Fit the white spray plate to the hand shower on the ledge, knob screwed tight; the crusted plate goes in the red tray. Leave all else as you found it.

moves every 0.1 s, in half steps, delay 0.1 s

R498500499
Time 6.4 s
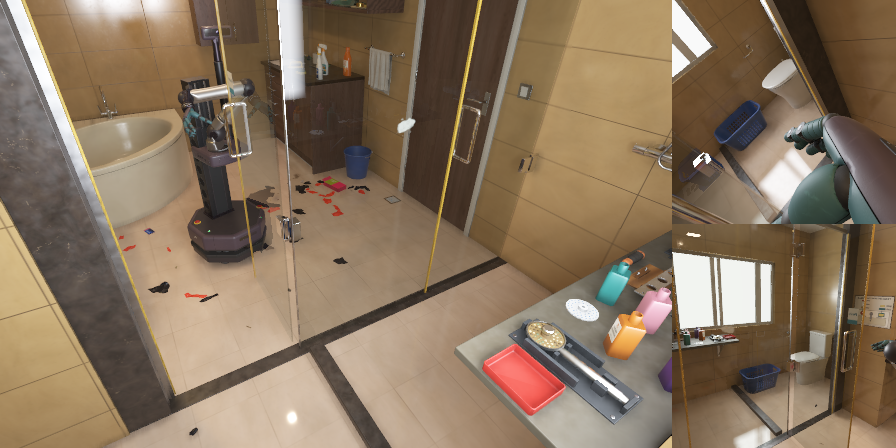C534 R332659704582544464455510411096t515488623i521606624m504606625r487607622l472604602e370634803

B501497499
B503489495
R496500499 B507479489
B510468483
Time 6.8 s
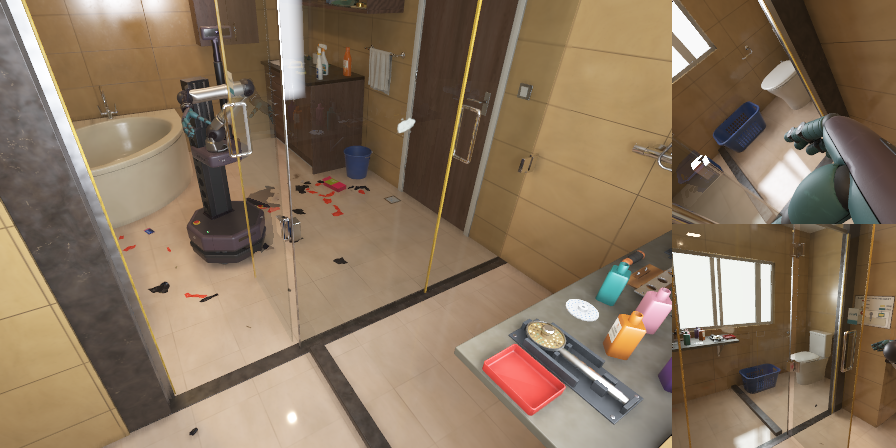C534 R331658703582545463455510411096t515488623i521606624m504606625r487607622l472604602e369634801

B512458479
B514450475
B516444472
B518440469
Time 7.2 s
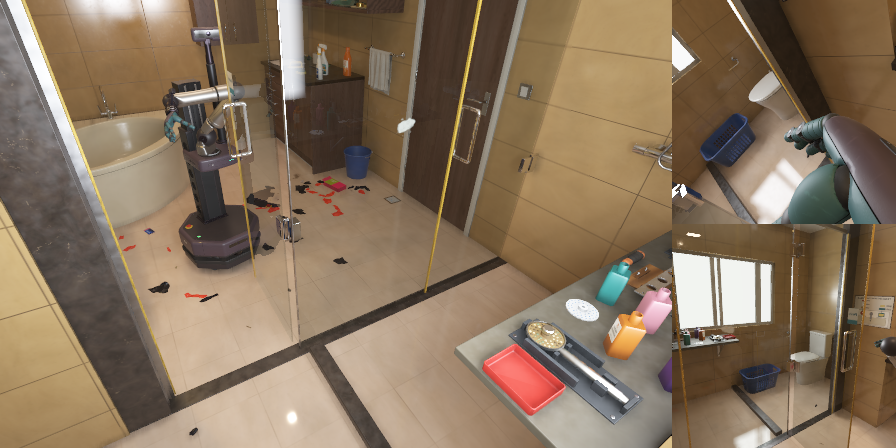C534 R313659683579545457448510415096t515488623i521606624m504606625r487607622l472604602e360634782

B518437468
B518435467
B518436468
B518439469
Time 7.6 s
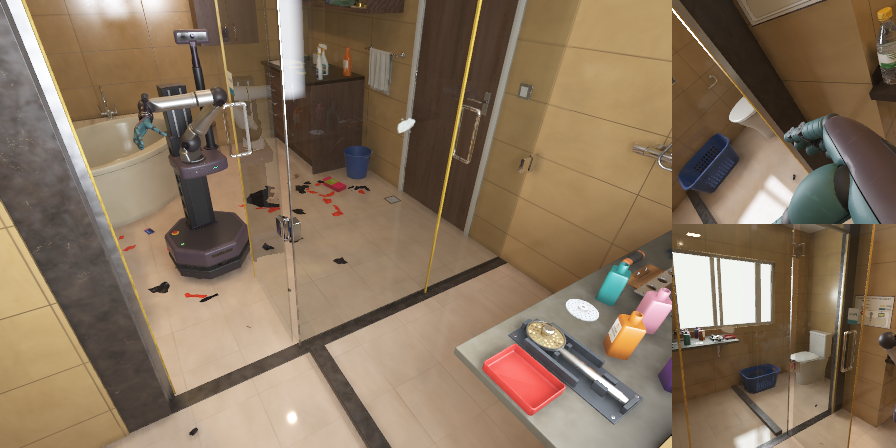C534 R290659661575545451441510420096t515488623i521606624m504606625r487607622l472604602e343634752

B516444471
B514450474
B512457479
B510466483
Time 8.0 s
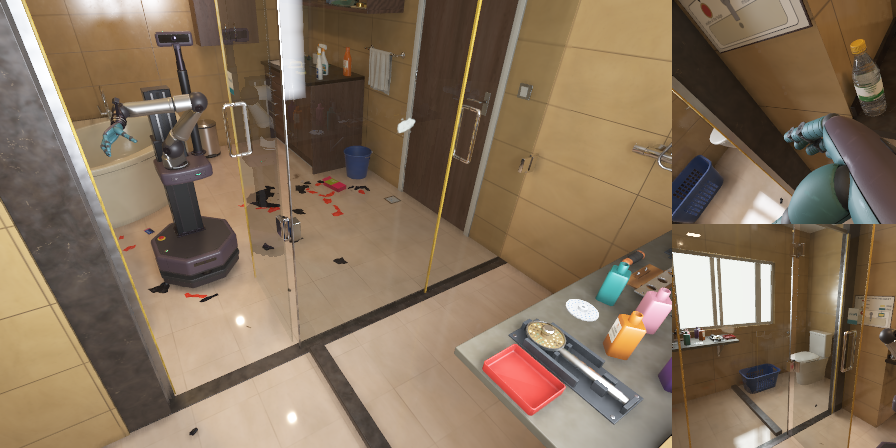C534 R261659638570545444434510426096t515488623i521606624m504606625r487607622l472604602e325634726

B508476488
B504487493
hold
hold
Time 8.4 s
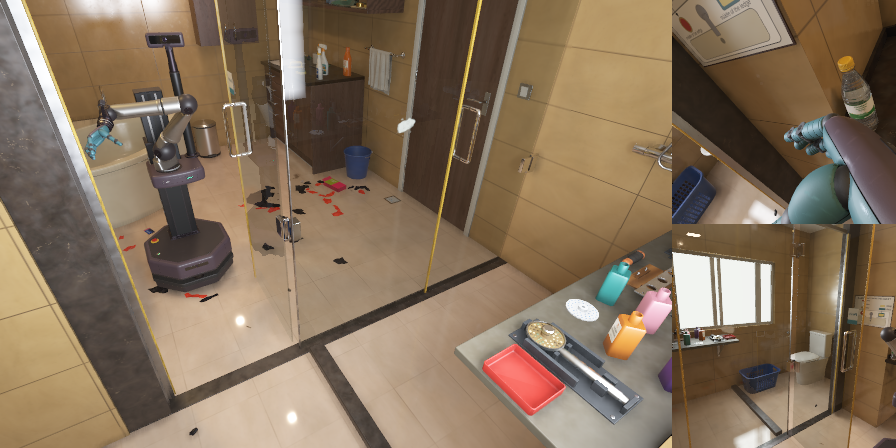C534 R251659631568545442432510428096t515488623i521606624m504606625r487607622l472604602e316634715

hold
hold
hold
hold
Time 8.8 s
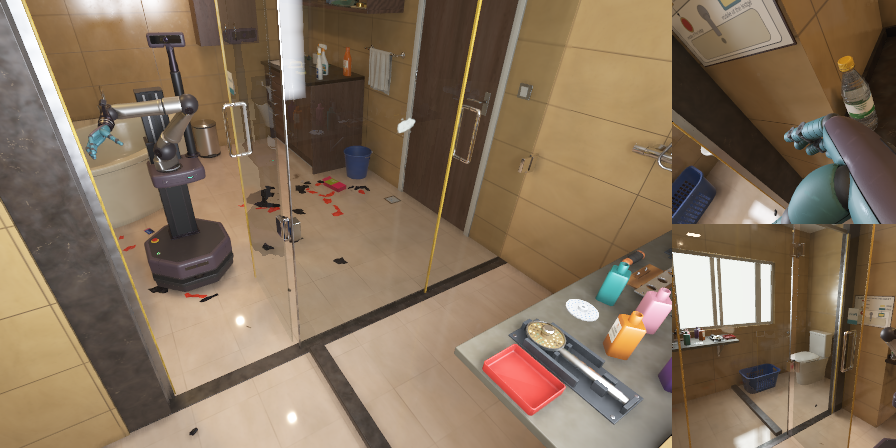C534 R252659631568545442432510428096t515488623i521606624m504606625r487607622l472604602e316634715

hold
R498496501
R498488501e500488500
R498474501e500474500
R498460501e500458500
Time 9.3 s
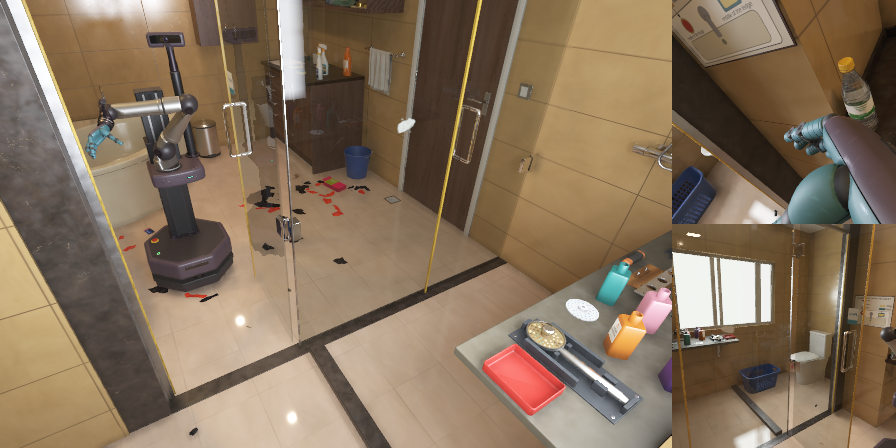C534 R252657631568545442432510428096t515488623i521606624m504606625r487607622l472604602e316634715

R498446501e500452500
R498438501e500450500
R498440499e500450500
R500446500e500450500
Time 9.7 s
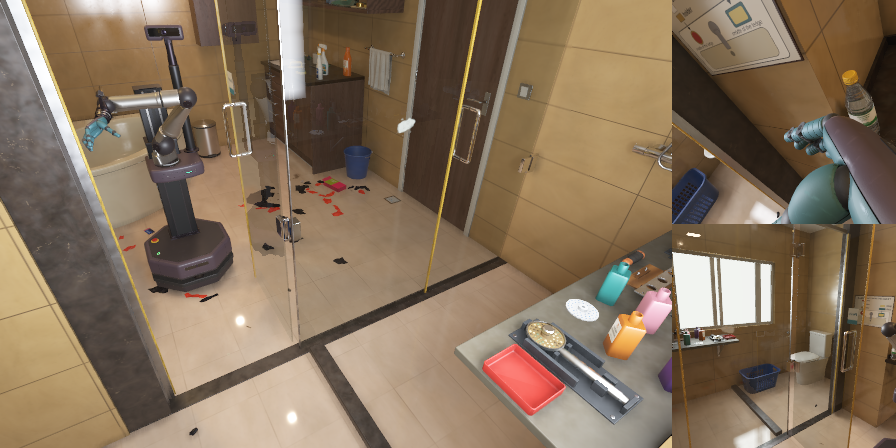C534 R252648631568545442432510428096t515488623i521606624m504606625r487607622l472604602e316626715

R499450502e500448500
R498446501e500448500
R498450501e500448500
R498448501e500448500
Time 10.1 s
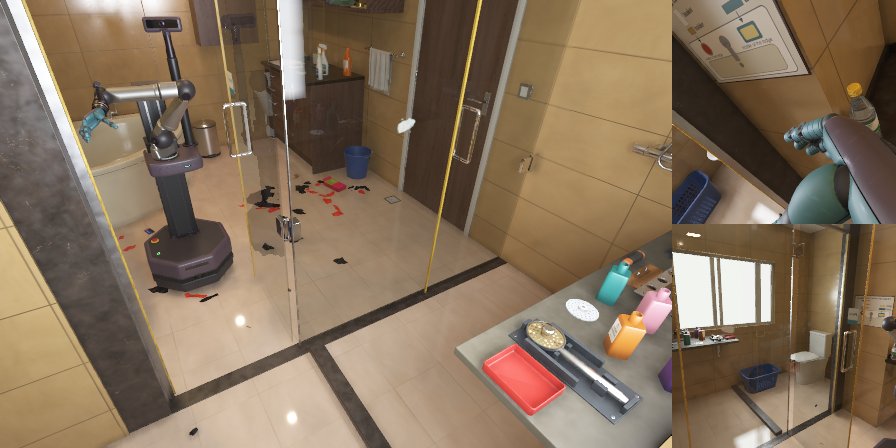C534 R252639631568545442432510428096t515488623i521606624m504606625r487607622l472604602e316617715

R498448501e500448500
R498448501e500448500
R498450501e500448500
R498450499e500448500
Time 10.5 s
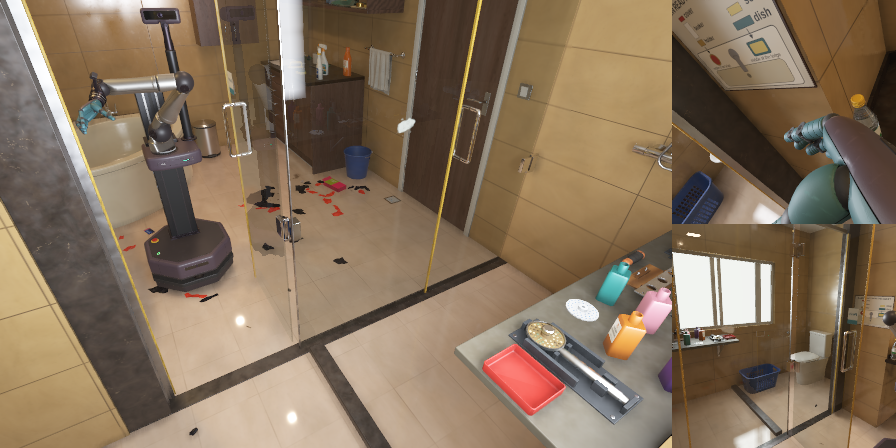C534 R252630631568545442432510428096t515488623i521606624m504606625r487607622l472604602e316608715

R498456499e500448500
R498468501e500456500
R498484501e500472500
hold
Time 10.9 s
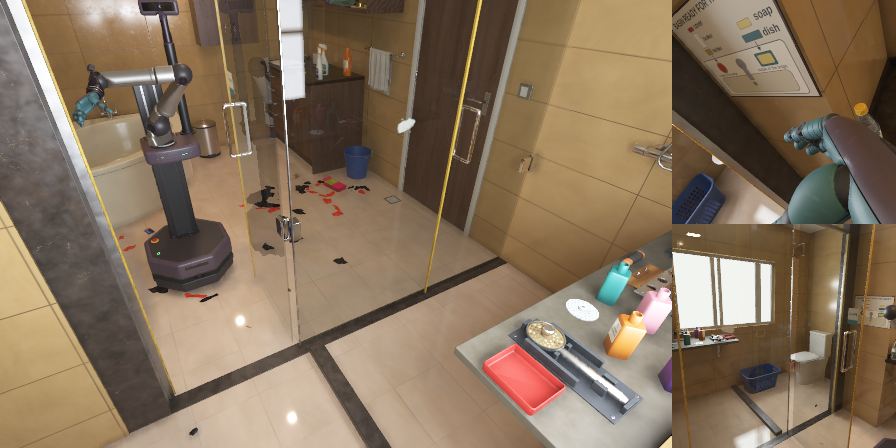C534 R252623631568545442432510428096t515488623i521606624m504606625r487607622l472604602e316599715

hold
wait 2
Rr500499500
Ri501500500m501500500r500480501l501492504
Ri502500500m502500500r501448487l503463506
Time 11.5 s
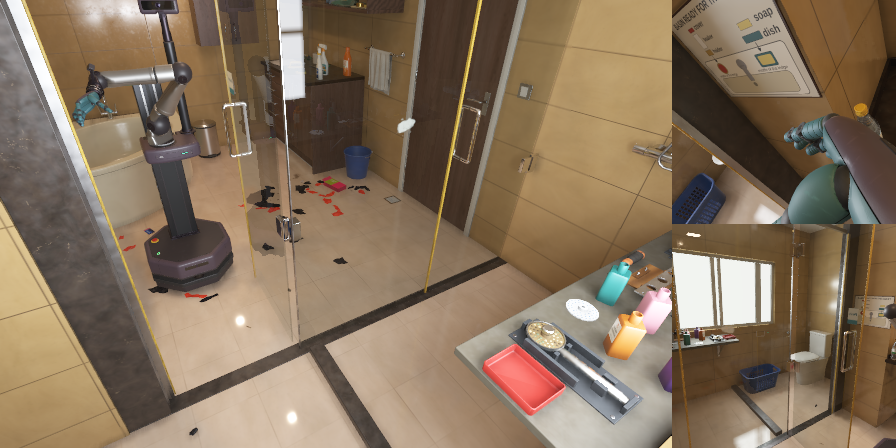C534 R252622631568545442432510428096t515488623i521606624m504606625r487606622l472604602e316597715

Ri502500500r502437457l507439486
Rr502458447l506446460
R498498501r502486461l505473456
Rr501499487l501496474
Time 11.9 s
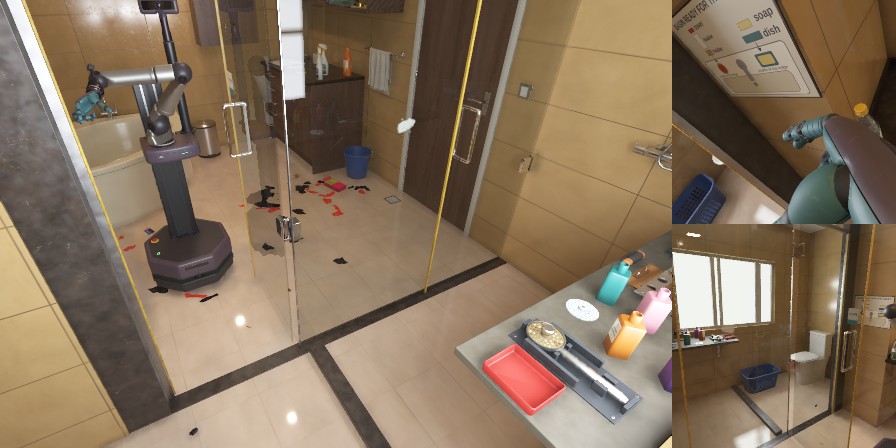C534 R252622631568545442432510428096t515488623i523606624m506606625r489540576l479539579e316597715

Rr500500498l500500491
Rr500500498
R503502497502500501500r500500498l500500498
R512512487505496504500r500500498l500500498
R527524473510492509500r500500498e505502506
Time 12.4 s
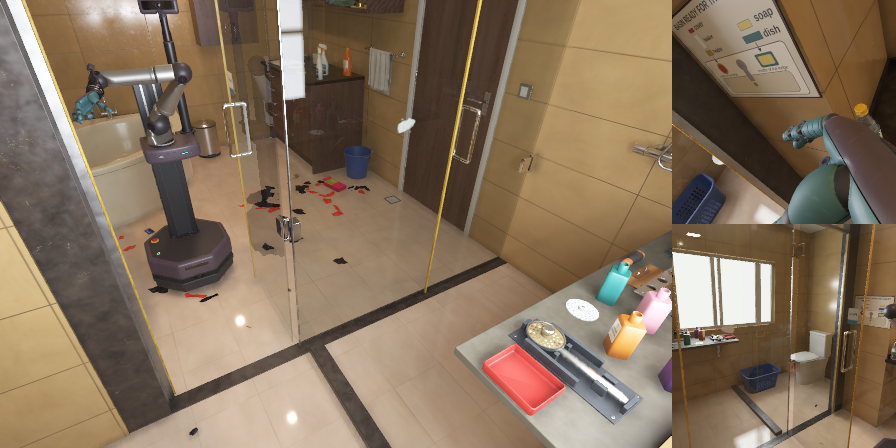C534 R252622631568545442432510428096t515488623i523606624m506606625r490540568l479538563e316598715

R547540456516488517500l500500498e507504511
R567554443520484525500e511506514
R589566433522478532500e514508515
R610578427523474536500l500501499e516508515
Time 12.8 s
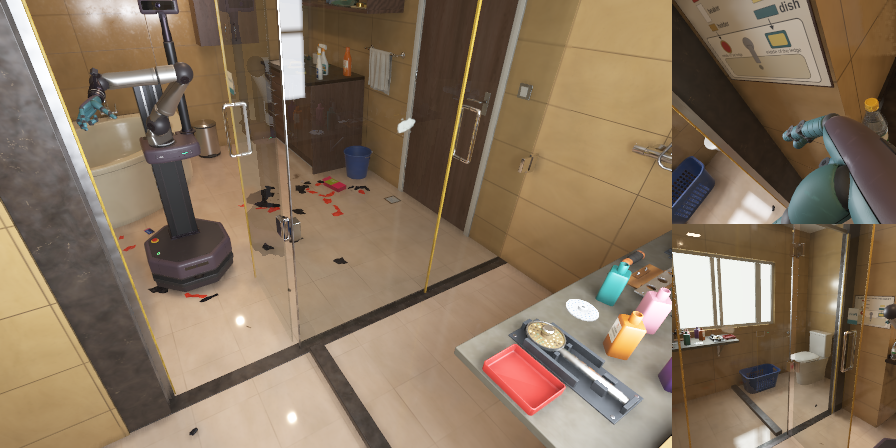C534 R259629625567555451436510424096t515488623i523606624m506606625r490540566l478538560e317598716

R633586427523468542500e518510518
R657592430519464548500e521512521
R677594441512458550500e522514525
R694596454506454550500e521514527
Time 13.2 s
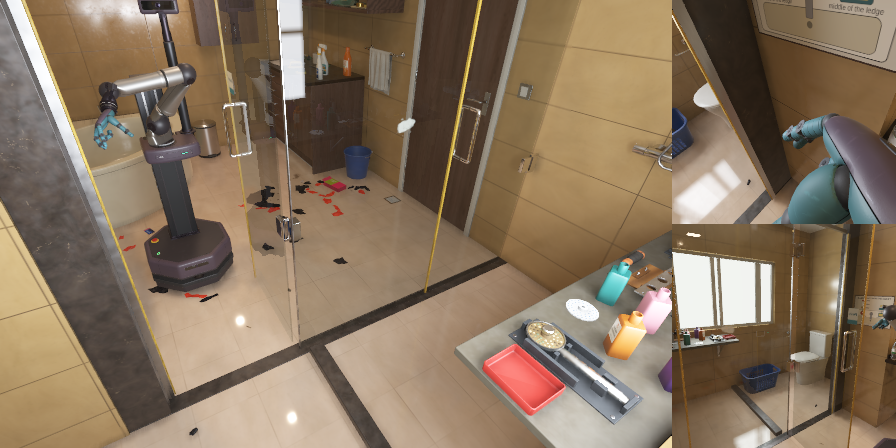C534 R281645612558576471449507415096t515488623i523606624m506606625r490540566l478539559e320600719

R705592470500450548500e519512527
R711586486495448544500e517512526
R710580503491450537500e515512526
R703570520489452530500e514510523
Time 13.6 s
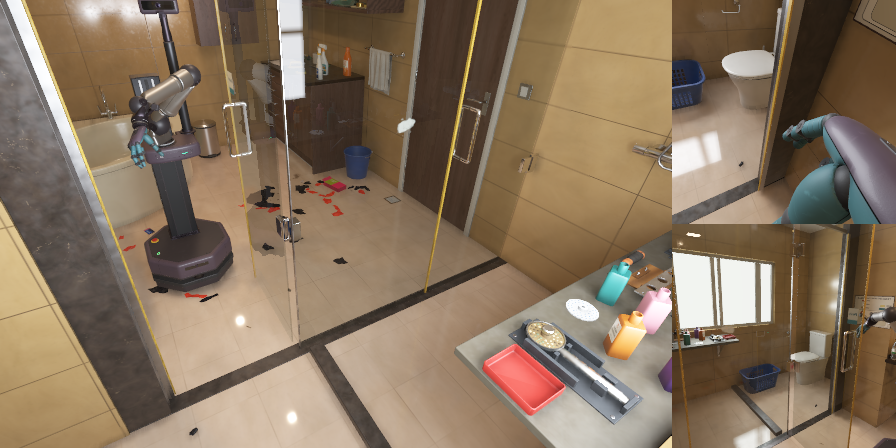C534 R311660606541590487471499404096t515488623i523606624m506606625r490540566l478539559e323602724

R686560533487456523500e512508522
R664548539487460517500e511506520
R632538540488466511500e508506515
R596526533491476508500e503504509
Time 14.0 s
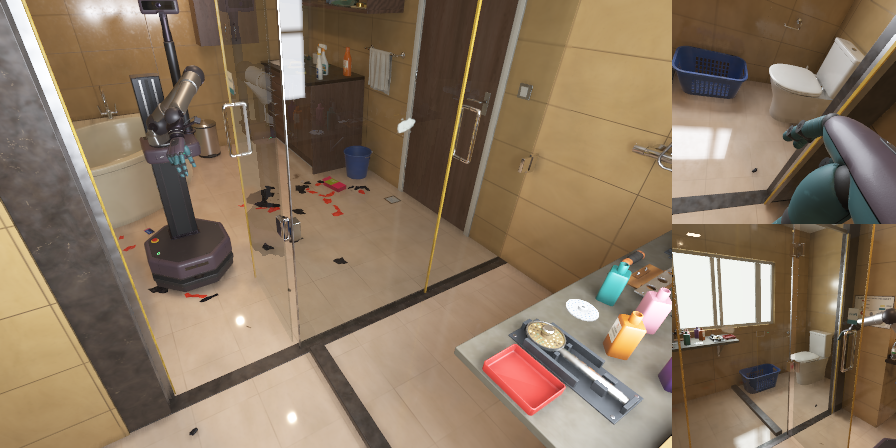C534 R349674611526596490504489401096t515488623i523606624m506606625r490540566l478539559e326604728

R558514522494484505500e503502505
R528506513e499500502
hold
R499498502501500498500
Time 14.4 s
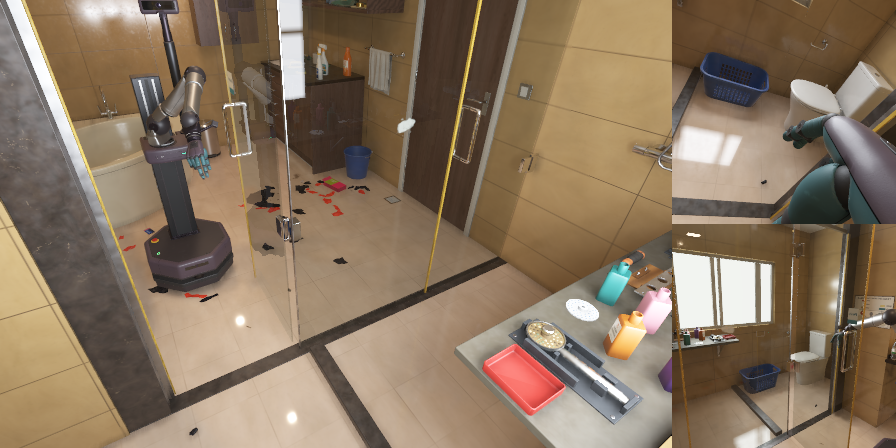C534 R363677615523597489516485402096t515488623i523606624m506606625r490540566l478539559e326604729

hold
hold
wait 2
R496498501
R493498502
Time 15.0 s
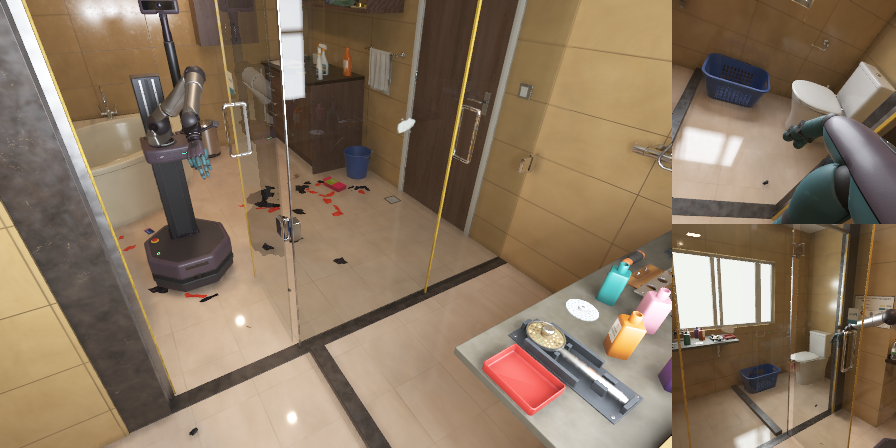C534 R363677615524596490516485402096t515488623i523606624m506606625r490540566l478539559e326604729

hold
hold
R498498501
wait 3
B503500500
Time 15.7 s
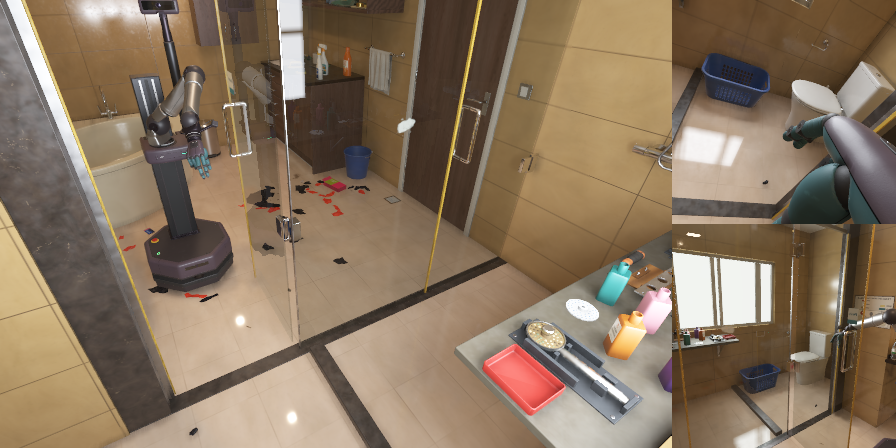C534 R362677615524596490516485402096t515488623i523606624m506606625r490540566l478539559e326604729

B508501500
B512501500
B516500500
B520500500
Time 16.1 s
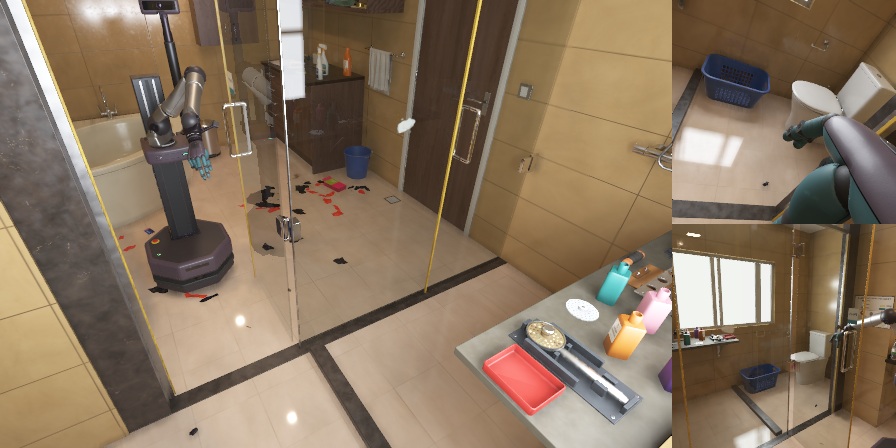C534 R365677612524597490516485402096t515488623i523606624m506606625r490540566l478539559e327604727

B524500500
B527501500
B531501500
B534501500
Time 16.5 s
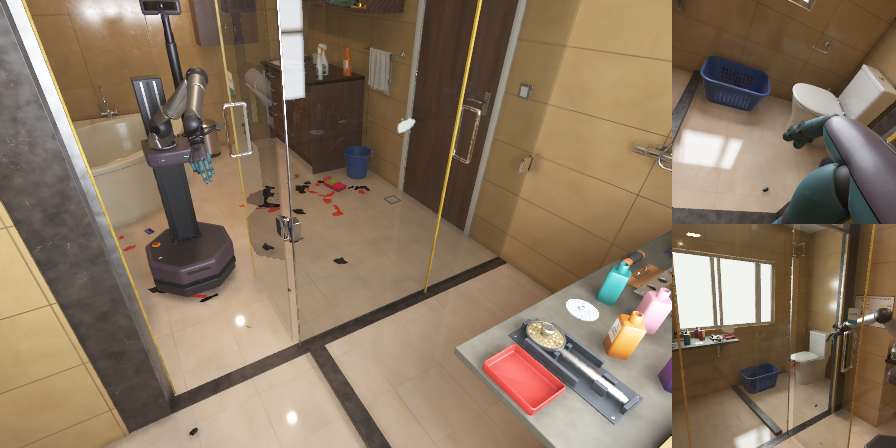C534 R370677603524596490516485402096t515488623i523606624m506606625r490540566l478539559e332604718

B538501500
B542503499
B545502499
B548501500
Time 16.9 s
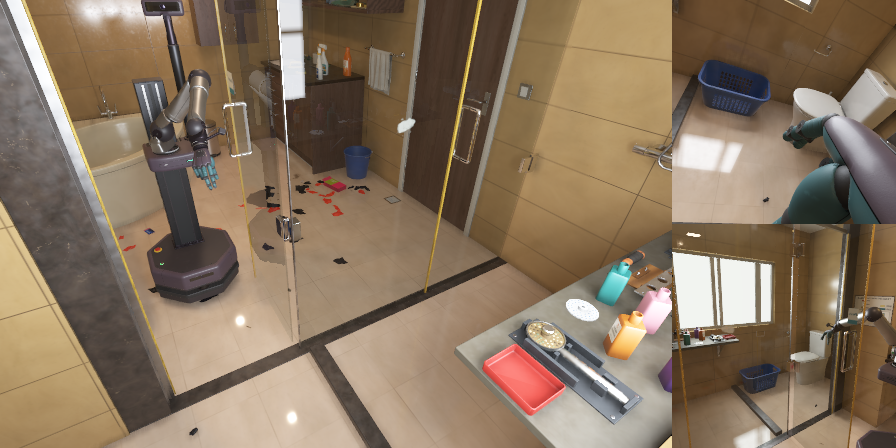C534 R378677589524596489516485402096t515488623i523606624m506606625r490540566l478539559e340603704

B551500500
B554500500
B556501500
B559501501
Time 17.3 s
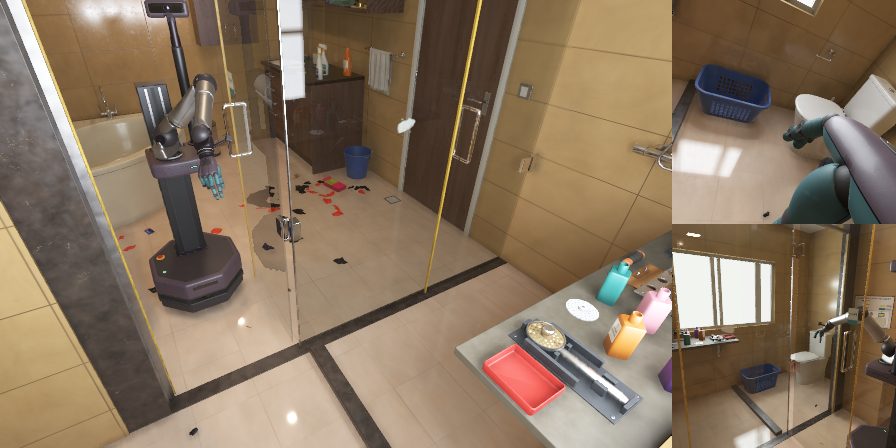C534 R390677569524596490516485402096t515488623i523606624m506606625r490540566l478539559e352604686

B562501501
B564501500
B566502499
B568502500
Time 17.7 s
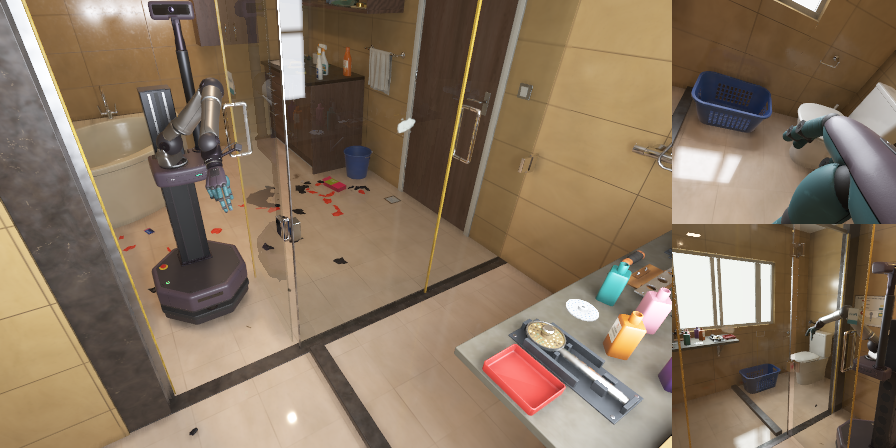C534 R404677546524596490516486402096t515488623i523606624m506606625r490540566l478539559e366604663

B570502500
B572501500
B573501500
B574501500
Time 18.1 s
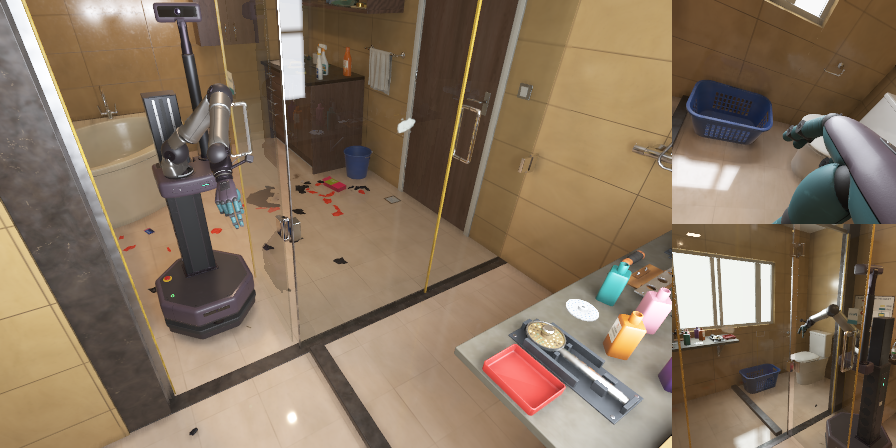C534 R420677520524596490516485402096t515488623i523606624m506606625r490540566l478539559e381604637

B575502500
B575502500
B578500496
B578501499
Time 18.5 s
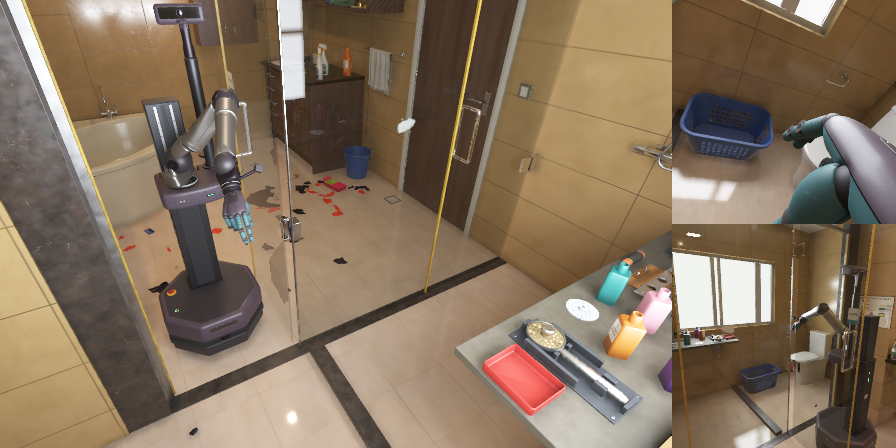C534 R435676493525596489515485402096t515488623i523606624m506606625r490540566l478539559e398604610

B578503501
B575502501
B574502501
B575502501
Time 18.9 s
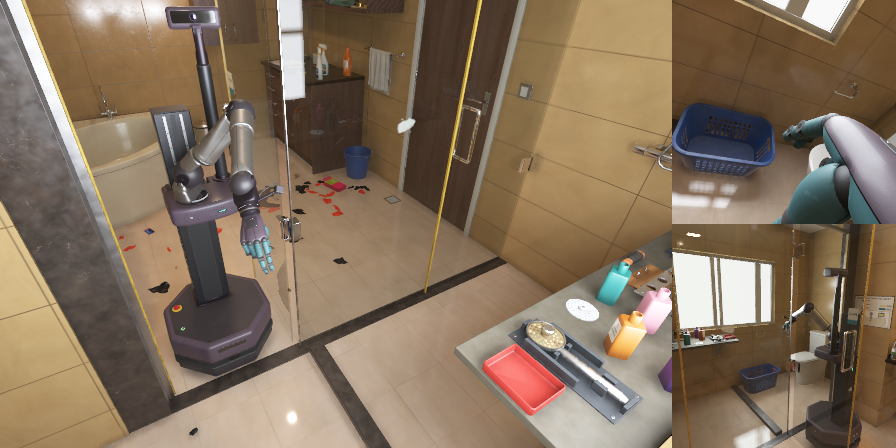C534 R454677464524596490516485402096t515488623i523606624m506606625r490540566l478539559e415604581

B575502500
B574502500
B575502500
B577498498
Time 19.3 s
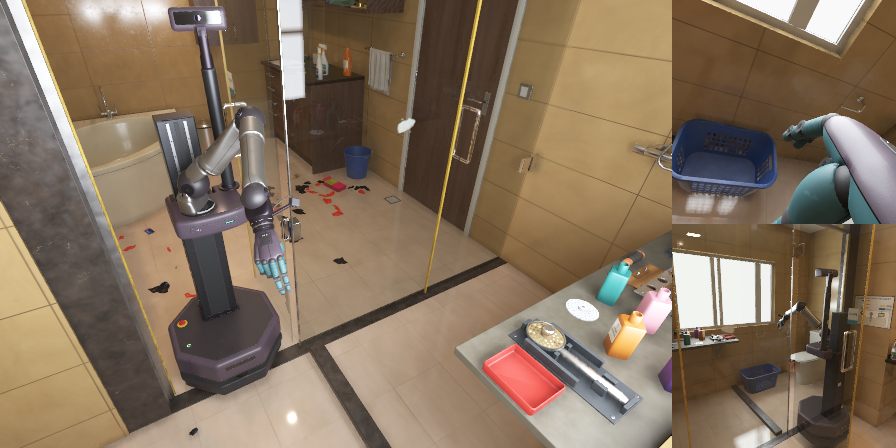C534 R468676438525596490516485402096t515488623i523606624m506606625r490540566l478539559e433605554

B573499499
B567502501
B564502501
B561502501
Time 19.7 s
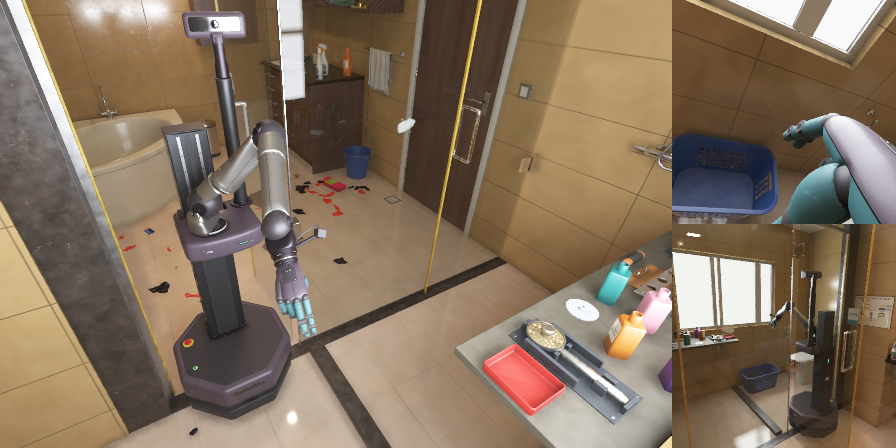C534 R486677409524597490516486402096t515488623i523606624m506606625r490540566l478539559e448604526

B559502500
B558502500
B557502500
B556502500
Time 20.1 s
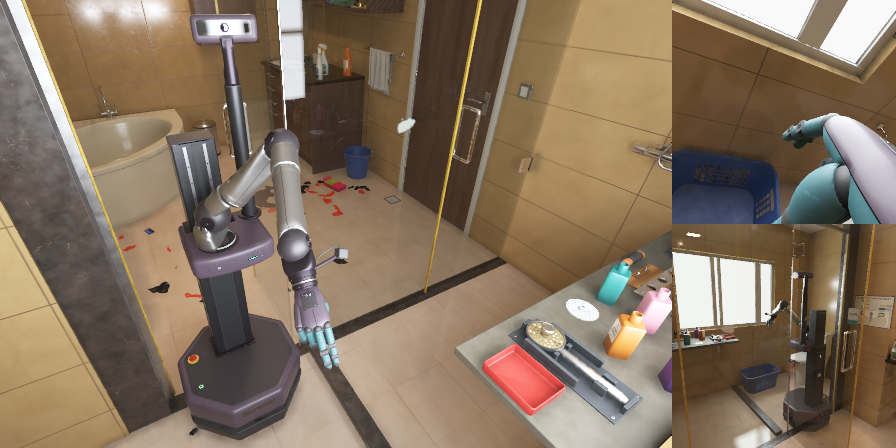C534 R500678387524597490516486402096t515488623i523606624m506606625r490540566l478539559e461604504

B556502499
B549501500
B544501500
B540501500
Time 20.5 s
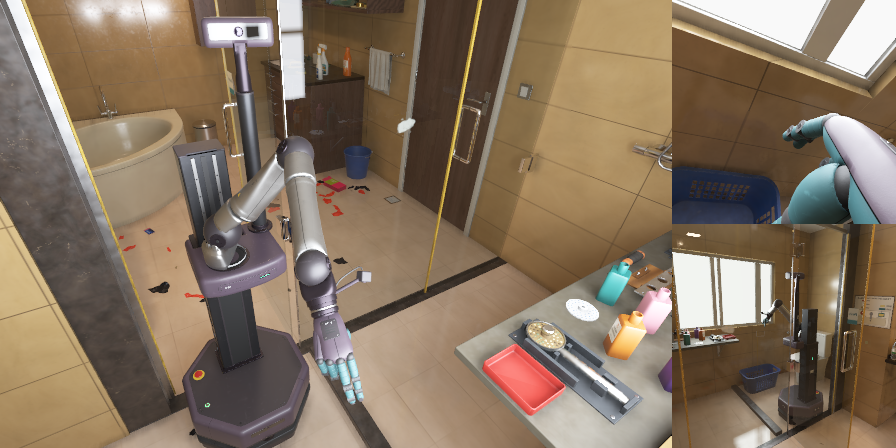C534 R511677368524596490516486402096t515488623i523606624m506606625r490540566l478539559e471601487

B537501500
B532500500
B530500500
B528501500
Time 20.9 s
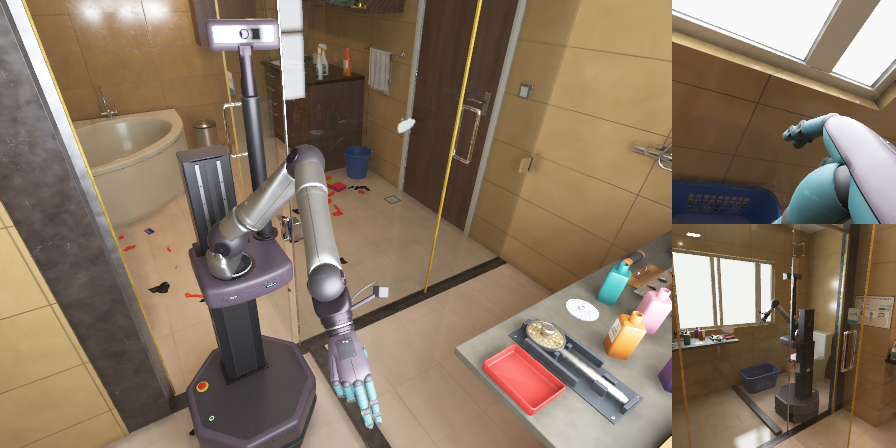C534 R519677356524596489516485402096t515488623i523606624m506606625r490540566l478539559e481603471

B525501500
B520501500
B516500500
B512500500
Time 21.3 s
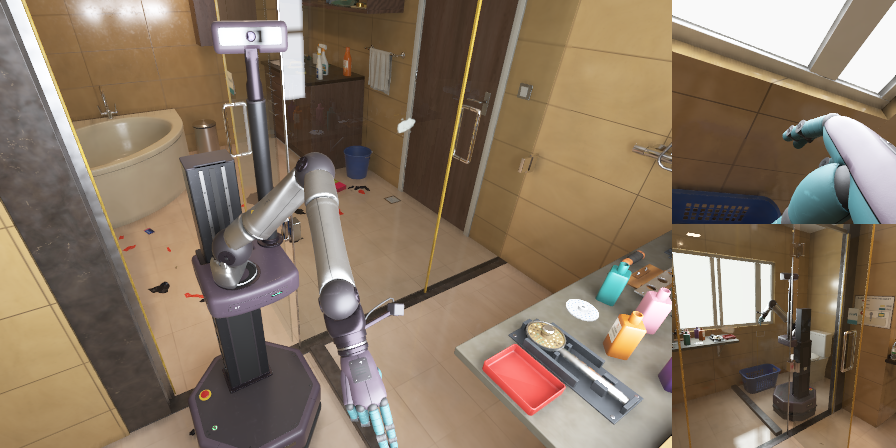C534 R524677346524597490516486402096t515488623i523606624m506606625r490540566l478539559e487603461

B508500500
B504500500
B503499503
B506498512
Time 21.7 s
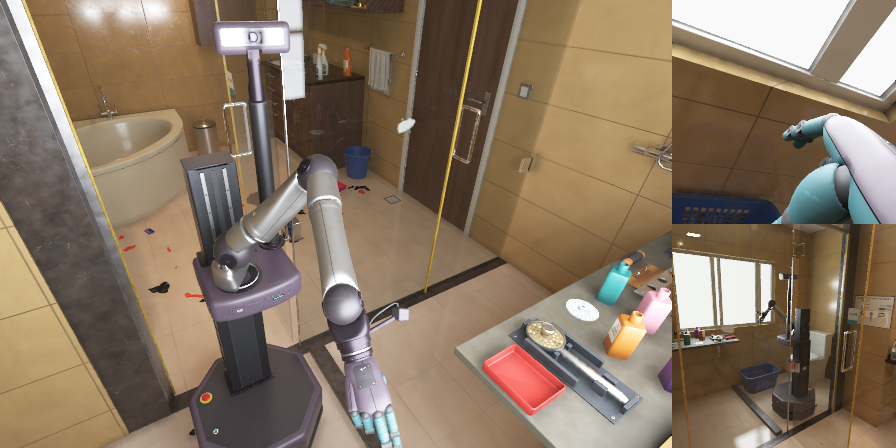C534 R526677344524597490516486402096t515488623i523606624m506606625r490540566l478539559e489603458

B511497524
B517496536
B523494547
B527493557
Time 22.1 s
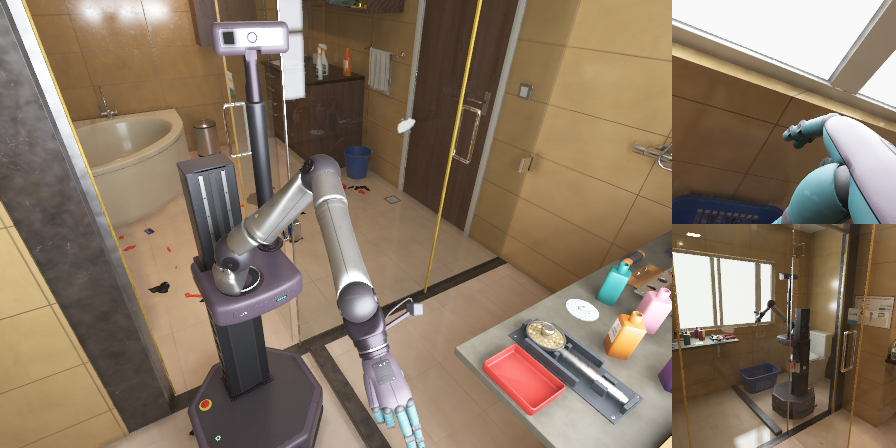C534 R538677348525596492524485404096t515488623i523606624m506606625r490540566l478539559e491604458

B531493564
B534492570
B536492575
B537492578
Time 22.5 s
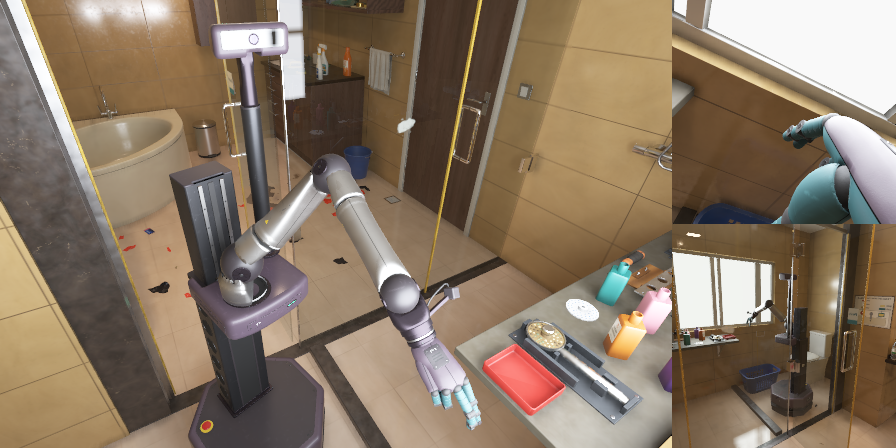C534 R561677358526596496540485409096t515488623i523606624m506606625r490540566l478539559e498604459

B537492578
B536491577
B535492574
B533492569
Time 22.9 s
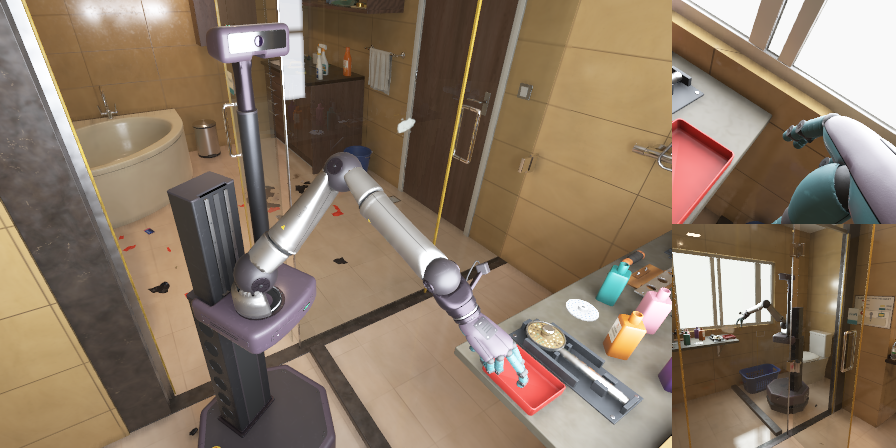C534 R593677381526597503562486423096t515488623i523606624m506606625r490540566l478539559e505604462

B530493562
B525494553
B520495544
B515496533
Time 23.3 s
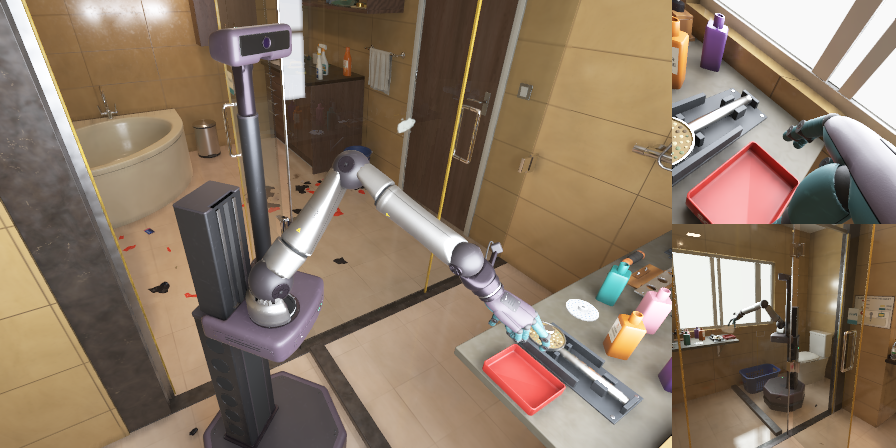C534 R611677401525597507575486435096t515488623i523606624m506606625r490540566l478539559e510604465

B510497521
B504499509
hold
hold
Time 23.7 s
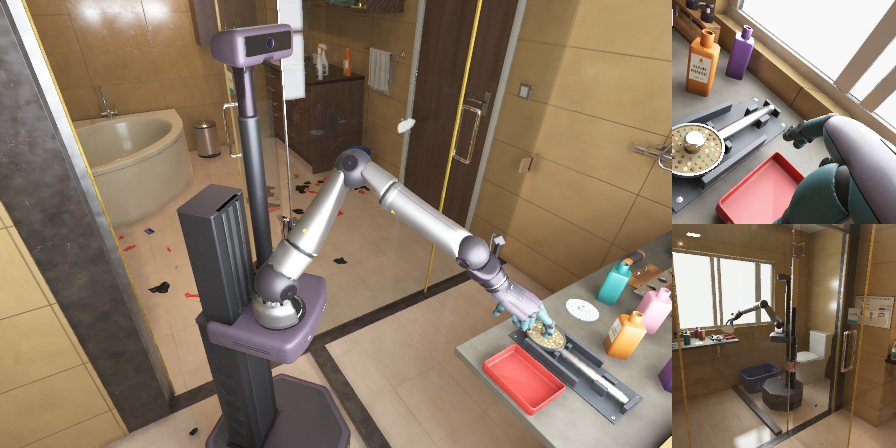C534 R616677408525597509578486439096t515488623i523606624m506606625r490540566l478539559e512603467

hold
hold
hold
hold
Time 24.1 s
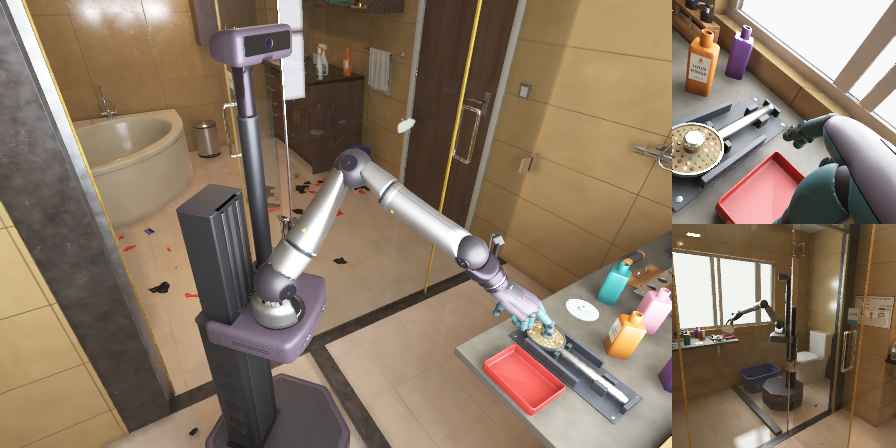C534 R616677408525596509578486439096t515488623i523606624m506606625r490540566l478539559e512604467

hold
B508500504
B523500510
B537499515
B542499517
B536499515
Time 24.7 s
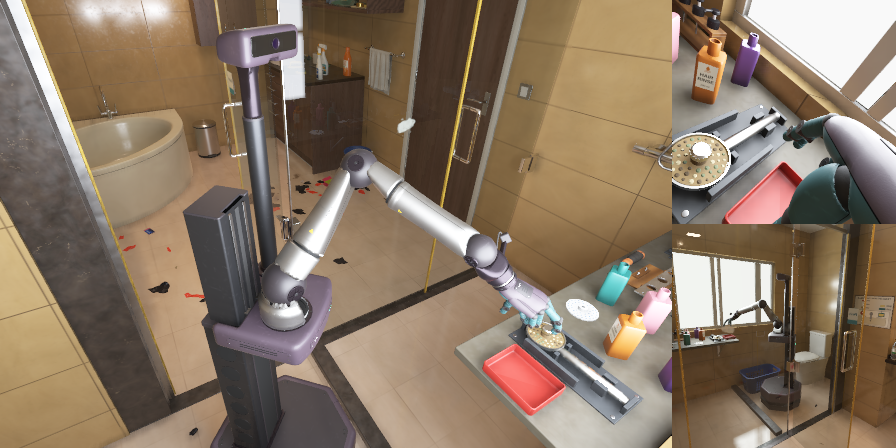C534 R624677410525596509579485441096t515488623i523606624m506606625r490540566l478539559e519604466

B520500509
hold
hold
hold
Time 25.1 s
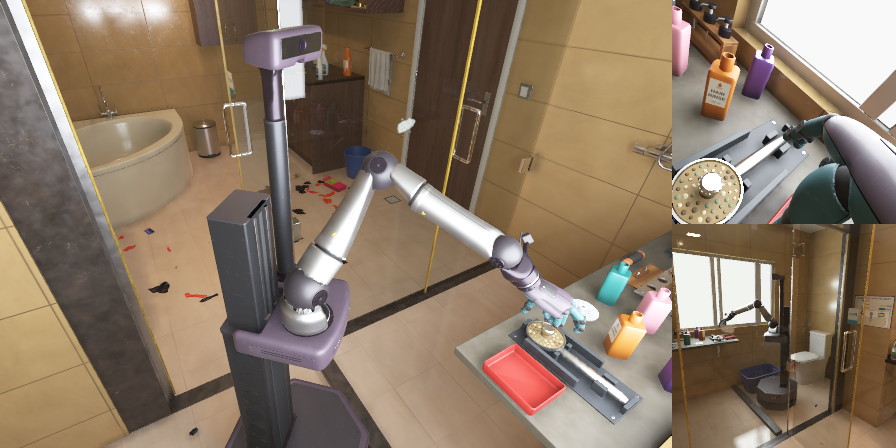C534 R635677412524597510581486443096t515488623i523606624m506606625r490540566l478539559e527603465

hold
hold
hold
hold
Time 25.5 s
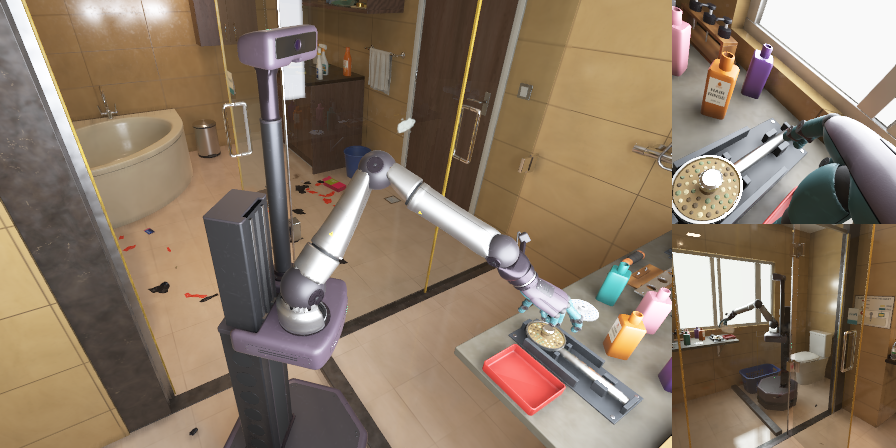C534 R634677412524597510581486443096t515488623i523606624m506606625r490540566l478539559e527604465

R498500499500504500500t500501500i500499500m500499500
R507508506499520504500t500512501i500485501m500488500
R516518515499538510500
R522522523498552512500t500514501i501487500m500488500
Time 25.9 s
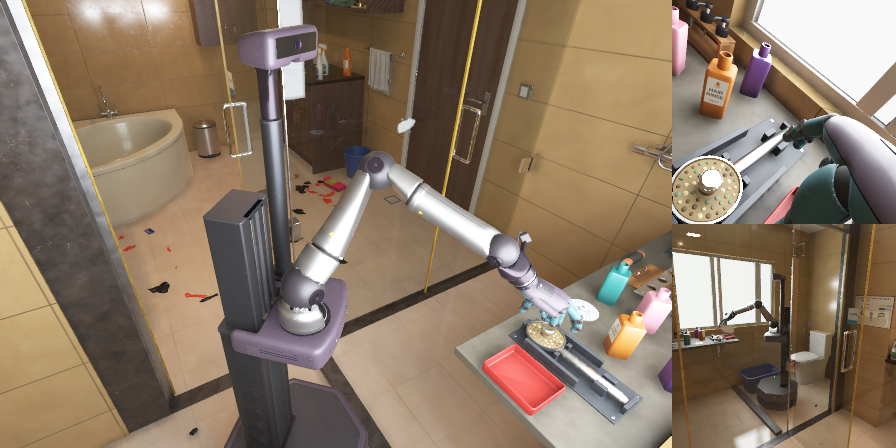C534 R634678412524597509579486440096t515491624i523601625m506603625r490540566l478539559e528606467

R524524526498558514500t500511500i501489500m500488500
R524524524498560512500t500512500i500488500m500488500
R525524522498560514500t500513500i500488500m500488500
R525526522500560513500t500511500i500495500m500489500e558600495
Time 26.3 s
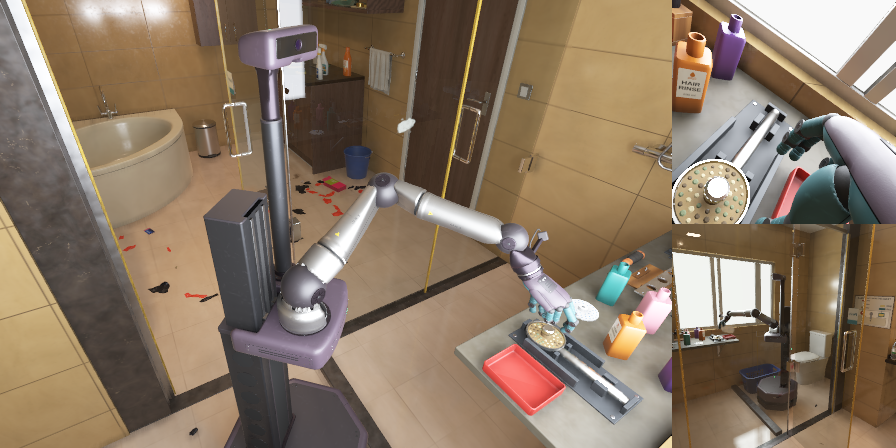C534 R639682416517598501557491418062t515507624i524583625m506586625r490540566l478539559e535629482

R523526520502560513500t500503500i500496500m500495500e565586472
R523528520504560514500t500502500m500496500
R523526520507558512500t500501500
R525528520507558512500t501511498i499494499m500494498r500500498l501500498
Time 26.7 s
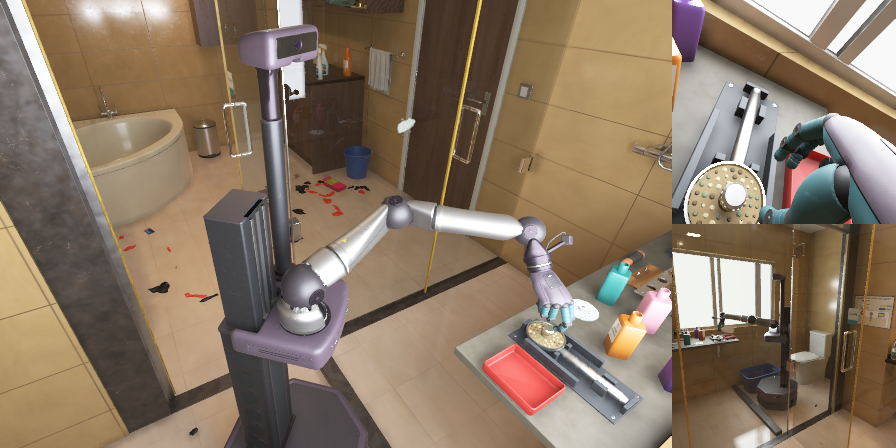C534 R643687420509600497524495403046t515516625i524576625m506577625r490540566l478539559e546645479

R521532519507556511500t500504500i500498500m500498500r500500499l501500500
R515542513506542508500t500499500i500501500m501501500r500500501
R506548508505526506500r500500501
R501548504
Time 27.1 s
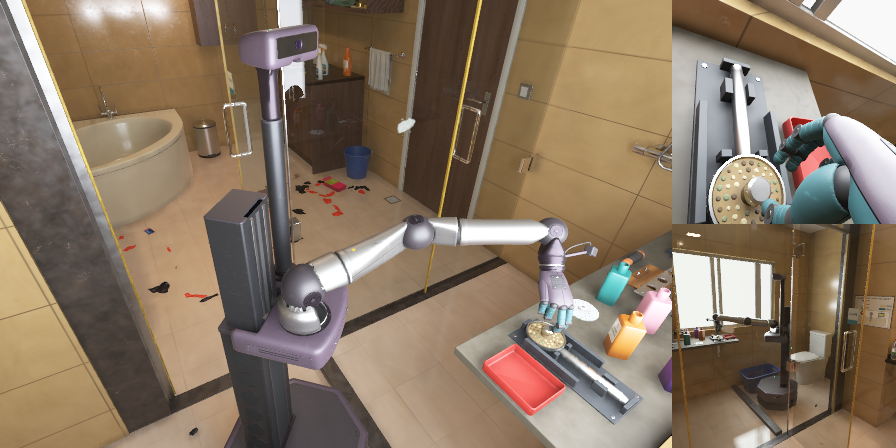C534 R647693423501600498492498400037t515521624i523573625m506574625r490540565l479539559e558651463

R499538502t500499500
R498524499
hold
hold
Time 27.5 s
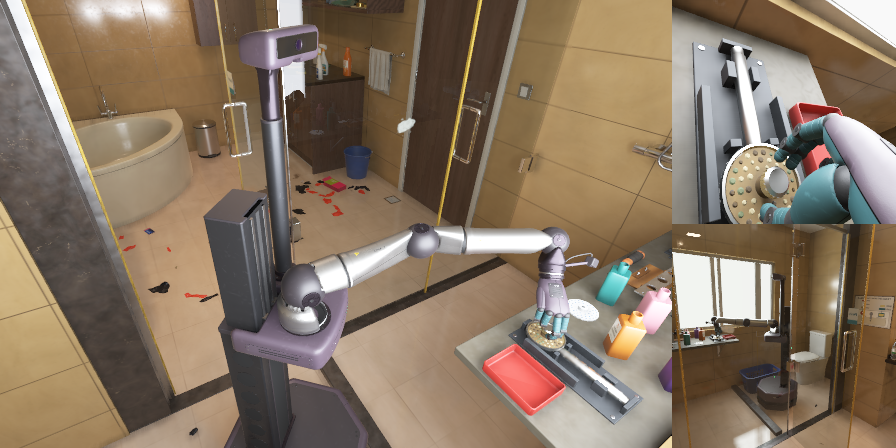C534 R648701424500600499487499401042t515518624i524575625m507576625r490540566l479539559e560655460

hold
R498500499t500506500i500495500m500494500
R500500500500498500500t500512500i500489500m500488500
Rt500512500i500489500m500488500
R498498499500496500500t500501500i500498500m500499500
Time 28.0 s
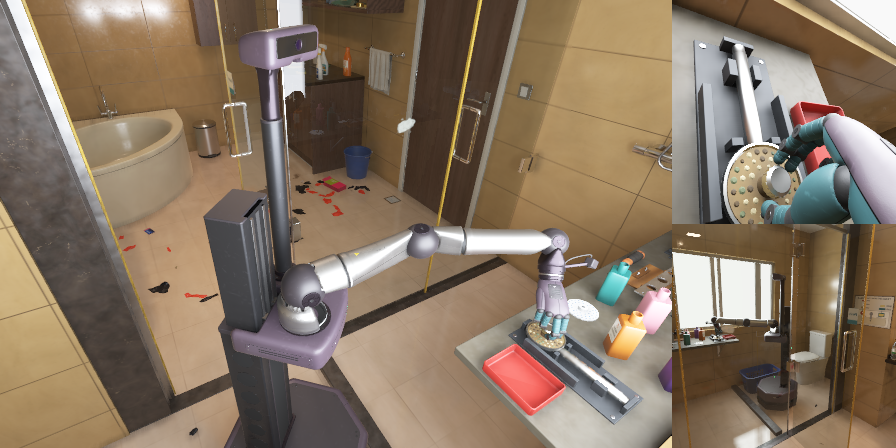C534 R648701424500600500487500401037t515521624i524573625m507573625r490540566l479539559e560655460

R498498499t500504498i500499499m499499498r500500499l500500499
R498498499501492498500t501514496i499496498m499495497r500500497l500500497
R498498499501478498500t502521493i499491497m499491496
R496496499500460500500t502519494r500500497e471496556
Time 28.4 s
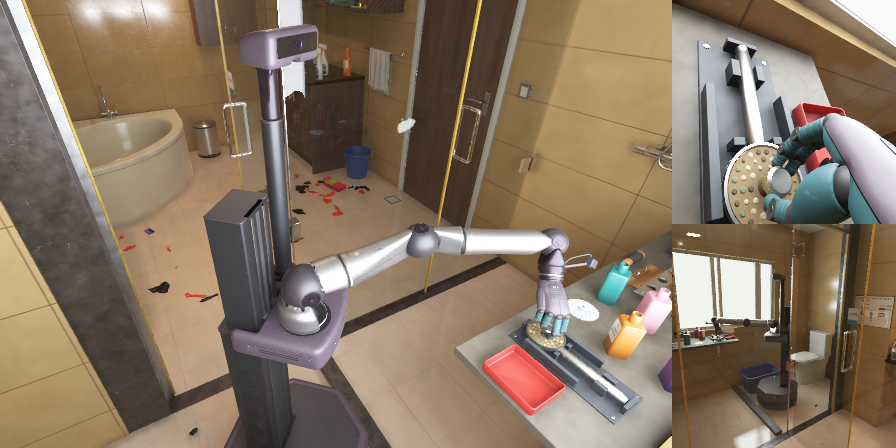C534 R648701424500600500489500401025t515527624i524567625m506567625r490540566l479539559e560655461

R496496499500448500500t501519494i499489497m500490497r500500497l501501498
R496496499500444500500l501501498
R496496499500442500500r500500497l501501498
R496498499500446500500r500500497l500500498
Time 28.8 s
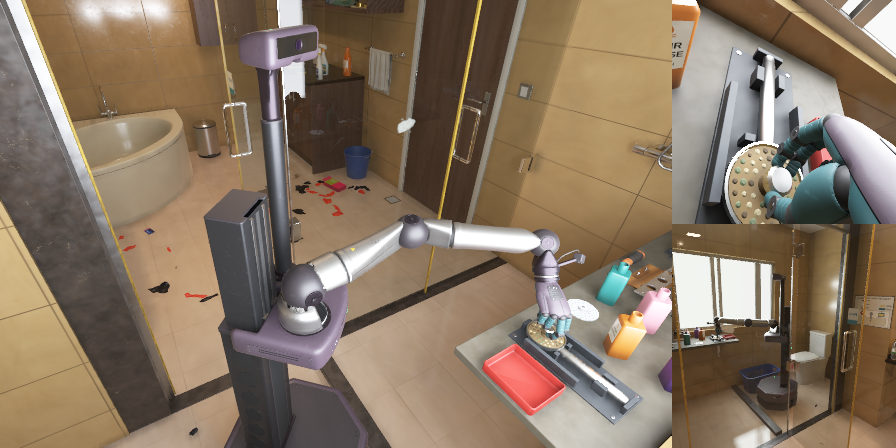C534 R648701424500600500517500401022t516529623i524566625m506566624r490540561l479540555e554653471

R496498499499462498500
Rr500501497l500500498
hold
hold
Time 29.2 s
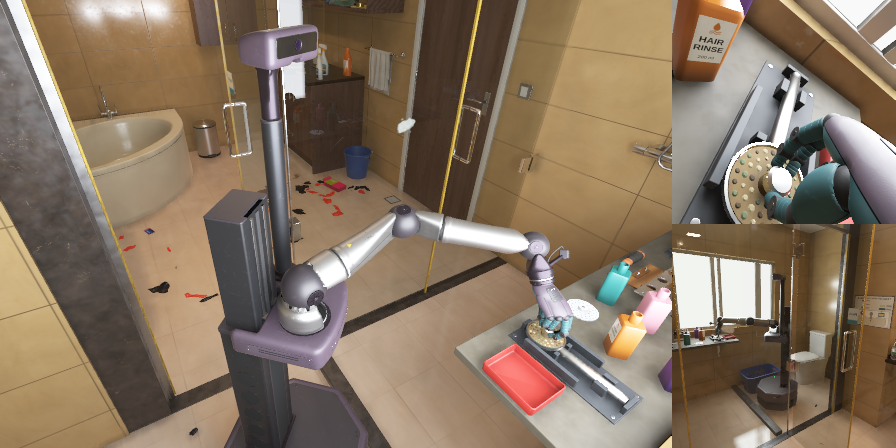C534 R648701424500600500541500409022t516529624i524566625m506566625r490540558l479540553e549649476

Rt500519494r499501499l500501499
R498496499500494500500
R498496499502458501500t500516495i498492498m500492497r499501499e484474510
R496496499502420501500t500515496m500493498r500502499
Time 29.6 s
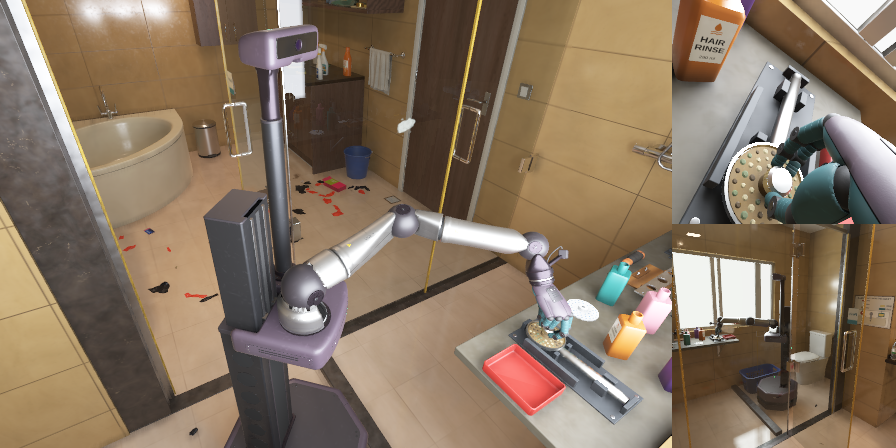C534 R648701424501600500542499409022t515529624i524566625m506566625r490541557l478541552e549649477

R495496496500398500500t501514496i499493498e470384481
R494496498498392499500t501513496m500493498
R494496498498394499500
R496496499501394498500m500494498
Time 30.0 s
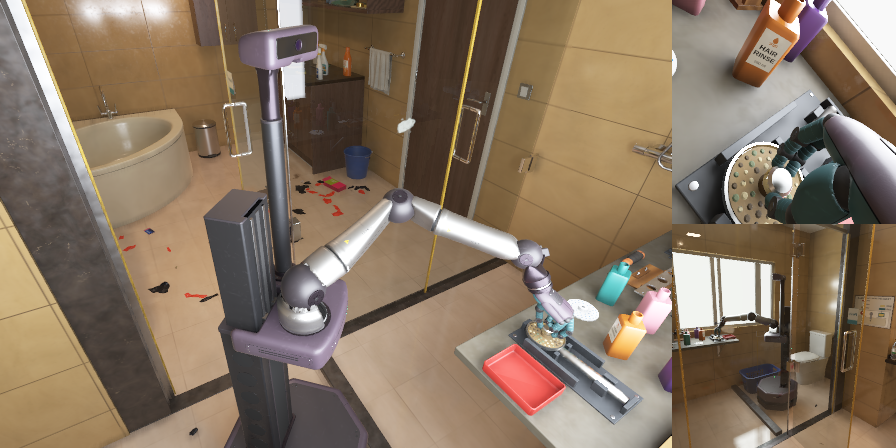C534 R648701424499600500582501443022t515529624i524566625m506566625r490543556l478541551e545632474

R497496497501392498500
R499496498501390498500t500513497e520430345
R499494498501386498500t500512497
R501494498502382499500
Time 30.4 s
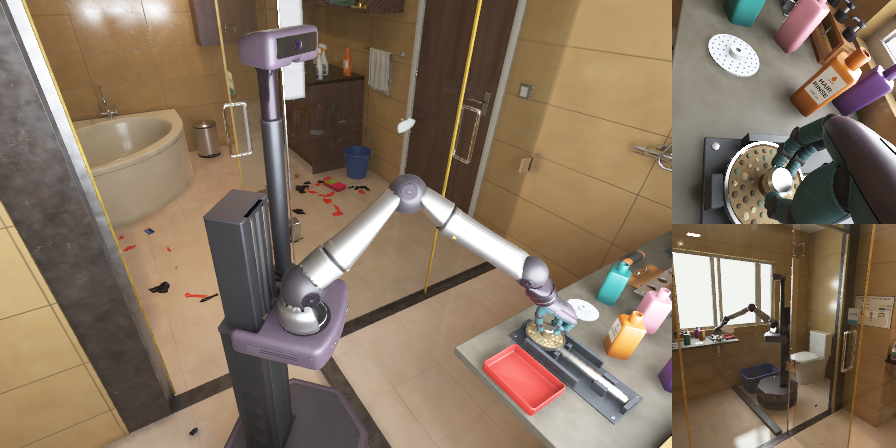C534 R647701424499600499600501504022t515529624i524566625m506566625r490543556l478541551e546613450

R501494498502378499500i499494499e549536385
R501496498502378499500
R499496498502380499500
R497498497502390501500
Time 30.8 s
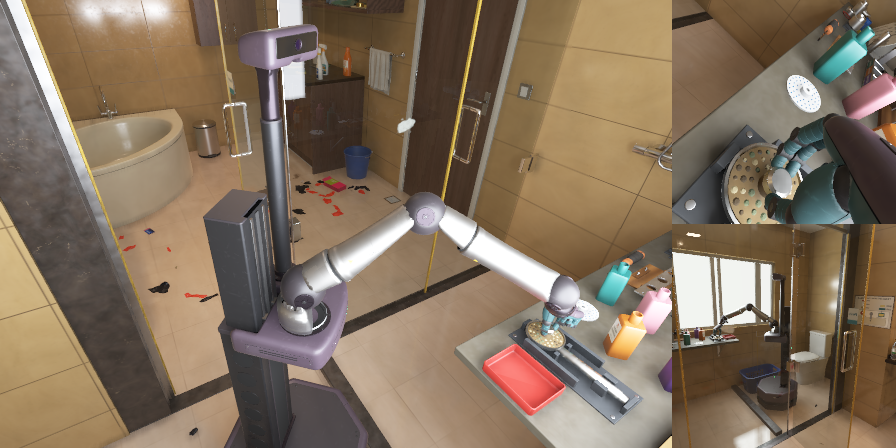C534 R648701424500600499572501569023t515528624i524566625m506566625r490543556l478541551e553616430

R499498498502400501500
R497498497502428501500
R497498497502460501500
hold
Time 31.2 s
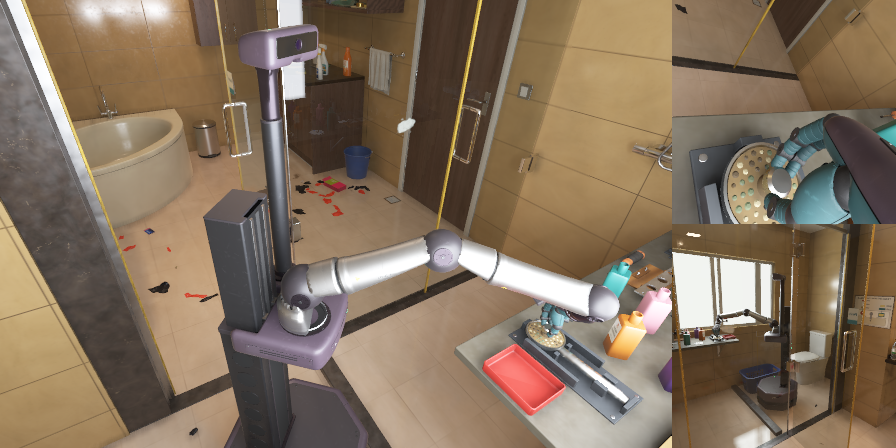C534 R648701424501600500520500598023t515528624i524566625m506566625r490543556l478541551e562633418

hold
R496498499
Rt500512496m500495498
R496498499500516500500t500505498i499497499m500498499
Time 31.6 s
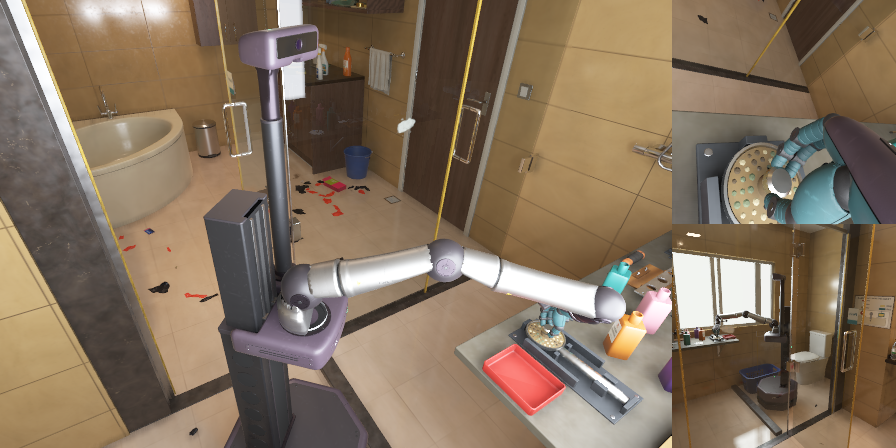C534 R648701424500600500514500599023t515528624i524566625m506566625r490543556l478541551e563637416

R496498499500540500500t500499500i500501500m500501500e483448530
R496496499500572500500t500497500i500503500m500503500
R496494499500602500500t501496500i500504500m500504500
R494496498500622500500
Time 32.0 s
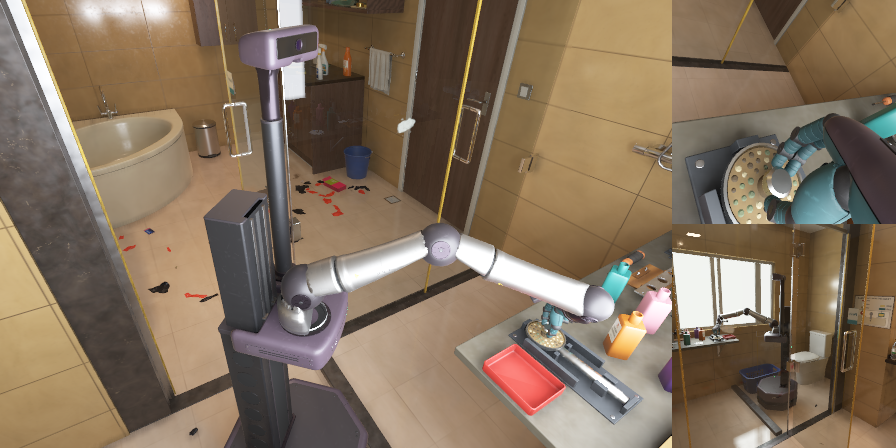C534 R648701424500600500541500591027t515525624i524568625m506568625r490543556l478541551e560629421

R492496498500632500500e435412597
R494498498498632499500i500501500r500499502l500499502e443442612
R496498499498626499500m500501500r500498506l500499503
R496500499498618499500r500499505e467512638
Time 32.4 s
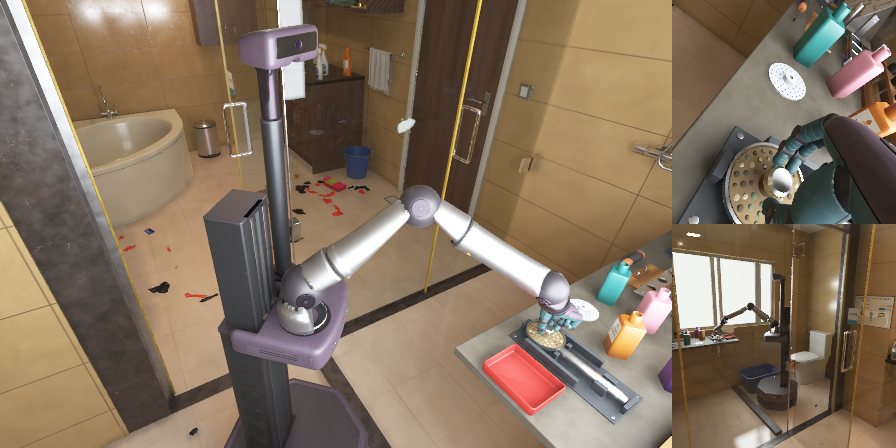C534 R647701424499600500593501536032t516523624i524570625m506570625r490542557l478541552e549612436

R498498499498612499500t499499500r500499503l501499505
R499498502498608499500t499499501r500500502
R501496504499608498500r500500502l501499504
R501494502499608498500r500500502l500500502e502644626
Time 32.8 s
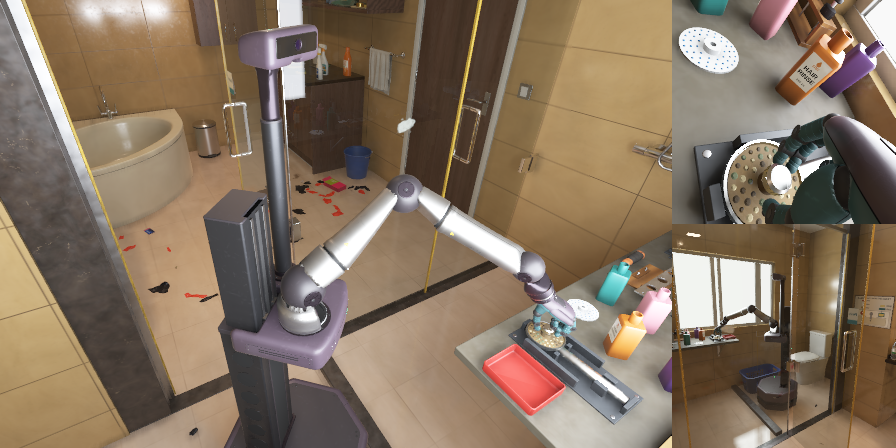C534 R647701424499600501595501469034t515522624i524571625m506571625r490541562l479540557e545617460

R501494504498612499500r500500502l500500501
R501496504498618501500r500500502l500500501
R501500504498624501500
R498502499498618501500r500499501e564590448
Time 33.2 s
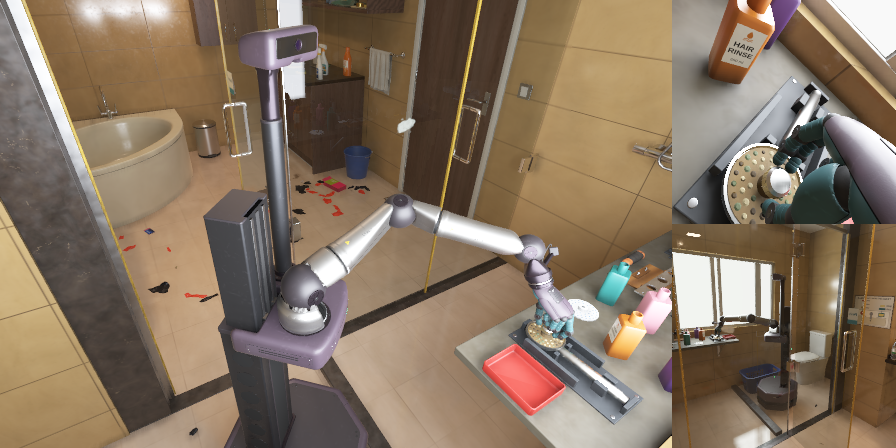C534 R648700424500600502554501416034t515522625i524571625m506571625r490541565l479539559e546641477

R499504498498606501500r500499501
R497504497498592501500
R495504496499562502500
R493502496499532502500
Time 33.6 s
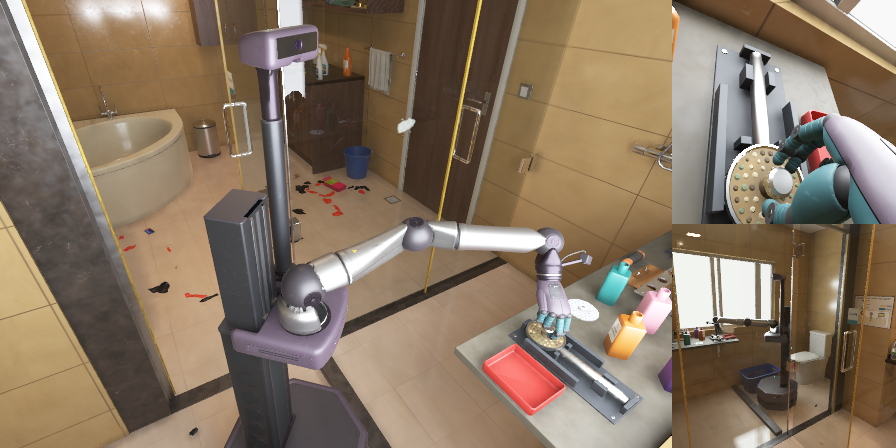C534 R648701425501600500501500400034t515522625i524571625m506571625r490540566l479539559e557653466

hold
hold
hold
hold
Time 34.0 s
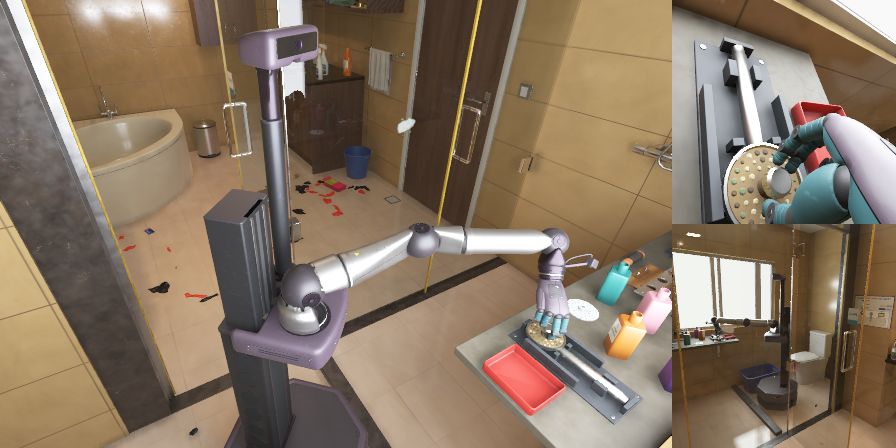C534 R648701424501600500486500401034t515522625i524571625m506571625r490540566l479539559e560654460

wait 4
R496498499500498500500t500506500i500496500m500496500
R496498499500496500500
R496498499500494500500i500496500m500496500
R496498499500492500500t500501499i500501500m500501500
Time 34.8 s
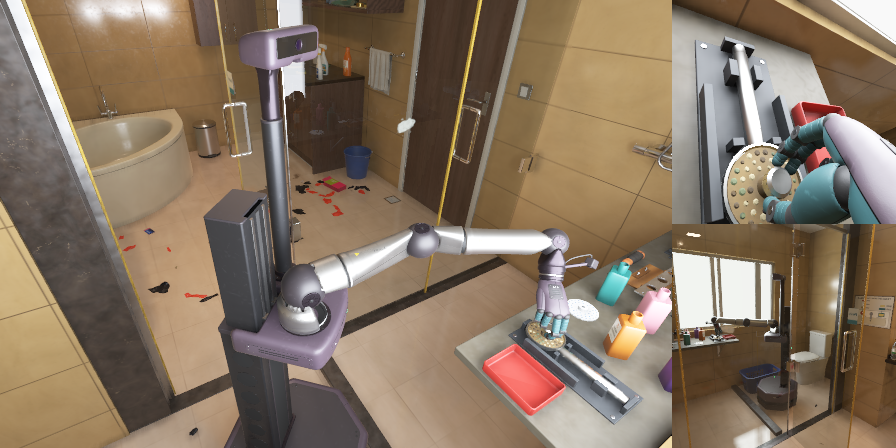C534 R648701424500600500488500401027t515526625i524568625m506568625r490540566l479539559e560654460

R496498499500478500500t501507498i499498499m500499499r500500499l500500499
R496496499500456500500t501513497i499496499m500496499r500500497l500500497
R496494499500422500500t501516496i499493499m500494498l501500497e447478584
R496494499500394500500r500500497
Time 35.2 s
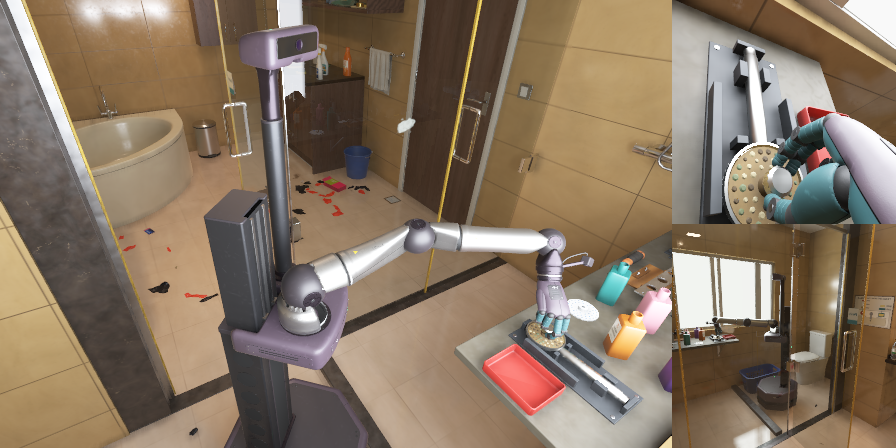C534 R648701424500600500496500400025t515527624i523567625m506568624r490540565l479539559e557653465

R495494496499380498500i499491498m500493498r500500497l501501498
R495496494499376498500l500500498e446364505
R495496496499380498500r500500497l500500498e464334447
R494496498499386498500t500514496r500500497l500500498
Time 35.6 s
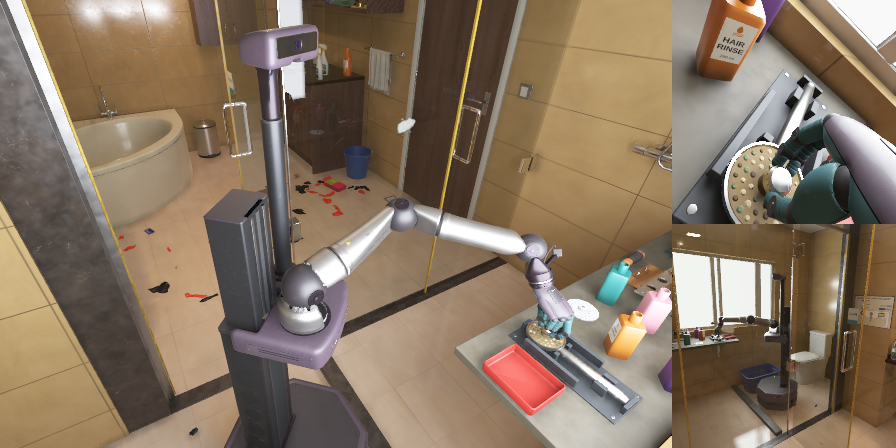C534 R648701424499600501562501422023t516529624i523567625m506566625r490540561l479540555e546640476

R496498501499390498500
R498496501501392498500m500495498r500501498l500501498
R498496501501392498500e511422332
R498496501502388499500
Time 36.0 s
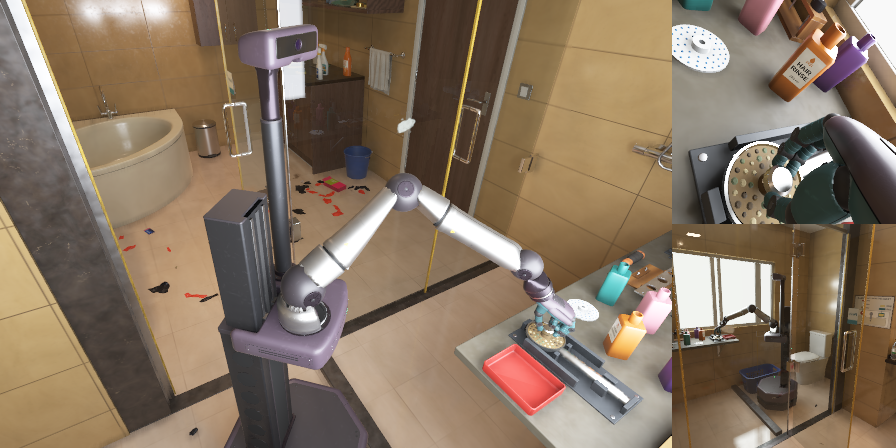C534 R647701423499600500598501478023t516529624i523567625m506566625r490540558l479540553e544614455

R500494500502378499500m500494498r499501499l500501499
R500494500502368499500
R501494498502362499500e557568381
R501494498502368499500r500501499
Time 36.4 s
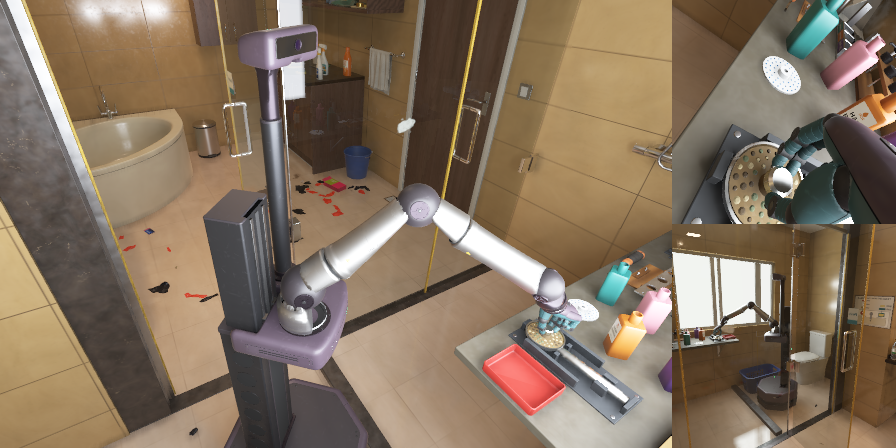C534 R647701424499600499588501548023t515529624i523567625m506566624r490541557l478541552e548610428

R501496498502382499500
R501496498502396499500
R499498498502424501500
R497498497502456501500
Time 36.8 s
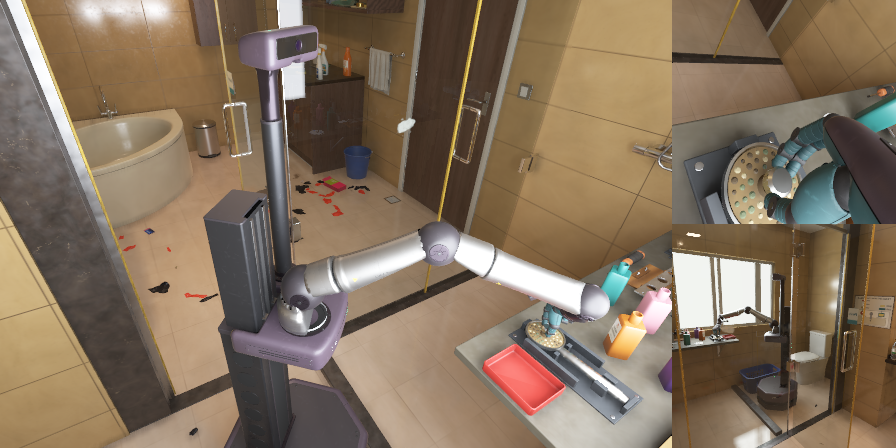C534 R648701424501600499532500595023t515528624i523567625m506566624r490542556l478541551e559627415

hold
hold
hold
R496496499500504500500t500514496i500493498r500501500
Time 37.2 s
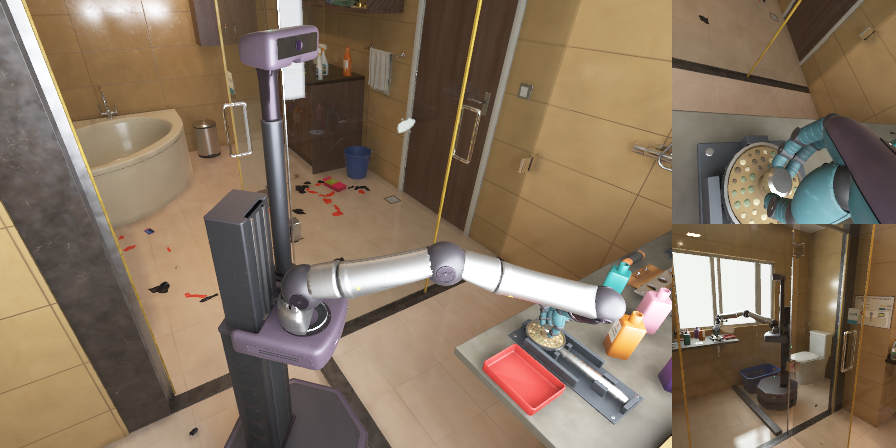C534 R648701424500600500513500599023t515528624i523567625m506566624r490542556l478541551e562636412

R496496499500524500500t500507498i500497499m500498499
R496496499500550500500t500499500i499500500m500501500r500499500e473428521
R496496499500582500500t500498500i499502500m500502500r500499500
R496496499500608500500t501496500i500504500m500503500
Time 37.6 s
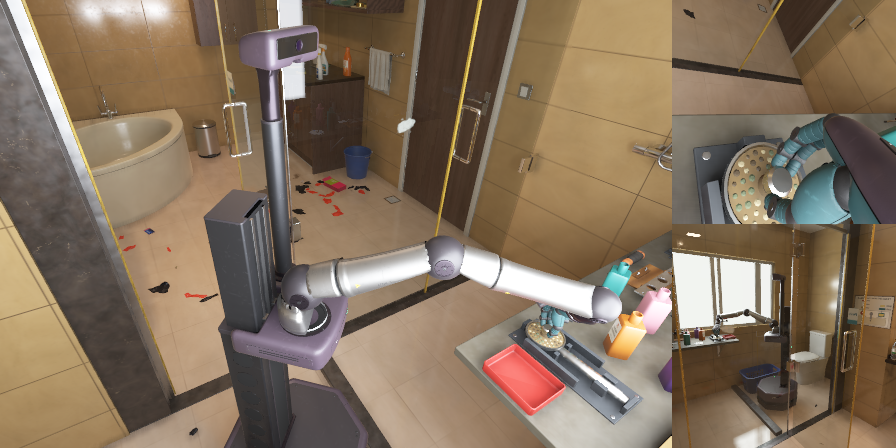C534 R648701424500600500525500597025t515528624i524567625m506567625r490542556l478542551e560630414

R494496498500626500500e436394575
R494496500500634500500t500497500i500502500m500501500r500500501l500500501
R494498498498630499500m500501500r500500503
R496500499498624499500r500499504l501498505
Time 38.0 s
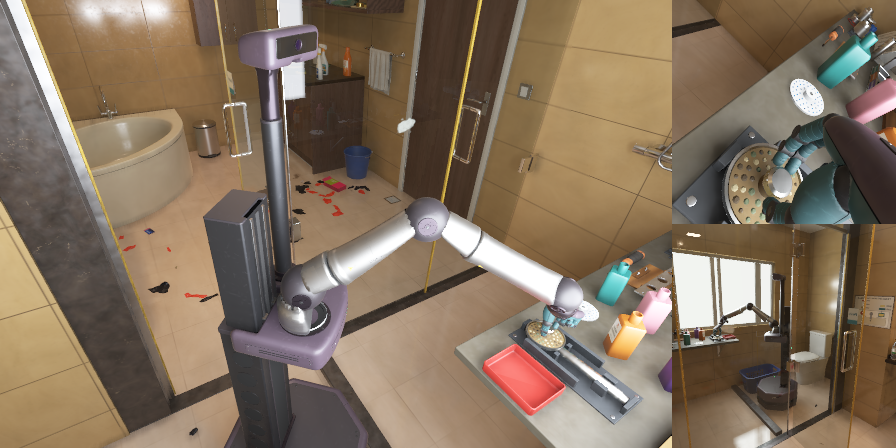C534 R647701424499600500582500557032t515524624i524571625m506570625r490542556l478541552e550612425

R498500499499616498500t500499500r500499507l500499504e473514657
R499498502499612498500l500499502
R499494502499608498500r500500502l500500502
R501492502498610499500r500500501
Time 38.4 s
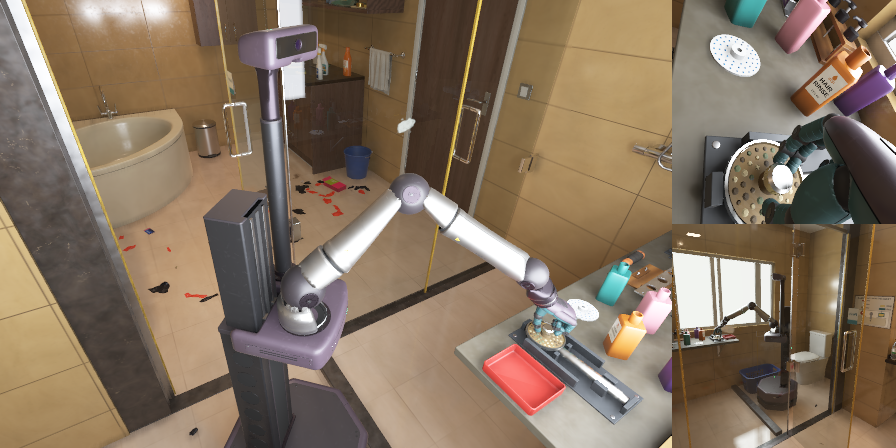C534 R647702424499600501599501488033t515523624i523571625m506571625r490540563l478540556e544611450

R501492504498612499500r500500501
R503494505496618499500r500500502l500500502
R501498504496626501500
R499500502498626501500e558626486
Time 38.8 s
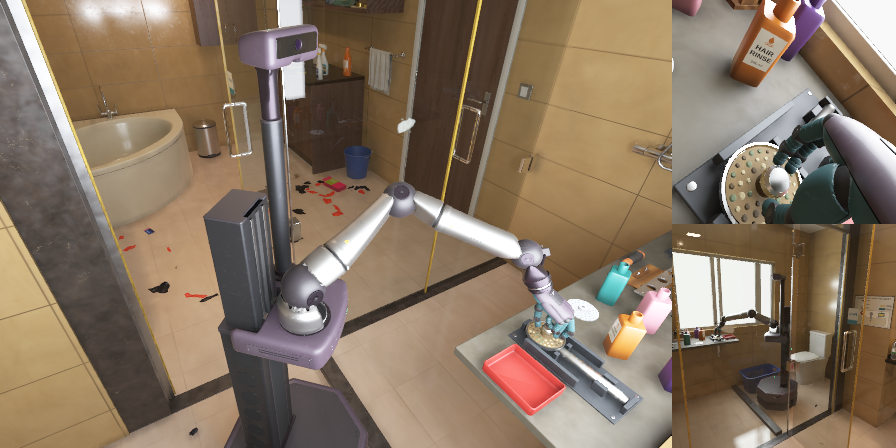C534 R647700424500600502570501429033t515523624i523571625m506571625r490540565l478540558e545632473

R498502499498616501500
R498504499499604502500l501499501
R496504499499578502500
R494502498499546504500
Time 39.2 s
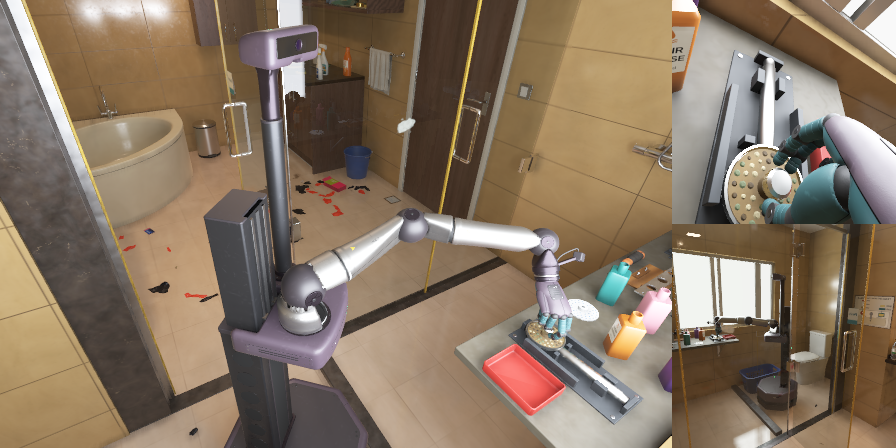C534 R648700424501600501506501400033t515523624i523571625m506571625r490541566l478540559e555649467

hold
R494500500499504502500
hold
hold
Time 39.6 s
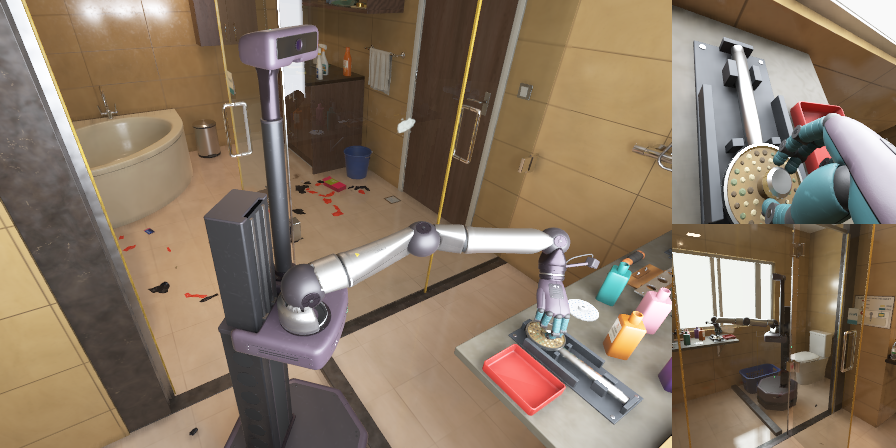C534 R648701424500600500486500401033t515523624i523571625m506571625r490540566l479539560e560652459

Rt500501500
R498498499500498500500t500504500i500496500m500496500
R498498499500496500500
R496498499500494500500t500504500i500496500
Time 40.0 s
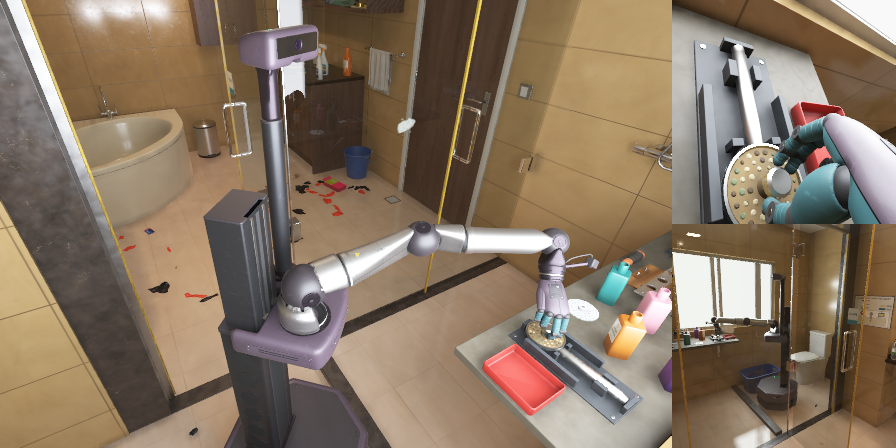C534 R648701424500600500487500401029t515525624i523569625m506569625r490540566l479539560e560652459

R496498499500492500500t500501500i500499500
R496498499500476500500t500504499i500498500m500499500l500500499
R498498499500456500500t501510498i500496499m500496499r500500497l500500497
R496496501501426498500t501515496i499494498m500494498l501500497
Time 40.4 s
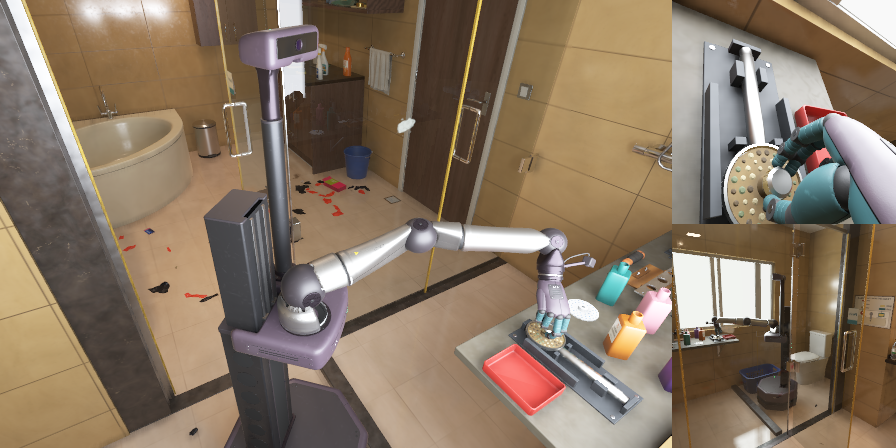C534 R648701424500600500496500400025t515527624i523567625m506567625r490540566l479539559e558651462

R496494499501400498500t500513497i499494498r500500497e432442580
R494494498501382498500t500514496i499493498m500493497r500500497l501501497
R495494496498376499500i499492498e447378503
R495496496499378498500m500493498r500500497
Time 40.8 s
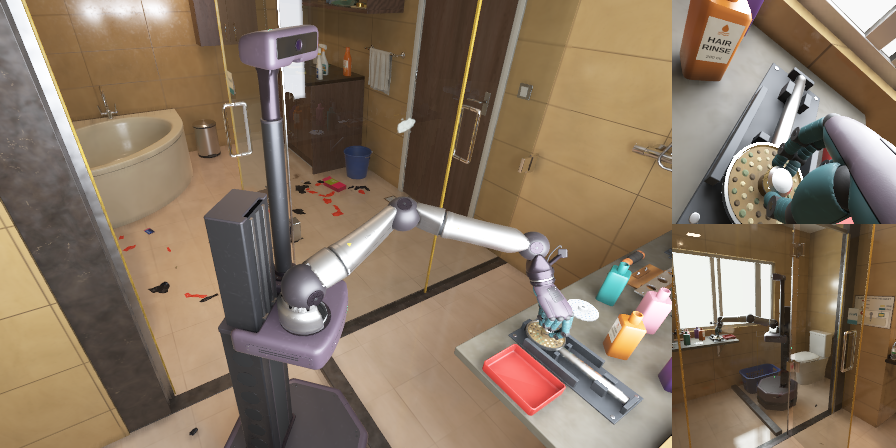C534 R648701424500600501545501411022t516529624i523567625m506566625r490540562l479539556e548642474

R495496496499382498500r500500497l500500498
R495498496499388498500
R496496499501390498500
R498496499501390498500r499501498l500501498
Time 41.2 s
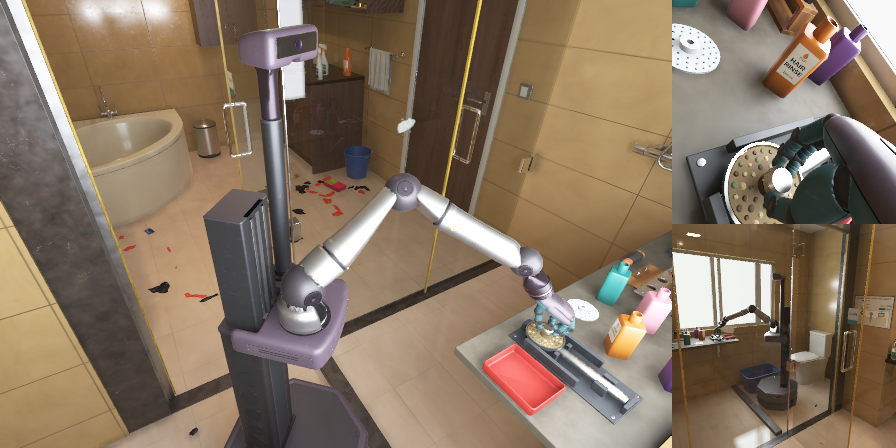C534 R647701424499600500596501471022t516529624i523566625m506566625r491540558l479540553e544617460

R498494499501382498500
R499494498502374499500t499512497e528502333
R501494498502366499500r500501499l500501499
R501494498504362499500
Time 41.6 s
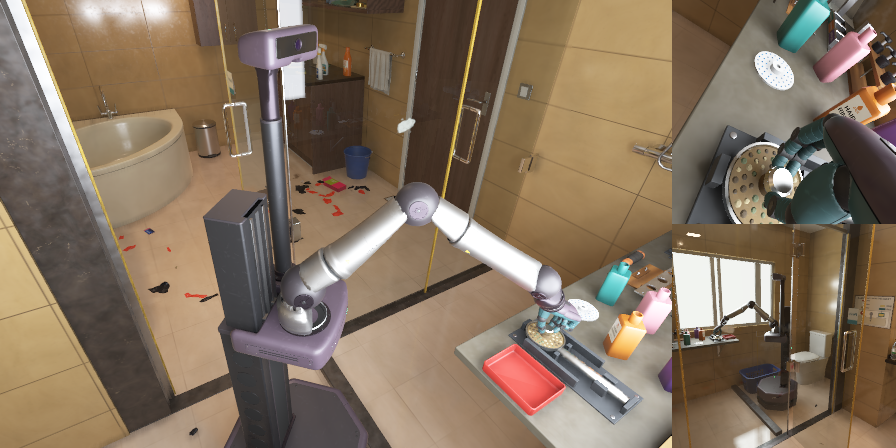C534 R647701424499600498591502541022t516529624i523566625m506566625r490541557l479541551e546608430

R501494496504370499500
R501496496504384499500t500515496i500495499r500502499
R499496498502398499500
R497496497502426499500
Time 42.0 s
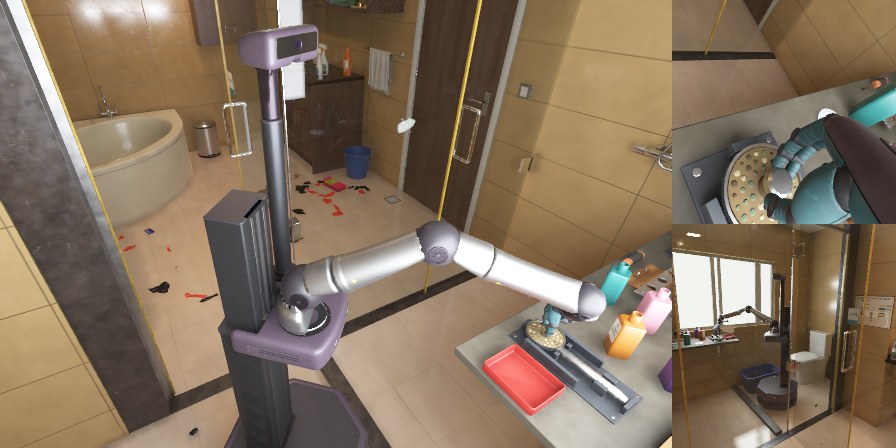C534 R648701424500600499545501589022t515528624i523565625m506565625r490542556l478542551e556622413

R495498496502460501500
hold
hold
Rt500513496
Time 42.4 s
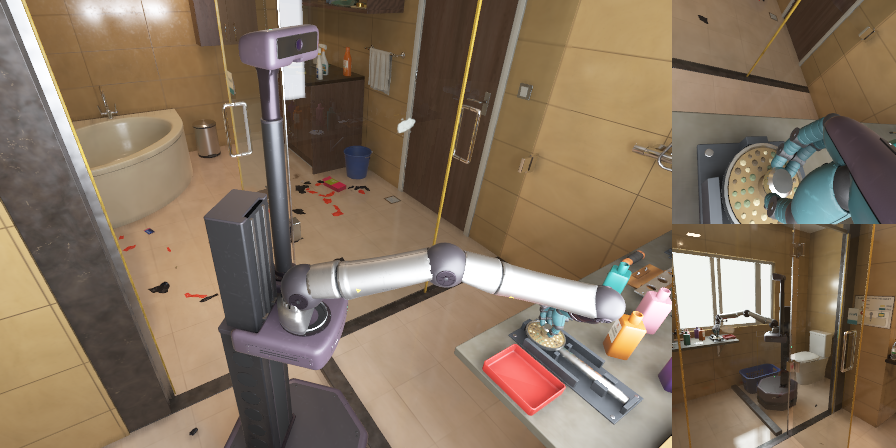C534 R648701424500600500513500599022t515529624i524566625m506566625r490543556l478542551e562635410

Rt500511497m500494498
R498496499500516500500t500505499i500498500m500497499
R498496499500540500500t500499500i500501500m500501500e477442514
R498496499500572500500t500498500i500503500m500503500
R494496498500602500500t500496500i500505500m500504500
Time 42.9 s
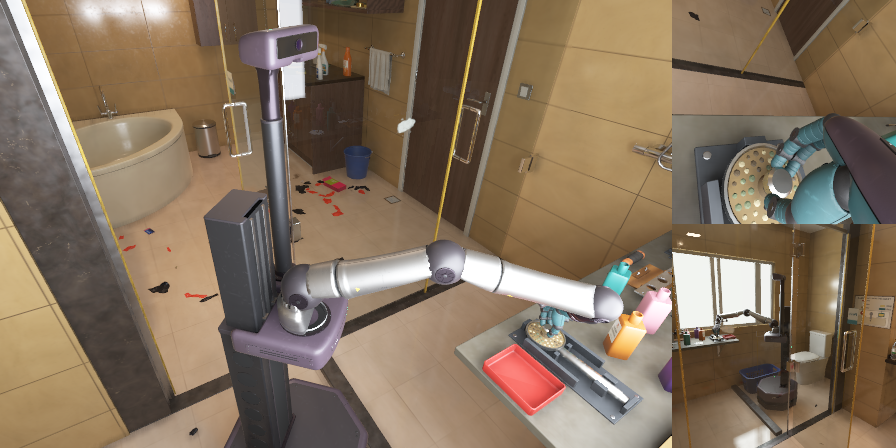C534 R648701424500600500522500597024t515527624i524566625m506567625r490543556l478542551e560631411

R494496498500622500500
R492496498498634499500i500501500e437402585
R494498498498632499500t500498500i499500500r500499502l500499501e448432612
R496498499499626498500r500498506l500498505
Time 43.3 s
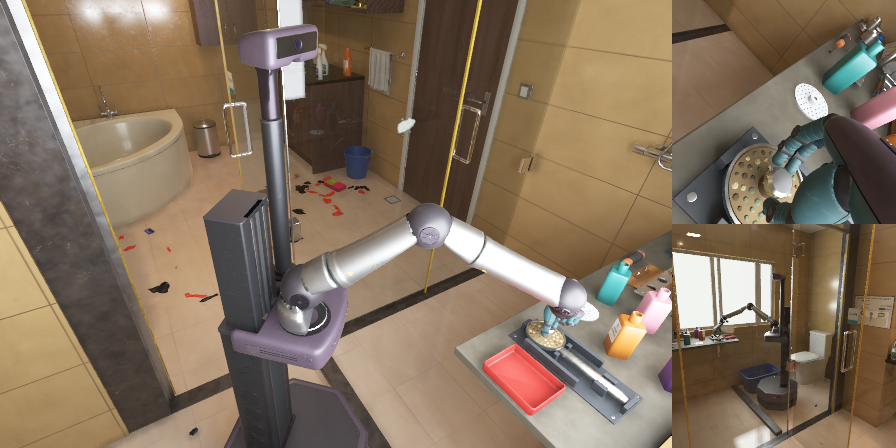C534 R647701424499600500578501562032t515524624i524571625m506570625r490543556l478542551e550612419

R498498499499618498500r500499504l500498504
R498498499499614498500r500500504
R500496500498612499500r500500502l501500502e490576691
R501494502498612499500
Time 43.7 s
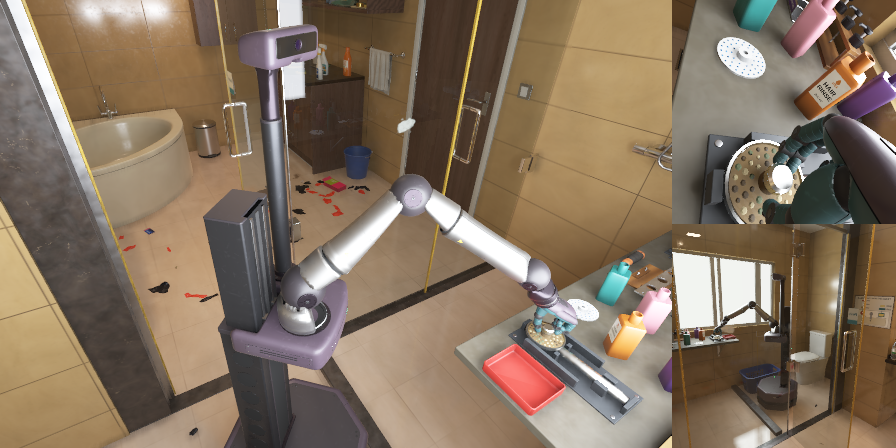C534 R647701424499600501600501493033t514523624i523571625m506571625r490542560l478539555e544609444

R503492505496612499500r500499501
R502492507496618499500r500499502l500500502
R501494504496626499500r500500502
R501498502498628499500i500501500r500500502l500500502
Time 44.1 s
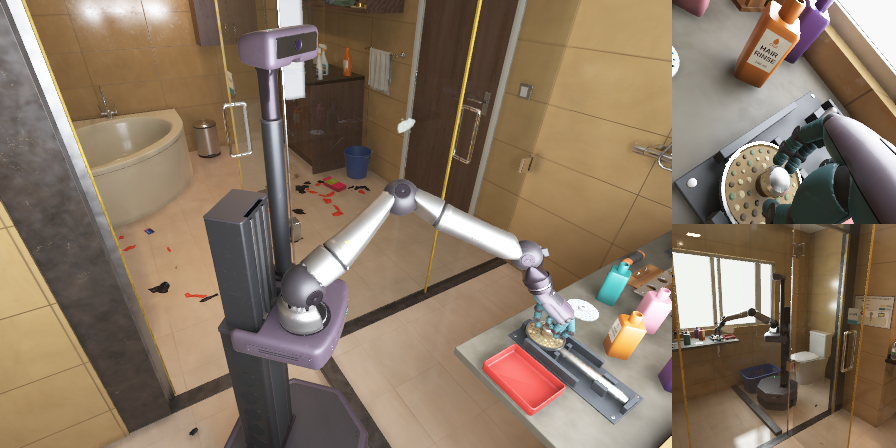C534 R647701424500600502573501431033t514523624i523571625m506571625r490541563l479540557e545628471

R500502500498616501500r500500502
R498502499498604501500l500500501
R496502499498584501500r500499501l500500501
R494502498499554502500r500499501
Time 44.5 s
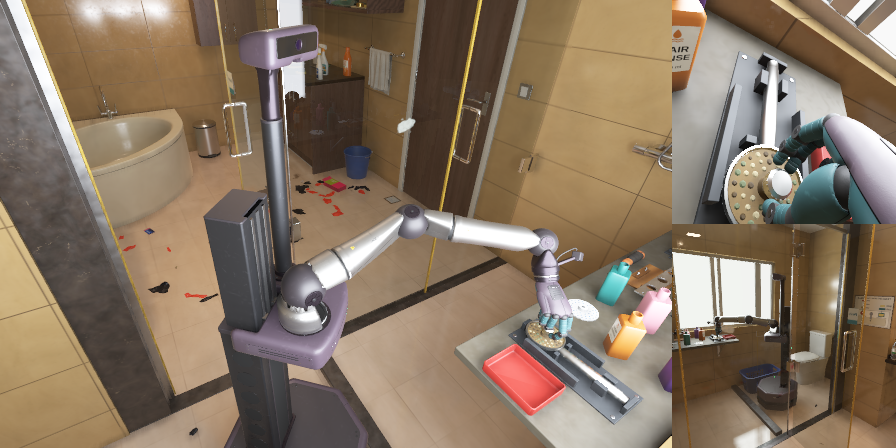C534 R648700424501600501510501401034t515523624i523571625m506571625r490541565l478540559e554646467

hold
hold
hold
hold
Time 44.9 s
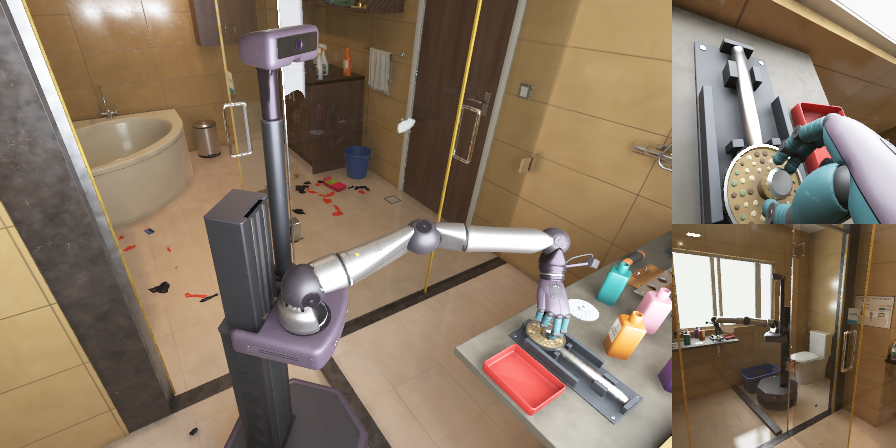C534 R648701424501600500486500401034t515523624i523572625m506571625r490540566l478539559e560650459

R496500499500498500500t500505500i500495500m500495500
R494500498500496500500
R496498499500494500500i500495500m500495500
R496498499500490500500i500499500m500499500
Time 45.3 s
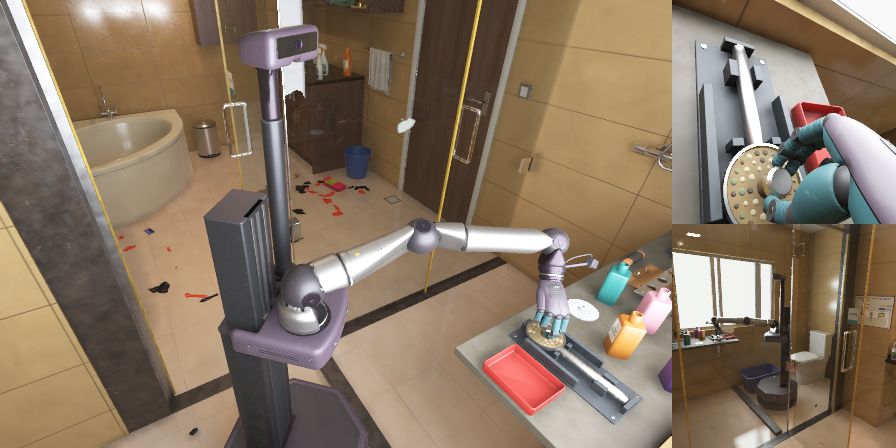C534 R648701424500600500488500401026t515526624i523567625m506567625r490540566l478539559e559650459

R496498499500476500500t501507498i500497499m500497499r500500499l501500499e483496535
R496496499500456500500t501513496i500495498m500495497r500500497l501500497
R496494499500424500500t501515496i499493498m500494497
R496494499498396499500i499493498m500493497r500500497
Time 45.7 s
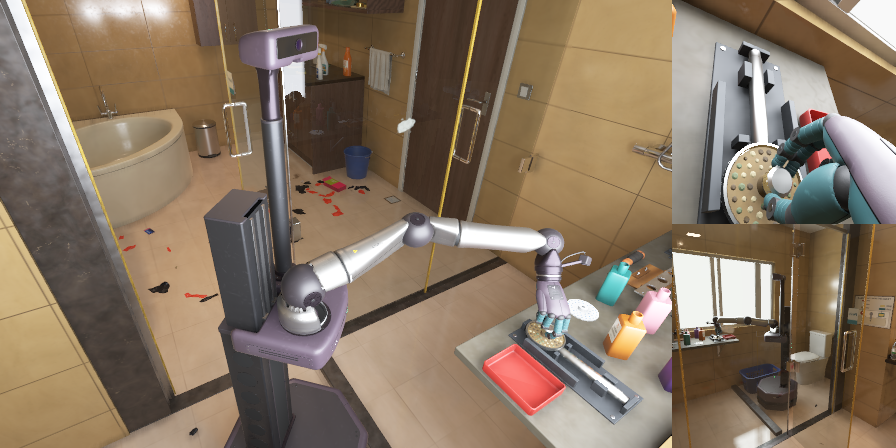C534 R648701424500600501506501400023t516528624i524566625m506566625r490540564l479540557e556649465

R494494498499380498500m500493498r500500497l500500498
R494494498499374498500r500500497l500500498e447384503
R495496496499378498500r500500497l500501498
R495496496499382498500t500513496r500500497l501501498
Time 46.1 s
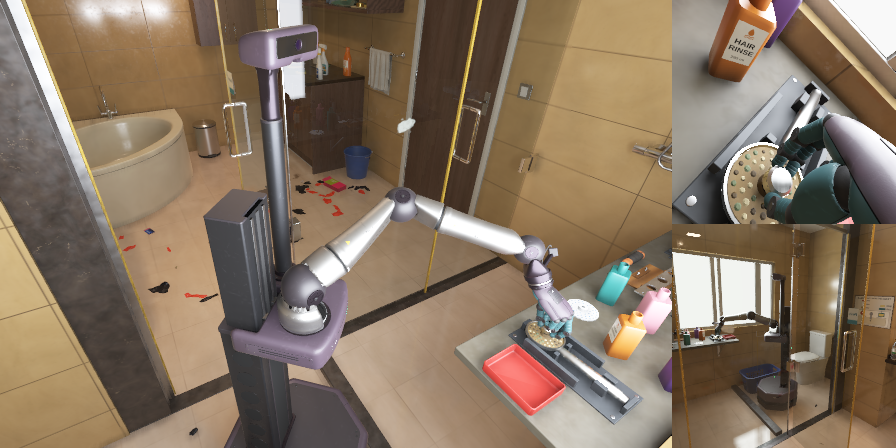C534 R647701424499600501570501428023t516528624i524566625m506566625r491540561l479540555e546633473

R497496497499388498500
R496496499501390498500r500501498l500501498
R498494499501390498500e509432317
R498494499501382498500
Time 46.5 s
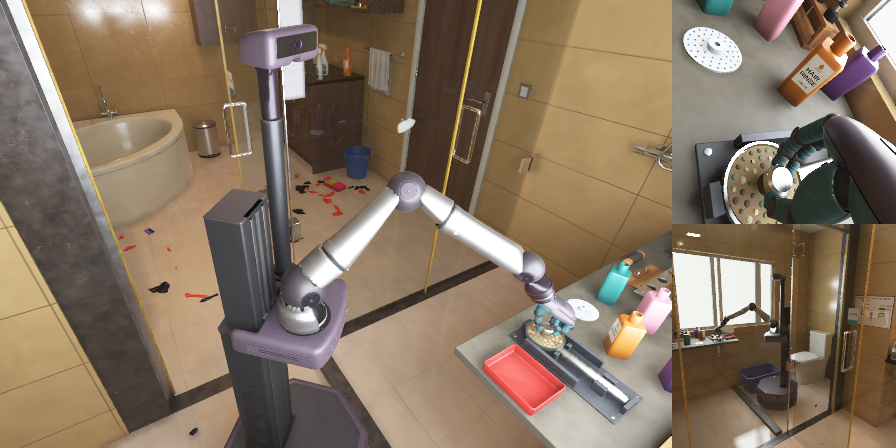C534 R647701424499600500599501488022t516529624i524567625m506566625r491540558l479541552e544612452

R499492498502372499500t499512497i499492498r499501499l500501499e529506335
R501492498503364497500e543542358
R501492498505362497500e557576388
R501494498504370499500r500501499
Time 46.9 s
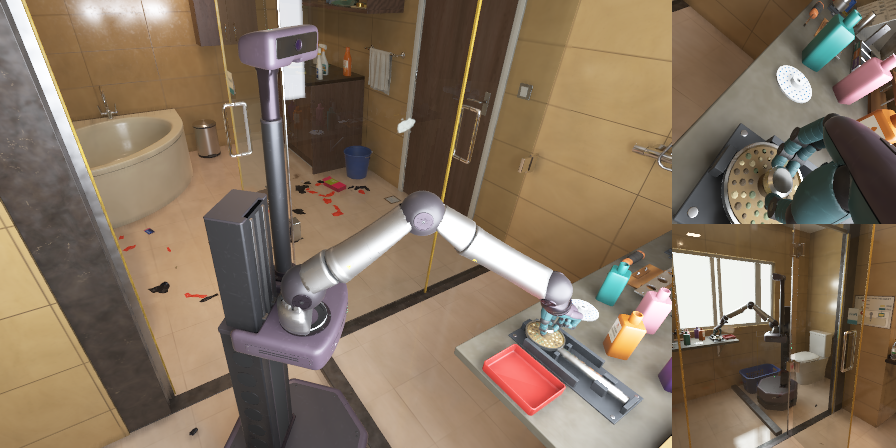C534 R647701424499600498580501560023t515528624i524566625m506566625r490541557l478542551e548610424

R499494498502386499500
R499494498502400501500
R497496497502430501500
R495496496502462501500
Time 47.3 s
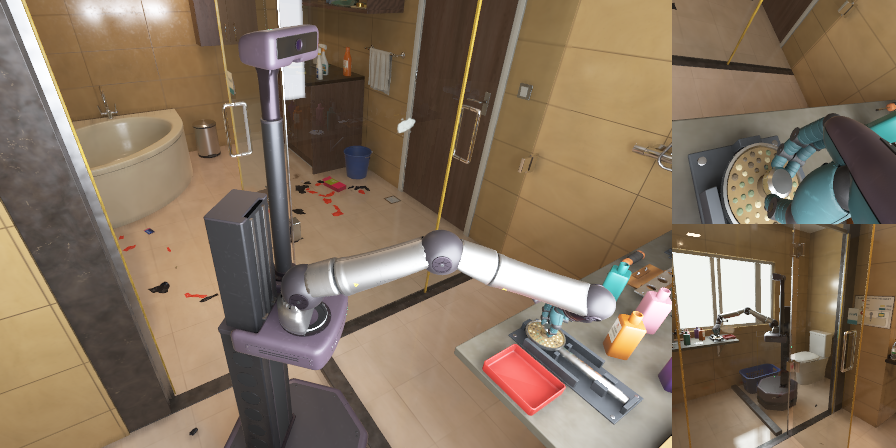C534 R648701424500600500523500597023t515528624i524565625m506565625r490542556l478542551e559627412

R495496496
hold
Rt501514496i499494499r500501499
R498498499500502500500t501512497i499495499m500495498
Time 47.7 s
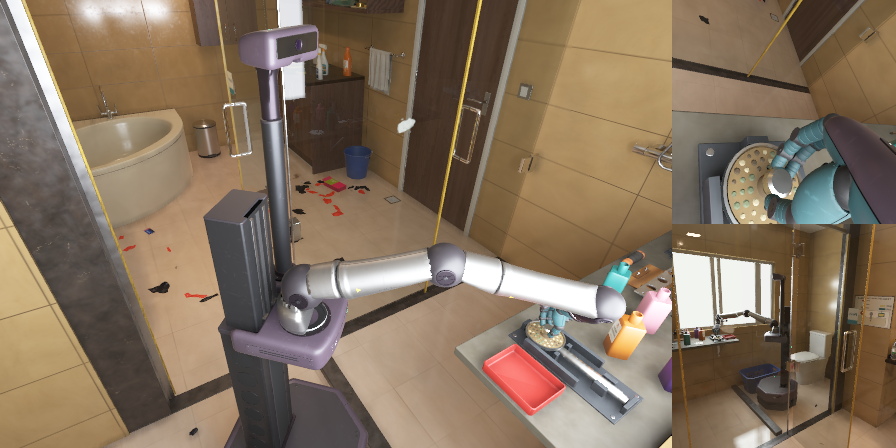C534 R648701424500600500513500599023t515528624i524565625m506565625r490542556l478542551e562635410

R498496499500520500500t500505499i500498499m500498499
R498496499500544500500t500499500i500500499m500501500r500499500
R496494499500576500500t500497500i500503500m500502500
R494494498500604500500t501496500i500504500m500503500e440384540
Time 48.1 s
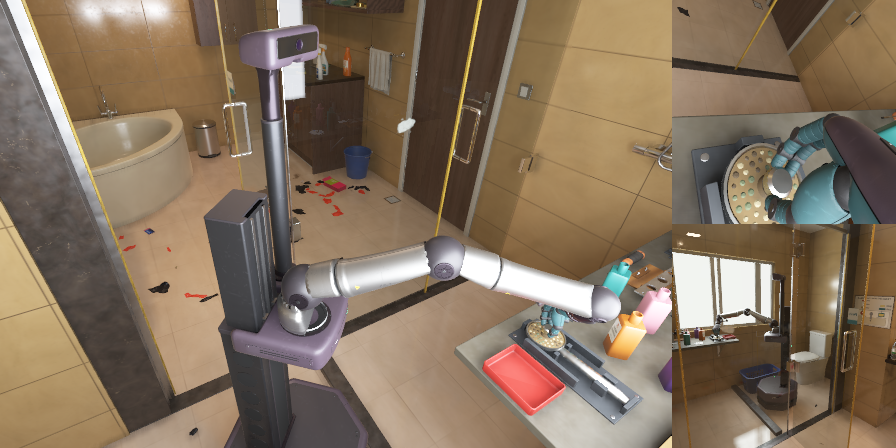C534 R648701424500600500529500596025t514527624i524567625m506567625r490542556l478542551e560630411

R492496498500624500500
R492498498500632500500i500501500m500503500r500500501
R494500498498632499500t500499500r500500503l500499501
R496500499498624499500e463468637
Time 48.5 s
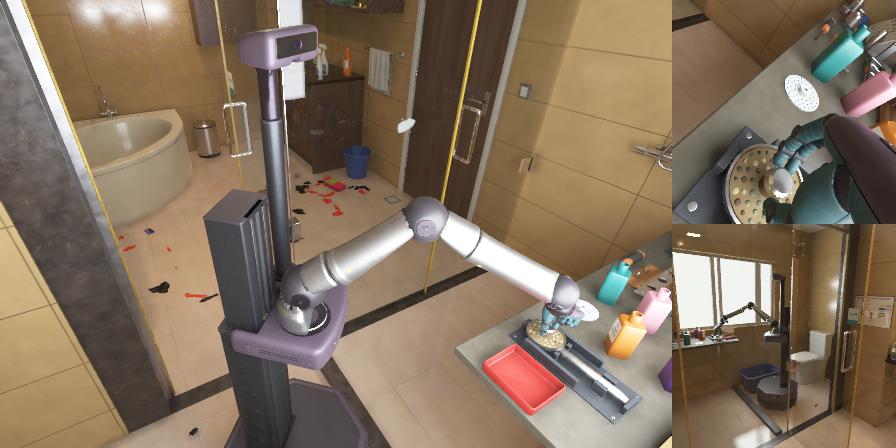C534 R647700424499600501585501552032t515524624i524570625m506570625r490542556l478542551e549611420

R498500499499618498500l500499501
R498498499499614498500r500499502l500500501
R498496499498612499500r500499501l500500502
R502494501498612499500
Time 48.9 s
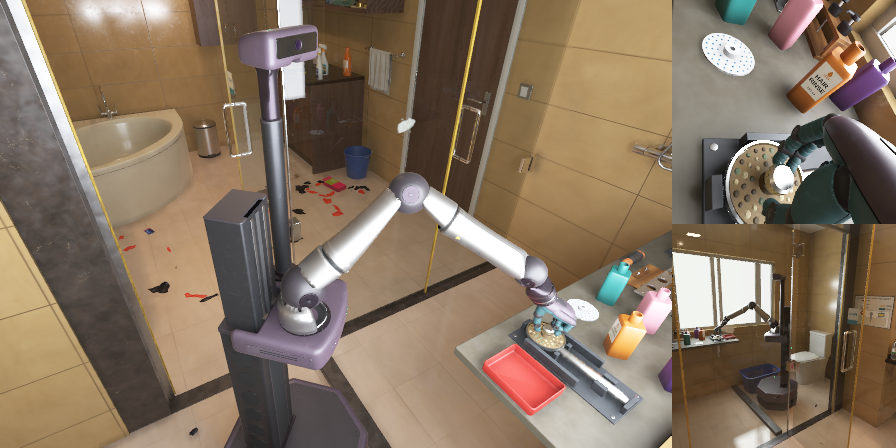C534 R647701424499600501598501483033t515523624i524570625m506571625r490541559l478541553e544609445

R501492502496612499500e506636652
R501494504496618499500e518650612
R501496504496626501500i500501500r500500502l501499503
R501500504498626501500r500500503l501498503
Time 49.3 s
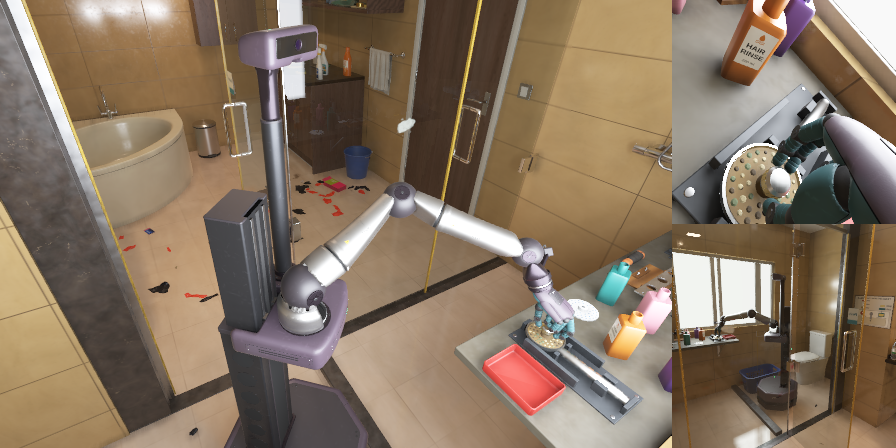C534 R647700424500600502565501424032t515523624i524570625m506571625r490541560l478541554e545629471

R500502500498618501500t500499500r500500504l500499502
R498504499498606501500l500500502
R494502498497582503500r500500502l500500502
R494502498499548504500r500500502
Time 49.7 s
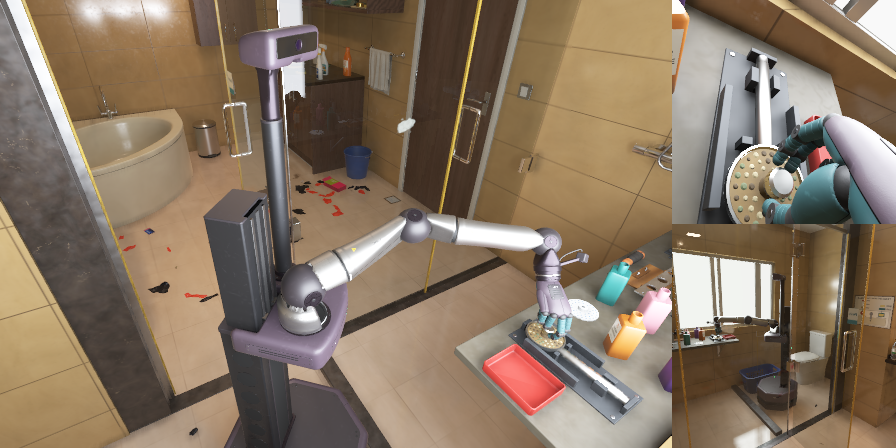C534 R648700424501600501508501400033t515523624i524571625m506571625r490541564l478540557e555647467

hold
Rl500499501
hold
hold
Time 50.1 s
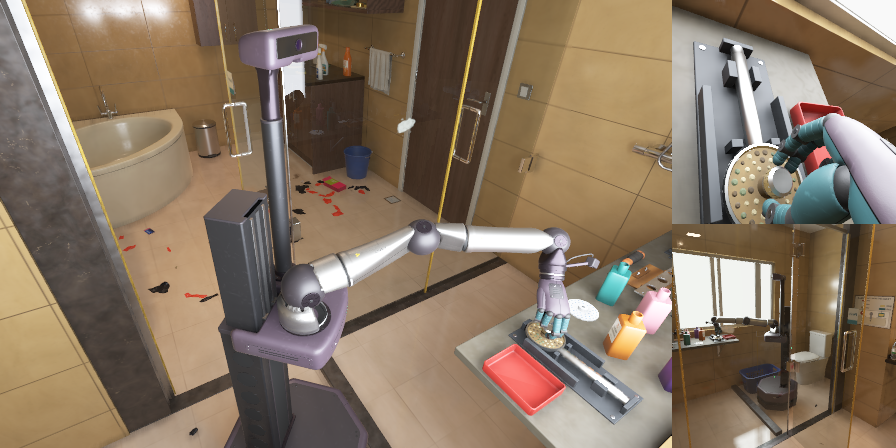C534 R648700424500600500486500401034t515522624i524571625m506571625r490541565l478539559e560650458

R496500499500498500500t500504500i500496500m500495500
R496500499500496500500l501500500
R496498499500494500500t500504500m500495500
R496498499500492500500t500504500i500497500m500501500
R496498501500476500500t501500500i499500500m500499499
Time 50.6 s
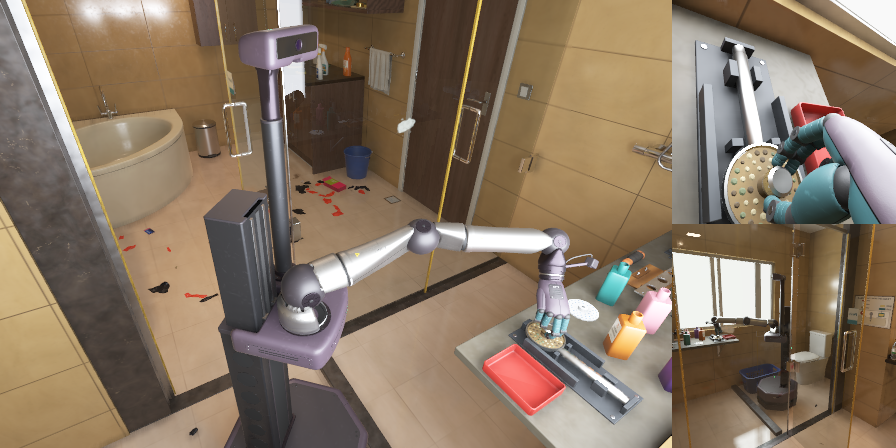C534 R648701424500600500488500401027t515526624i524567625m506568626r490541566l479539560e559650459

R496498501500456500500t501505499i499498500m500496499r500500499l500500499e463482560
R496496501501424498500t501509498i499496499m500494498r500500497l500500497
R496494501501396498500t500512497i499494498m500493498l501500497
R496494499499378498500t500513497i499493498r500500497
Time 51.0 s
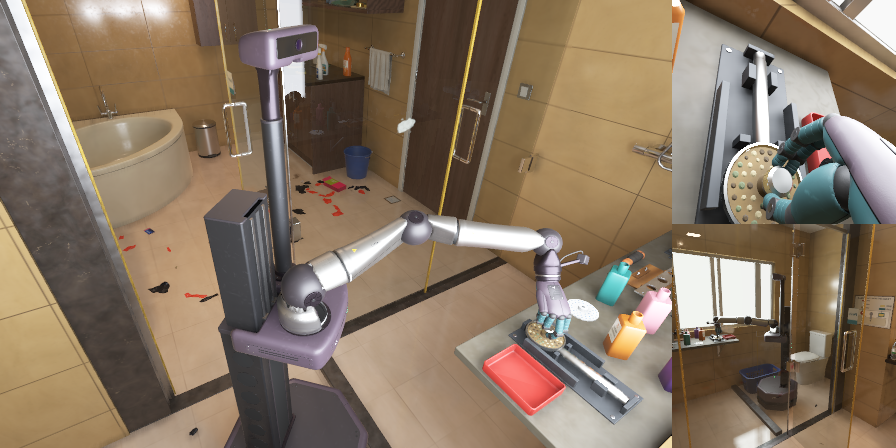C534 R648701424500600501512501401025t516527624i523567625m506567625r490541564l479539558e554647468

R495496496499374498500t500513496r500500497l501501497
R495496496499376498500t500514496i500492498m499492497e465370450
R495498496499382498500r500500497l500500498
R495498496499386498500r499500497l500500498
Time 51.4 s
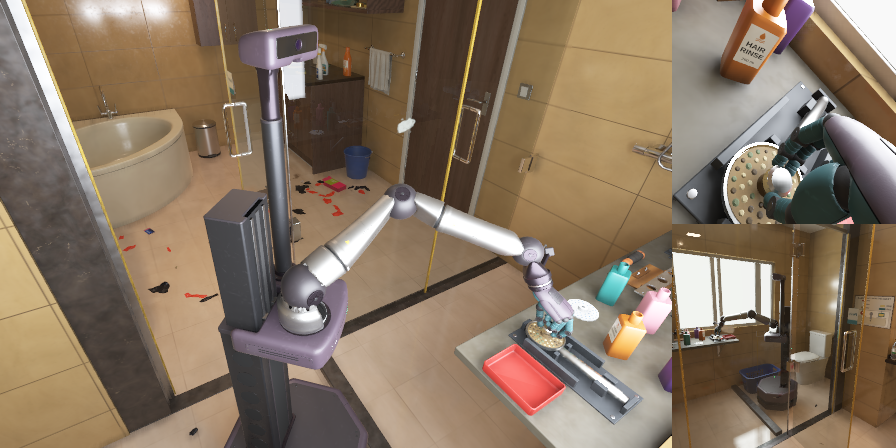C534 R647701424499600501576501435023t516528624i523567625m506566625r491540561l480540555e544627470

R497496497499390498500
R497496497499390498500
R498494499501382498500t499513496m500493498r500501498l500501499e516468321
R499492498502372499500
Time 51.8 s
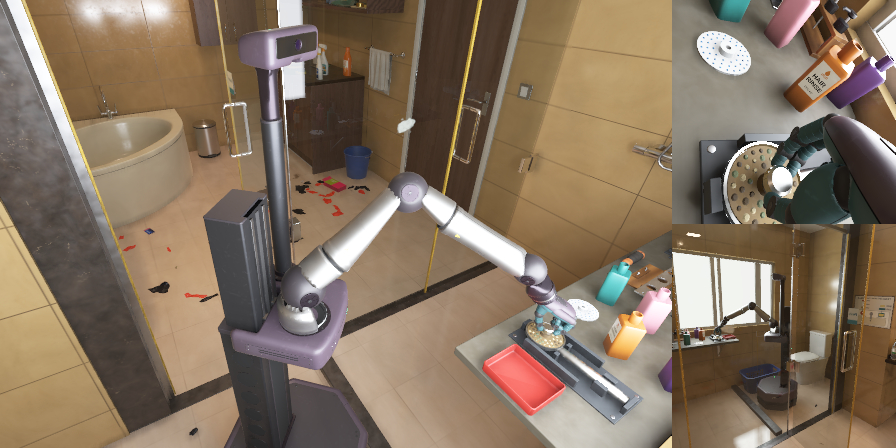C534 R647701424499600500600501496023t516529624i524567625m506566625r490540558l479540553e544609444

R499492498502364499500
R499494496503362497500m500492497r500501499l500501499
R499494498503370497500e563598417
R499494498504386499500
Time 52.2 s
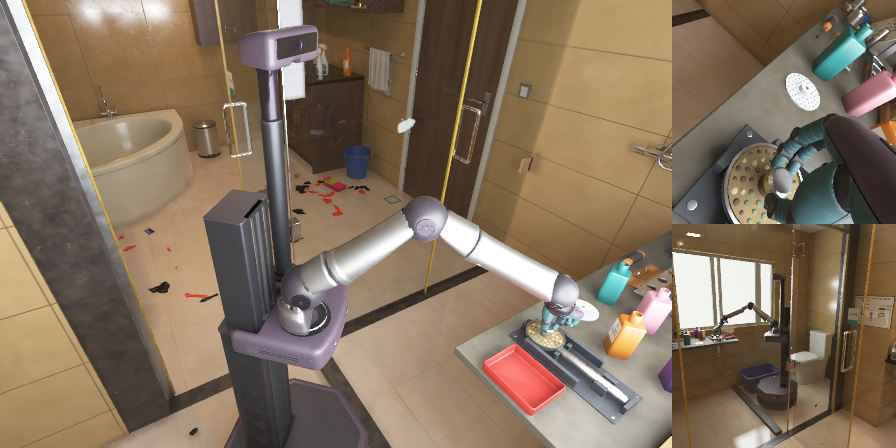C534 R647701424499600499573502569023t515528624i524566625m506566625r490541557l478541552e550613418

R499496498502400501500m500493498r500502499
R497496497502430501500
hold
hold
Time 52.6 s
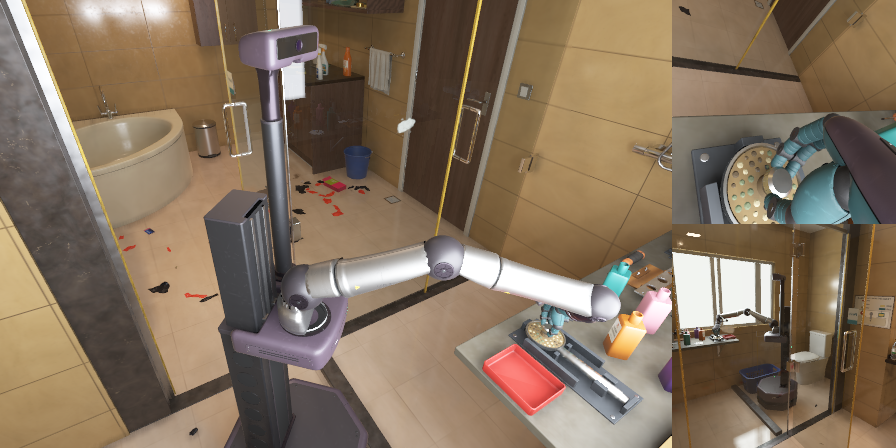C534 R648701424500600500519500598023t515528624i524566625m506566625r490543556l478541551e561633411

R496496499500498500500t500513497i499494499
Rt500514496i498493498
Rt500512497i499494499m500494498
R498496499500518500500t500505499i500497499m500497499
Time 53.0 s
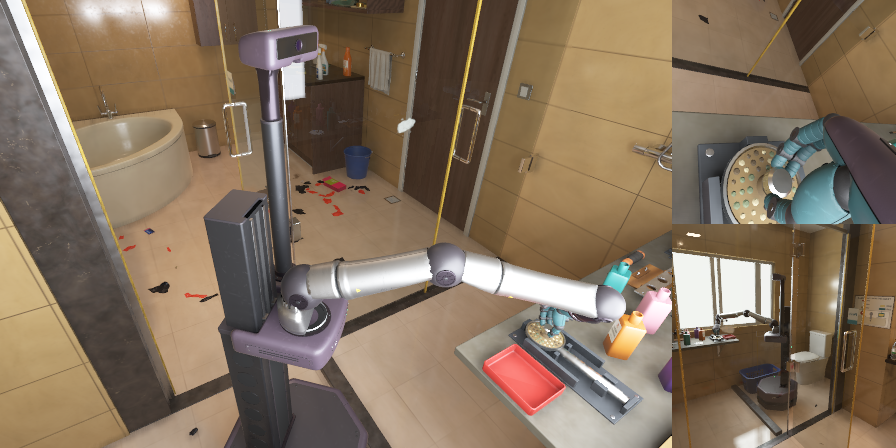C534 R648700424500600500513500599023t515528624i524566625m506566625r490543556l478541551e562635410

R498496499500542500500t500499500i501501500m500501500
R496496499500576500500t500497500i500503500m500503500
R494496498501604498500t500497500i500504500m500503500e440382540
R492496498501624498500
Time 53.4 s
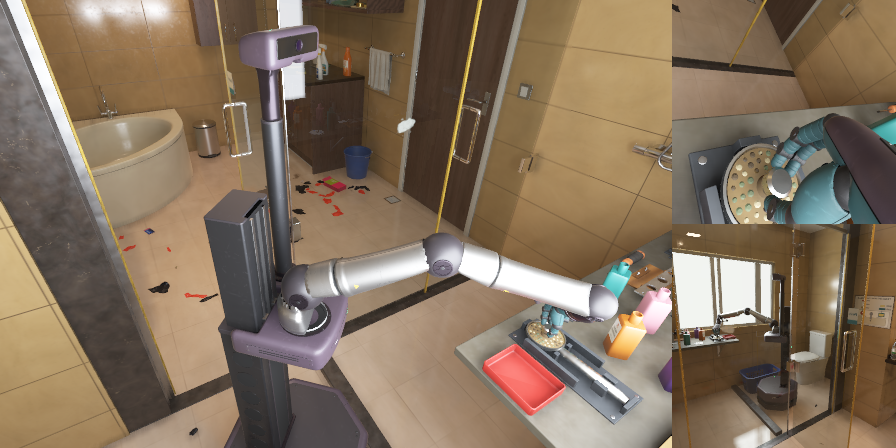C534 R648700424500600500534500594026t515526624i524567625m506567626r490543556l478541551e558626411

R492498498500634500500m500503500r500499501l500499501
R494500498500632500500r500499502l501498502
R496500499500626500500t500499500r500498506l501498505
R498500499498620499500i499501500r500498505l500500504e476502664
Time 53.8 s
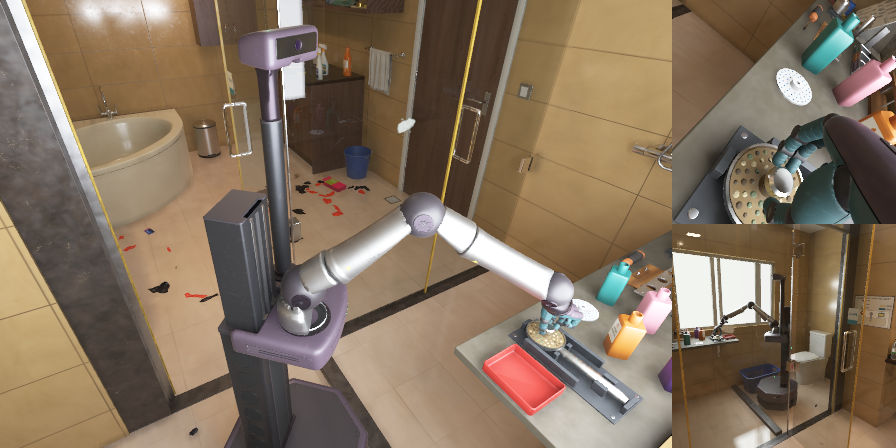C534 R647700424499600500590501544032t515524624i524570625m506571626r490542557l478540552e547609424

R498498499498614499500t500499500r500499502l500500503
R500496500497612497500r500500502l500500502
R500492500497612497500r500500502e496612680
R501492502497614497500l500500502e506638654
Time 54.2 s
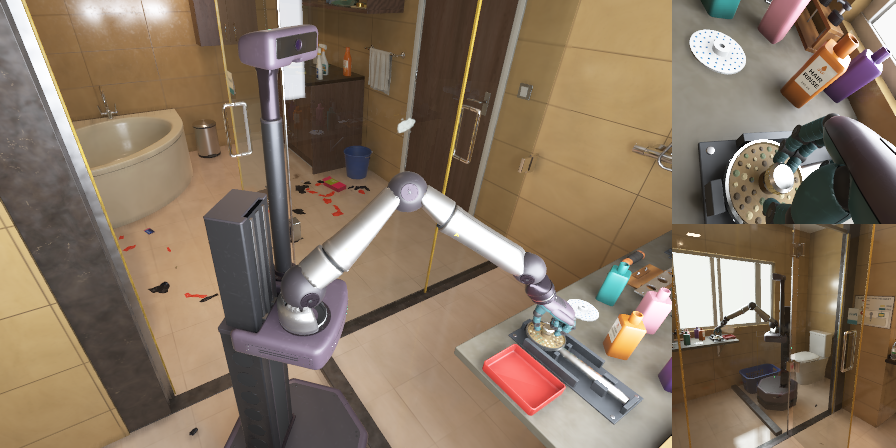C534 R647701424499600501597502475033t515523624i524572625m506572626r490541561l478540556e544612453

R501492504496618499500r500500502
R503494505498626499500r500500502
R499498502498626501500l501500501
R498502499498618501500r500500502
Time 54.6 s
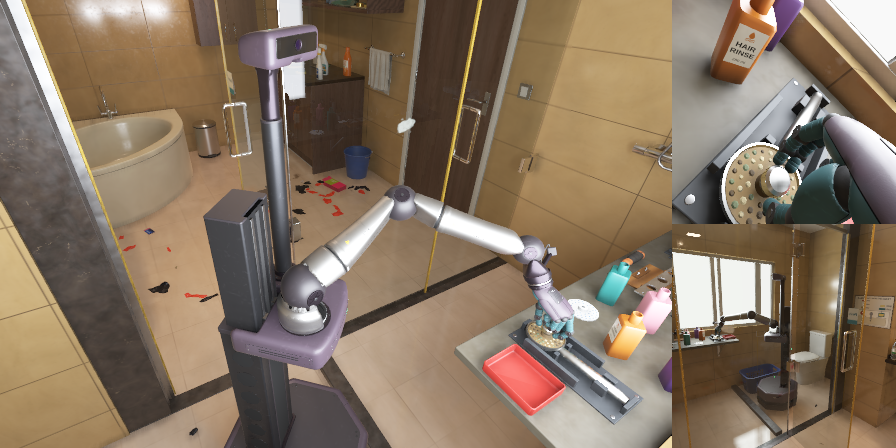C534 R648700424500600502557501418033t515523624i523571625m506572626r491541564l478540558e546635473

R499504498498606501500
R496504499498582501500l500500501
R494502498499548502500
hold
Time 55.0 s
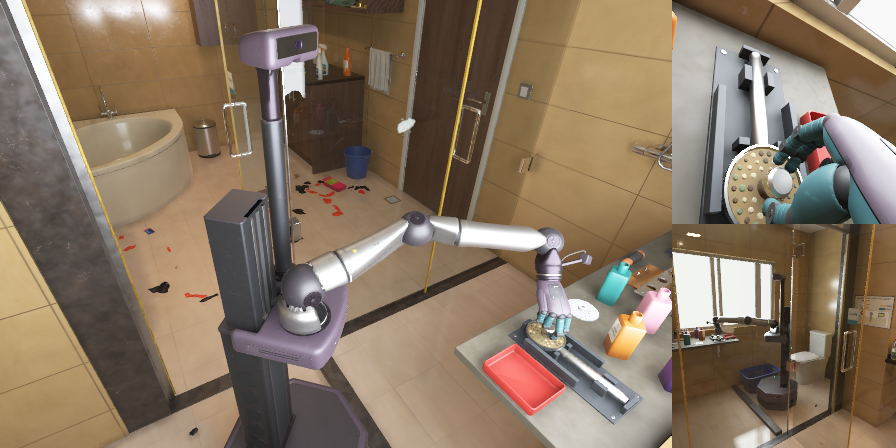C534 R648700424501600500495500400033t515523624i523571625m506572626r491541566l479539559e557649463

hold
hold
R497500497499500502500
hold
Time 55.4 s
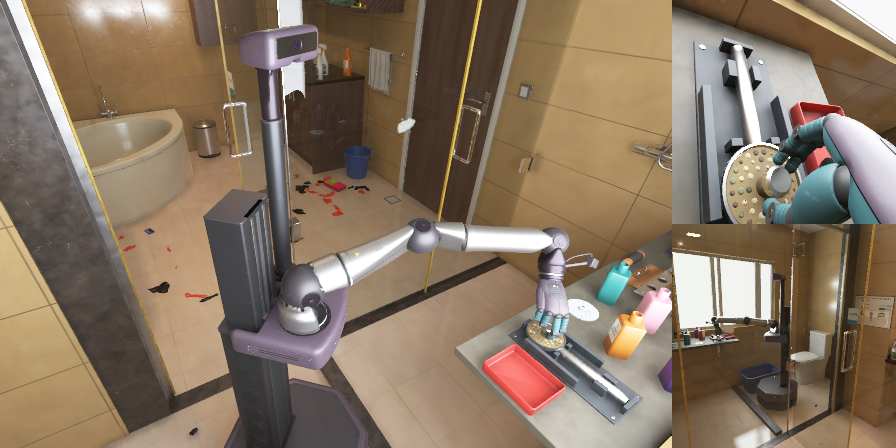C534 R648701424501600500487500401033t515523624i523571625m506572626r491541566l479539560e559650459

hold
hold
R498498499500498500500t500504500i500496500m500495499
R498496499500496500500m500495499
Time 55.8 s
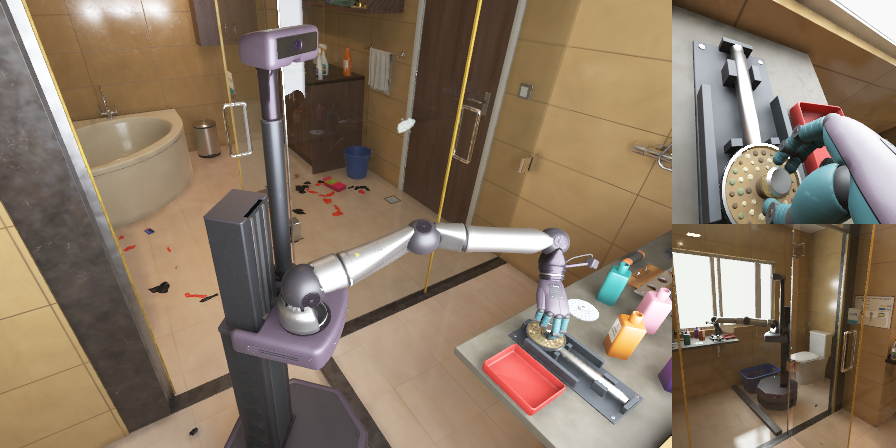C534 R648701424500600500487500401033t515523624i523571625m506572626r491541566l479539560e560650459

R498496499500494500500i500496500m500495500
R496496499501492498500t500503500i500496500m500497500
R496498499501478498500t501504499i500499499m500499499l500500499
R496498499500456500500t501509498i500497499m500497499r499500497l500500497e466480557
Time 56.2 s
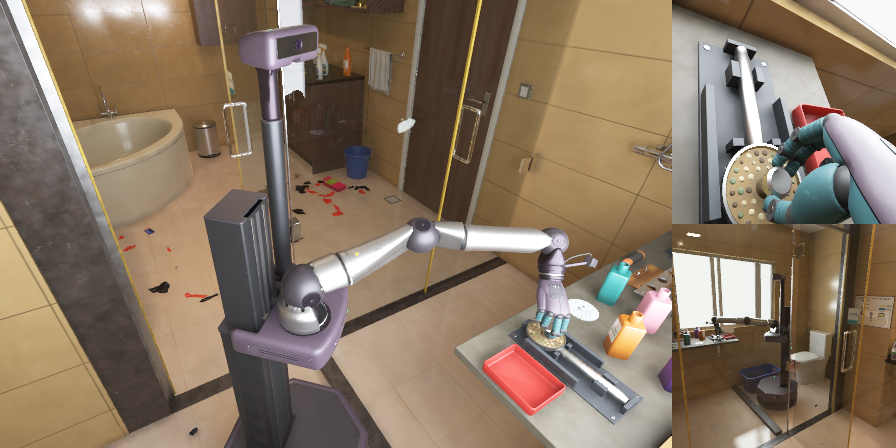C534 R648701424500600500491500400026t515526624i524567625m506566625r491541566l479539560e559650460

R498496501500422500500t501510498l501500497
R496494499500396500500t500510498i499495499m500496499r500500497
R494494498501380498500t500510498i499493499m500495499r500500497l501501498e433408549
R494496498499374498500t500512497m500494498l500500498
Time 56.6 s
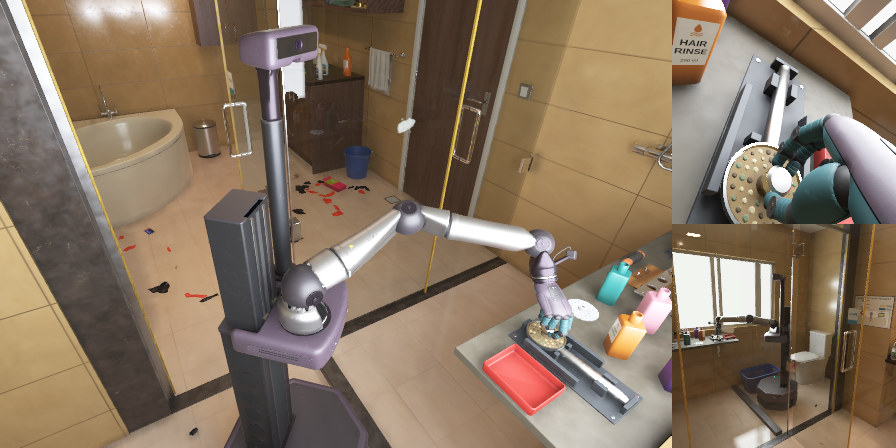C534 R648700424499600501538501407023t516529624i524568625m506566625r490541563l479540557e551643471

R495496496499378498500t500513496i499492498r500500497l500500498
R495498496499384498500r500500497l500500498
R497498497501388498500t499514496i499491498m500493498l500501498
R496498499501388498500r500501497l500501498
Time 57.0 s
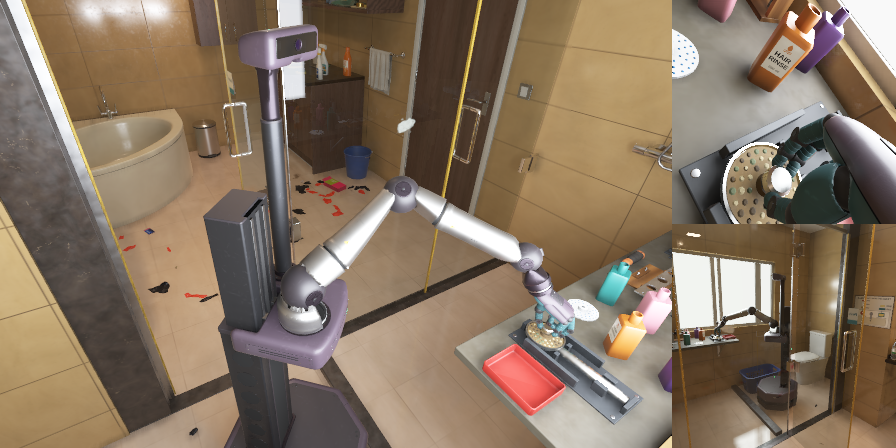C534 R647701424499600500590501456022t516529624i524567625m506565625r490541559l479540554e544621466

R498496499501388498500e509432319
R498494499501382498500
R498494499502374499500m500492497r500501499l500501499
R501494498502366499500e543542358
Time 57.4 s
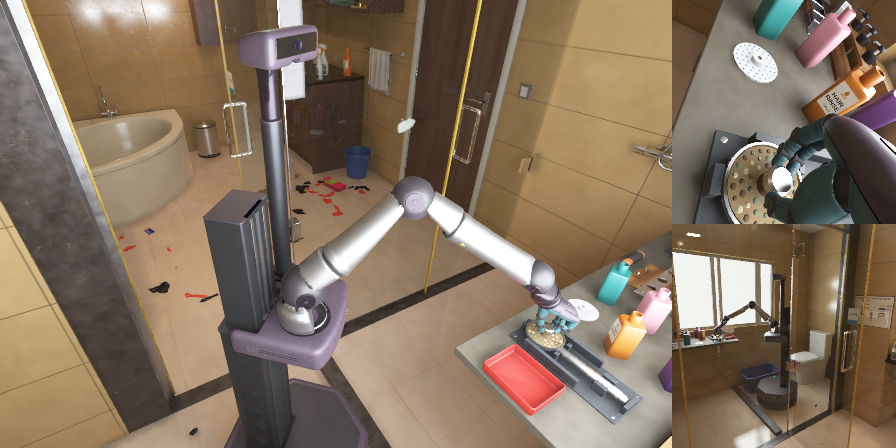C534 R647701424499600499597501524022t515529624i524567625m506566625r490541557l478541552e545607436

R501494498504362499500
R501494498504370499500r499501499l500500499
R499496498504386499500i499493498m500494498
R499496498502400499500
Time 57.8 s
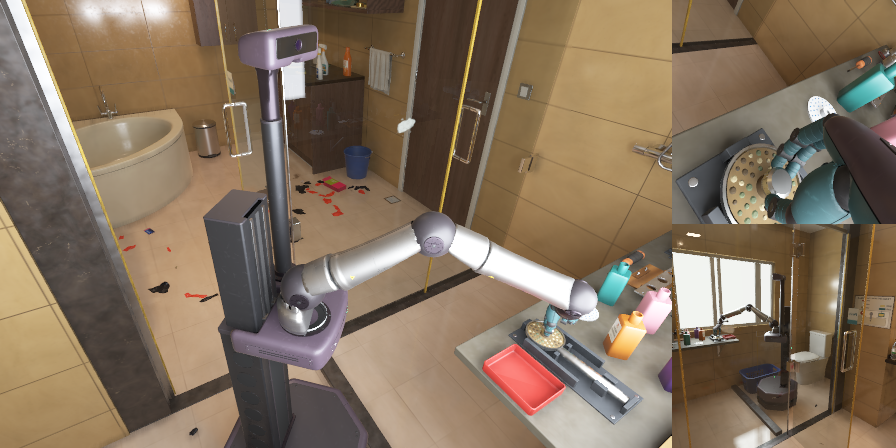C534 R648700424500600499558501582022t515528624i524565625m506565625r490542556l478542551e553618415

R497496497502430499500t500514496i499494498m500495498
R497498497500462500500
Rt500513496
Rt500514496i499493498
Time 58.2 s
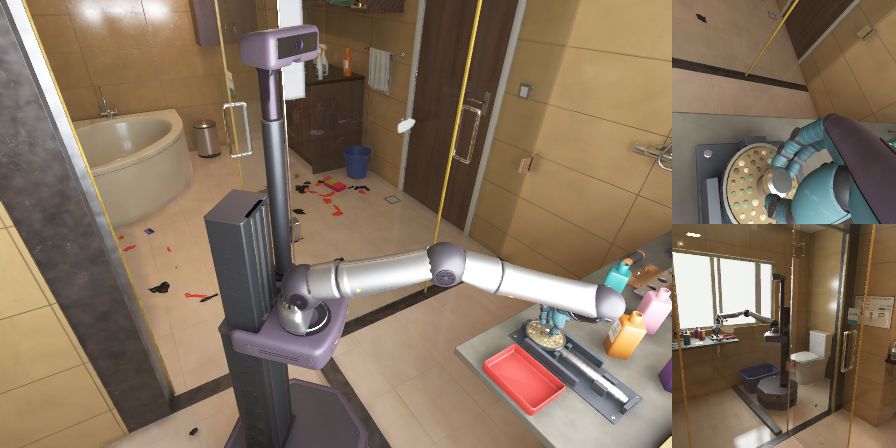C534 R648700424500600500514500599022t515528624i524566625m506565625r489543556l478542551e561634410

Ri499492498m500493497
R497496497502502501500t500512497i499493499m500494498
R496496499502520501500t500505499i499497499m500497499
R496496499500542500500t500499500i500501500m500501500e475438513
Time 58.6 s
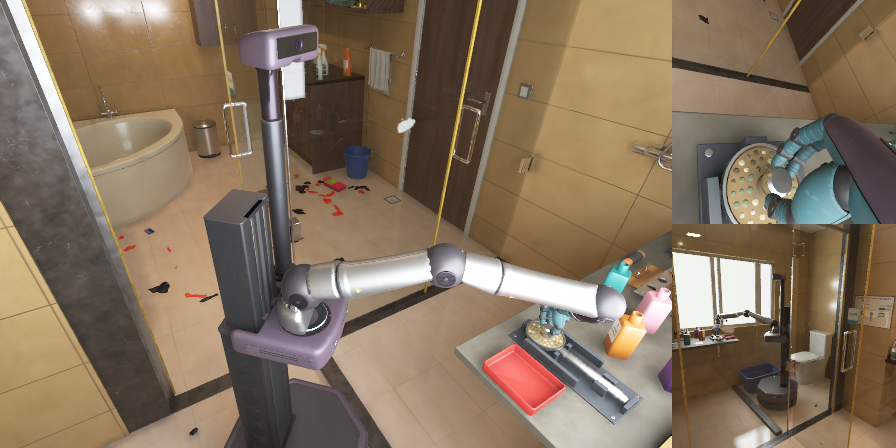C534 R648700424500600500514500599022t515528624i524566625m506565625r489543556l478542551e562635410

R496496499500576500500t500497500i500503500m500503500
R496496499500604500500t501496500i500504500m500504500
R494496498500624500500
R494496498498634499500r500500501l500500501e438404588
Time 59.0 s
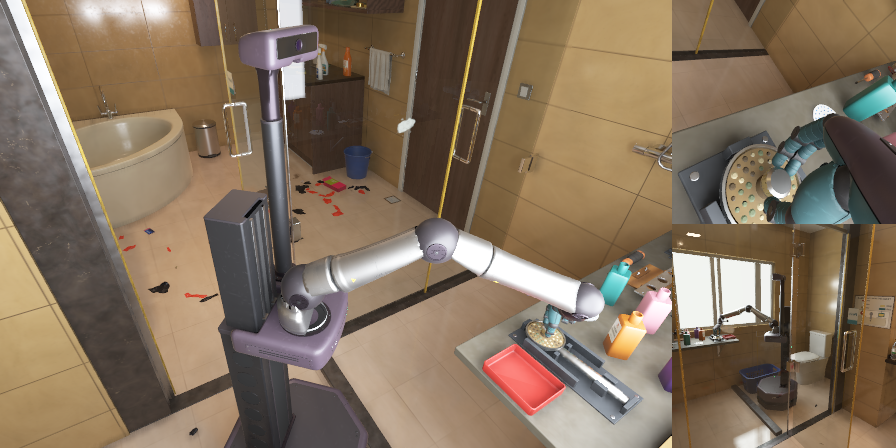C534 R648700424499600500558500582030t515524624i524570625m506569625r489543556l478542551e555621413

R494498498498632499500t500499500m500502500r500498504l501499504
R496500499499626498500t500499500r500499503l500499503
R496500499499618498500r500498506l501498505e474502661
R498498501499614498500l500500503
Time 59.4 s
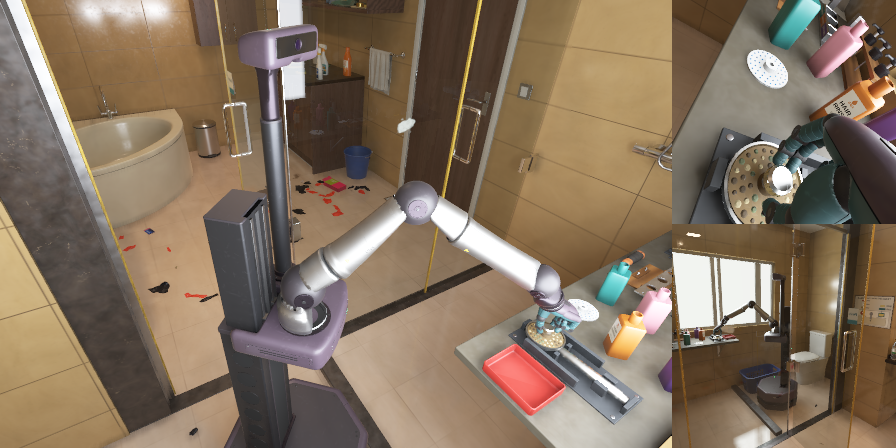C534 R647701424499600500599501517033t515523624i524571625m506571625r490541559l478541554e546607430

R499494502498612499500r500500504l500501503
R501492502498612499500r500500502l501500502
R503492505497612497500r500500502l501500501
R503494505496618499500
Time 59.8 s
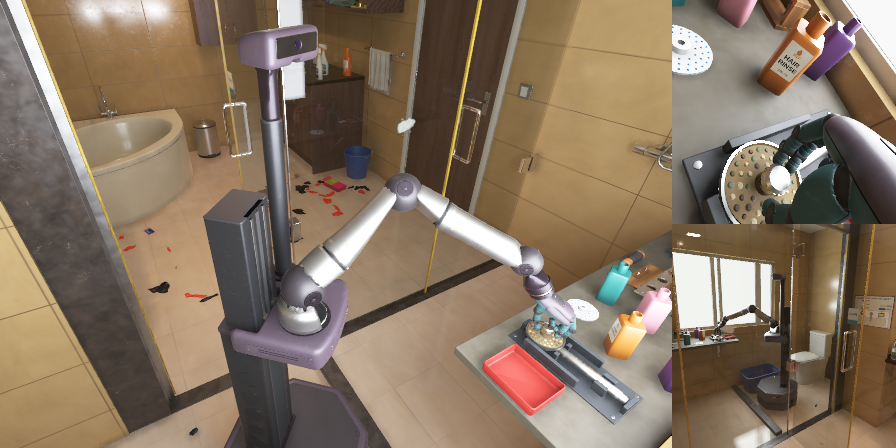C534 R647701423499600502587502451033t515523624i524571625m506571625r490541564l478540558e544617460

R501496504496626499500r500500502l500499501
R499498502498628501500l500499502
R498502501498618501500l500499501e568604454
R498502499498606501500l501500501
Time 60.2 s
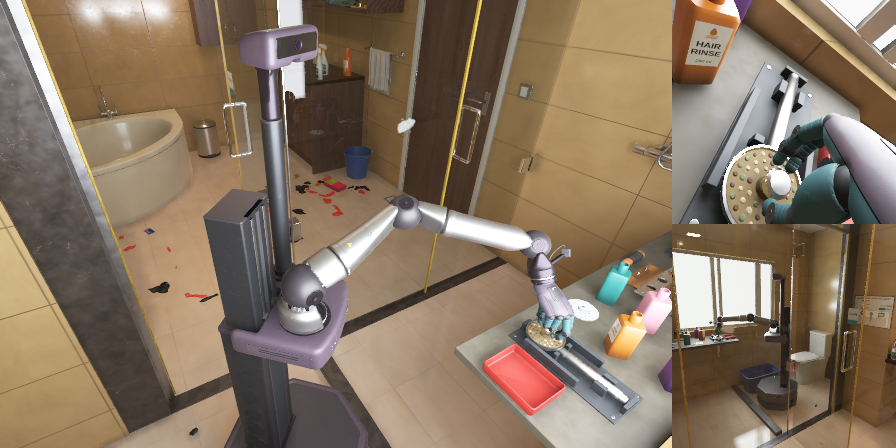C534 R648700424501600501531501405033t515523624i524571625m506571625r490540566l478539559e549639472

R496504501498580501500
R494502498499548502500
hold
hold
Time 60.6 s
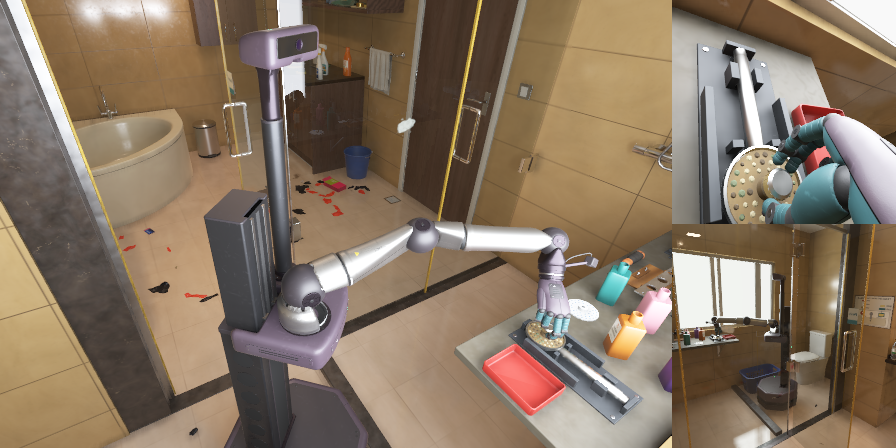C534 R648700424501600500488500401033t515523624i524571625m506571625r490540566l479539560e559650460

hold
hold
R496500499500498500500t500504500i500495500m500495500
R496500499500496500500
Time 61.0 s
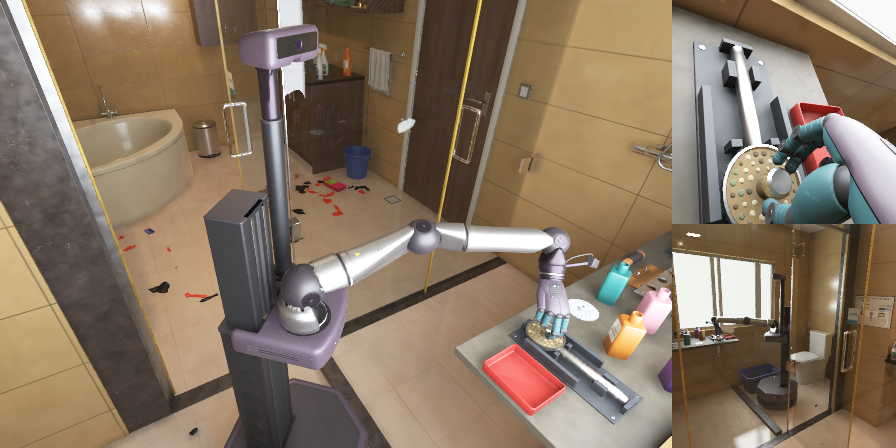C534 R648700424500600500487500401033t515523624i524571625m506571625r490540566l479539560e560650459

R498498499500494500500t500504500i500495500m500495500
R498498499500492500500t500501500i500499500m500499500
R498498499500478500500t500504499i499498499m500499499r500500499l500500499
R496498499500456500500t501509498i499496499m500496499r500500497l500500497
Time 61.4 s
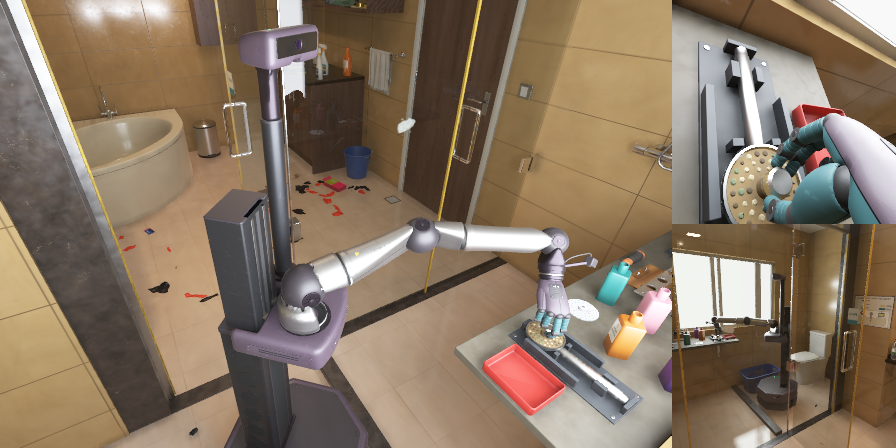C534 R648700424500600500491500400026t515526624i524567625m506567625r490540566l479539560e559650460

R496496501500422500500t501513497i499494499m500495498e445458579
R496494501501394498500m500495498r500500497
R494494498499380498500t501513496i499494498m500494497r500500497l501501498
R495494496499376498500i499493498m500494498l501501498
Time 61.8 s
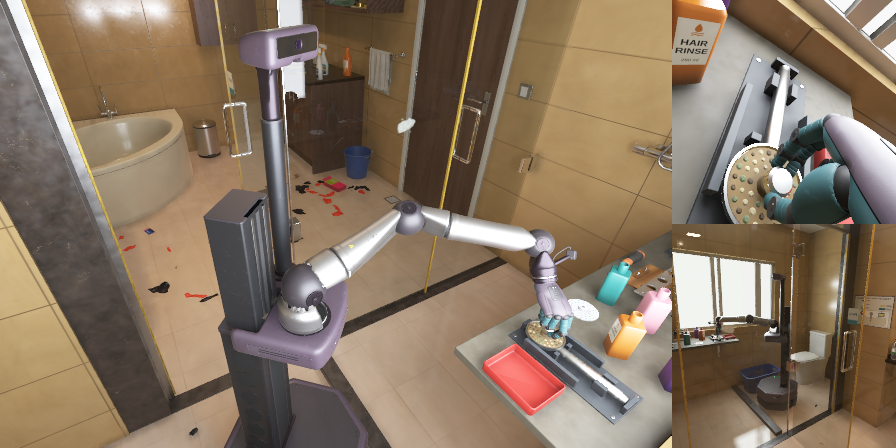C534 R648700424499600501538501408023t516528624i524566625m506566625r490540563l479540557e551643471

R495496496499378498500t500514497i499491498m500492498r500500497l501501498
R495496496499382498500r500500497l500500498e483366399
R495496496499386498500
R497496497501390498500t499513496i499492498m500494498r500501497l500500498
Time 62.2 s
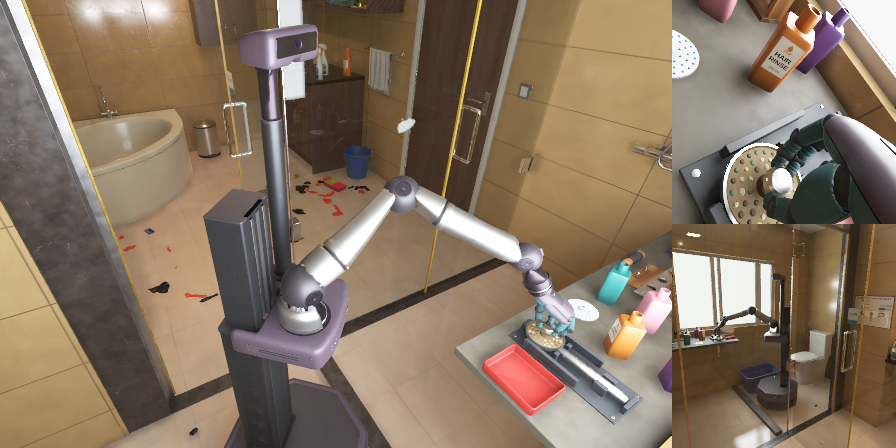C534 R647701424499600500590501457022t516528624i524566626m506565625r490540560l479541554e544621465

R497496497501390498500t499510497i499494498m500495498l500501498
R499496498501382498500t498508498m500496499r500501498e518470322
R499494498501372498500t498507498m500495498r500501498l500501499
R501494498502366499500t499509498m500494498
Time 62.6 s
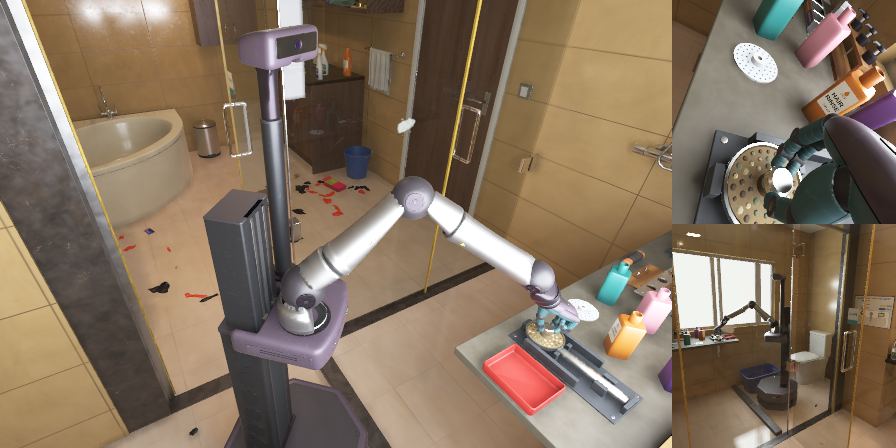C534 R647701424499600499597501524022t515529624i524566625m506566625r490541557l478541552e545607436

R501494496504362499500t500511497i499493499m500493498r500501499
R501494496504372499500t501514496i499493498r500502499
R499494496504386499500t500514496
R499496496502400499500t500512497i499495499m500495498
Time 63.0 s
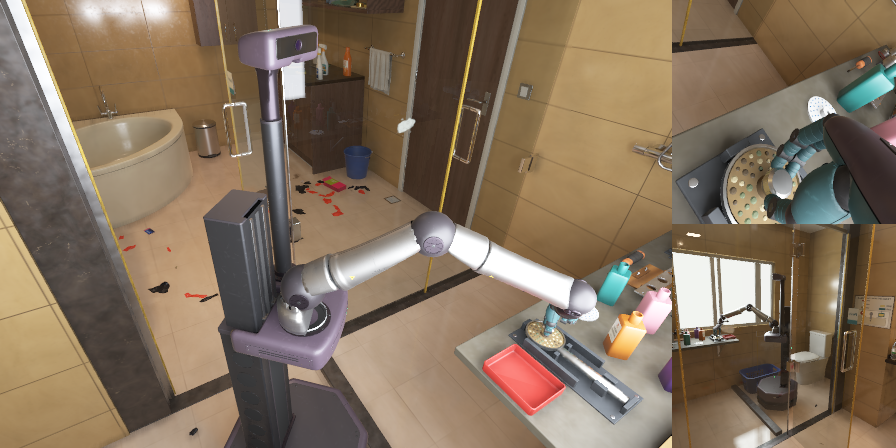C534 R648700424500600499551501586022t515528624i524565625m506565625r490543556l478542551e553618415

R497496495502430501500t500511497
R495496494502462501500t500510497
Rm500496498
Rt499509498i500495498
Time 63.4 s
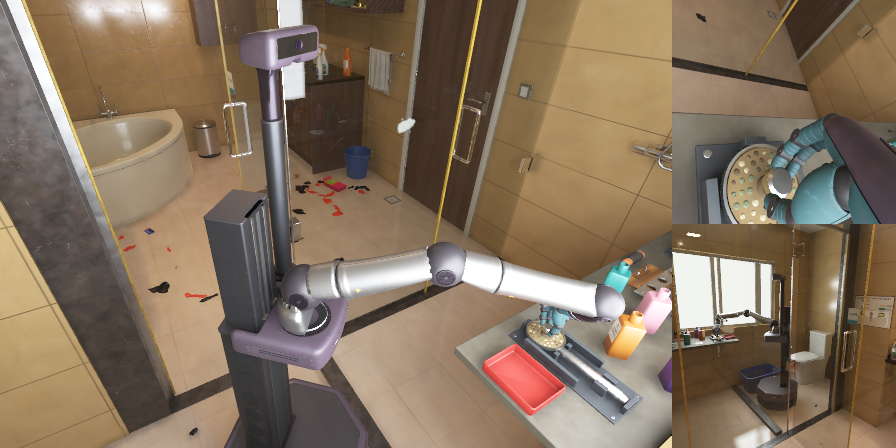C534 R648700424500600500514500599023t515528624i524565626m506565625r490543556l478542551e561634410

hold
Rt499511497i499494498m500495498
R498496499500506500500t499508498i499496499m500496499
R498496499500526500500t500502500i500499500m500499500e486464511
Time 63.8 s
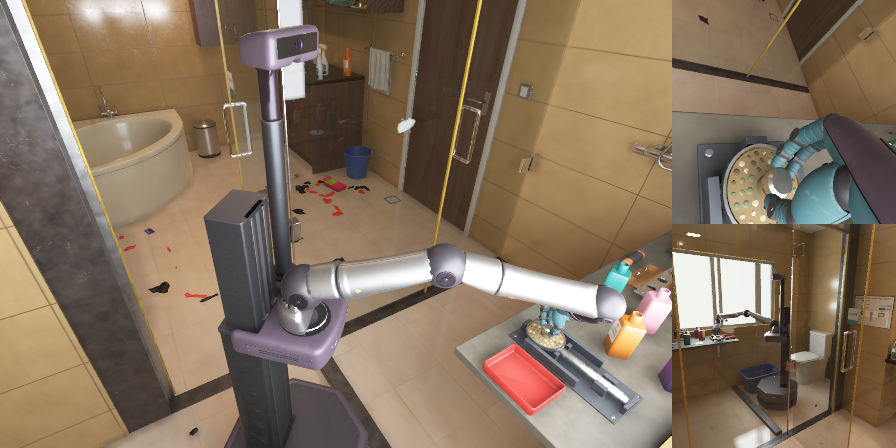C534 R648700424500600500513500599023t515528624i524565625m506565625r490543556l478542551e561635410

R496496499500552500500t500498500i500501500m500501500
R494494498500582500500t501496500i500504500m500503500
R494496498500606500500t501496500i500505500m500504500
R494496498500620500500
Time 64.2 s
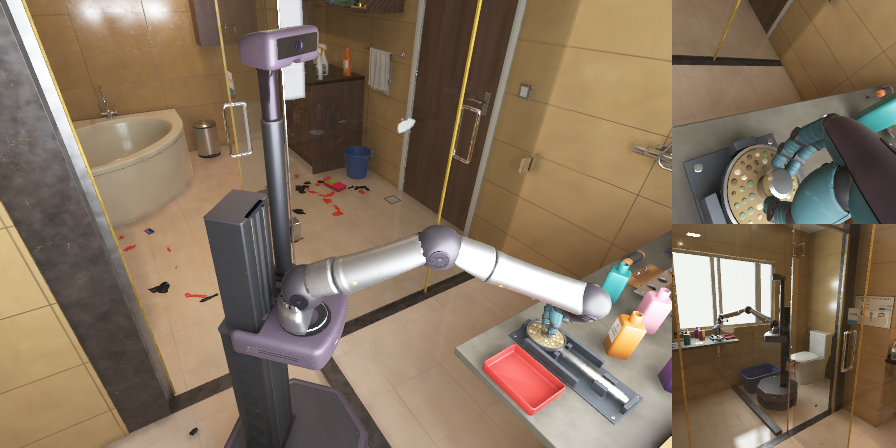C534 R648700424500600500546500589028t515525624i524568625m506568625r490543556l478542551e557624412

R494498498500624500500r500499501l500499501e445416586
R494500498498626499500m500501500r500499502l500500503
R496500499498624499500r500498506l501498505
R498500501499620498500r500499504
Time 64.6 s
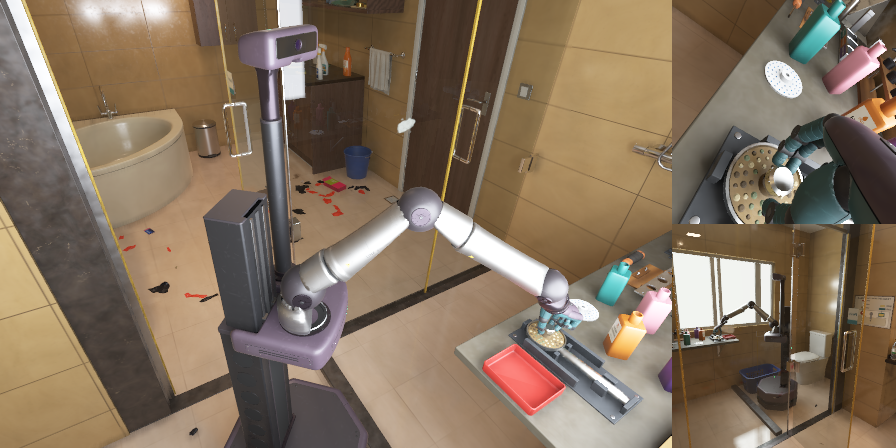C534 R647700424499600500594501533033t515523624i524571625m506571626r490542557l478541553e547608425

R499498502499614498500r500500503e484544683
R499496502499610498500i499500500r500500502l500500502
R501492502498610499500l500500501
R501492502498612499500
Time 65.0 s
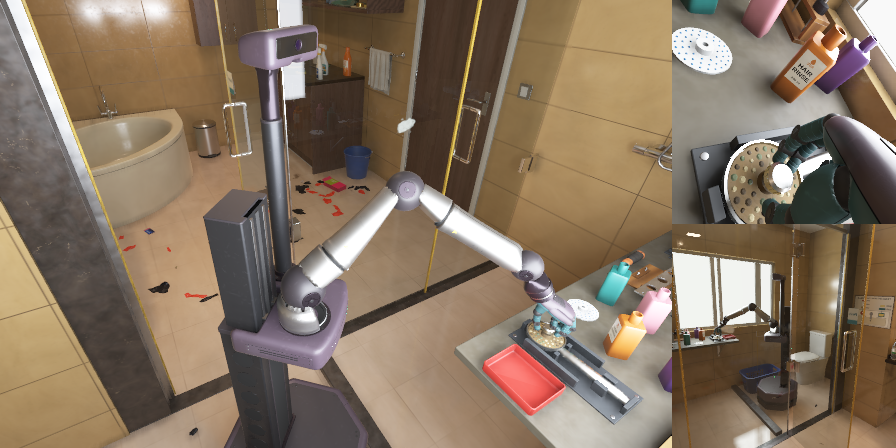C534 R647701423499600502594501465034t515523624i524572626m506571626r490541562l478540557e543612454

R503494505496618501500r500499501
R501498504496622501500r500500502l500500501
R501502504498626501500r500499503
R498504501498604501500l500500501
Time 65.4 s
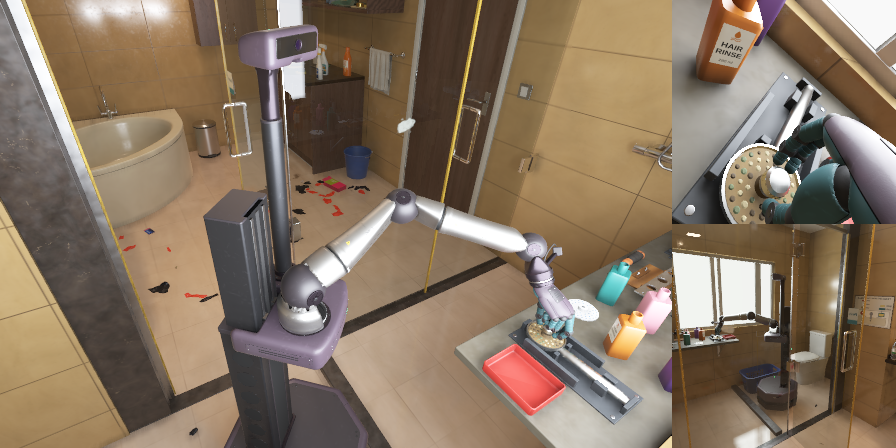C534 R648700424501600501548501412034t515523624i523571625m506571626r490541564l478540558e546634473

R494504498498564501500l501500501
Re519532485
hold
R496500501499500502500l500499501
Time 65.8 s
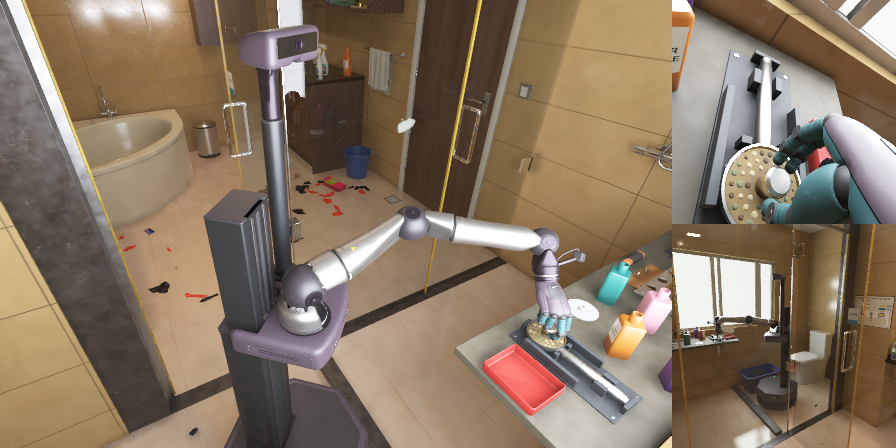C534 R648700424501600500512500401034t515523624i523571625m506571626r491540565l479540559e553645469

Rr500500501
hold
R499498498t500505500i500495500m500494500
R499498498500496500500
Rt500505500i500495500
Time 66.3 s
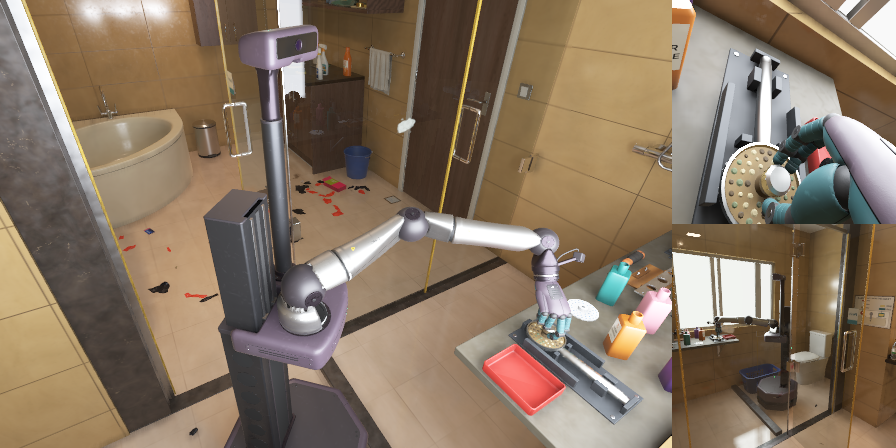C534 R647700424500600500512500401032t515523624i523570625m506570626r491540566l479539560e554647469

R498498499500494500500t500501499i500499499m500499499
R498498501500486500500t501507498i500497499m500497498r499500498l500501498
R498498501500468500500t501513496i499494498m500494497r500500497l501500497
R498496501500440500500t501514496i499493498l501500497
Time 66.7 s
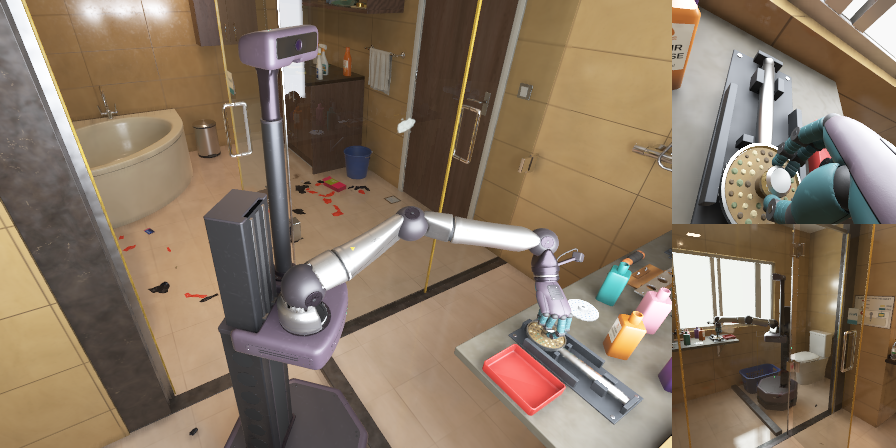C534 R648700424500600500516500401025t515527624i524567625m506566625r490540566l479539559e553646469

R496494499500410500500i499492498m500494498r500500497l501500497
R496494499501390498500r500500497
R494496498501384498500t500512497l500500498
R495496496501386498500r500500497l500500498
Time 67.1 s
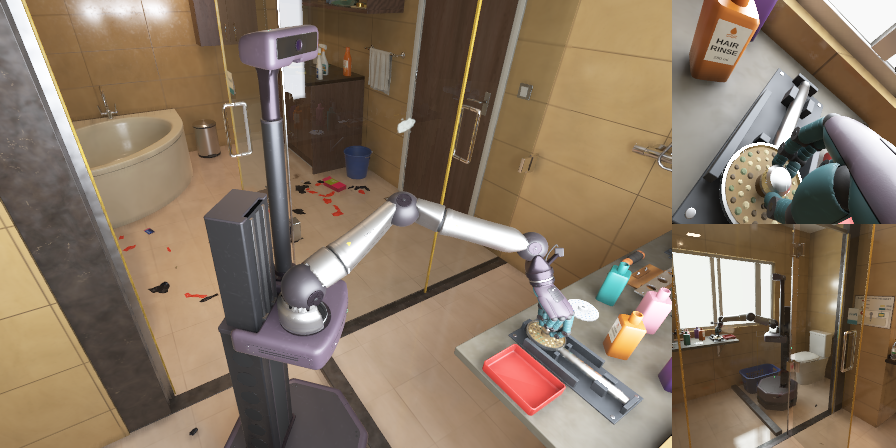C534 R648700424499600500552501414023t516529623i523567625m506565625r490540562l479539556e546634473

R495496496501388498500e491374370
R496496499501388498500r500500497l500501498
R496496499499388498500
R496494499501386498500
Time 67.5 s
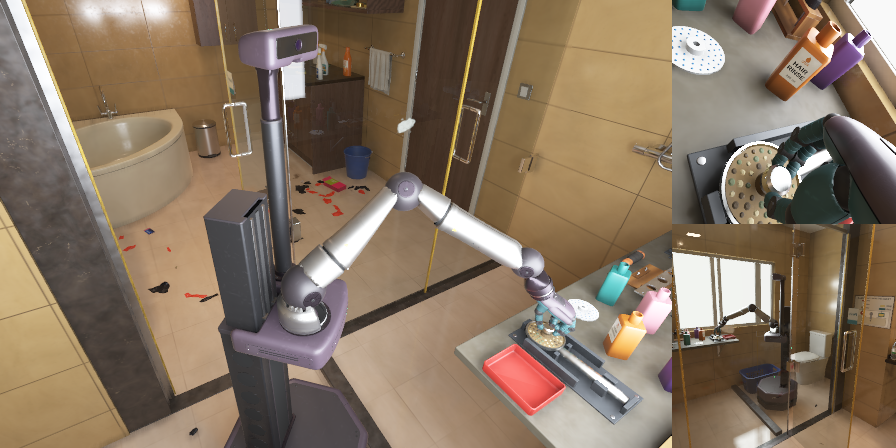C534 R647701424499600500597501475022t516529623i523568625m506565625r491540559l479540553e544613454

R498492499501382498500i499491498r499501499l500501499e523492335
R498492499502378499500e534526360
R498492499502374499500e547558387
R498494499504374499500r500501499l500501499e557584409
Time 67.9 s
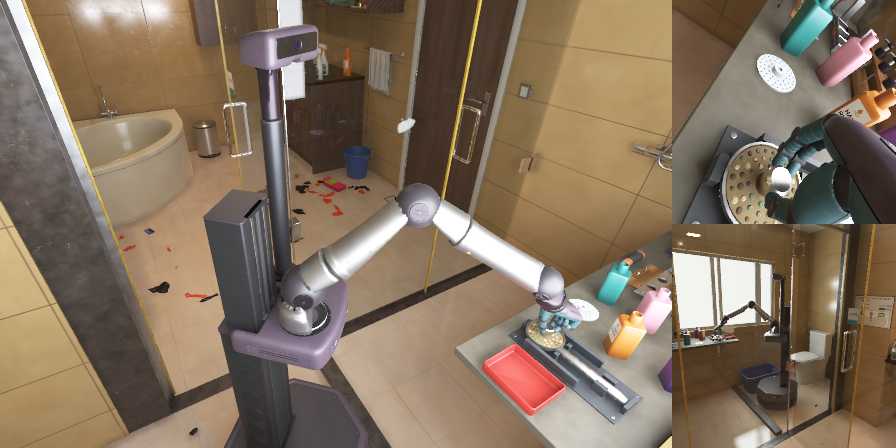C534 R647700423499600498594501535022t515529624i523568625m506565625r490540558l479541552e547608426

R499494498504382499500
R499494498502394499500
R496496499502410501500r500502499
R494496498502442501500
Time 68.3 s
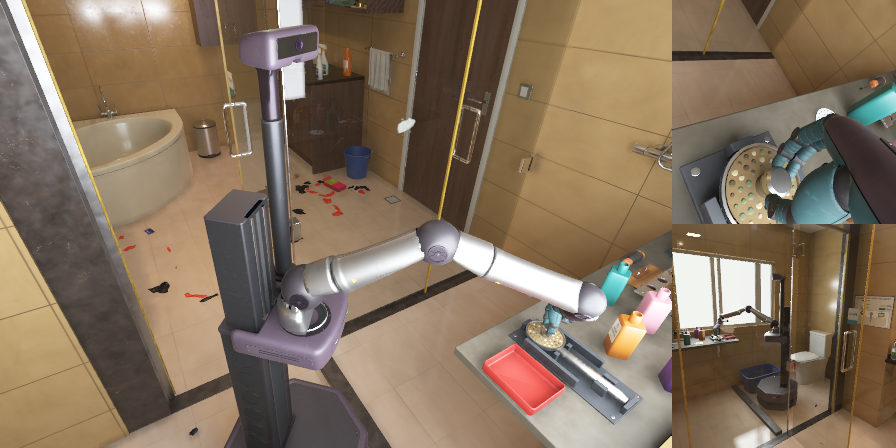C534 R648700424500600499538500592023t515528624i523567625m506565625r490541557l478542551e557624412

R494498498502472501500
hold
R496496499
hold
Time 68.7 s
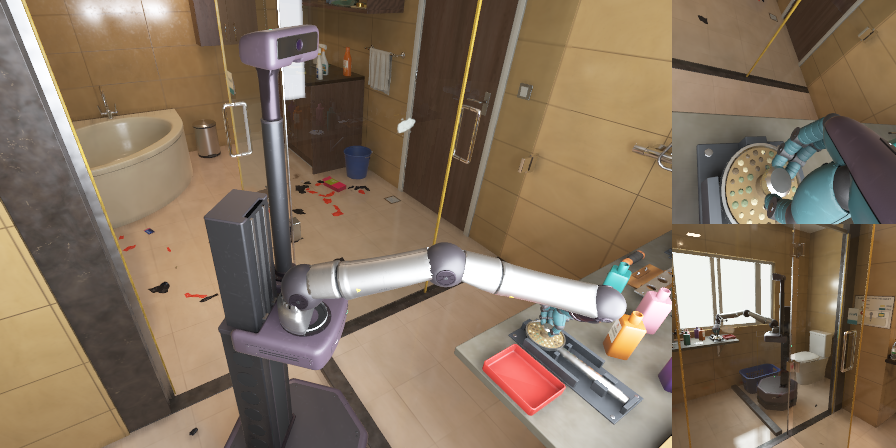C534 R648700424501600500513500599022t515528624i523567625m506565625r490543556l478542551e561635410

R498496499500506500500t501509498i500495499m500496499
R498496499500526500500t500503500i500499500m500499500
R496496499500552500500t500499500i500501500m500501500
R494494498500582500500t500497500i500503500m500503500
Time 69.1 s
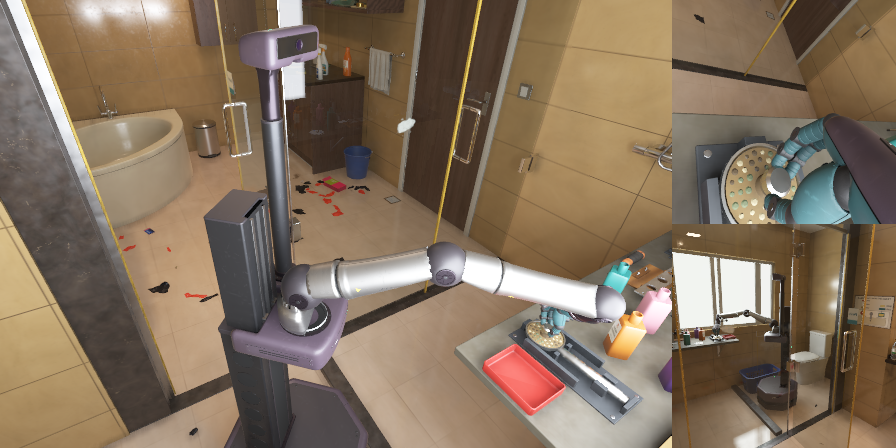C534 R648700424500600500518500598023t515528624i524567625m506565625r490543556l478542551e561633410

R494496498500606500500t501497500i500504500m500503500e440386547
R494496498500620500500i500503500m500503500
R494498498500626500500i500501500m500502500
R494500498498628499500t500499500m500502500r500499502l500500502
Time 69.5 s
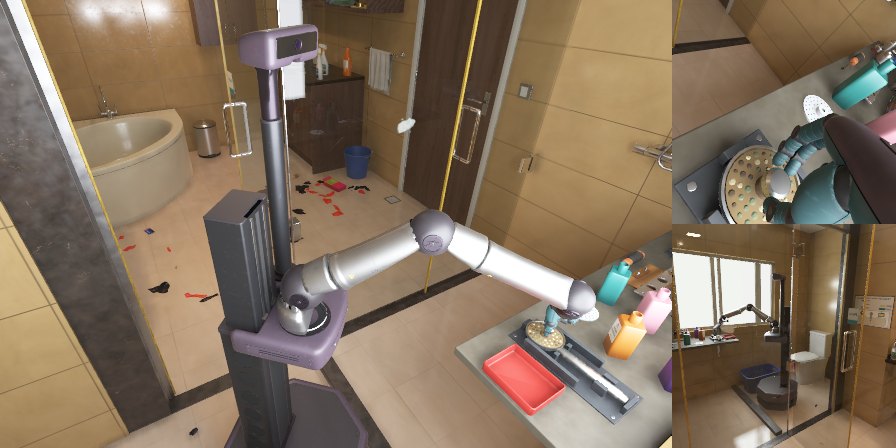C534 R648700424500600500568500573030t515524624i524571625m506568625r490543556l478542551e551614417

R494500498498626499500t500499500r500498506l500499503
R498500499498620499500r500499504l500499503e476508668
R500498500499614498500t500499500m500501500r500499503l501498505
R499496502499612498500t500499500r500498504
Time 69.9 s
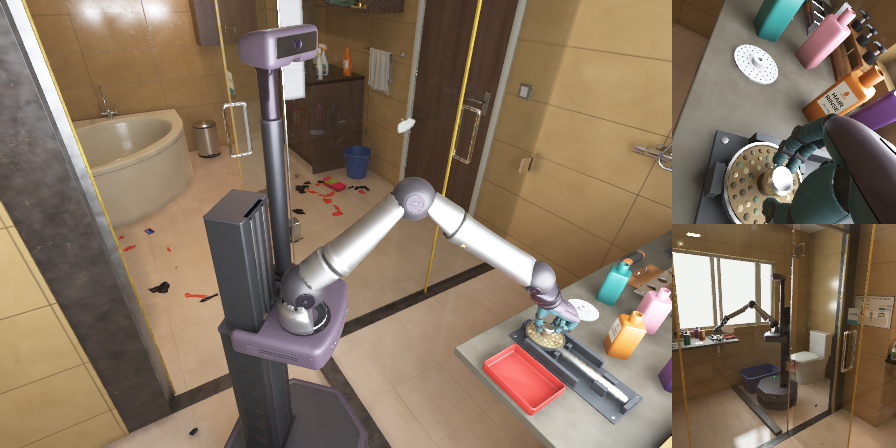C534 R647700424499600501600501506032t515524624i524571625m506570625r490541560l478541554e544607438

R501492502499610498500l501499504
R501492502496612499500
R501494502496618499500r500500502
R501496502496624501500l500500501
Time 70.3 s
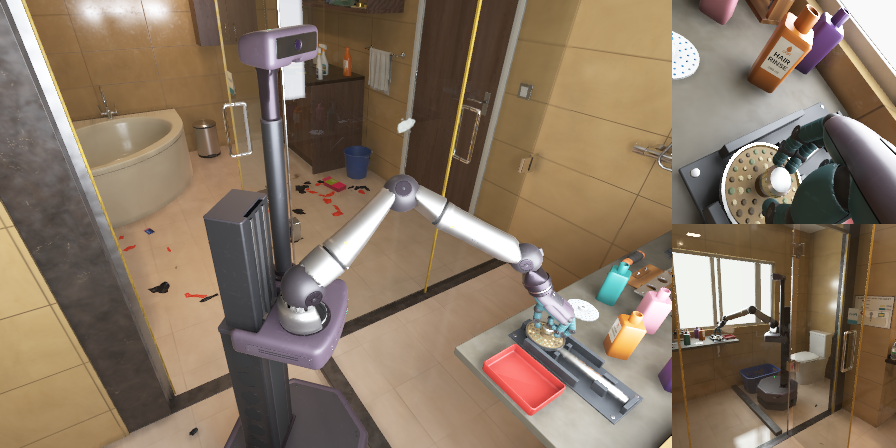C534 R647700424500600502582501443033t515523624i524571625m506571625r490539564l479539558e544622467

R501498502498626501500r500501501e561628493
R498502499498604501500r500501501
R494504498498564501500
hold
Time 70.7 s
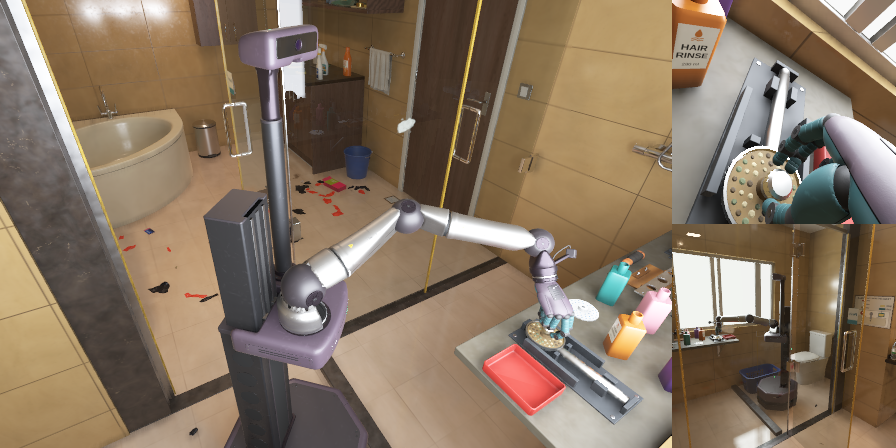C534 R648700424501600501524501403033t515523624i524571625m506571625r490540566l479539559e552643470

hold
hold
hold
hold
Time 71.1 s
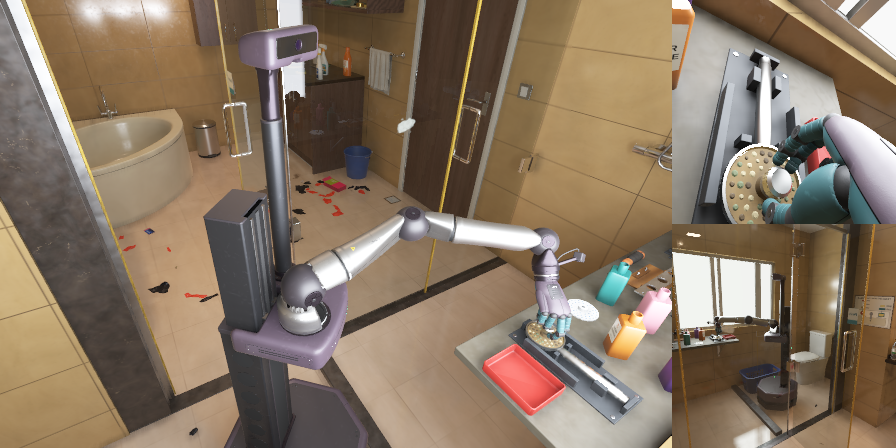C534 R647700424500600500512500401033t515523624i524571625m506571625r490540566l479539559e554646468

hold
R500498500
hold
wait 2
R498496499500498500500t500505500i500495500m500495500
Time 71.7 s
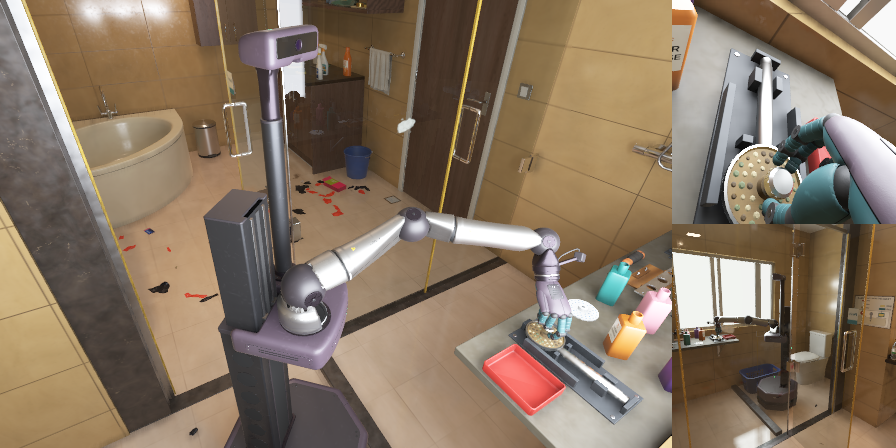C534 R648700424500600500512500401033t515523624i524571625m506571625r490540566l479539559e554646468

R498496499500496500500
R498496499500494500500i500495500m500495500
R496496499500492500500t500501500i499500500m500499500
R496496499501476498500t501506498i499498499m500497498r500500499l500500499
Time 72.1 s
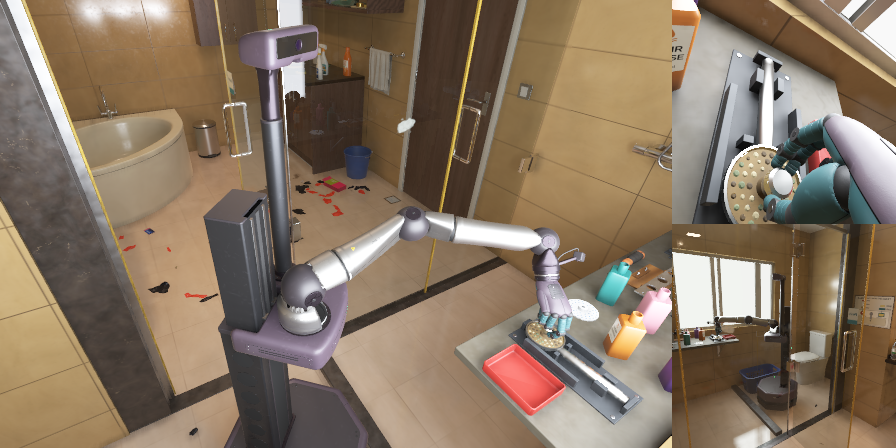C534 R648700424500600500515500401025t515526624i524566625m506567626r490540566l479539559e554646468

R496496499501456498500t501512496i499495498m500495497r500500497l500500497
R496496499500426500500t501514496i500493498m500493497l501500497
R496494499500400500500r500500497e453418517
R496494499498386499500t499513497r500500497l501501498
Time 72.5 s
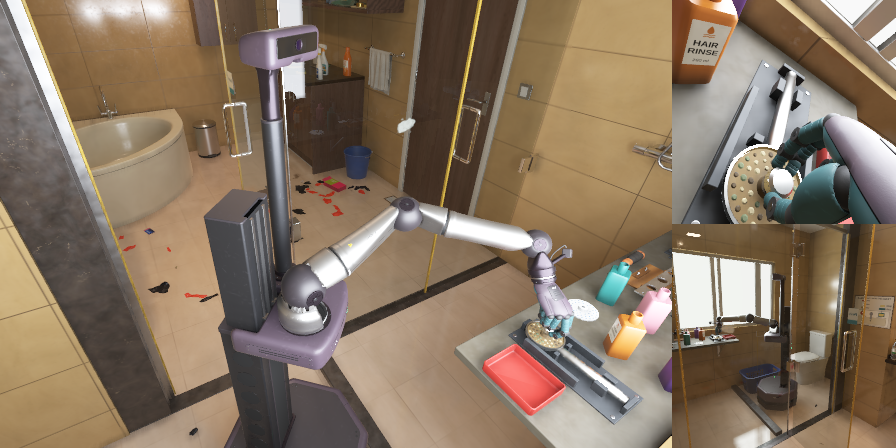C534 R648700424500600501544501410023t516528624i524566625m506567625r490540563l479539557e549641472

R495496496499384498500l500500498
R495496496501386498500r500500497l500500498
R495496494501388498500r500500497l500500498
R497496497501390498500
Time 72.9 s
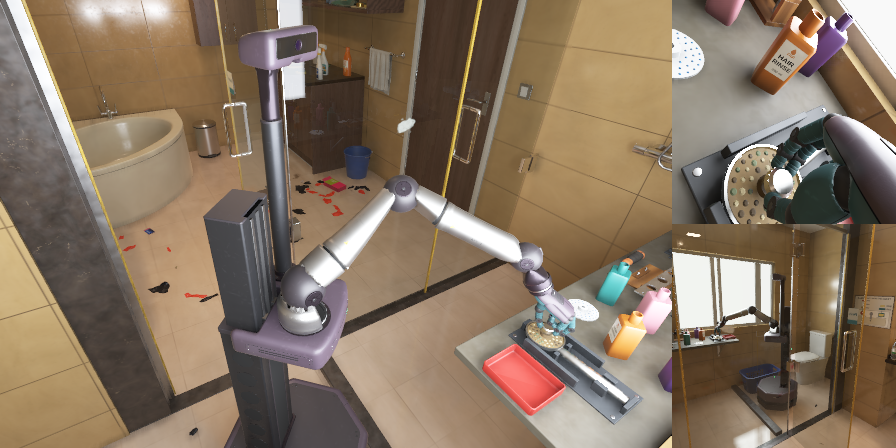C534 R647700424499600501591501460023t516529624i524565625m506567625r490540560l479540554e544620464

R497494497501388498500r500501498l500501498e510438321
R499492496501384498500
R499492496501380496500
R501492496503376497500m500493498r499501498l500501499
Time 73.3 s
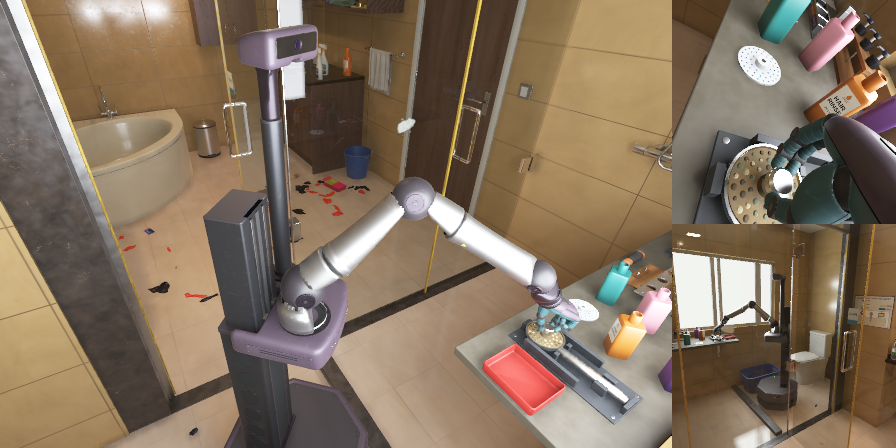C534 R647700424499600499596502527022t515529624i524565625m506567625r491541558l479541552e545607435

R501494496502374499500e554572397
R502496494502378499500
R499498496504388501500r500502499
R499498496504398501500
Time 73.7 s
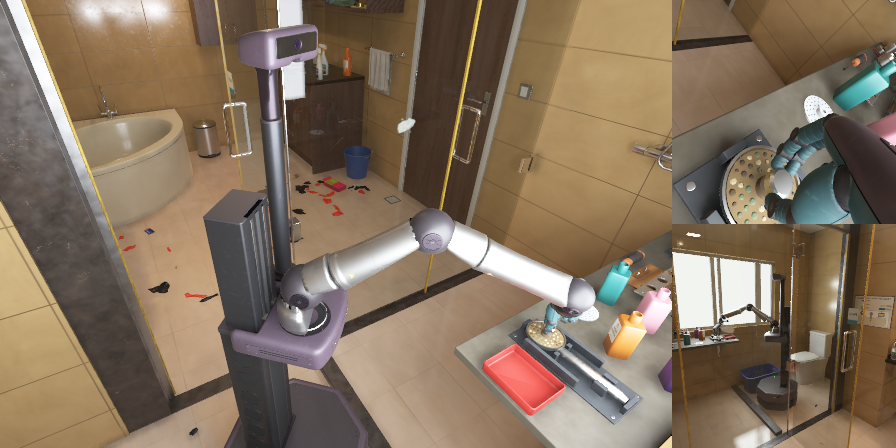C534 R648699424501600499553501585023t515528624i524565625m506567625r490542556l478542551e553616416

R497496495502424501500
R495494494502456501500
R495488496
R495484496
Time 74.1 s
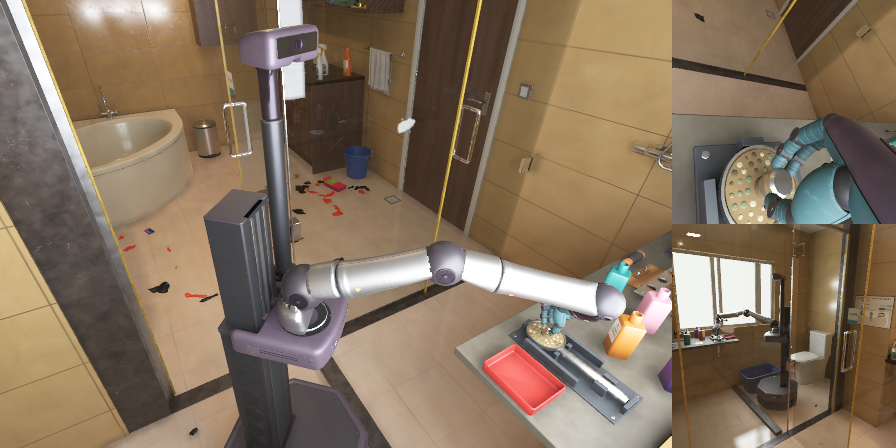C534 R648699424501600500515500599023t515528624i524565625m506567625r490543556l478542551e561634410

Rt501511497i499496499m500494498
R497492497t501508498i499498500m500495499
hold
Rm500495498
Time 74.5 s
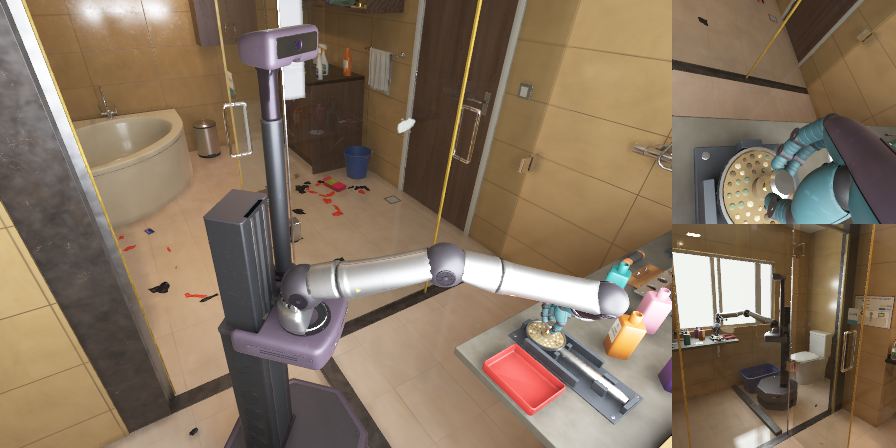C534 R648697424500600500513500599023t515528624i524565625m506567626r490543556l478542551e561635410

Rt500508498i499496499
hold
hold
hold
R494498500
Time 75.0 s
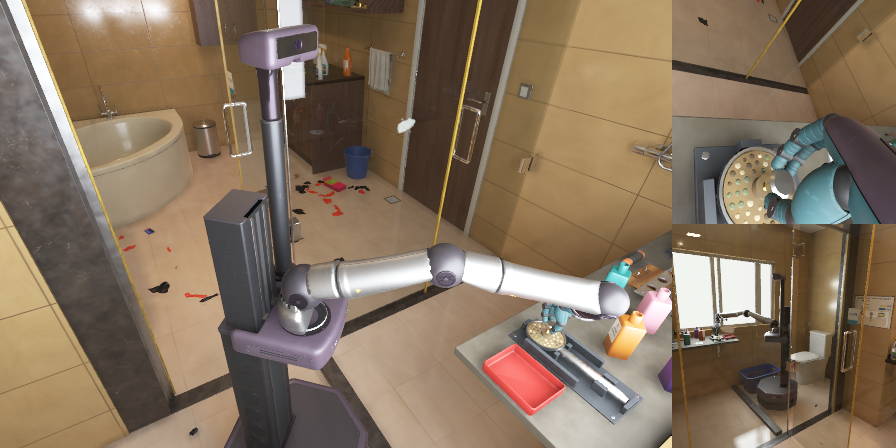C534 R648697424500600500513500599023t515528624i523565625m506567625r490543556l478542551e562635410

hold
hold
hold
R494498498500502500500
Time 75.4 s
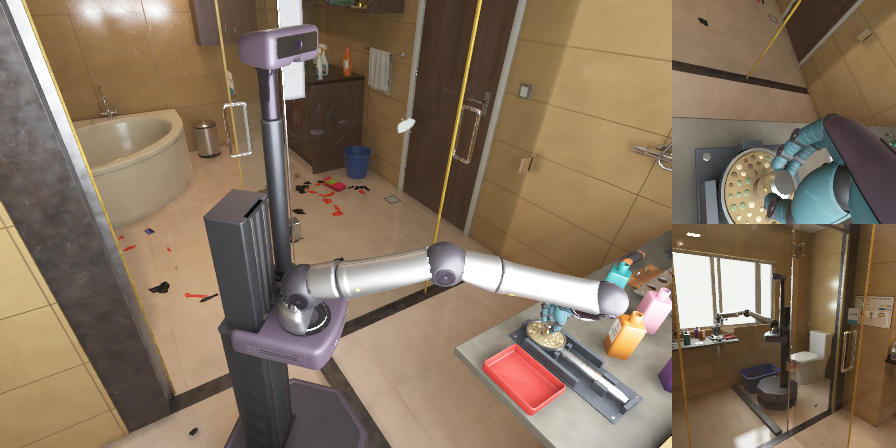C534 R648697424500600500513500599023t515528624i523565625m506567625r490543556l478542551e561634410

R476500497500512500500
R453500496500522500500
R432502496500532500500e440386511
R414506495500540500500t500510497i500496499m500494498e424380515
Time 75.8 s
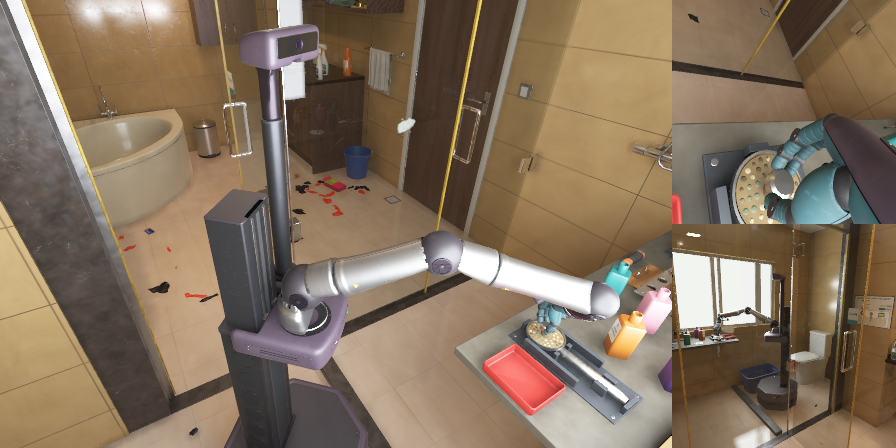C534 R645698424500600500519500598023t515528624i523565625m506567625r490543556l478542551e558627410

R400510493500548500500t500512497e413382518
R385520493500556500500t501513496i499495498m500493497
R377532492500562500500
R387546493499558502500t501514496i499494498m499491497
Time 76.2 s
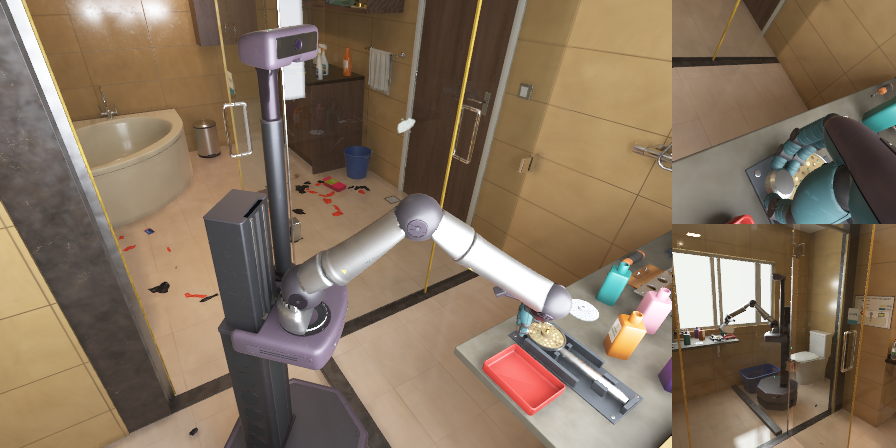C534 R629699423501600501545499589022t515529624i524565625m506567625r490543556l478542551e543606413

R410556494499546502500
R443556495499530502500
R471548498
R490530499500506500500t500509498i499497500m501494498
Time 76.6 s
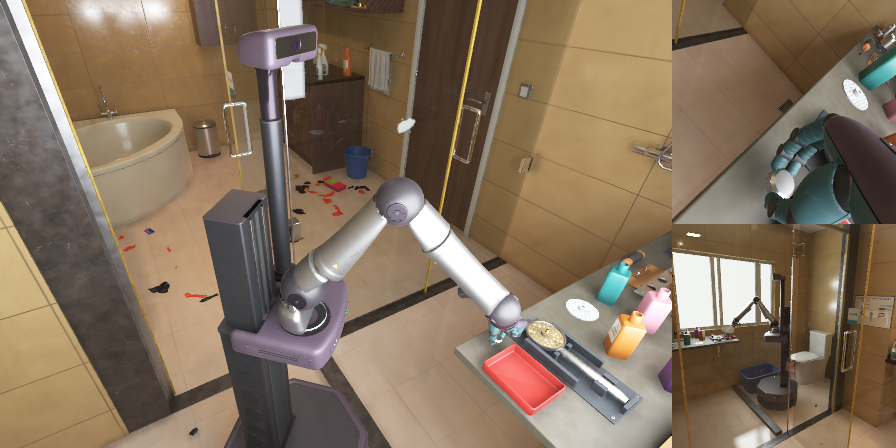C534 R612709422500600500571500571022t515529624i524564624m505567625r490543556l478542551e533596413

R496516501
hold
Ri500496499
hold
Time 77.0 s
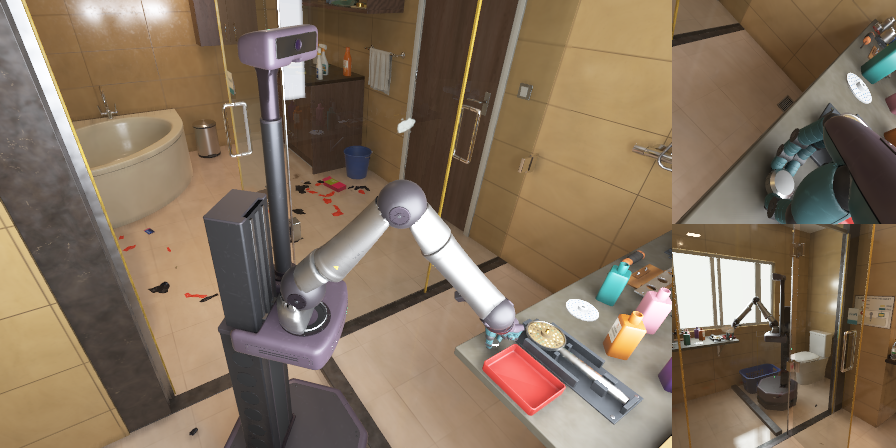C534 R611712422500600500572500570023t515528624i523565625m506567625r490543556l478542551e534597412

hold
R498500499500498500500t500505499i499499500m500497499
R498500499500496500500t500499500i499501500m500501500
R498498499t500498500i500503500m500503500
Rt500496500i500505500m500504500
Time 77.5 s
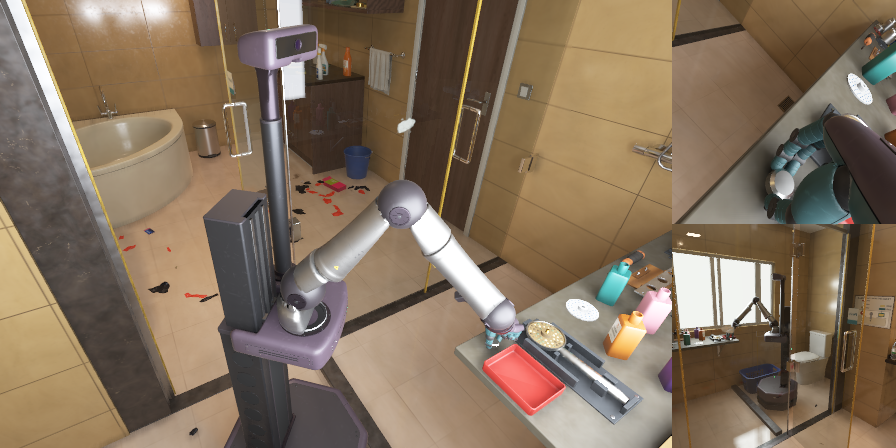C534 R611712422500600500571500570024t515527624i524565625m506567625r490543556l478542551e534597412

R498486499t500493500i500509500m500507500r500498502l500499501
R498470499500502500500i500507500m500505500r500499504l501497503
R498450499500504500500r500497504l501498505
R498436499r500499506
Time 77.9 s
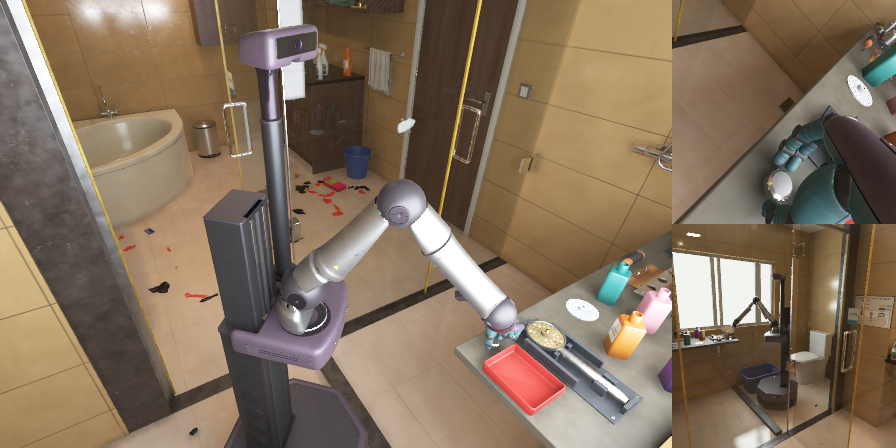C534 R611710422500600500571500571037t515521624i524573625m506574625r490542558l478540552e533597412

R498444499r500499503l500500502
R499464498r500500502l500500502
Rr500500502
Rl500500502
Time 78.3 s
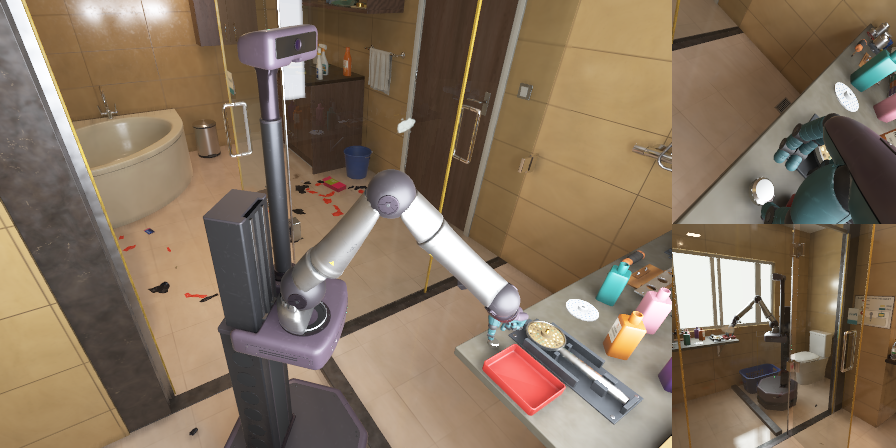C534 R611701422500600500572500570040t515519624i524574625m507574625r490540562l479539557e528593415

Rr500500502
Rr500500502l500500502
hold
hold
R498500499
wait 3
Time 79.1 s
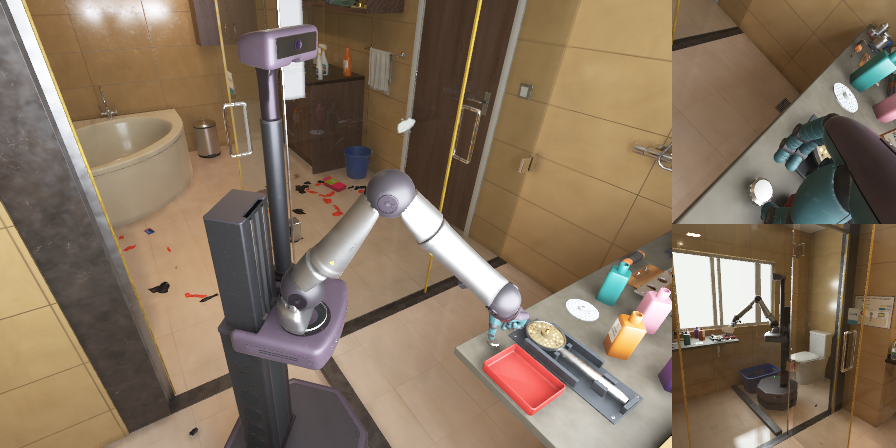C534 R612701422500600500572500570040t515519624i524574625m507574625r490540566l478539560e528593415

hold
Rt500496501i499506501m499495498
Rt500486502i497516502m498480485
Rt500476500i495524500m499473469
Rt500474498i494524498m501477456
Rt501481497i494516497m501488469
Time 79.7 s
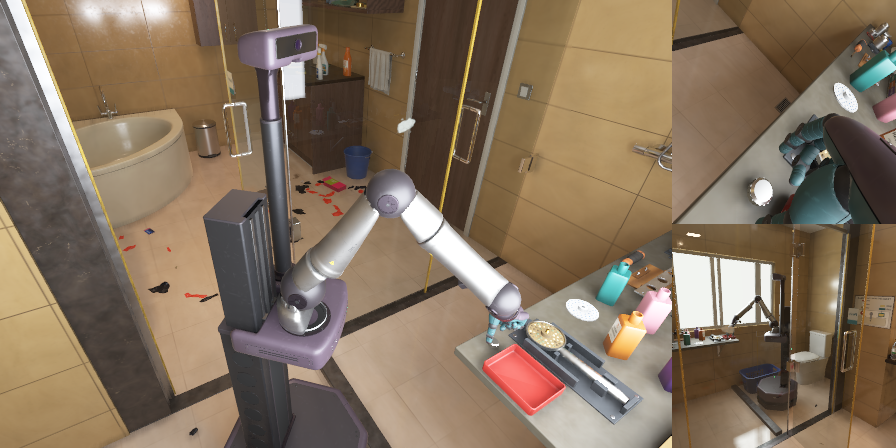C534 R612701422500600500572500570055t514502626i520594627m505550602r490540566l478539560e528593415

Rm501499484
Rm500500493
hold
R504498499499498498500t500510501i500495501
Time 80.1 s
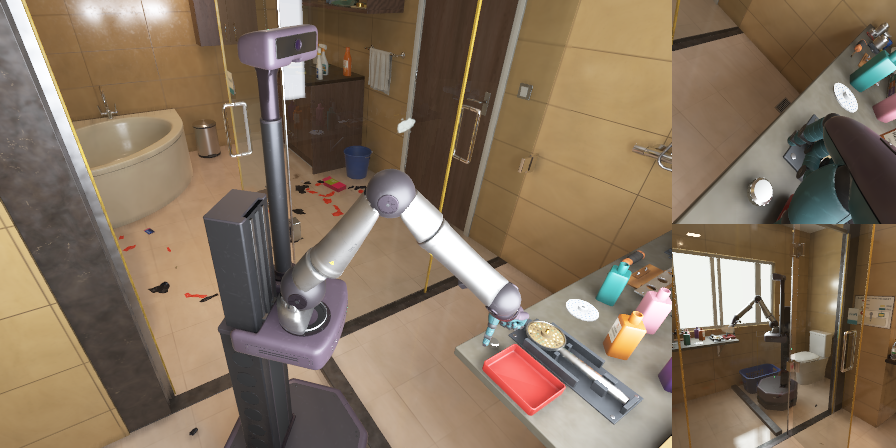C534 R612701422500600500572500570072t515488623i515604624m506544576r490540566l478539560e528593415

R528492504494496492500t500517501i500488501
R560486510489494486500i500488501e523514515
R590484515484490478500t500512500e535522521
R608486516480490475500i500492499
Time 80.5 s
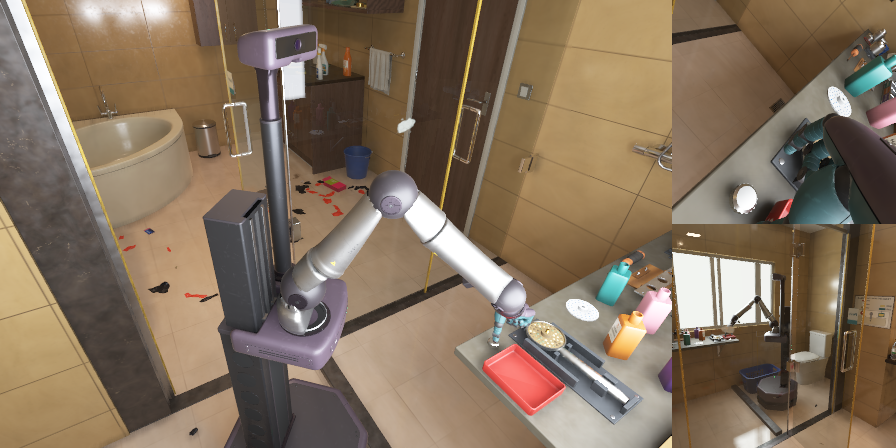C534 R618700423505600496570499572049t515504624i515591626m506544574r490540566l478539560e530594415

R615490514476490474500t500507500i500498500
R612494511478490475500t500502500i500498499
R597502504480492477500t500504500i500497500
R575506500482494482500t500509500i500490500m500500498r500500498l501500498
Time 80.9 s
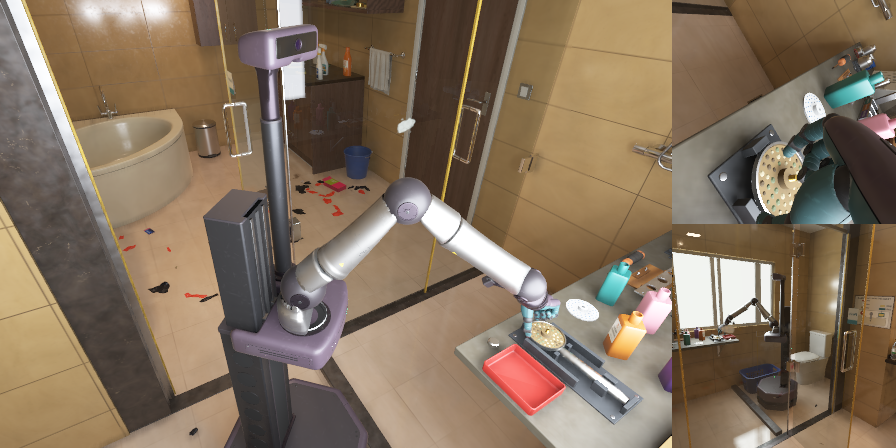C534 R639699425520597484565499576040t515510624i515587625m506544574r490540566l478539560e538600419

R545506497489496488500t500499500i500498500m501500500r500500501l501500500
R520500498r500500501
Rm500500501l500500501
hold
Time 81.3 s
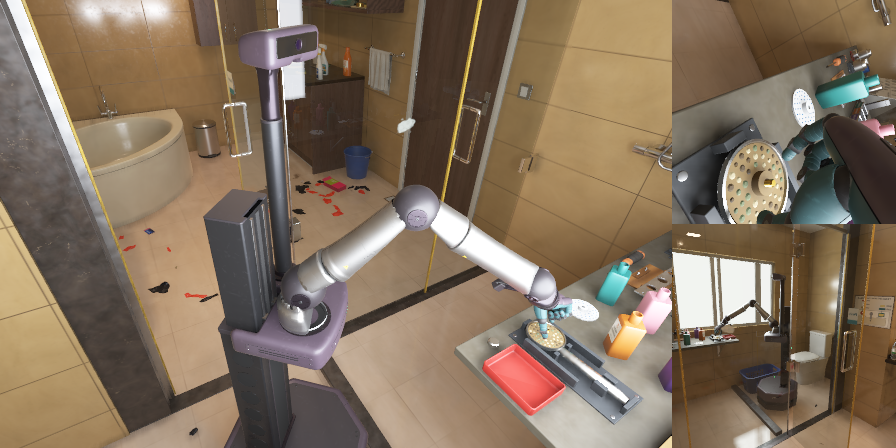C534 R647700424526594479563500578037t515512624i515583625m507544574r490540566l479539559e543604420

hold
R498518501t500507500i500494500
R498536501t500513500i500488500
R496536501t500513500i500488500
Rt500510500i500488500
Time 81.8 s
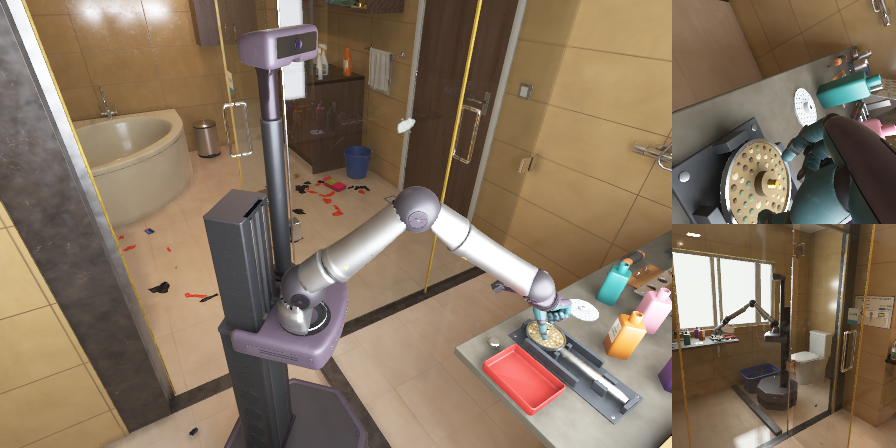C534 R647702425527594479563500578031t515515624i515579625m506544574r490540566l479539560e544606419

Rt500509500i500488500
Rt500509500i500493500
Rt500505500i500494500
Rt500504500i500499500
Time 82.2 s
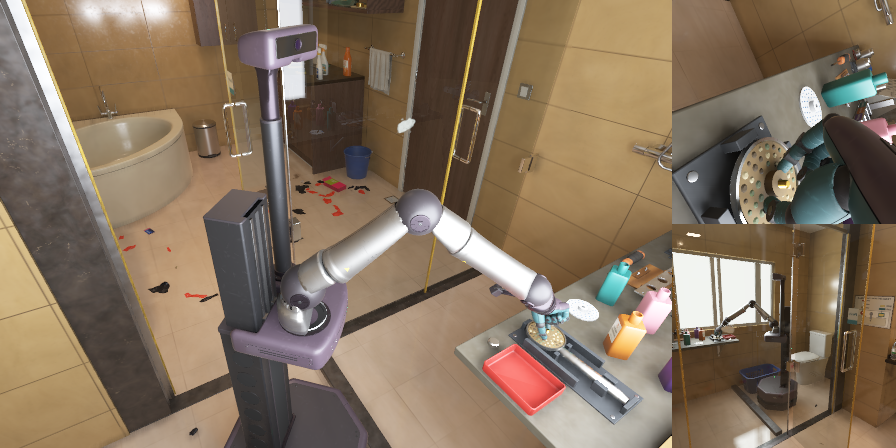C534 R647704425527594479563500578013t515527624i515566626m506544574r490540566l479539560e545606419

Rt501502499i501495499
Rt502509498i502489497m500500498r500500498l500500498
Rt502515495i503483494m500500497r500500497
R497498497t502516495i503483494m500500497l501500497
R497488497t501517495i502483495m500500497r500500497
R499476498m500500497r500500497l501501497
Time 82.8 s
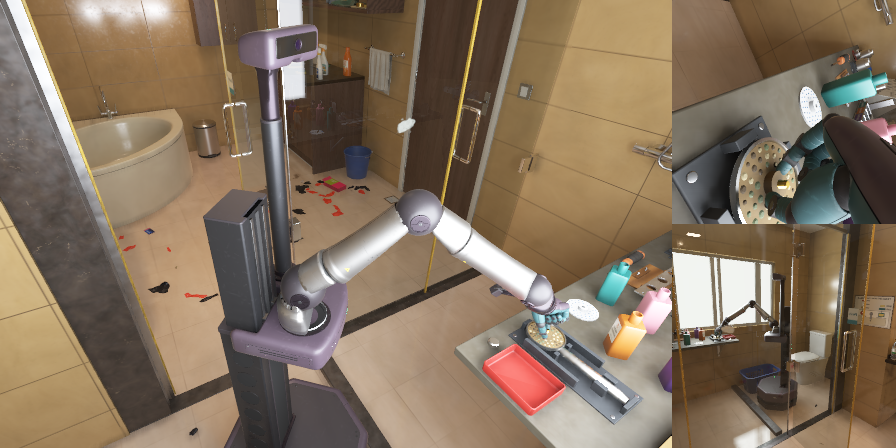C534 R647704425527594479563499578009t515530624i516563625m506544572r490540564l479539558e545606419

R498456499t501511497i501489497m500500497r500500497
R495444496t501507498i501493498m500500497r500500497l500500498
R484444485500502500500m500500497r500500497l500500498e473474513
R468454467500504500500m500500497l500500498
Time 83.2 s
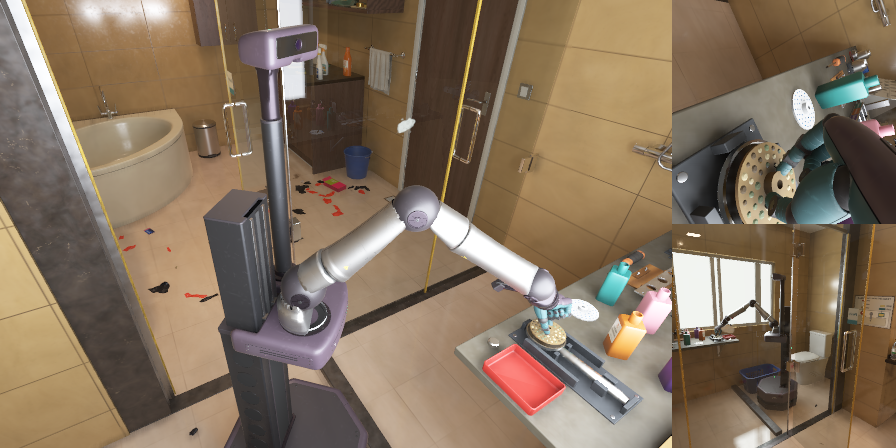C534 R647698424527594479563500578010t515529624i515563625m506544568r491540560l479540555e543604420

R448474445500506500500m500500497r499501498l500501498
R431494425500508500500
R419510415500508500500
R418518412500508500500m500501499r500502499l500501499
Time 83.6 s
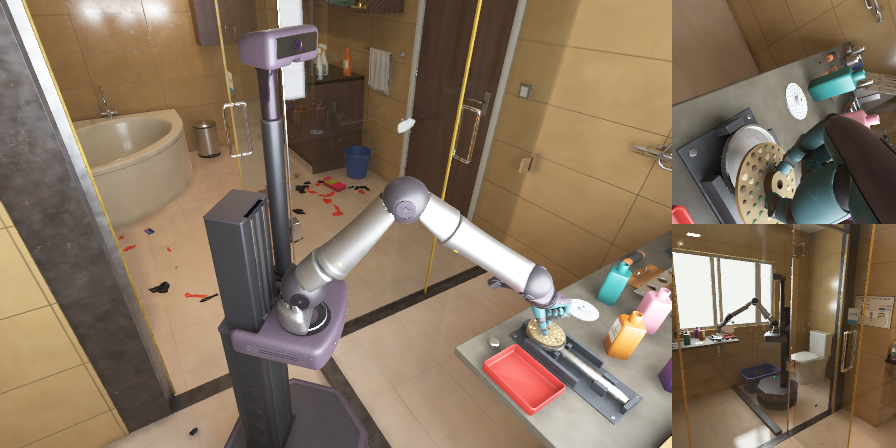C534 R640693416526594478565500576010t515529624i515563625m506544564r490541558l479541552e536598418

R421522416500508500500
R426526421499508502500e469486464
R437528433499508502500e478492470
R449526447e487496475
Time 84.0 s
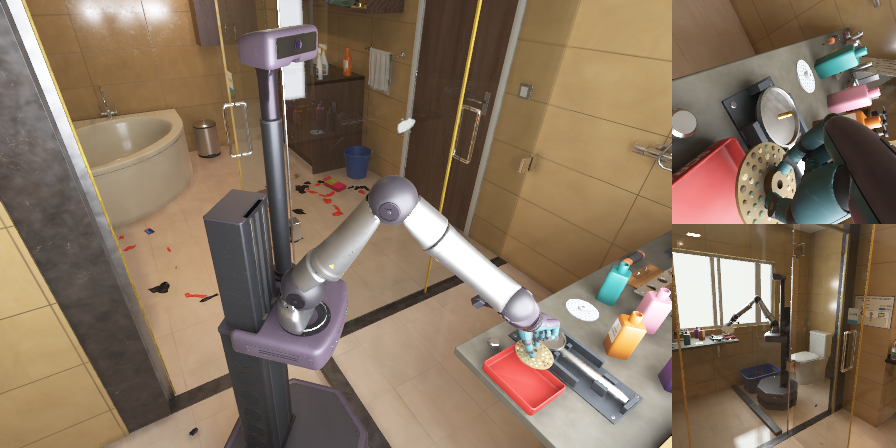C534 R626697401525594476569500572010t515529624i515563625m506545563r490542557l478542551e528594409

R470516468e493500481
Re498500491
R495500496
hold
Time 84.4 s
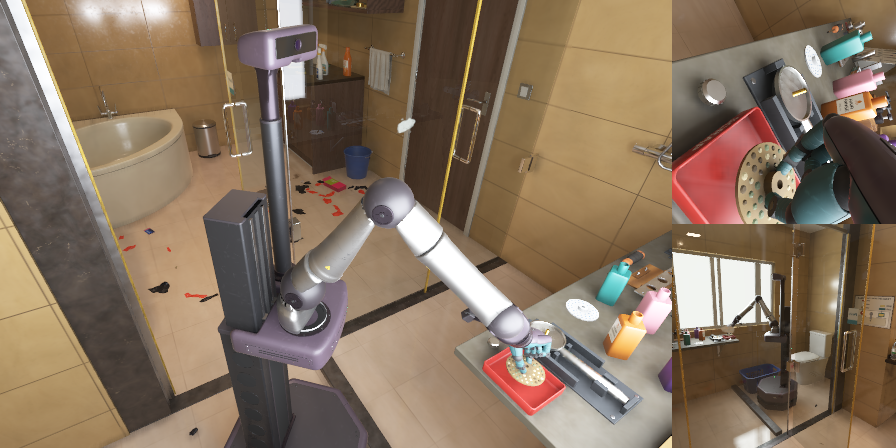C534 R620700394524594476571500571010t515529624i515563625m506545563r490542557l478542551e526593406

hold
R498522501
R495546503
R495556503
R496546499
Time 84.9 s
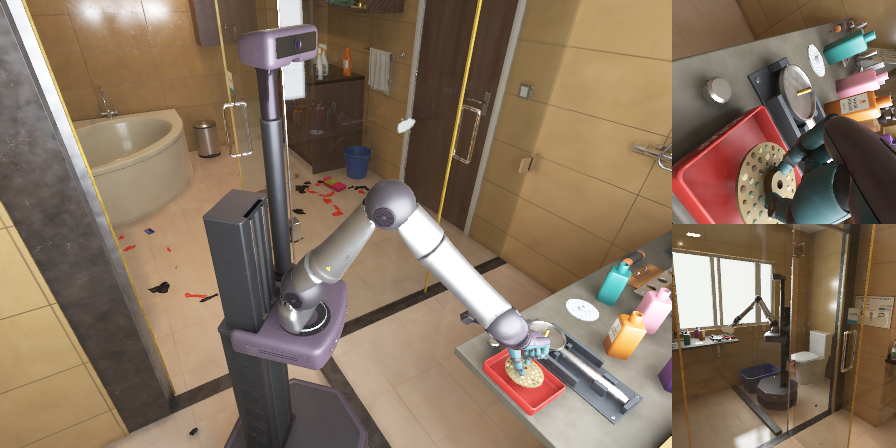C534 R619704395524594476571500571010t515529624i515563625m506545563r490542557l478542551e528594404

R496526501
hold
R498500499501500498500
hold
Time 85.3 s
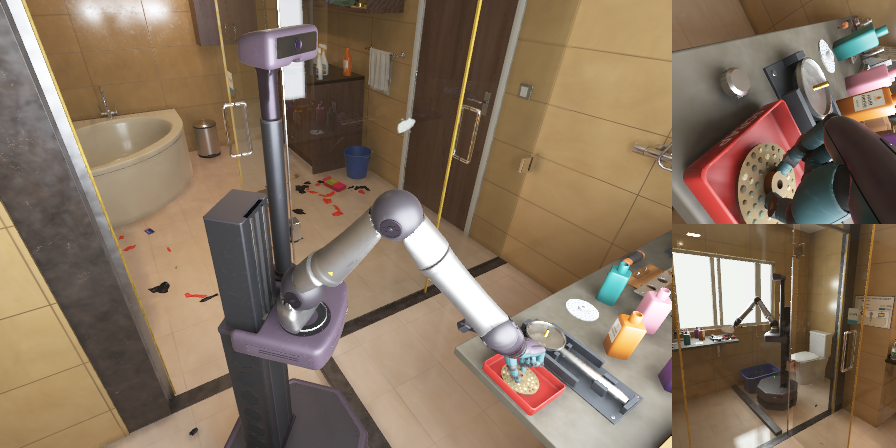C534 R619710395524594476571500571010t515529624i515563625m506545563r490542557l478542551e530597401

hold
hold
Rt500506499i501494499
R498498499500498500500t500502500i500498500
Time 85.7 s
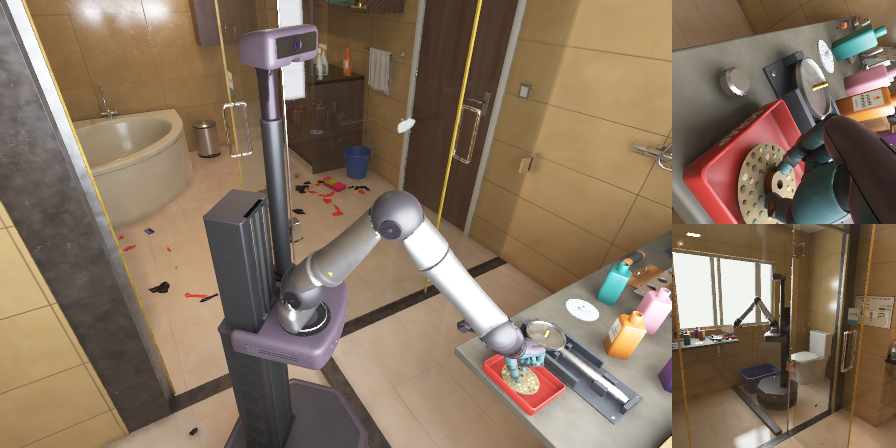C534 R619710395525594476571500571010t515529624i515563625m506545563r490542557l478542551e530597400

Rt500499500i500501500
R498496499500498500500t500497500i500503500
R498486501500500500500t500495500i500505500
R499474502502504501500t500484500i500517500m500499505r500500503l500499501
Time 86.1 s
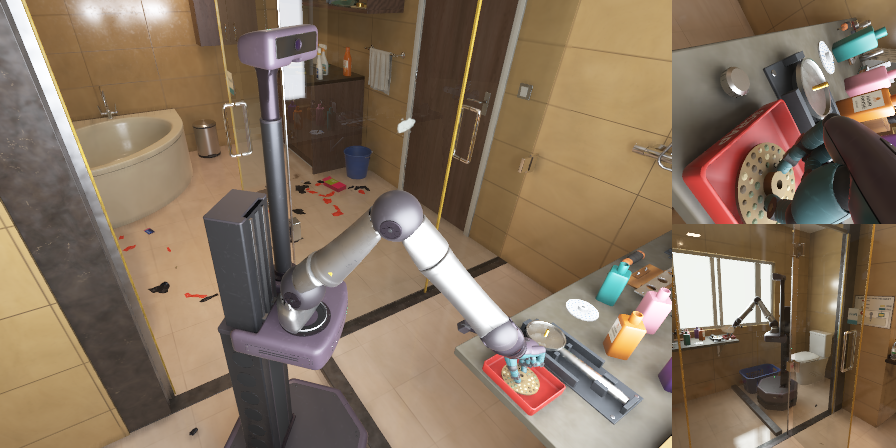C534 R619710395525594476570500571014t515527624i515566626m506545563r490542557l478542551e530597400

R511458512505510504500t500483500i500518500m500500504r500499504l500498505
R528446525511518505500t500487500i500513499m500500506r500499503l500499504
R553444545517530512500m500500506r500498504l500499503
R571448561523540515500r500498504l500500502e537510586
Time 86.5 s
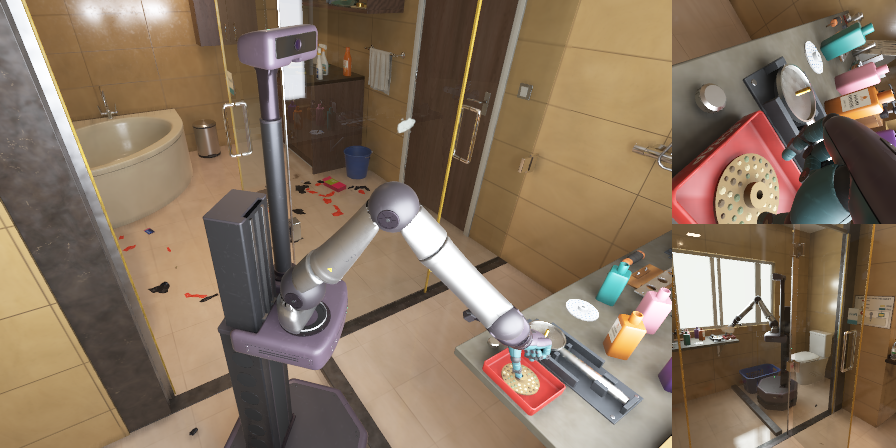C534 R622703397521595478575499566039t515510624i515584625m506545569r490541560l478540555e529595405

R587458572528548517500m500499504e549524594
R591468578530550517500r500500502l501500502
R592478576531552516500r500500502
R592486576531552516500l501500502
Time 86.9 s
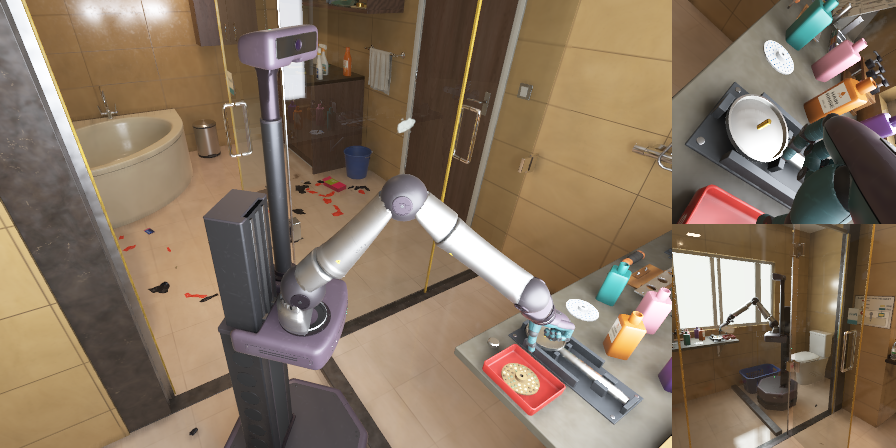C534 R637696410506599491590498543040t515509624i515584625m506544574r490540564l478540557e536598420

R593494574532552512500r500500501
R593500574533550510500
R593508572534548506500
R591514571535548502500l500499501
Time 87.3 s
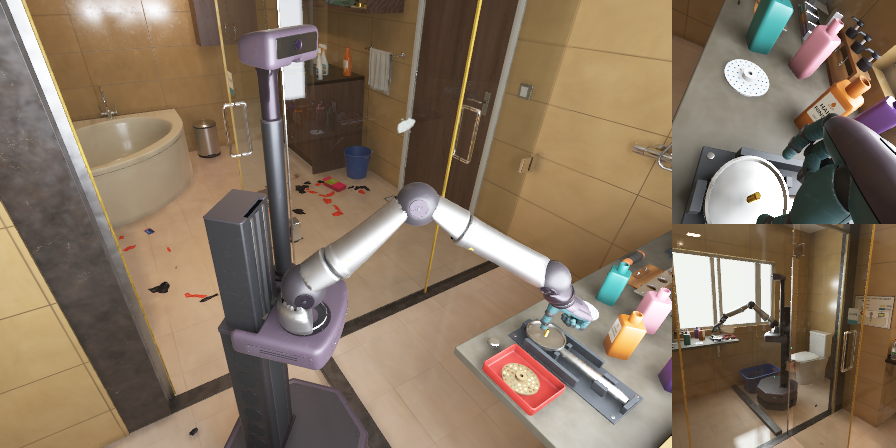C534 R651695422498600507599500517040t515509624i515584625m506543574r490540566l479540559e547609432

R591520571534548500500
R589524571533548495500
R587528570531548493500
R586530568532546491500
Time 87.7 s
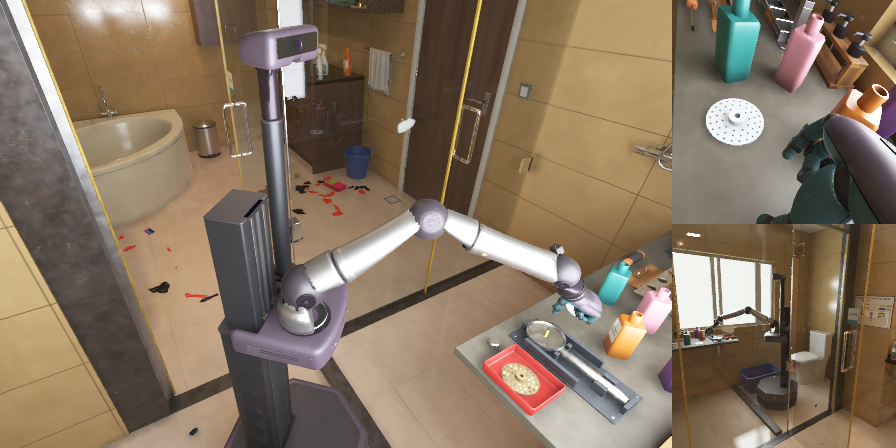C534 R670699438503596529599501484040t515509624i515584625m506543574r490540566l479539560e556623438

R584528567531546488500
R581528564527544487500
R569524556523538486500
R553520545518528489500
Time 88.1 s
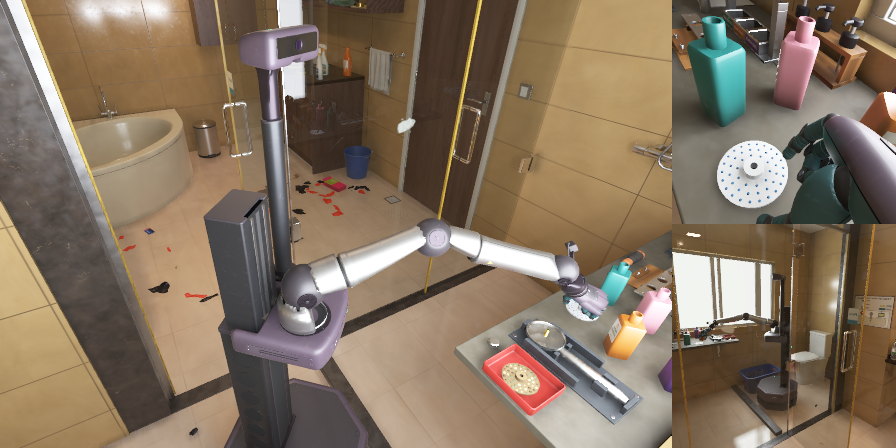C534 R686704450519589542591500458040t515509624i515584625m506543574r490540566l479539560e562640443

R531512528512518493500
hold
hold
hold
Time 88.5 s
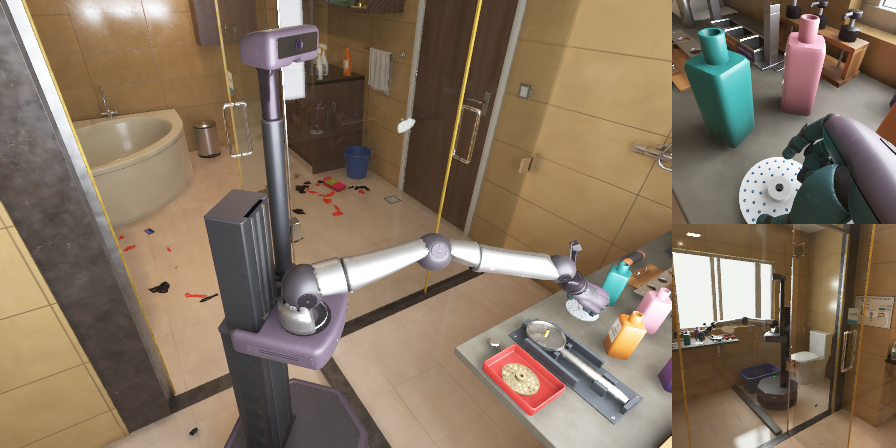C534 R692707455527585546586500449040t515509624i515584625m506543574r490540566l479539560e565652444

R497498497501500498500
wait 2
R496496499
R496500499t500505500i500493500
R497516495t500511500i500487500
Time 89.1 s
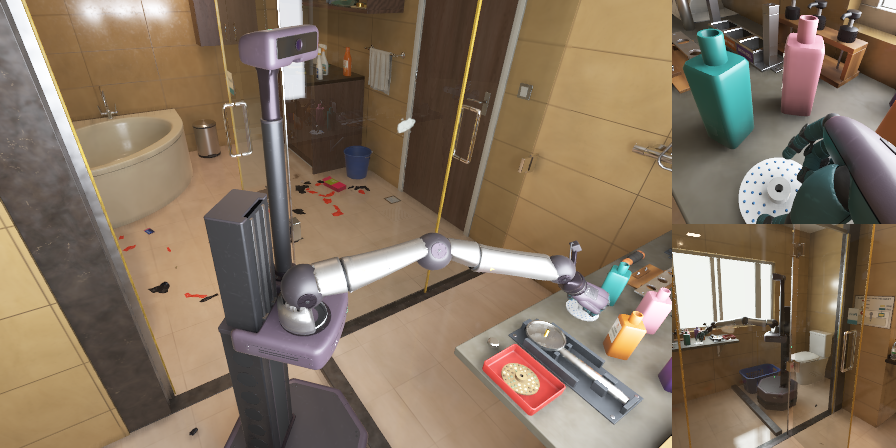C534 R692707455527585546586500449040t515509624i515584625m506543574r490540566l479539560e565652444

R498532493t500511500i500487500
R498530493t500510500i500488500
Rt500509500i500489500
Rt500510500i500496500
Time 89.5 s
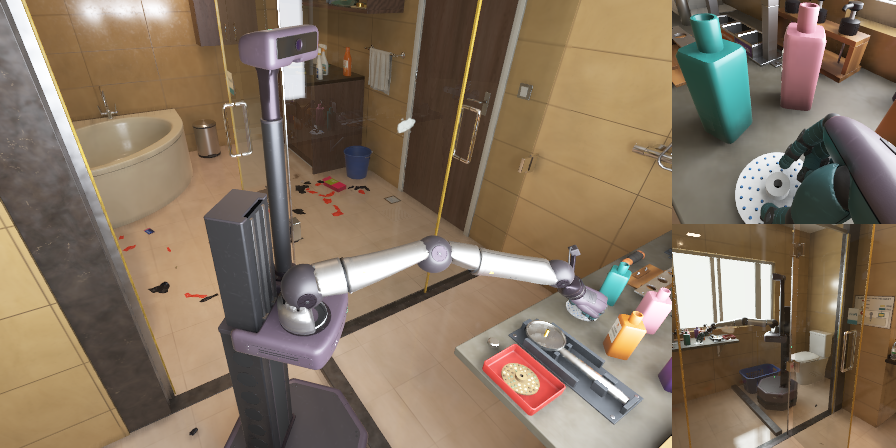C534 R692711454527585546586500449022t515520625i515570625m506543574r490540566l479539560e565654444

Rt500507500
Rt500502499i501496499m500500499l500500499
Rt500505497i501489497m500500497r500500497l501500497
Rt500511496i502484495
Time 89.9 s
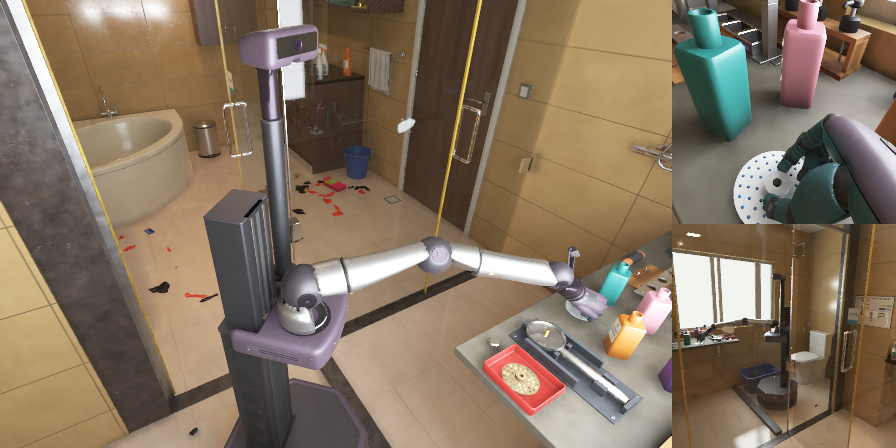C534 R692711454527585546586500449013t516527625i515566625m507544574r490540566l479539560e565654444

Rt500509497i501489497m500500497r500500497l501501497
Rt500507499i501494499m500500497r500500497l501501497
R496494499t500506499i501496499m500500497r500500497
R496484499i501495499m500500497r500500497l500500498
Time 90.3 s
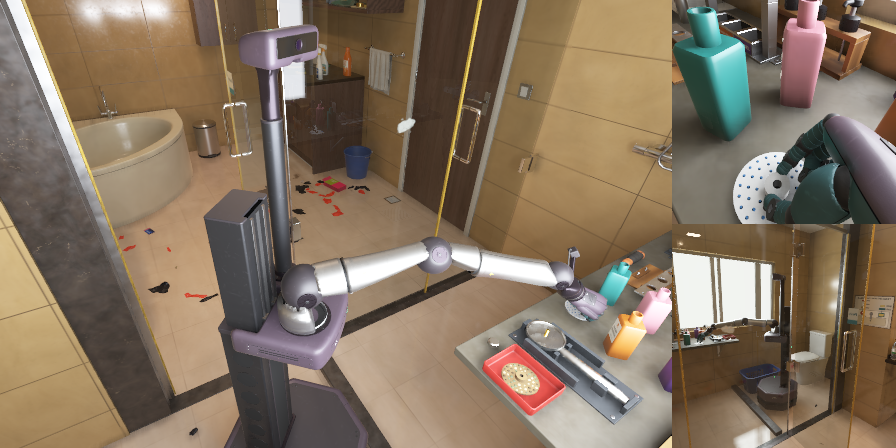C534 R692711454527585546586500449011t516527624i515563625m507544570r490540562l479539556e565654444

R493470496500502500500m500500497r500500497l500500498
R479454487500512500500i500494499m500500497r500501498
R458446473500524500500e464424562
R430446456500542500500t500507499m500501498r499501499l500501499
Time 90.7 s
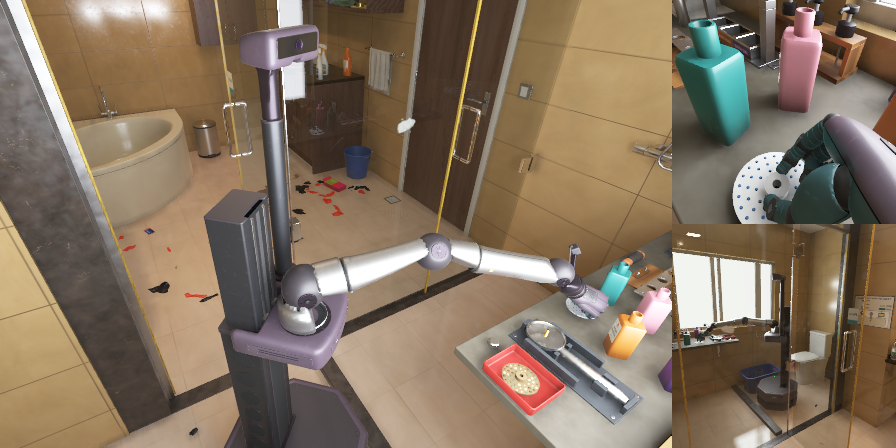C534 R692708454528585545585500447012t516527624i515563625m507544566r491540559l479540553e564650445

R409454441500556500500t500509498i501491497m500501498r499501499
R397460433500564500500t501511498i502490497r500501498l500501499
R394464430500566500500t501512497i502488496m500500498l500501499
R394466430500568500500t501514496i502487496r500501499l500501499
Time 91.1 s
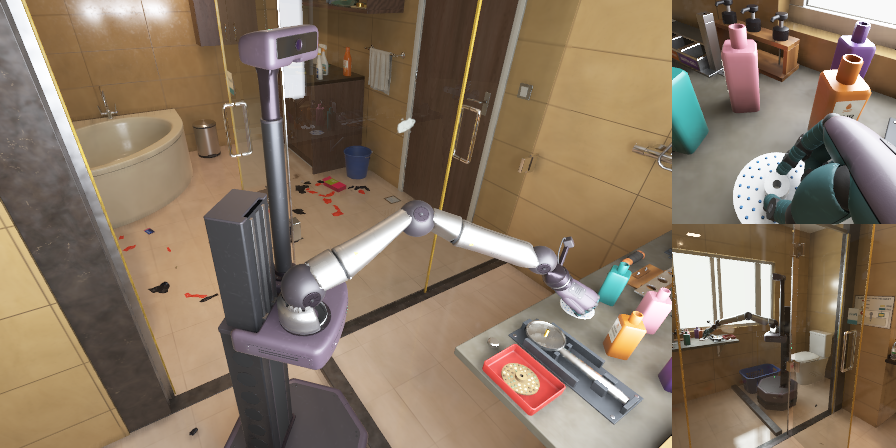C534 R678700445540585535566500425012t516527624i515562625m507545564r490541557l478541552e553635463

R396470431500568500500t501515496i502485496r499501499
R396476435499568502500t501516495i502485495
R399482440498566501500t501517496i503484495r500501499
R409490449498558501500
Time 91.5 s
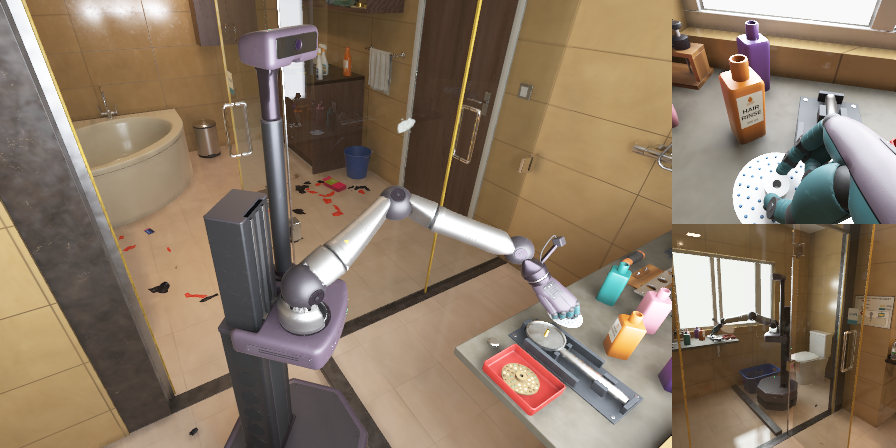C534 R661695432551584517532501405011t516528624i515562625m507545562r490542556l478542551e542635479

R425496458498548499500e475544542
R452500473500532500500
hold
Rt501514496i502486496
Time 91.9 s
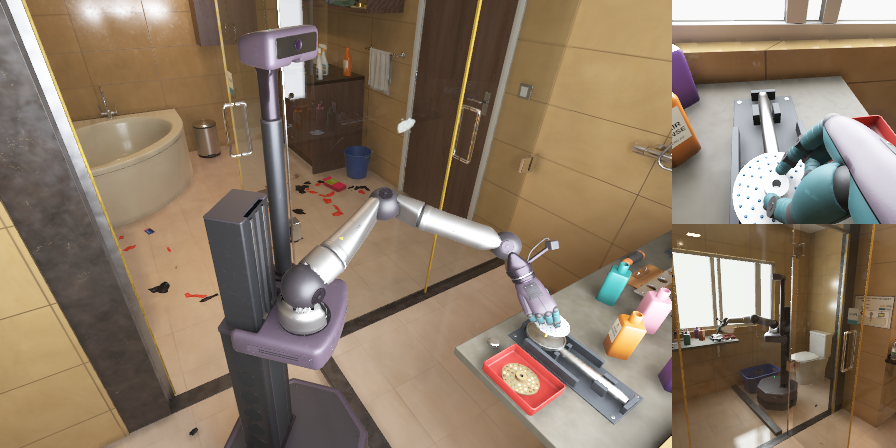C534 R648694425553584502504500400011t516528624i516562625m507545562r490543556l478542551e536642487

Rt500508498i500491498m500501500
Rt500507498i500493498
R498500499m500500501
R499508498t500506499r500500501
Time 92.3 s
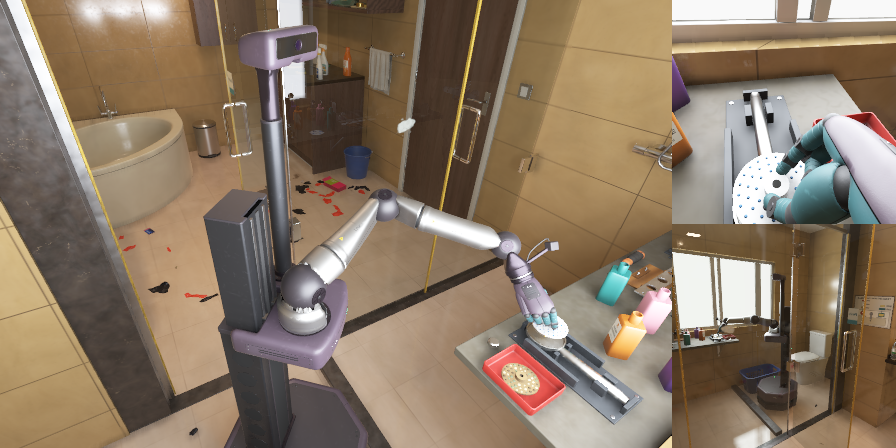C534 R647694424553585500499500400011t516528624i515563626m507545562r490543556l478542551e536642488

R499518498t500507498
R499524496
R499526498
R498528499
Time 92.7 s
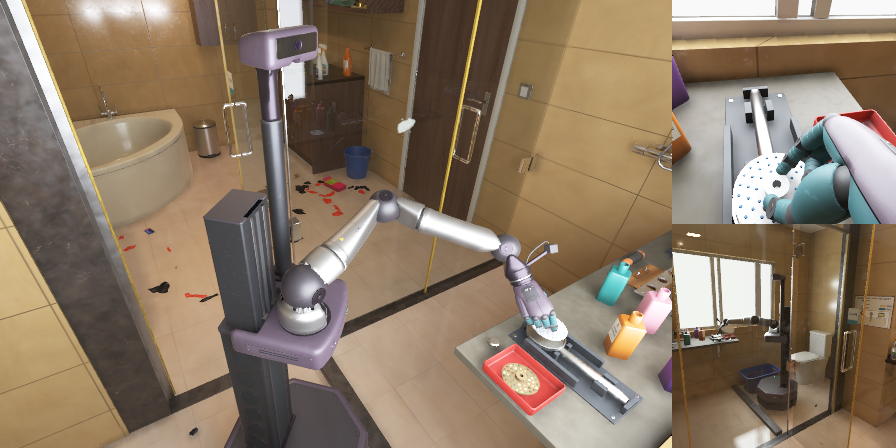C534 R647697424553585500500500400012t516527624i515563625m507545563r490542557l478542551e537644488

R498530499
R498530499
R496526499
R496518499
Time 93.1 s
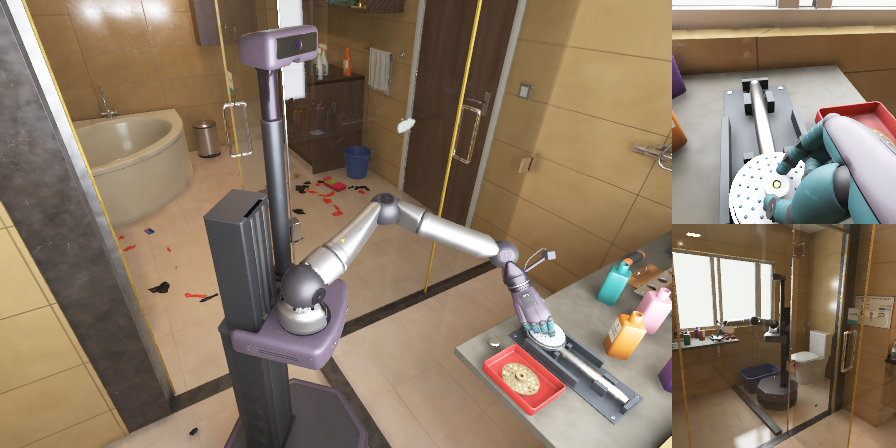C534 R647702423553585500500500400012t516527624i515563625m507545563r490542557l478542551e537646488

hold
hold
hold
R498498499500498500500t500504499i500496499
R499498498500496500500t499500500i500500501
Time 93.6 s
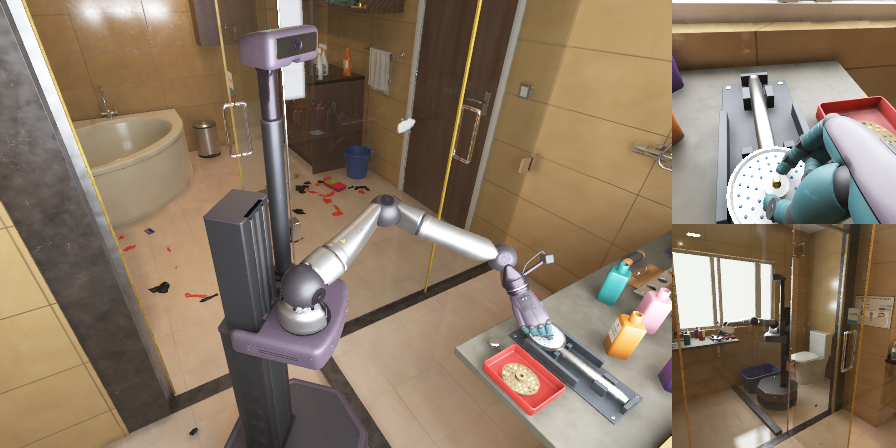C534 R647704423553585500499500400012t516527624i515562625m507545563r490542557l478542551e538647488

Rt500498500i500502500
R498494499t500496500i500504500
R498482499t500491500i500512499m500500502r500499502l500499501
R498466499500502500500m500499505r500499504l500500503
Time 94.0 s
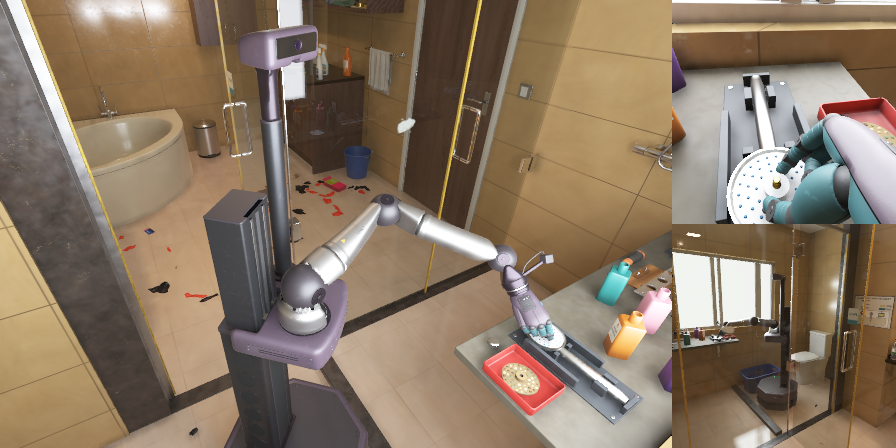C534 R647704423553585501501500400014t515525624i515564626m507545563r490542557l478542551e538647488

R498450499t500497500i500507500m499500506l501498505
R498444499500502500500m499500506r500497504l500499503
R497456497m500500506r500498504l501498504
hold
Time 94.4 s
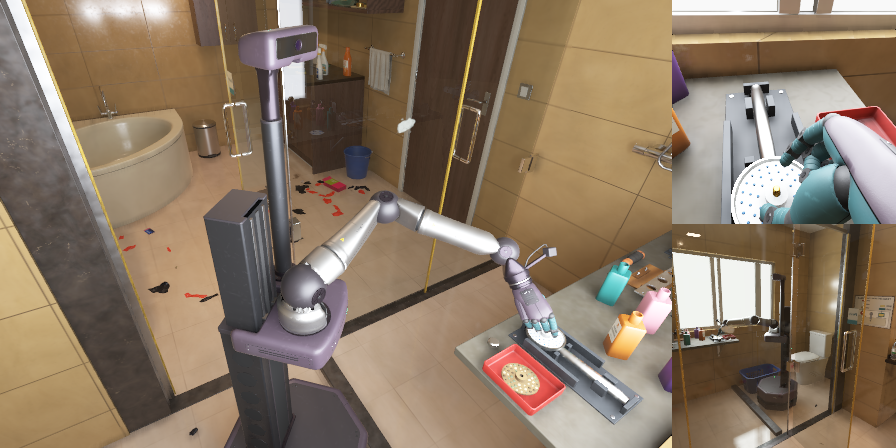C534 R647697424553585500500500400026t515518624i515575625m506544569r490541561l478540556e537643487

Ri500499500r500500502l501499503
R498498499m500500501r500500502
hold
Rr500501501
Rt500497501i500505501m499500505
Rt499488502i503515502m499503522
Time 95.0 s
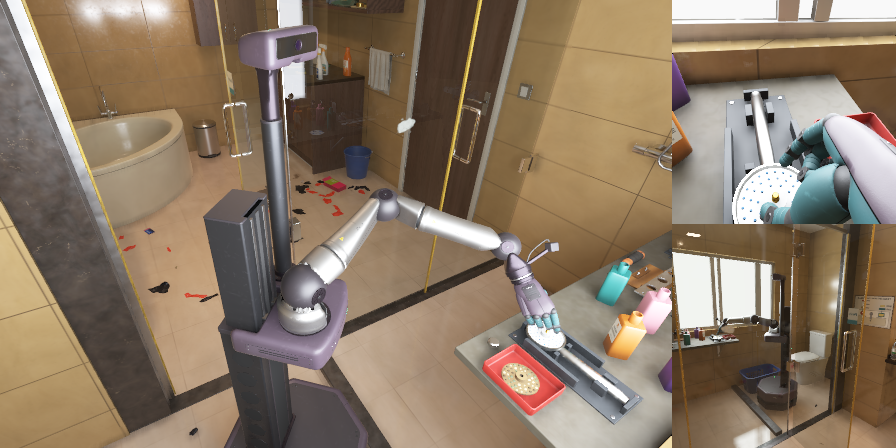C534 R647694423553585500500500400025t515519624i515574626m507544574r490539565l479539559e537642487

Rt500477500i504524500m498524542
Rt500474498i507521499m499549545
Rt500480497i506517497m500557528
Rm502537508
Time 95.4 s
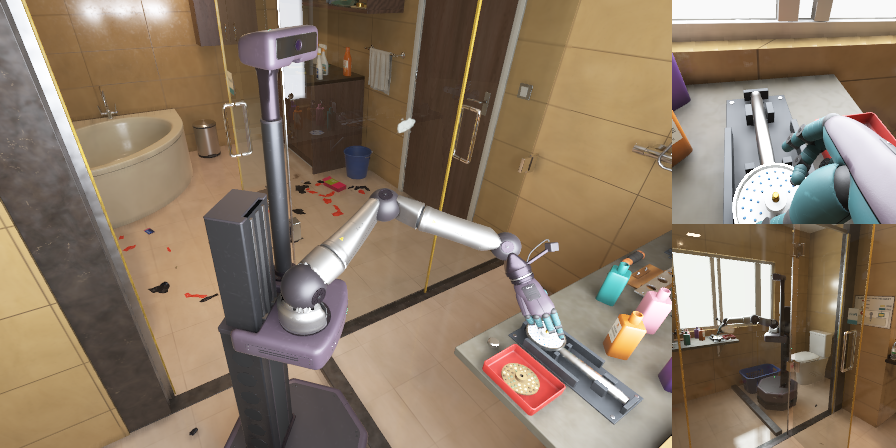C534 R647694424553585500500500400068t515498625i519597626m504565617r490540566l479539559e537642487

Rm502519500
Rm501507499
R496498499500498500500t500505501i500495501m500493500
R485500495498478506500t500512501i500488501m500489499
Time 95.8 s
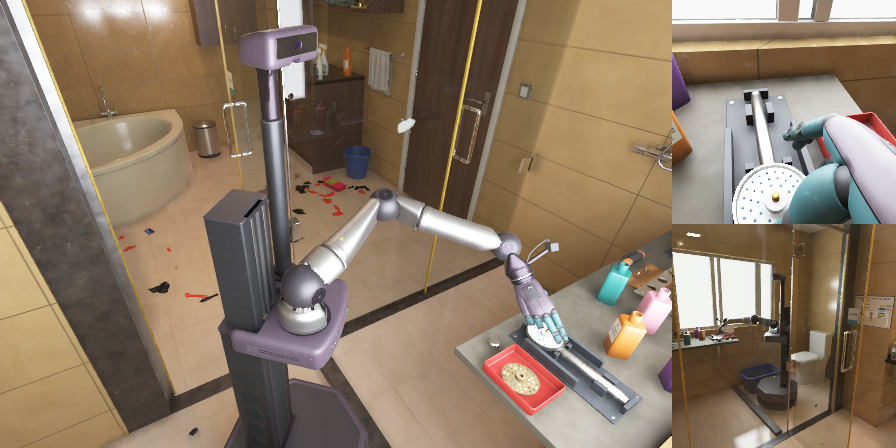C534 R647695423553585500500500400096t515488623i523606624m506605626r490540566l479539559e537642487

R473502492497456510500t500515501i500487501m500488500e479428485
R462502488496440513500t500513500i500489500m500488500
R460504488493436515500t500511500i500490500m500495500
R460504488493436515500t500506500i500496500m500495500
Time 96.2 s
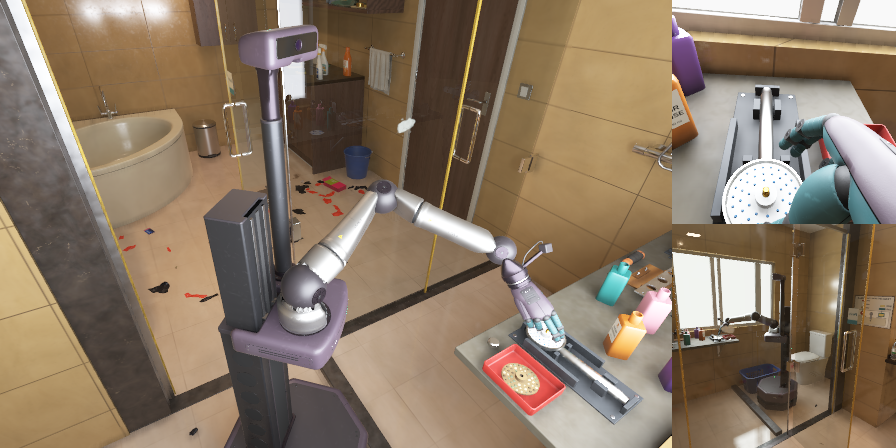C534 R644695423549587507516499401077t515501624i523593626m506593625r490540566l479539559e534631485

R461506490492434514500t500504500i500496500m500496500
R459504492490434514500t500504500i501500500m500498500
R460504494488434513500t500509500i500497500m500496500r500500498l500501499
R461502497486434511500t500503500i500499500m500498500r499500500l500500501
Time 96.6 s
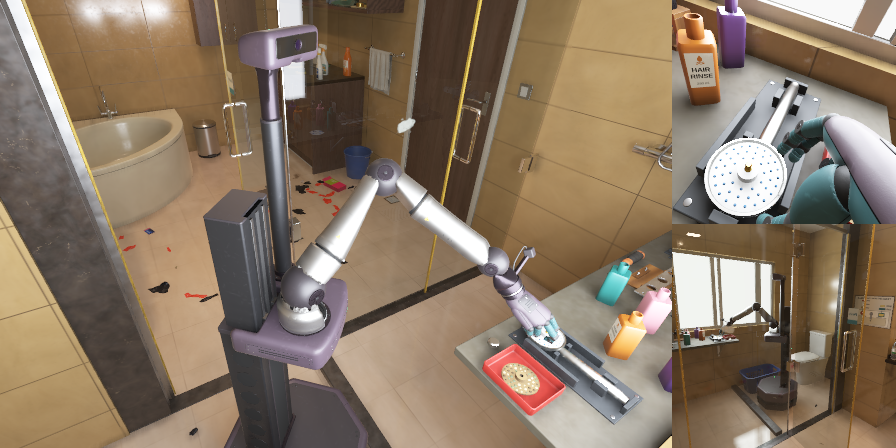C534 R636697422533592521557499418061t515510624i523586626m506585625r490540566l479539559e531608466

R461504497487434509500t500497500m500499500r500500501l500500501
R461504497485432508500
R463504499485432508500
R464506502484432506500
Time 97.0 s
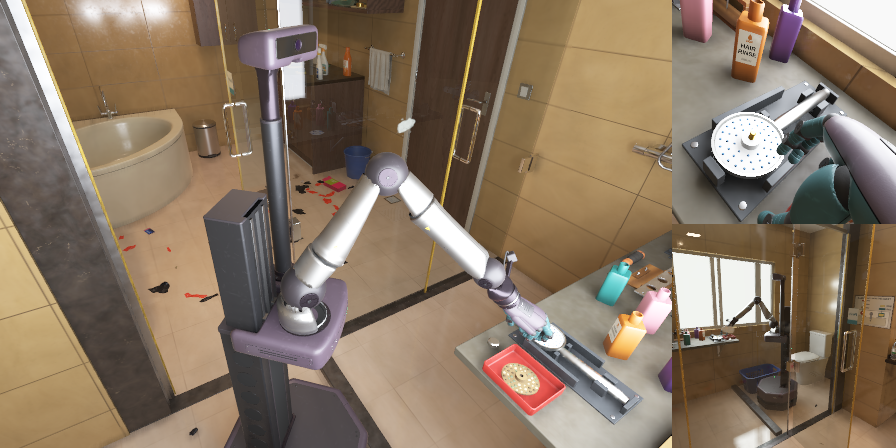C534 R629698421518595524584497447059t515511624i523585626m506584625r490540566l479539560e529594438

R464508502484434504500
R465510500485434502500
R464512502485434502500
R466514502485434502500
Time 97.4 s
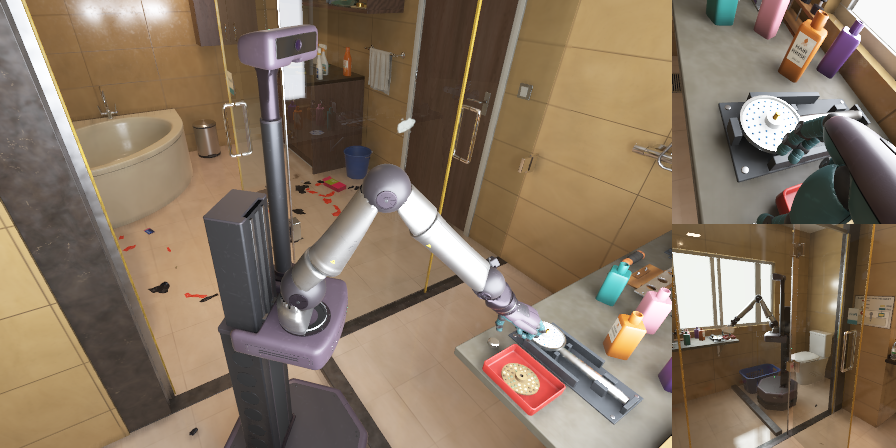C534 R622700421506598518599496485060t515509624i523585626m506584625r490540566l479539560e526591415

R467516505485434500500
R467518505485434500500
R467520505484434497500
R467522505484434497500
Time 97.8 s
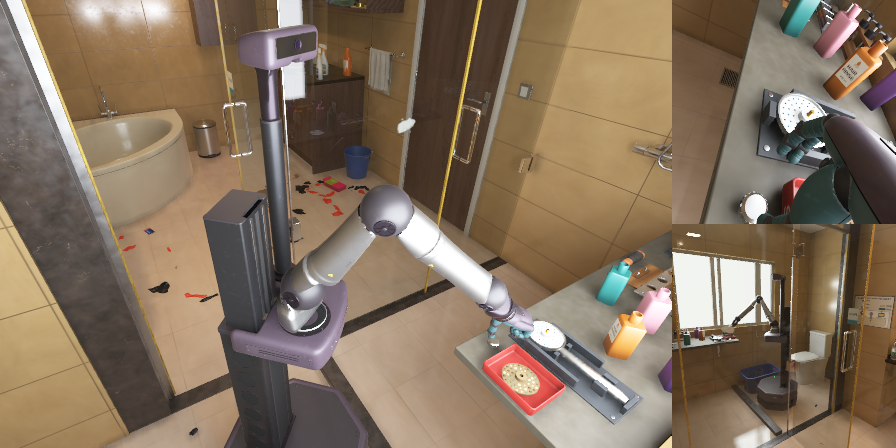C534 R617703421500600510597498525060t515509624i523585626m506584625r490540566l479539560e525595398

R472520504487438496500e505526449
R480514502490456497500e505518468
hold
hold
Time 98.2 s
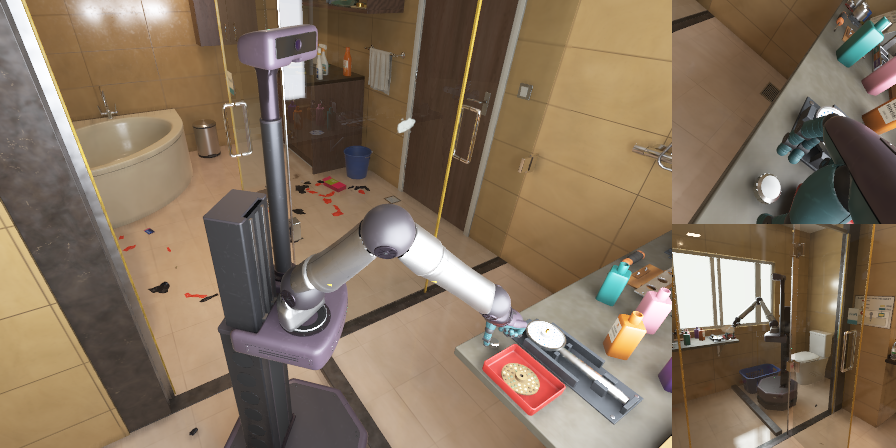C534 R612707422500600501581500558060t515509624i523585626m506584625r490540566l479539560e525599389

hold
hold
R498518499t500512500i500489500m500488500
R499536498
R499534498t500512500i500489500m500488500
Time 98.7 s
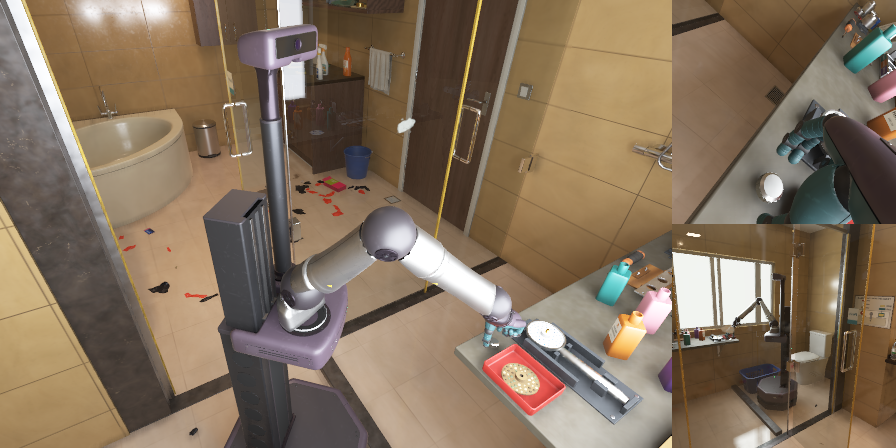C534 R612707422500600500580500561060t515509624i523584626m506584625r490540566l479539560e525599388

Rt500510500i500487500m500489500
Rt500509500i500494500m500495500
Rt500503500i500493500m500495500
Rt500499500i500498500m500499500
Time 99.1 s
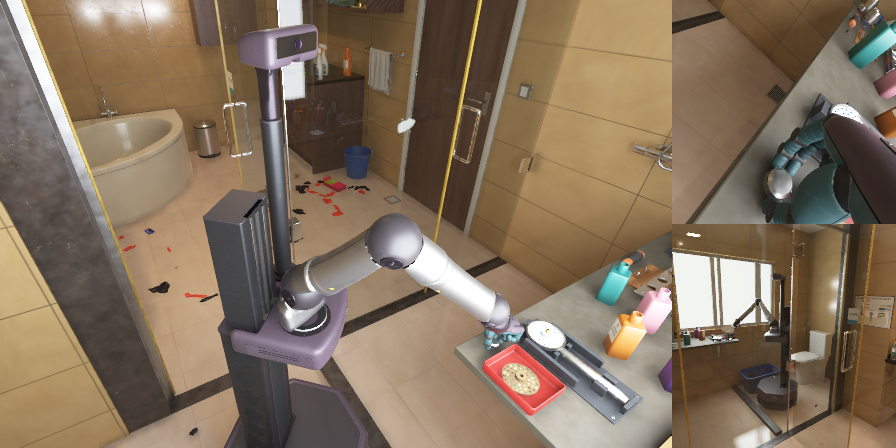C534 R612712421500600500580500560026t515526625i524567626m506567626r490540566l479539560e527602386

Rt501505499i500495499m500496499r500500499l500500499
Rt501513497i499494498m500494498r500500497l500500497
Rt502518495i499492497m500492497l501500497
Rr500500497
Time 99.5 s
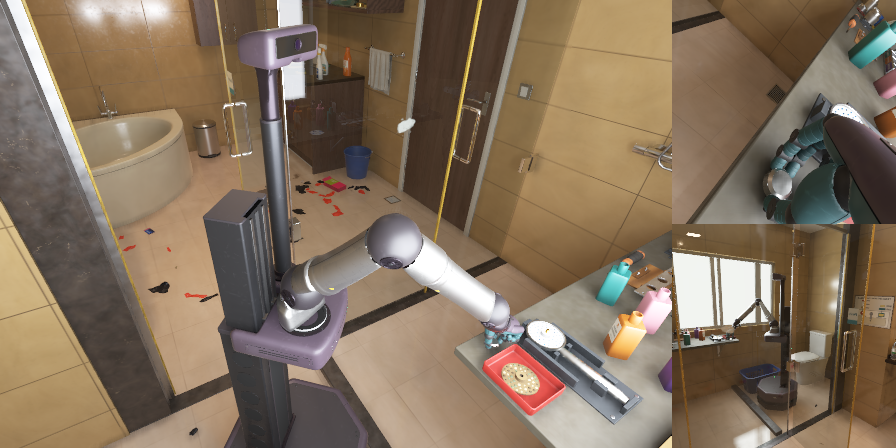C534 R612712421500600500580500560023t515527624i524564625m506565625r490540564l479539558e527602386

Rt501517495i499491497m500491496r500500497l501501497
R498488499i499490498
R500474500500498500500m500491497r500500497
R513454500500488500500r500500497l500500498
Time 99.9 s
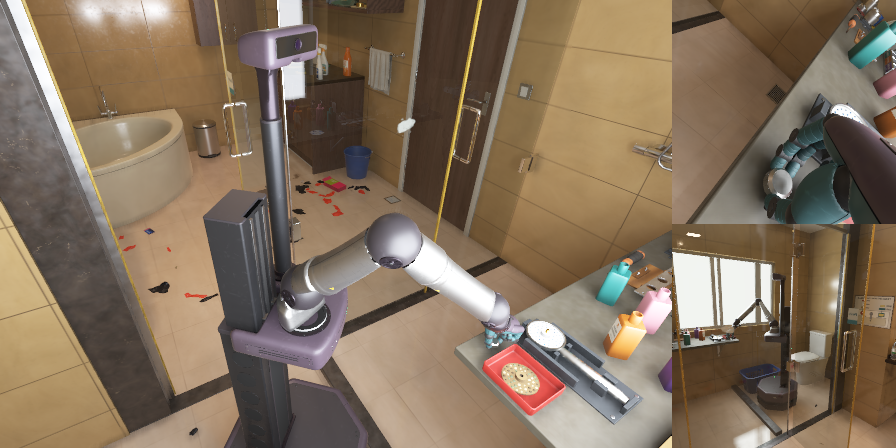C534 R612711421500600500580500560022t515528624i524564625m506565625r491540561l479540555e527602386

R531444501500476500500
R554442502500460500500t502514496i498492497m499492497r499501497l500500498
R572450503500448500500t502513497i498493498l500501498
R586460505500440500500t502512497i498494498m500493497
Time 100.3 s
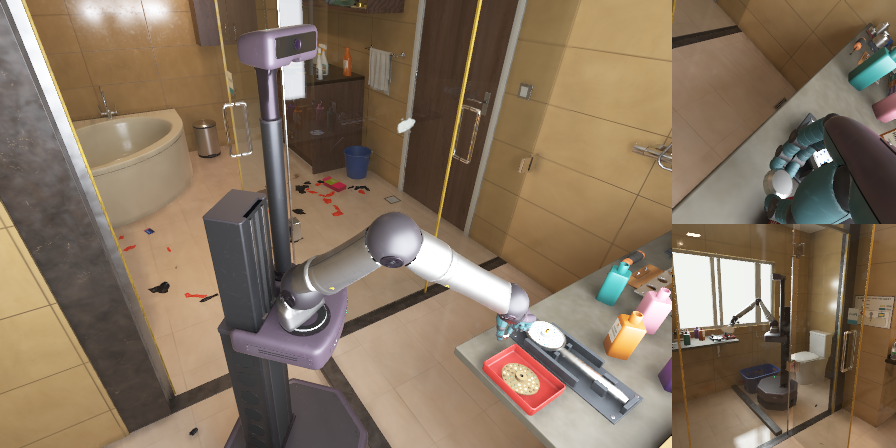C534 R618702422500600500569500573022t514527624i524563626m506565625r490540558l479540552e528602387

R594470507500438500500m500494498r500501499l500501499
R596478506500440500500r500502499l500501499
R594484506500444500500
R584488506501452498500
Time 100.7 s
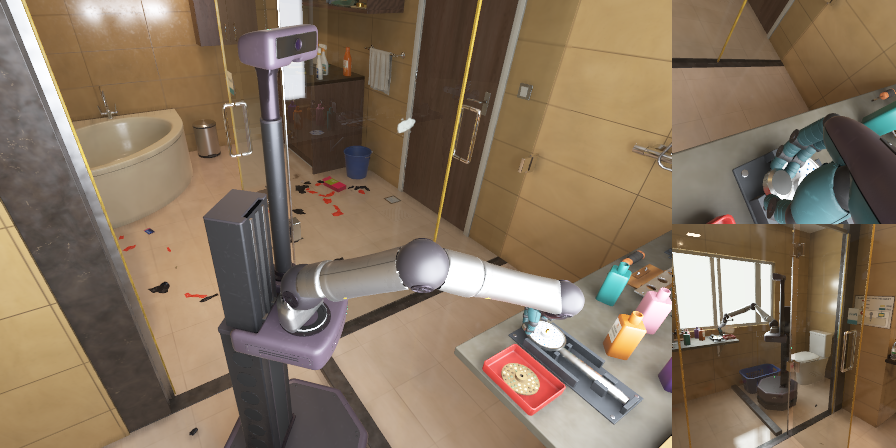C534 R635697423500600500537500593022t515527624i524564626m506565625r490542556l478541551e542616386

R574490505501458498500
R549492502500470500500
hold
hold
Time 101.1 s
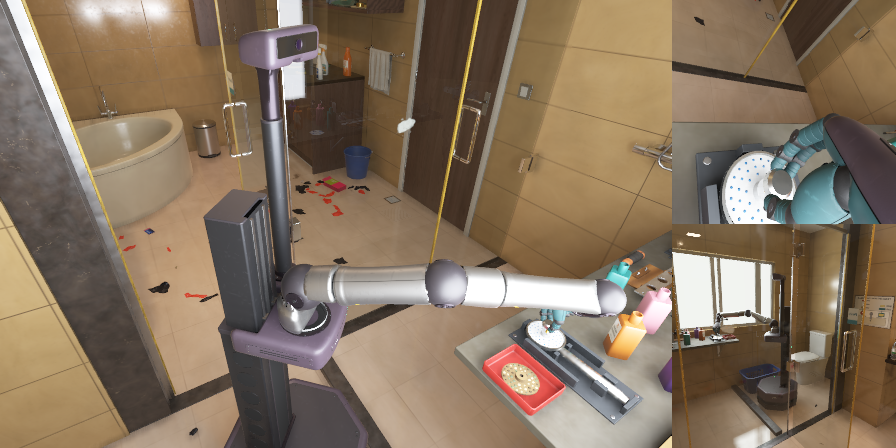C534 R647696424500600500514500599022t515527624i524564626m506565625r490543556l478542551e558636396

R499496498
hold
hold
hold
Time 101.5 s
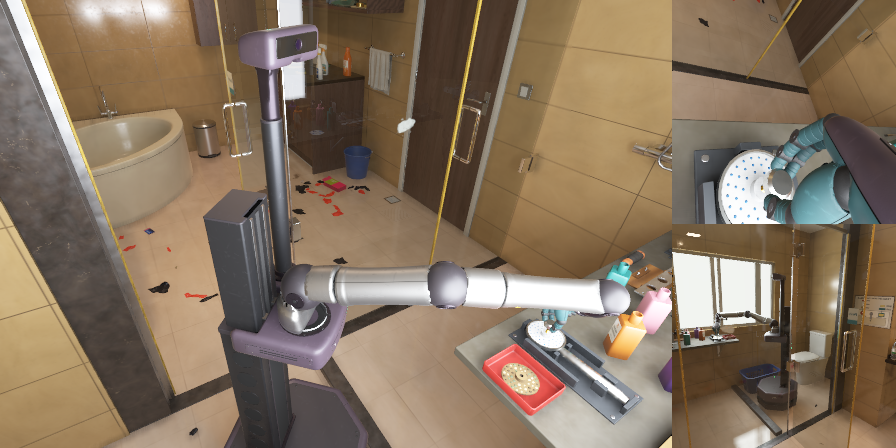C534 R648696424500600500513500599022t515527624i524564626m506565625r490543556l478542551e560639398

R496506499
R498514499
R498518499
R498518499
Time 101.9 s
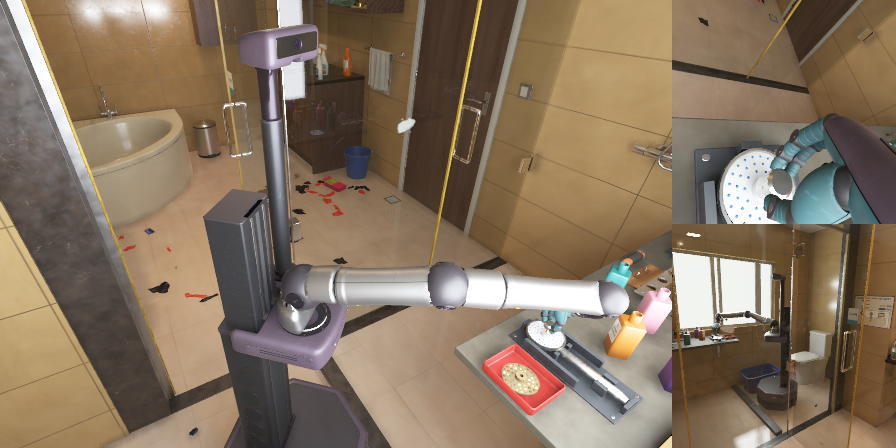C534 R648698424500600500513500599022t515527624i524564626m506565625r490543556l478542551e560639397

R496514501
R496510499501504498500
R498502499501524498500
R498498499500548500500
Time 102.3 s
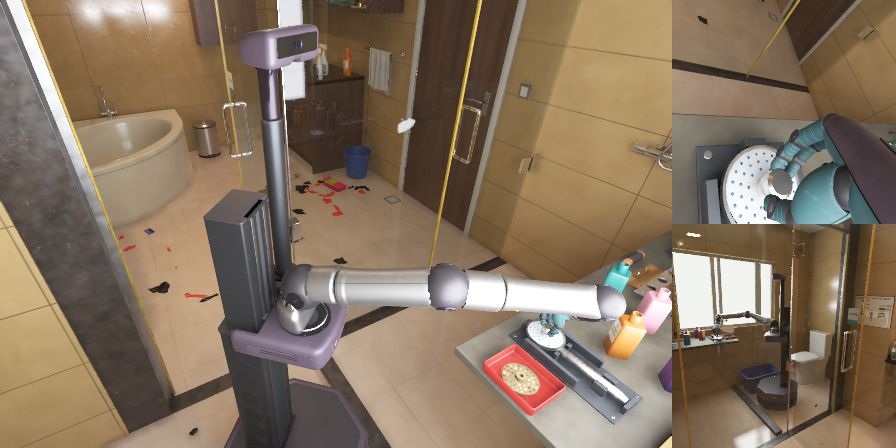C534 R648700424500600500515500599022t515527624i524564626m506565625r490543556l478542551e560640397

R496498499500582500500
R496498499500608500500
R496498499501626498500
R496500499500632500500
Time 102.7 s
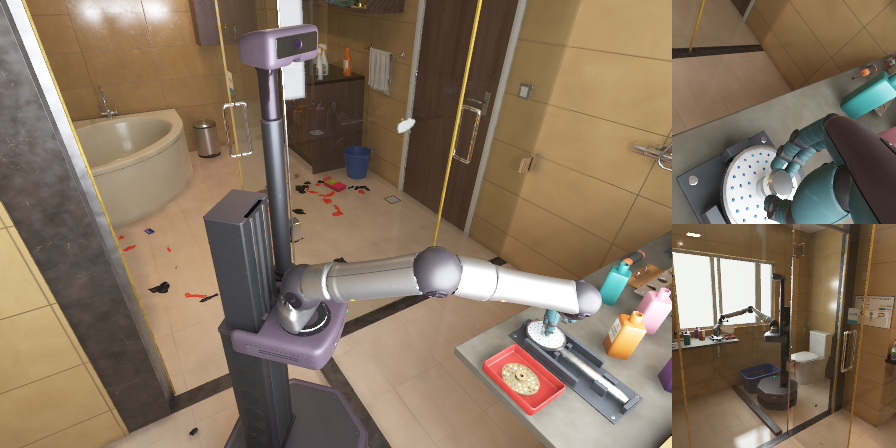C534 R648700424499600500561500579022t514527624i524564625m506565625r490543556l478542551e551625392

R496500499501626498500
R496500499499616498500
R496500499499608498500
R496500499498604499500t503513497i499493498m500492497
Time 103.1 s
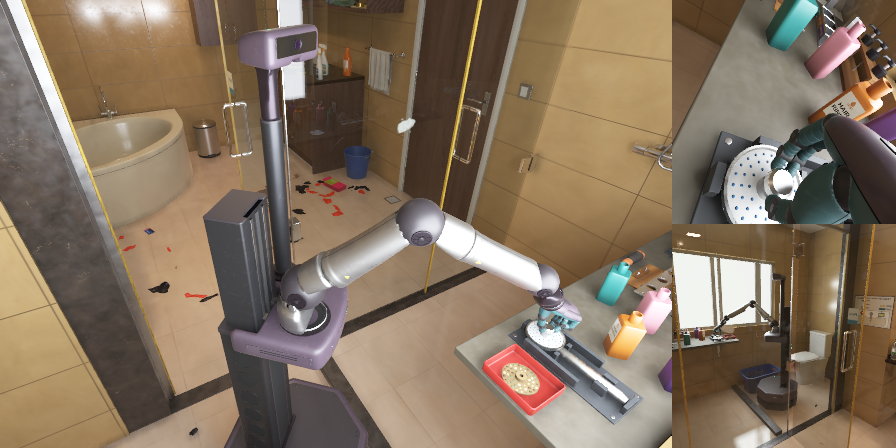C534 R648700424500600501599500516022t514527624i524564625m506565625r490543556l478542551e544607410

R498498499500602500500t503514496i499492498
R500498500499608502500
R499498502498620501500
R501498502496630501500t501515496
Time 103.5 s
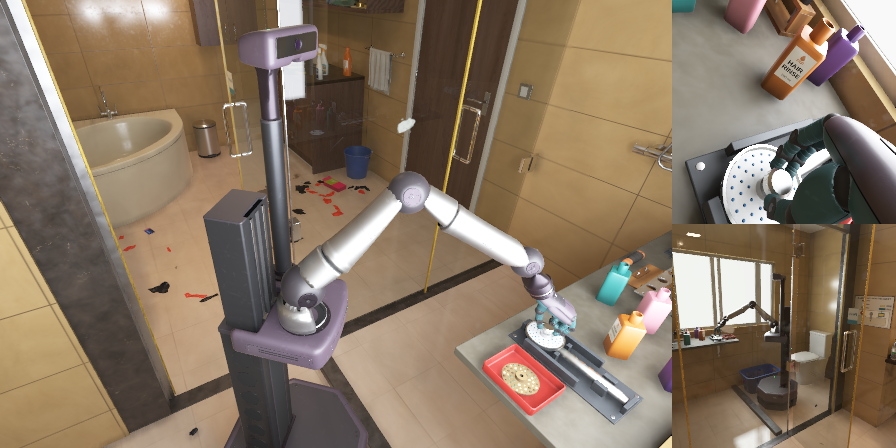C534 R648700424500600502589501454022t515527624i524564625m506564625r490543556l478542551e543607442

R501498504496636501500t501517496
R501498504496630501500
R499500504498616501500t502516496
R497500503498602501500t503515496
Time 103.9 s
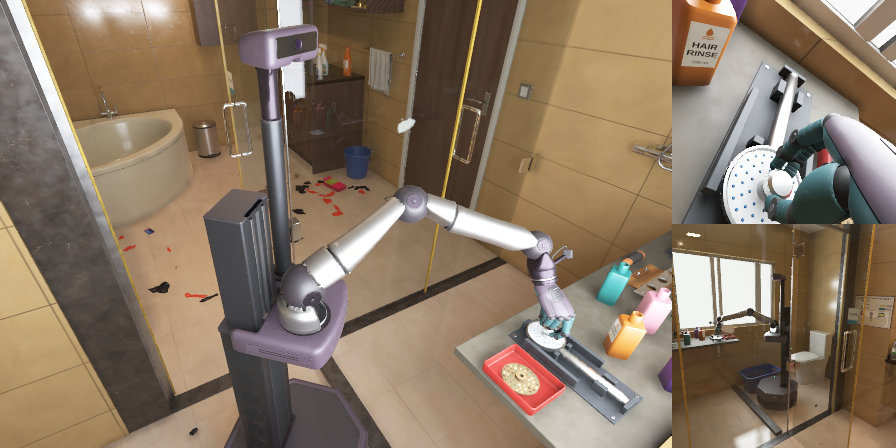C534 R648700423501600501529501404022t514527624i524563625m506565625r490543556l478542551e550626461

R495500503499578502500t503513497i499494498m500494498
R495500503499546502500t503511497i499495498
Ri499495499m500495499
R494500505t503510498i499496499
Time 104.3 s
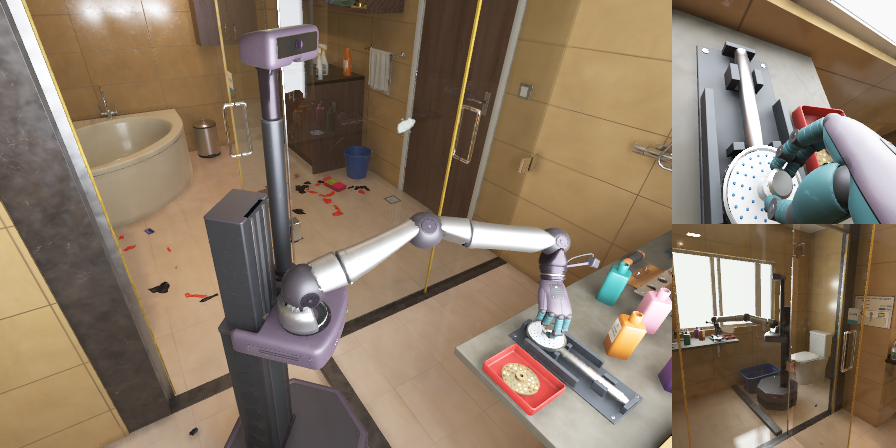C534 R648700423501600500487500401022t514527624i524563625m506565625r490543556l478542551e560641454

Rt502512497i499494499m500494498
Ri499493498
R498500501500488500500t501506499i499496499m500496499
R498500501500466500500t500501500i500499500m500499500
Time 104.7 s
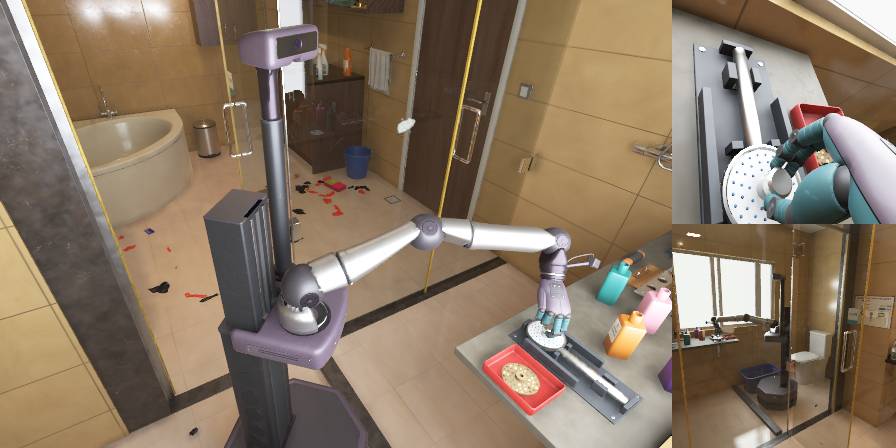C534 R648700424501600500486500401022t515527624i524564626m507565625r490543556l478542551e560642453

R496498501500438500500t500498500i500502500m500502500
R495498503500408500500t500496500i500504500m500504500
R495498503500386500500t500495500i500507500m500506500r500499502l500499501
R494496500500372500500m500506500r500499504l500499504
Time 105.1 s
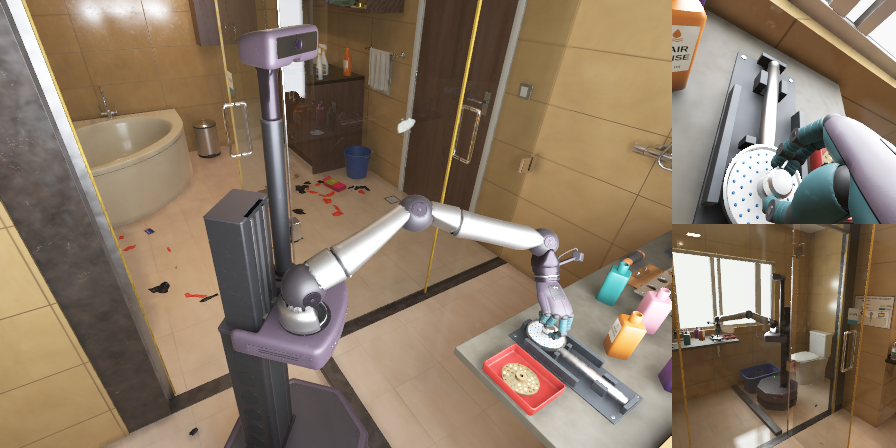C534 R648700424500600501526500403029t515524624i524567626m506568626r490543556l478542551e553632460

R492496498500368500500t500499500m500503500l501498506
R492498498499372498500i499500500r500499506
R494498498499378498500m500499500l500500502
R496496499499386498500r500499505l500500502
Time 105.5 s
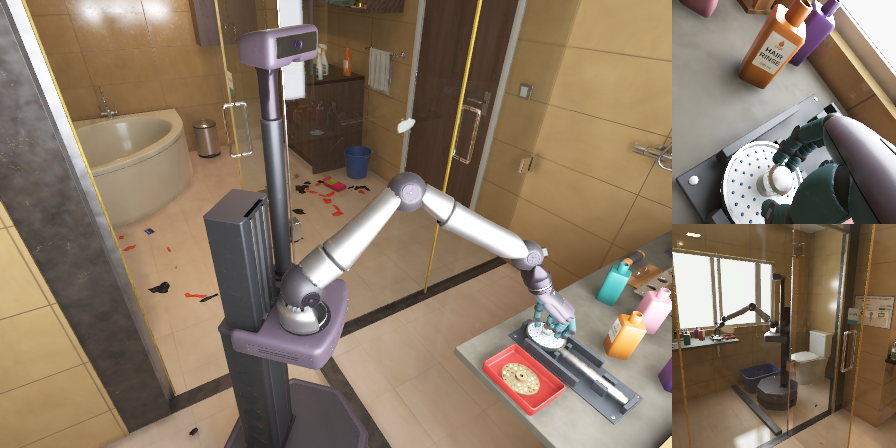C534 R647701424499600501586501449035t515522624i524572626m506572626r490541562l479539556e544612452

R498492499501390498500r500500502
R498492499501392496500r500500502l501499503
R501490498503390497500i500499499
R501488498503384497500
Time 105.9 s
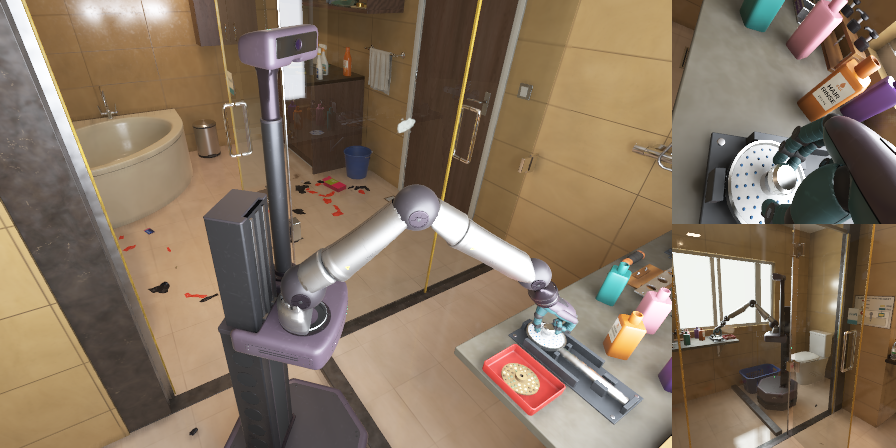C534 R647701424498600499599502513035t515522624i523571626m506572626r490540565l479539559e544605421

R502488494503376497500m500499499e529590354
R502490492503370497500
R502494494505376497500
R499496496502388499500
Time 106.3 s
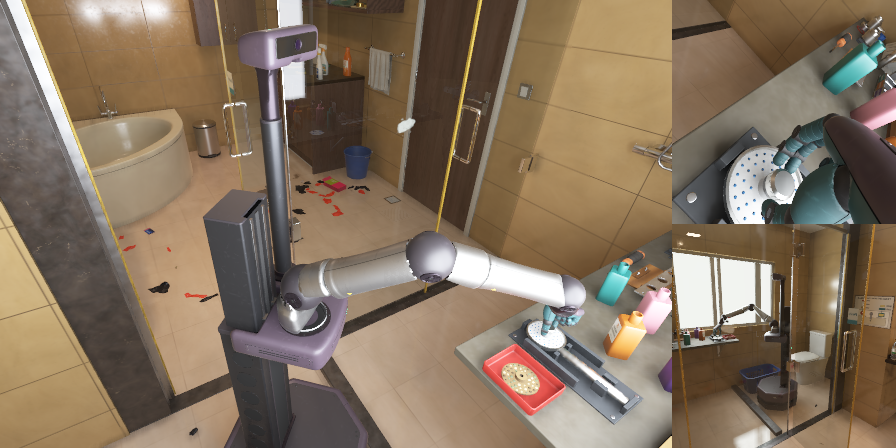C534 R648700424500600499564501577034t515522624i523571625m506571625r490540566l479539560e548617395

R499498496502402501500
R497500497502432501500
R495502496502464501500
hold
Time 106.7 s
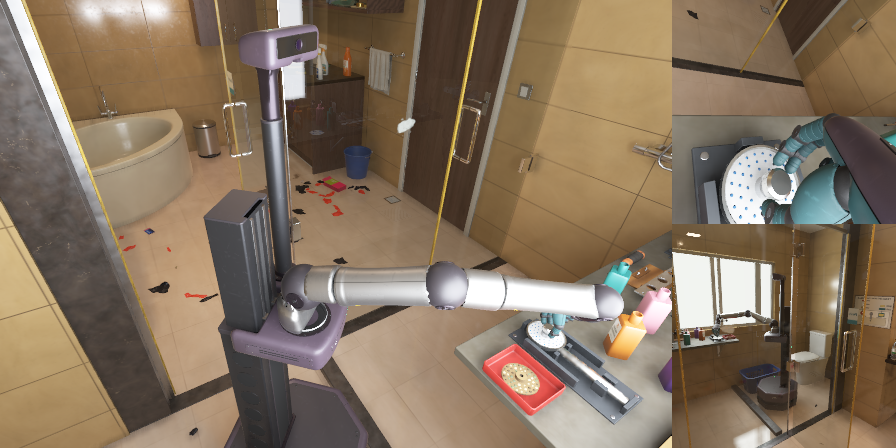C534 R648700424500600500516500599034t515522624i523571625m506571625r490540566l479539560e559637396

hold
hold
R498498499500502500500t500504500i500498500m500497500
R498498499500504500500t500505500i500496500m500496500
R498498499500506500500t500505500m500496500
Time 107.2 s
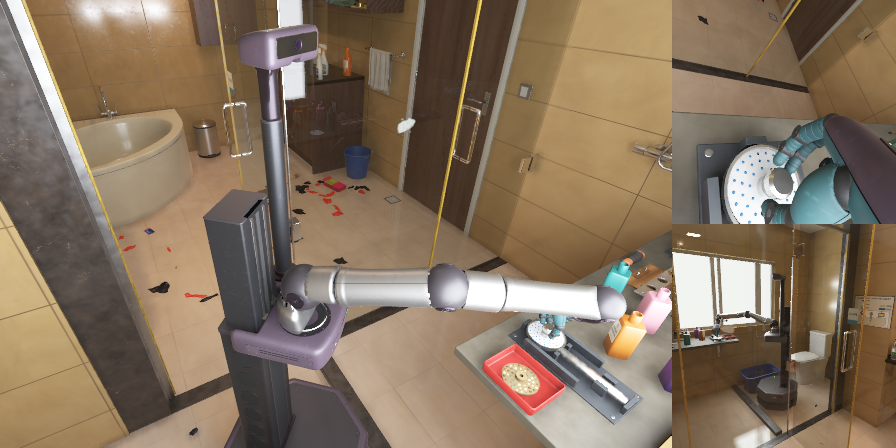C534 R648700424500600500514500599033t515523624i523570625m506570625r490540566l479539560e560639397

R496498499500508500500t500504500i500496500m500496500
R496498499500522500500t500503499i501500500m500499500
R496496499500544500500t500509498i500498499m500497499r500500498l500501498
R496496499500576500500t501515496i499495499m500495498r500500497l501500497
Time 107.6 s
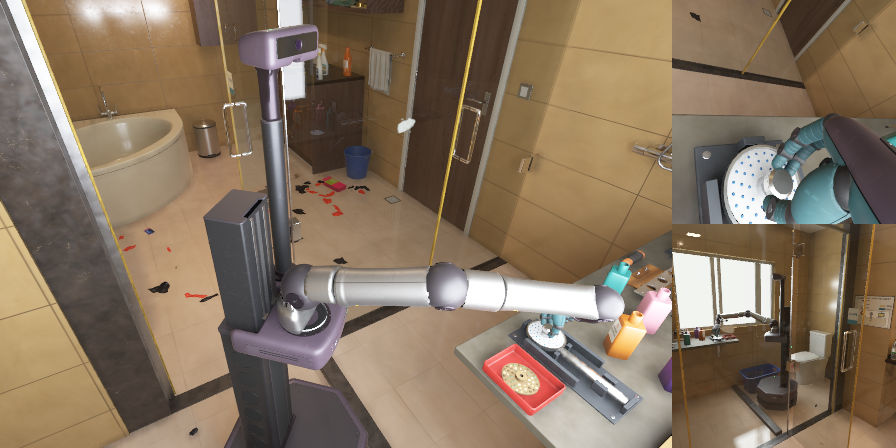C534 R648700424500600500520500598026t515526625i524567625m506567625r490540566l479539560e558637395

R496496501500606500500t502515496i499494499m500494498l501500497
R496496501500626500500t502515496i499493498m499492497r500500497l501500497
R495498503501632498500t503515496i499493498r500500497
R496498501499626498500m499491497l500500498
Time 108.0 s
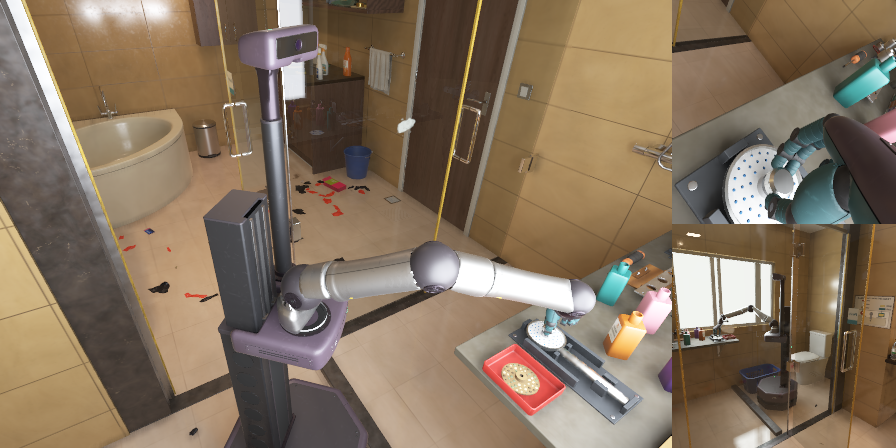C534 R648700424499600500569501572023t514528624i524566625m506567625r490540563l479539556e548619394

R496498501499614498500r500500497l500500498
R496498499499606498500l500500498
R498498499498604499500
R498498499498602499500r500501498l500501498
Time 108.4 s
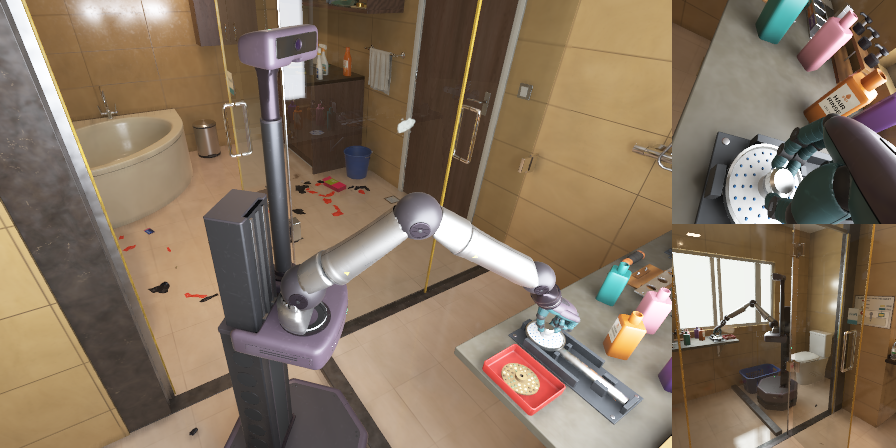C534 R647700424499600501600501509022t515529624i524566625m506567625r490540559l479539554e543605418

R500498500498608499500
R499496502498620499500
R501496502498630501500t500514496r499501499l500501499
R501496504496636501500
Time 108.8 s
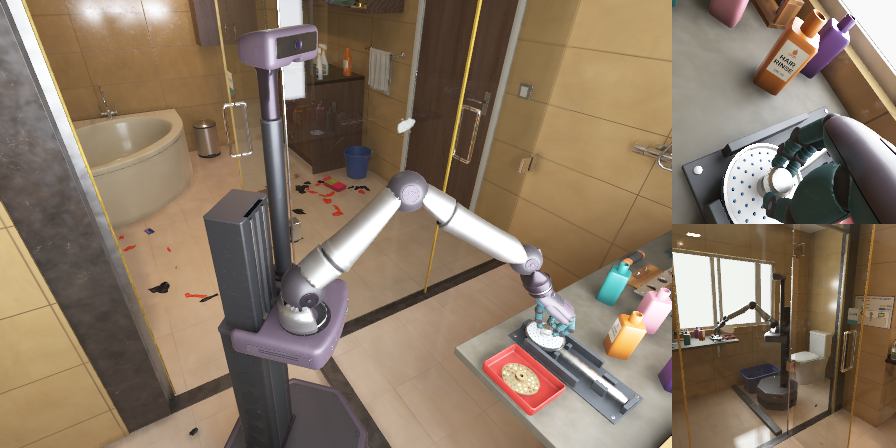C534 R647700424500600502584501446022t517528624i524566625m506566625r491541558l479540552e544610450

R501498504496630501500
R499498504496616501500t500515496m501493498r500501499l500501500
R499500504498602501500
R495500503499578502500
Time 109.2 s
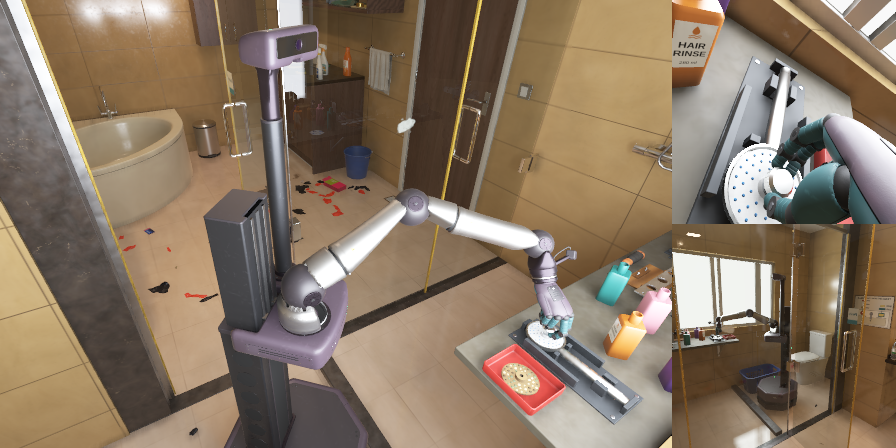C534 R648700424501600501529501404023t516528624i524566625m506566625r490542557l478541551e552631461

hold
R493500502501518502500
hold
hold
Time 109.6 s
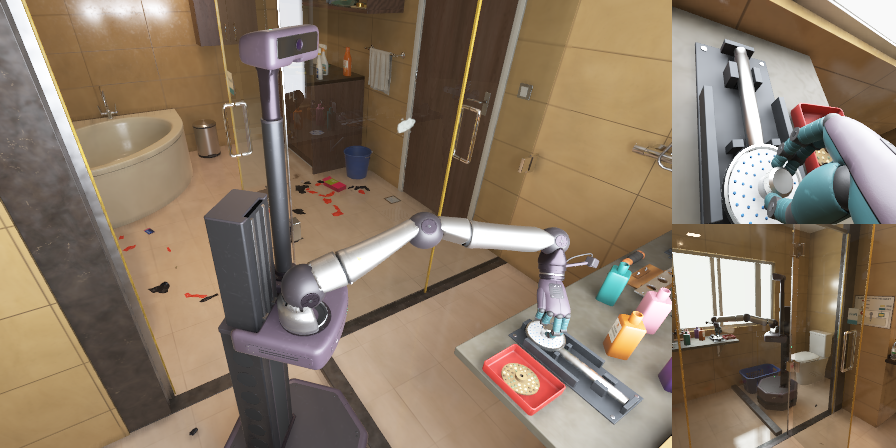C534 R648700424500600500487500401023t515528624i524566625m507566625r490542556l478542551e560642454

hold
R498498499500476500500t501507498i499496499m500496498
R498498499501450498500t500499500i500499500m500499500
R496496501501416498500t500498500i500502500m500502500
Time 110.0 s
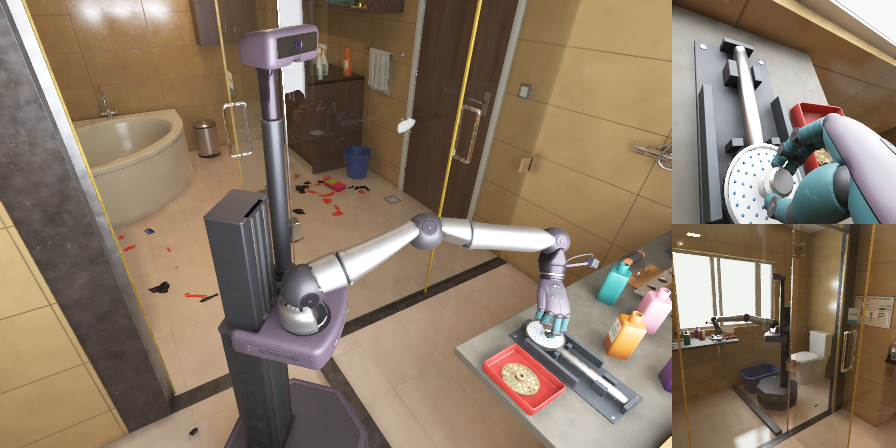C534 R648700424500600500489500401023t515528624i524566625m507566625r490542556l478542551e559642454

R496496501501390498500t499496500i500505500m500505500
R494496500498372499500
R494498498498366499500i500502500
R494498498499370498500t500498500r500499502l501498502
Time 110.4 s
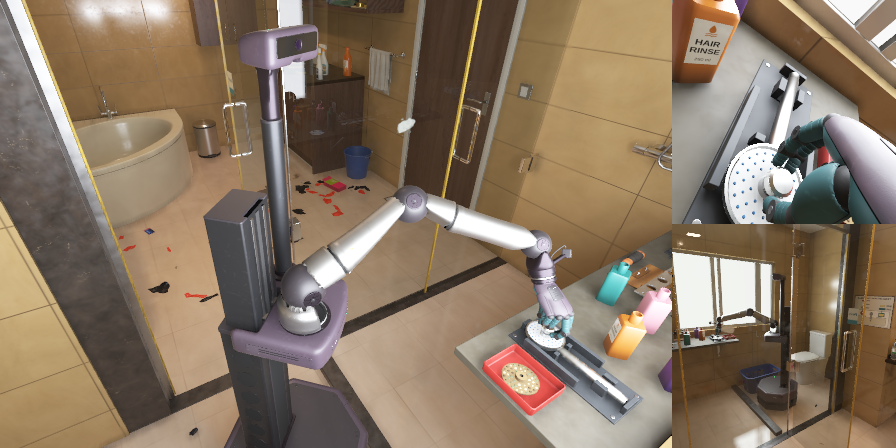C534 R648700424500600501547501412031t515524624i524570625m507571625r490542556l478542551e548624461

R495498496501376498500r500498506l500499503
R497496497501384498500i500501500l501498506
R499494498501390496500
R500492500501394496500r500500502l501499504
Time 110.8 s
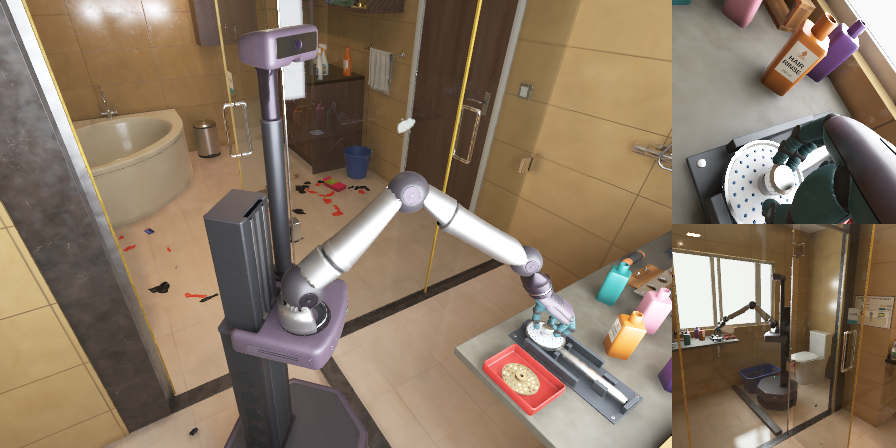C534 R647701424498600500592502460033t515523624i524570625m507571625r490541560l478541553e543607440

R501488498501390496500r500500502l500500502
R501488496501386496500r500500502
R502488494503378497500r500500502l500500501
R502490492503372497500e542610381
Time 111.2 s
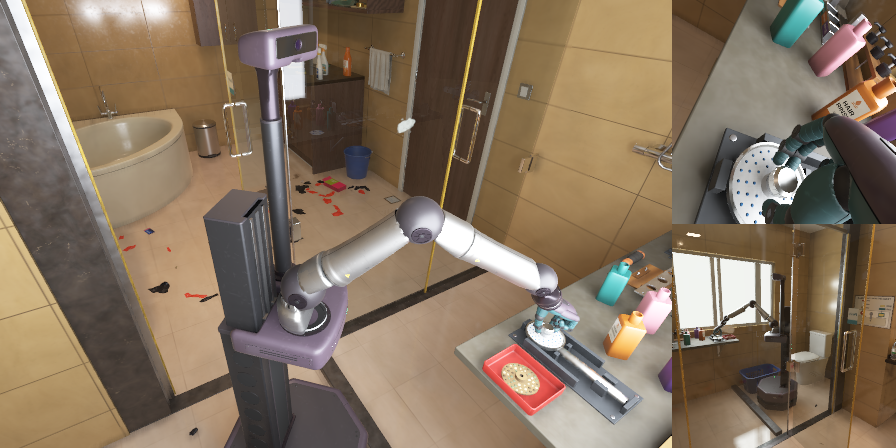C534 R647701425499600499594502533034t515522624i524571625m507572625r490540564l479539558e544608408

R503492490505374497500r500500501e557624429
R502496492504386499500r500500501
R500498494502398501500
R497500495502422501500l500500501
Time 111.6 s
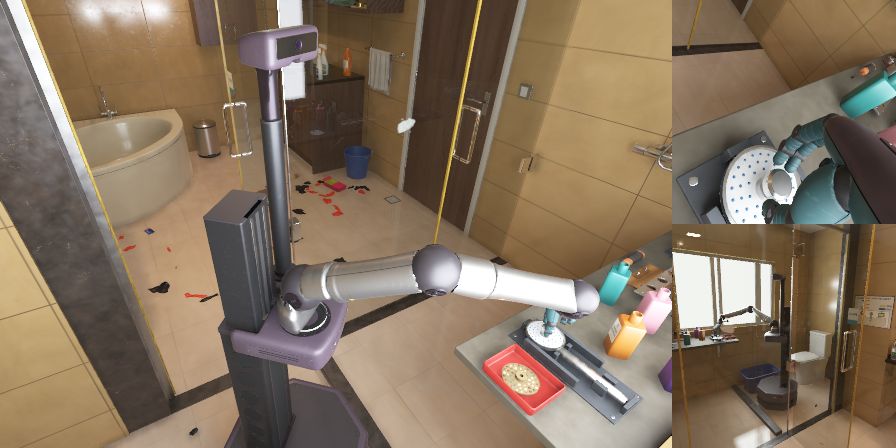C534 R648700424500600499547500588034t515522624i524571625m507572625r490540565l479539559e552627393

R495500496502454501500
hold
hold
hold
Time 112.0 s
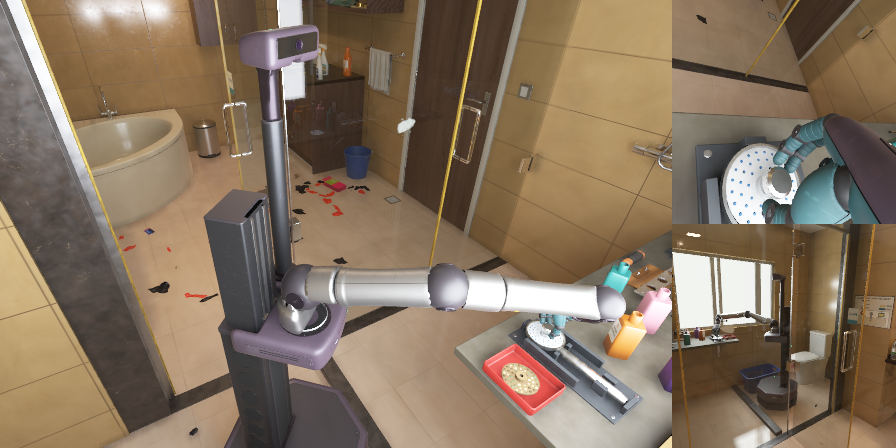C534 R648700424500600500514500599034t515522624i524571625m507572625r490540566l478539560e560639397

hold
R498500499500502500500t500505500i500496500m499495500
R498498499500504500500
R498498499500506500500m500495500
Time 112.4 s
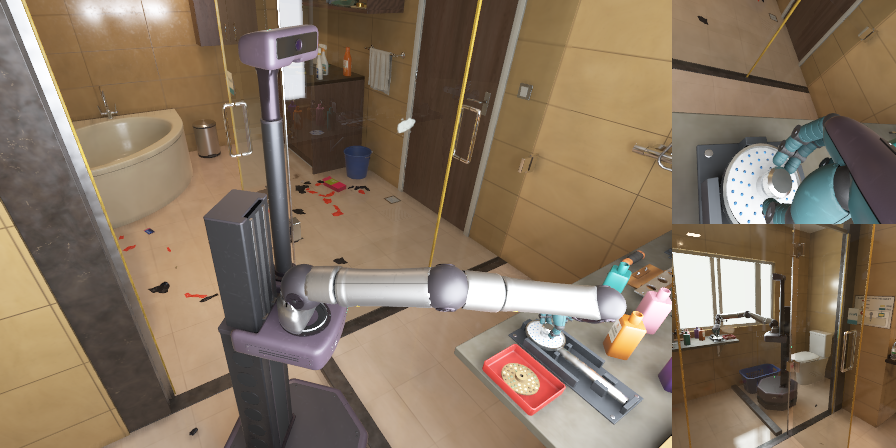C534 R648700424500600500514500599030t515525624i524569625m506569625r490540566l478539560e560640397

R496498499500508500500t500503500i500496500m500497500
R496498499500522500500t500504499i500499500m500498499l500500499
R497496497500544500500t501510497i499497499m500496498r500500497l500500497
R496496499500578500500t502515495i499495498m500494497l501500497
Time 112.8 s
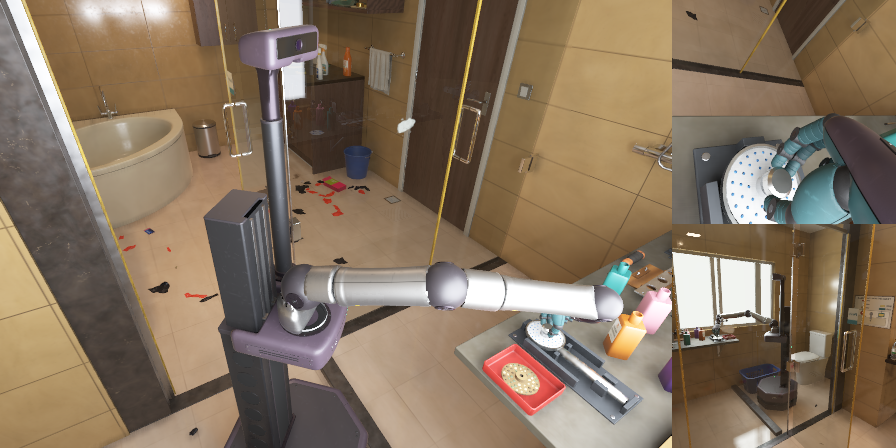C534 R648700424500600500523500597025t514527624i524567625m506567625r490540566l478539559e559637395

R496496499501606498500t502514496r500500497
R494496500501624498500i499493499m500493498r500500497l501501498
R493496502498632499500l501501498
R496498501500626500500t503513497r500500497l500500498
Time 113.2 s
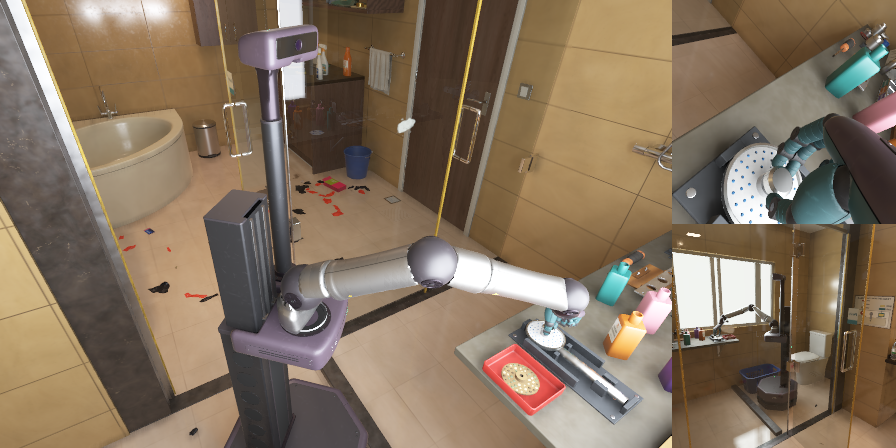C534 R648701424499600500576500565022t514529623i524566625m506566625r490540562l479540556e548619393

R496498501501616498500r500500497l500500498
R496498501501608498500
R496498501498604499500i499493498r500501497l500501498
R498498501498602499500
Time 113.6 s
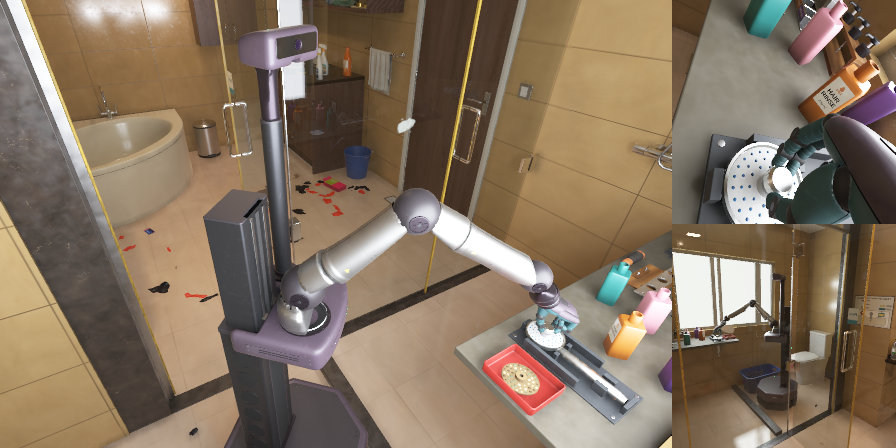C534 R647701424499600501600500509022t514529624i524567625m506567625r490540559l479540554e543605417

R498498501498608501500
R499496502498620501500t503512497r499501499l500501498
R501496502496632501500
R501496504496636499500
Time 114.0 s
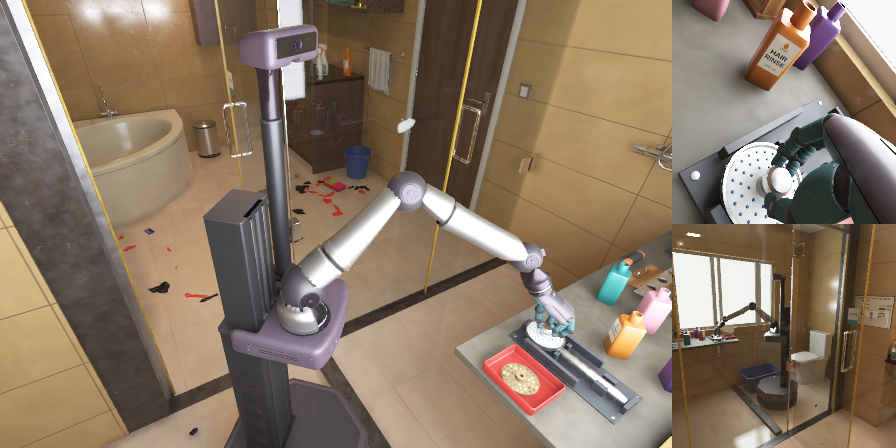C534 R647701424499600502578502438022t516529624i524566625m507566625r490541557l478541552e544610449

R501496504496630499500t502514496r500502499
R499498504498616501500
R499498504498604501500
R497498503499578502500
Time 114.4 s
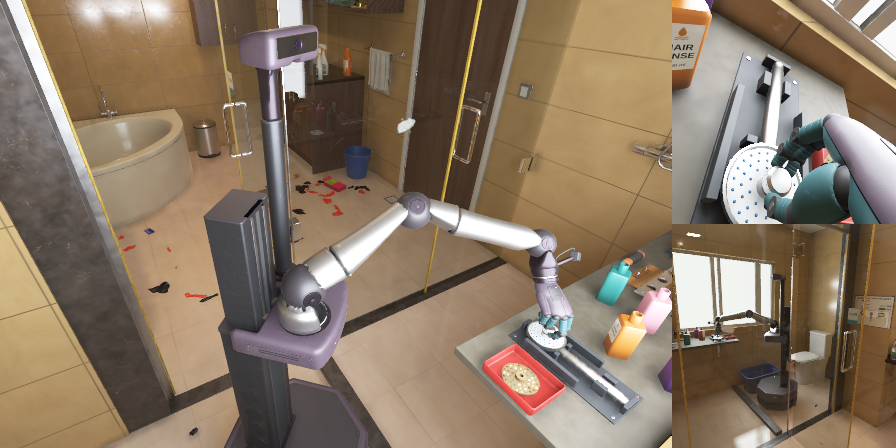C534 R648700424501600501514501401022t515528624i524566625m507566625r490543556l478542551e552631461

R495498503499544502500
R495498503499518502500
R495498503
hold
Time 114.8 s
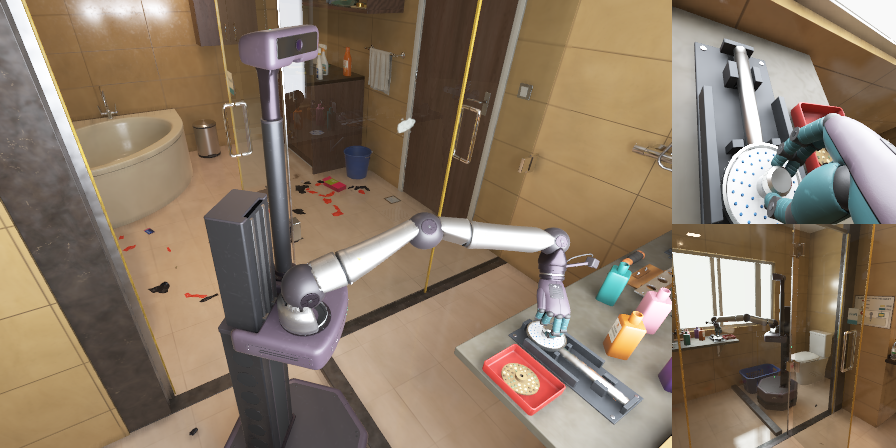C534 R648701424501600500487500401022t515529624i524566625m507566625r490543556l478542551e560642454

hold
hold
hold
R496498501
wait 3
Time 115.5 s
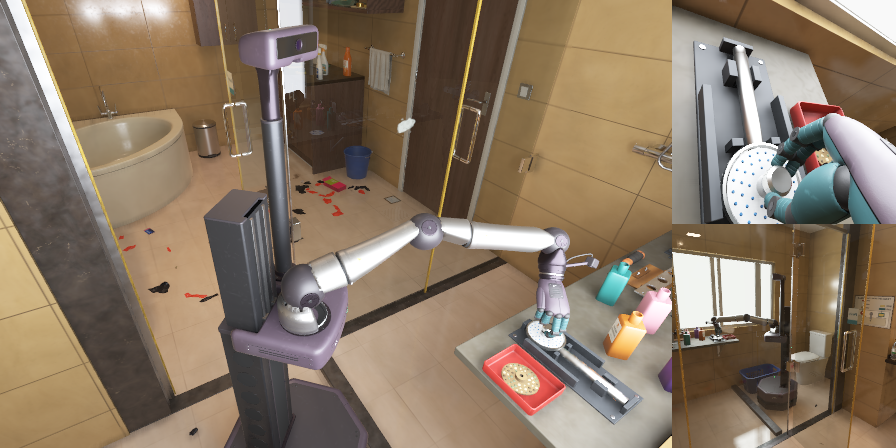C534 R648701424500600500486500401022t515529624i524566625m507566625r490543556l478542551e560643454

R496498499500496500500t502513497
R496496499500476500500t501506499i499497499m500497499
R496496499500450500500t500499500i500501500m500501500
R496496501500418500500t500498500i500503500m500503500
R496496501500392500500t499496500i500504500m500504500
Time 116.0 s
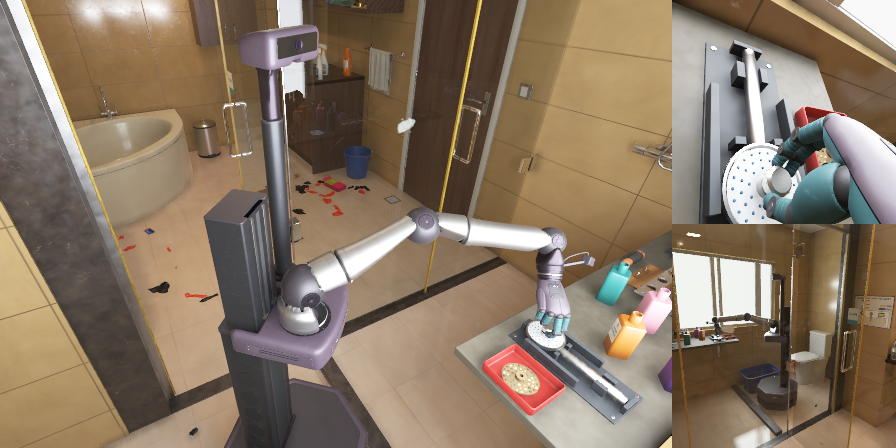C534 R648701424500600500499500400024t516528624i524567625m506566625r490543556l478542551e557638457

R494496498501374498500
R494498498501366498500t500498500
R494498498501370498500t500498500m500501500r500498502l500499502
R495498496499376498500r500498503l500499504
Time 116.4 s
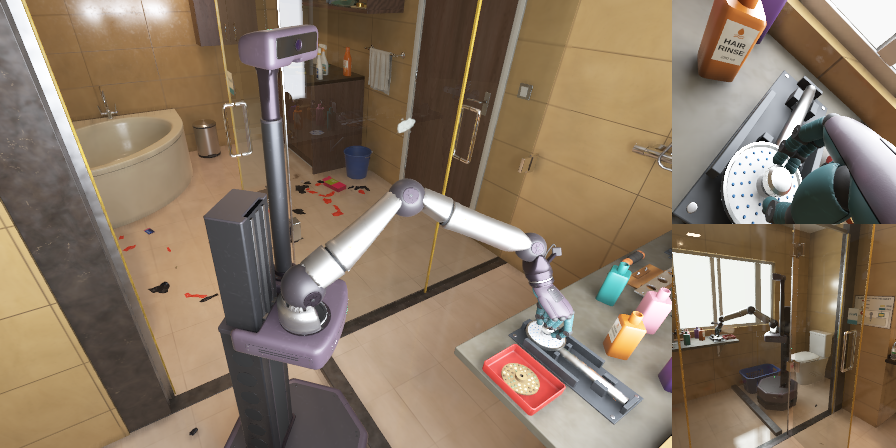C534 R647700424499600501564501423031t515524624i524571625m506570625r490543556l478542551e546618459

R497498497499384498500r500499503l500499503
R499494498501390498500r500500502
R498492499501394498500i500499500r500500502l500500502
R501490498503392497500
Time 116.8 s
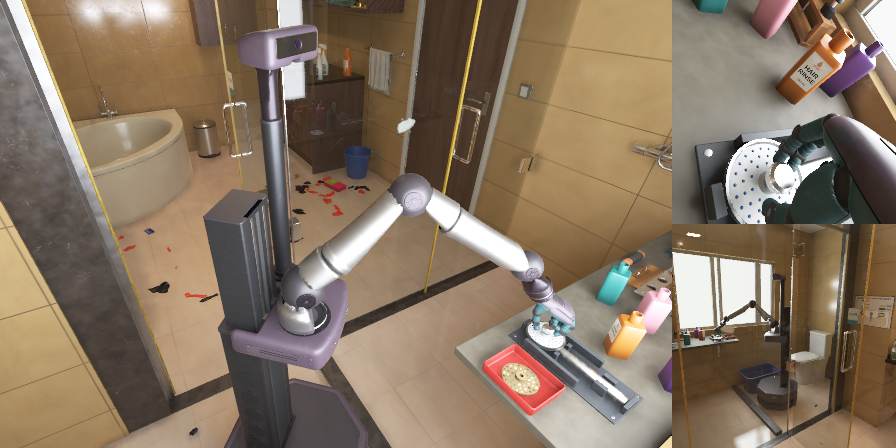C534 R647702424498600499599502485034t515523624i524572625m506571625r490542559l478541554e543605432

R501490498503388497500r500500502
R502490494505380497500l501500501
R502490492504372499500e542610381
R501492490504374499500r500500502l501499501
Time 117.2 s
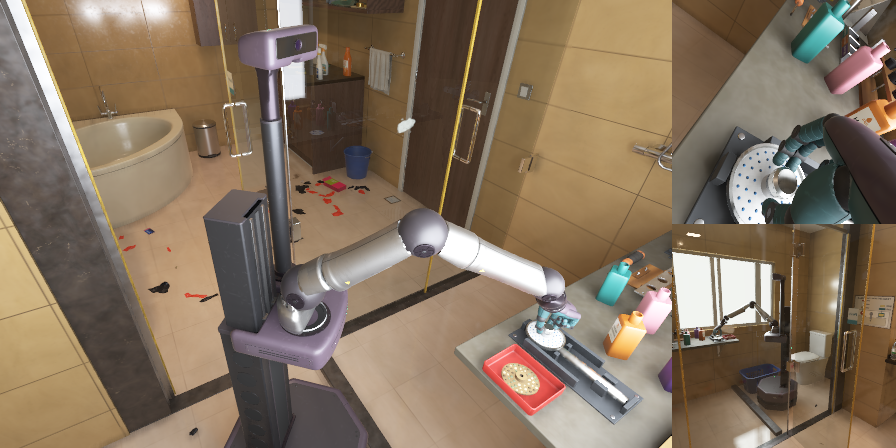C534 R647701425499600498587502550033t515523624i524571625m506571625r490542561l478541556e545611401

R500496492504384499500r500499503l501499502
R500500494502396499500r500499503l500499503
R497500495502422501500r500499503l500500502
R497500497502456501500l500500501
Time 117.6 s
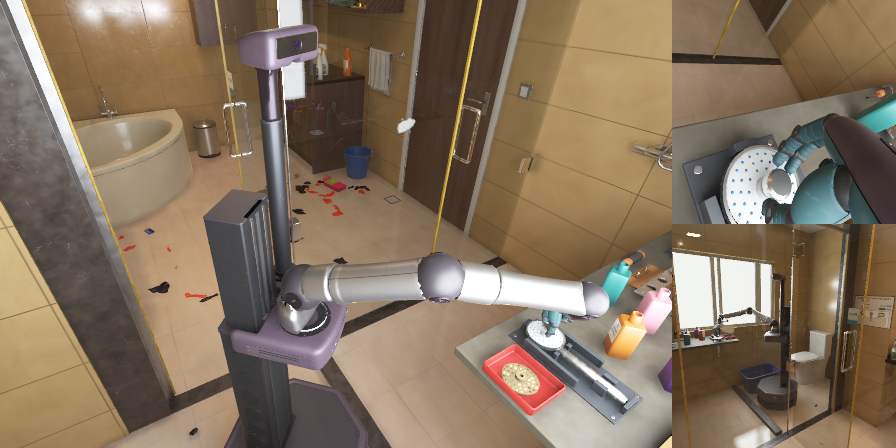C534 R648700424501600499532500595033t515523624i524571625m506571625r490541564l479539558e555632393

hold
R495498496
Rl500500501
Rt500501500m500499500
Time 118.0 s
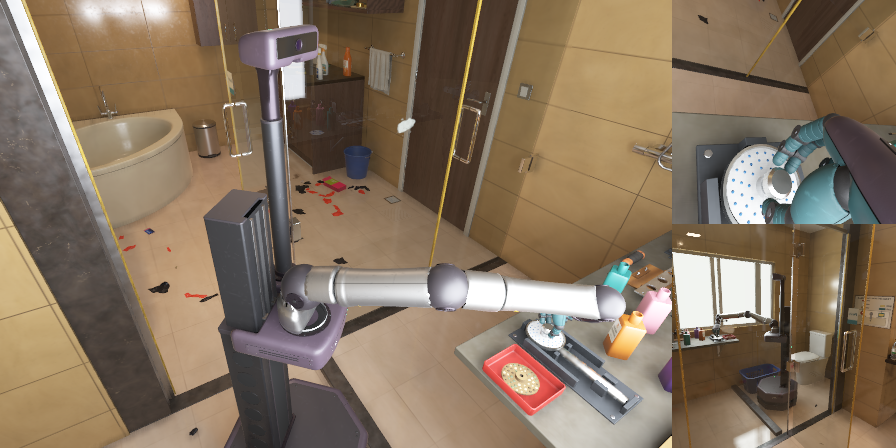C534 R648700424501600500513500599033t515523624i524571625m506571625r490540566l478539559e560639397

Rt500505500i500496500m500495500
R499500498500504500500
Rt500504500i500496500m500495500
R497498497500506500500t500501500i499500500m500499500
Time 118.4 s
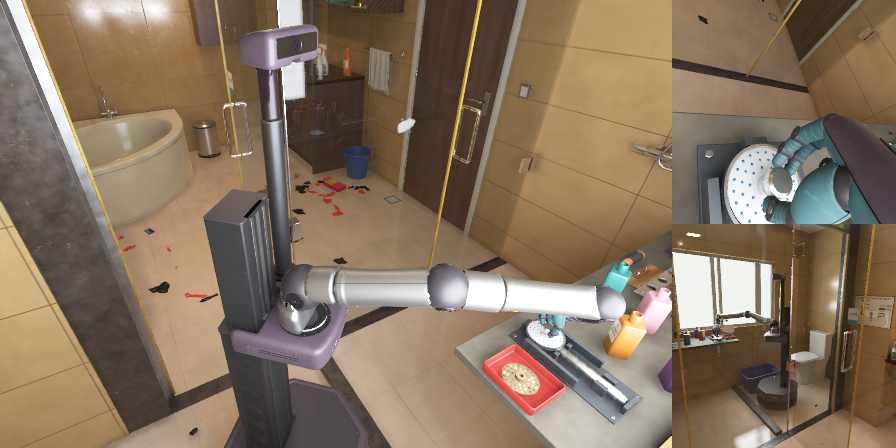C534 R648700424500600500514500599026t515526624i524568625m506568625r490540566l478539560e560639396

R497498497500516500500t500505499i499498500m500497499r500500499l501500499
R497498497500534500500t501511497i499496499m500495498r500500497l501500497
R496498499500564500500t501512496i500494498m499494497
R496496499500596500500t501513496i500492498m499492497r500500497l501500497
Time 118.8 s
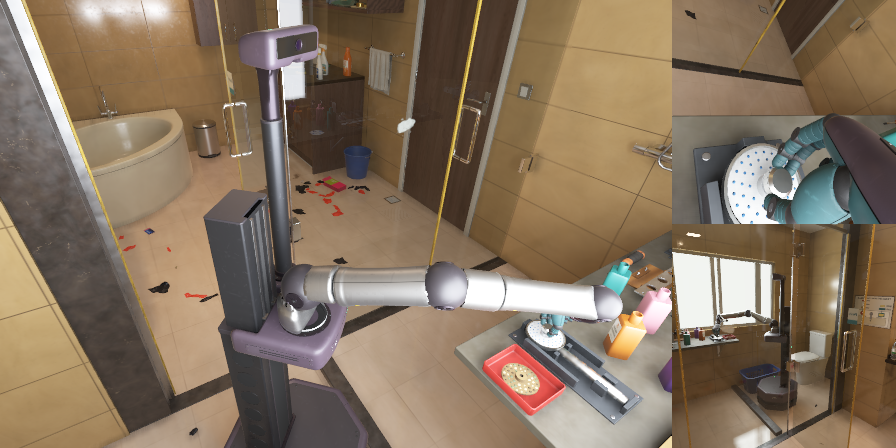C534 R648700424500600500523500597024t515528624i523567625m507567625r490540565l479539559e557636394

R494496500500620500500r500500497l501500498
R494496500500632500500t501514497m500492498l500500498
R494498500501630498500r500500497l500500498
R496498501499620498500l500500498
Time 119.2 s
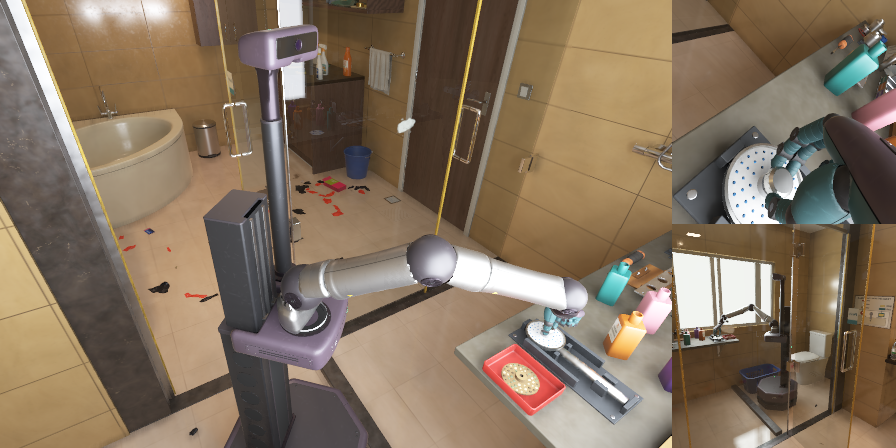C534 R647701424499600500577501563022t514529624i524566625m506567625r490540561l479540556e547616395

R496498501499610498500t503514496r500501497l500501498
R498498501498604499500
R498498499500602500500t503513496i498493498m500491497r500501498l500501498
R499498502500604500500
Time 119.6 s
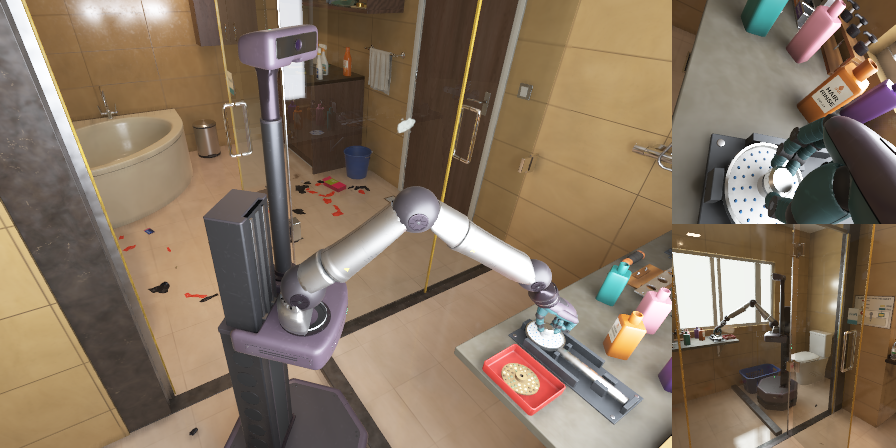C534 R647701424499600501600501499022t515529624i524566625m506567625r490541558l479540553e543604423

R499496502498616499500
R499496502496628501500t500514496r499501499l500501499
R501494504496634501500
R501496504496634501500
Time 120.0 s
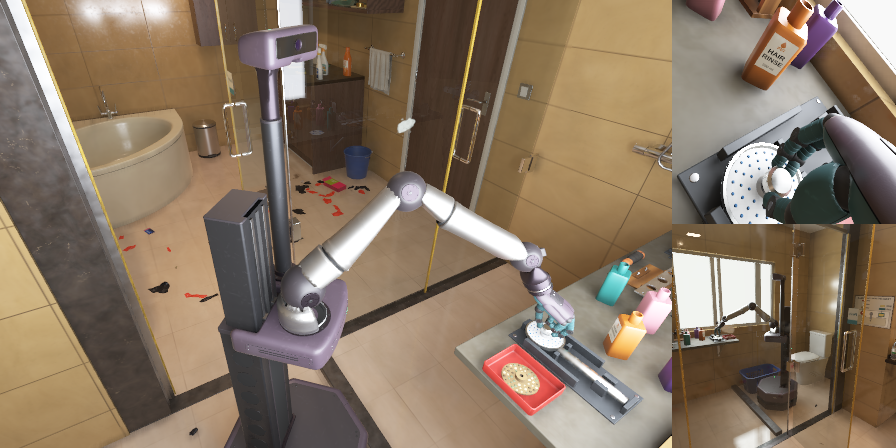C534 R647701424500600502577502436022t517528624i524566625m506565625r490541557l478541552e544613454

R499496502498622499500m500494498r500502499
R499498504498608499500
R498498501499590502500
R496500501499558502500
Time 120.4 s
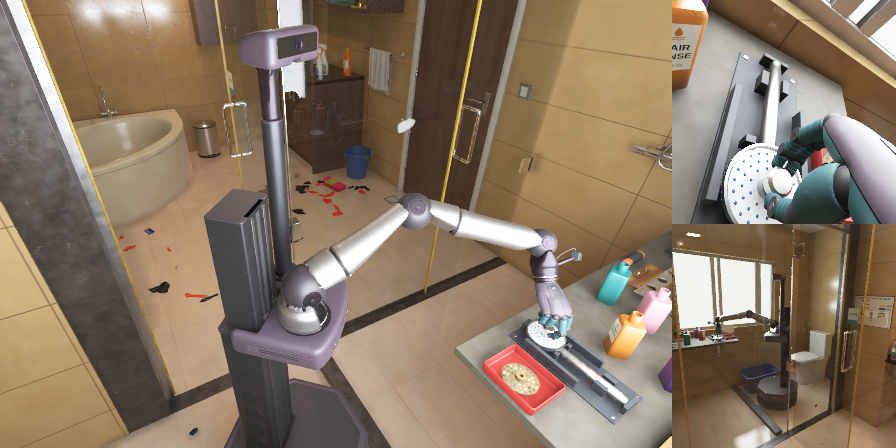C534 R648700424501600501512500401023t515529624i524566625m507566625r490543556l478542551e554633460

Rm499492497
hold
hold
hold
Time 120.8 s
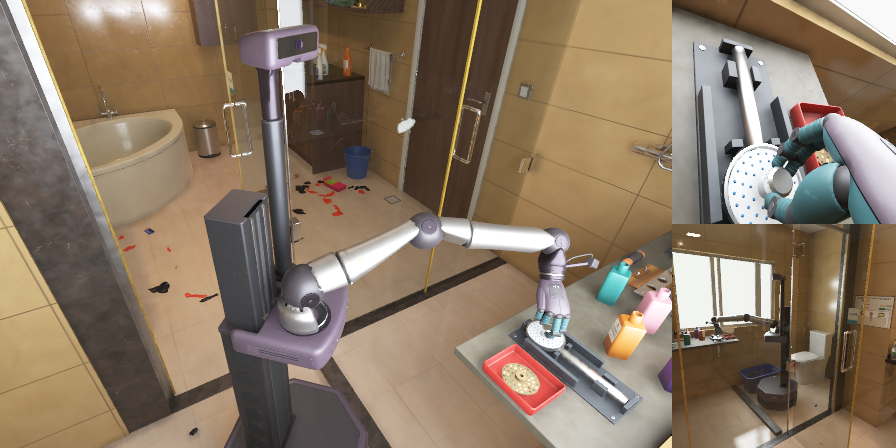C534 R648701424501600500486500401022t515529624i523566625m506566625r490543556l478542551e560642454

R498498499500476500500t501509498i499496499m500495498
R498496501500450500500t500502500i500499500m500499500
R496494501500416500500t500499500i500502500m500502500
R494496500500390500500t499497500i500504500m500504500
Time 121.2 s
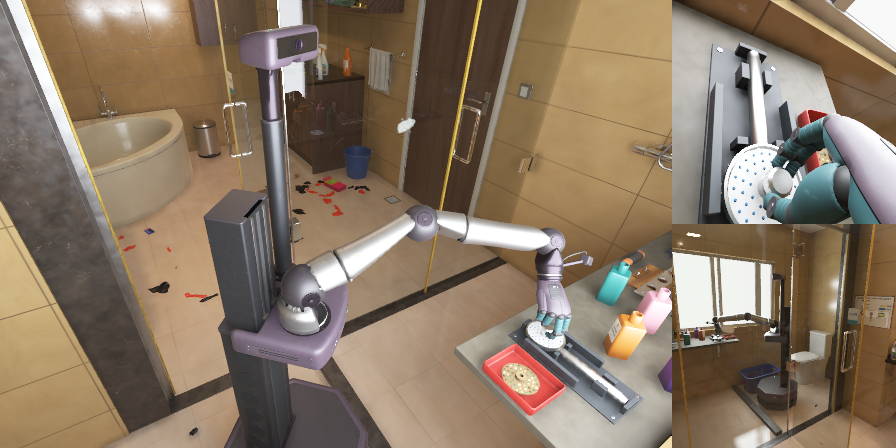C534 R648701424500600500504500400024t516528624i523567625m506566625r490543556l478542551e557638457

R494496500500372500500t499496500m500504500
R492498500500366500500i500502500
R494500498501370498500r500498502l500499502
R496500499499378498500t500499500r500499504l501498503
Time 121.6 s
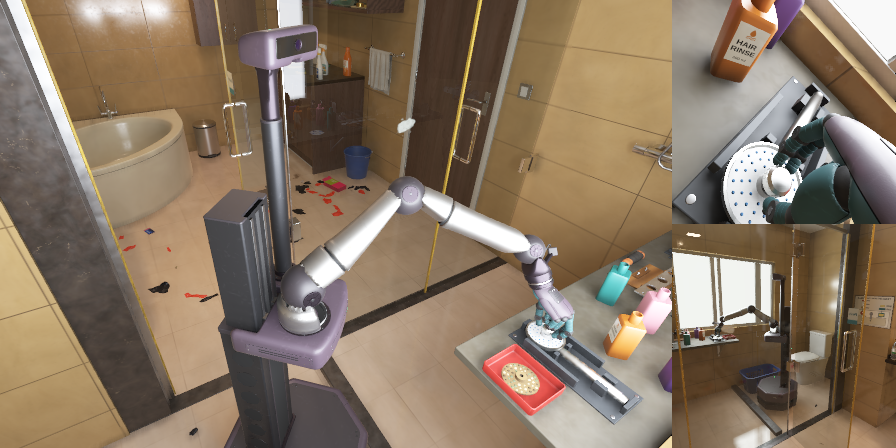C534 R647701424498600501571502430031t515524624i523570625m506571625r490543556l478542551e546618459

R498498499499386496500t500499500r500499503l501497503
R498496499501392496500l501498503
R499492498501396496500r500500502l500500502
R501490498502392499500l500500501
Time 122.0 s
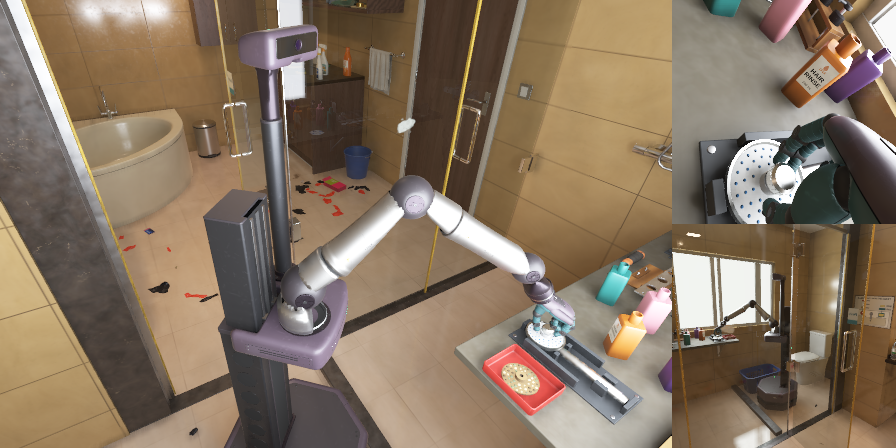C534 R647702424499600499600501491033t515523624i523571625m506571625r490542559l479539555e543605433

R501490498502386499500r500500502l500500501
R501490496503380497500l500500501
R502490494503372497500r500499501e539606378
R502492492505372497500i500501500r500499503l501500502e554622426
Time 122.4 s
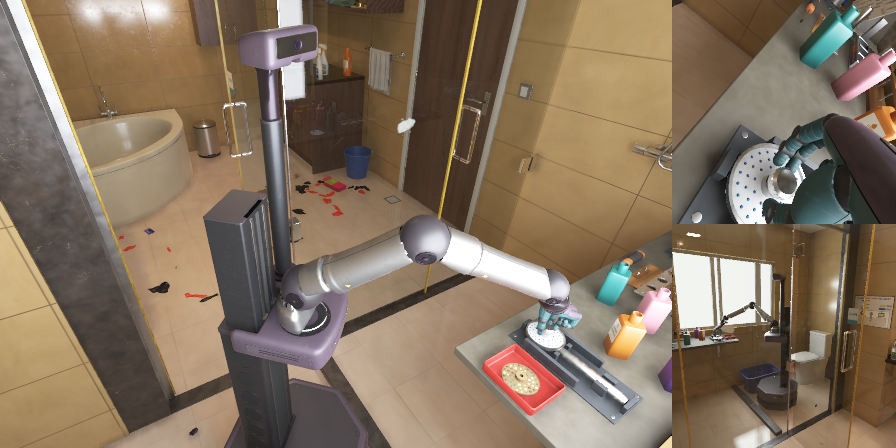C534 R647701425499600498583502556033t515523624i523570625m506571626r490542562l478539556e545611401

R502496494504382499500r500499503
R499498496504394499500r500499503
R497500495502420501500m501500500l500500502
R495500496502452501500
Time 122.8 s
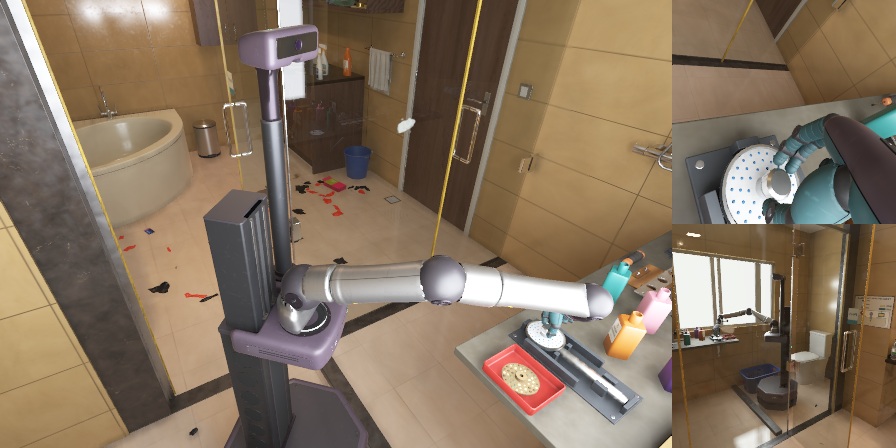C534 R648700424501600500527500596033t515523624i523571625m506571626r490540565l479539558e555631393

Rr500500501
hold
hold
hold
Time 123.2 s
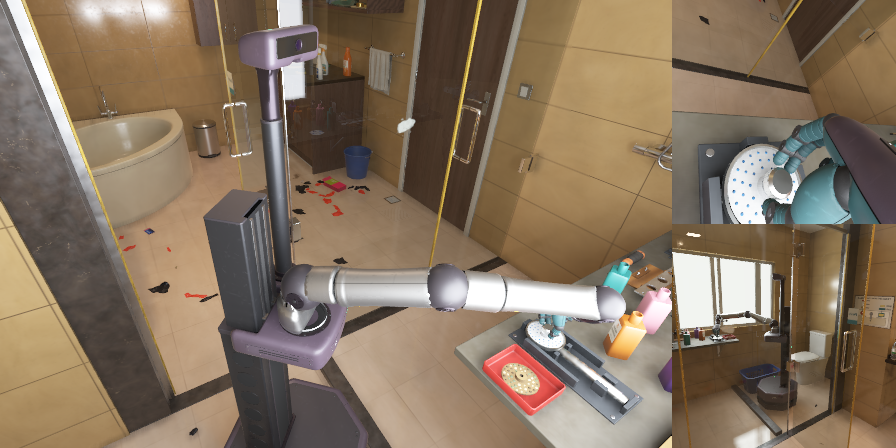C534 R648701424500600500513500599033t515523624i523571625m507571626r490540566l479539560e560639397

R498498499500504500500t500505500i500496500m500494500
hold
R499498498500506500500i500496500
R499498498500508500500t500500499m500499499
R498498499500524500500t501506499m499496499r500500499l500500499
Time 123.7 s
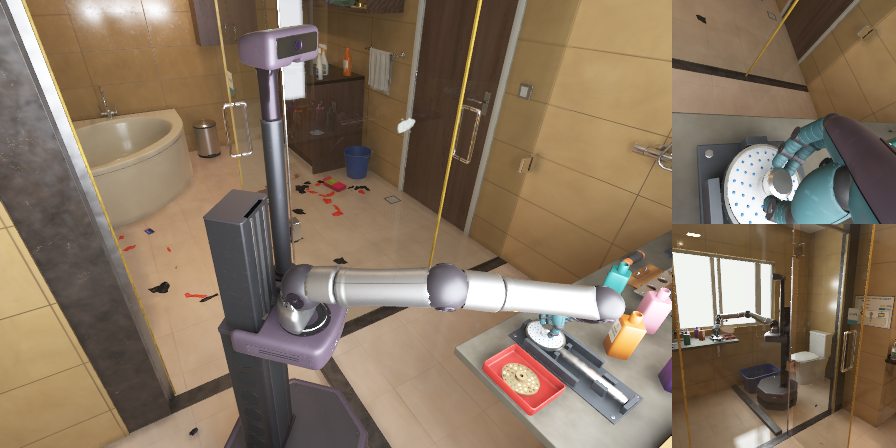C534 R648701424500600500515500599026t515526625i523567625m507567626r490540566l479539560e559639396

R496498499500544500500t501512497i500496499m499493497r500500497l501500497
R496496499500574500500t501516496i499494498m499491497
R494496498500600500500r500500497l501501497
R494496500500622500500i499494498m500492497r500500497l501500497
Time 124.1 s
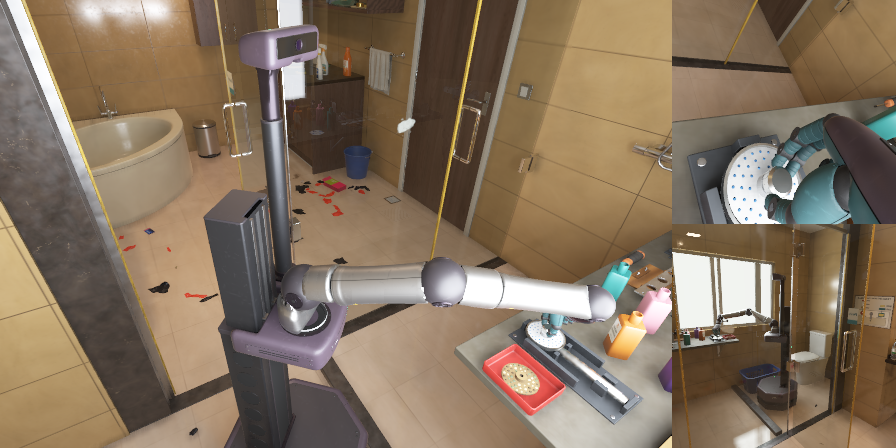C534 R648701424500600500538500593023t514528624i524566625m506566625r490540564l479539557e554630393

R494496500501632498500l500500498
R496496501499628498500t503514496r500500497l500500498
R496498501499616498500i499494499r500500497l500500498
R498498501499606498500
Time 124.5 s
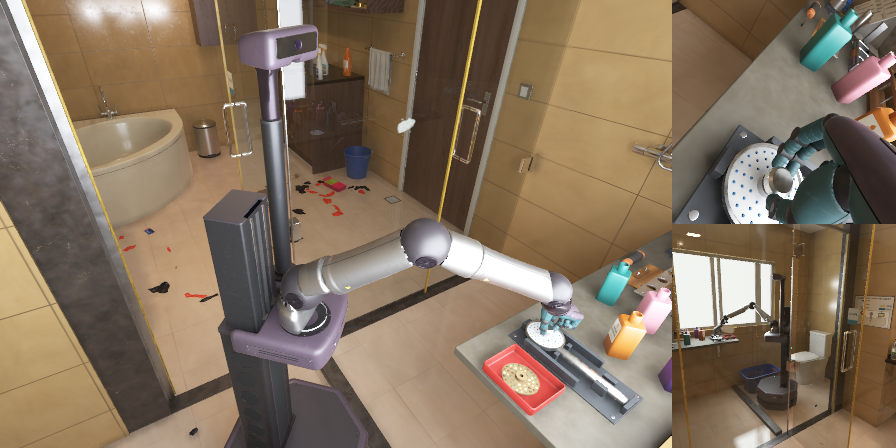C534 R647701424499600500591501542022t514529624i524566625m506566625r490540560l479539554e545610402

R498496501501604498500m500491497r500501498l500501498
R498496501500602500500
R498496501498608499500
R499496502498620501500i499493498r499501499l500501499
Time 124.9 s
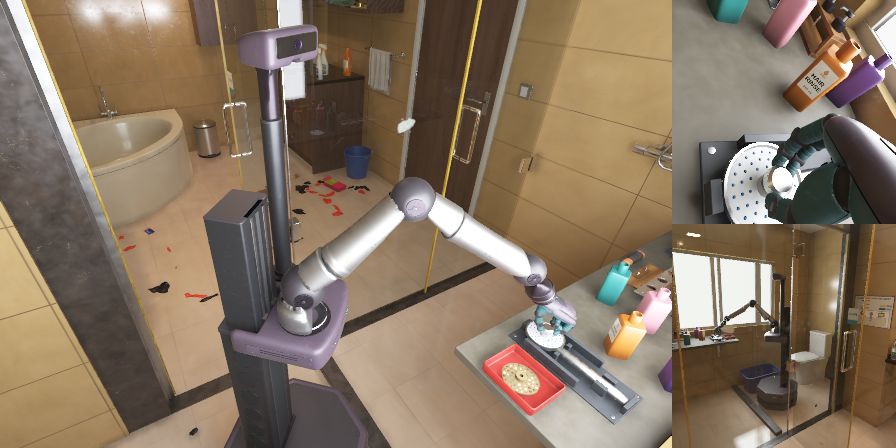C534 R647701424500600501599501487022t515529624i524566625m506566625r491540558l479540552e543605433

R501494502496630499500
R501494502496636499500
R501494504496632499500m500493497r500501499l500501499
R499496504498618501500
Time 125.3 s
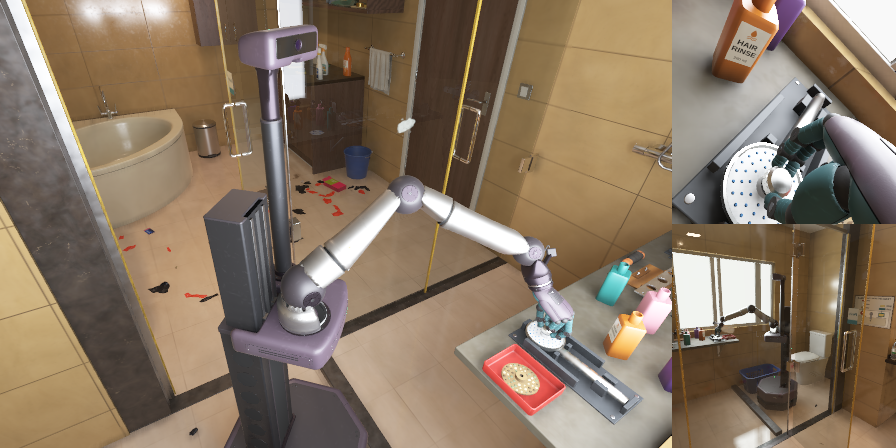C534 R647701424500600502557501418022t515528624i524566625m506565625r490541557l478541551e546620460

R499498504499606502500
R495500503499580502500
R496498501499548502500
hold
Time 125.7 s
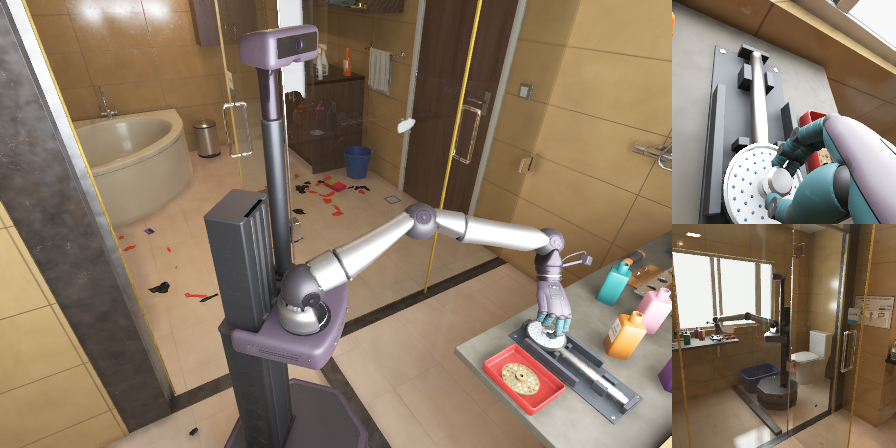C534 R648701424501600500495500400022t515528624i524566625m507566625r490542556l478542550e558639457

hold
hold
hold
R496498499500476500500t501510498i499495499m500494498r500501500
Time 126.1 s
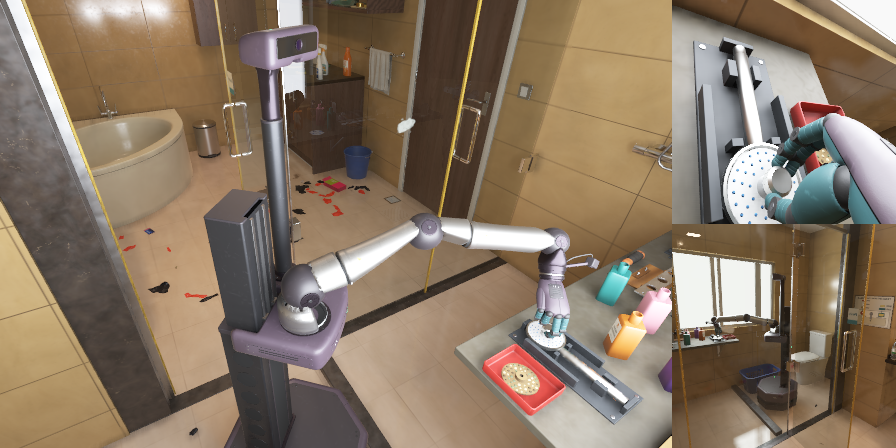C534 R648701424500600500486500401022t515528624i524566625m507566625r490542556l478542550e560642454

R496496499500450500500t500503500i500499500m500498500r500501500
R496494501500416500500t500499500i500501500m500501500r500499500
R496496501500390500500t499497500i500503500m500504500r500499500
R494496500498372499500i500503500
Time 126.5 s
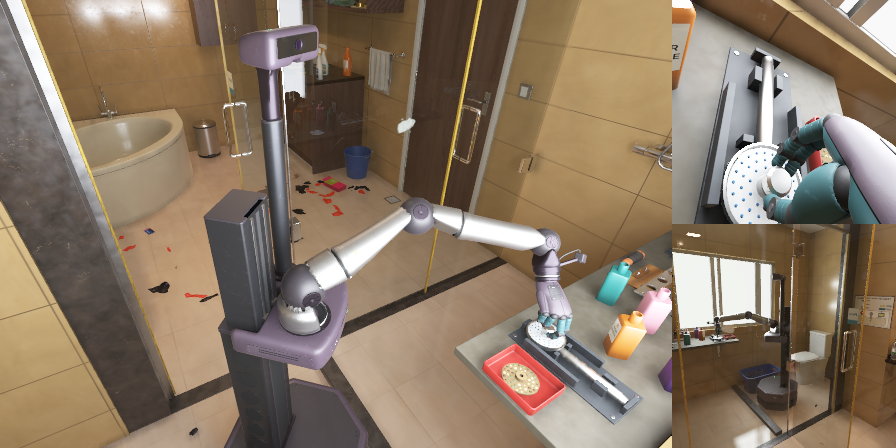C534 R648701424500600501519501402025t515527624i524567625m507567626r490542556l478542550e554634460

R492498500499366498500t500498500
R494500500499370498500m500502500l500500501
R496500499501378498500t500499500r500499502l500499501
R496498499501386498500
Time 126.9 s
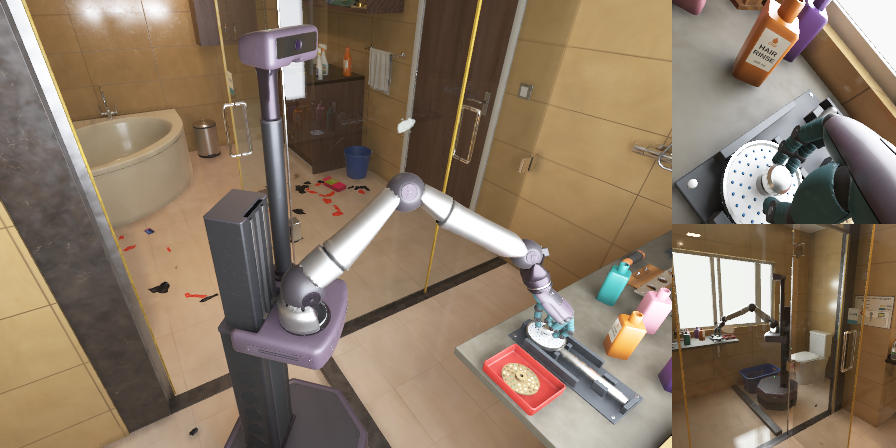C534 R647701424499600500583501444031t515524624i524571625m507570625r490542556l478542551e544614455

R498496499501392498500i500499500l500500501
R498492499501396498500r500500501l501500501
R500492500501392496500i500498500
R501490498503386497500
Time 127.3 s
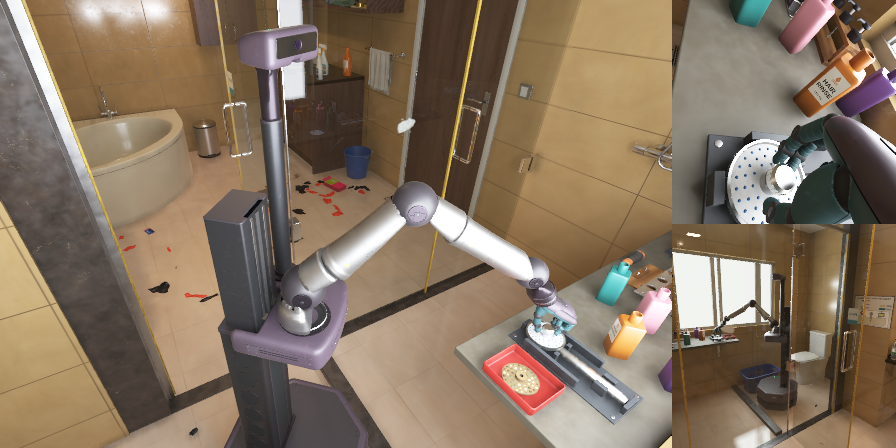C534 R647702424498600499600502506032t515524624i524570625m507571625r490541558l478541552e544605425

R501490496503378497500
R502490492503372497500
R502494492503372497500t500499500i500501500r500500502l500498502
R500496492504382499500i500502500r500498503l501498503
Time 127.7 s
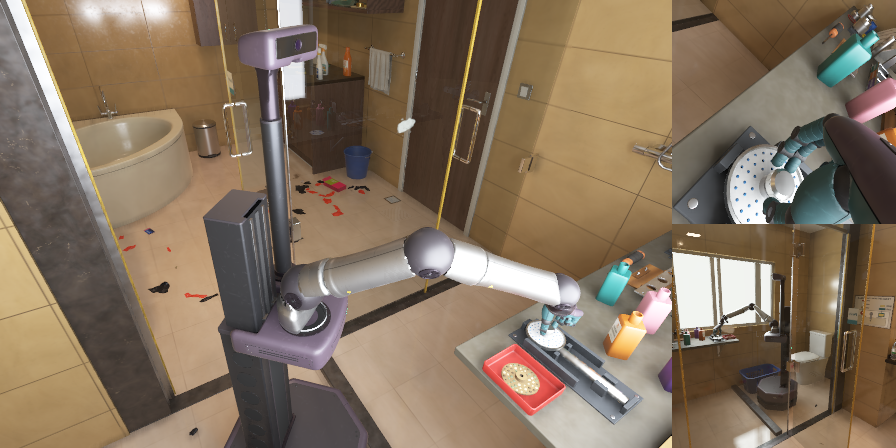C534 R647701424500600498570501572031t515524624i524569625m507571625r490541559l478541552e547616396

R500500494504394501500t500499500r500499506l500499505
R497500497502420501500t500499500l500500504
R496502499502452501500l500500503
Rr500500502
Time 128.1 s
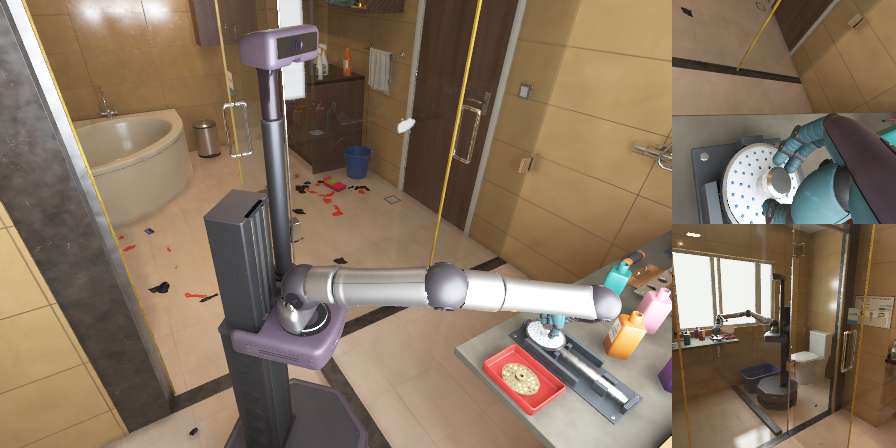C534 R648701424501600500522500598033t515523624i524571625m507571625r490540564l478539557e558637394

Rr500500501l500500502
hold
hold
R496498499500504500500t500505500i500495500m500495500
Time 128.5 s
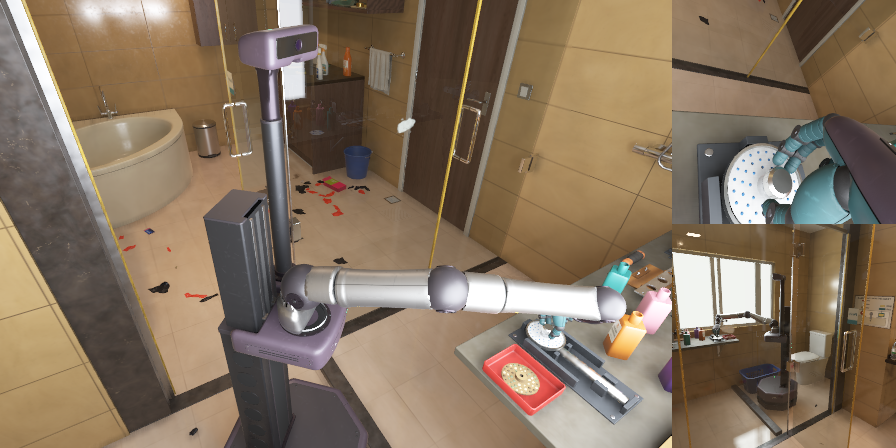C534 R648701424500600500513500599033t515523624i524571625m507571625r490540566l478539559e560640396

hold
R497498497500506500500i500495500m500495500
R496498499500508500500t500501500i500499500m500499500
R496498499500524500500t501507498i499497499m500497498r500501499l501500499
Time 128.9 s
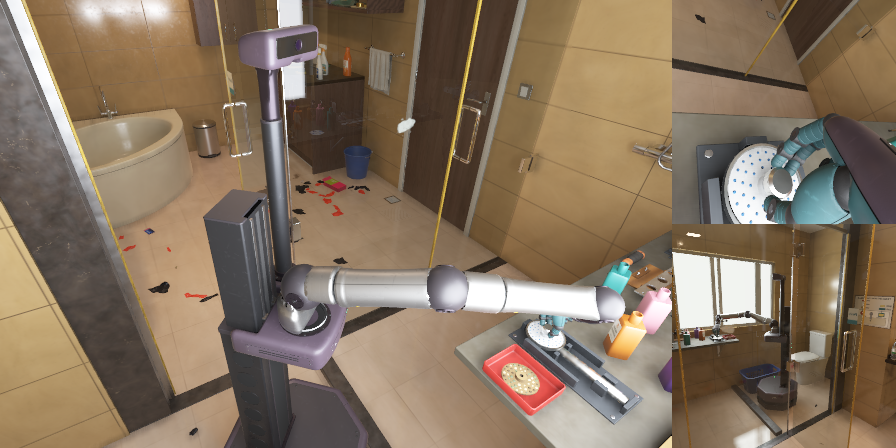C534 R648701424500600500516500599026t515526624i524567626m507567626r490540566l478539560e559640396

R496498499500544500500t502513496i499494498m499494497r500500497l501500497
R496496499500576500500t502515496i499494498m499493497
R496496499500604500500i499493498m499492497r500500497l501500497
R494496500500626500500t502511498i499494499m500493499r500500497l501500498e435370537
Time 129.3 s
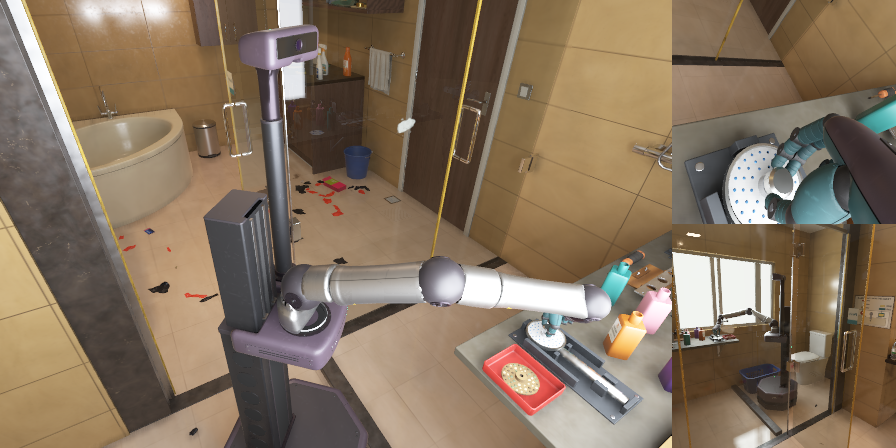C534 R648701424499600500545500589023t515528624i524566625m506567625r490540563l479539557e554631392

R494498500499634498500t502512497m500493498r500500497l500500498
R496498501499626498500t502513497i499493499m500492498r500500497l500500498
R496498499499614498500m500492497r500500497l500500498
R498498499501606498500l500501498
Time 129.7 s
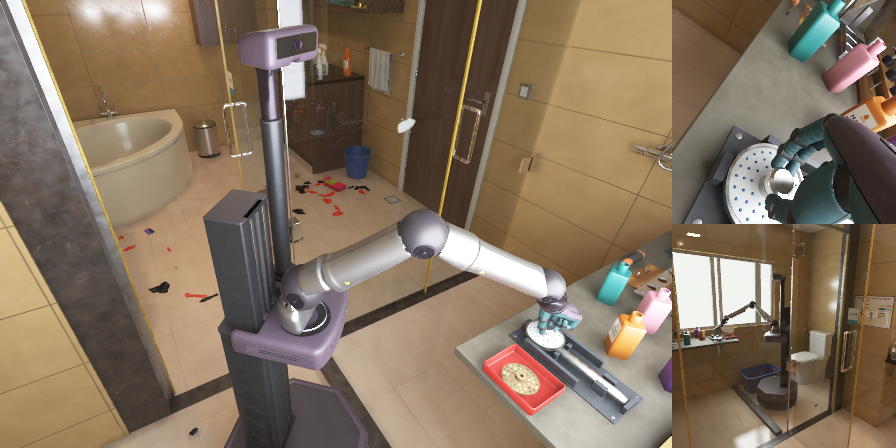C534 R647701424499600500595501532023t514528624i524565625m506567625r491540559l479539554e545609403

R498498499500604500500
R498498499498602499500r499501499l500501498
R498498499498608501500
R498496499498620501500
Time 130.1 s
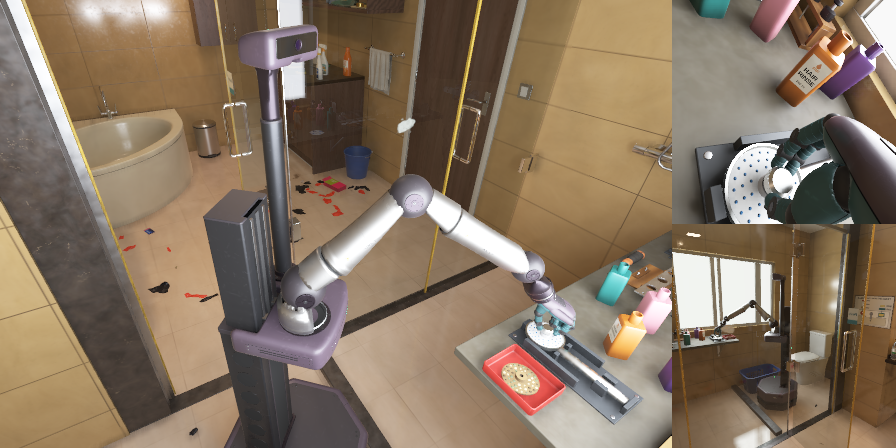C534 R647701424500600502595501470023t515528624i524566626m507567625r490540558l479541552e543605434

R499494502496632501500t501512497m499493498r500501499l500501499
R499496502496636501500
R499496502496630501500t500511497i499495498m500495498r500501499
R499498502498616499500r500502499
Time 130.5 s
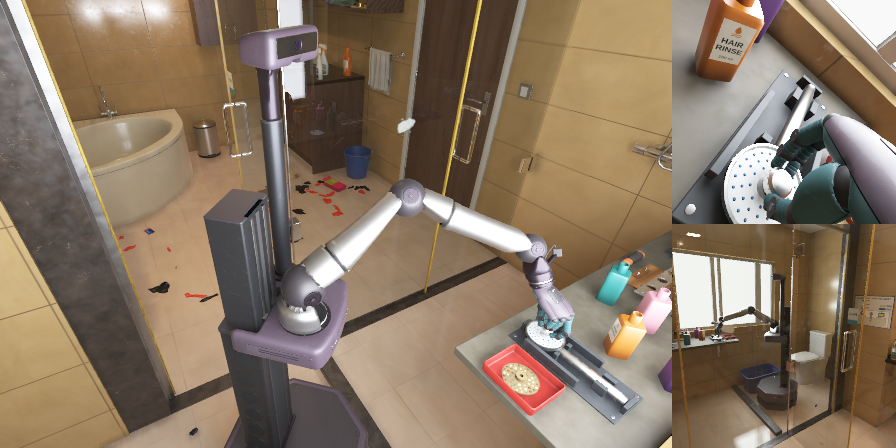C534 R648701424500600501555501417023t515528624i524565626m506566625r490541557l478541551e547621460

R499498502498604499500
R497500503499576502500t502512497m499494498
R496498501499544502500t502514496i499494498m499493497
Rt502515496i499493498m499491497
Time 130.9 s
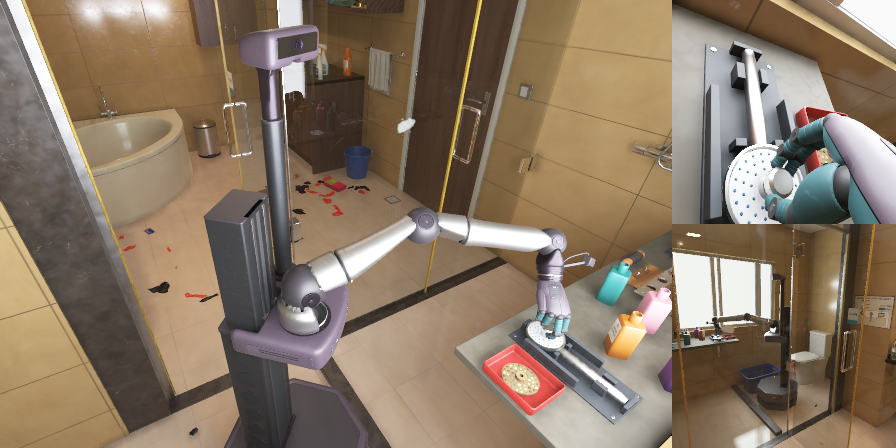C534 R648701424501600500490500400023t514528624i524565625m506567625r490543556l478542551e558640456

Rt502510497i499495499m500493498
R496498501
Rt501510498m500494498
R498498501500486500500t500505499i500497499m500497499
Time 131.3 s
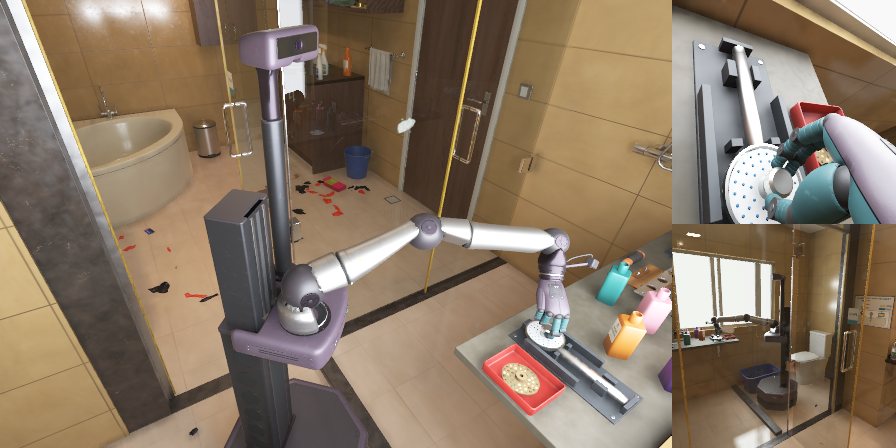C534 R648701424500600500486500401023t515528624i524566625m506567625r490543556l478542551e560643454

R498496501500462500500t499500500i500500499m499500500
R496496501500432500500t500498500i500502500m500502500
R496496501501404498500t500496500i500504500m500504500
R494496498501382498500
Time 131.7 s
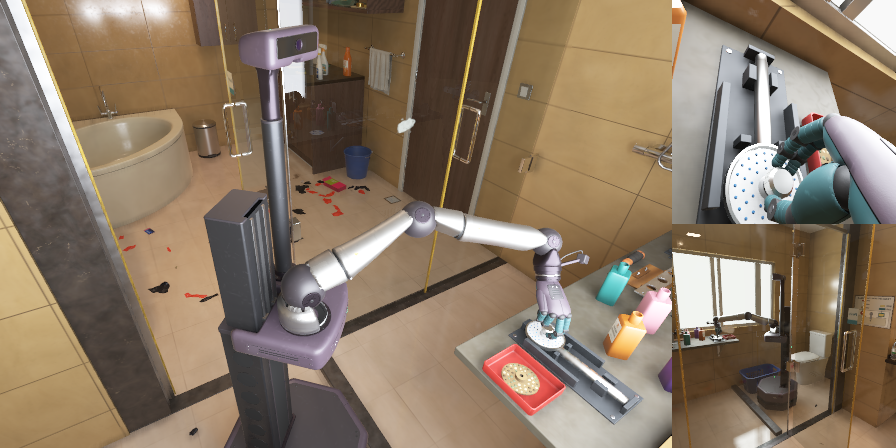C534 R648701424500600500512500401027t514526624i524567625m506568626r490543556l478542551e555636459

R494498498500370500500i500502500
R493498496500368500500i500501500r500499502l500499501
R495500496499376498500t500499500r500498506l501498505
R497498497499382496500i500501500r500499505l500499504
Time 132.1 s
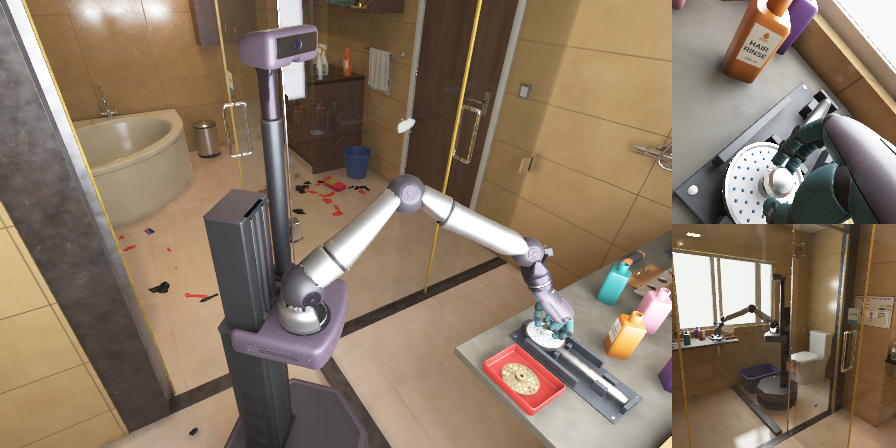C534 R647701424498600501577502437032t514524624i524570625m506571625r490542557l478541552e545616457

R498496499499390496500t501499500r500499503l500499503
R499494498501394498500r500500502l500500502
R499492498501394498500r500500502
R501490496502388499500r500500502
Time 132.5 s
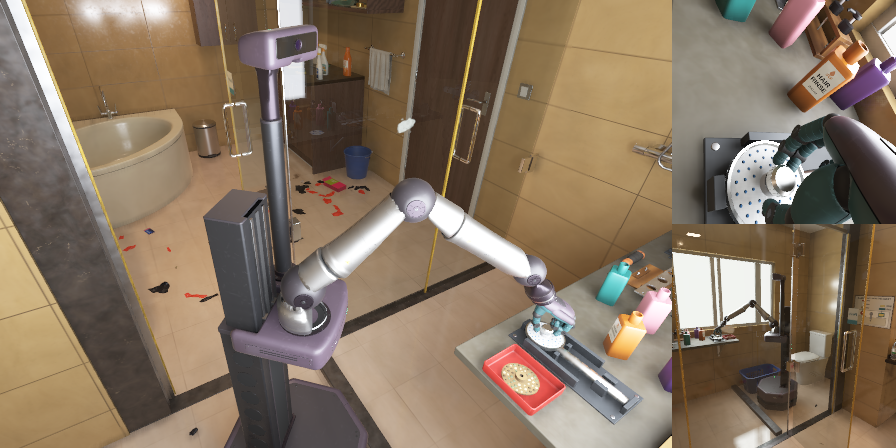C534 R647702424498600499600502498033t515523624i524571625m506571625r490541562l478540556e543605429

R501490496503384497500r500500502l500500502
R502490494503376497500r500500502
R502492492503370497500r500500502e547616401
R502494492505376497500l501500501
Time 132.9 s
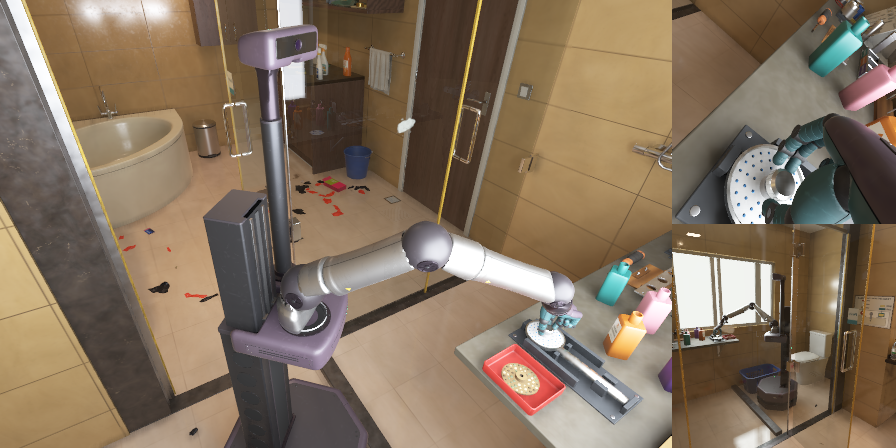C534 R647701425499600498577502564033t515523624i524571625m506571625r490541564l478540558e546613398

R502496494504388499500r500499501
R497500495502404501500r500499501
R495500496502436501500l500499501
R495502496502468501500
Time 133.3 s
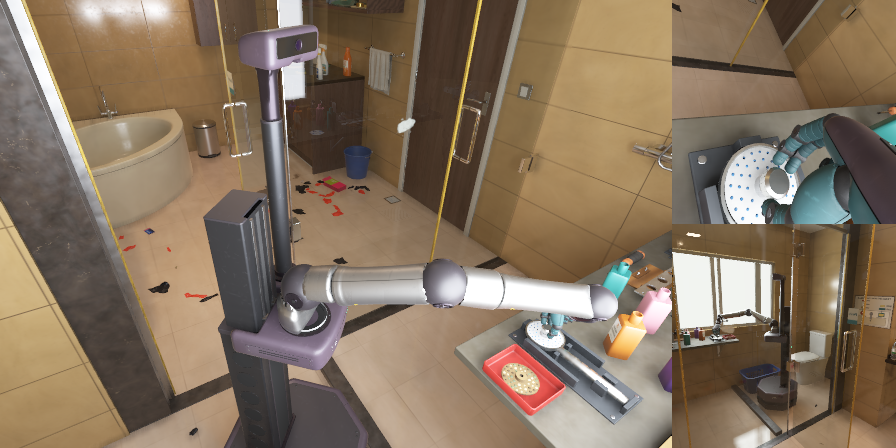C534 R648701424500600500521500598033t515523624i524571625m506571625r490540566l479540559e557634394

hold
R496498499500498500500
hold
Rt500504500i500496500m500495500
R498498499500502500500
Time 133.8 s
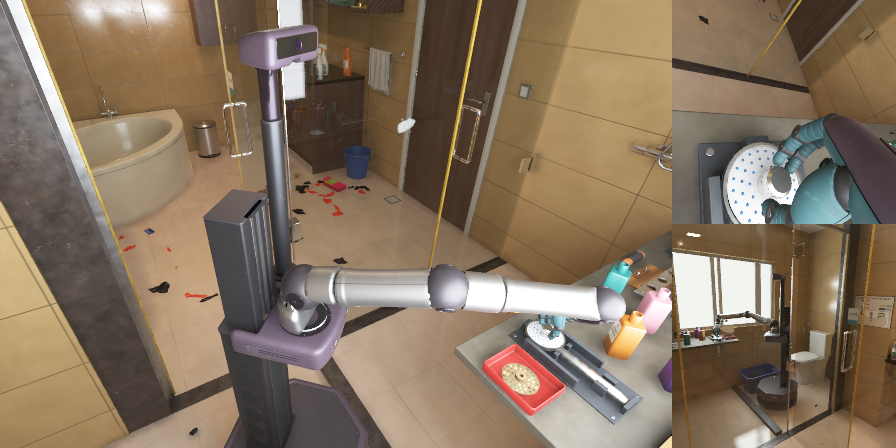C534 R648701424500600500513500599033t515523624i524571625m506571625r490540566l478539560e560640397

R498498499500504500500t500504500i500496500m500495500
R498498499500506500500t500503500i500496500m500497500
R496498499500510500500t500502500i500499500m500498499
R496498499500524500500t500508498i499497499m500496498r500501498l500501498
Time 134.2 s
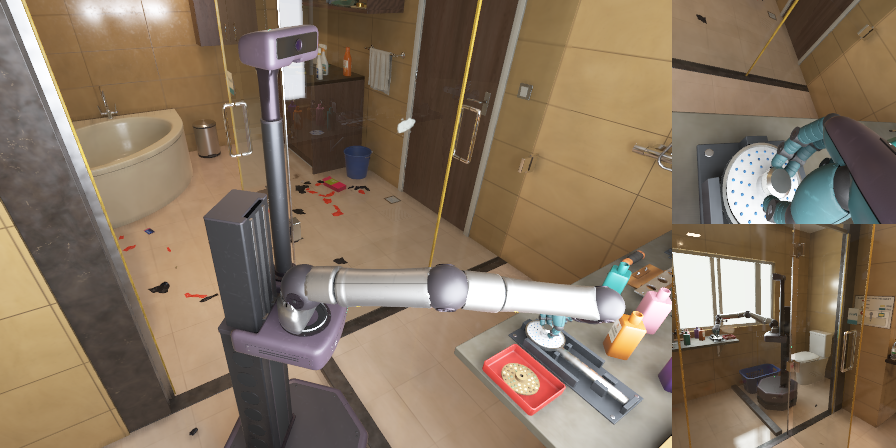C534 R648701424500600500515500599026t515526624i524567625m506566626r490540566l478539560e560639396

R496498499500544500500t501514496i499495498m500494497r500500497l501500497
R496496499500576500500t502514496i499494498m500493497l501501497
R496494499501604498500t502514497i499493499m500493498r500500497l501501497
R494496500501624498500r500500497
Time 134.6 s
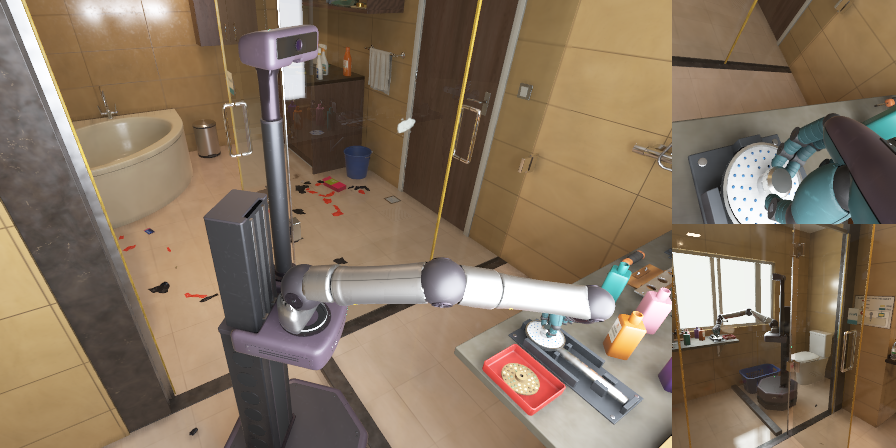C534 R648701424500600500538500592022t514528624i524566625m506565625r490540563l479539557e554630392

R494496500501632498500r500500497l500500498
R496498501500626500500t503513496m500492497r500500497l500500498
R496498501500616500500t504511497i499494498m500493497l500500498
R496498501498608499500t504509497i499495498m500494498r500501497l500501498
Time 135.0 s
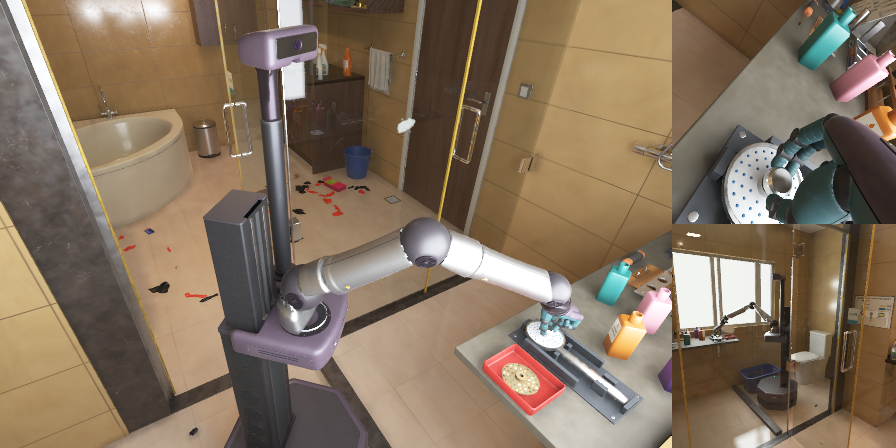C534 R647701424499600500591501541022t513529624i524566625m506566625r491540560l479540554e545610403

R496498501498604499500t504510498m500493498l500501498
R497496503498602499500t503511497i499493498m499492497
R497496503498608499500t502512497i499492498r499501499l500501499
R499496504498620499500
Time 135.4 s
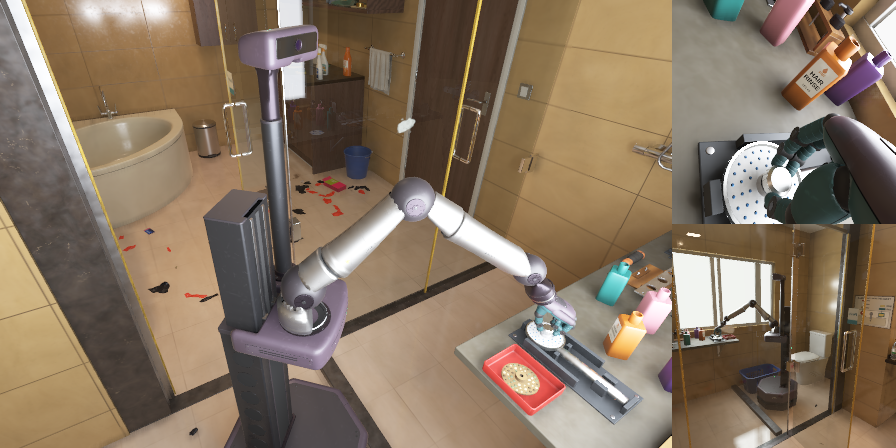C534 R647701424499600501597501478022t516529624i524567625m506565625r491541557l479541552e543605434

R501494504496630499500i498492498m500493498r499501499
R503494505496636501500t502513496r500501499
R501496504496630501500
R499496504498618501500
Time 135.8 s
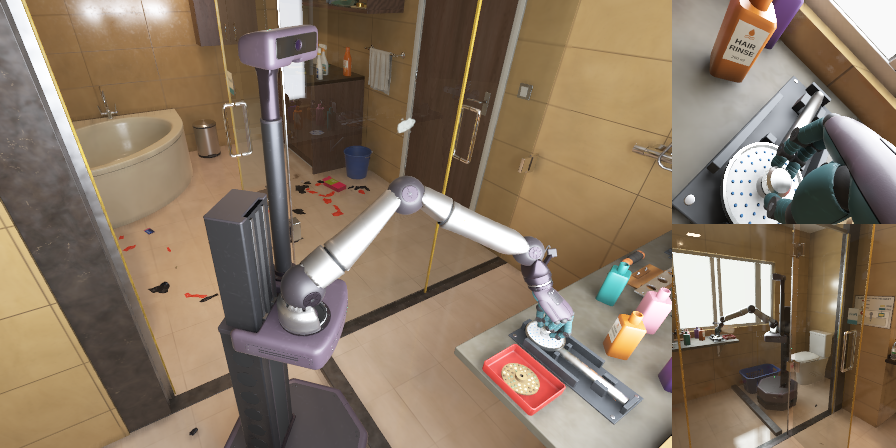C534 R647701424500600502556501417022t515528624i524566625m506564625r490542556l478542551e547621460

R497498503498604501500
R497498503499578502500
R495500503499544502500
hold
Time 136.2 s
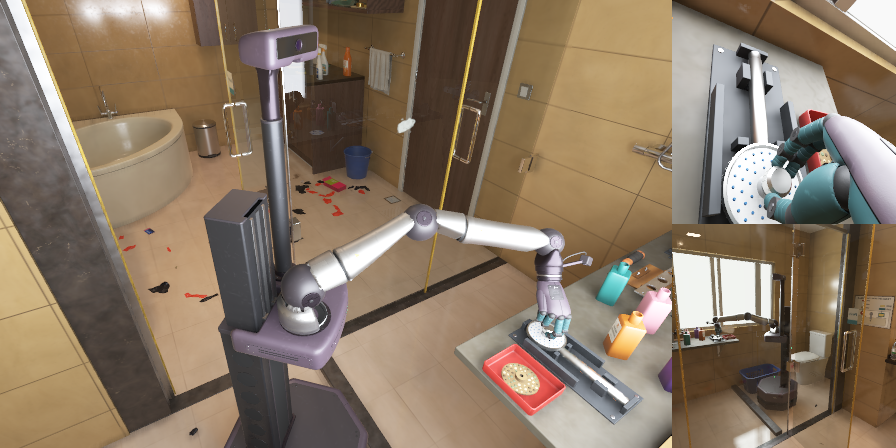C534 R648701424501600500499500400022t515528624i524566625m506565625r490542556l478542551e558640456

hold
hold
hold
R498496499500476500500t501511497i499494498m500495498
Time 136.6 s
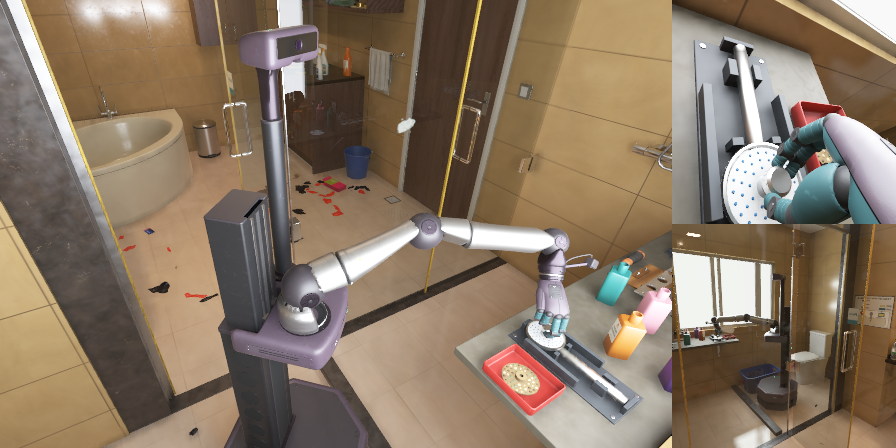C534 R648701424500600500487500401022t516528624i524566625m506565625r490542556l478542551e560642454

R498496499500450500500t500504499i500498499m500498499
R496494501500416500500t500499500i500501500m500501500
R496496501500392500500t500497500i500503500m500503500
R494496500501374498500t500496500i500504500m500504500
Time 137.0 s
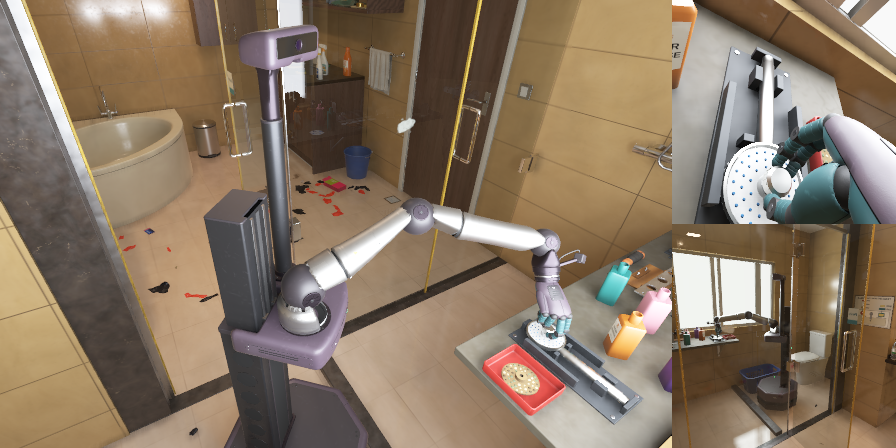C534 R648701424500600501520501402025t516527624i524567625m506566625r490542556l478542551e554634460

R494498498501366498500
R494500498499370498500i500501500m500503500r500500501l500500501
R494500498499378498500r500500503l501498503
R496498499499386498500r500499503l500499503
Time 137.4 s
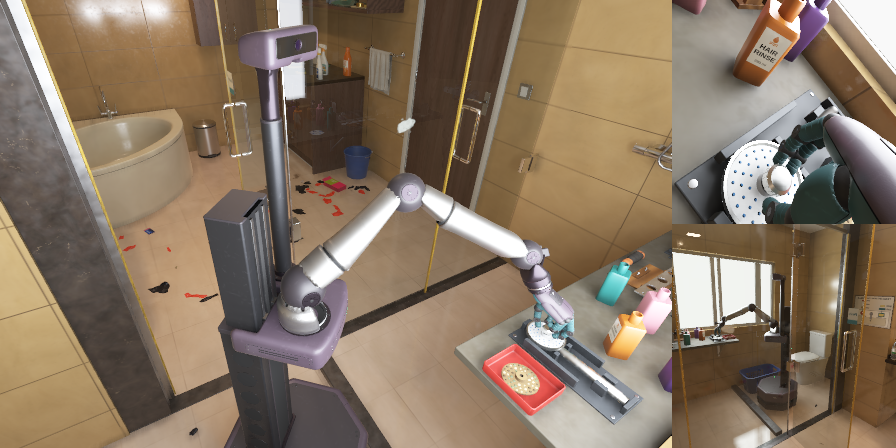C534 R647701424499600501583501444032t515524624i524571625m506570625r490542557l478542552e544614454

R498496499501392498500m501501500r500497504l501497503
R498492499501396498500r500498503l501498503
R500492500502392499500r500499503
R501490498503386497500
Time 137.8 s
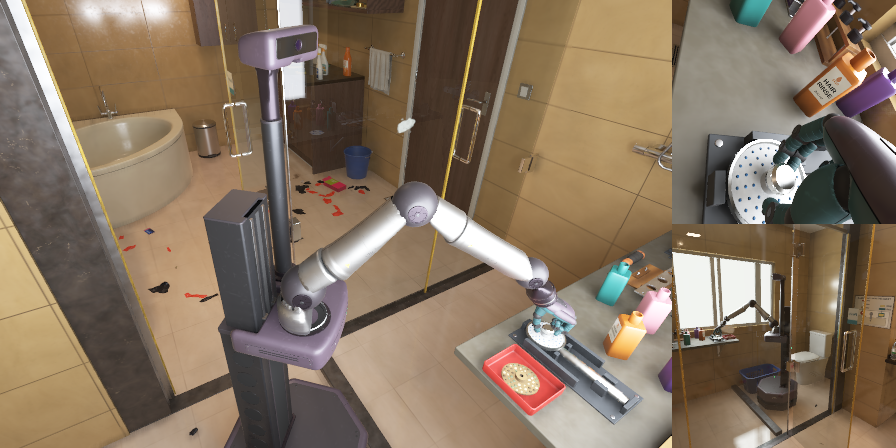C534 R647702424498600499600502506033t515523624i524571625m506572625r490540561l479539556e544605425

R502490494503380497500m500499500r500500502l500501501e524580336
R502490492505372497500e539606376
R502492492504372499500t500499500r500500502l500500501
R500498494504382499500i500501500r500500502l500500502
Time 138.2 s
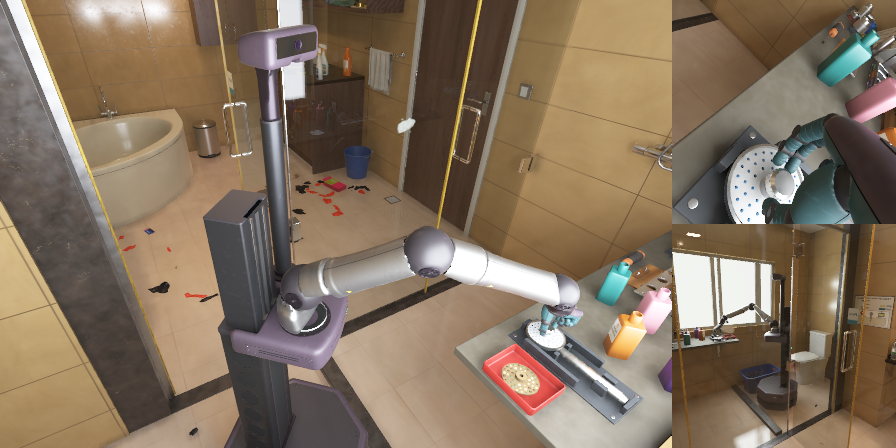C534 R647701425500600498570501572032t515523624i524571625m506571625r490540564l479539557e547616397

R500500494502394499500
R497500495502420501500
R495500496502454501500r500500501l500500501
hold
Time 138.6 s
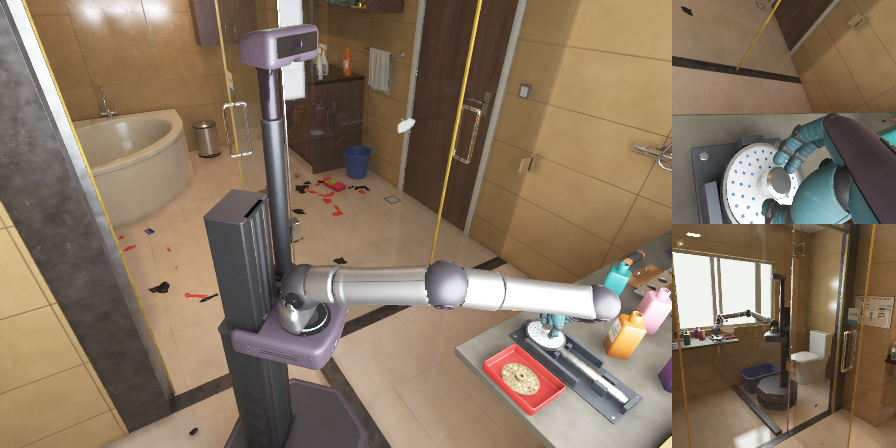C534 R648701424501600500518500598034t515523624i524571625m506571625r490540565l479539559e558636395

hold
hold
hold
Rt500504501i500496501m500495500
R498498499500502500500
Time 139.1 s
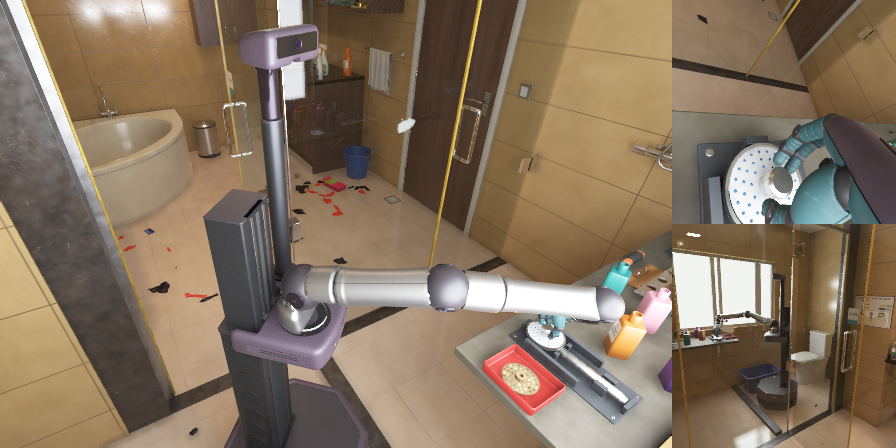C534 R648701424501600500514500599034t515523624i524571625m506571625r490540566l478539560e560639396

R498498499500504500500i500496500m500495500
R498498499500510500500t500501500m500499500
R499498498500524500500t500505499i500497499m500498499r500501499l501500499
R497498497500544500500t500508498i499496499m500496498r500500497l501500497
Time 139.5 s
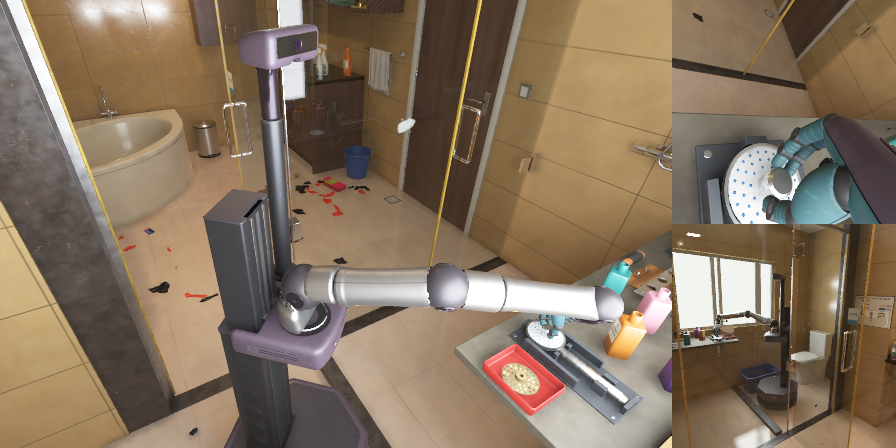C534 R648701424500600500518500598026t515526625i524567625m506567626r490540566l478539560e559639396

R496496499500576500500
R494496498500606500500t501509497i499496499m499495498r500500497l501500497
R494496500500626500500t502510497i500496499r500500497l501500497
R494498500500632500500t502511497i500495499m500494498r500500497
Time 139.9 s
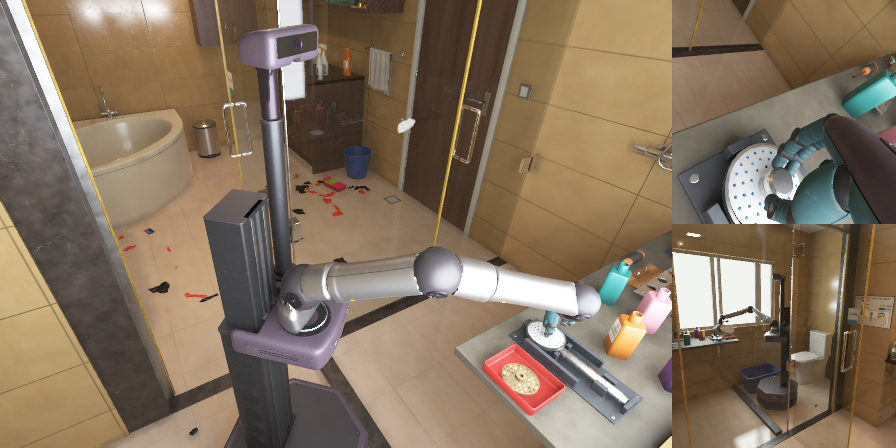C534 R648701424499600500561501579024t514528624i523566625m506567625r490540562l479539556e551625392

R496498501501626498500t502512497i499494499m500493498r500500497l500500498
R496498501499614498500t502513497r500500497l500500498
R496498499499606498500i499494498
R498496499498602499500t503512497m500492497r499501498l500501498
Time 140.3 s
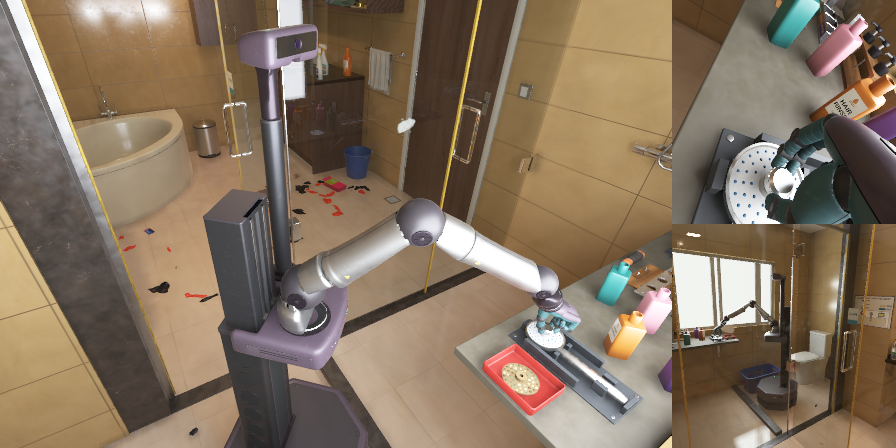C534 R647701424499600501599501517023t514529624i523566625m506567625r491540559l479539553e544607410

R498496499498602499500
R499496502498610499500
R499494502498622499500r500501499l500501499
R501494502496630501500
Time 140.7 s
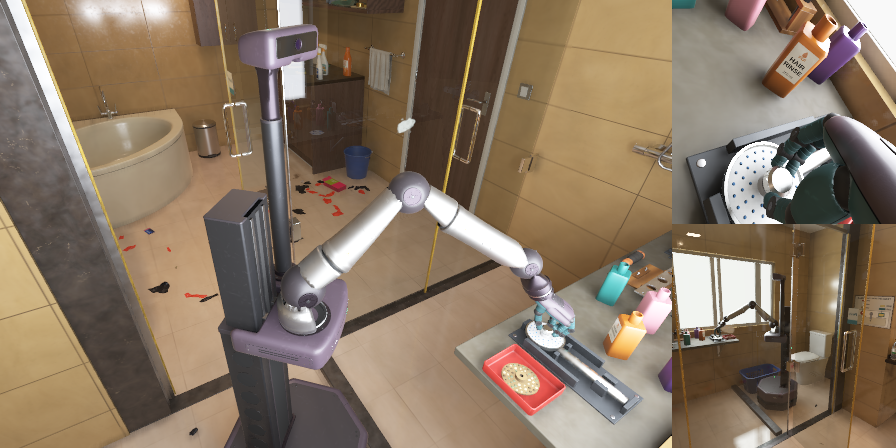C534 R647701424500600502589501454023t516528624i524566625m507566625r490540557l479540552e543607442

R501494502496636501500
R499494502496630499500t500513496m499494498r500502499l500501500
R499496504498616499500
R498498501500604500500
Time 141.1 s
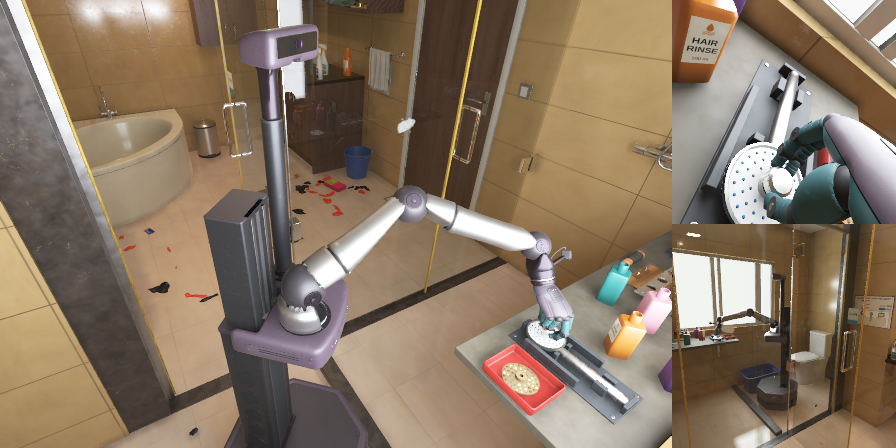C534 R648701424500600501538501407023t516528624i524566625m506566625r490542556l478541551e549627462

R498500501500578500500
hold
R496498501501516502500
hold
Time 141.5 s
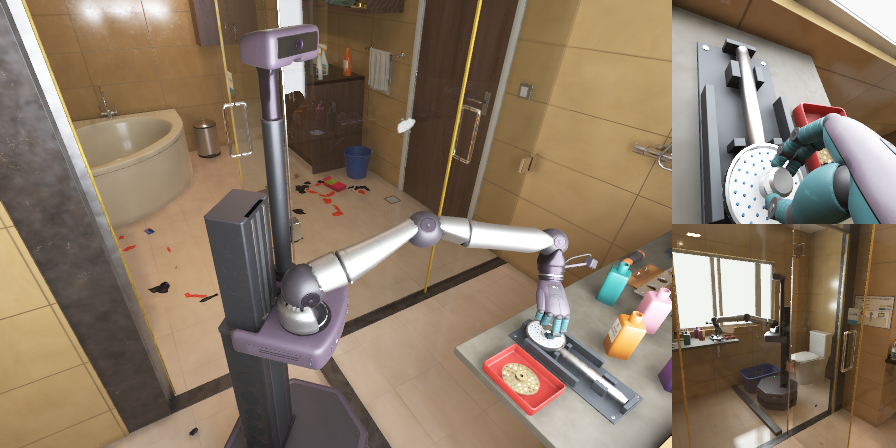C534 R648701424501600499487500401023t514528624i524566625m506567625r490543556l478542551e559642455

hold
R496496499500500500500
Rt503512497m500493497
hold
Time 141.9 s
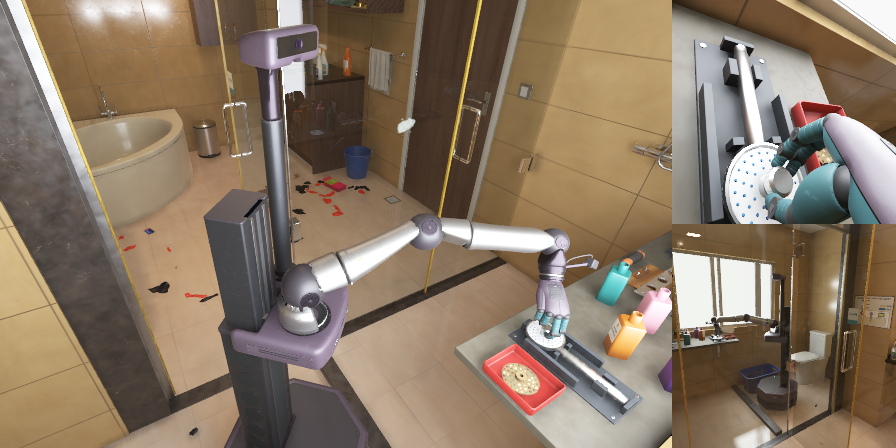C534 R648701424500600500487500401023t515529624i524566625m506567625r490543556l478542551e560643454

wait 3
R497496497
hold
hold
R497494497500478500500t501509498i499495499m500495499
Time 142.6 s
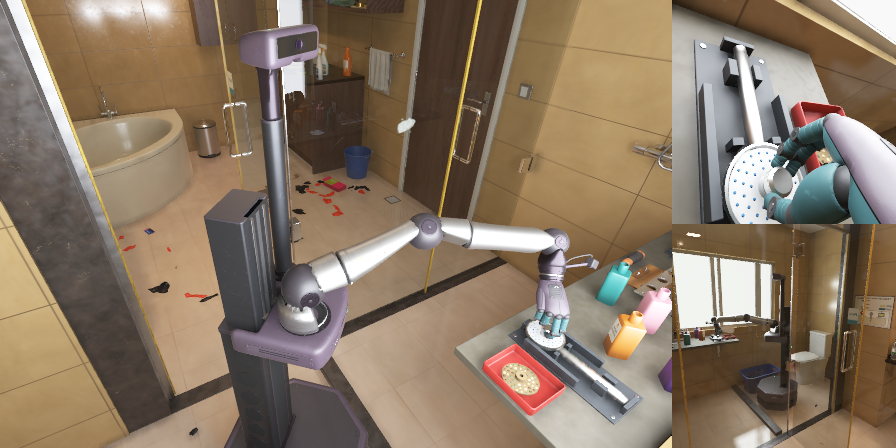C534 R648701424500600500487500401023t516528624i524566625m506566625r490543556l478542551e560643454

R496494499500452500500t500503500i500499500m500499500
R496494501500420500500t500499500i500501500m500501500
R496494501501398498500t499497500i500503500m500504500
R494494498501386498500
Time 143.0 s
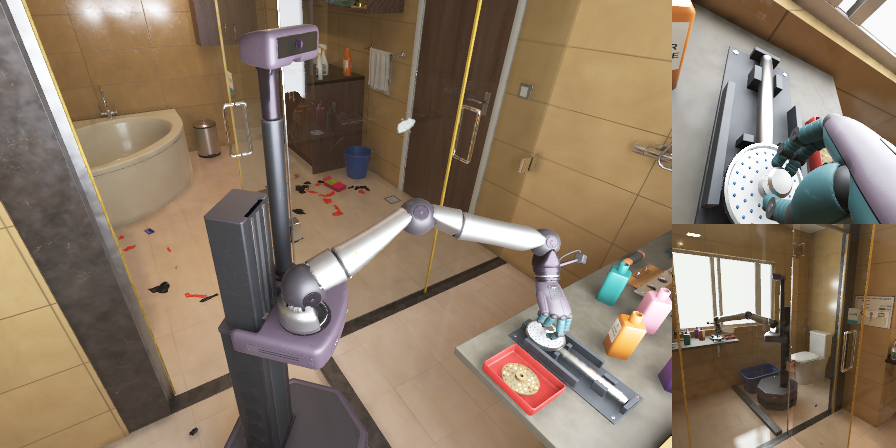C534 R648701424500600500518500402026t516526624i524567625m506567625r490543556l478542551e555635460

R494498498501382498500
R494500498498380499500t500498500i500501500r500498502l500499501
R496500499498382499500i500501500r500497504l500499503
R496498499499386498500i500501500m500501500r500498506l500499503
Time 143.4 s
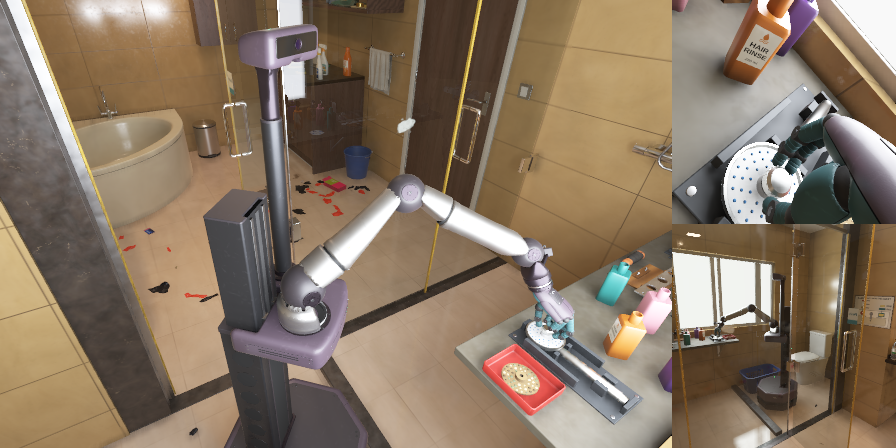C534 R647701424499600501578501437031t515524624i524569625m506570625r490542557l478541552e545616457

R496498499501390498500t500499500i500501500l501499506
R499496498501394496500i500501500r500500503l501499505
R499494498501396496500r500500502
R501490498503394497500r500500502
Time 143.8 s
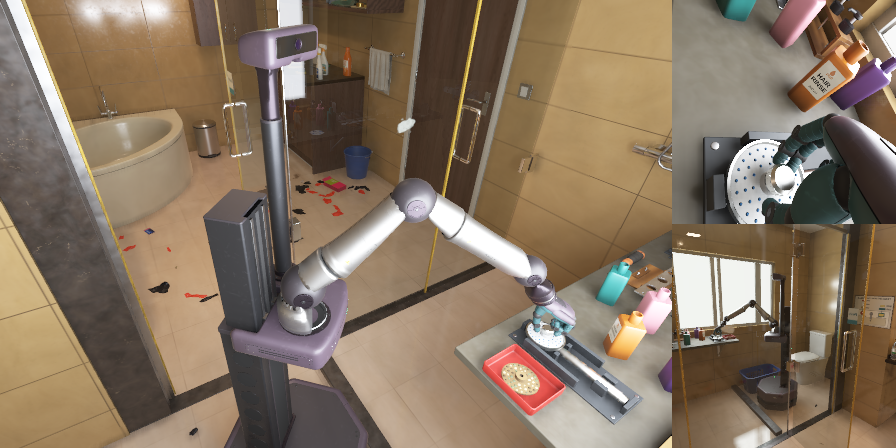C534 R647702424499600499600501498033t515523624i524571625m506571625r490540563l479540558e544605429

R501490496502388499500r500500502l500500501
R504490495502384499500r500500502
R502494494503382497500r500500502
R500496494505400497500
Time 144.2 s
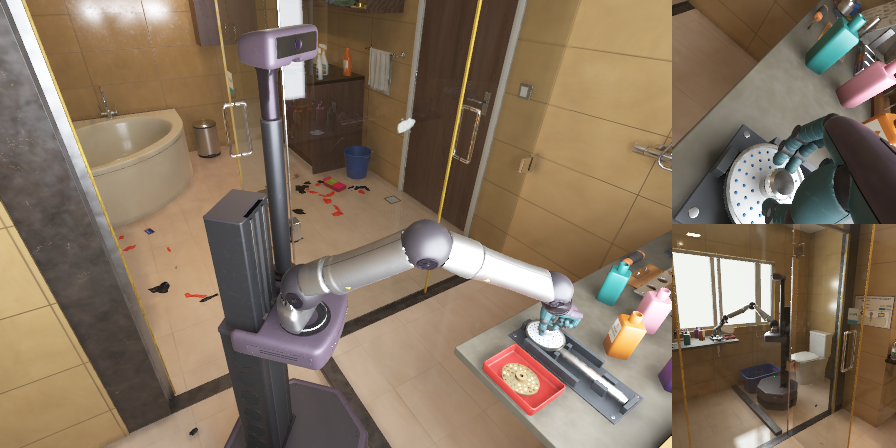C534 R647701424499600498579502561033t515523624i524571625m506571625r490540565l479540559e546613399

R498498493504436499500
hold
hold
hold
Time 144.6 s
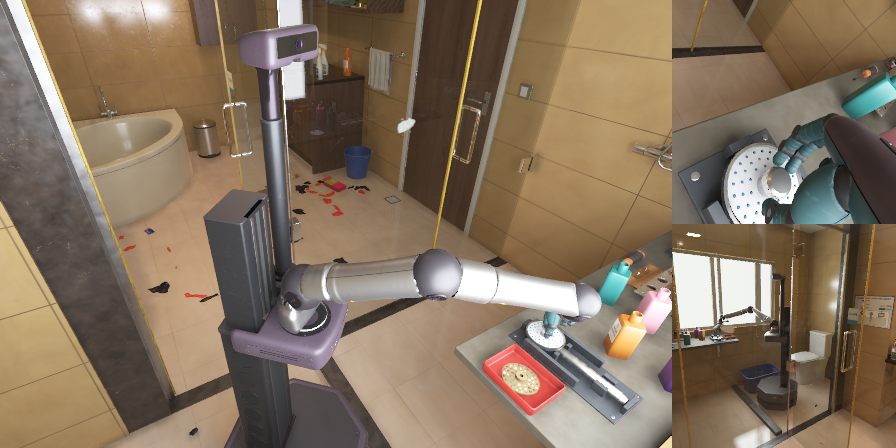C534 R648701424500600500552500586033t515523624i524571625m506571625r490540566l479540559e551625391

hold
hold
hold
R500500500
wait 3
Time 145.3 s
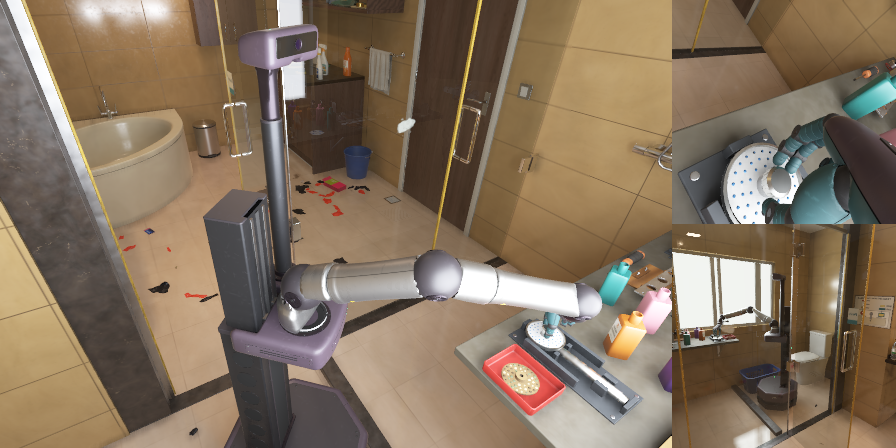C534 R648701424500600500552500586033t515523624i524571625m506571625r490540566l479540559e552626391

R498498499500502500500t500504500i500496500m500496500
R498498499500504500500m500495500
R498498499500506500500t500504500i500496500
R498498501500508500500t500501500i500499500m500499500
R496498499500524500500t500504499i500499499m500499499r500500499
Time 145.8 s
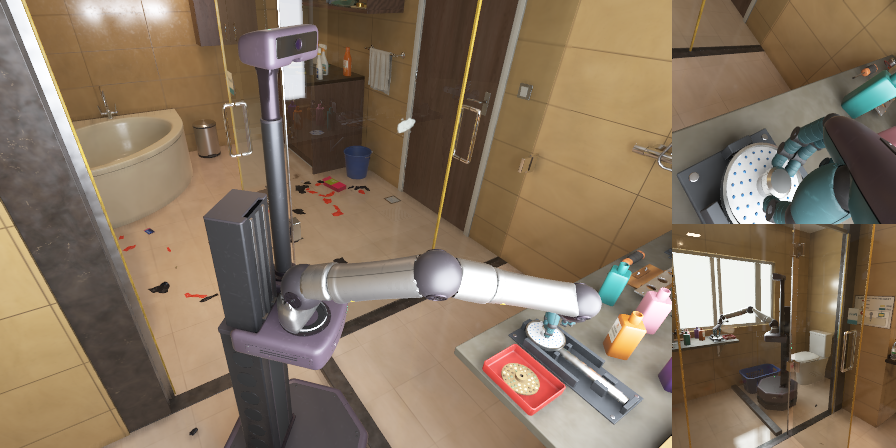C534 R648701424500600500553500585026t515526624i524567625m506567625r490540566l479540559e551626391

R496498501500544500500t500509498i499497499m500497499r500500497l500500498e478454518
R496498501500578500500t500506499i499498500m500498500l501500497
R495498503498604499500t501505499m500498500r500500497
R496498501498614499500t503506499i500497500m500498499r500500497l501501498
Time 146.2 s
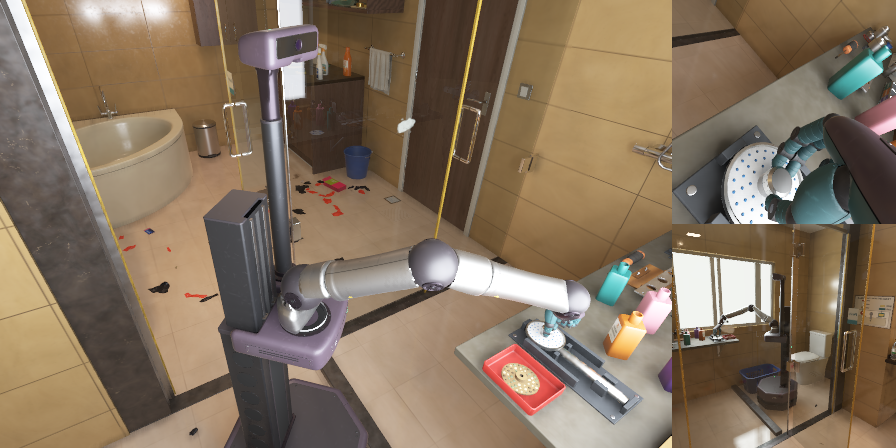C534 R648701424499600500567500574024t514528624i524567625m506566625r490540564l478540558e548618394

R496498501501610498500t503508498i500496499m500496498r500500497l500500498
R496498499501606498500t503510498i499495499m500495498r500500497l500500498
R498498499501604498500t503511497i499494498m500494498r500500497l500500498
R498498499498604499500t503512497l500501498
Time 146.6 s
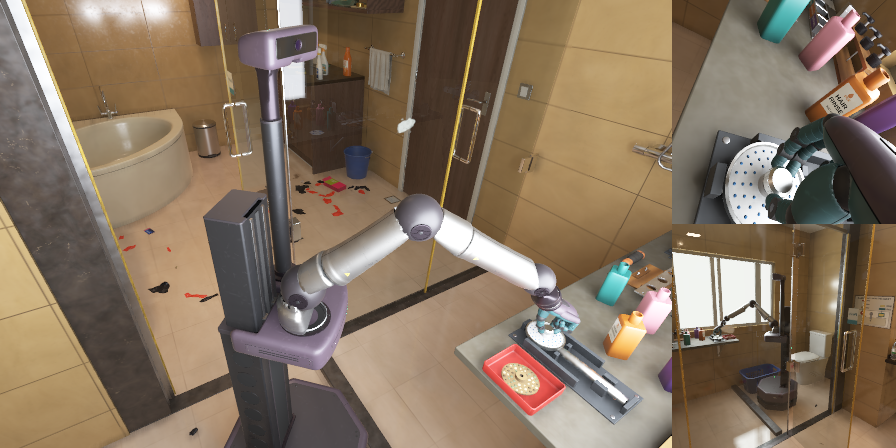C534 R647702424499600501600501510023t514529624i524566625m506566625r490540560l479540555e544605417

R500498500498610501500r500501498l500501498
R500496500496618501500t502511497l500501498
R500494500496592499500r500501498
R499494502495554496500
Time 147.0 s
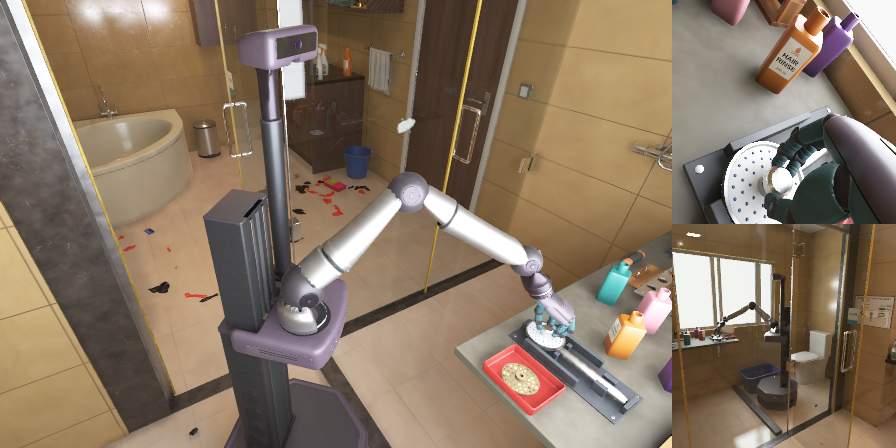C534 R647702424499600502585502447022t515528624i524566625m506565624r490541558l479541552e544611450

hold
Rt502513497i499492499m500493498r499502499
R498496499
Rt502515496i499491498m500492497
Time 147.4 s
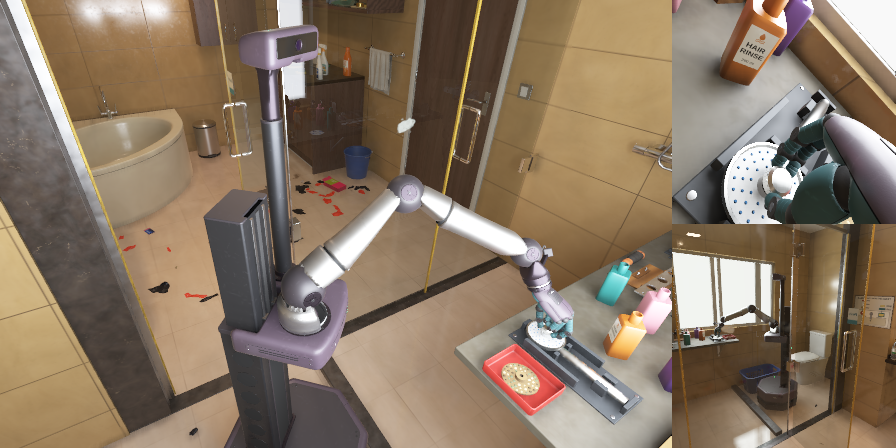C534 R648701424501600500570499428022t515529624i524566625m506566625r490541556l478541551e545617459

R498498499500510500500t503520494i498489497m500490496
R498498499502524501500t503521493i498489496
R498498499502536501500t503522493i498488496m500489496
R498496499500540500500
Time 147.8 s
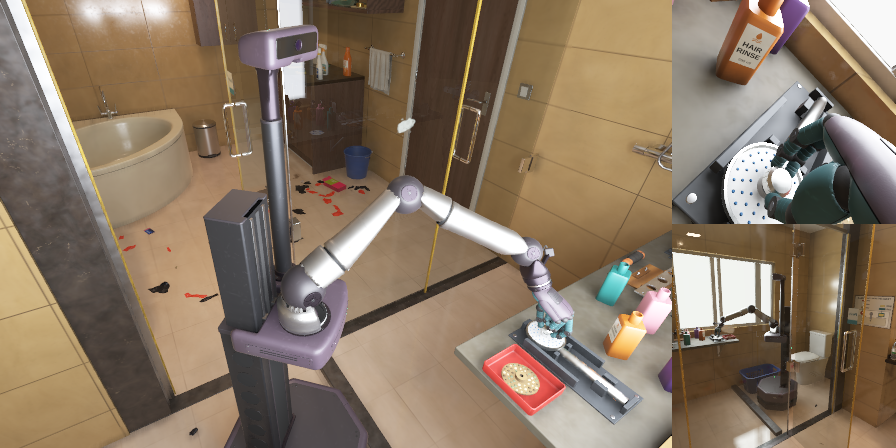C534 R648701424501600500566500424021t515529624i524565625m506565625r490543556l478541551e545618460

R498496499500542500500
R498496499500542500500
R498498499500542500500t503517495i498491498m499491497l500501499
R498498499500540500500t503515496i498492498m499492497
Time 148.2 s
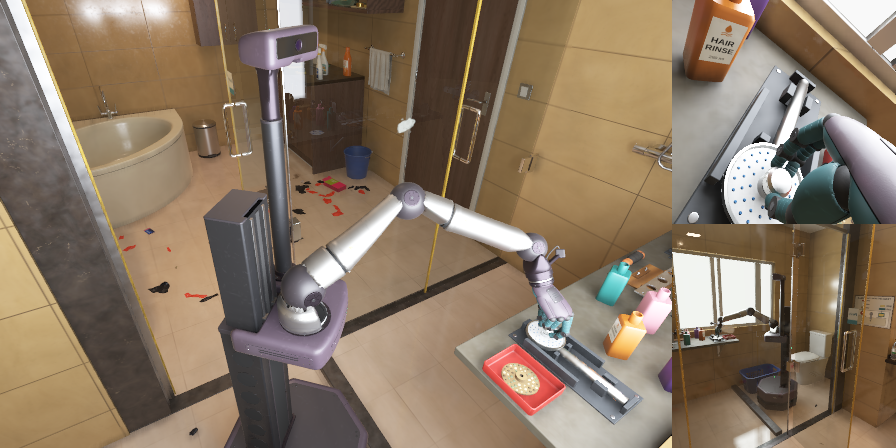C534 R648701424501600500545500411021t515529624i524565625m507565625r490543556l478541551e548625462

R498498499500540500500t504518495i498491498m499491497
R497498497500540500500t504520494i498489497m500490496
R496498499500542500500t504522493i498488496m500489496
R497496497502540501500
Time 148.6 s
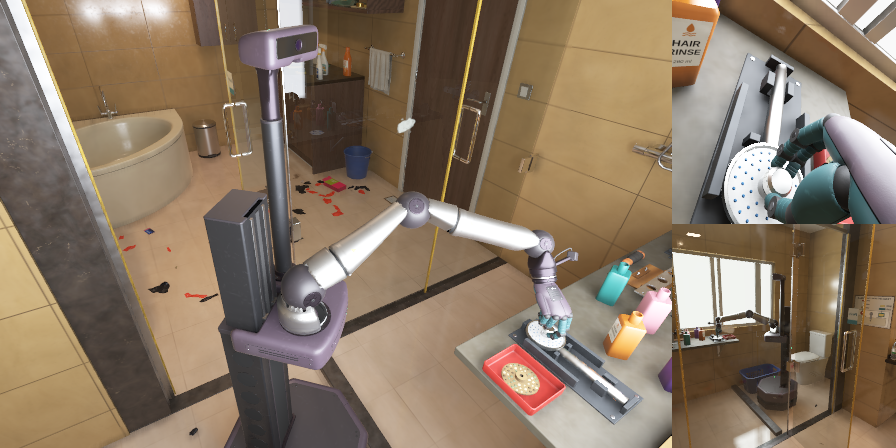C534 R648701424501600500521500402021t515528624i524565626m506565625r490543556l478542551e552632462

R497496497502530501500t503519495i499490497m500491497
Rt503519494m500491496
R496498499500506500500t504521494m500491496
R498498499t504523492i498489496m500489495
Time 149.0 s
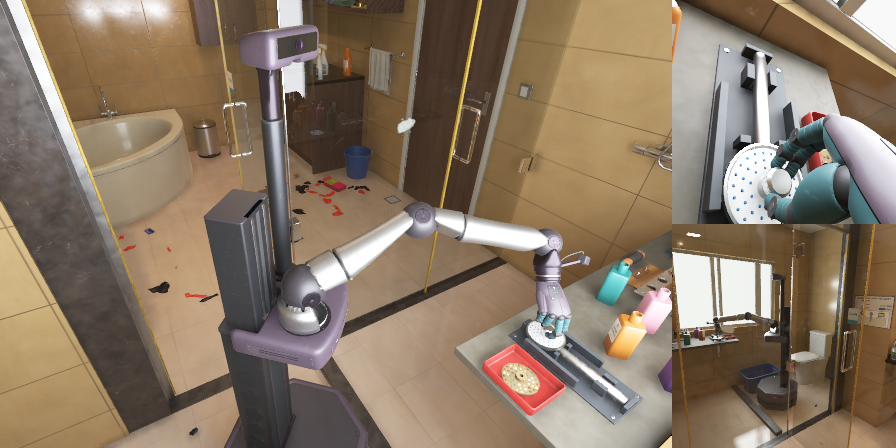C534 R648701424501600500502500400021t515528624i524565625m506564625r490543556l478542551e556637459

hold
hold
R498496499500516500500
R499496498500530500500
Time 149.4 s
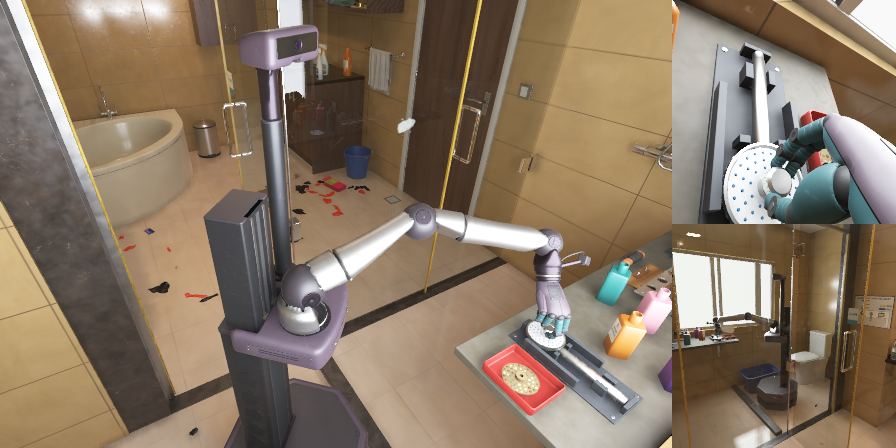C534 R648701424500600500502500400021t515529624i524565625m506564625r490543556l478542551e556638458

R499498498500542500500
R499496498500542500500t504520494i498490497m499490496
R496496499500532500500t505522493i498489497m499489496
Rt506522493m499488495
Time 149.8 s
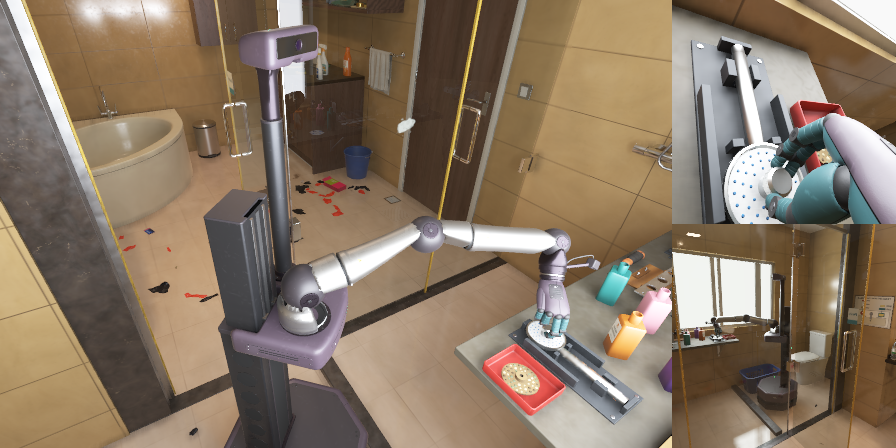C534 R648701424500600500481500402021t514529624i524565625m506565625r490543556l478542551e562646451

hold
hold
hold
hold
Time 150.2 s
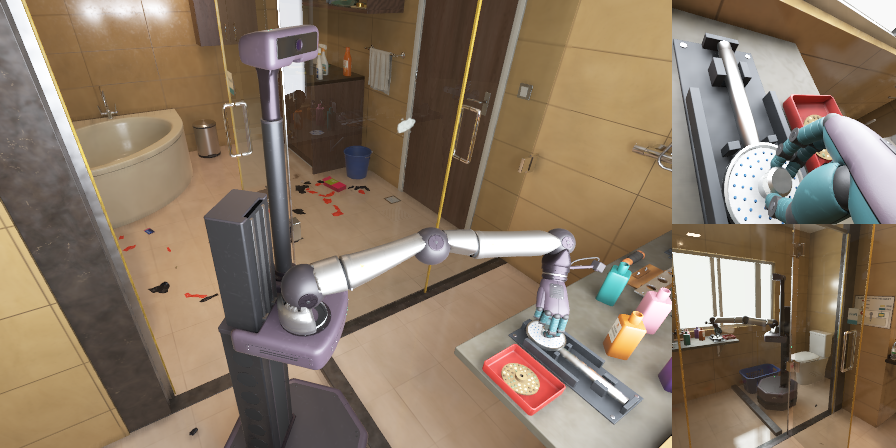C534 R648701424500600500474500403021t514529624i524565625m505565625r490543556l478542551e564649447

hold
R494496498
R492494498
hold
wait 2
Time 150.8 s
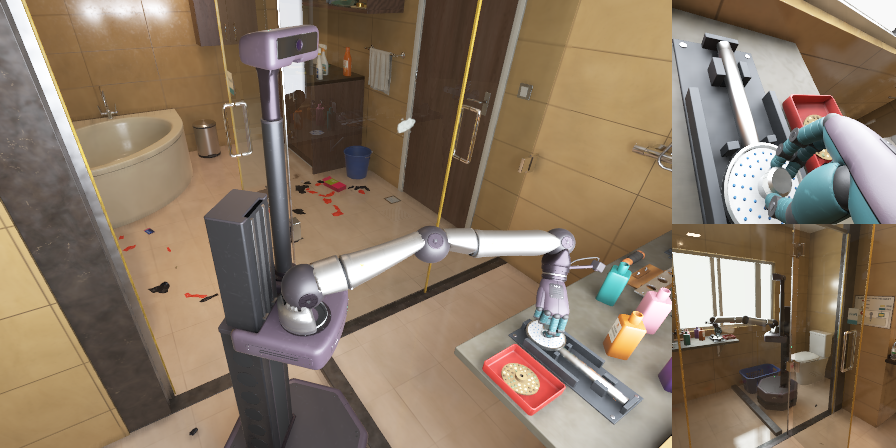C534 R648701424500600500474500403021t514529624i524565625m505565625r490543556l478542551e563648448

R497498497
R497498497500496500500t505517495i498491497m500491496
R497498497500478500500t502506499i499497499m500497499
R496494499500456500500t500499500i500501500m500501500
R494494500500432500500t499497500i500503500m500504500
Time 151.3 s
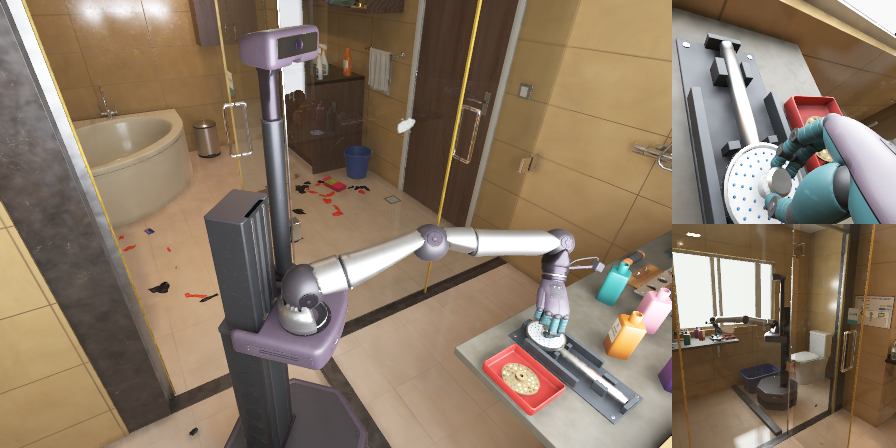C534 R648701424500600500478500402022t515528624i524565625m505565625r490543556l478542551e562647450

R494494500501416498500t499496500i500505500m500505500e436412575
R494496500501406498500t499495500i500505500m500506500r500498504l500498503
R494498498501404498500m501503500r500499504l501497505
R497500497498402499500t501498500i499501500r500498507l501498506
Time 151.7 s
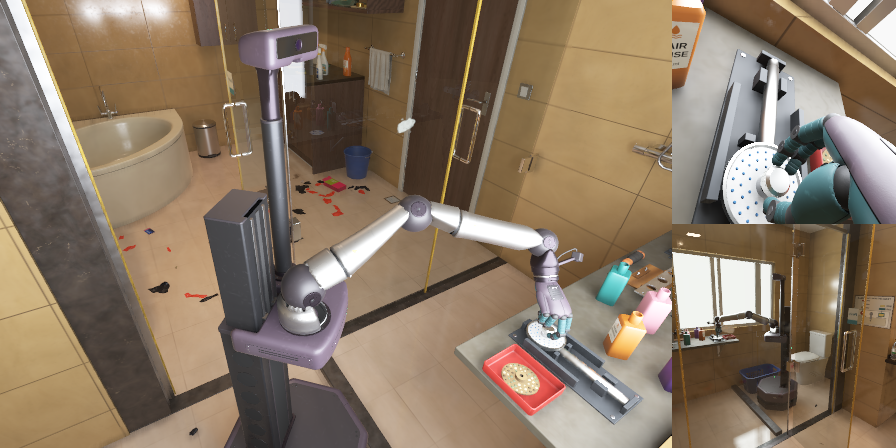C534 R648700424500600501524501403031t514524625i524570625m505570625r490542557l478542551e552631462

R497500497498406499500t501500500l501499504
R498500499499432498500r500500504l500500503
R498498499501464498500r500500502
Rr500500502l500500502
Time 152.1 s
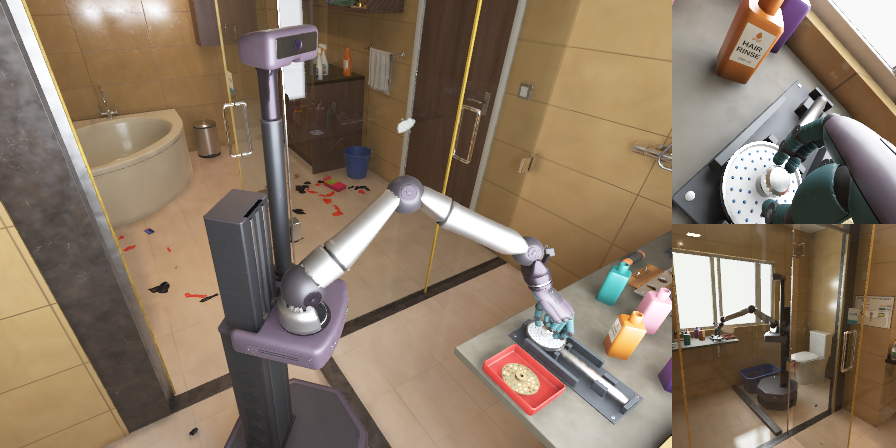C534 R647701424500600500571500430034t515522625i523572625m506571625r490540563l478539557e545617459

hold
Rr500500502
Rr500500501
hold
R497500497
R499502498
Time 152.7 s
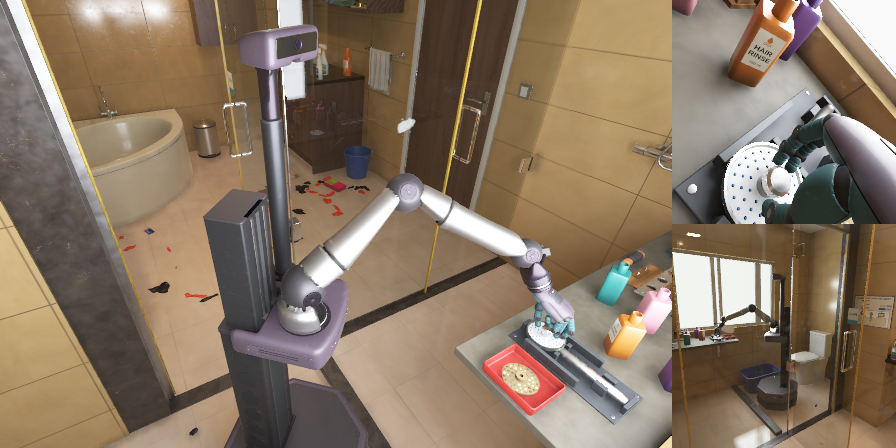C534 R648701424500600500575500433034t515522625i523572625m506571625r490540566l478539559e544616457

hold
hold
hold
Rt500505500i500495500m500496500
R497498497500502500500i500490500m500490500
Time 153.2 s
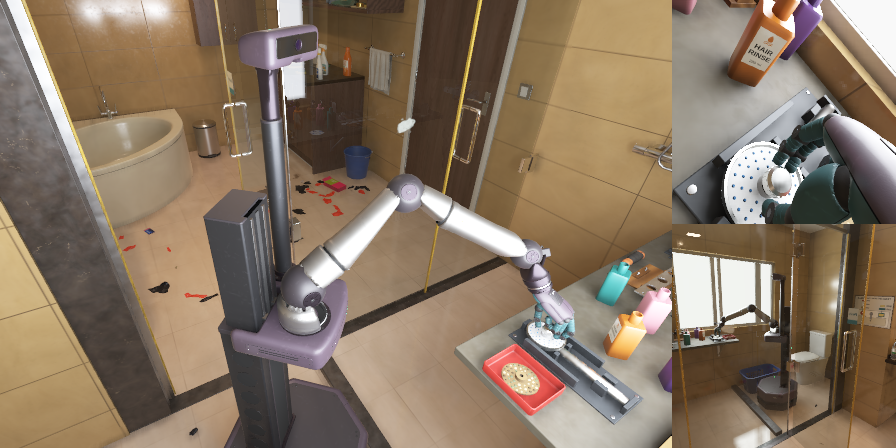C534 R648701424500600500575500433034t515522625i523572625m506571625r490540566l478539559e545616457

Rt500505500i500495500m500495500
R498498499500504500500t500505500i500500499m500495500
Rt500506499i500497499m500499499
R498498499500506500500t501514496i499492498m500494498r500500498l501500498
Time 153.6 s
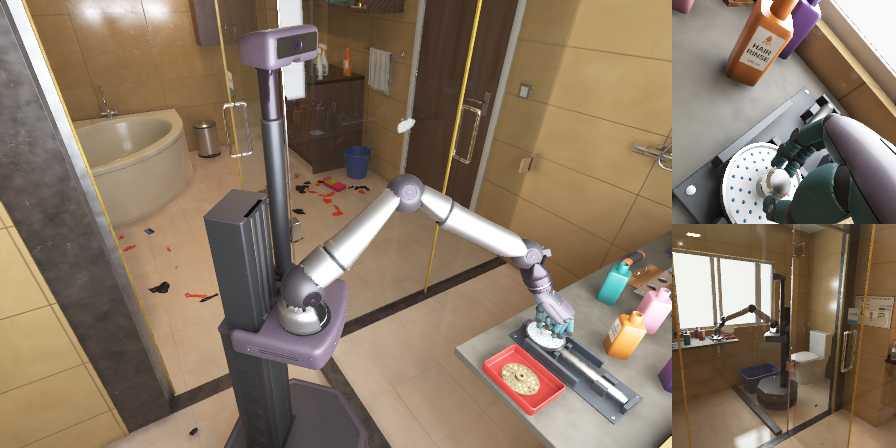C534 R648701424500600500574500432025t515526625i524567626m506565625r490540566l478539559e545616458

R498498499501518498500t502516495i499490498m499493497r500500497
R498498499500532500500m499492497l501501497
R498496499500542500500t502516495i499491498r500500497
R498496499500544500500t504518495i498490498m500491497r500500497l501500498
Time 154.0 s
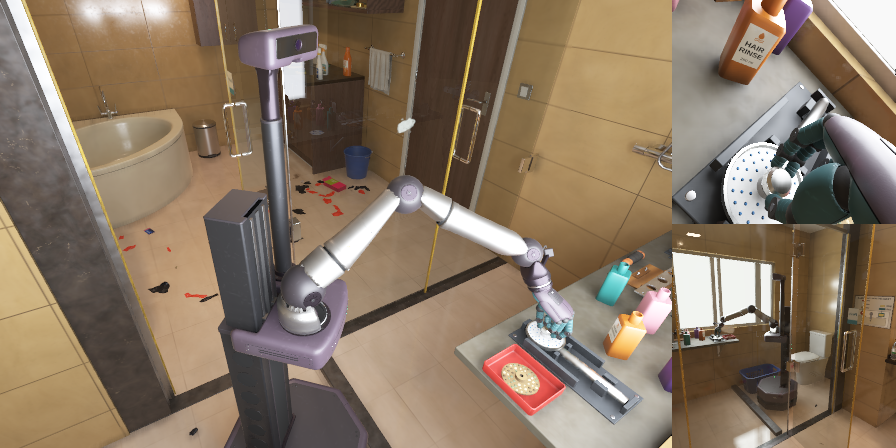C534 R648701424500600500567500426022t514528624i524565625m506565625r490540564l479540557e545619460

R496498499500532500500t506520494i498489497m500489496l500500498
Rt507523492i498488496m500488495r500500497l500500498
Rl500500498
Rr500501497l500501498
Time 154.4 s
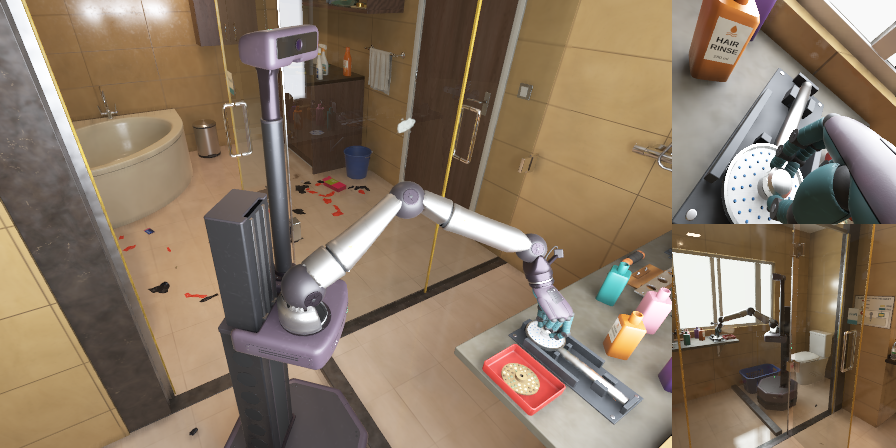C534 R648701424500600500551500414021t512528624i524564625m507565625r490540560l479540554e547624463

Rt508523493l500501498
Rt506517495i498491497m499491496l500500499
R497496497500498500500t502506499i499497499m500497499r500499501l500499500
Rt500499500i500501500m500501500l500499501
R499496498500498500500t500497500i500503500m500503500
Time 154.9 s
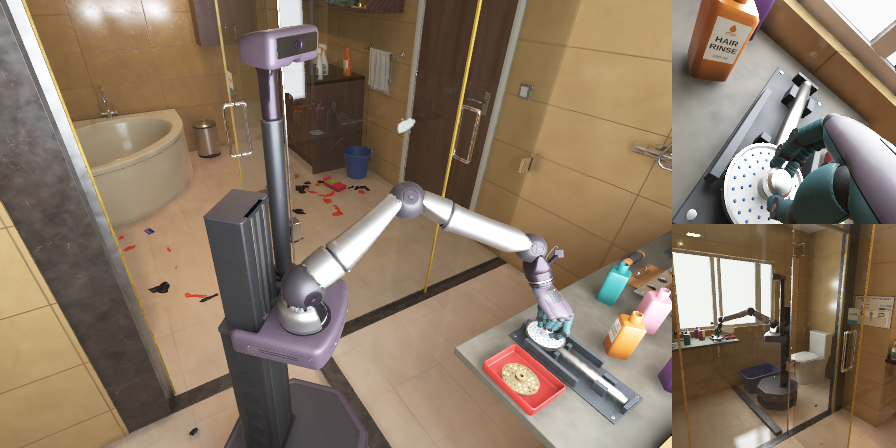C534 R648701424500600500551500414022t512528624i525564625m507565625r490541558l478540552e547624463

R498492499t500496500i500505500m500505500
R498480499t502484500i500518500m500516500r500500502l501499502
R494466498501502498500t503483500i499518500m500517500l501498503
R482448499498494493500t503487500i499513500r500501504l501499505
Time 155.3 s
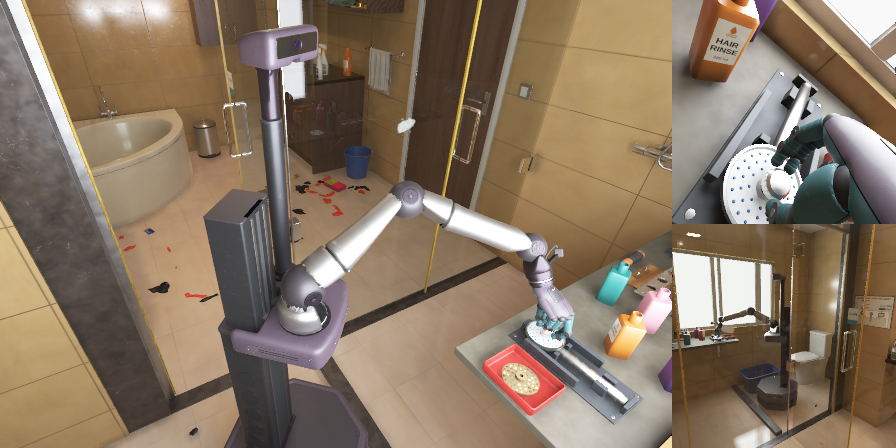C534 R648700424500600500552500414036t512521624i525572626m507572625r490540559l478540554e547623462

R463436499495482488500t502495500i499504500m499505500r500500504l500501503
R437428500491468481500r500501503l500501503
R418428500489456474500r500500502
R408432499489448467500r500500502
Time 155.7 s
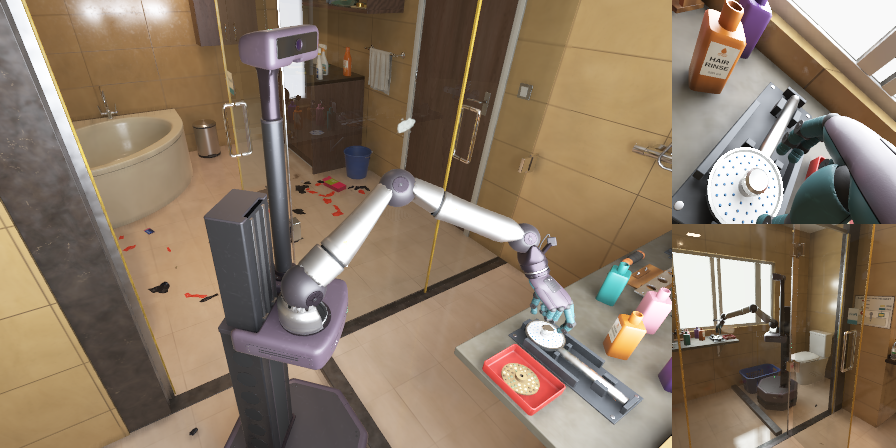C534 R643690424506600498559494419061t515509624i524585626m506585625r490540564l479539558e538613464

R404436498491446466500l500500501
R411444496495450469500
R422452495495456474500
R449468497499472483500
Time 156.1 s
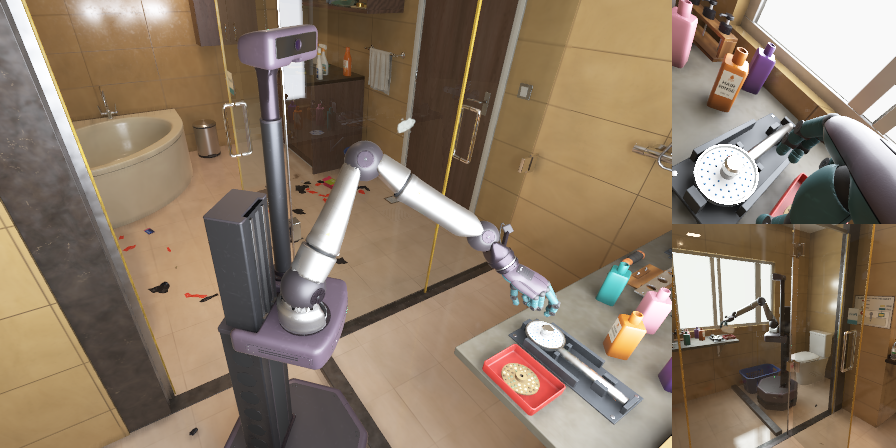C534 R628678424527596497578477442061t515509624i524584626m506585626r490540566l478539559e516595462

R475484499498486491500
hold
hold
hold
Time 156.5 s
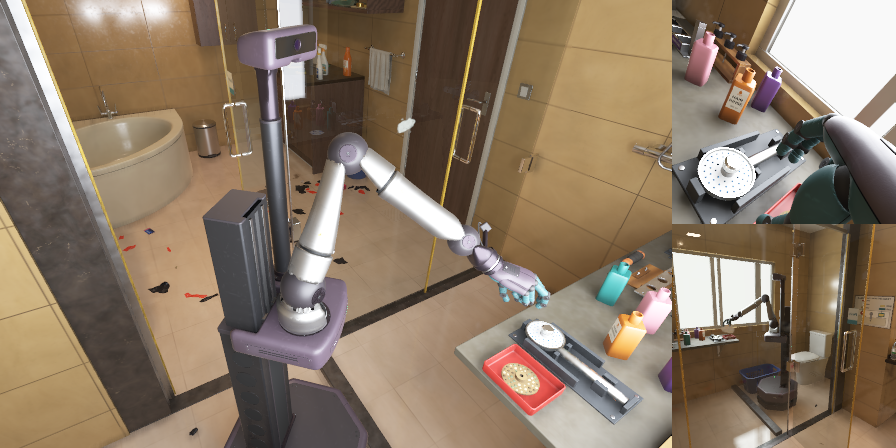C534 R622674424534594500583470453061t515509624i524584626m506585626r490540566l478539560e508589456

R497498497
hold
hold
hold
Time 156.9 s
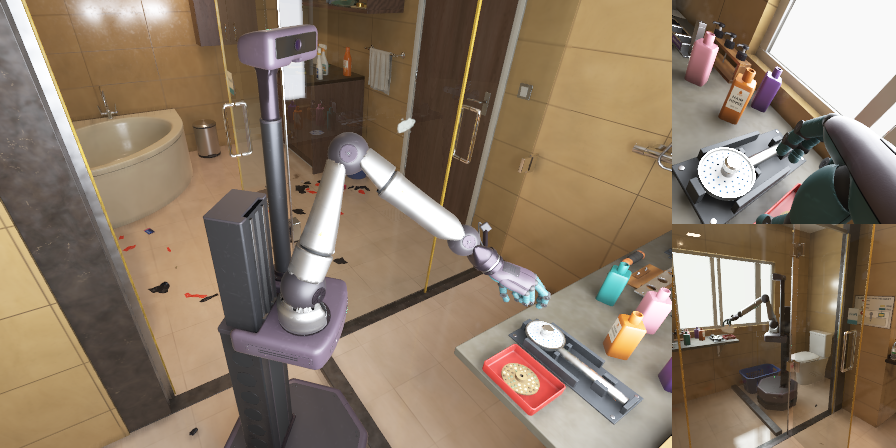C534 R622674424534594500583470453061t515509624i524584626m506585626r490540566l478539560e508589456

hold
hold
hold
hold
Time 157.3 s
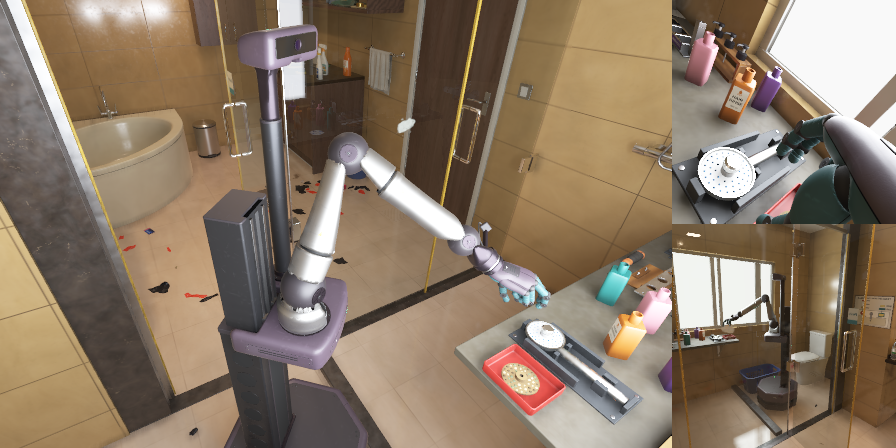C534 R622674424534594500583470453061t515509624i524584626m506585626r490540566l478539560e508589456

done
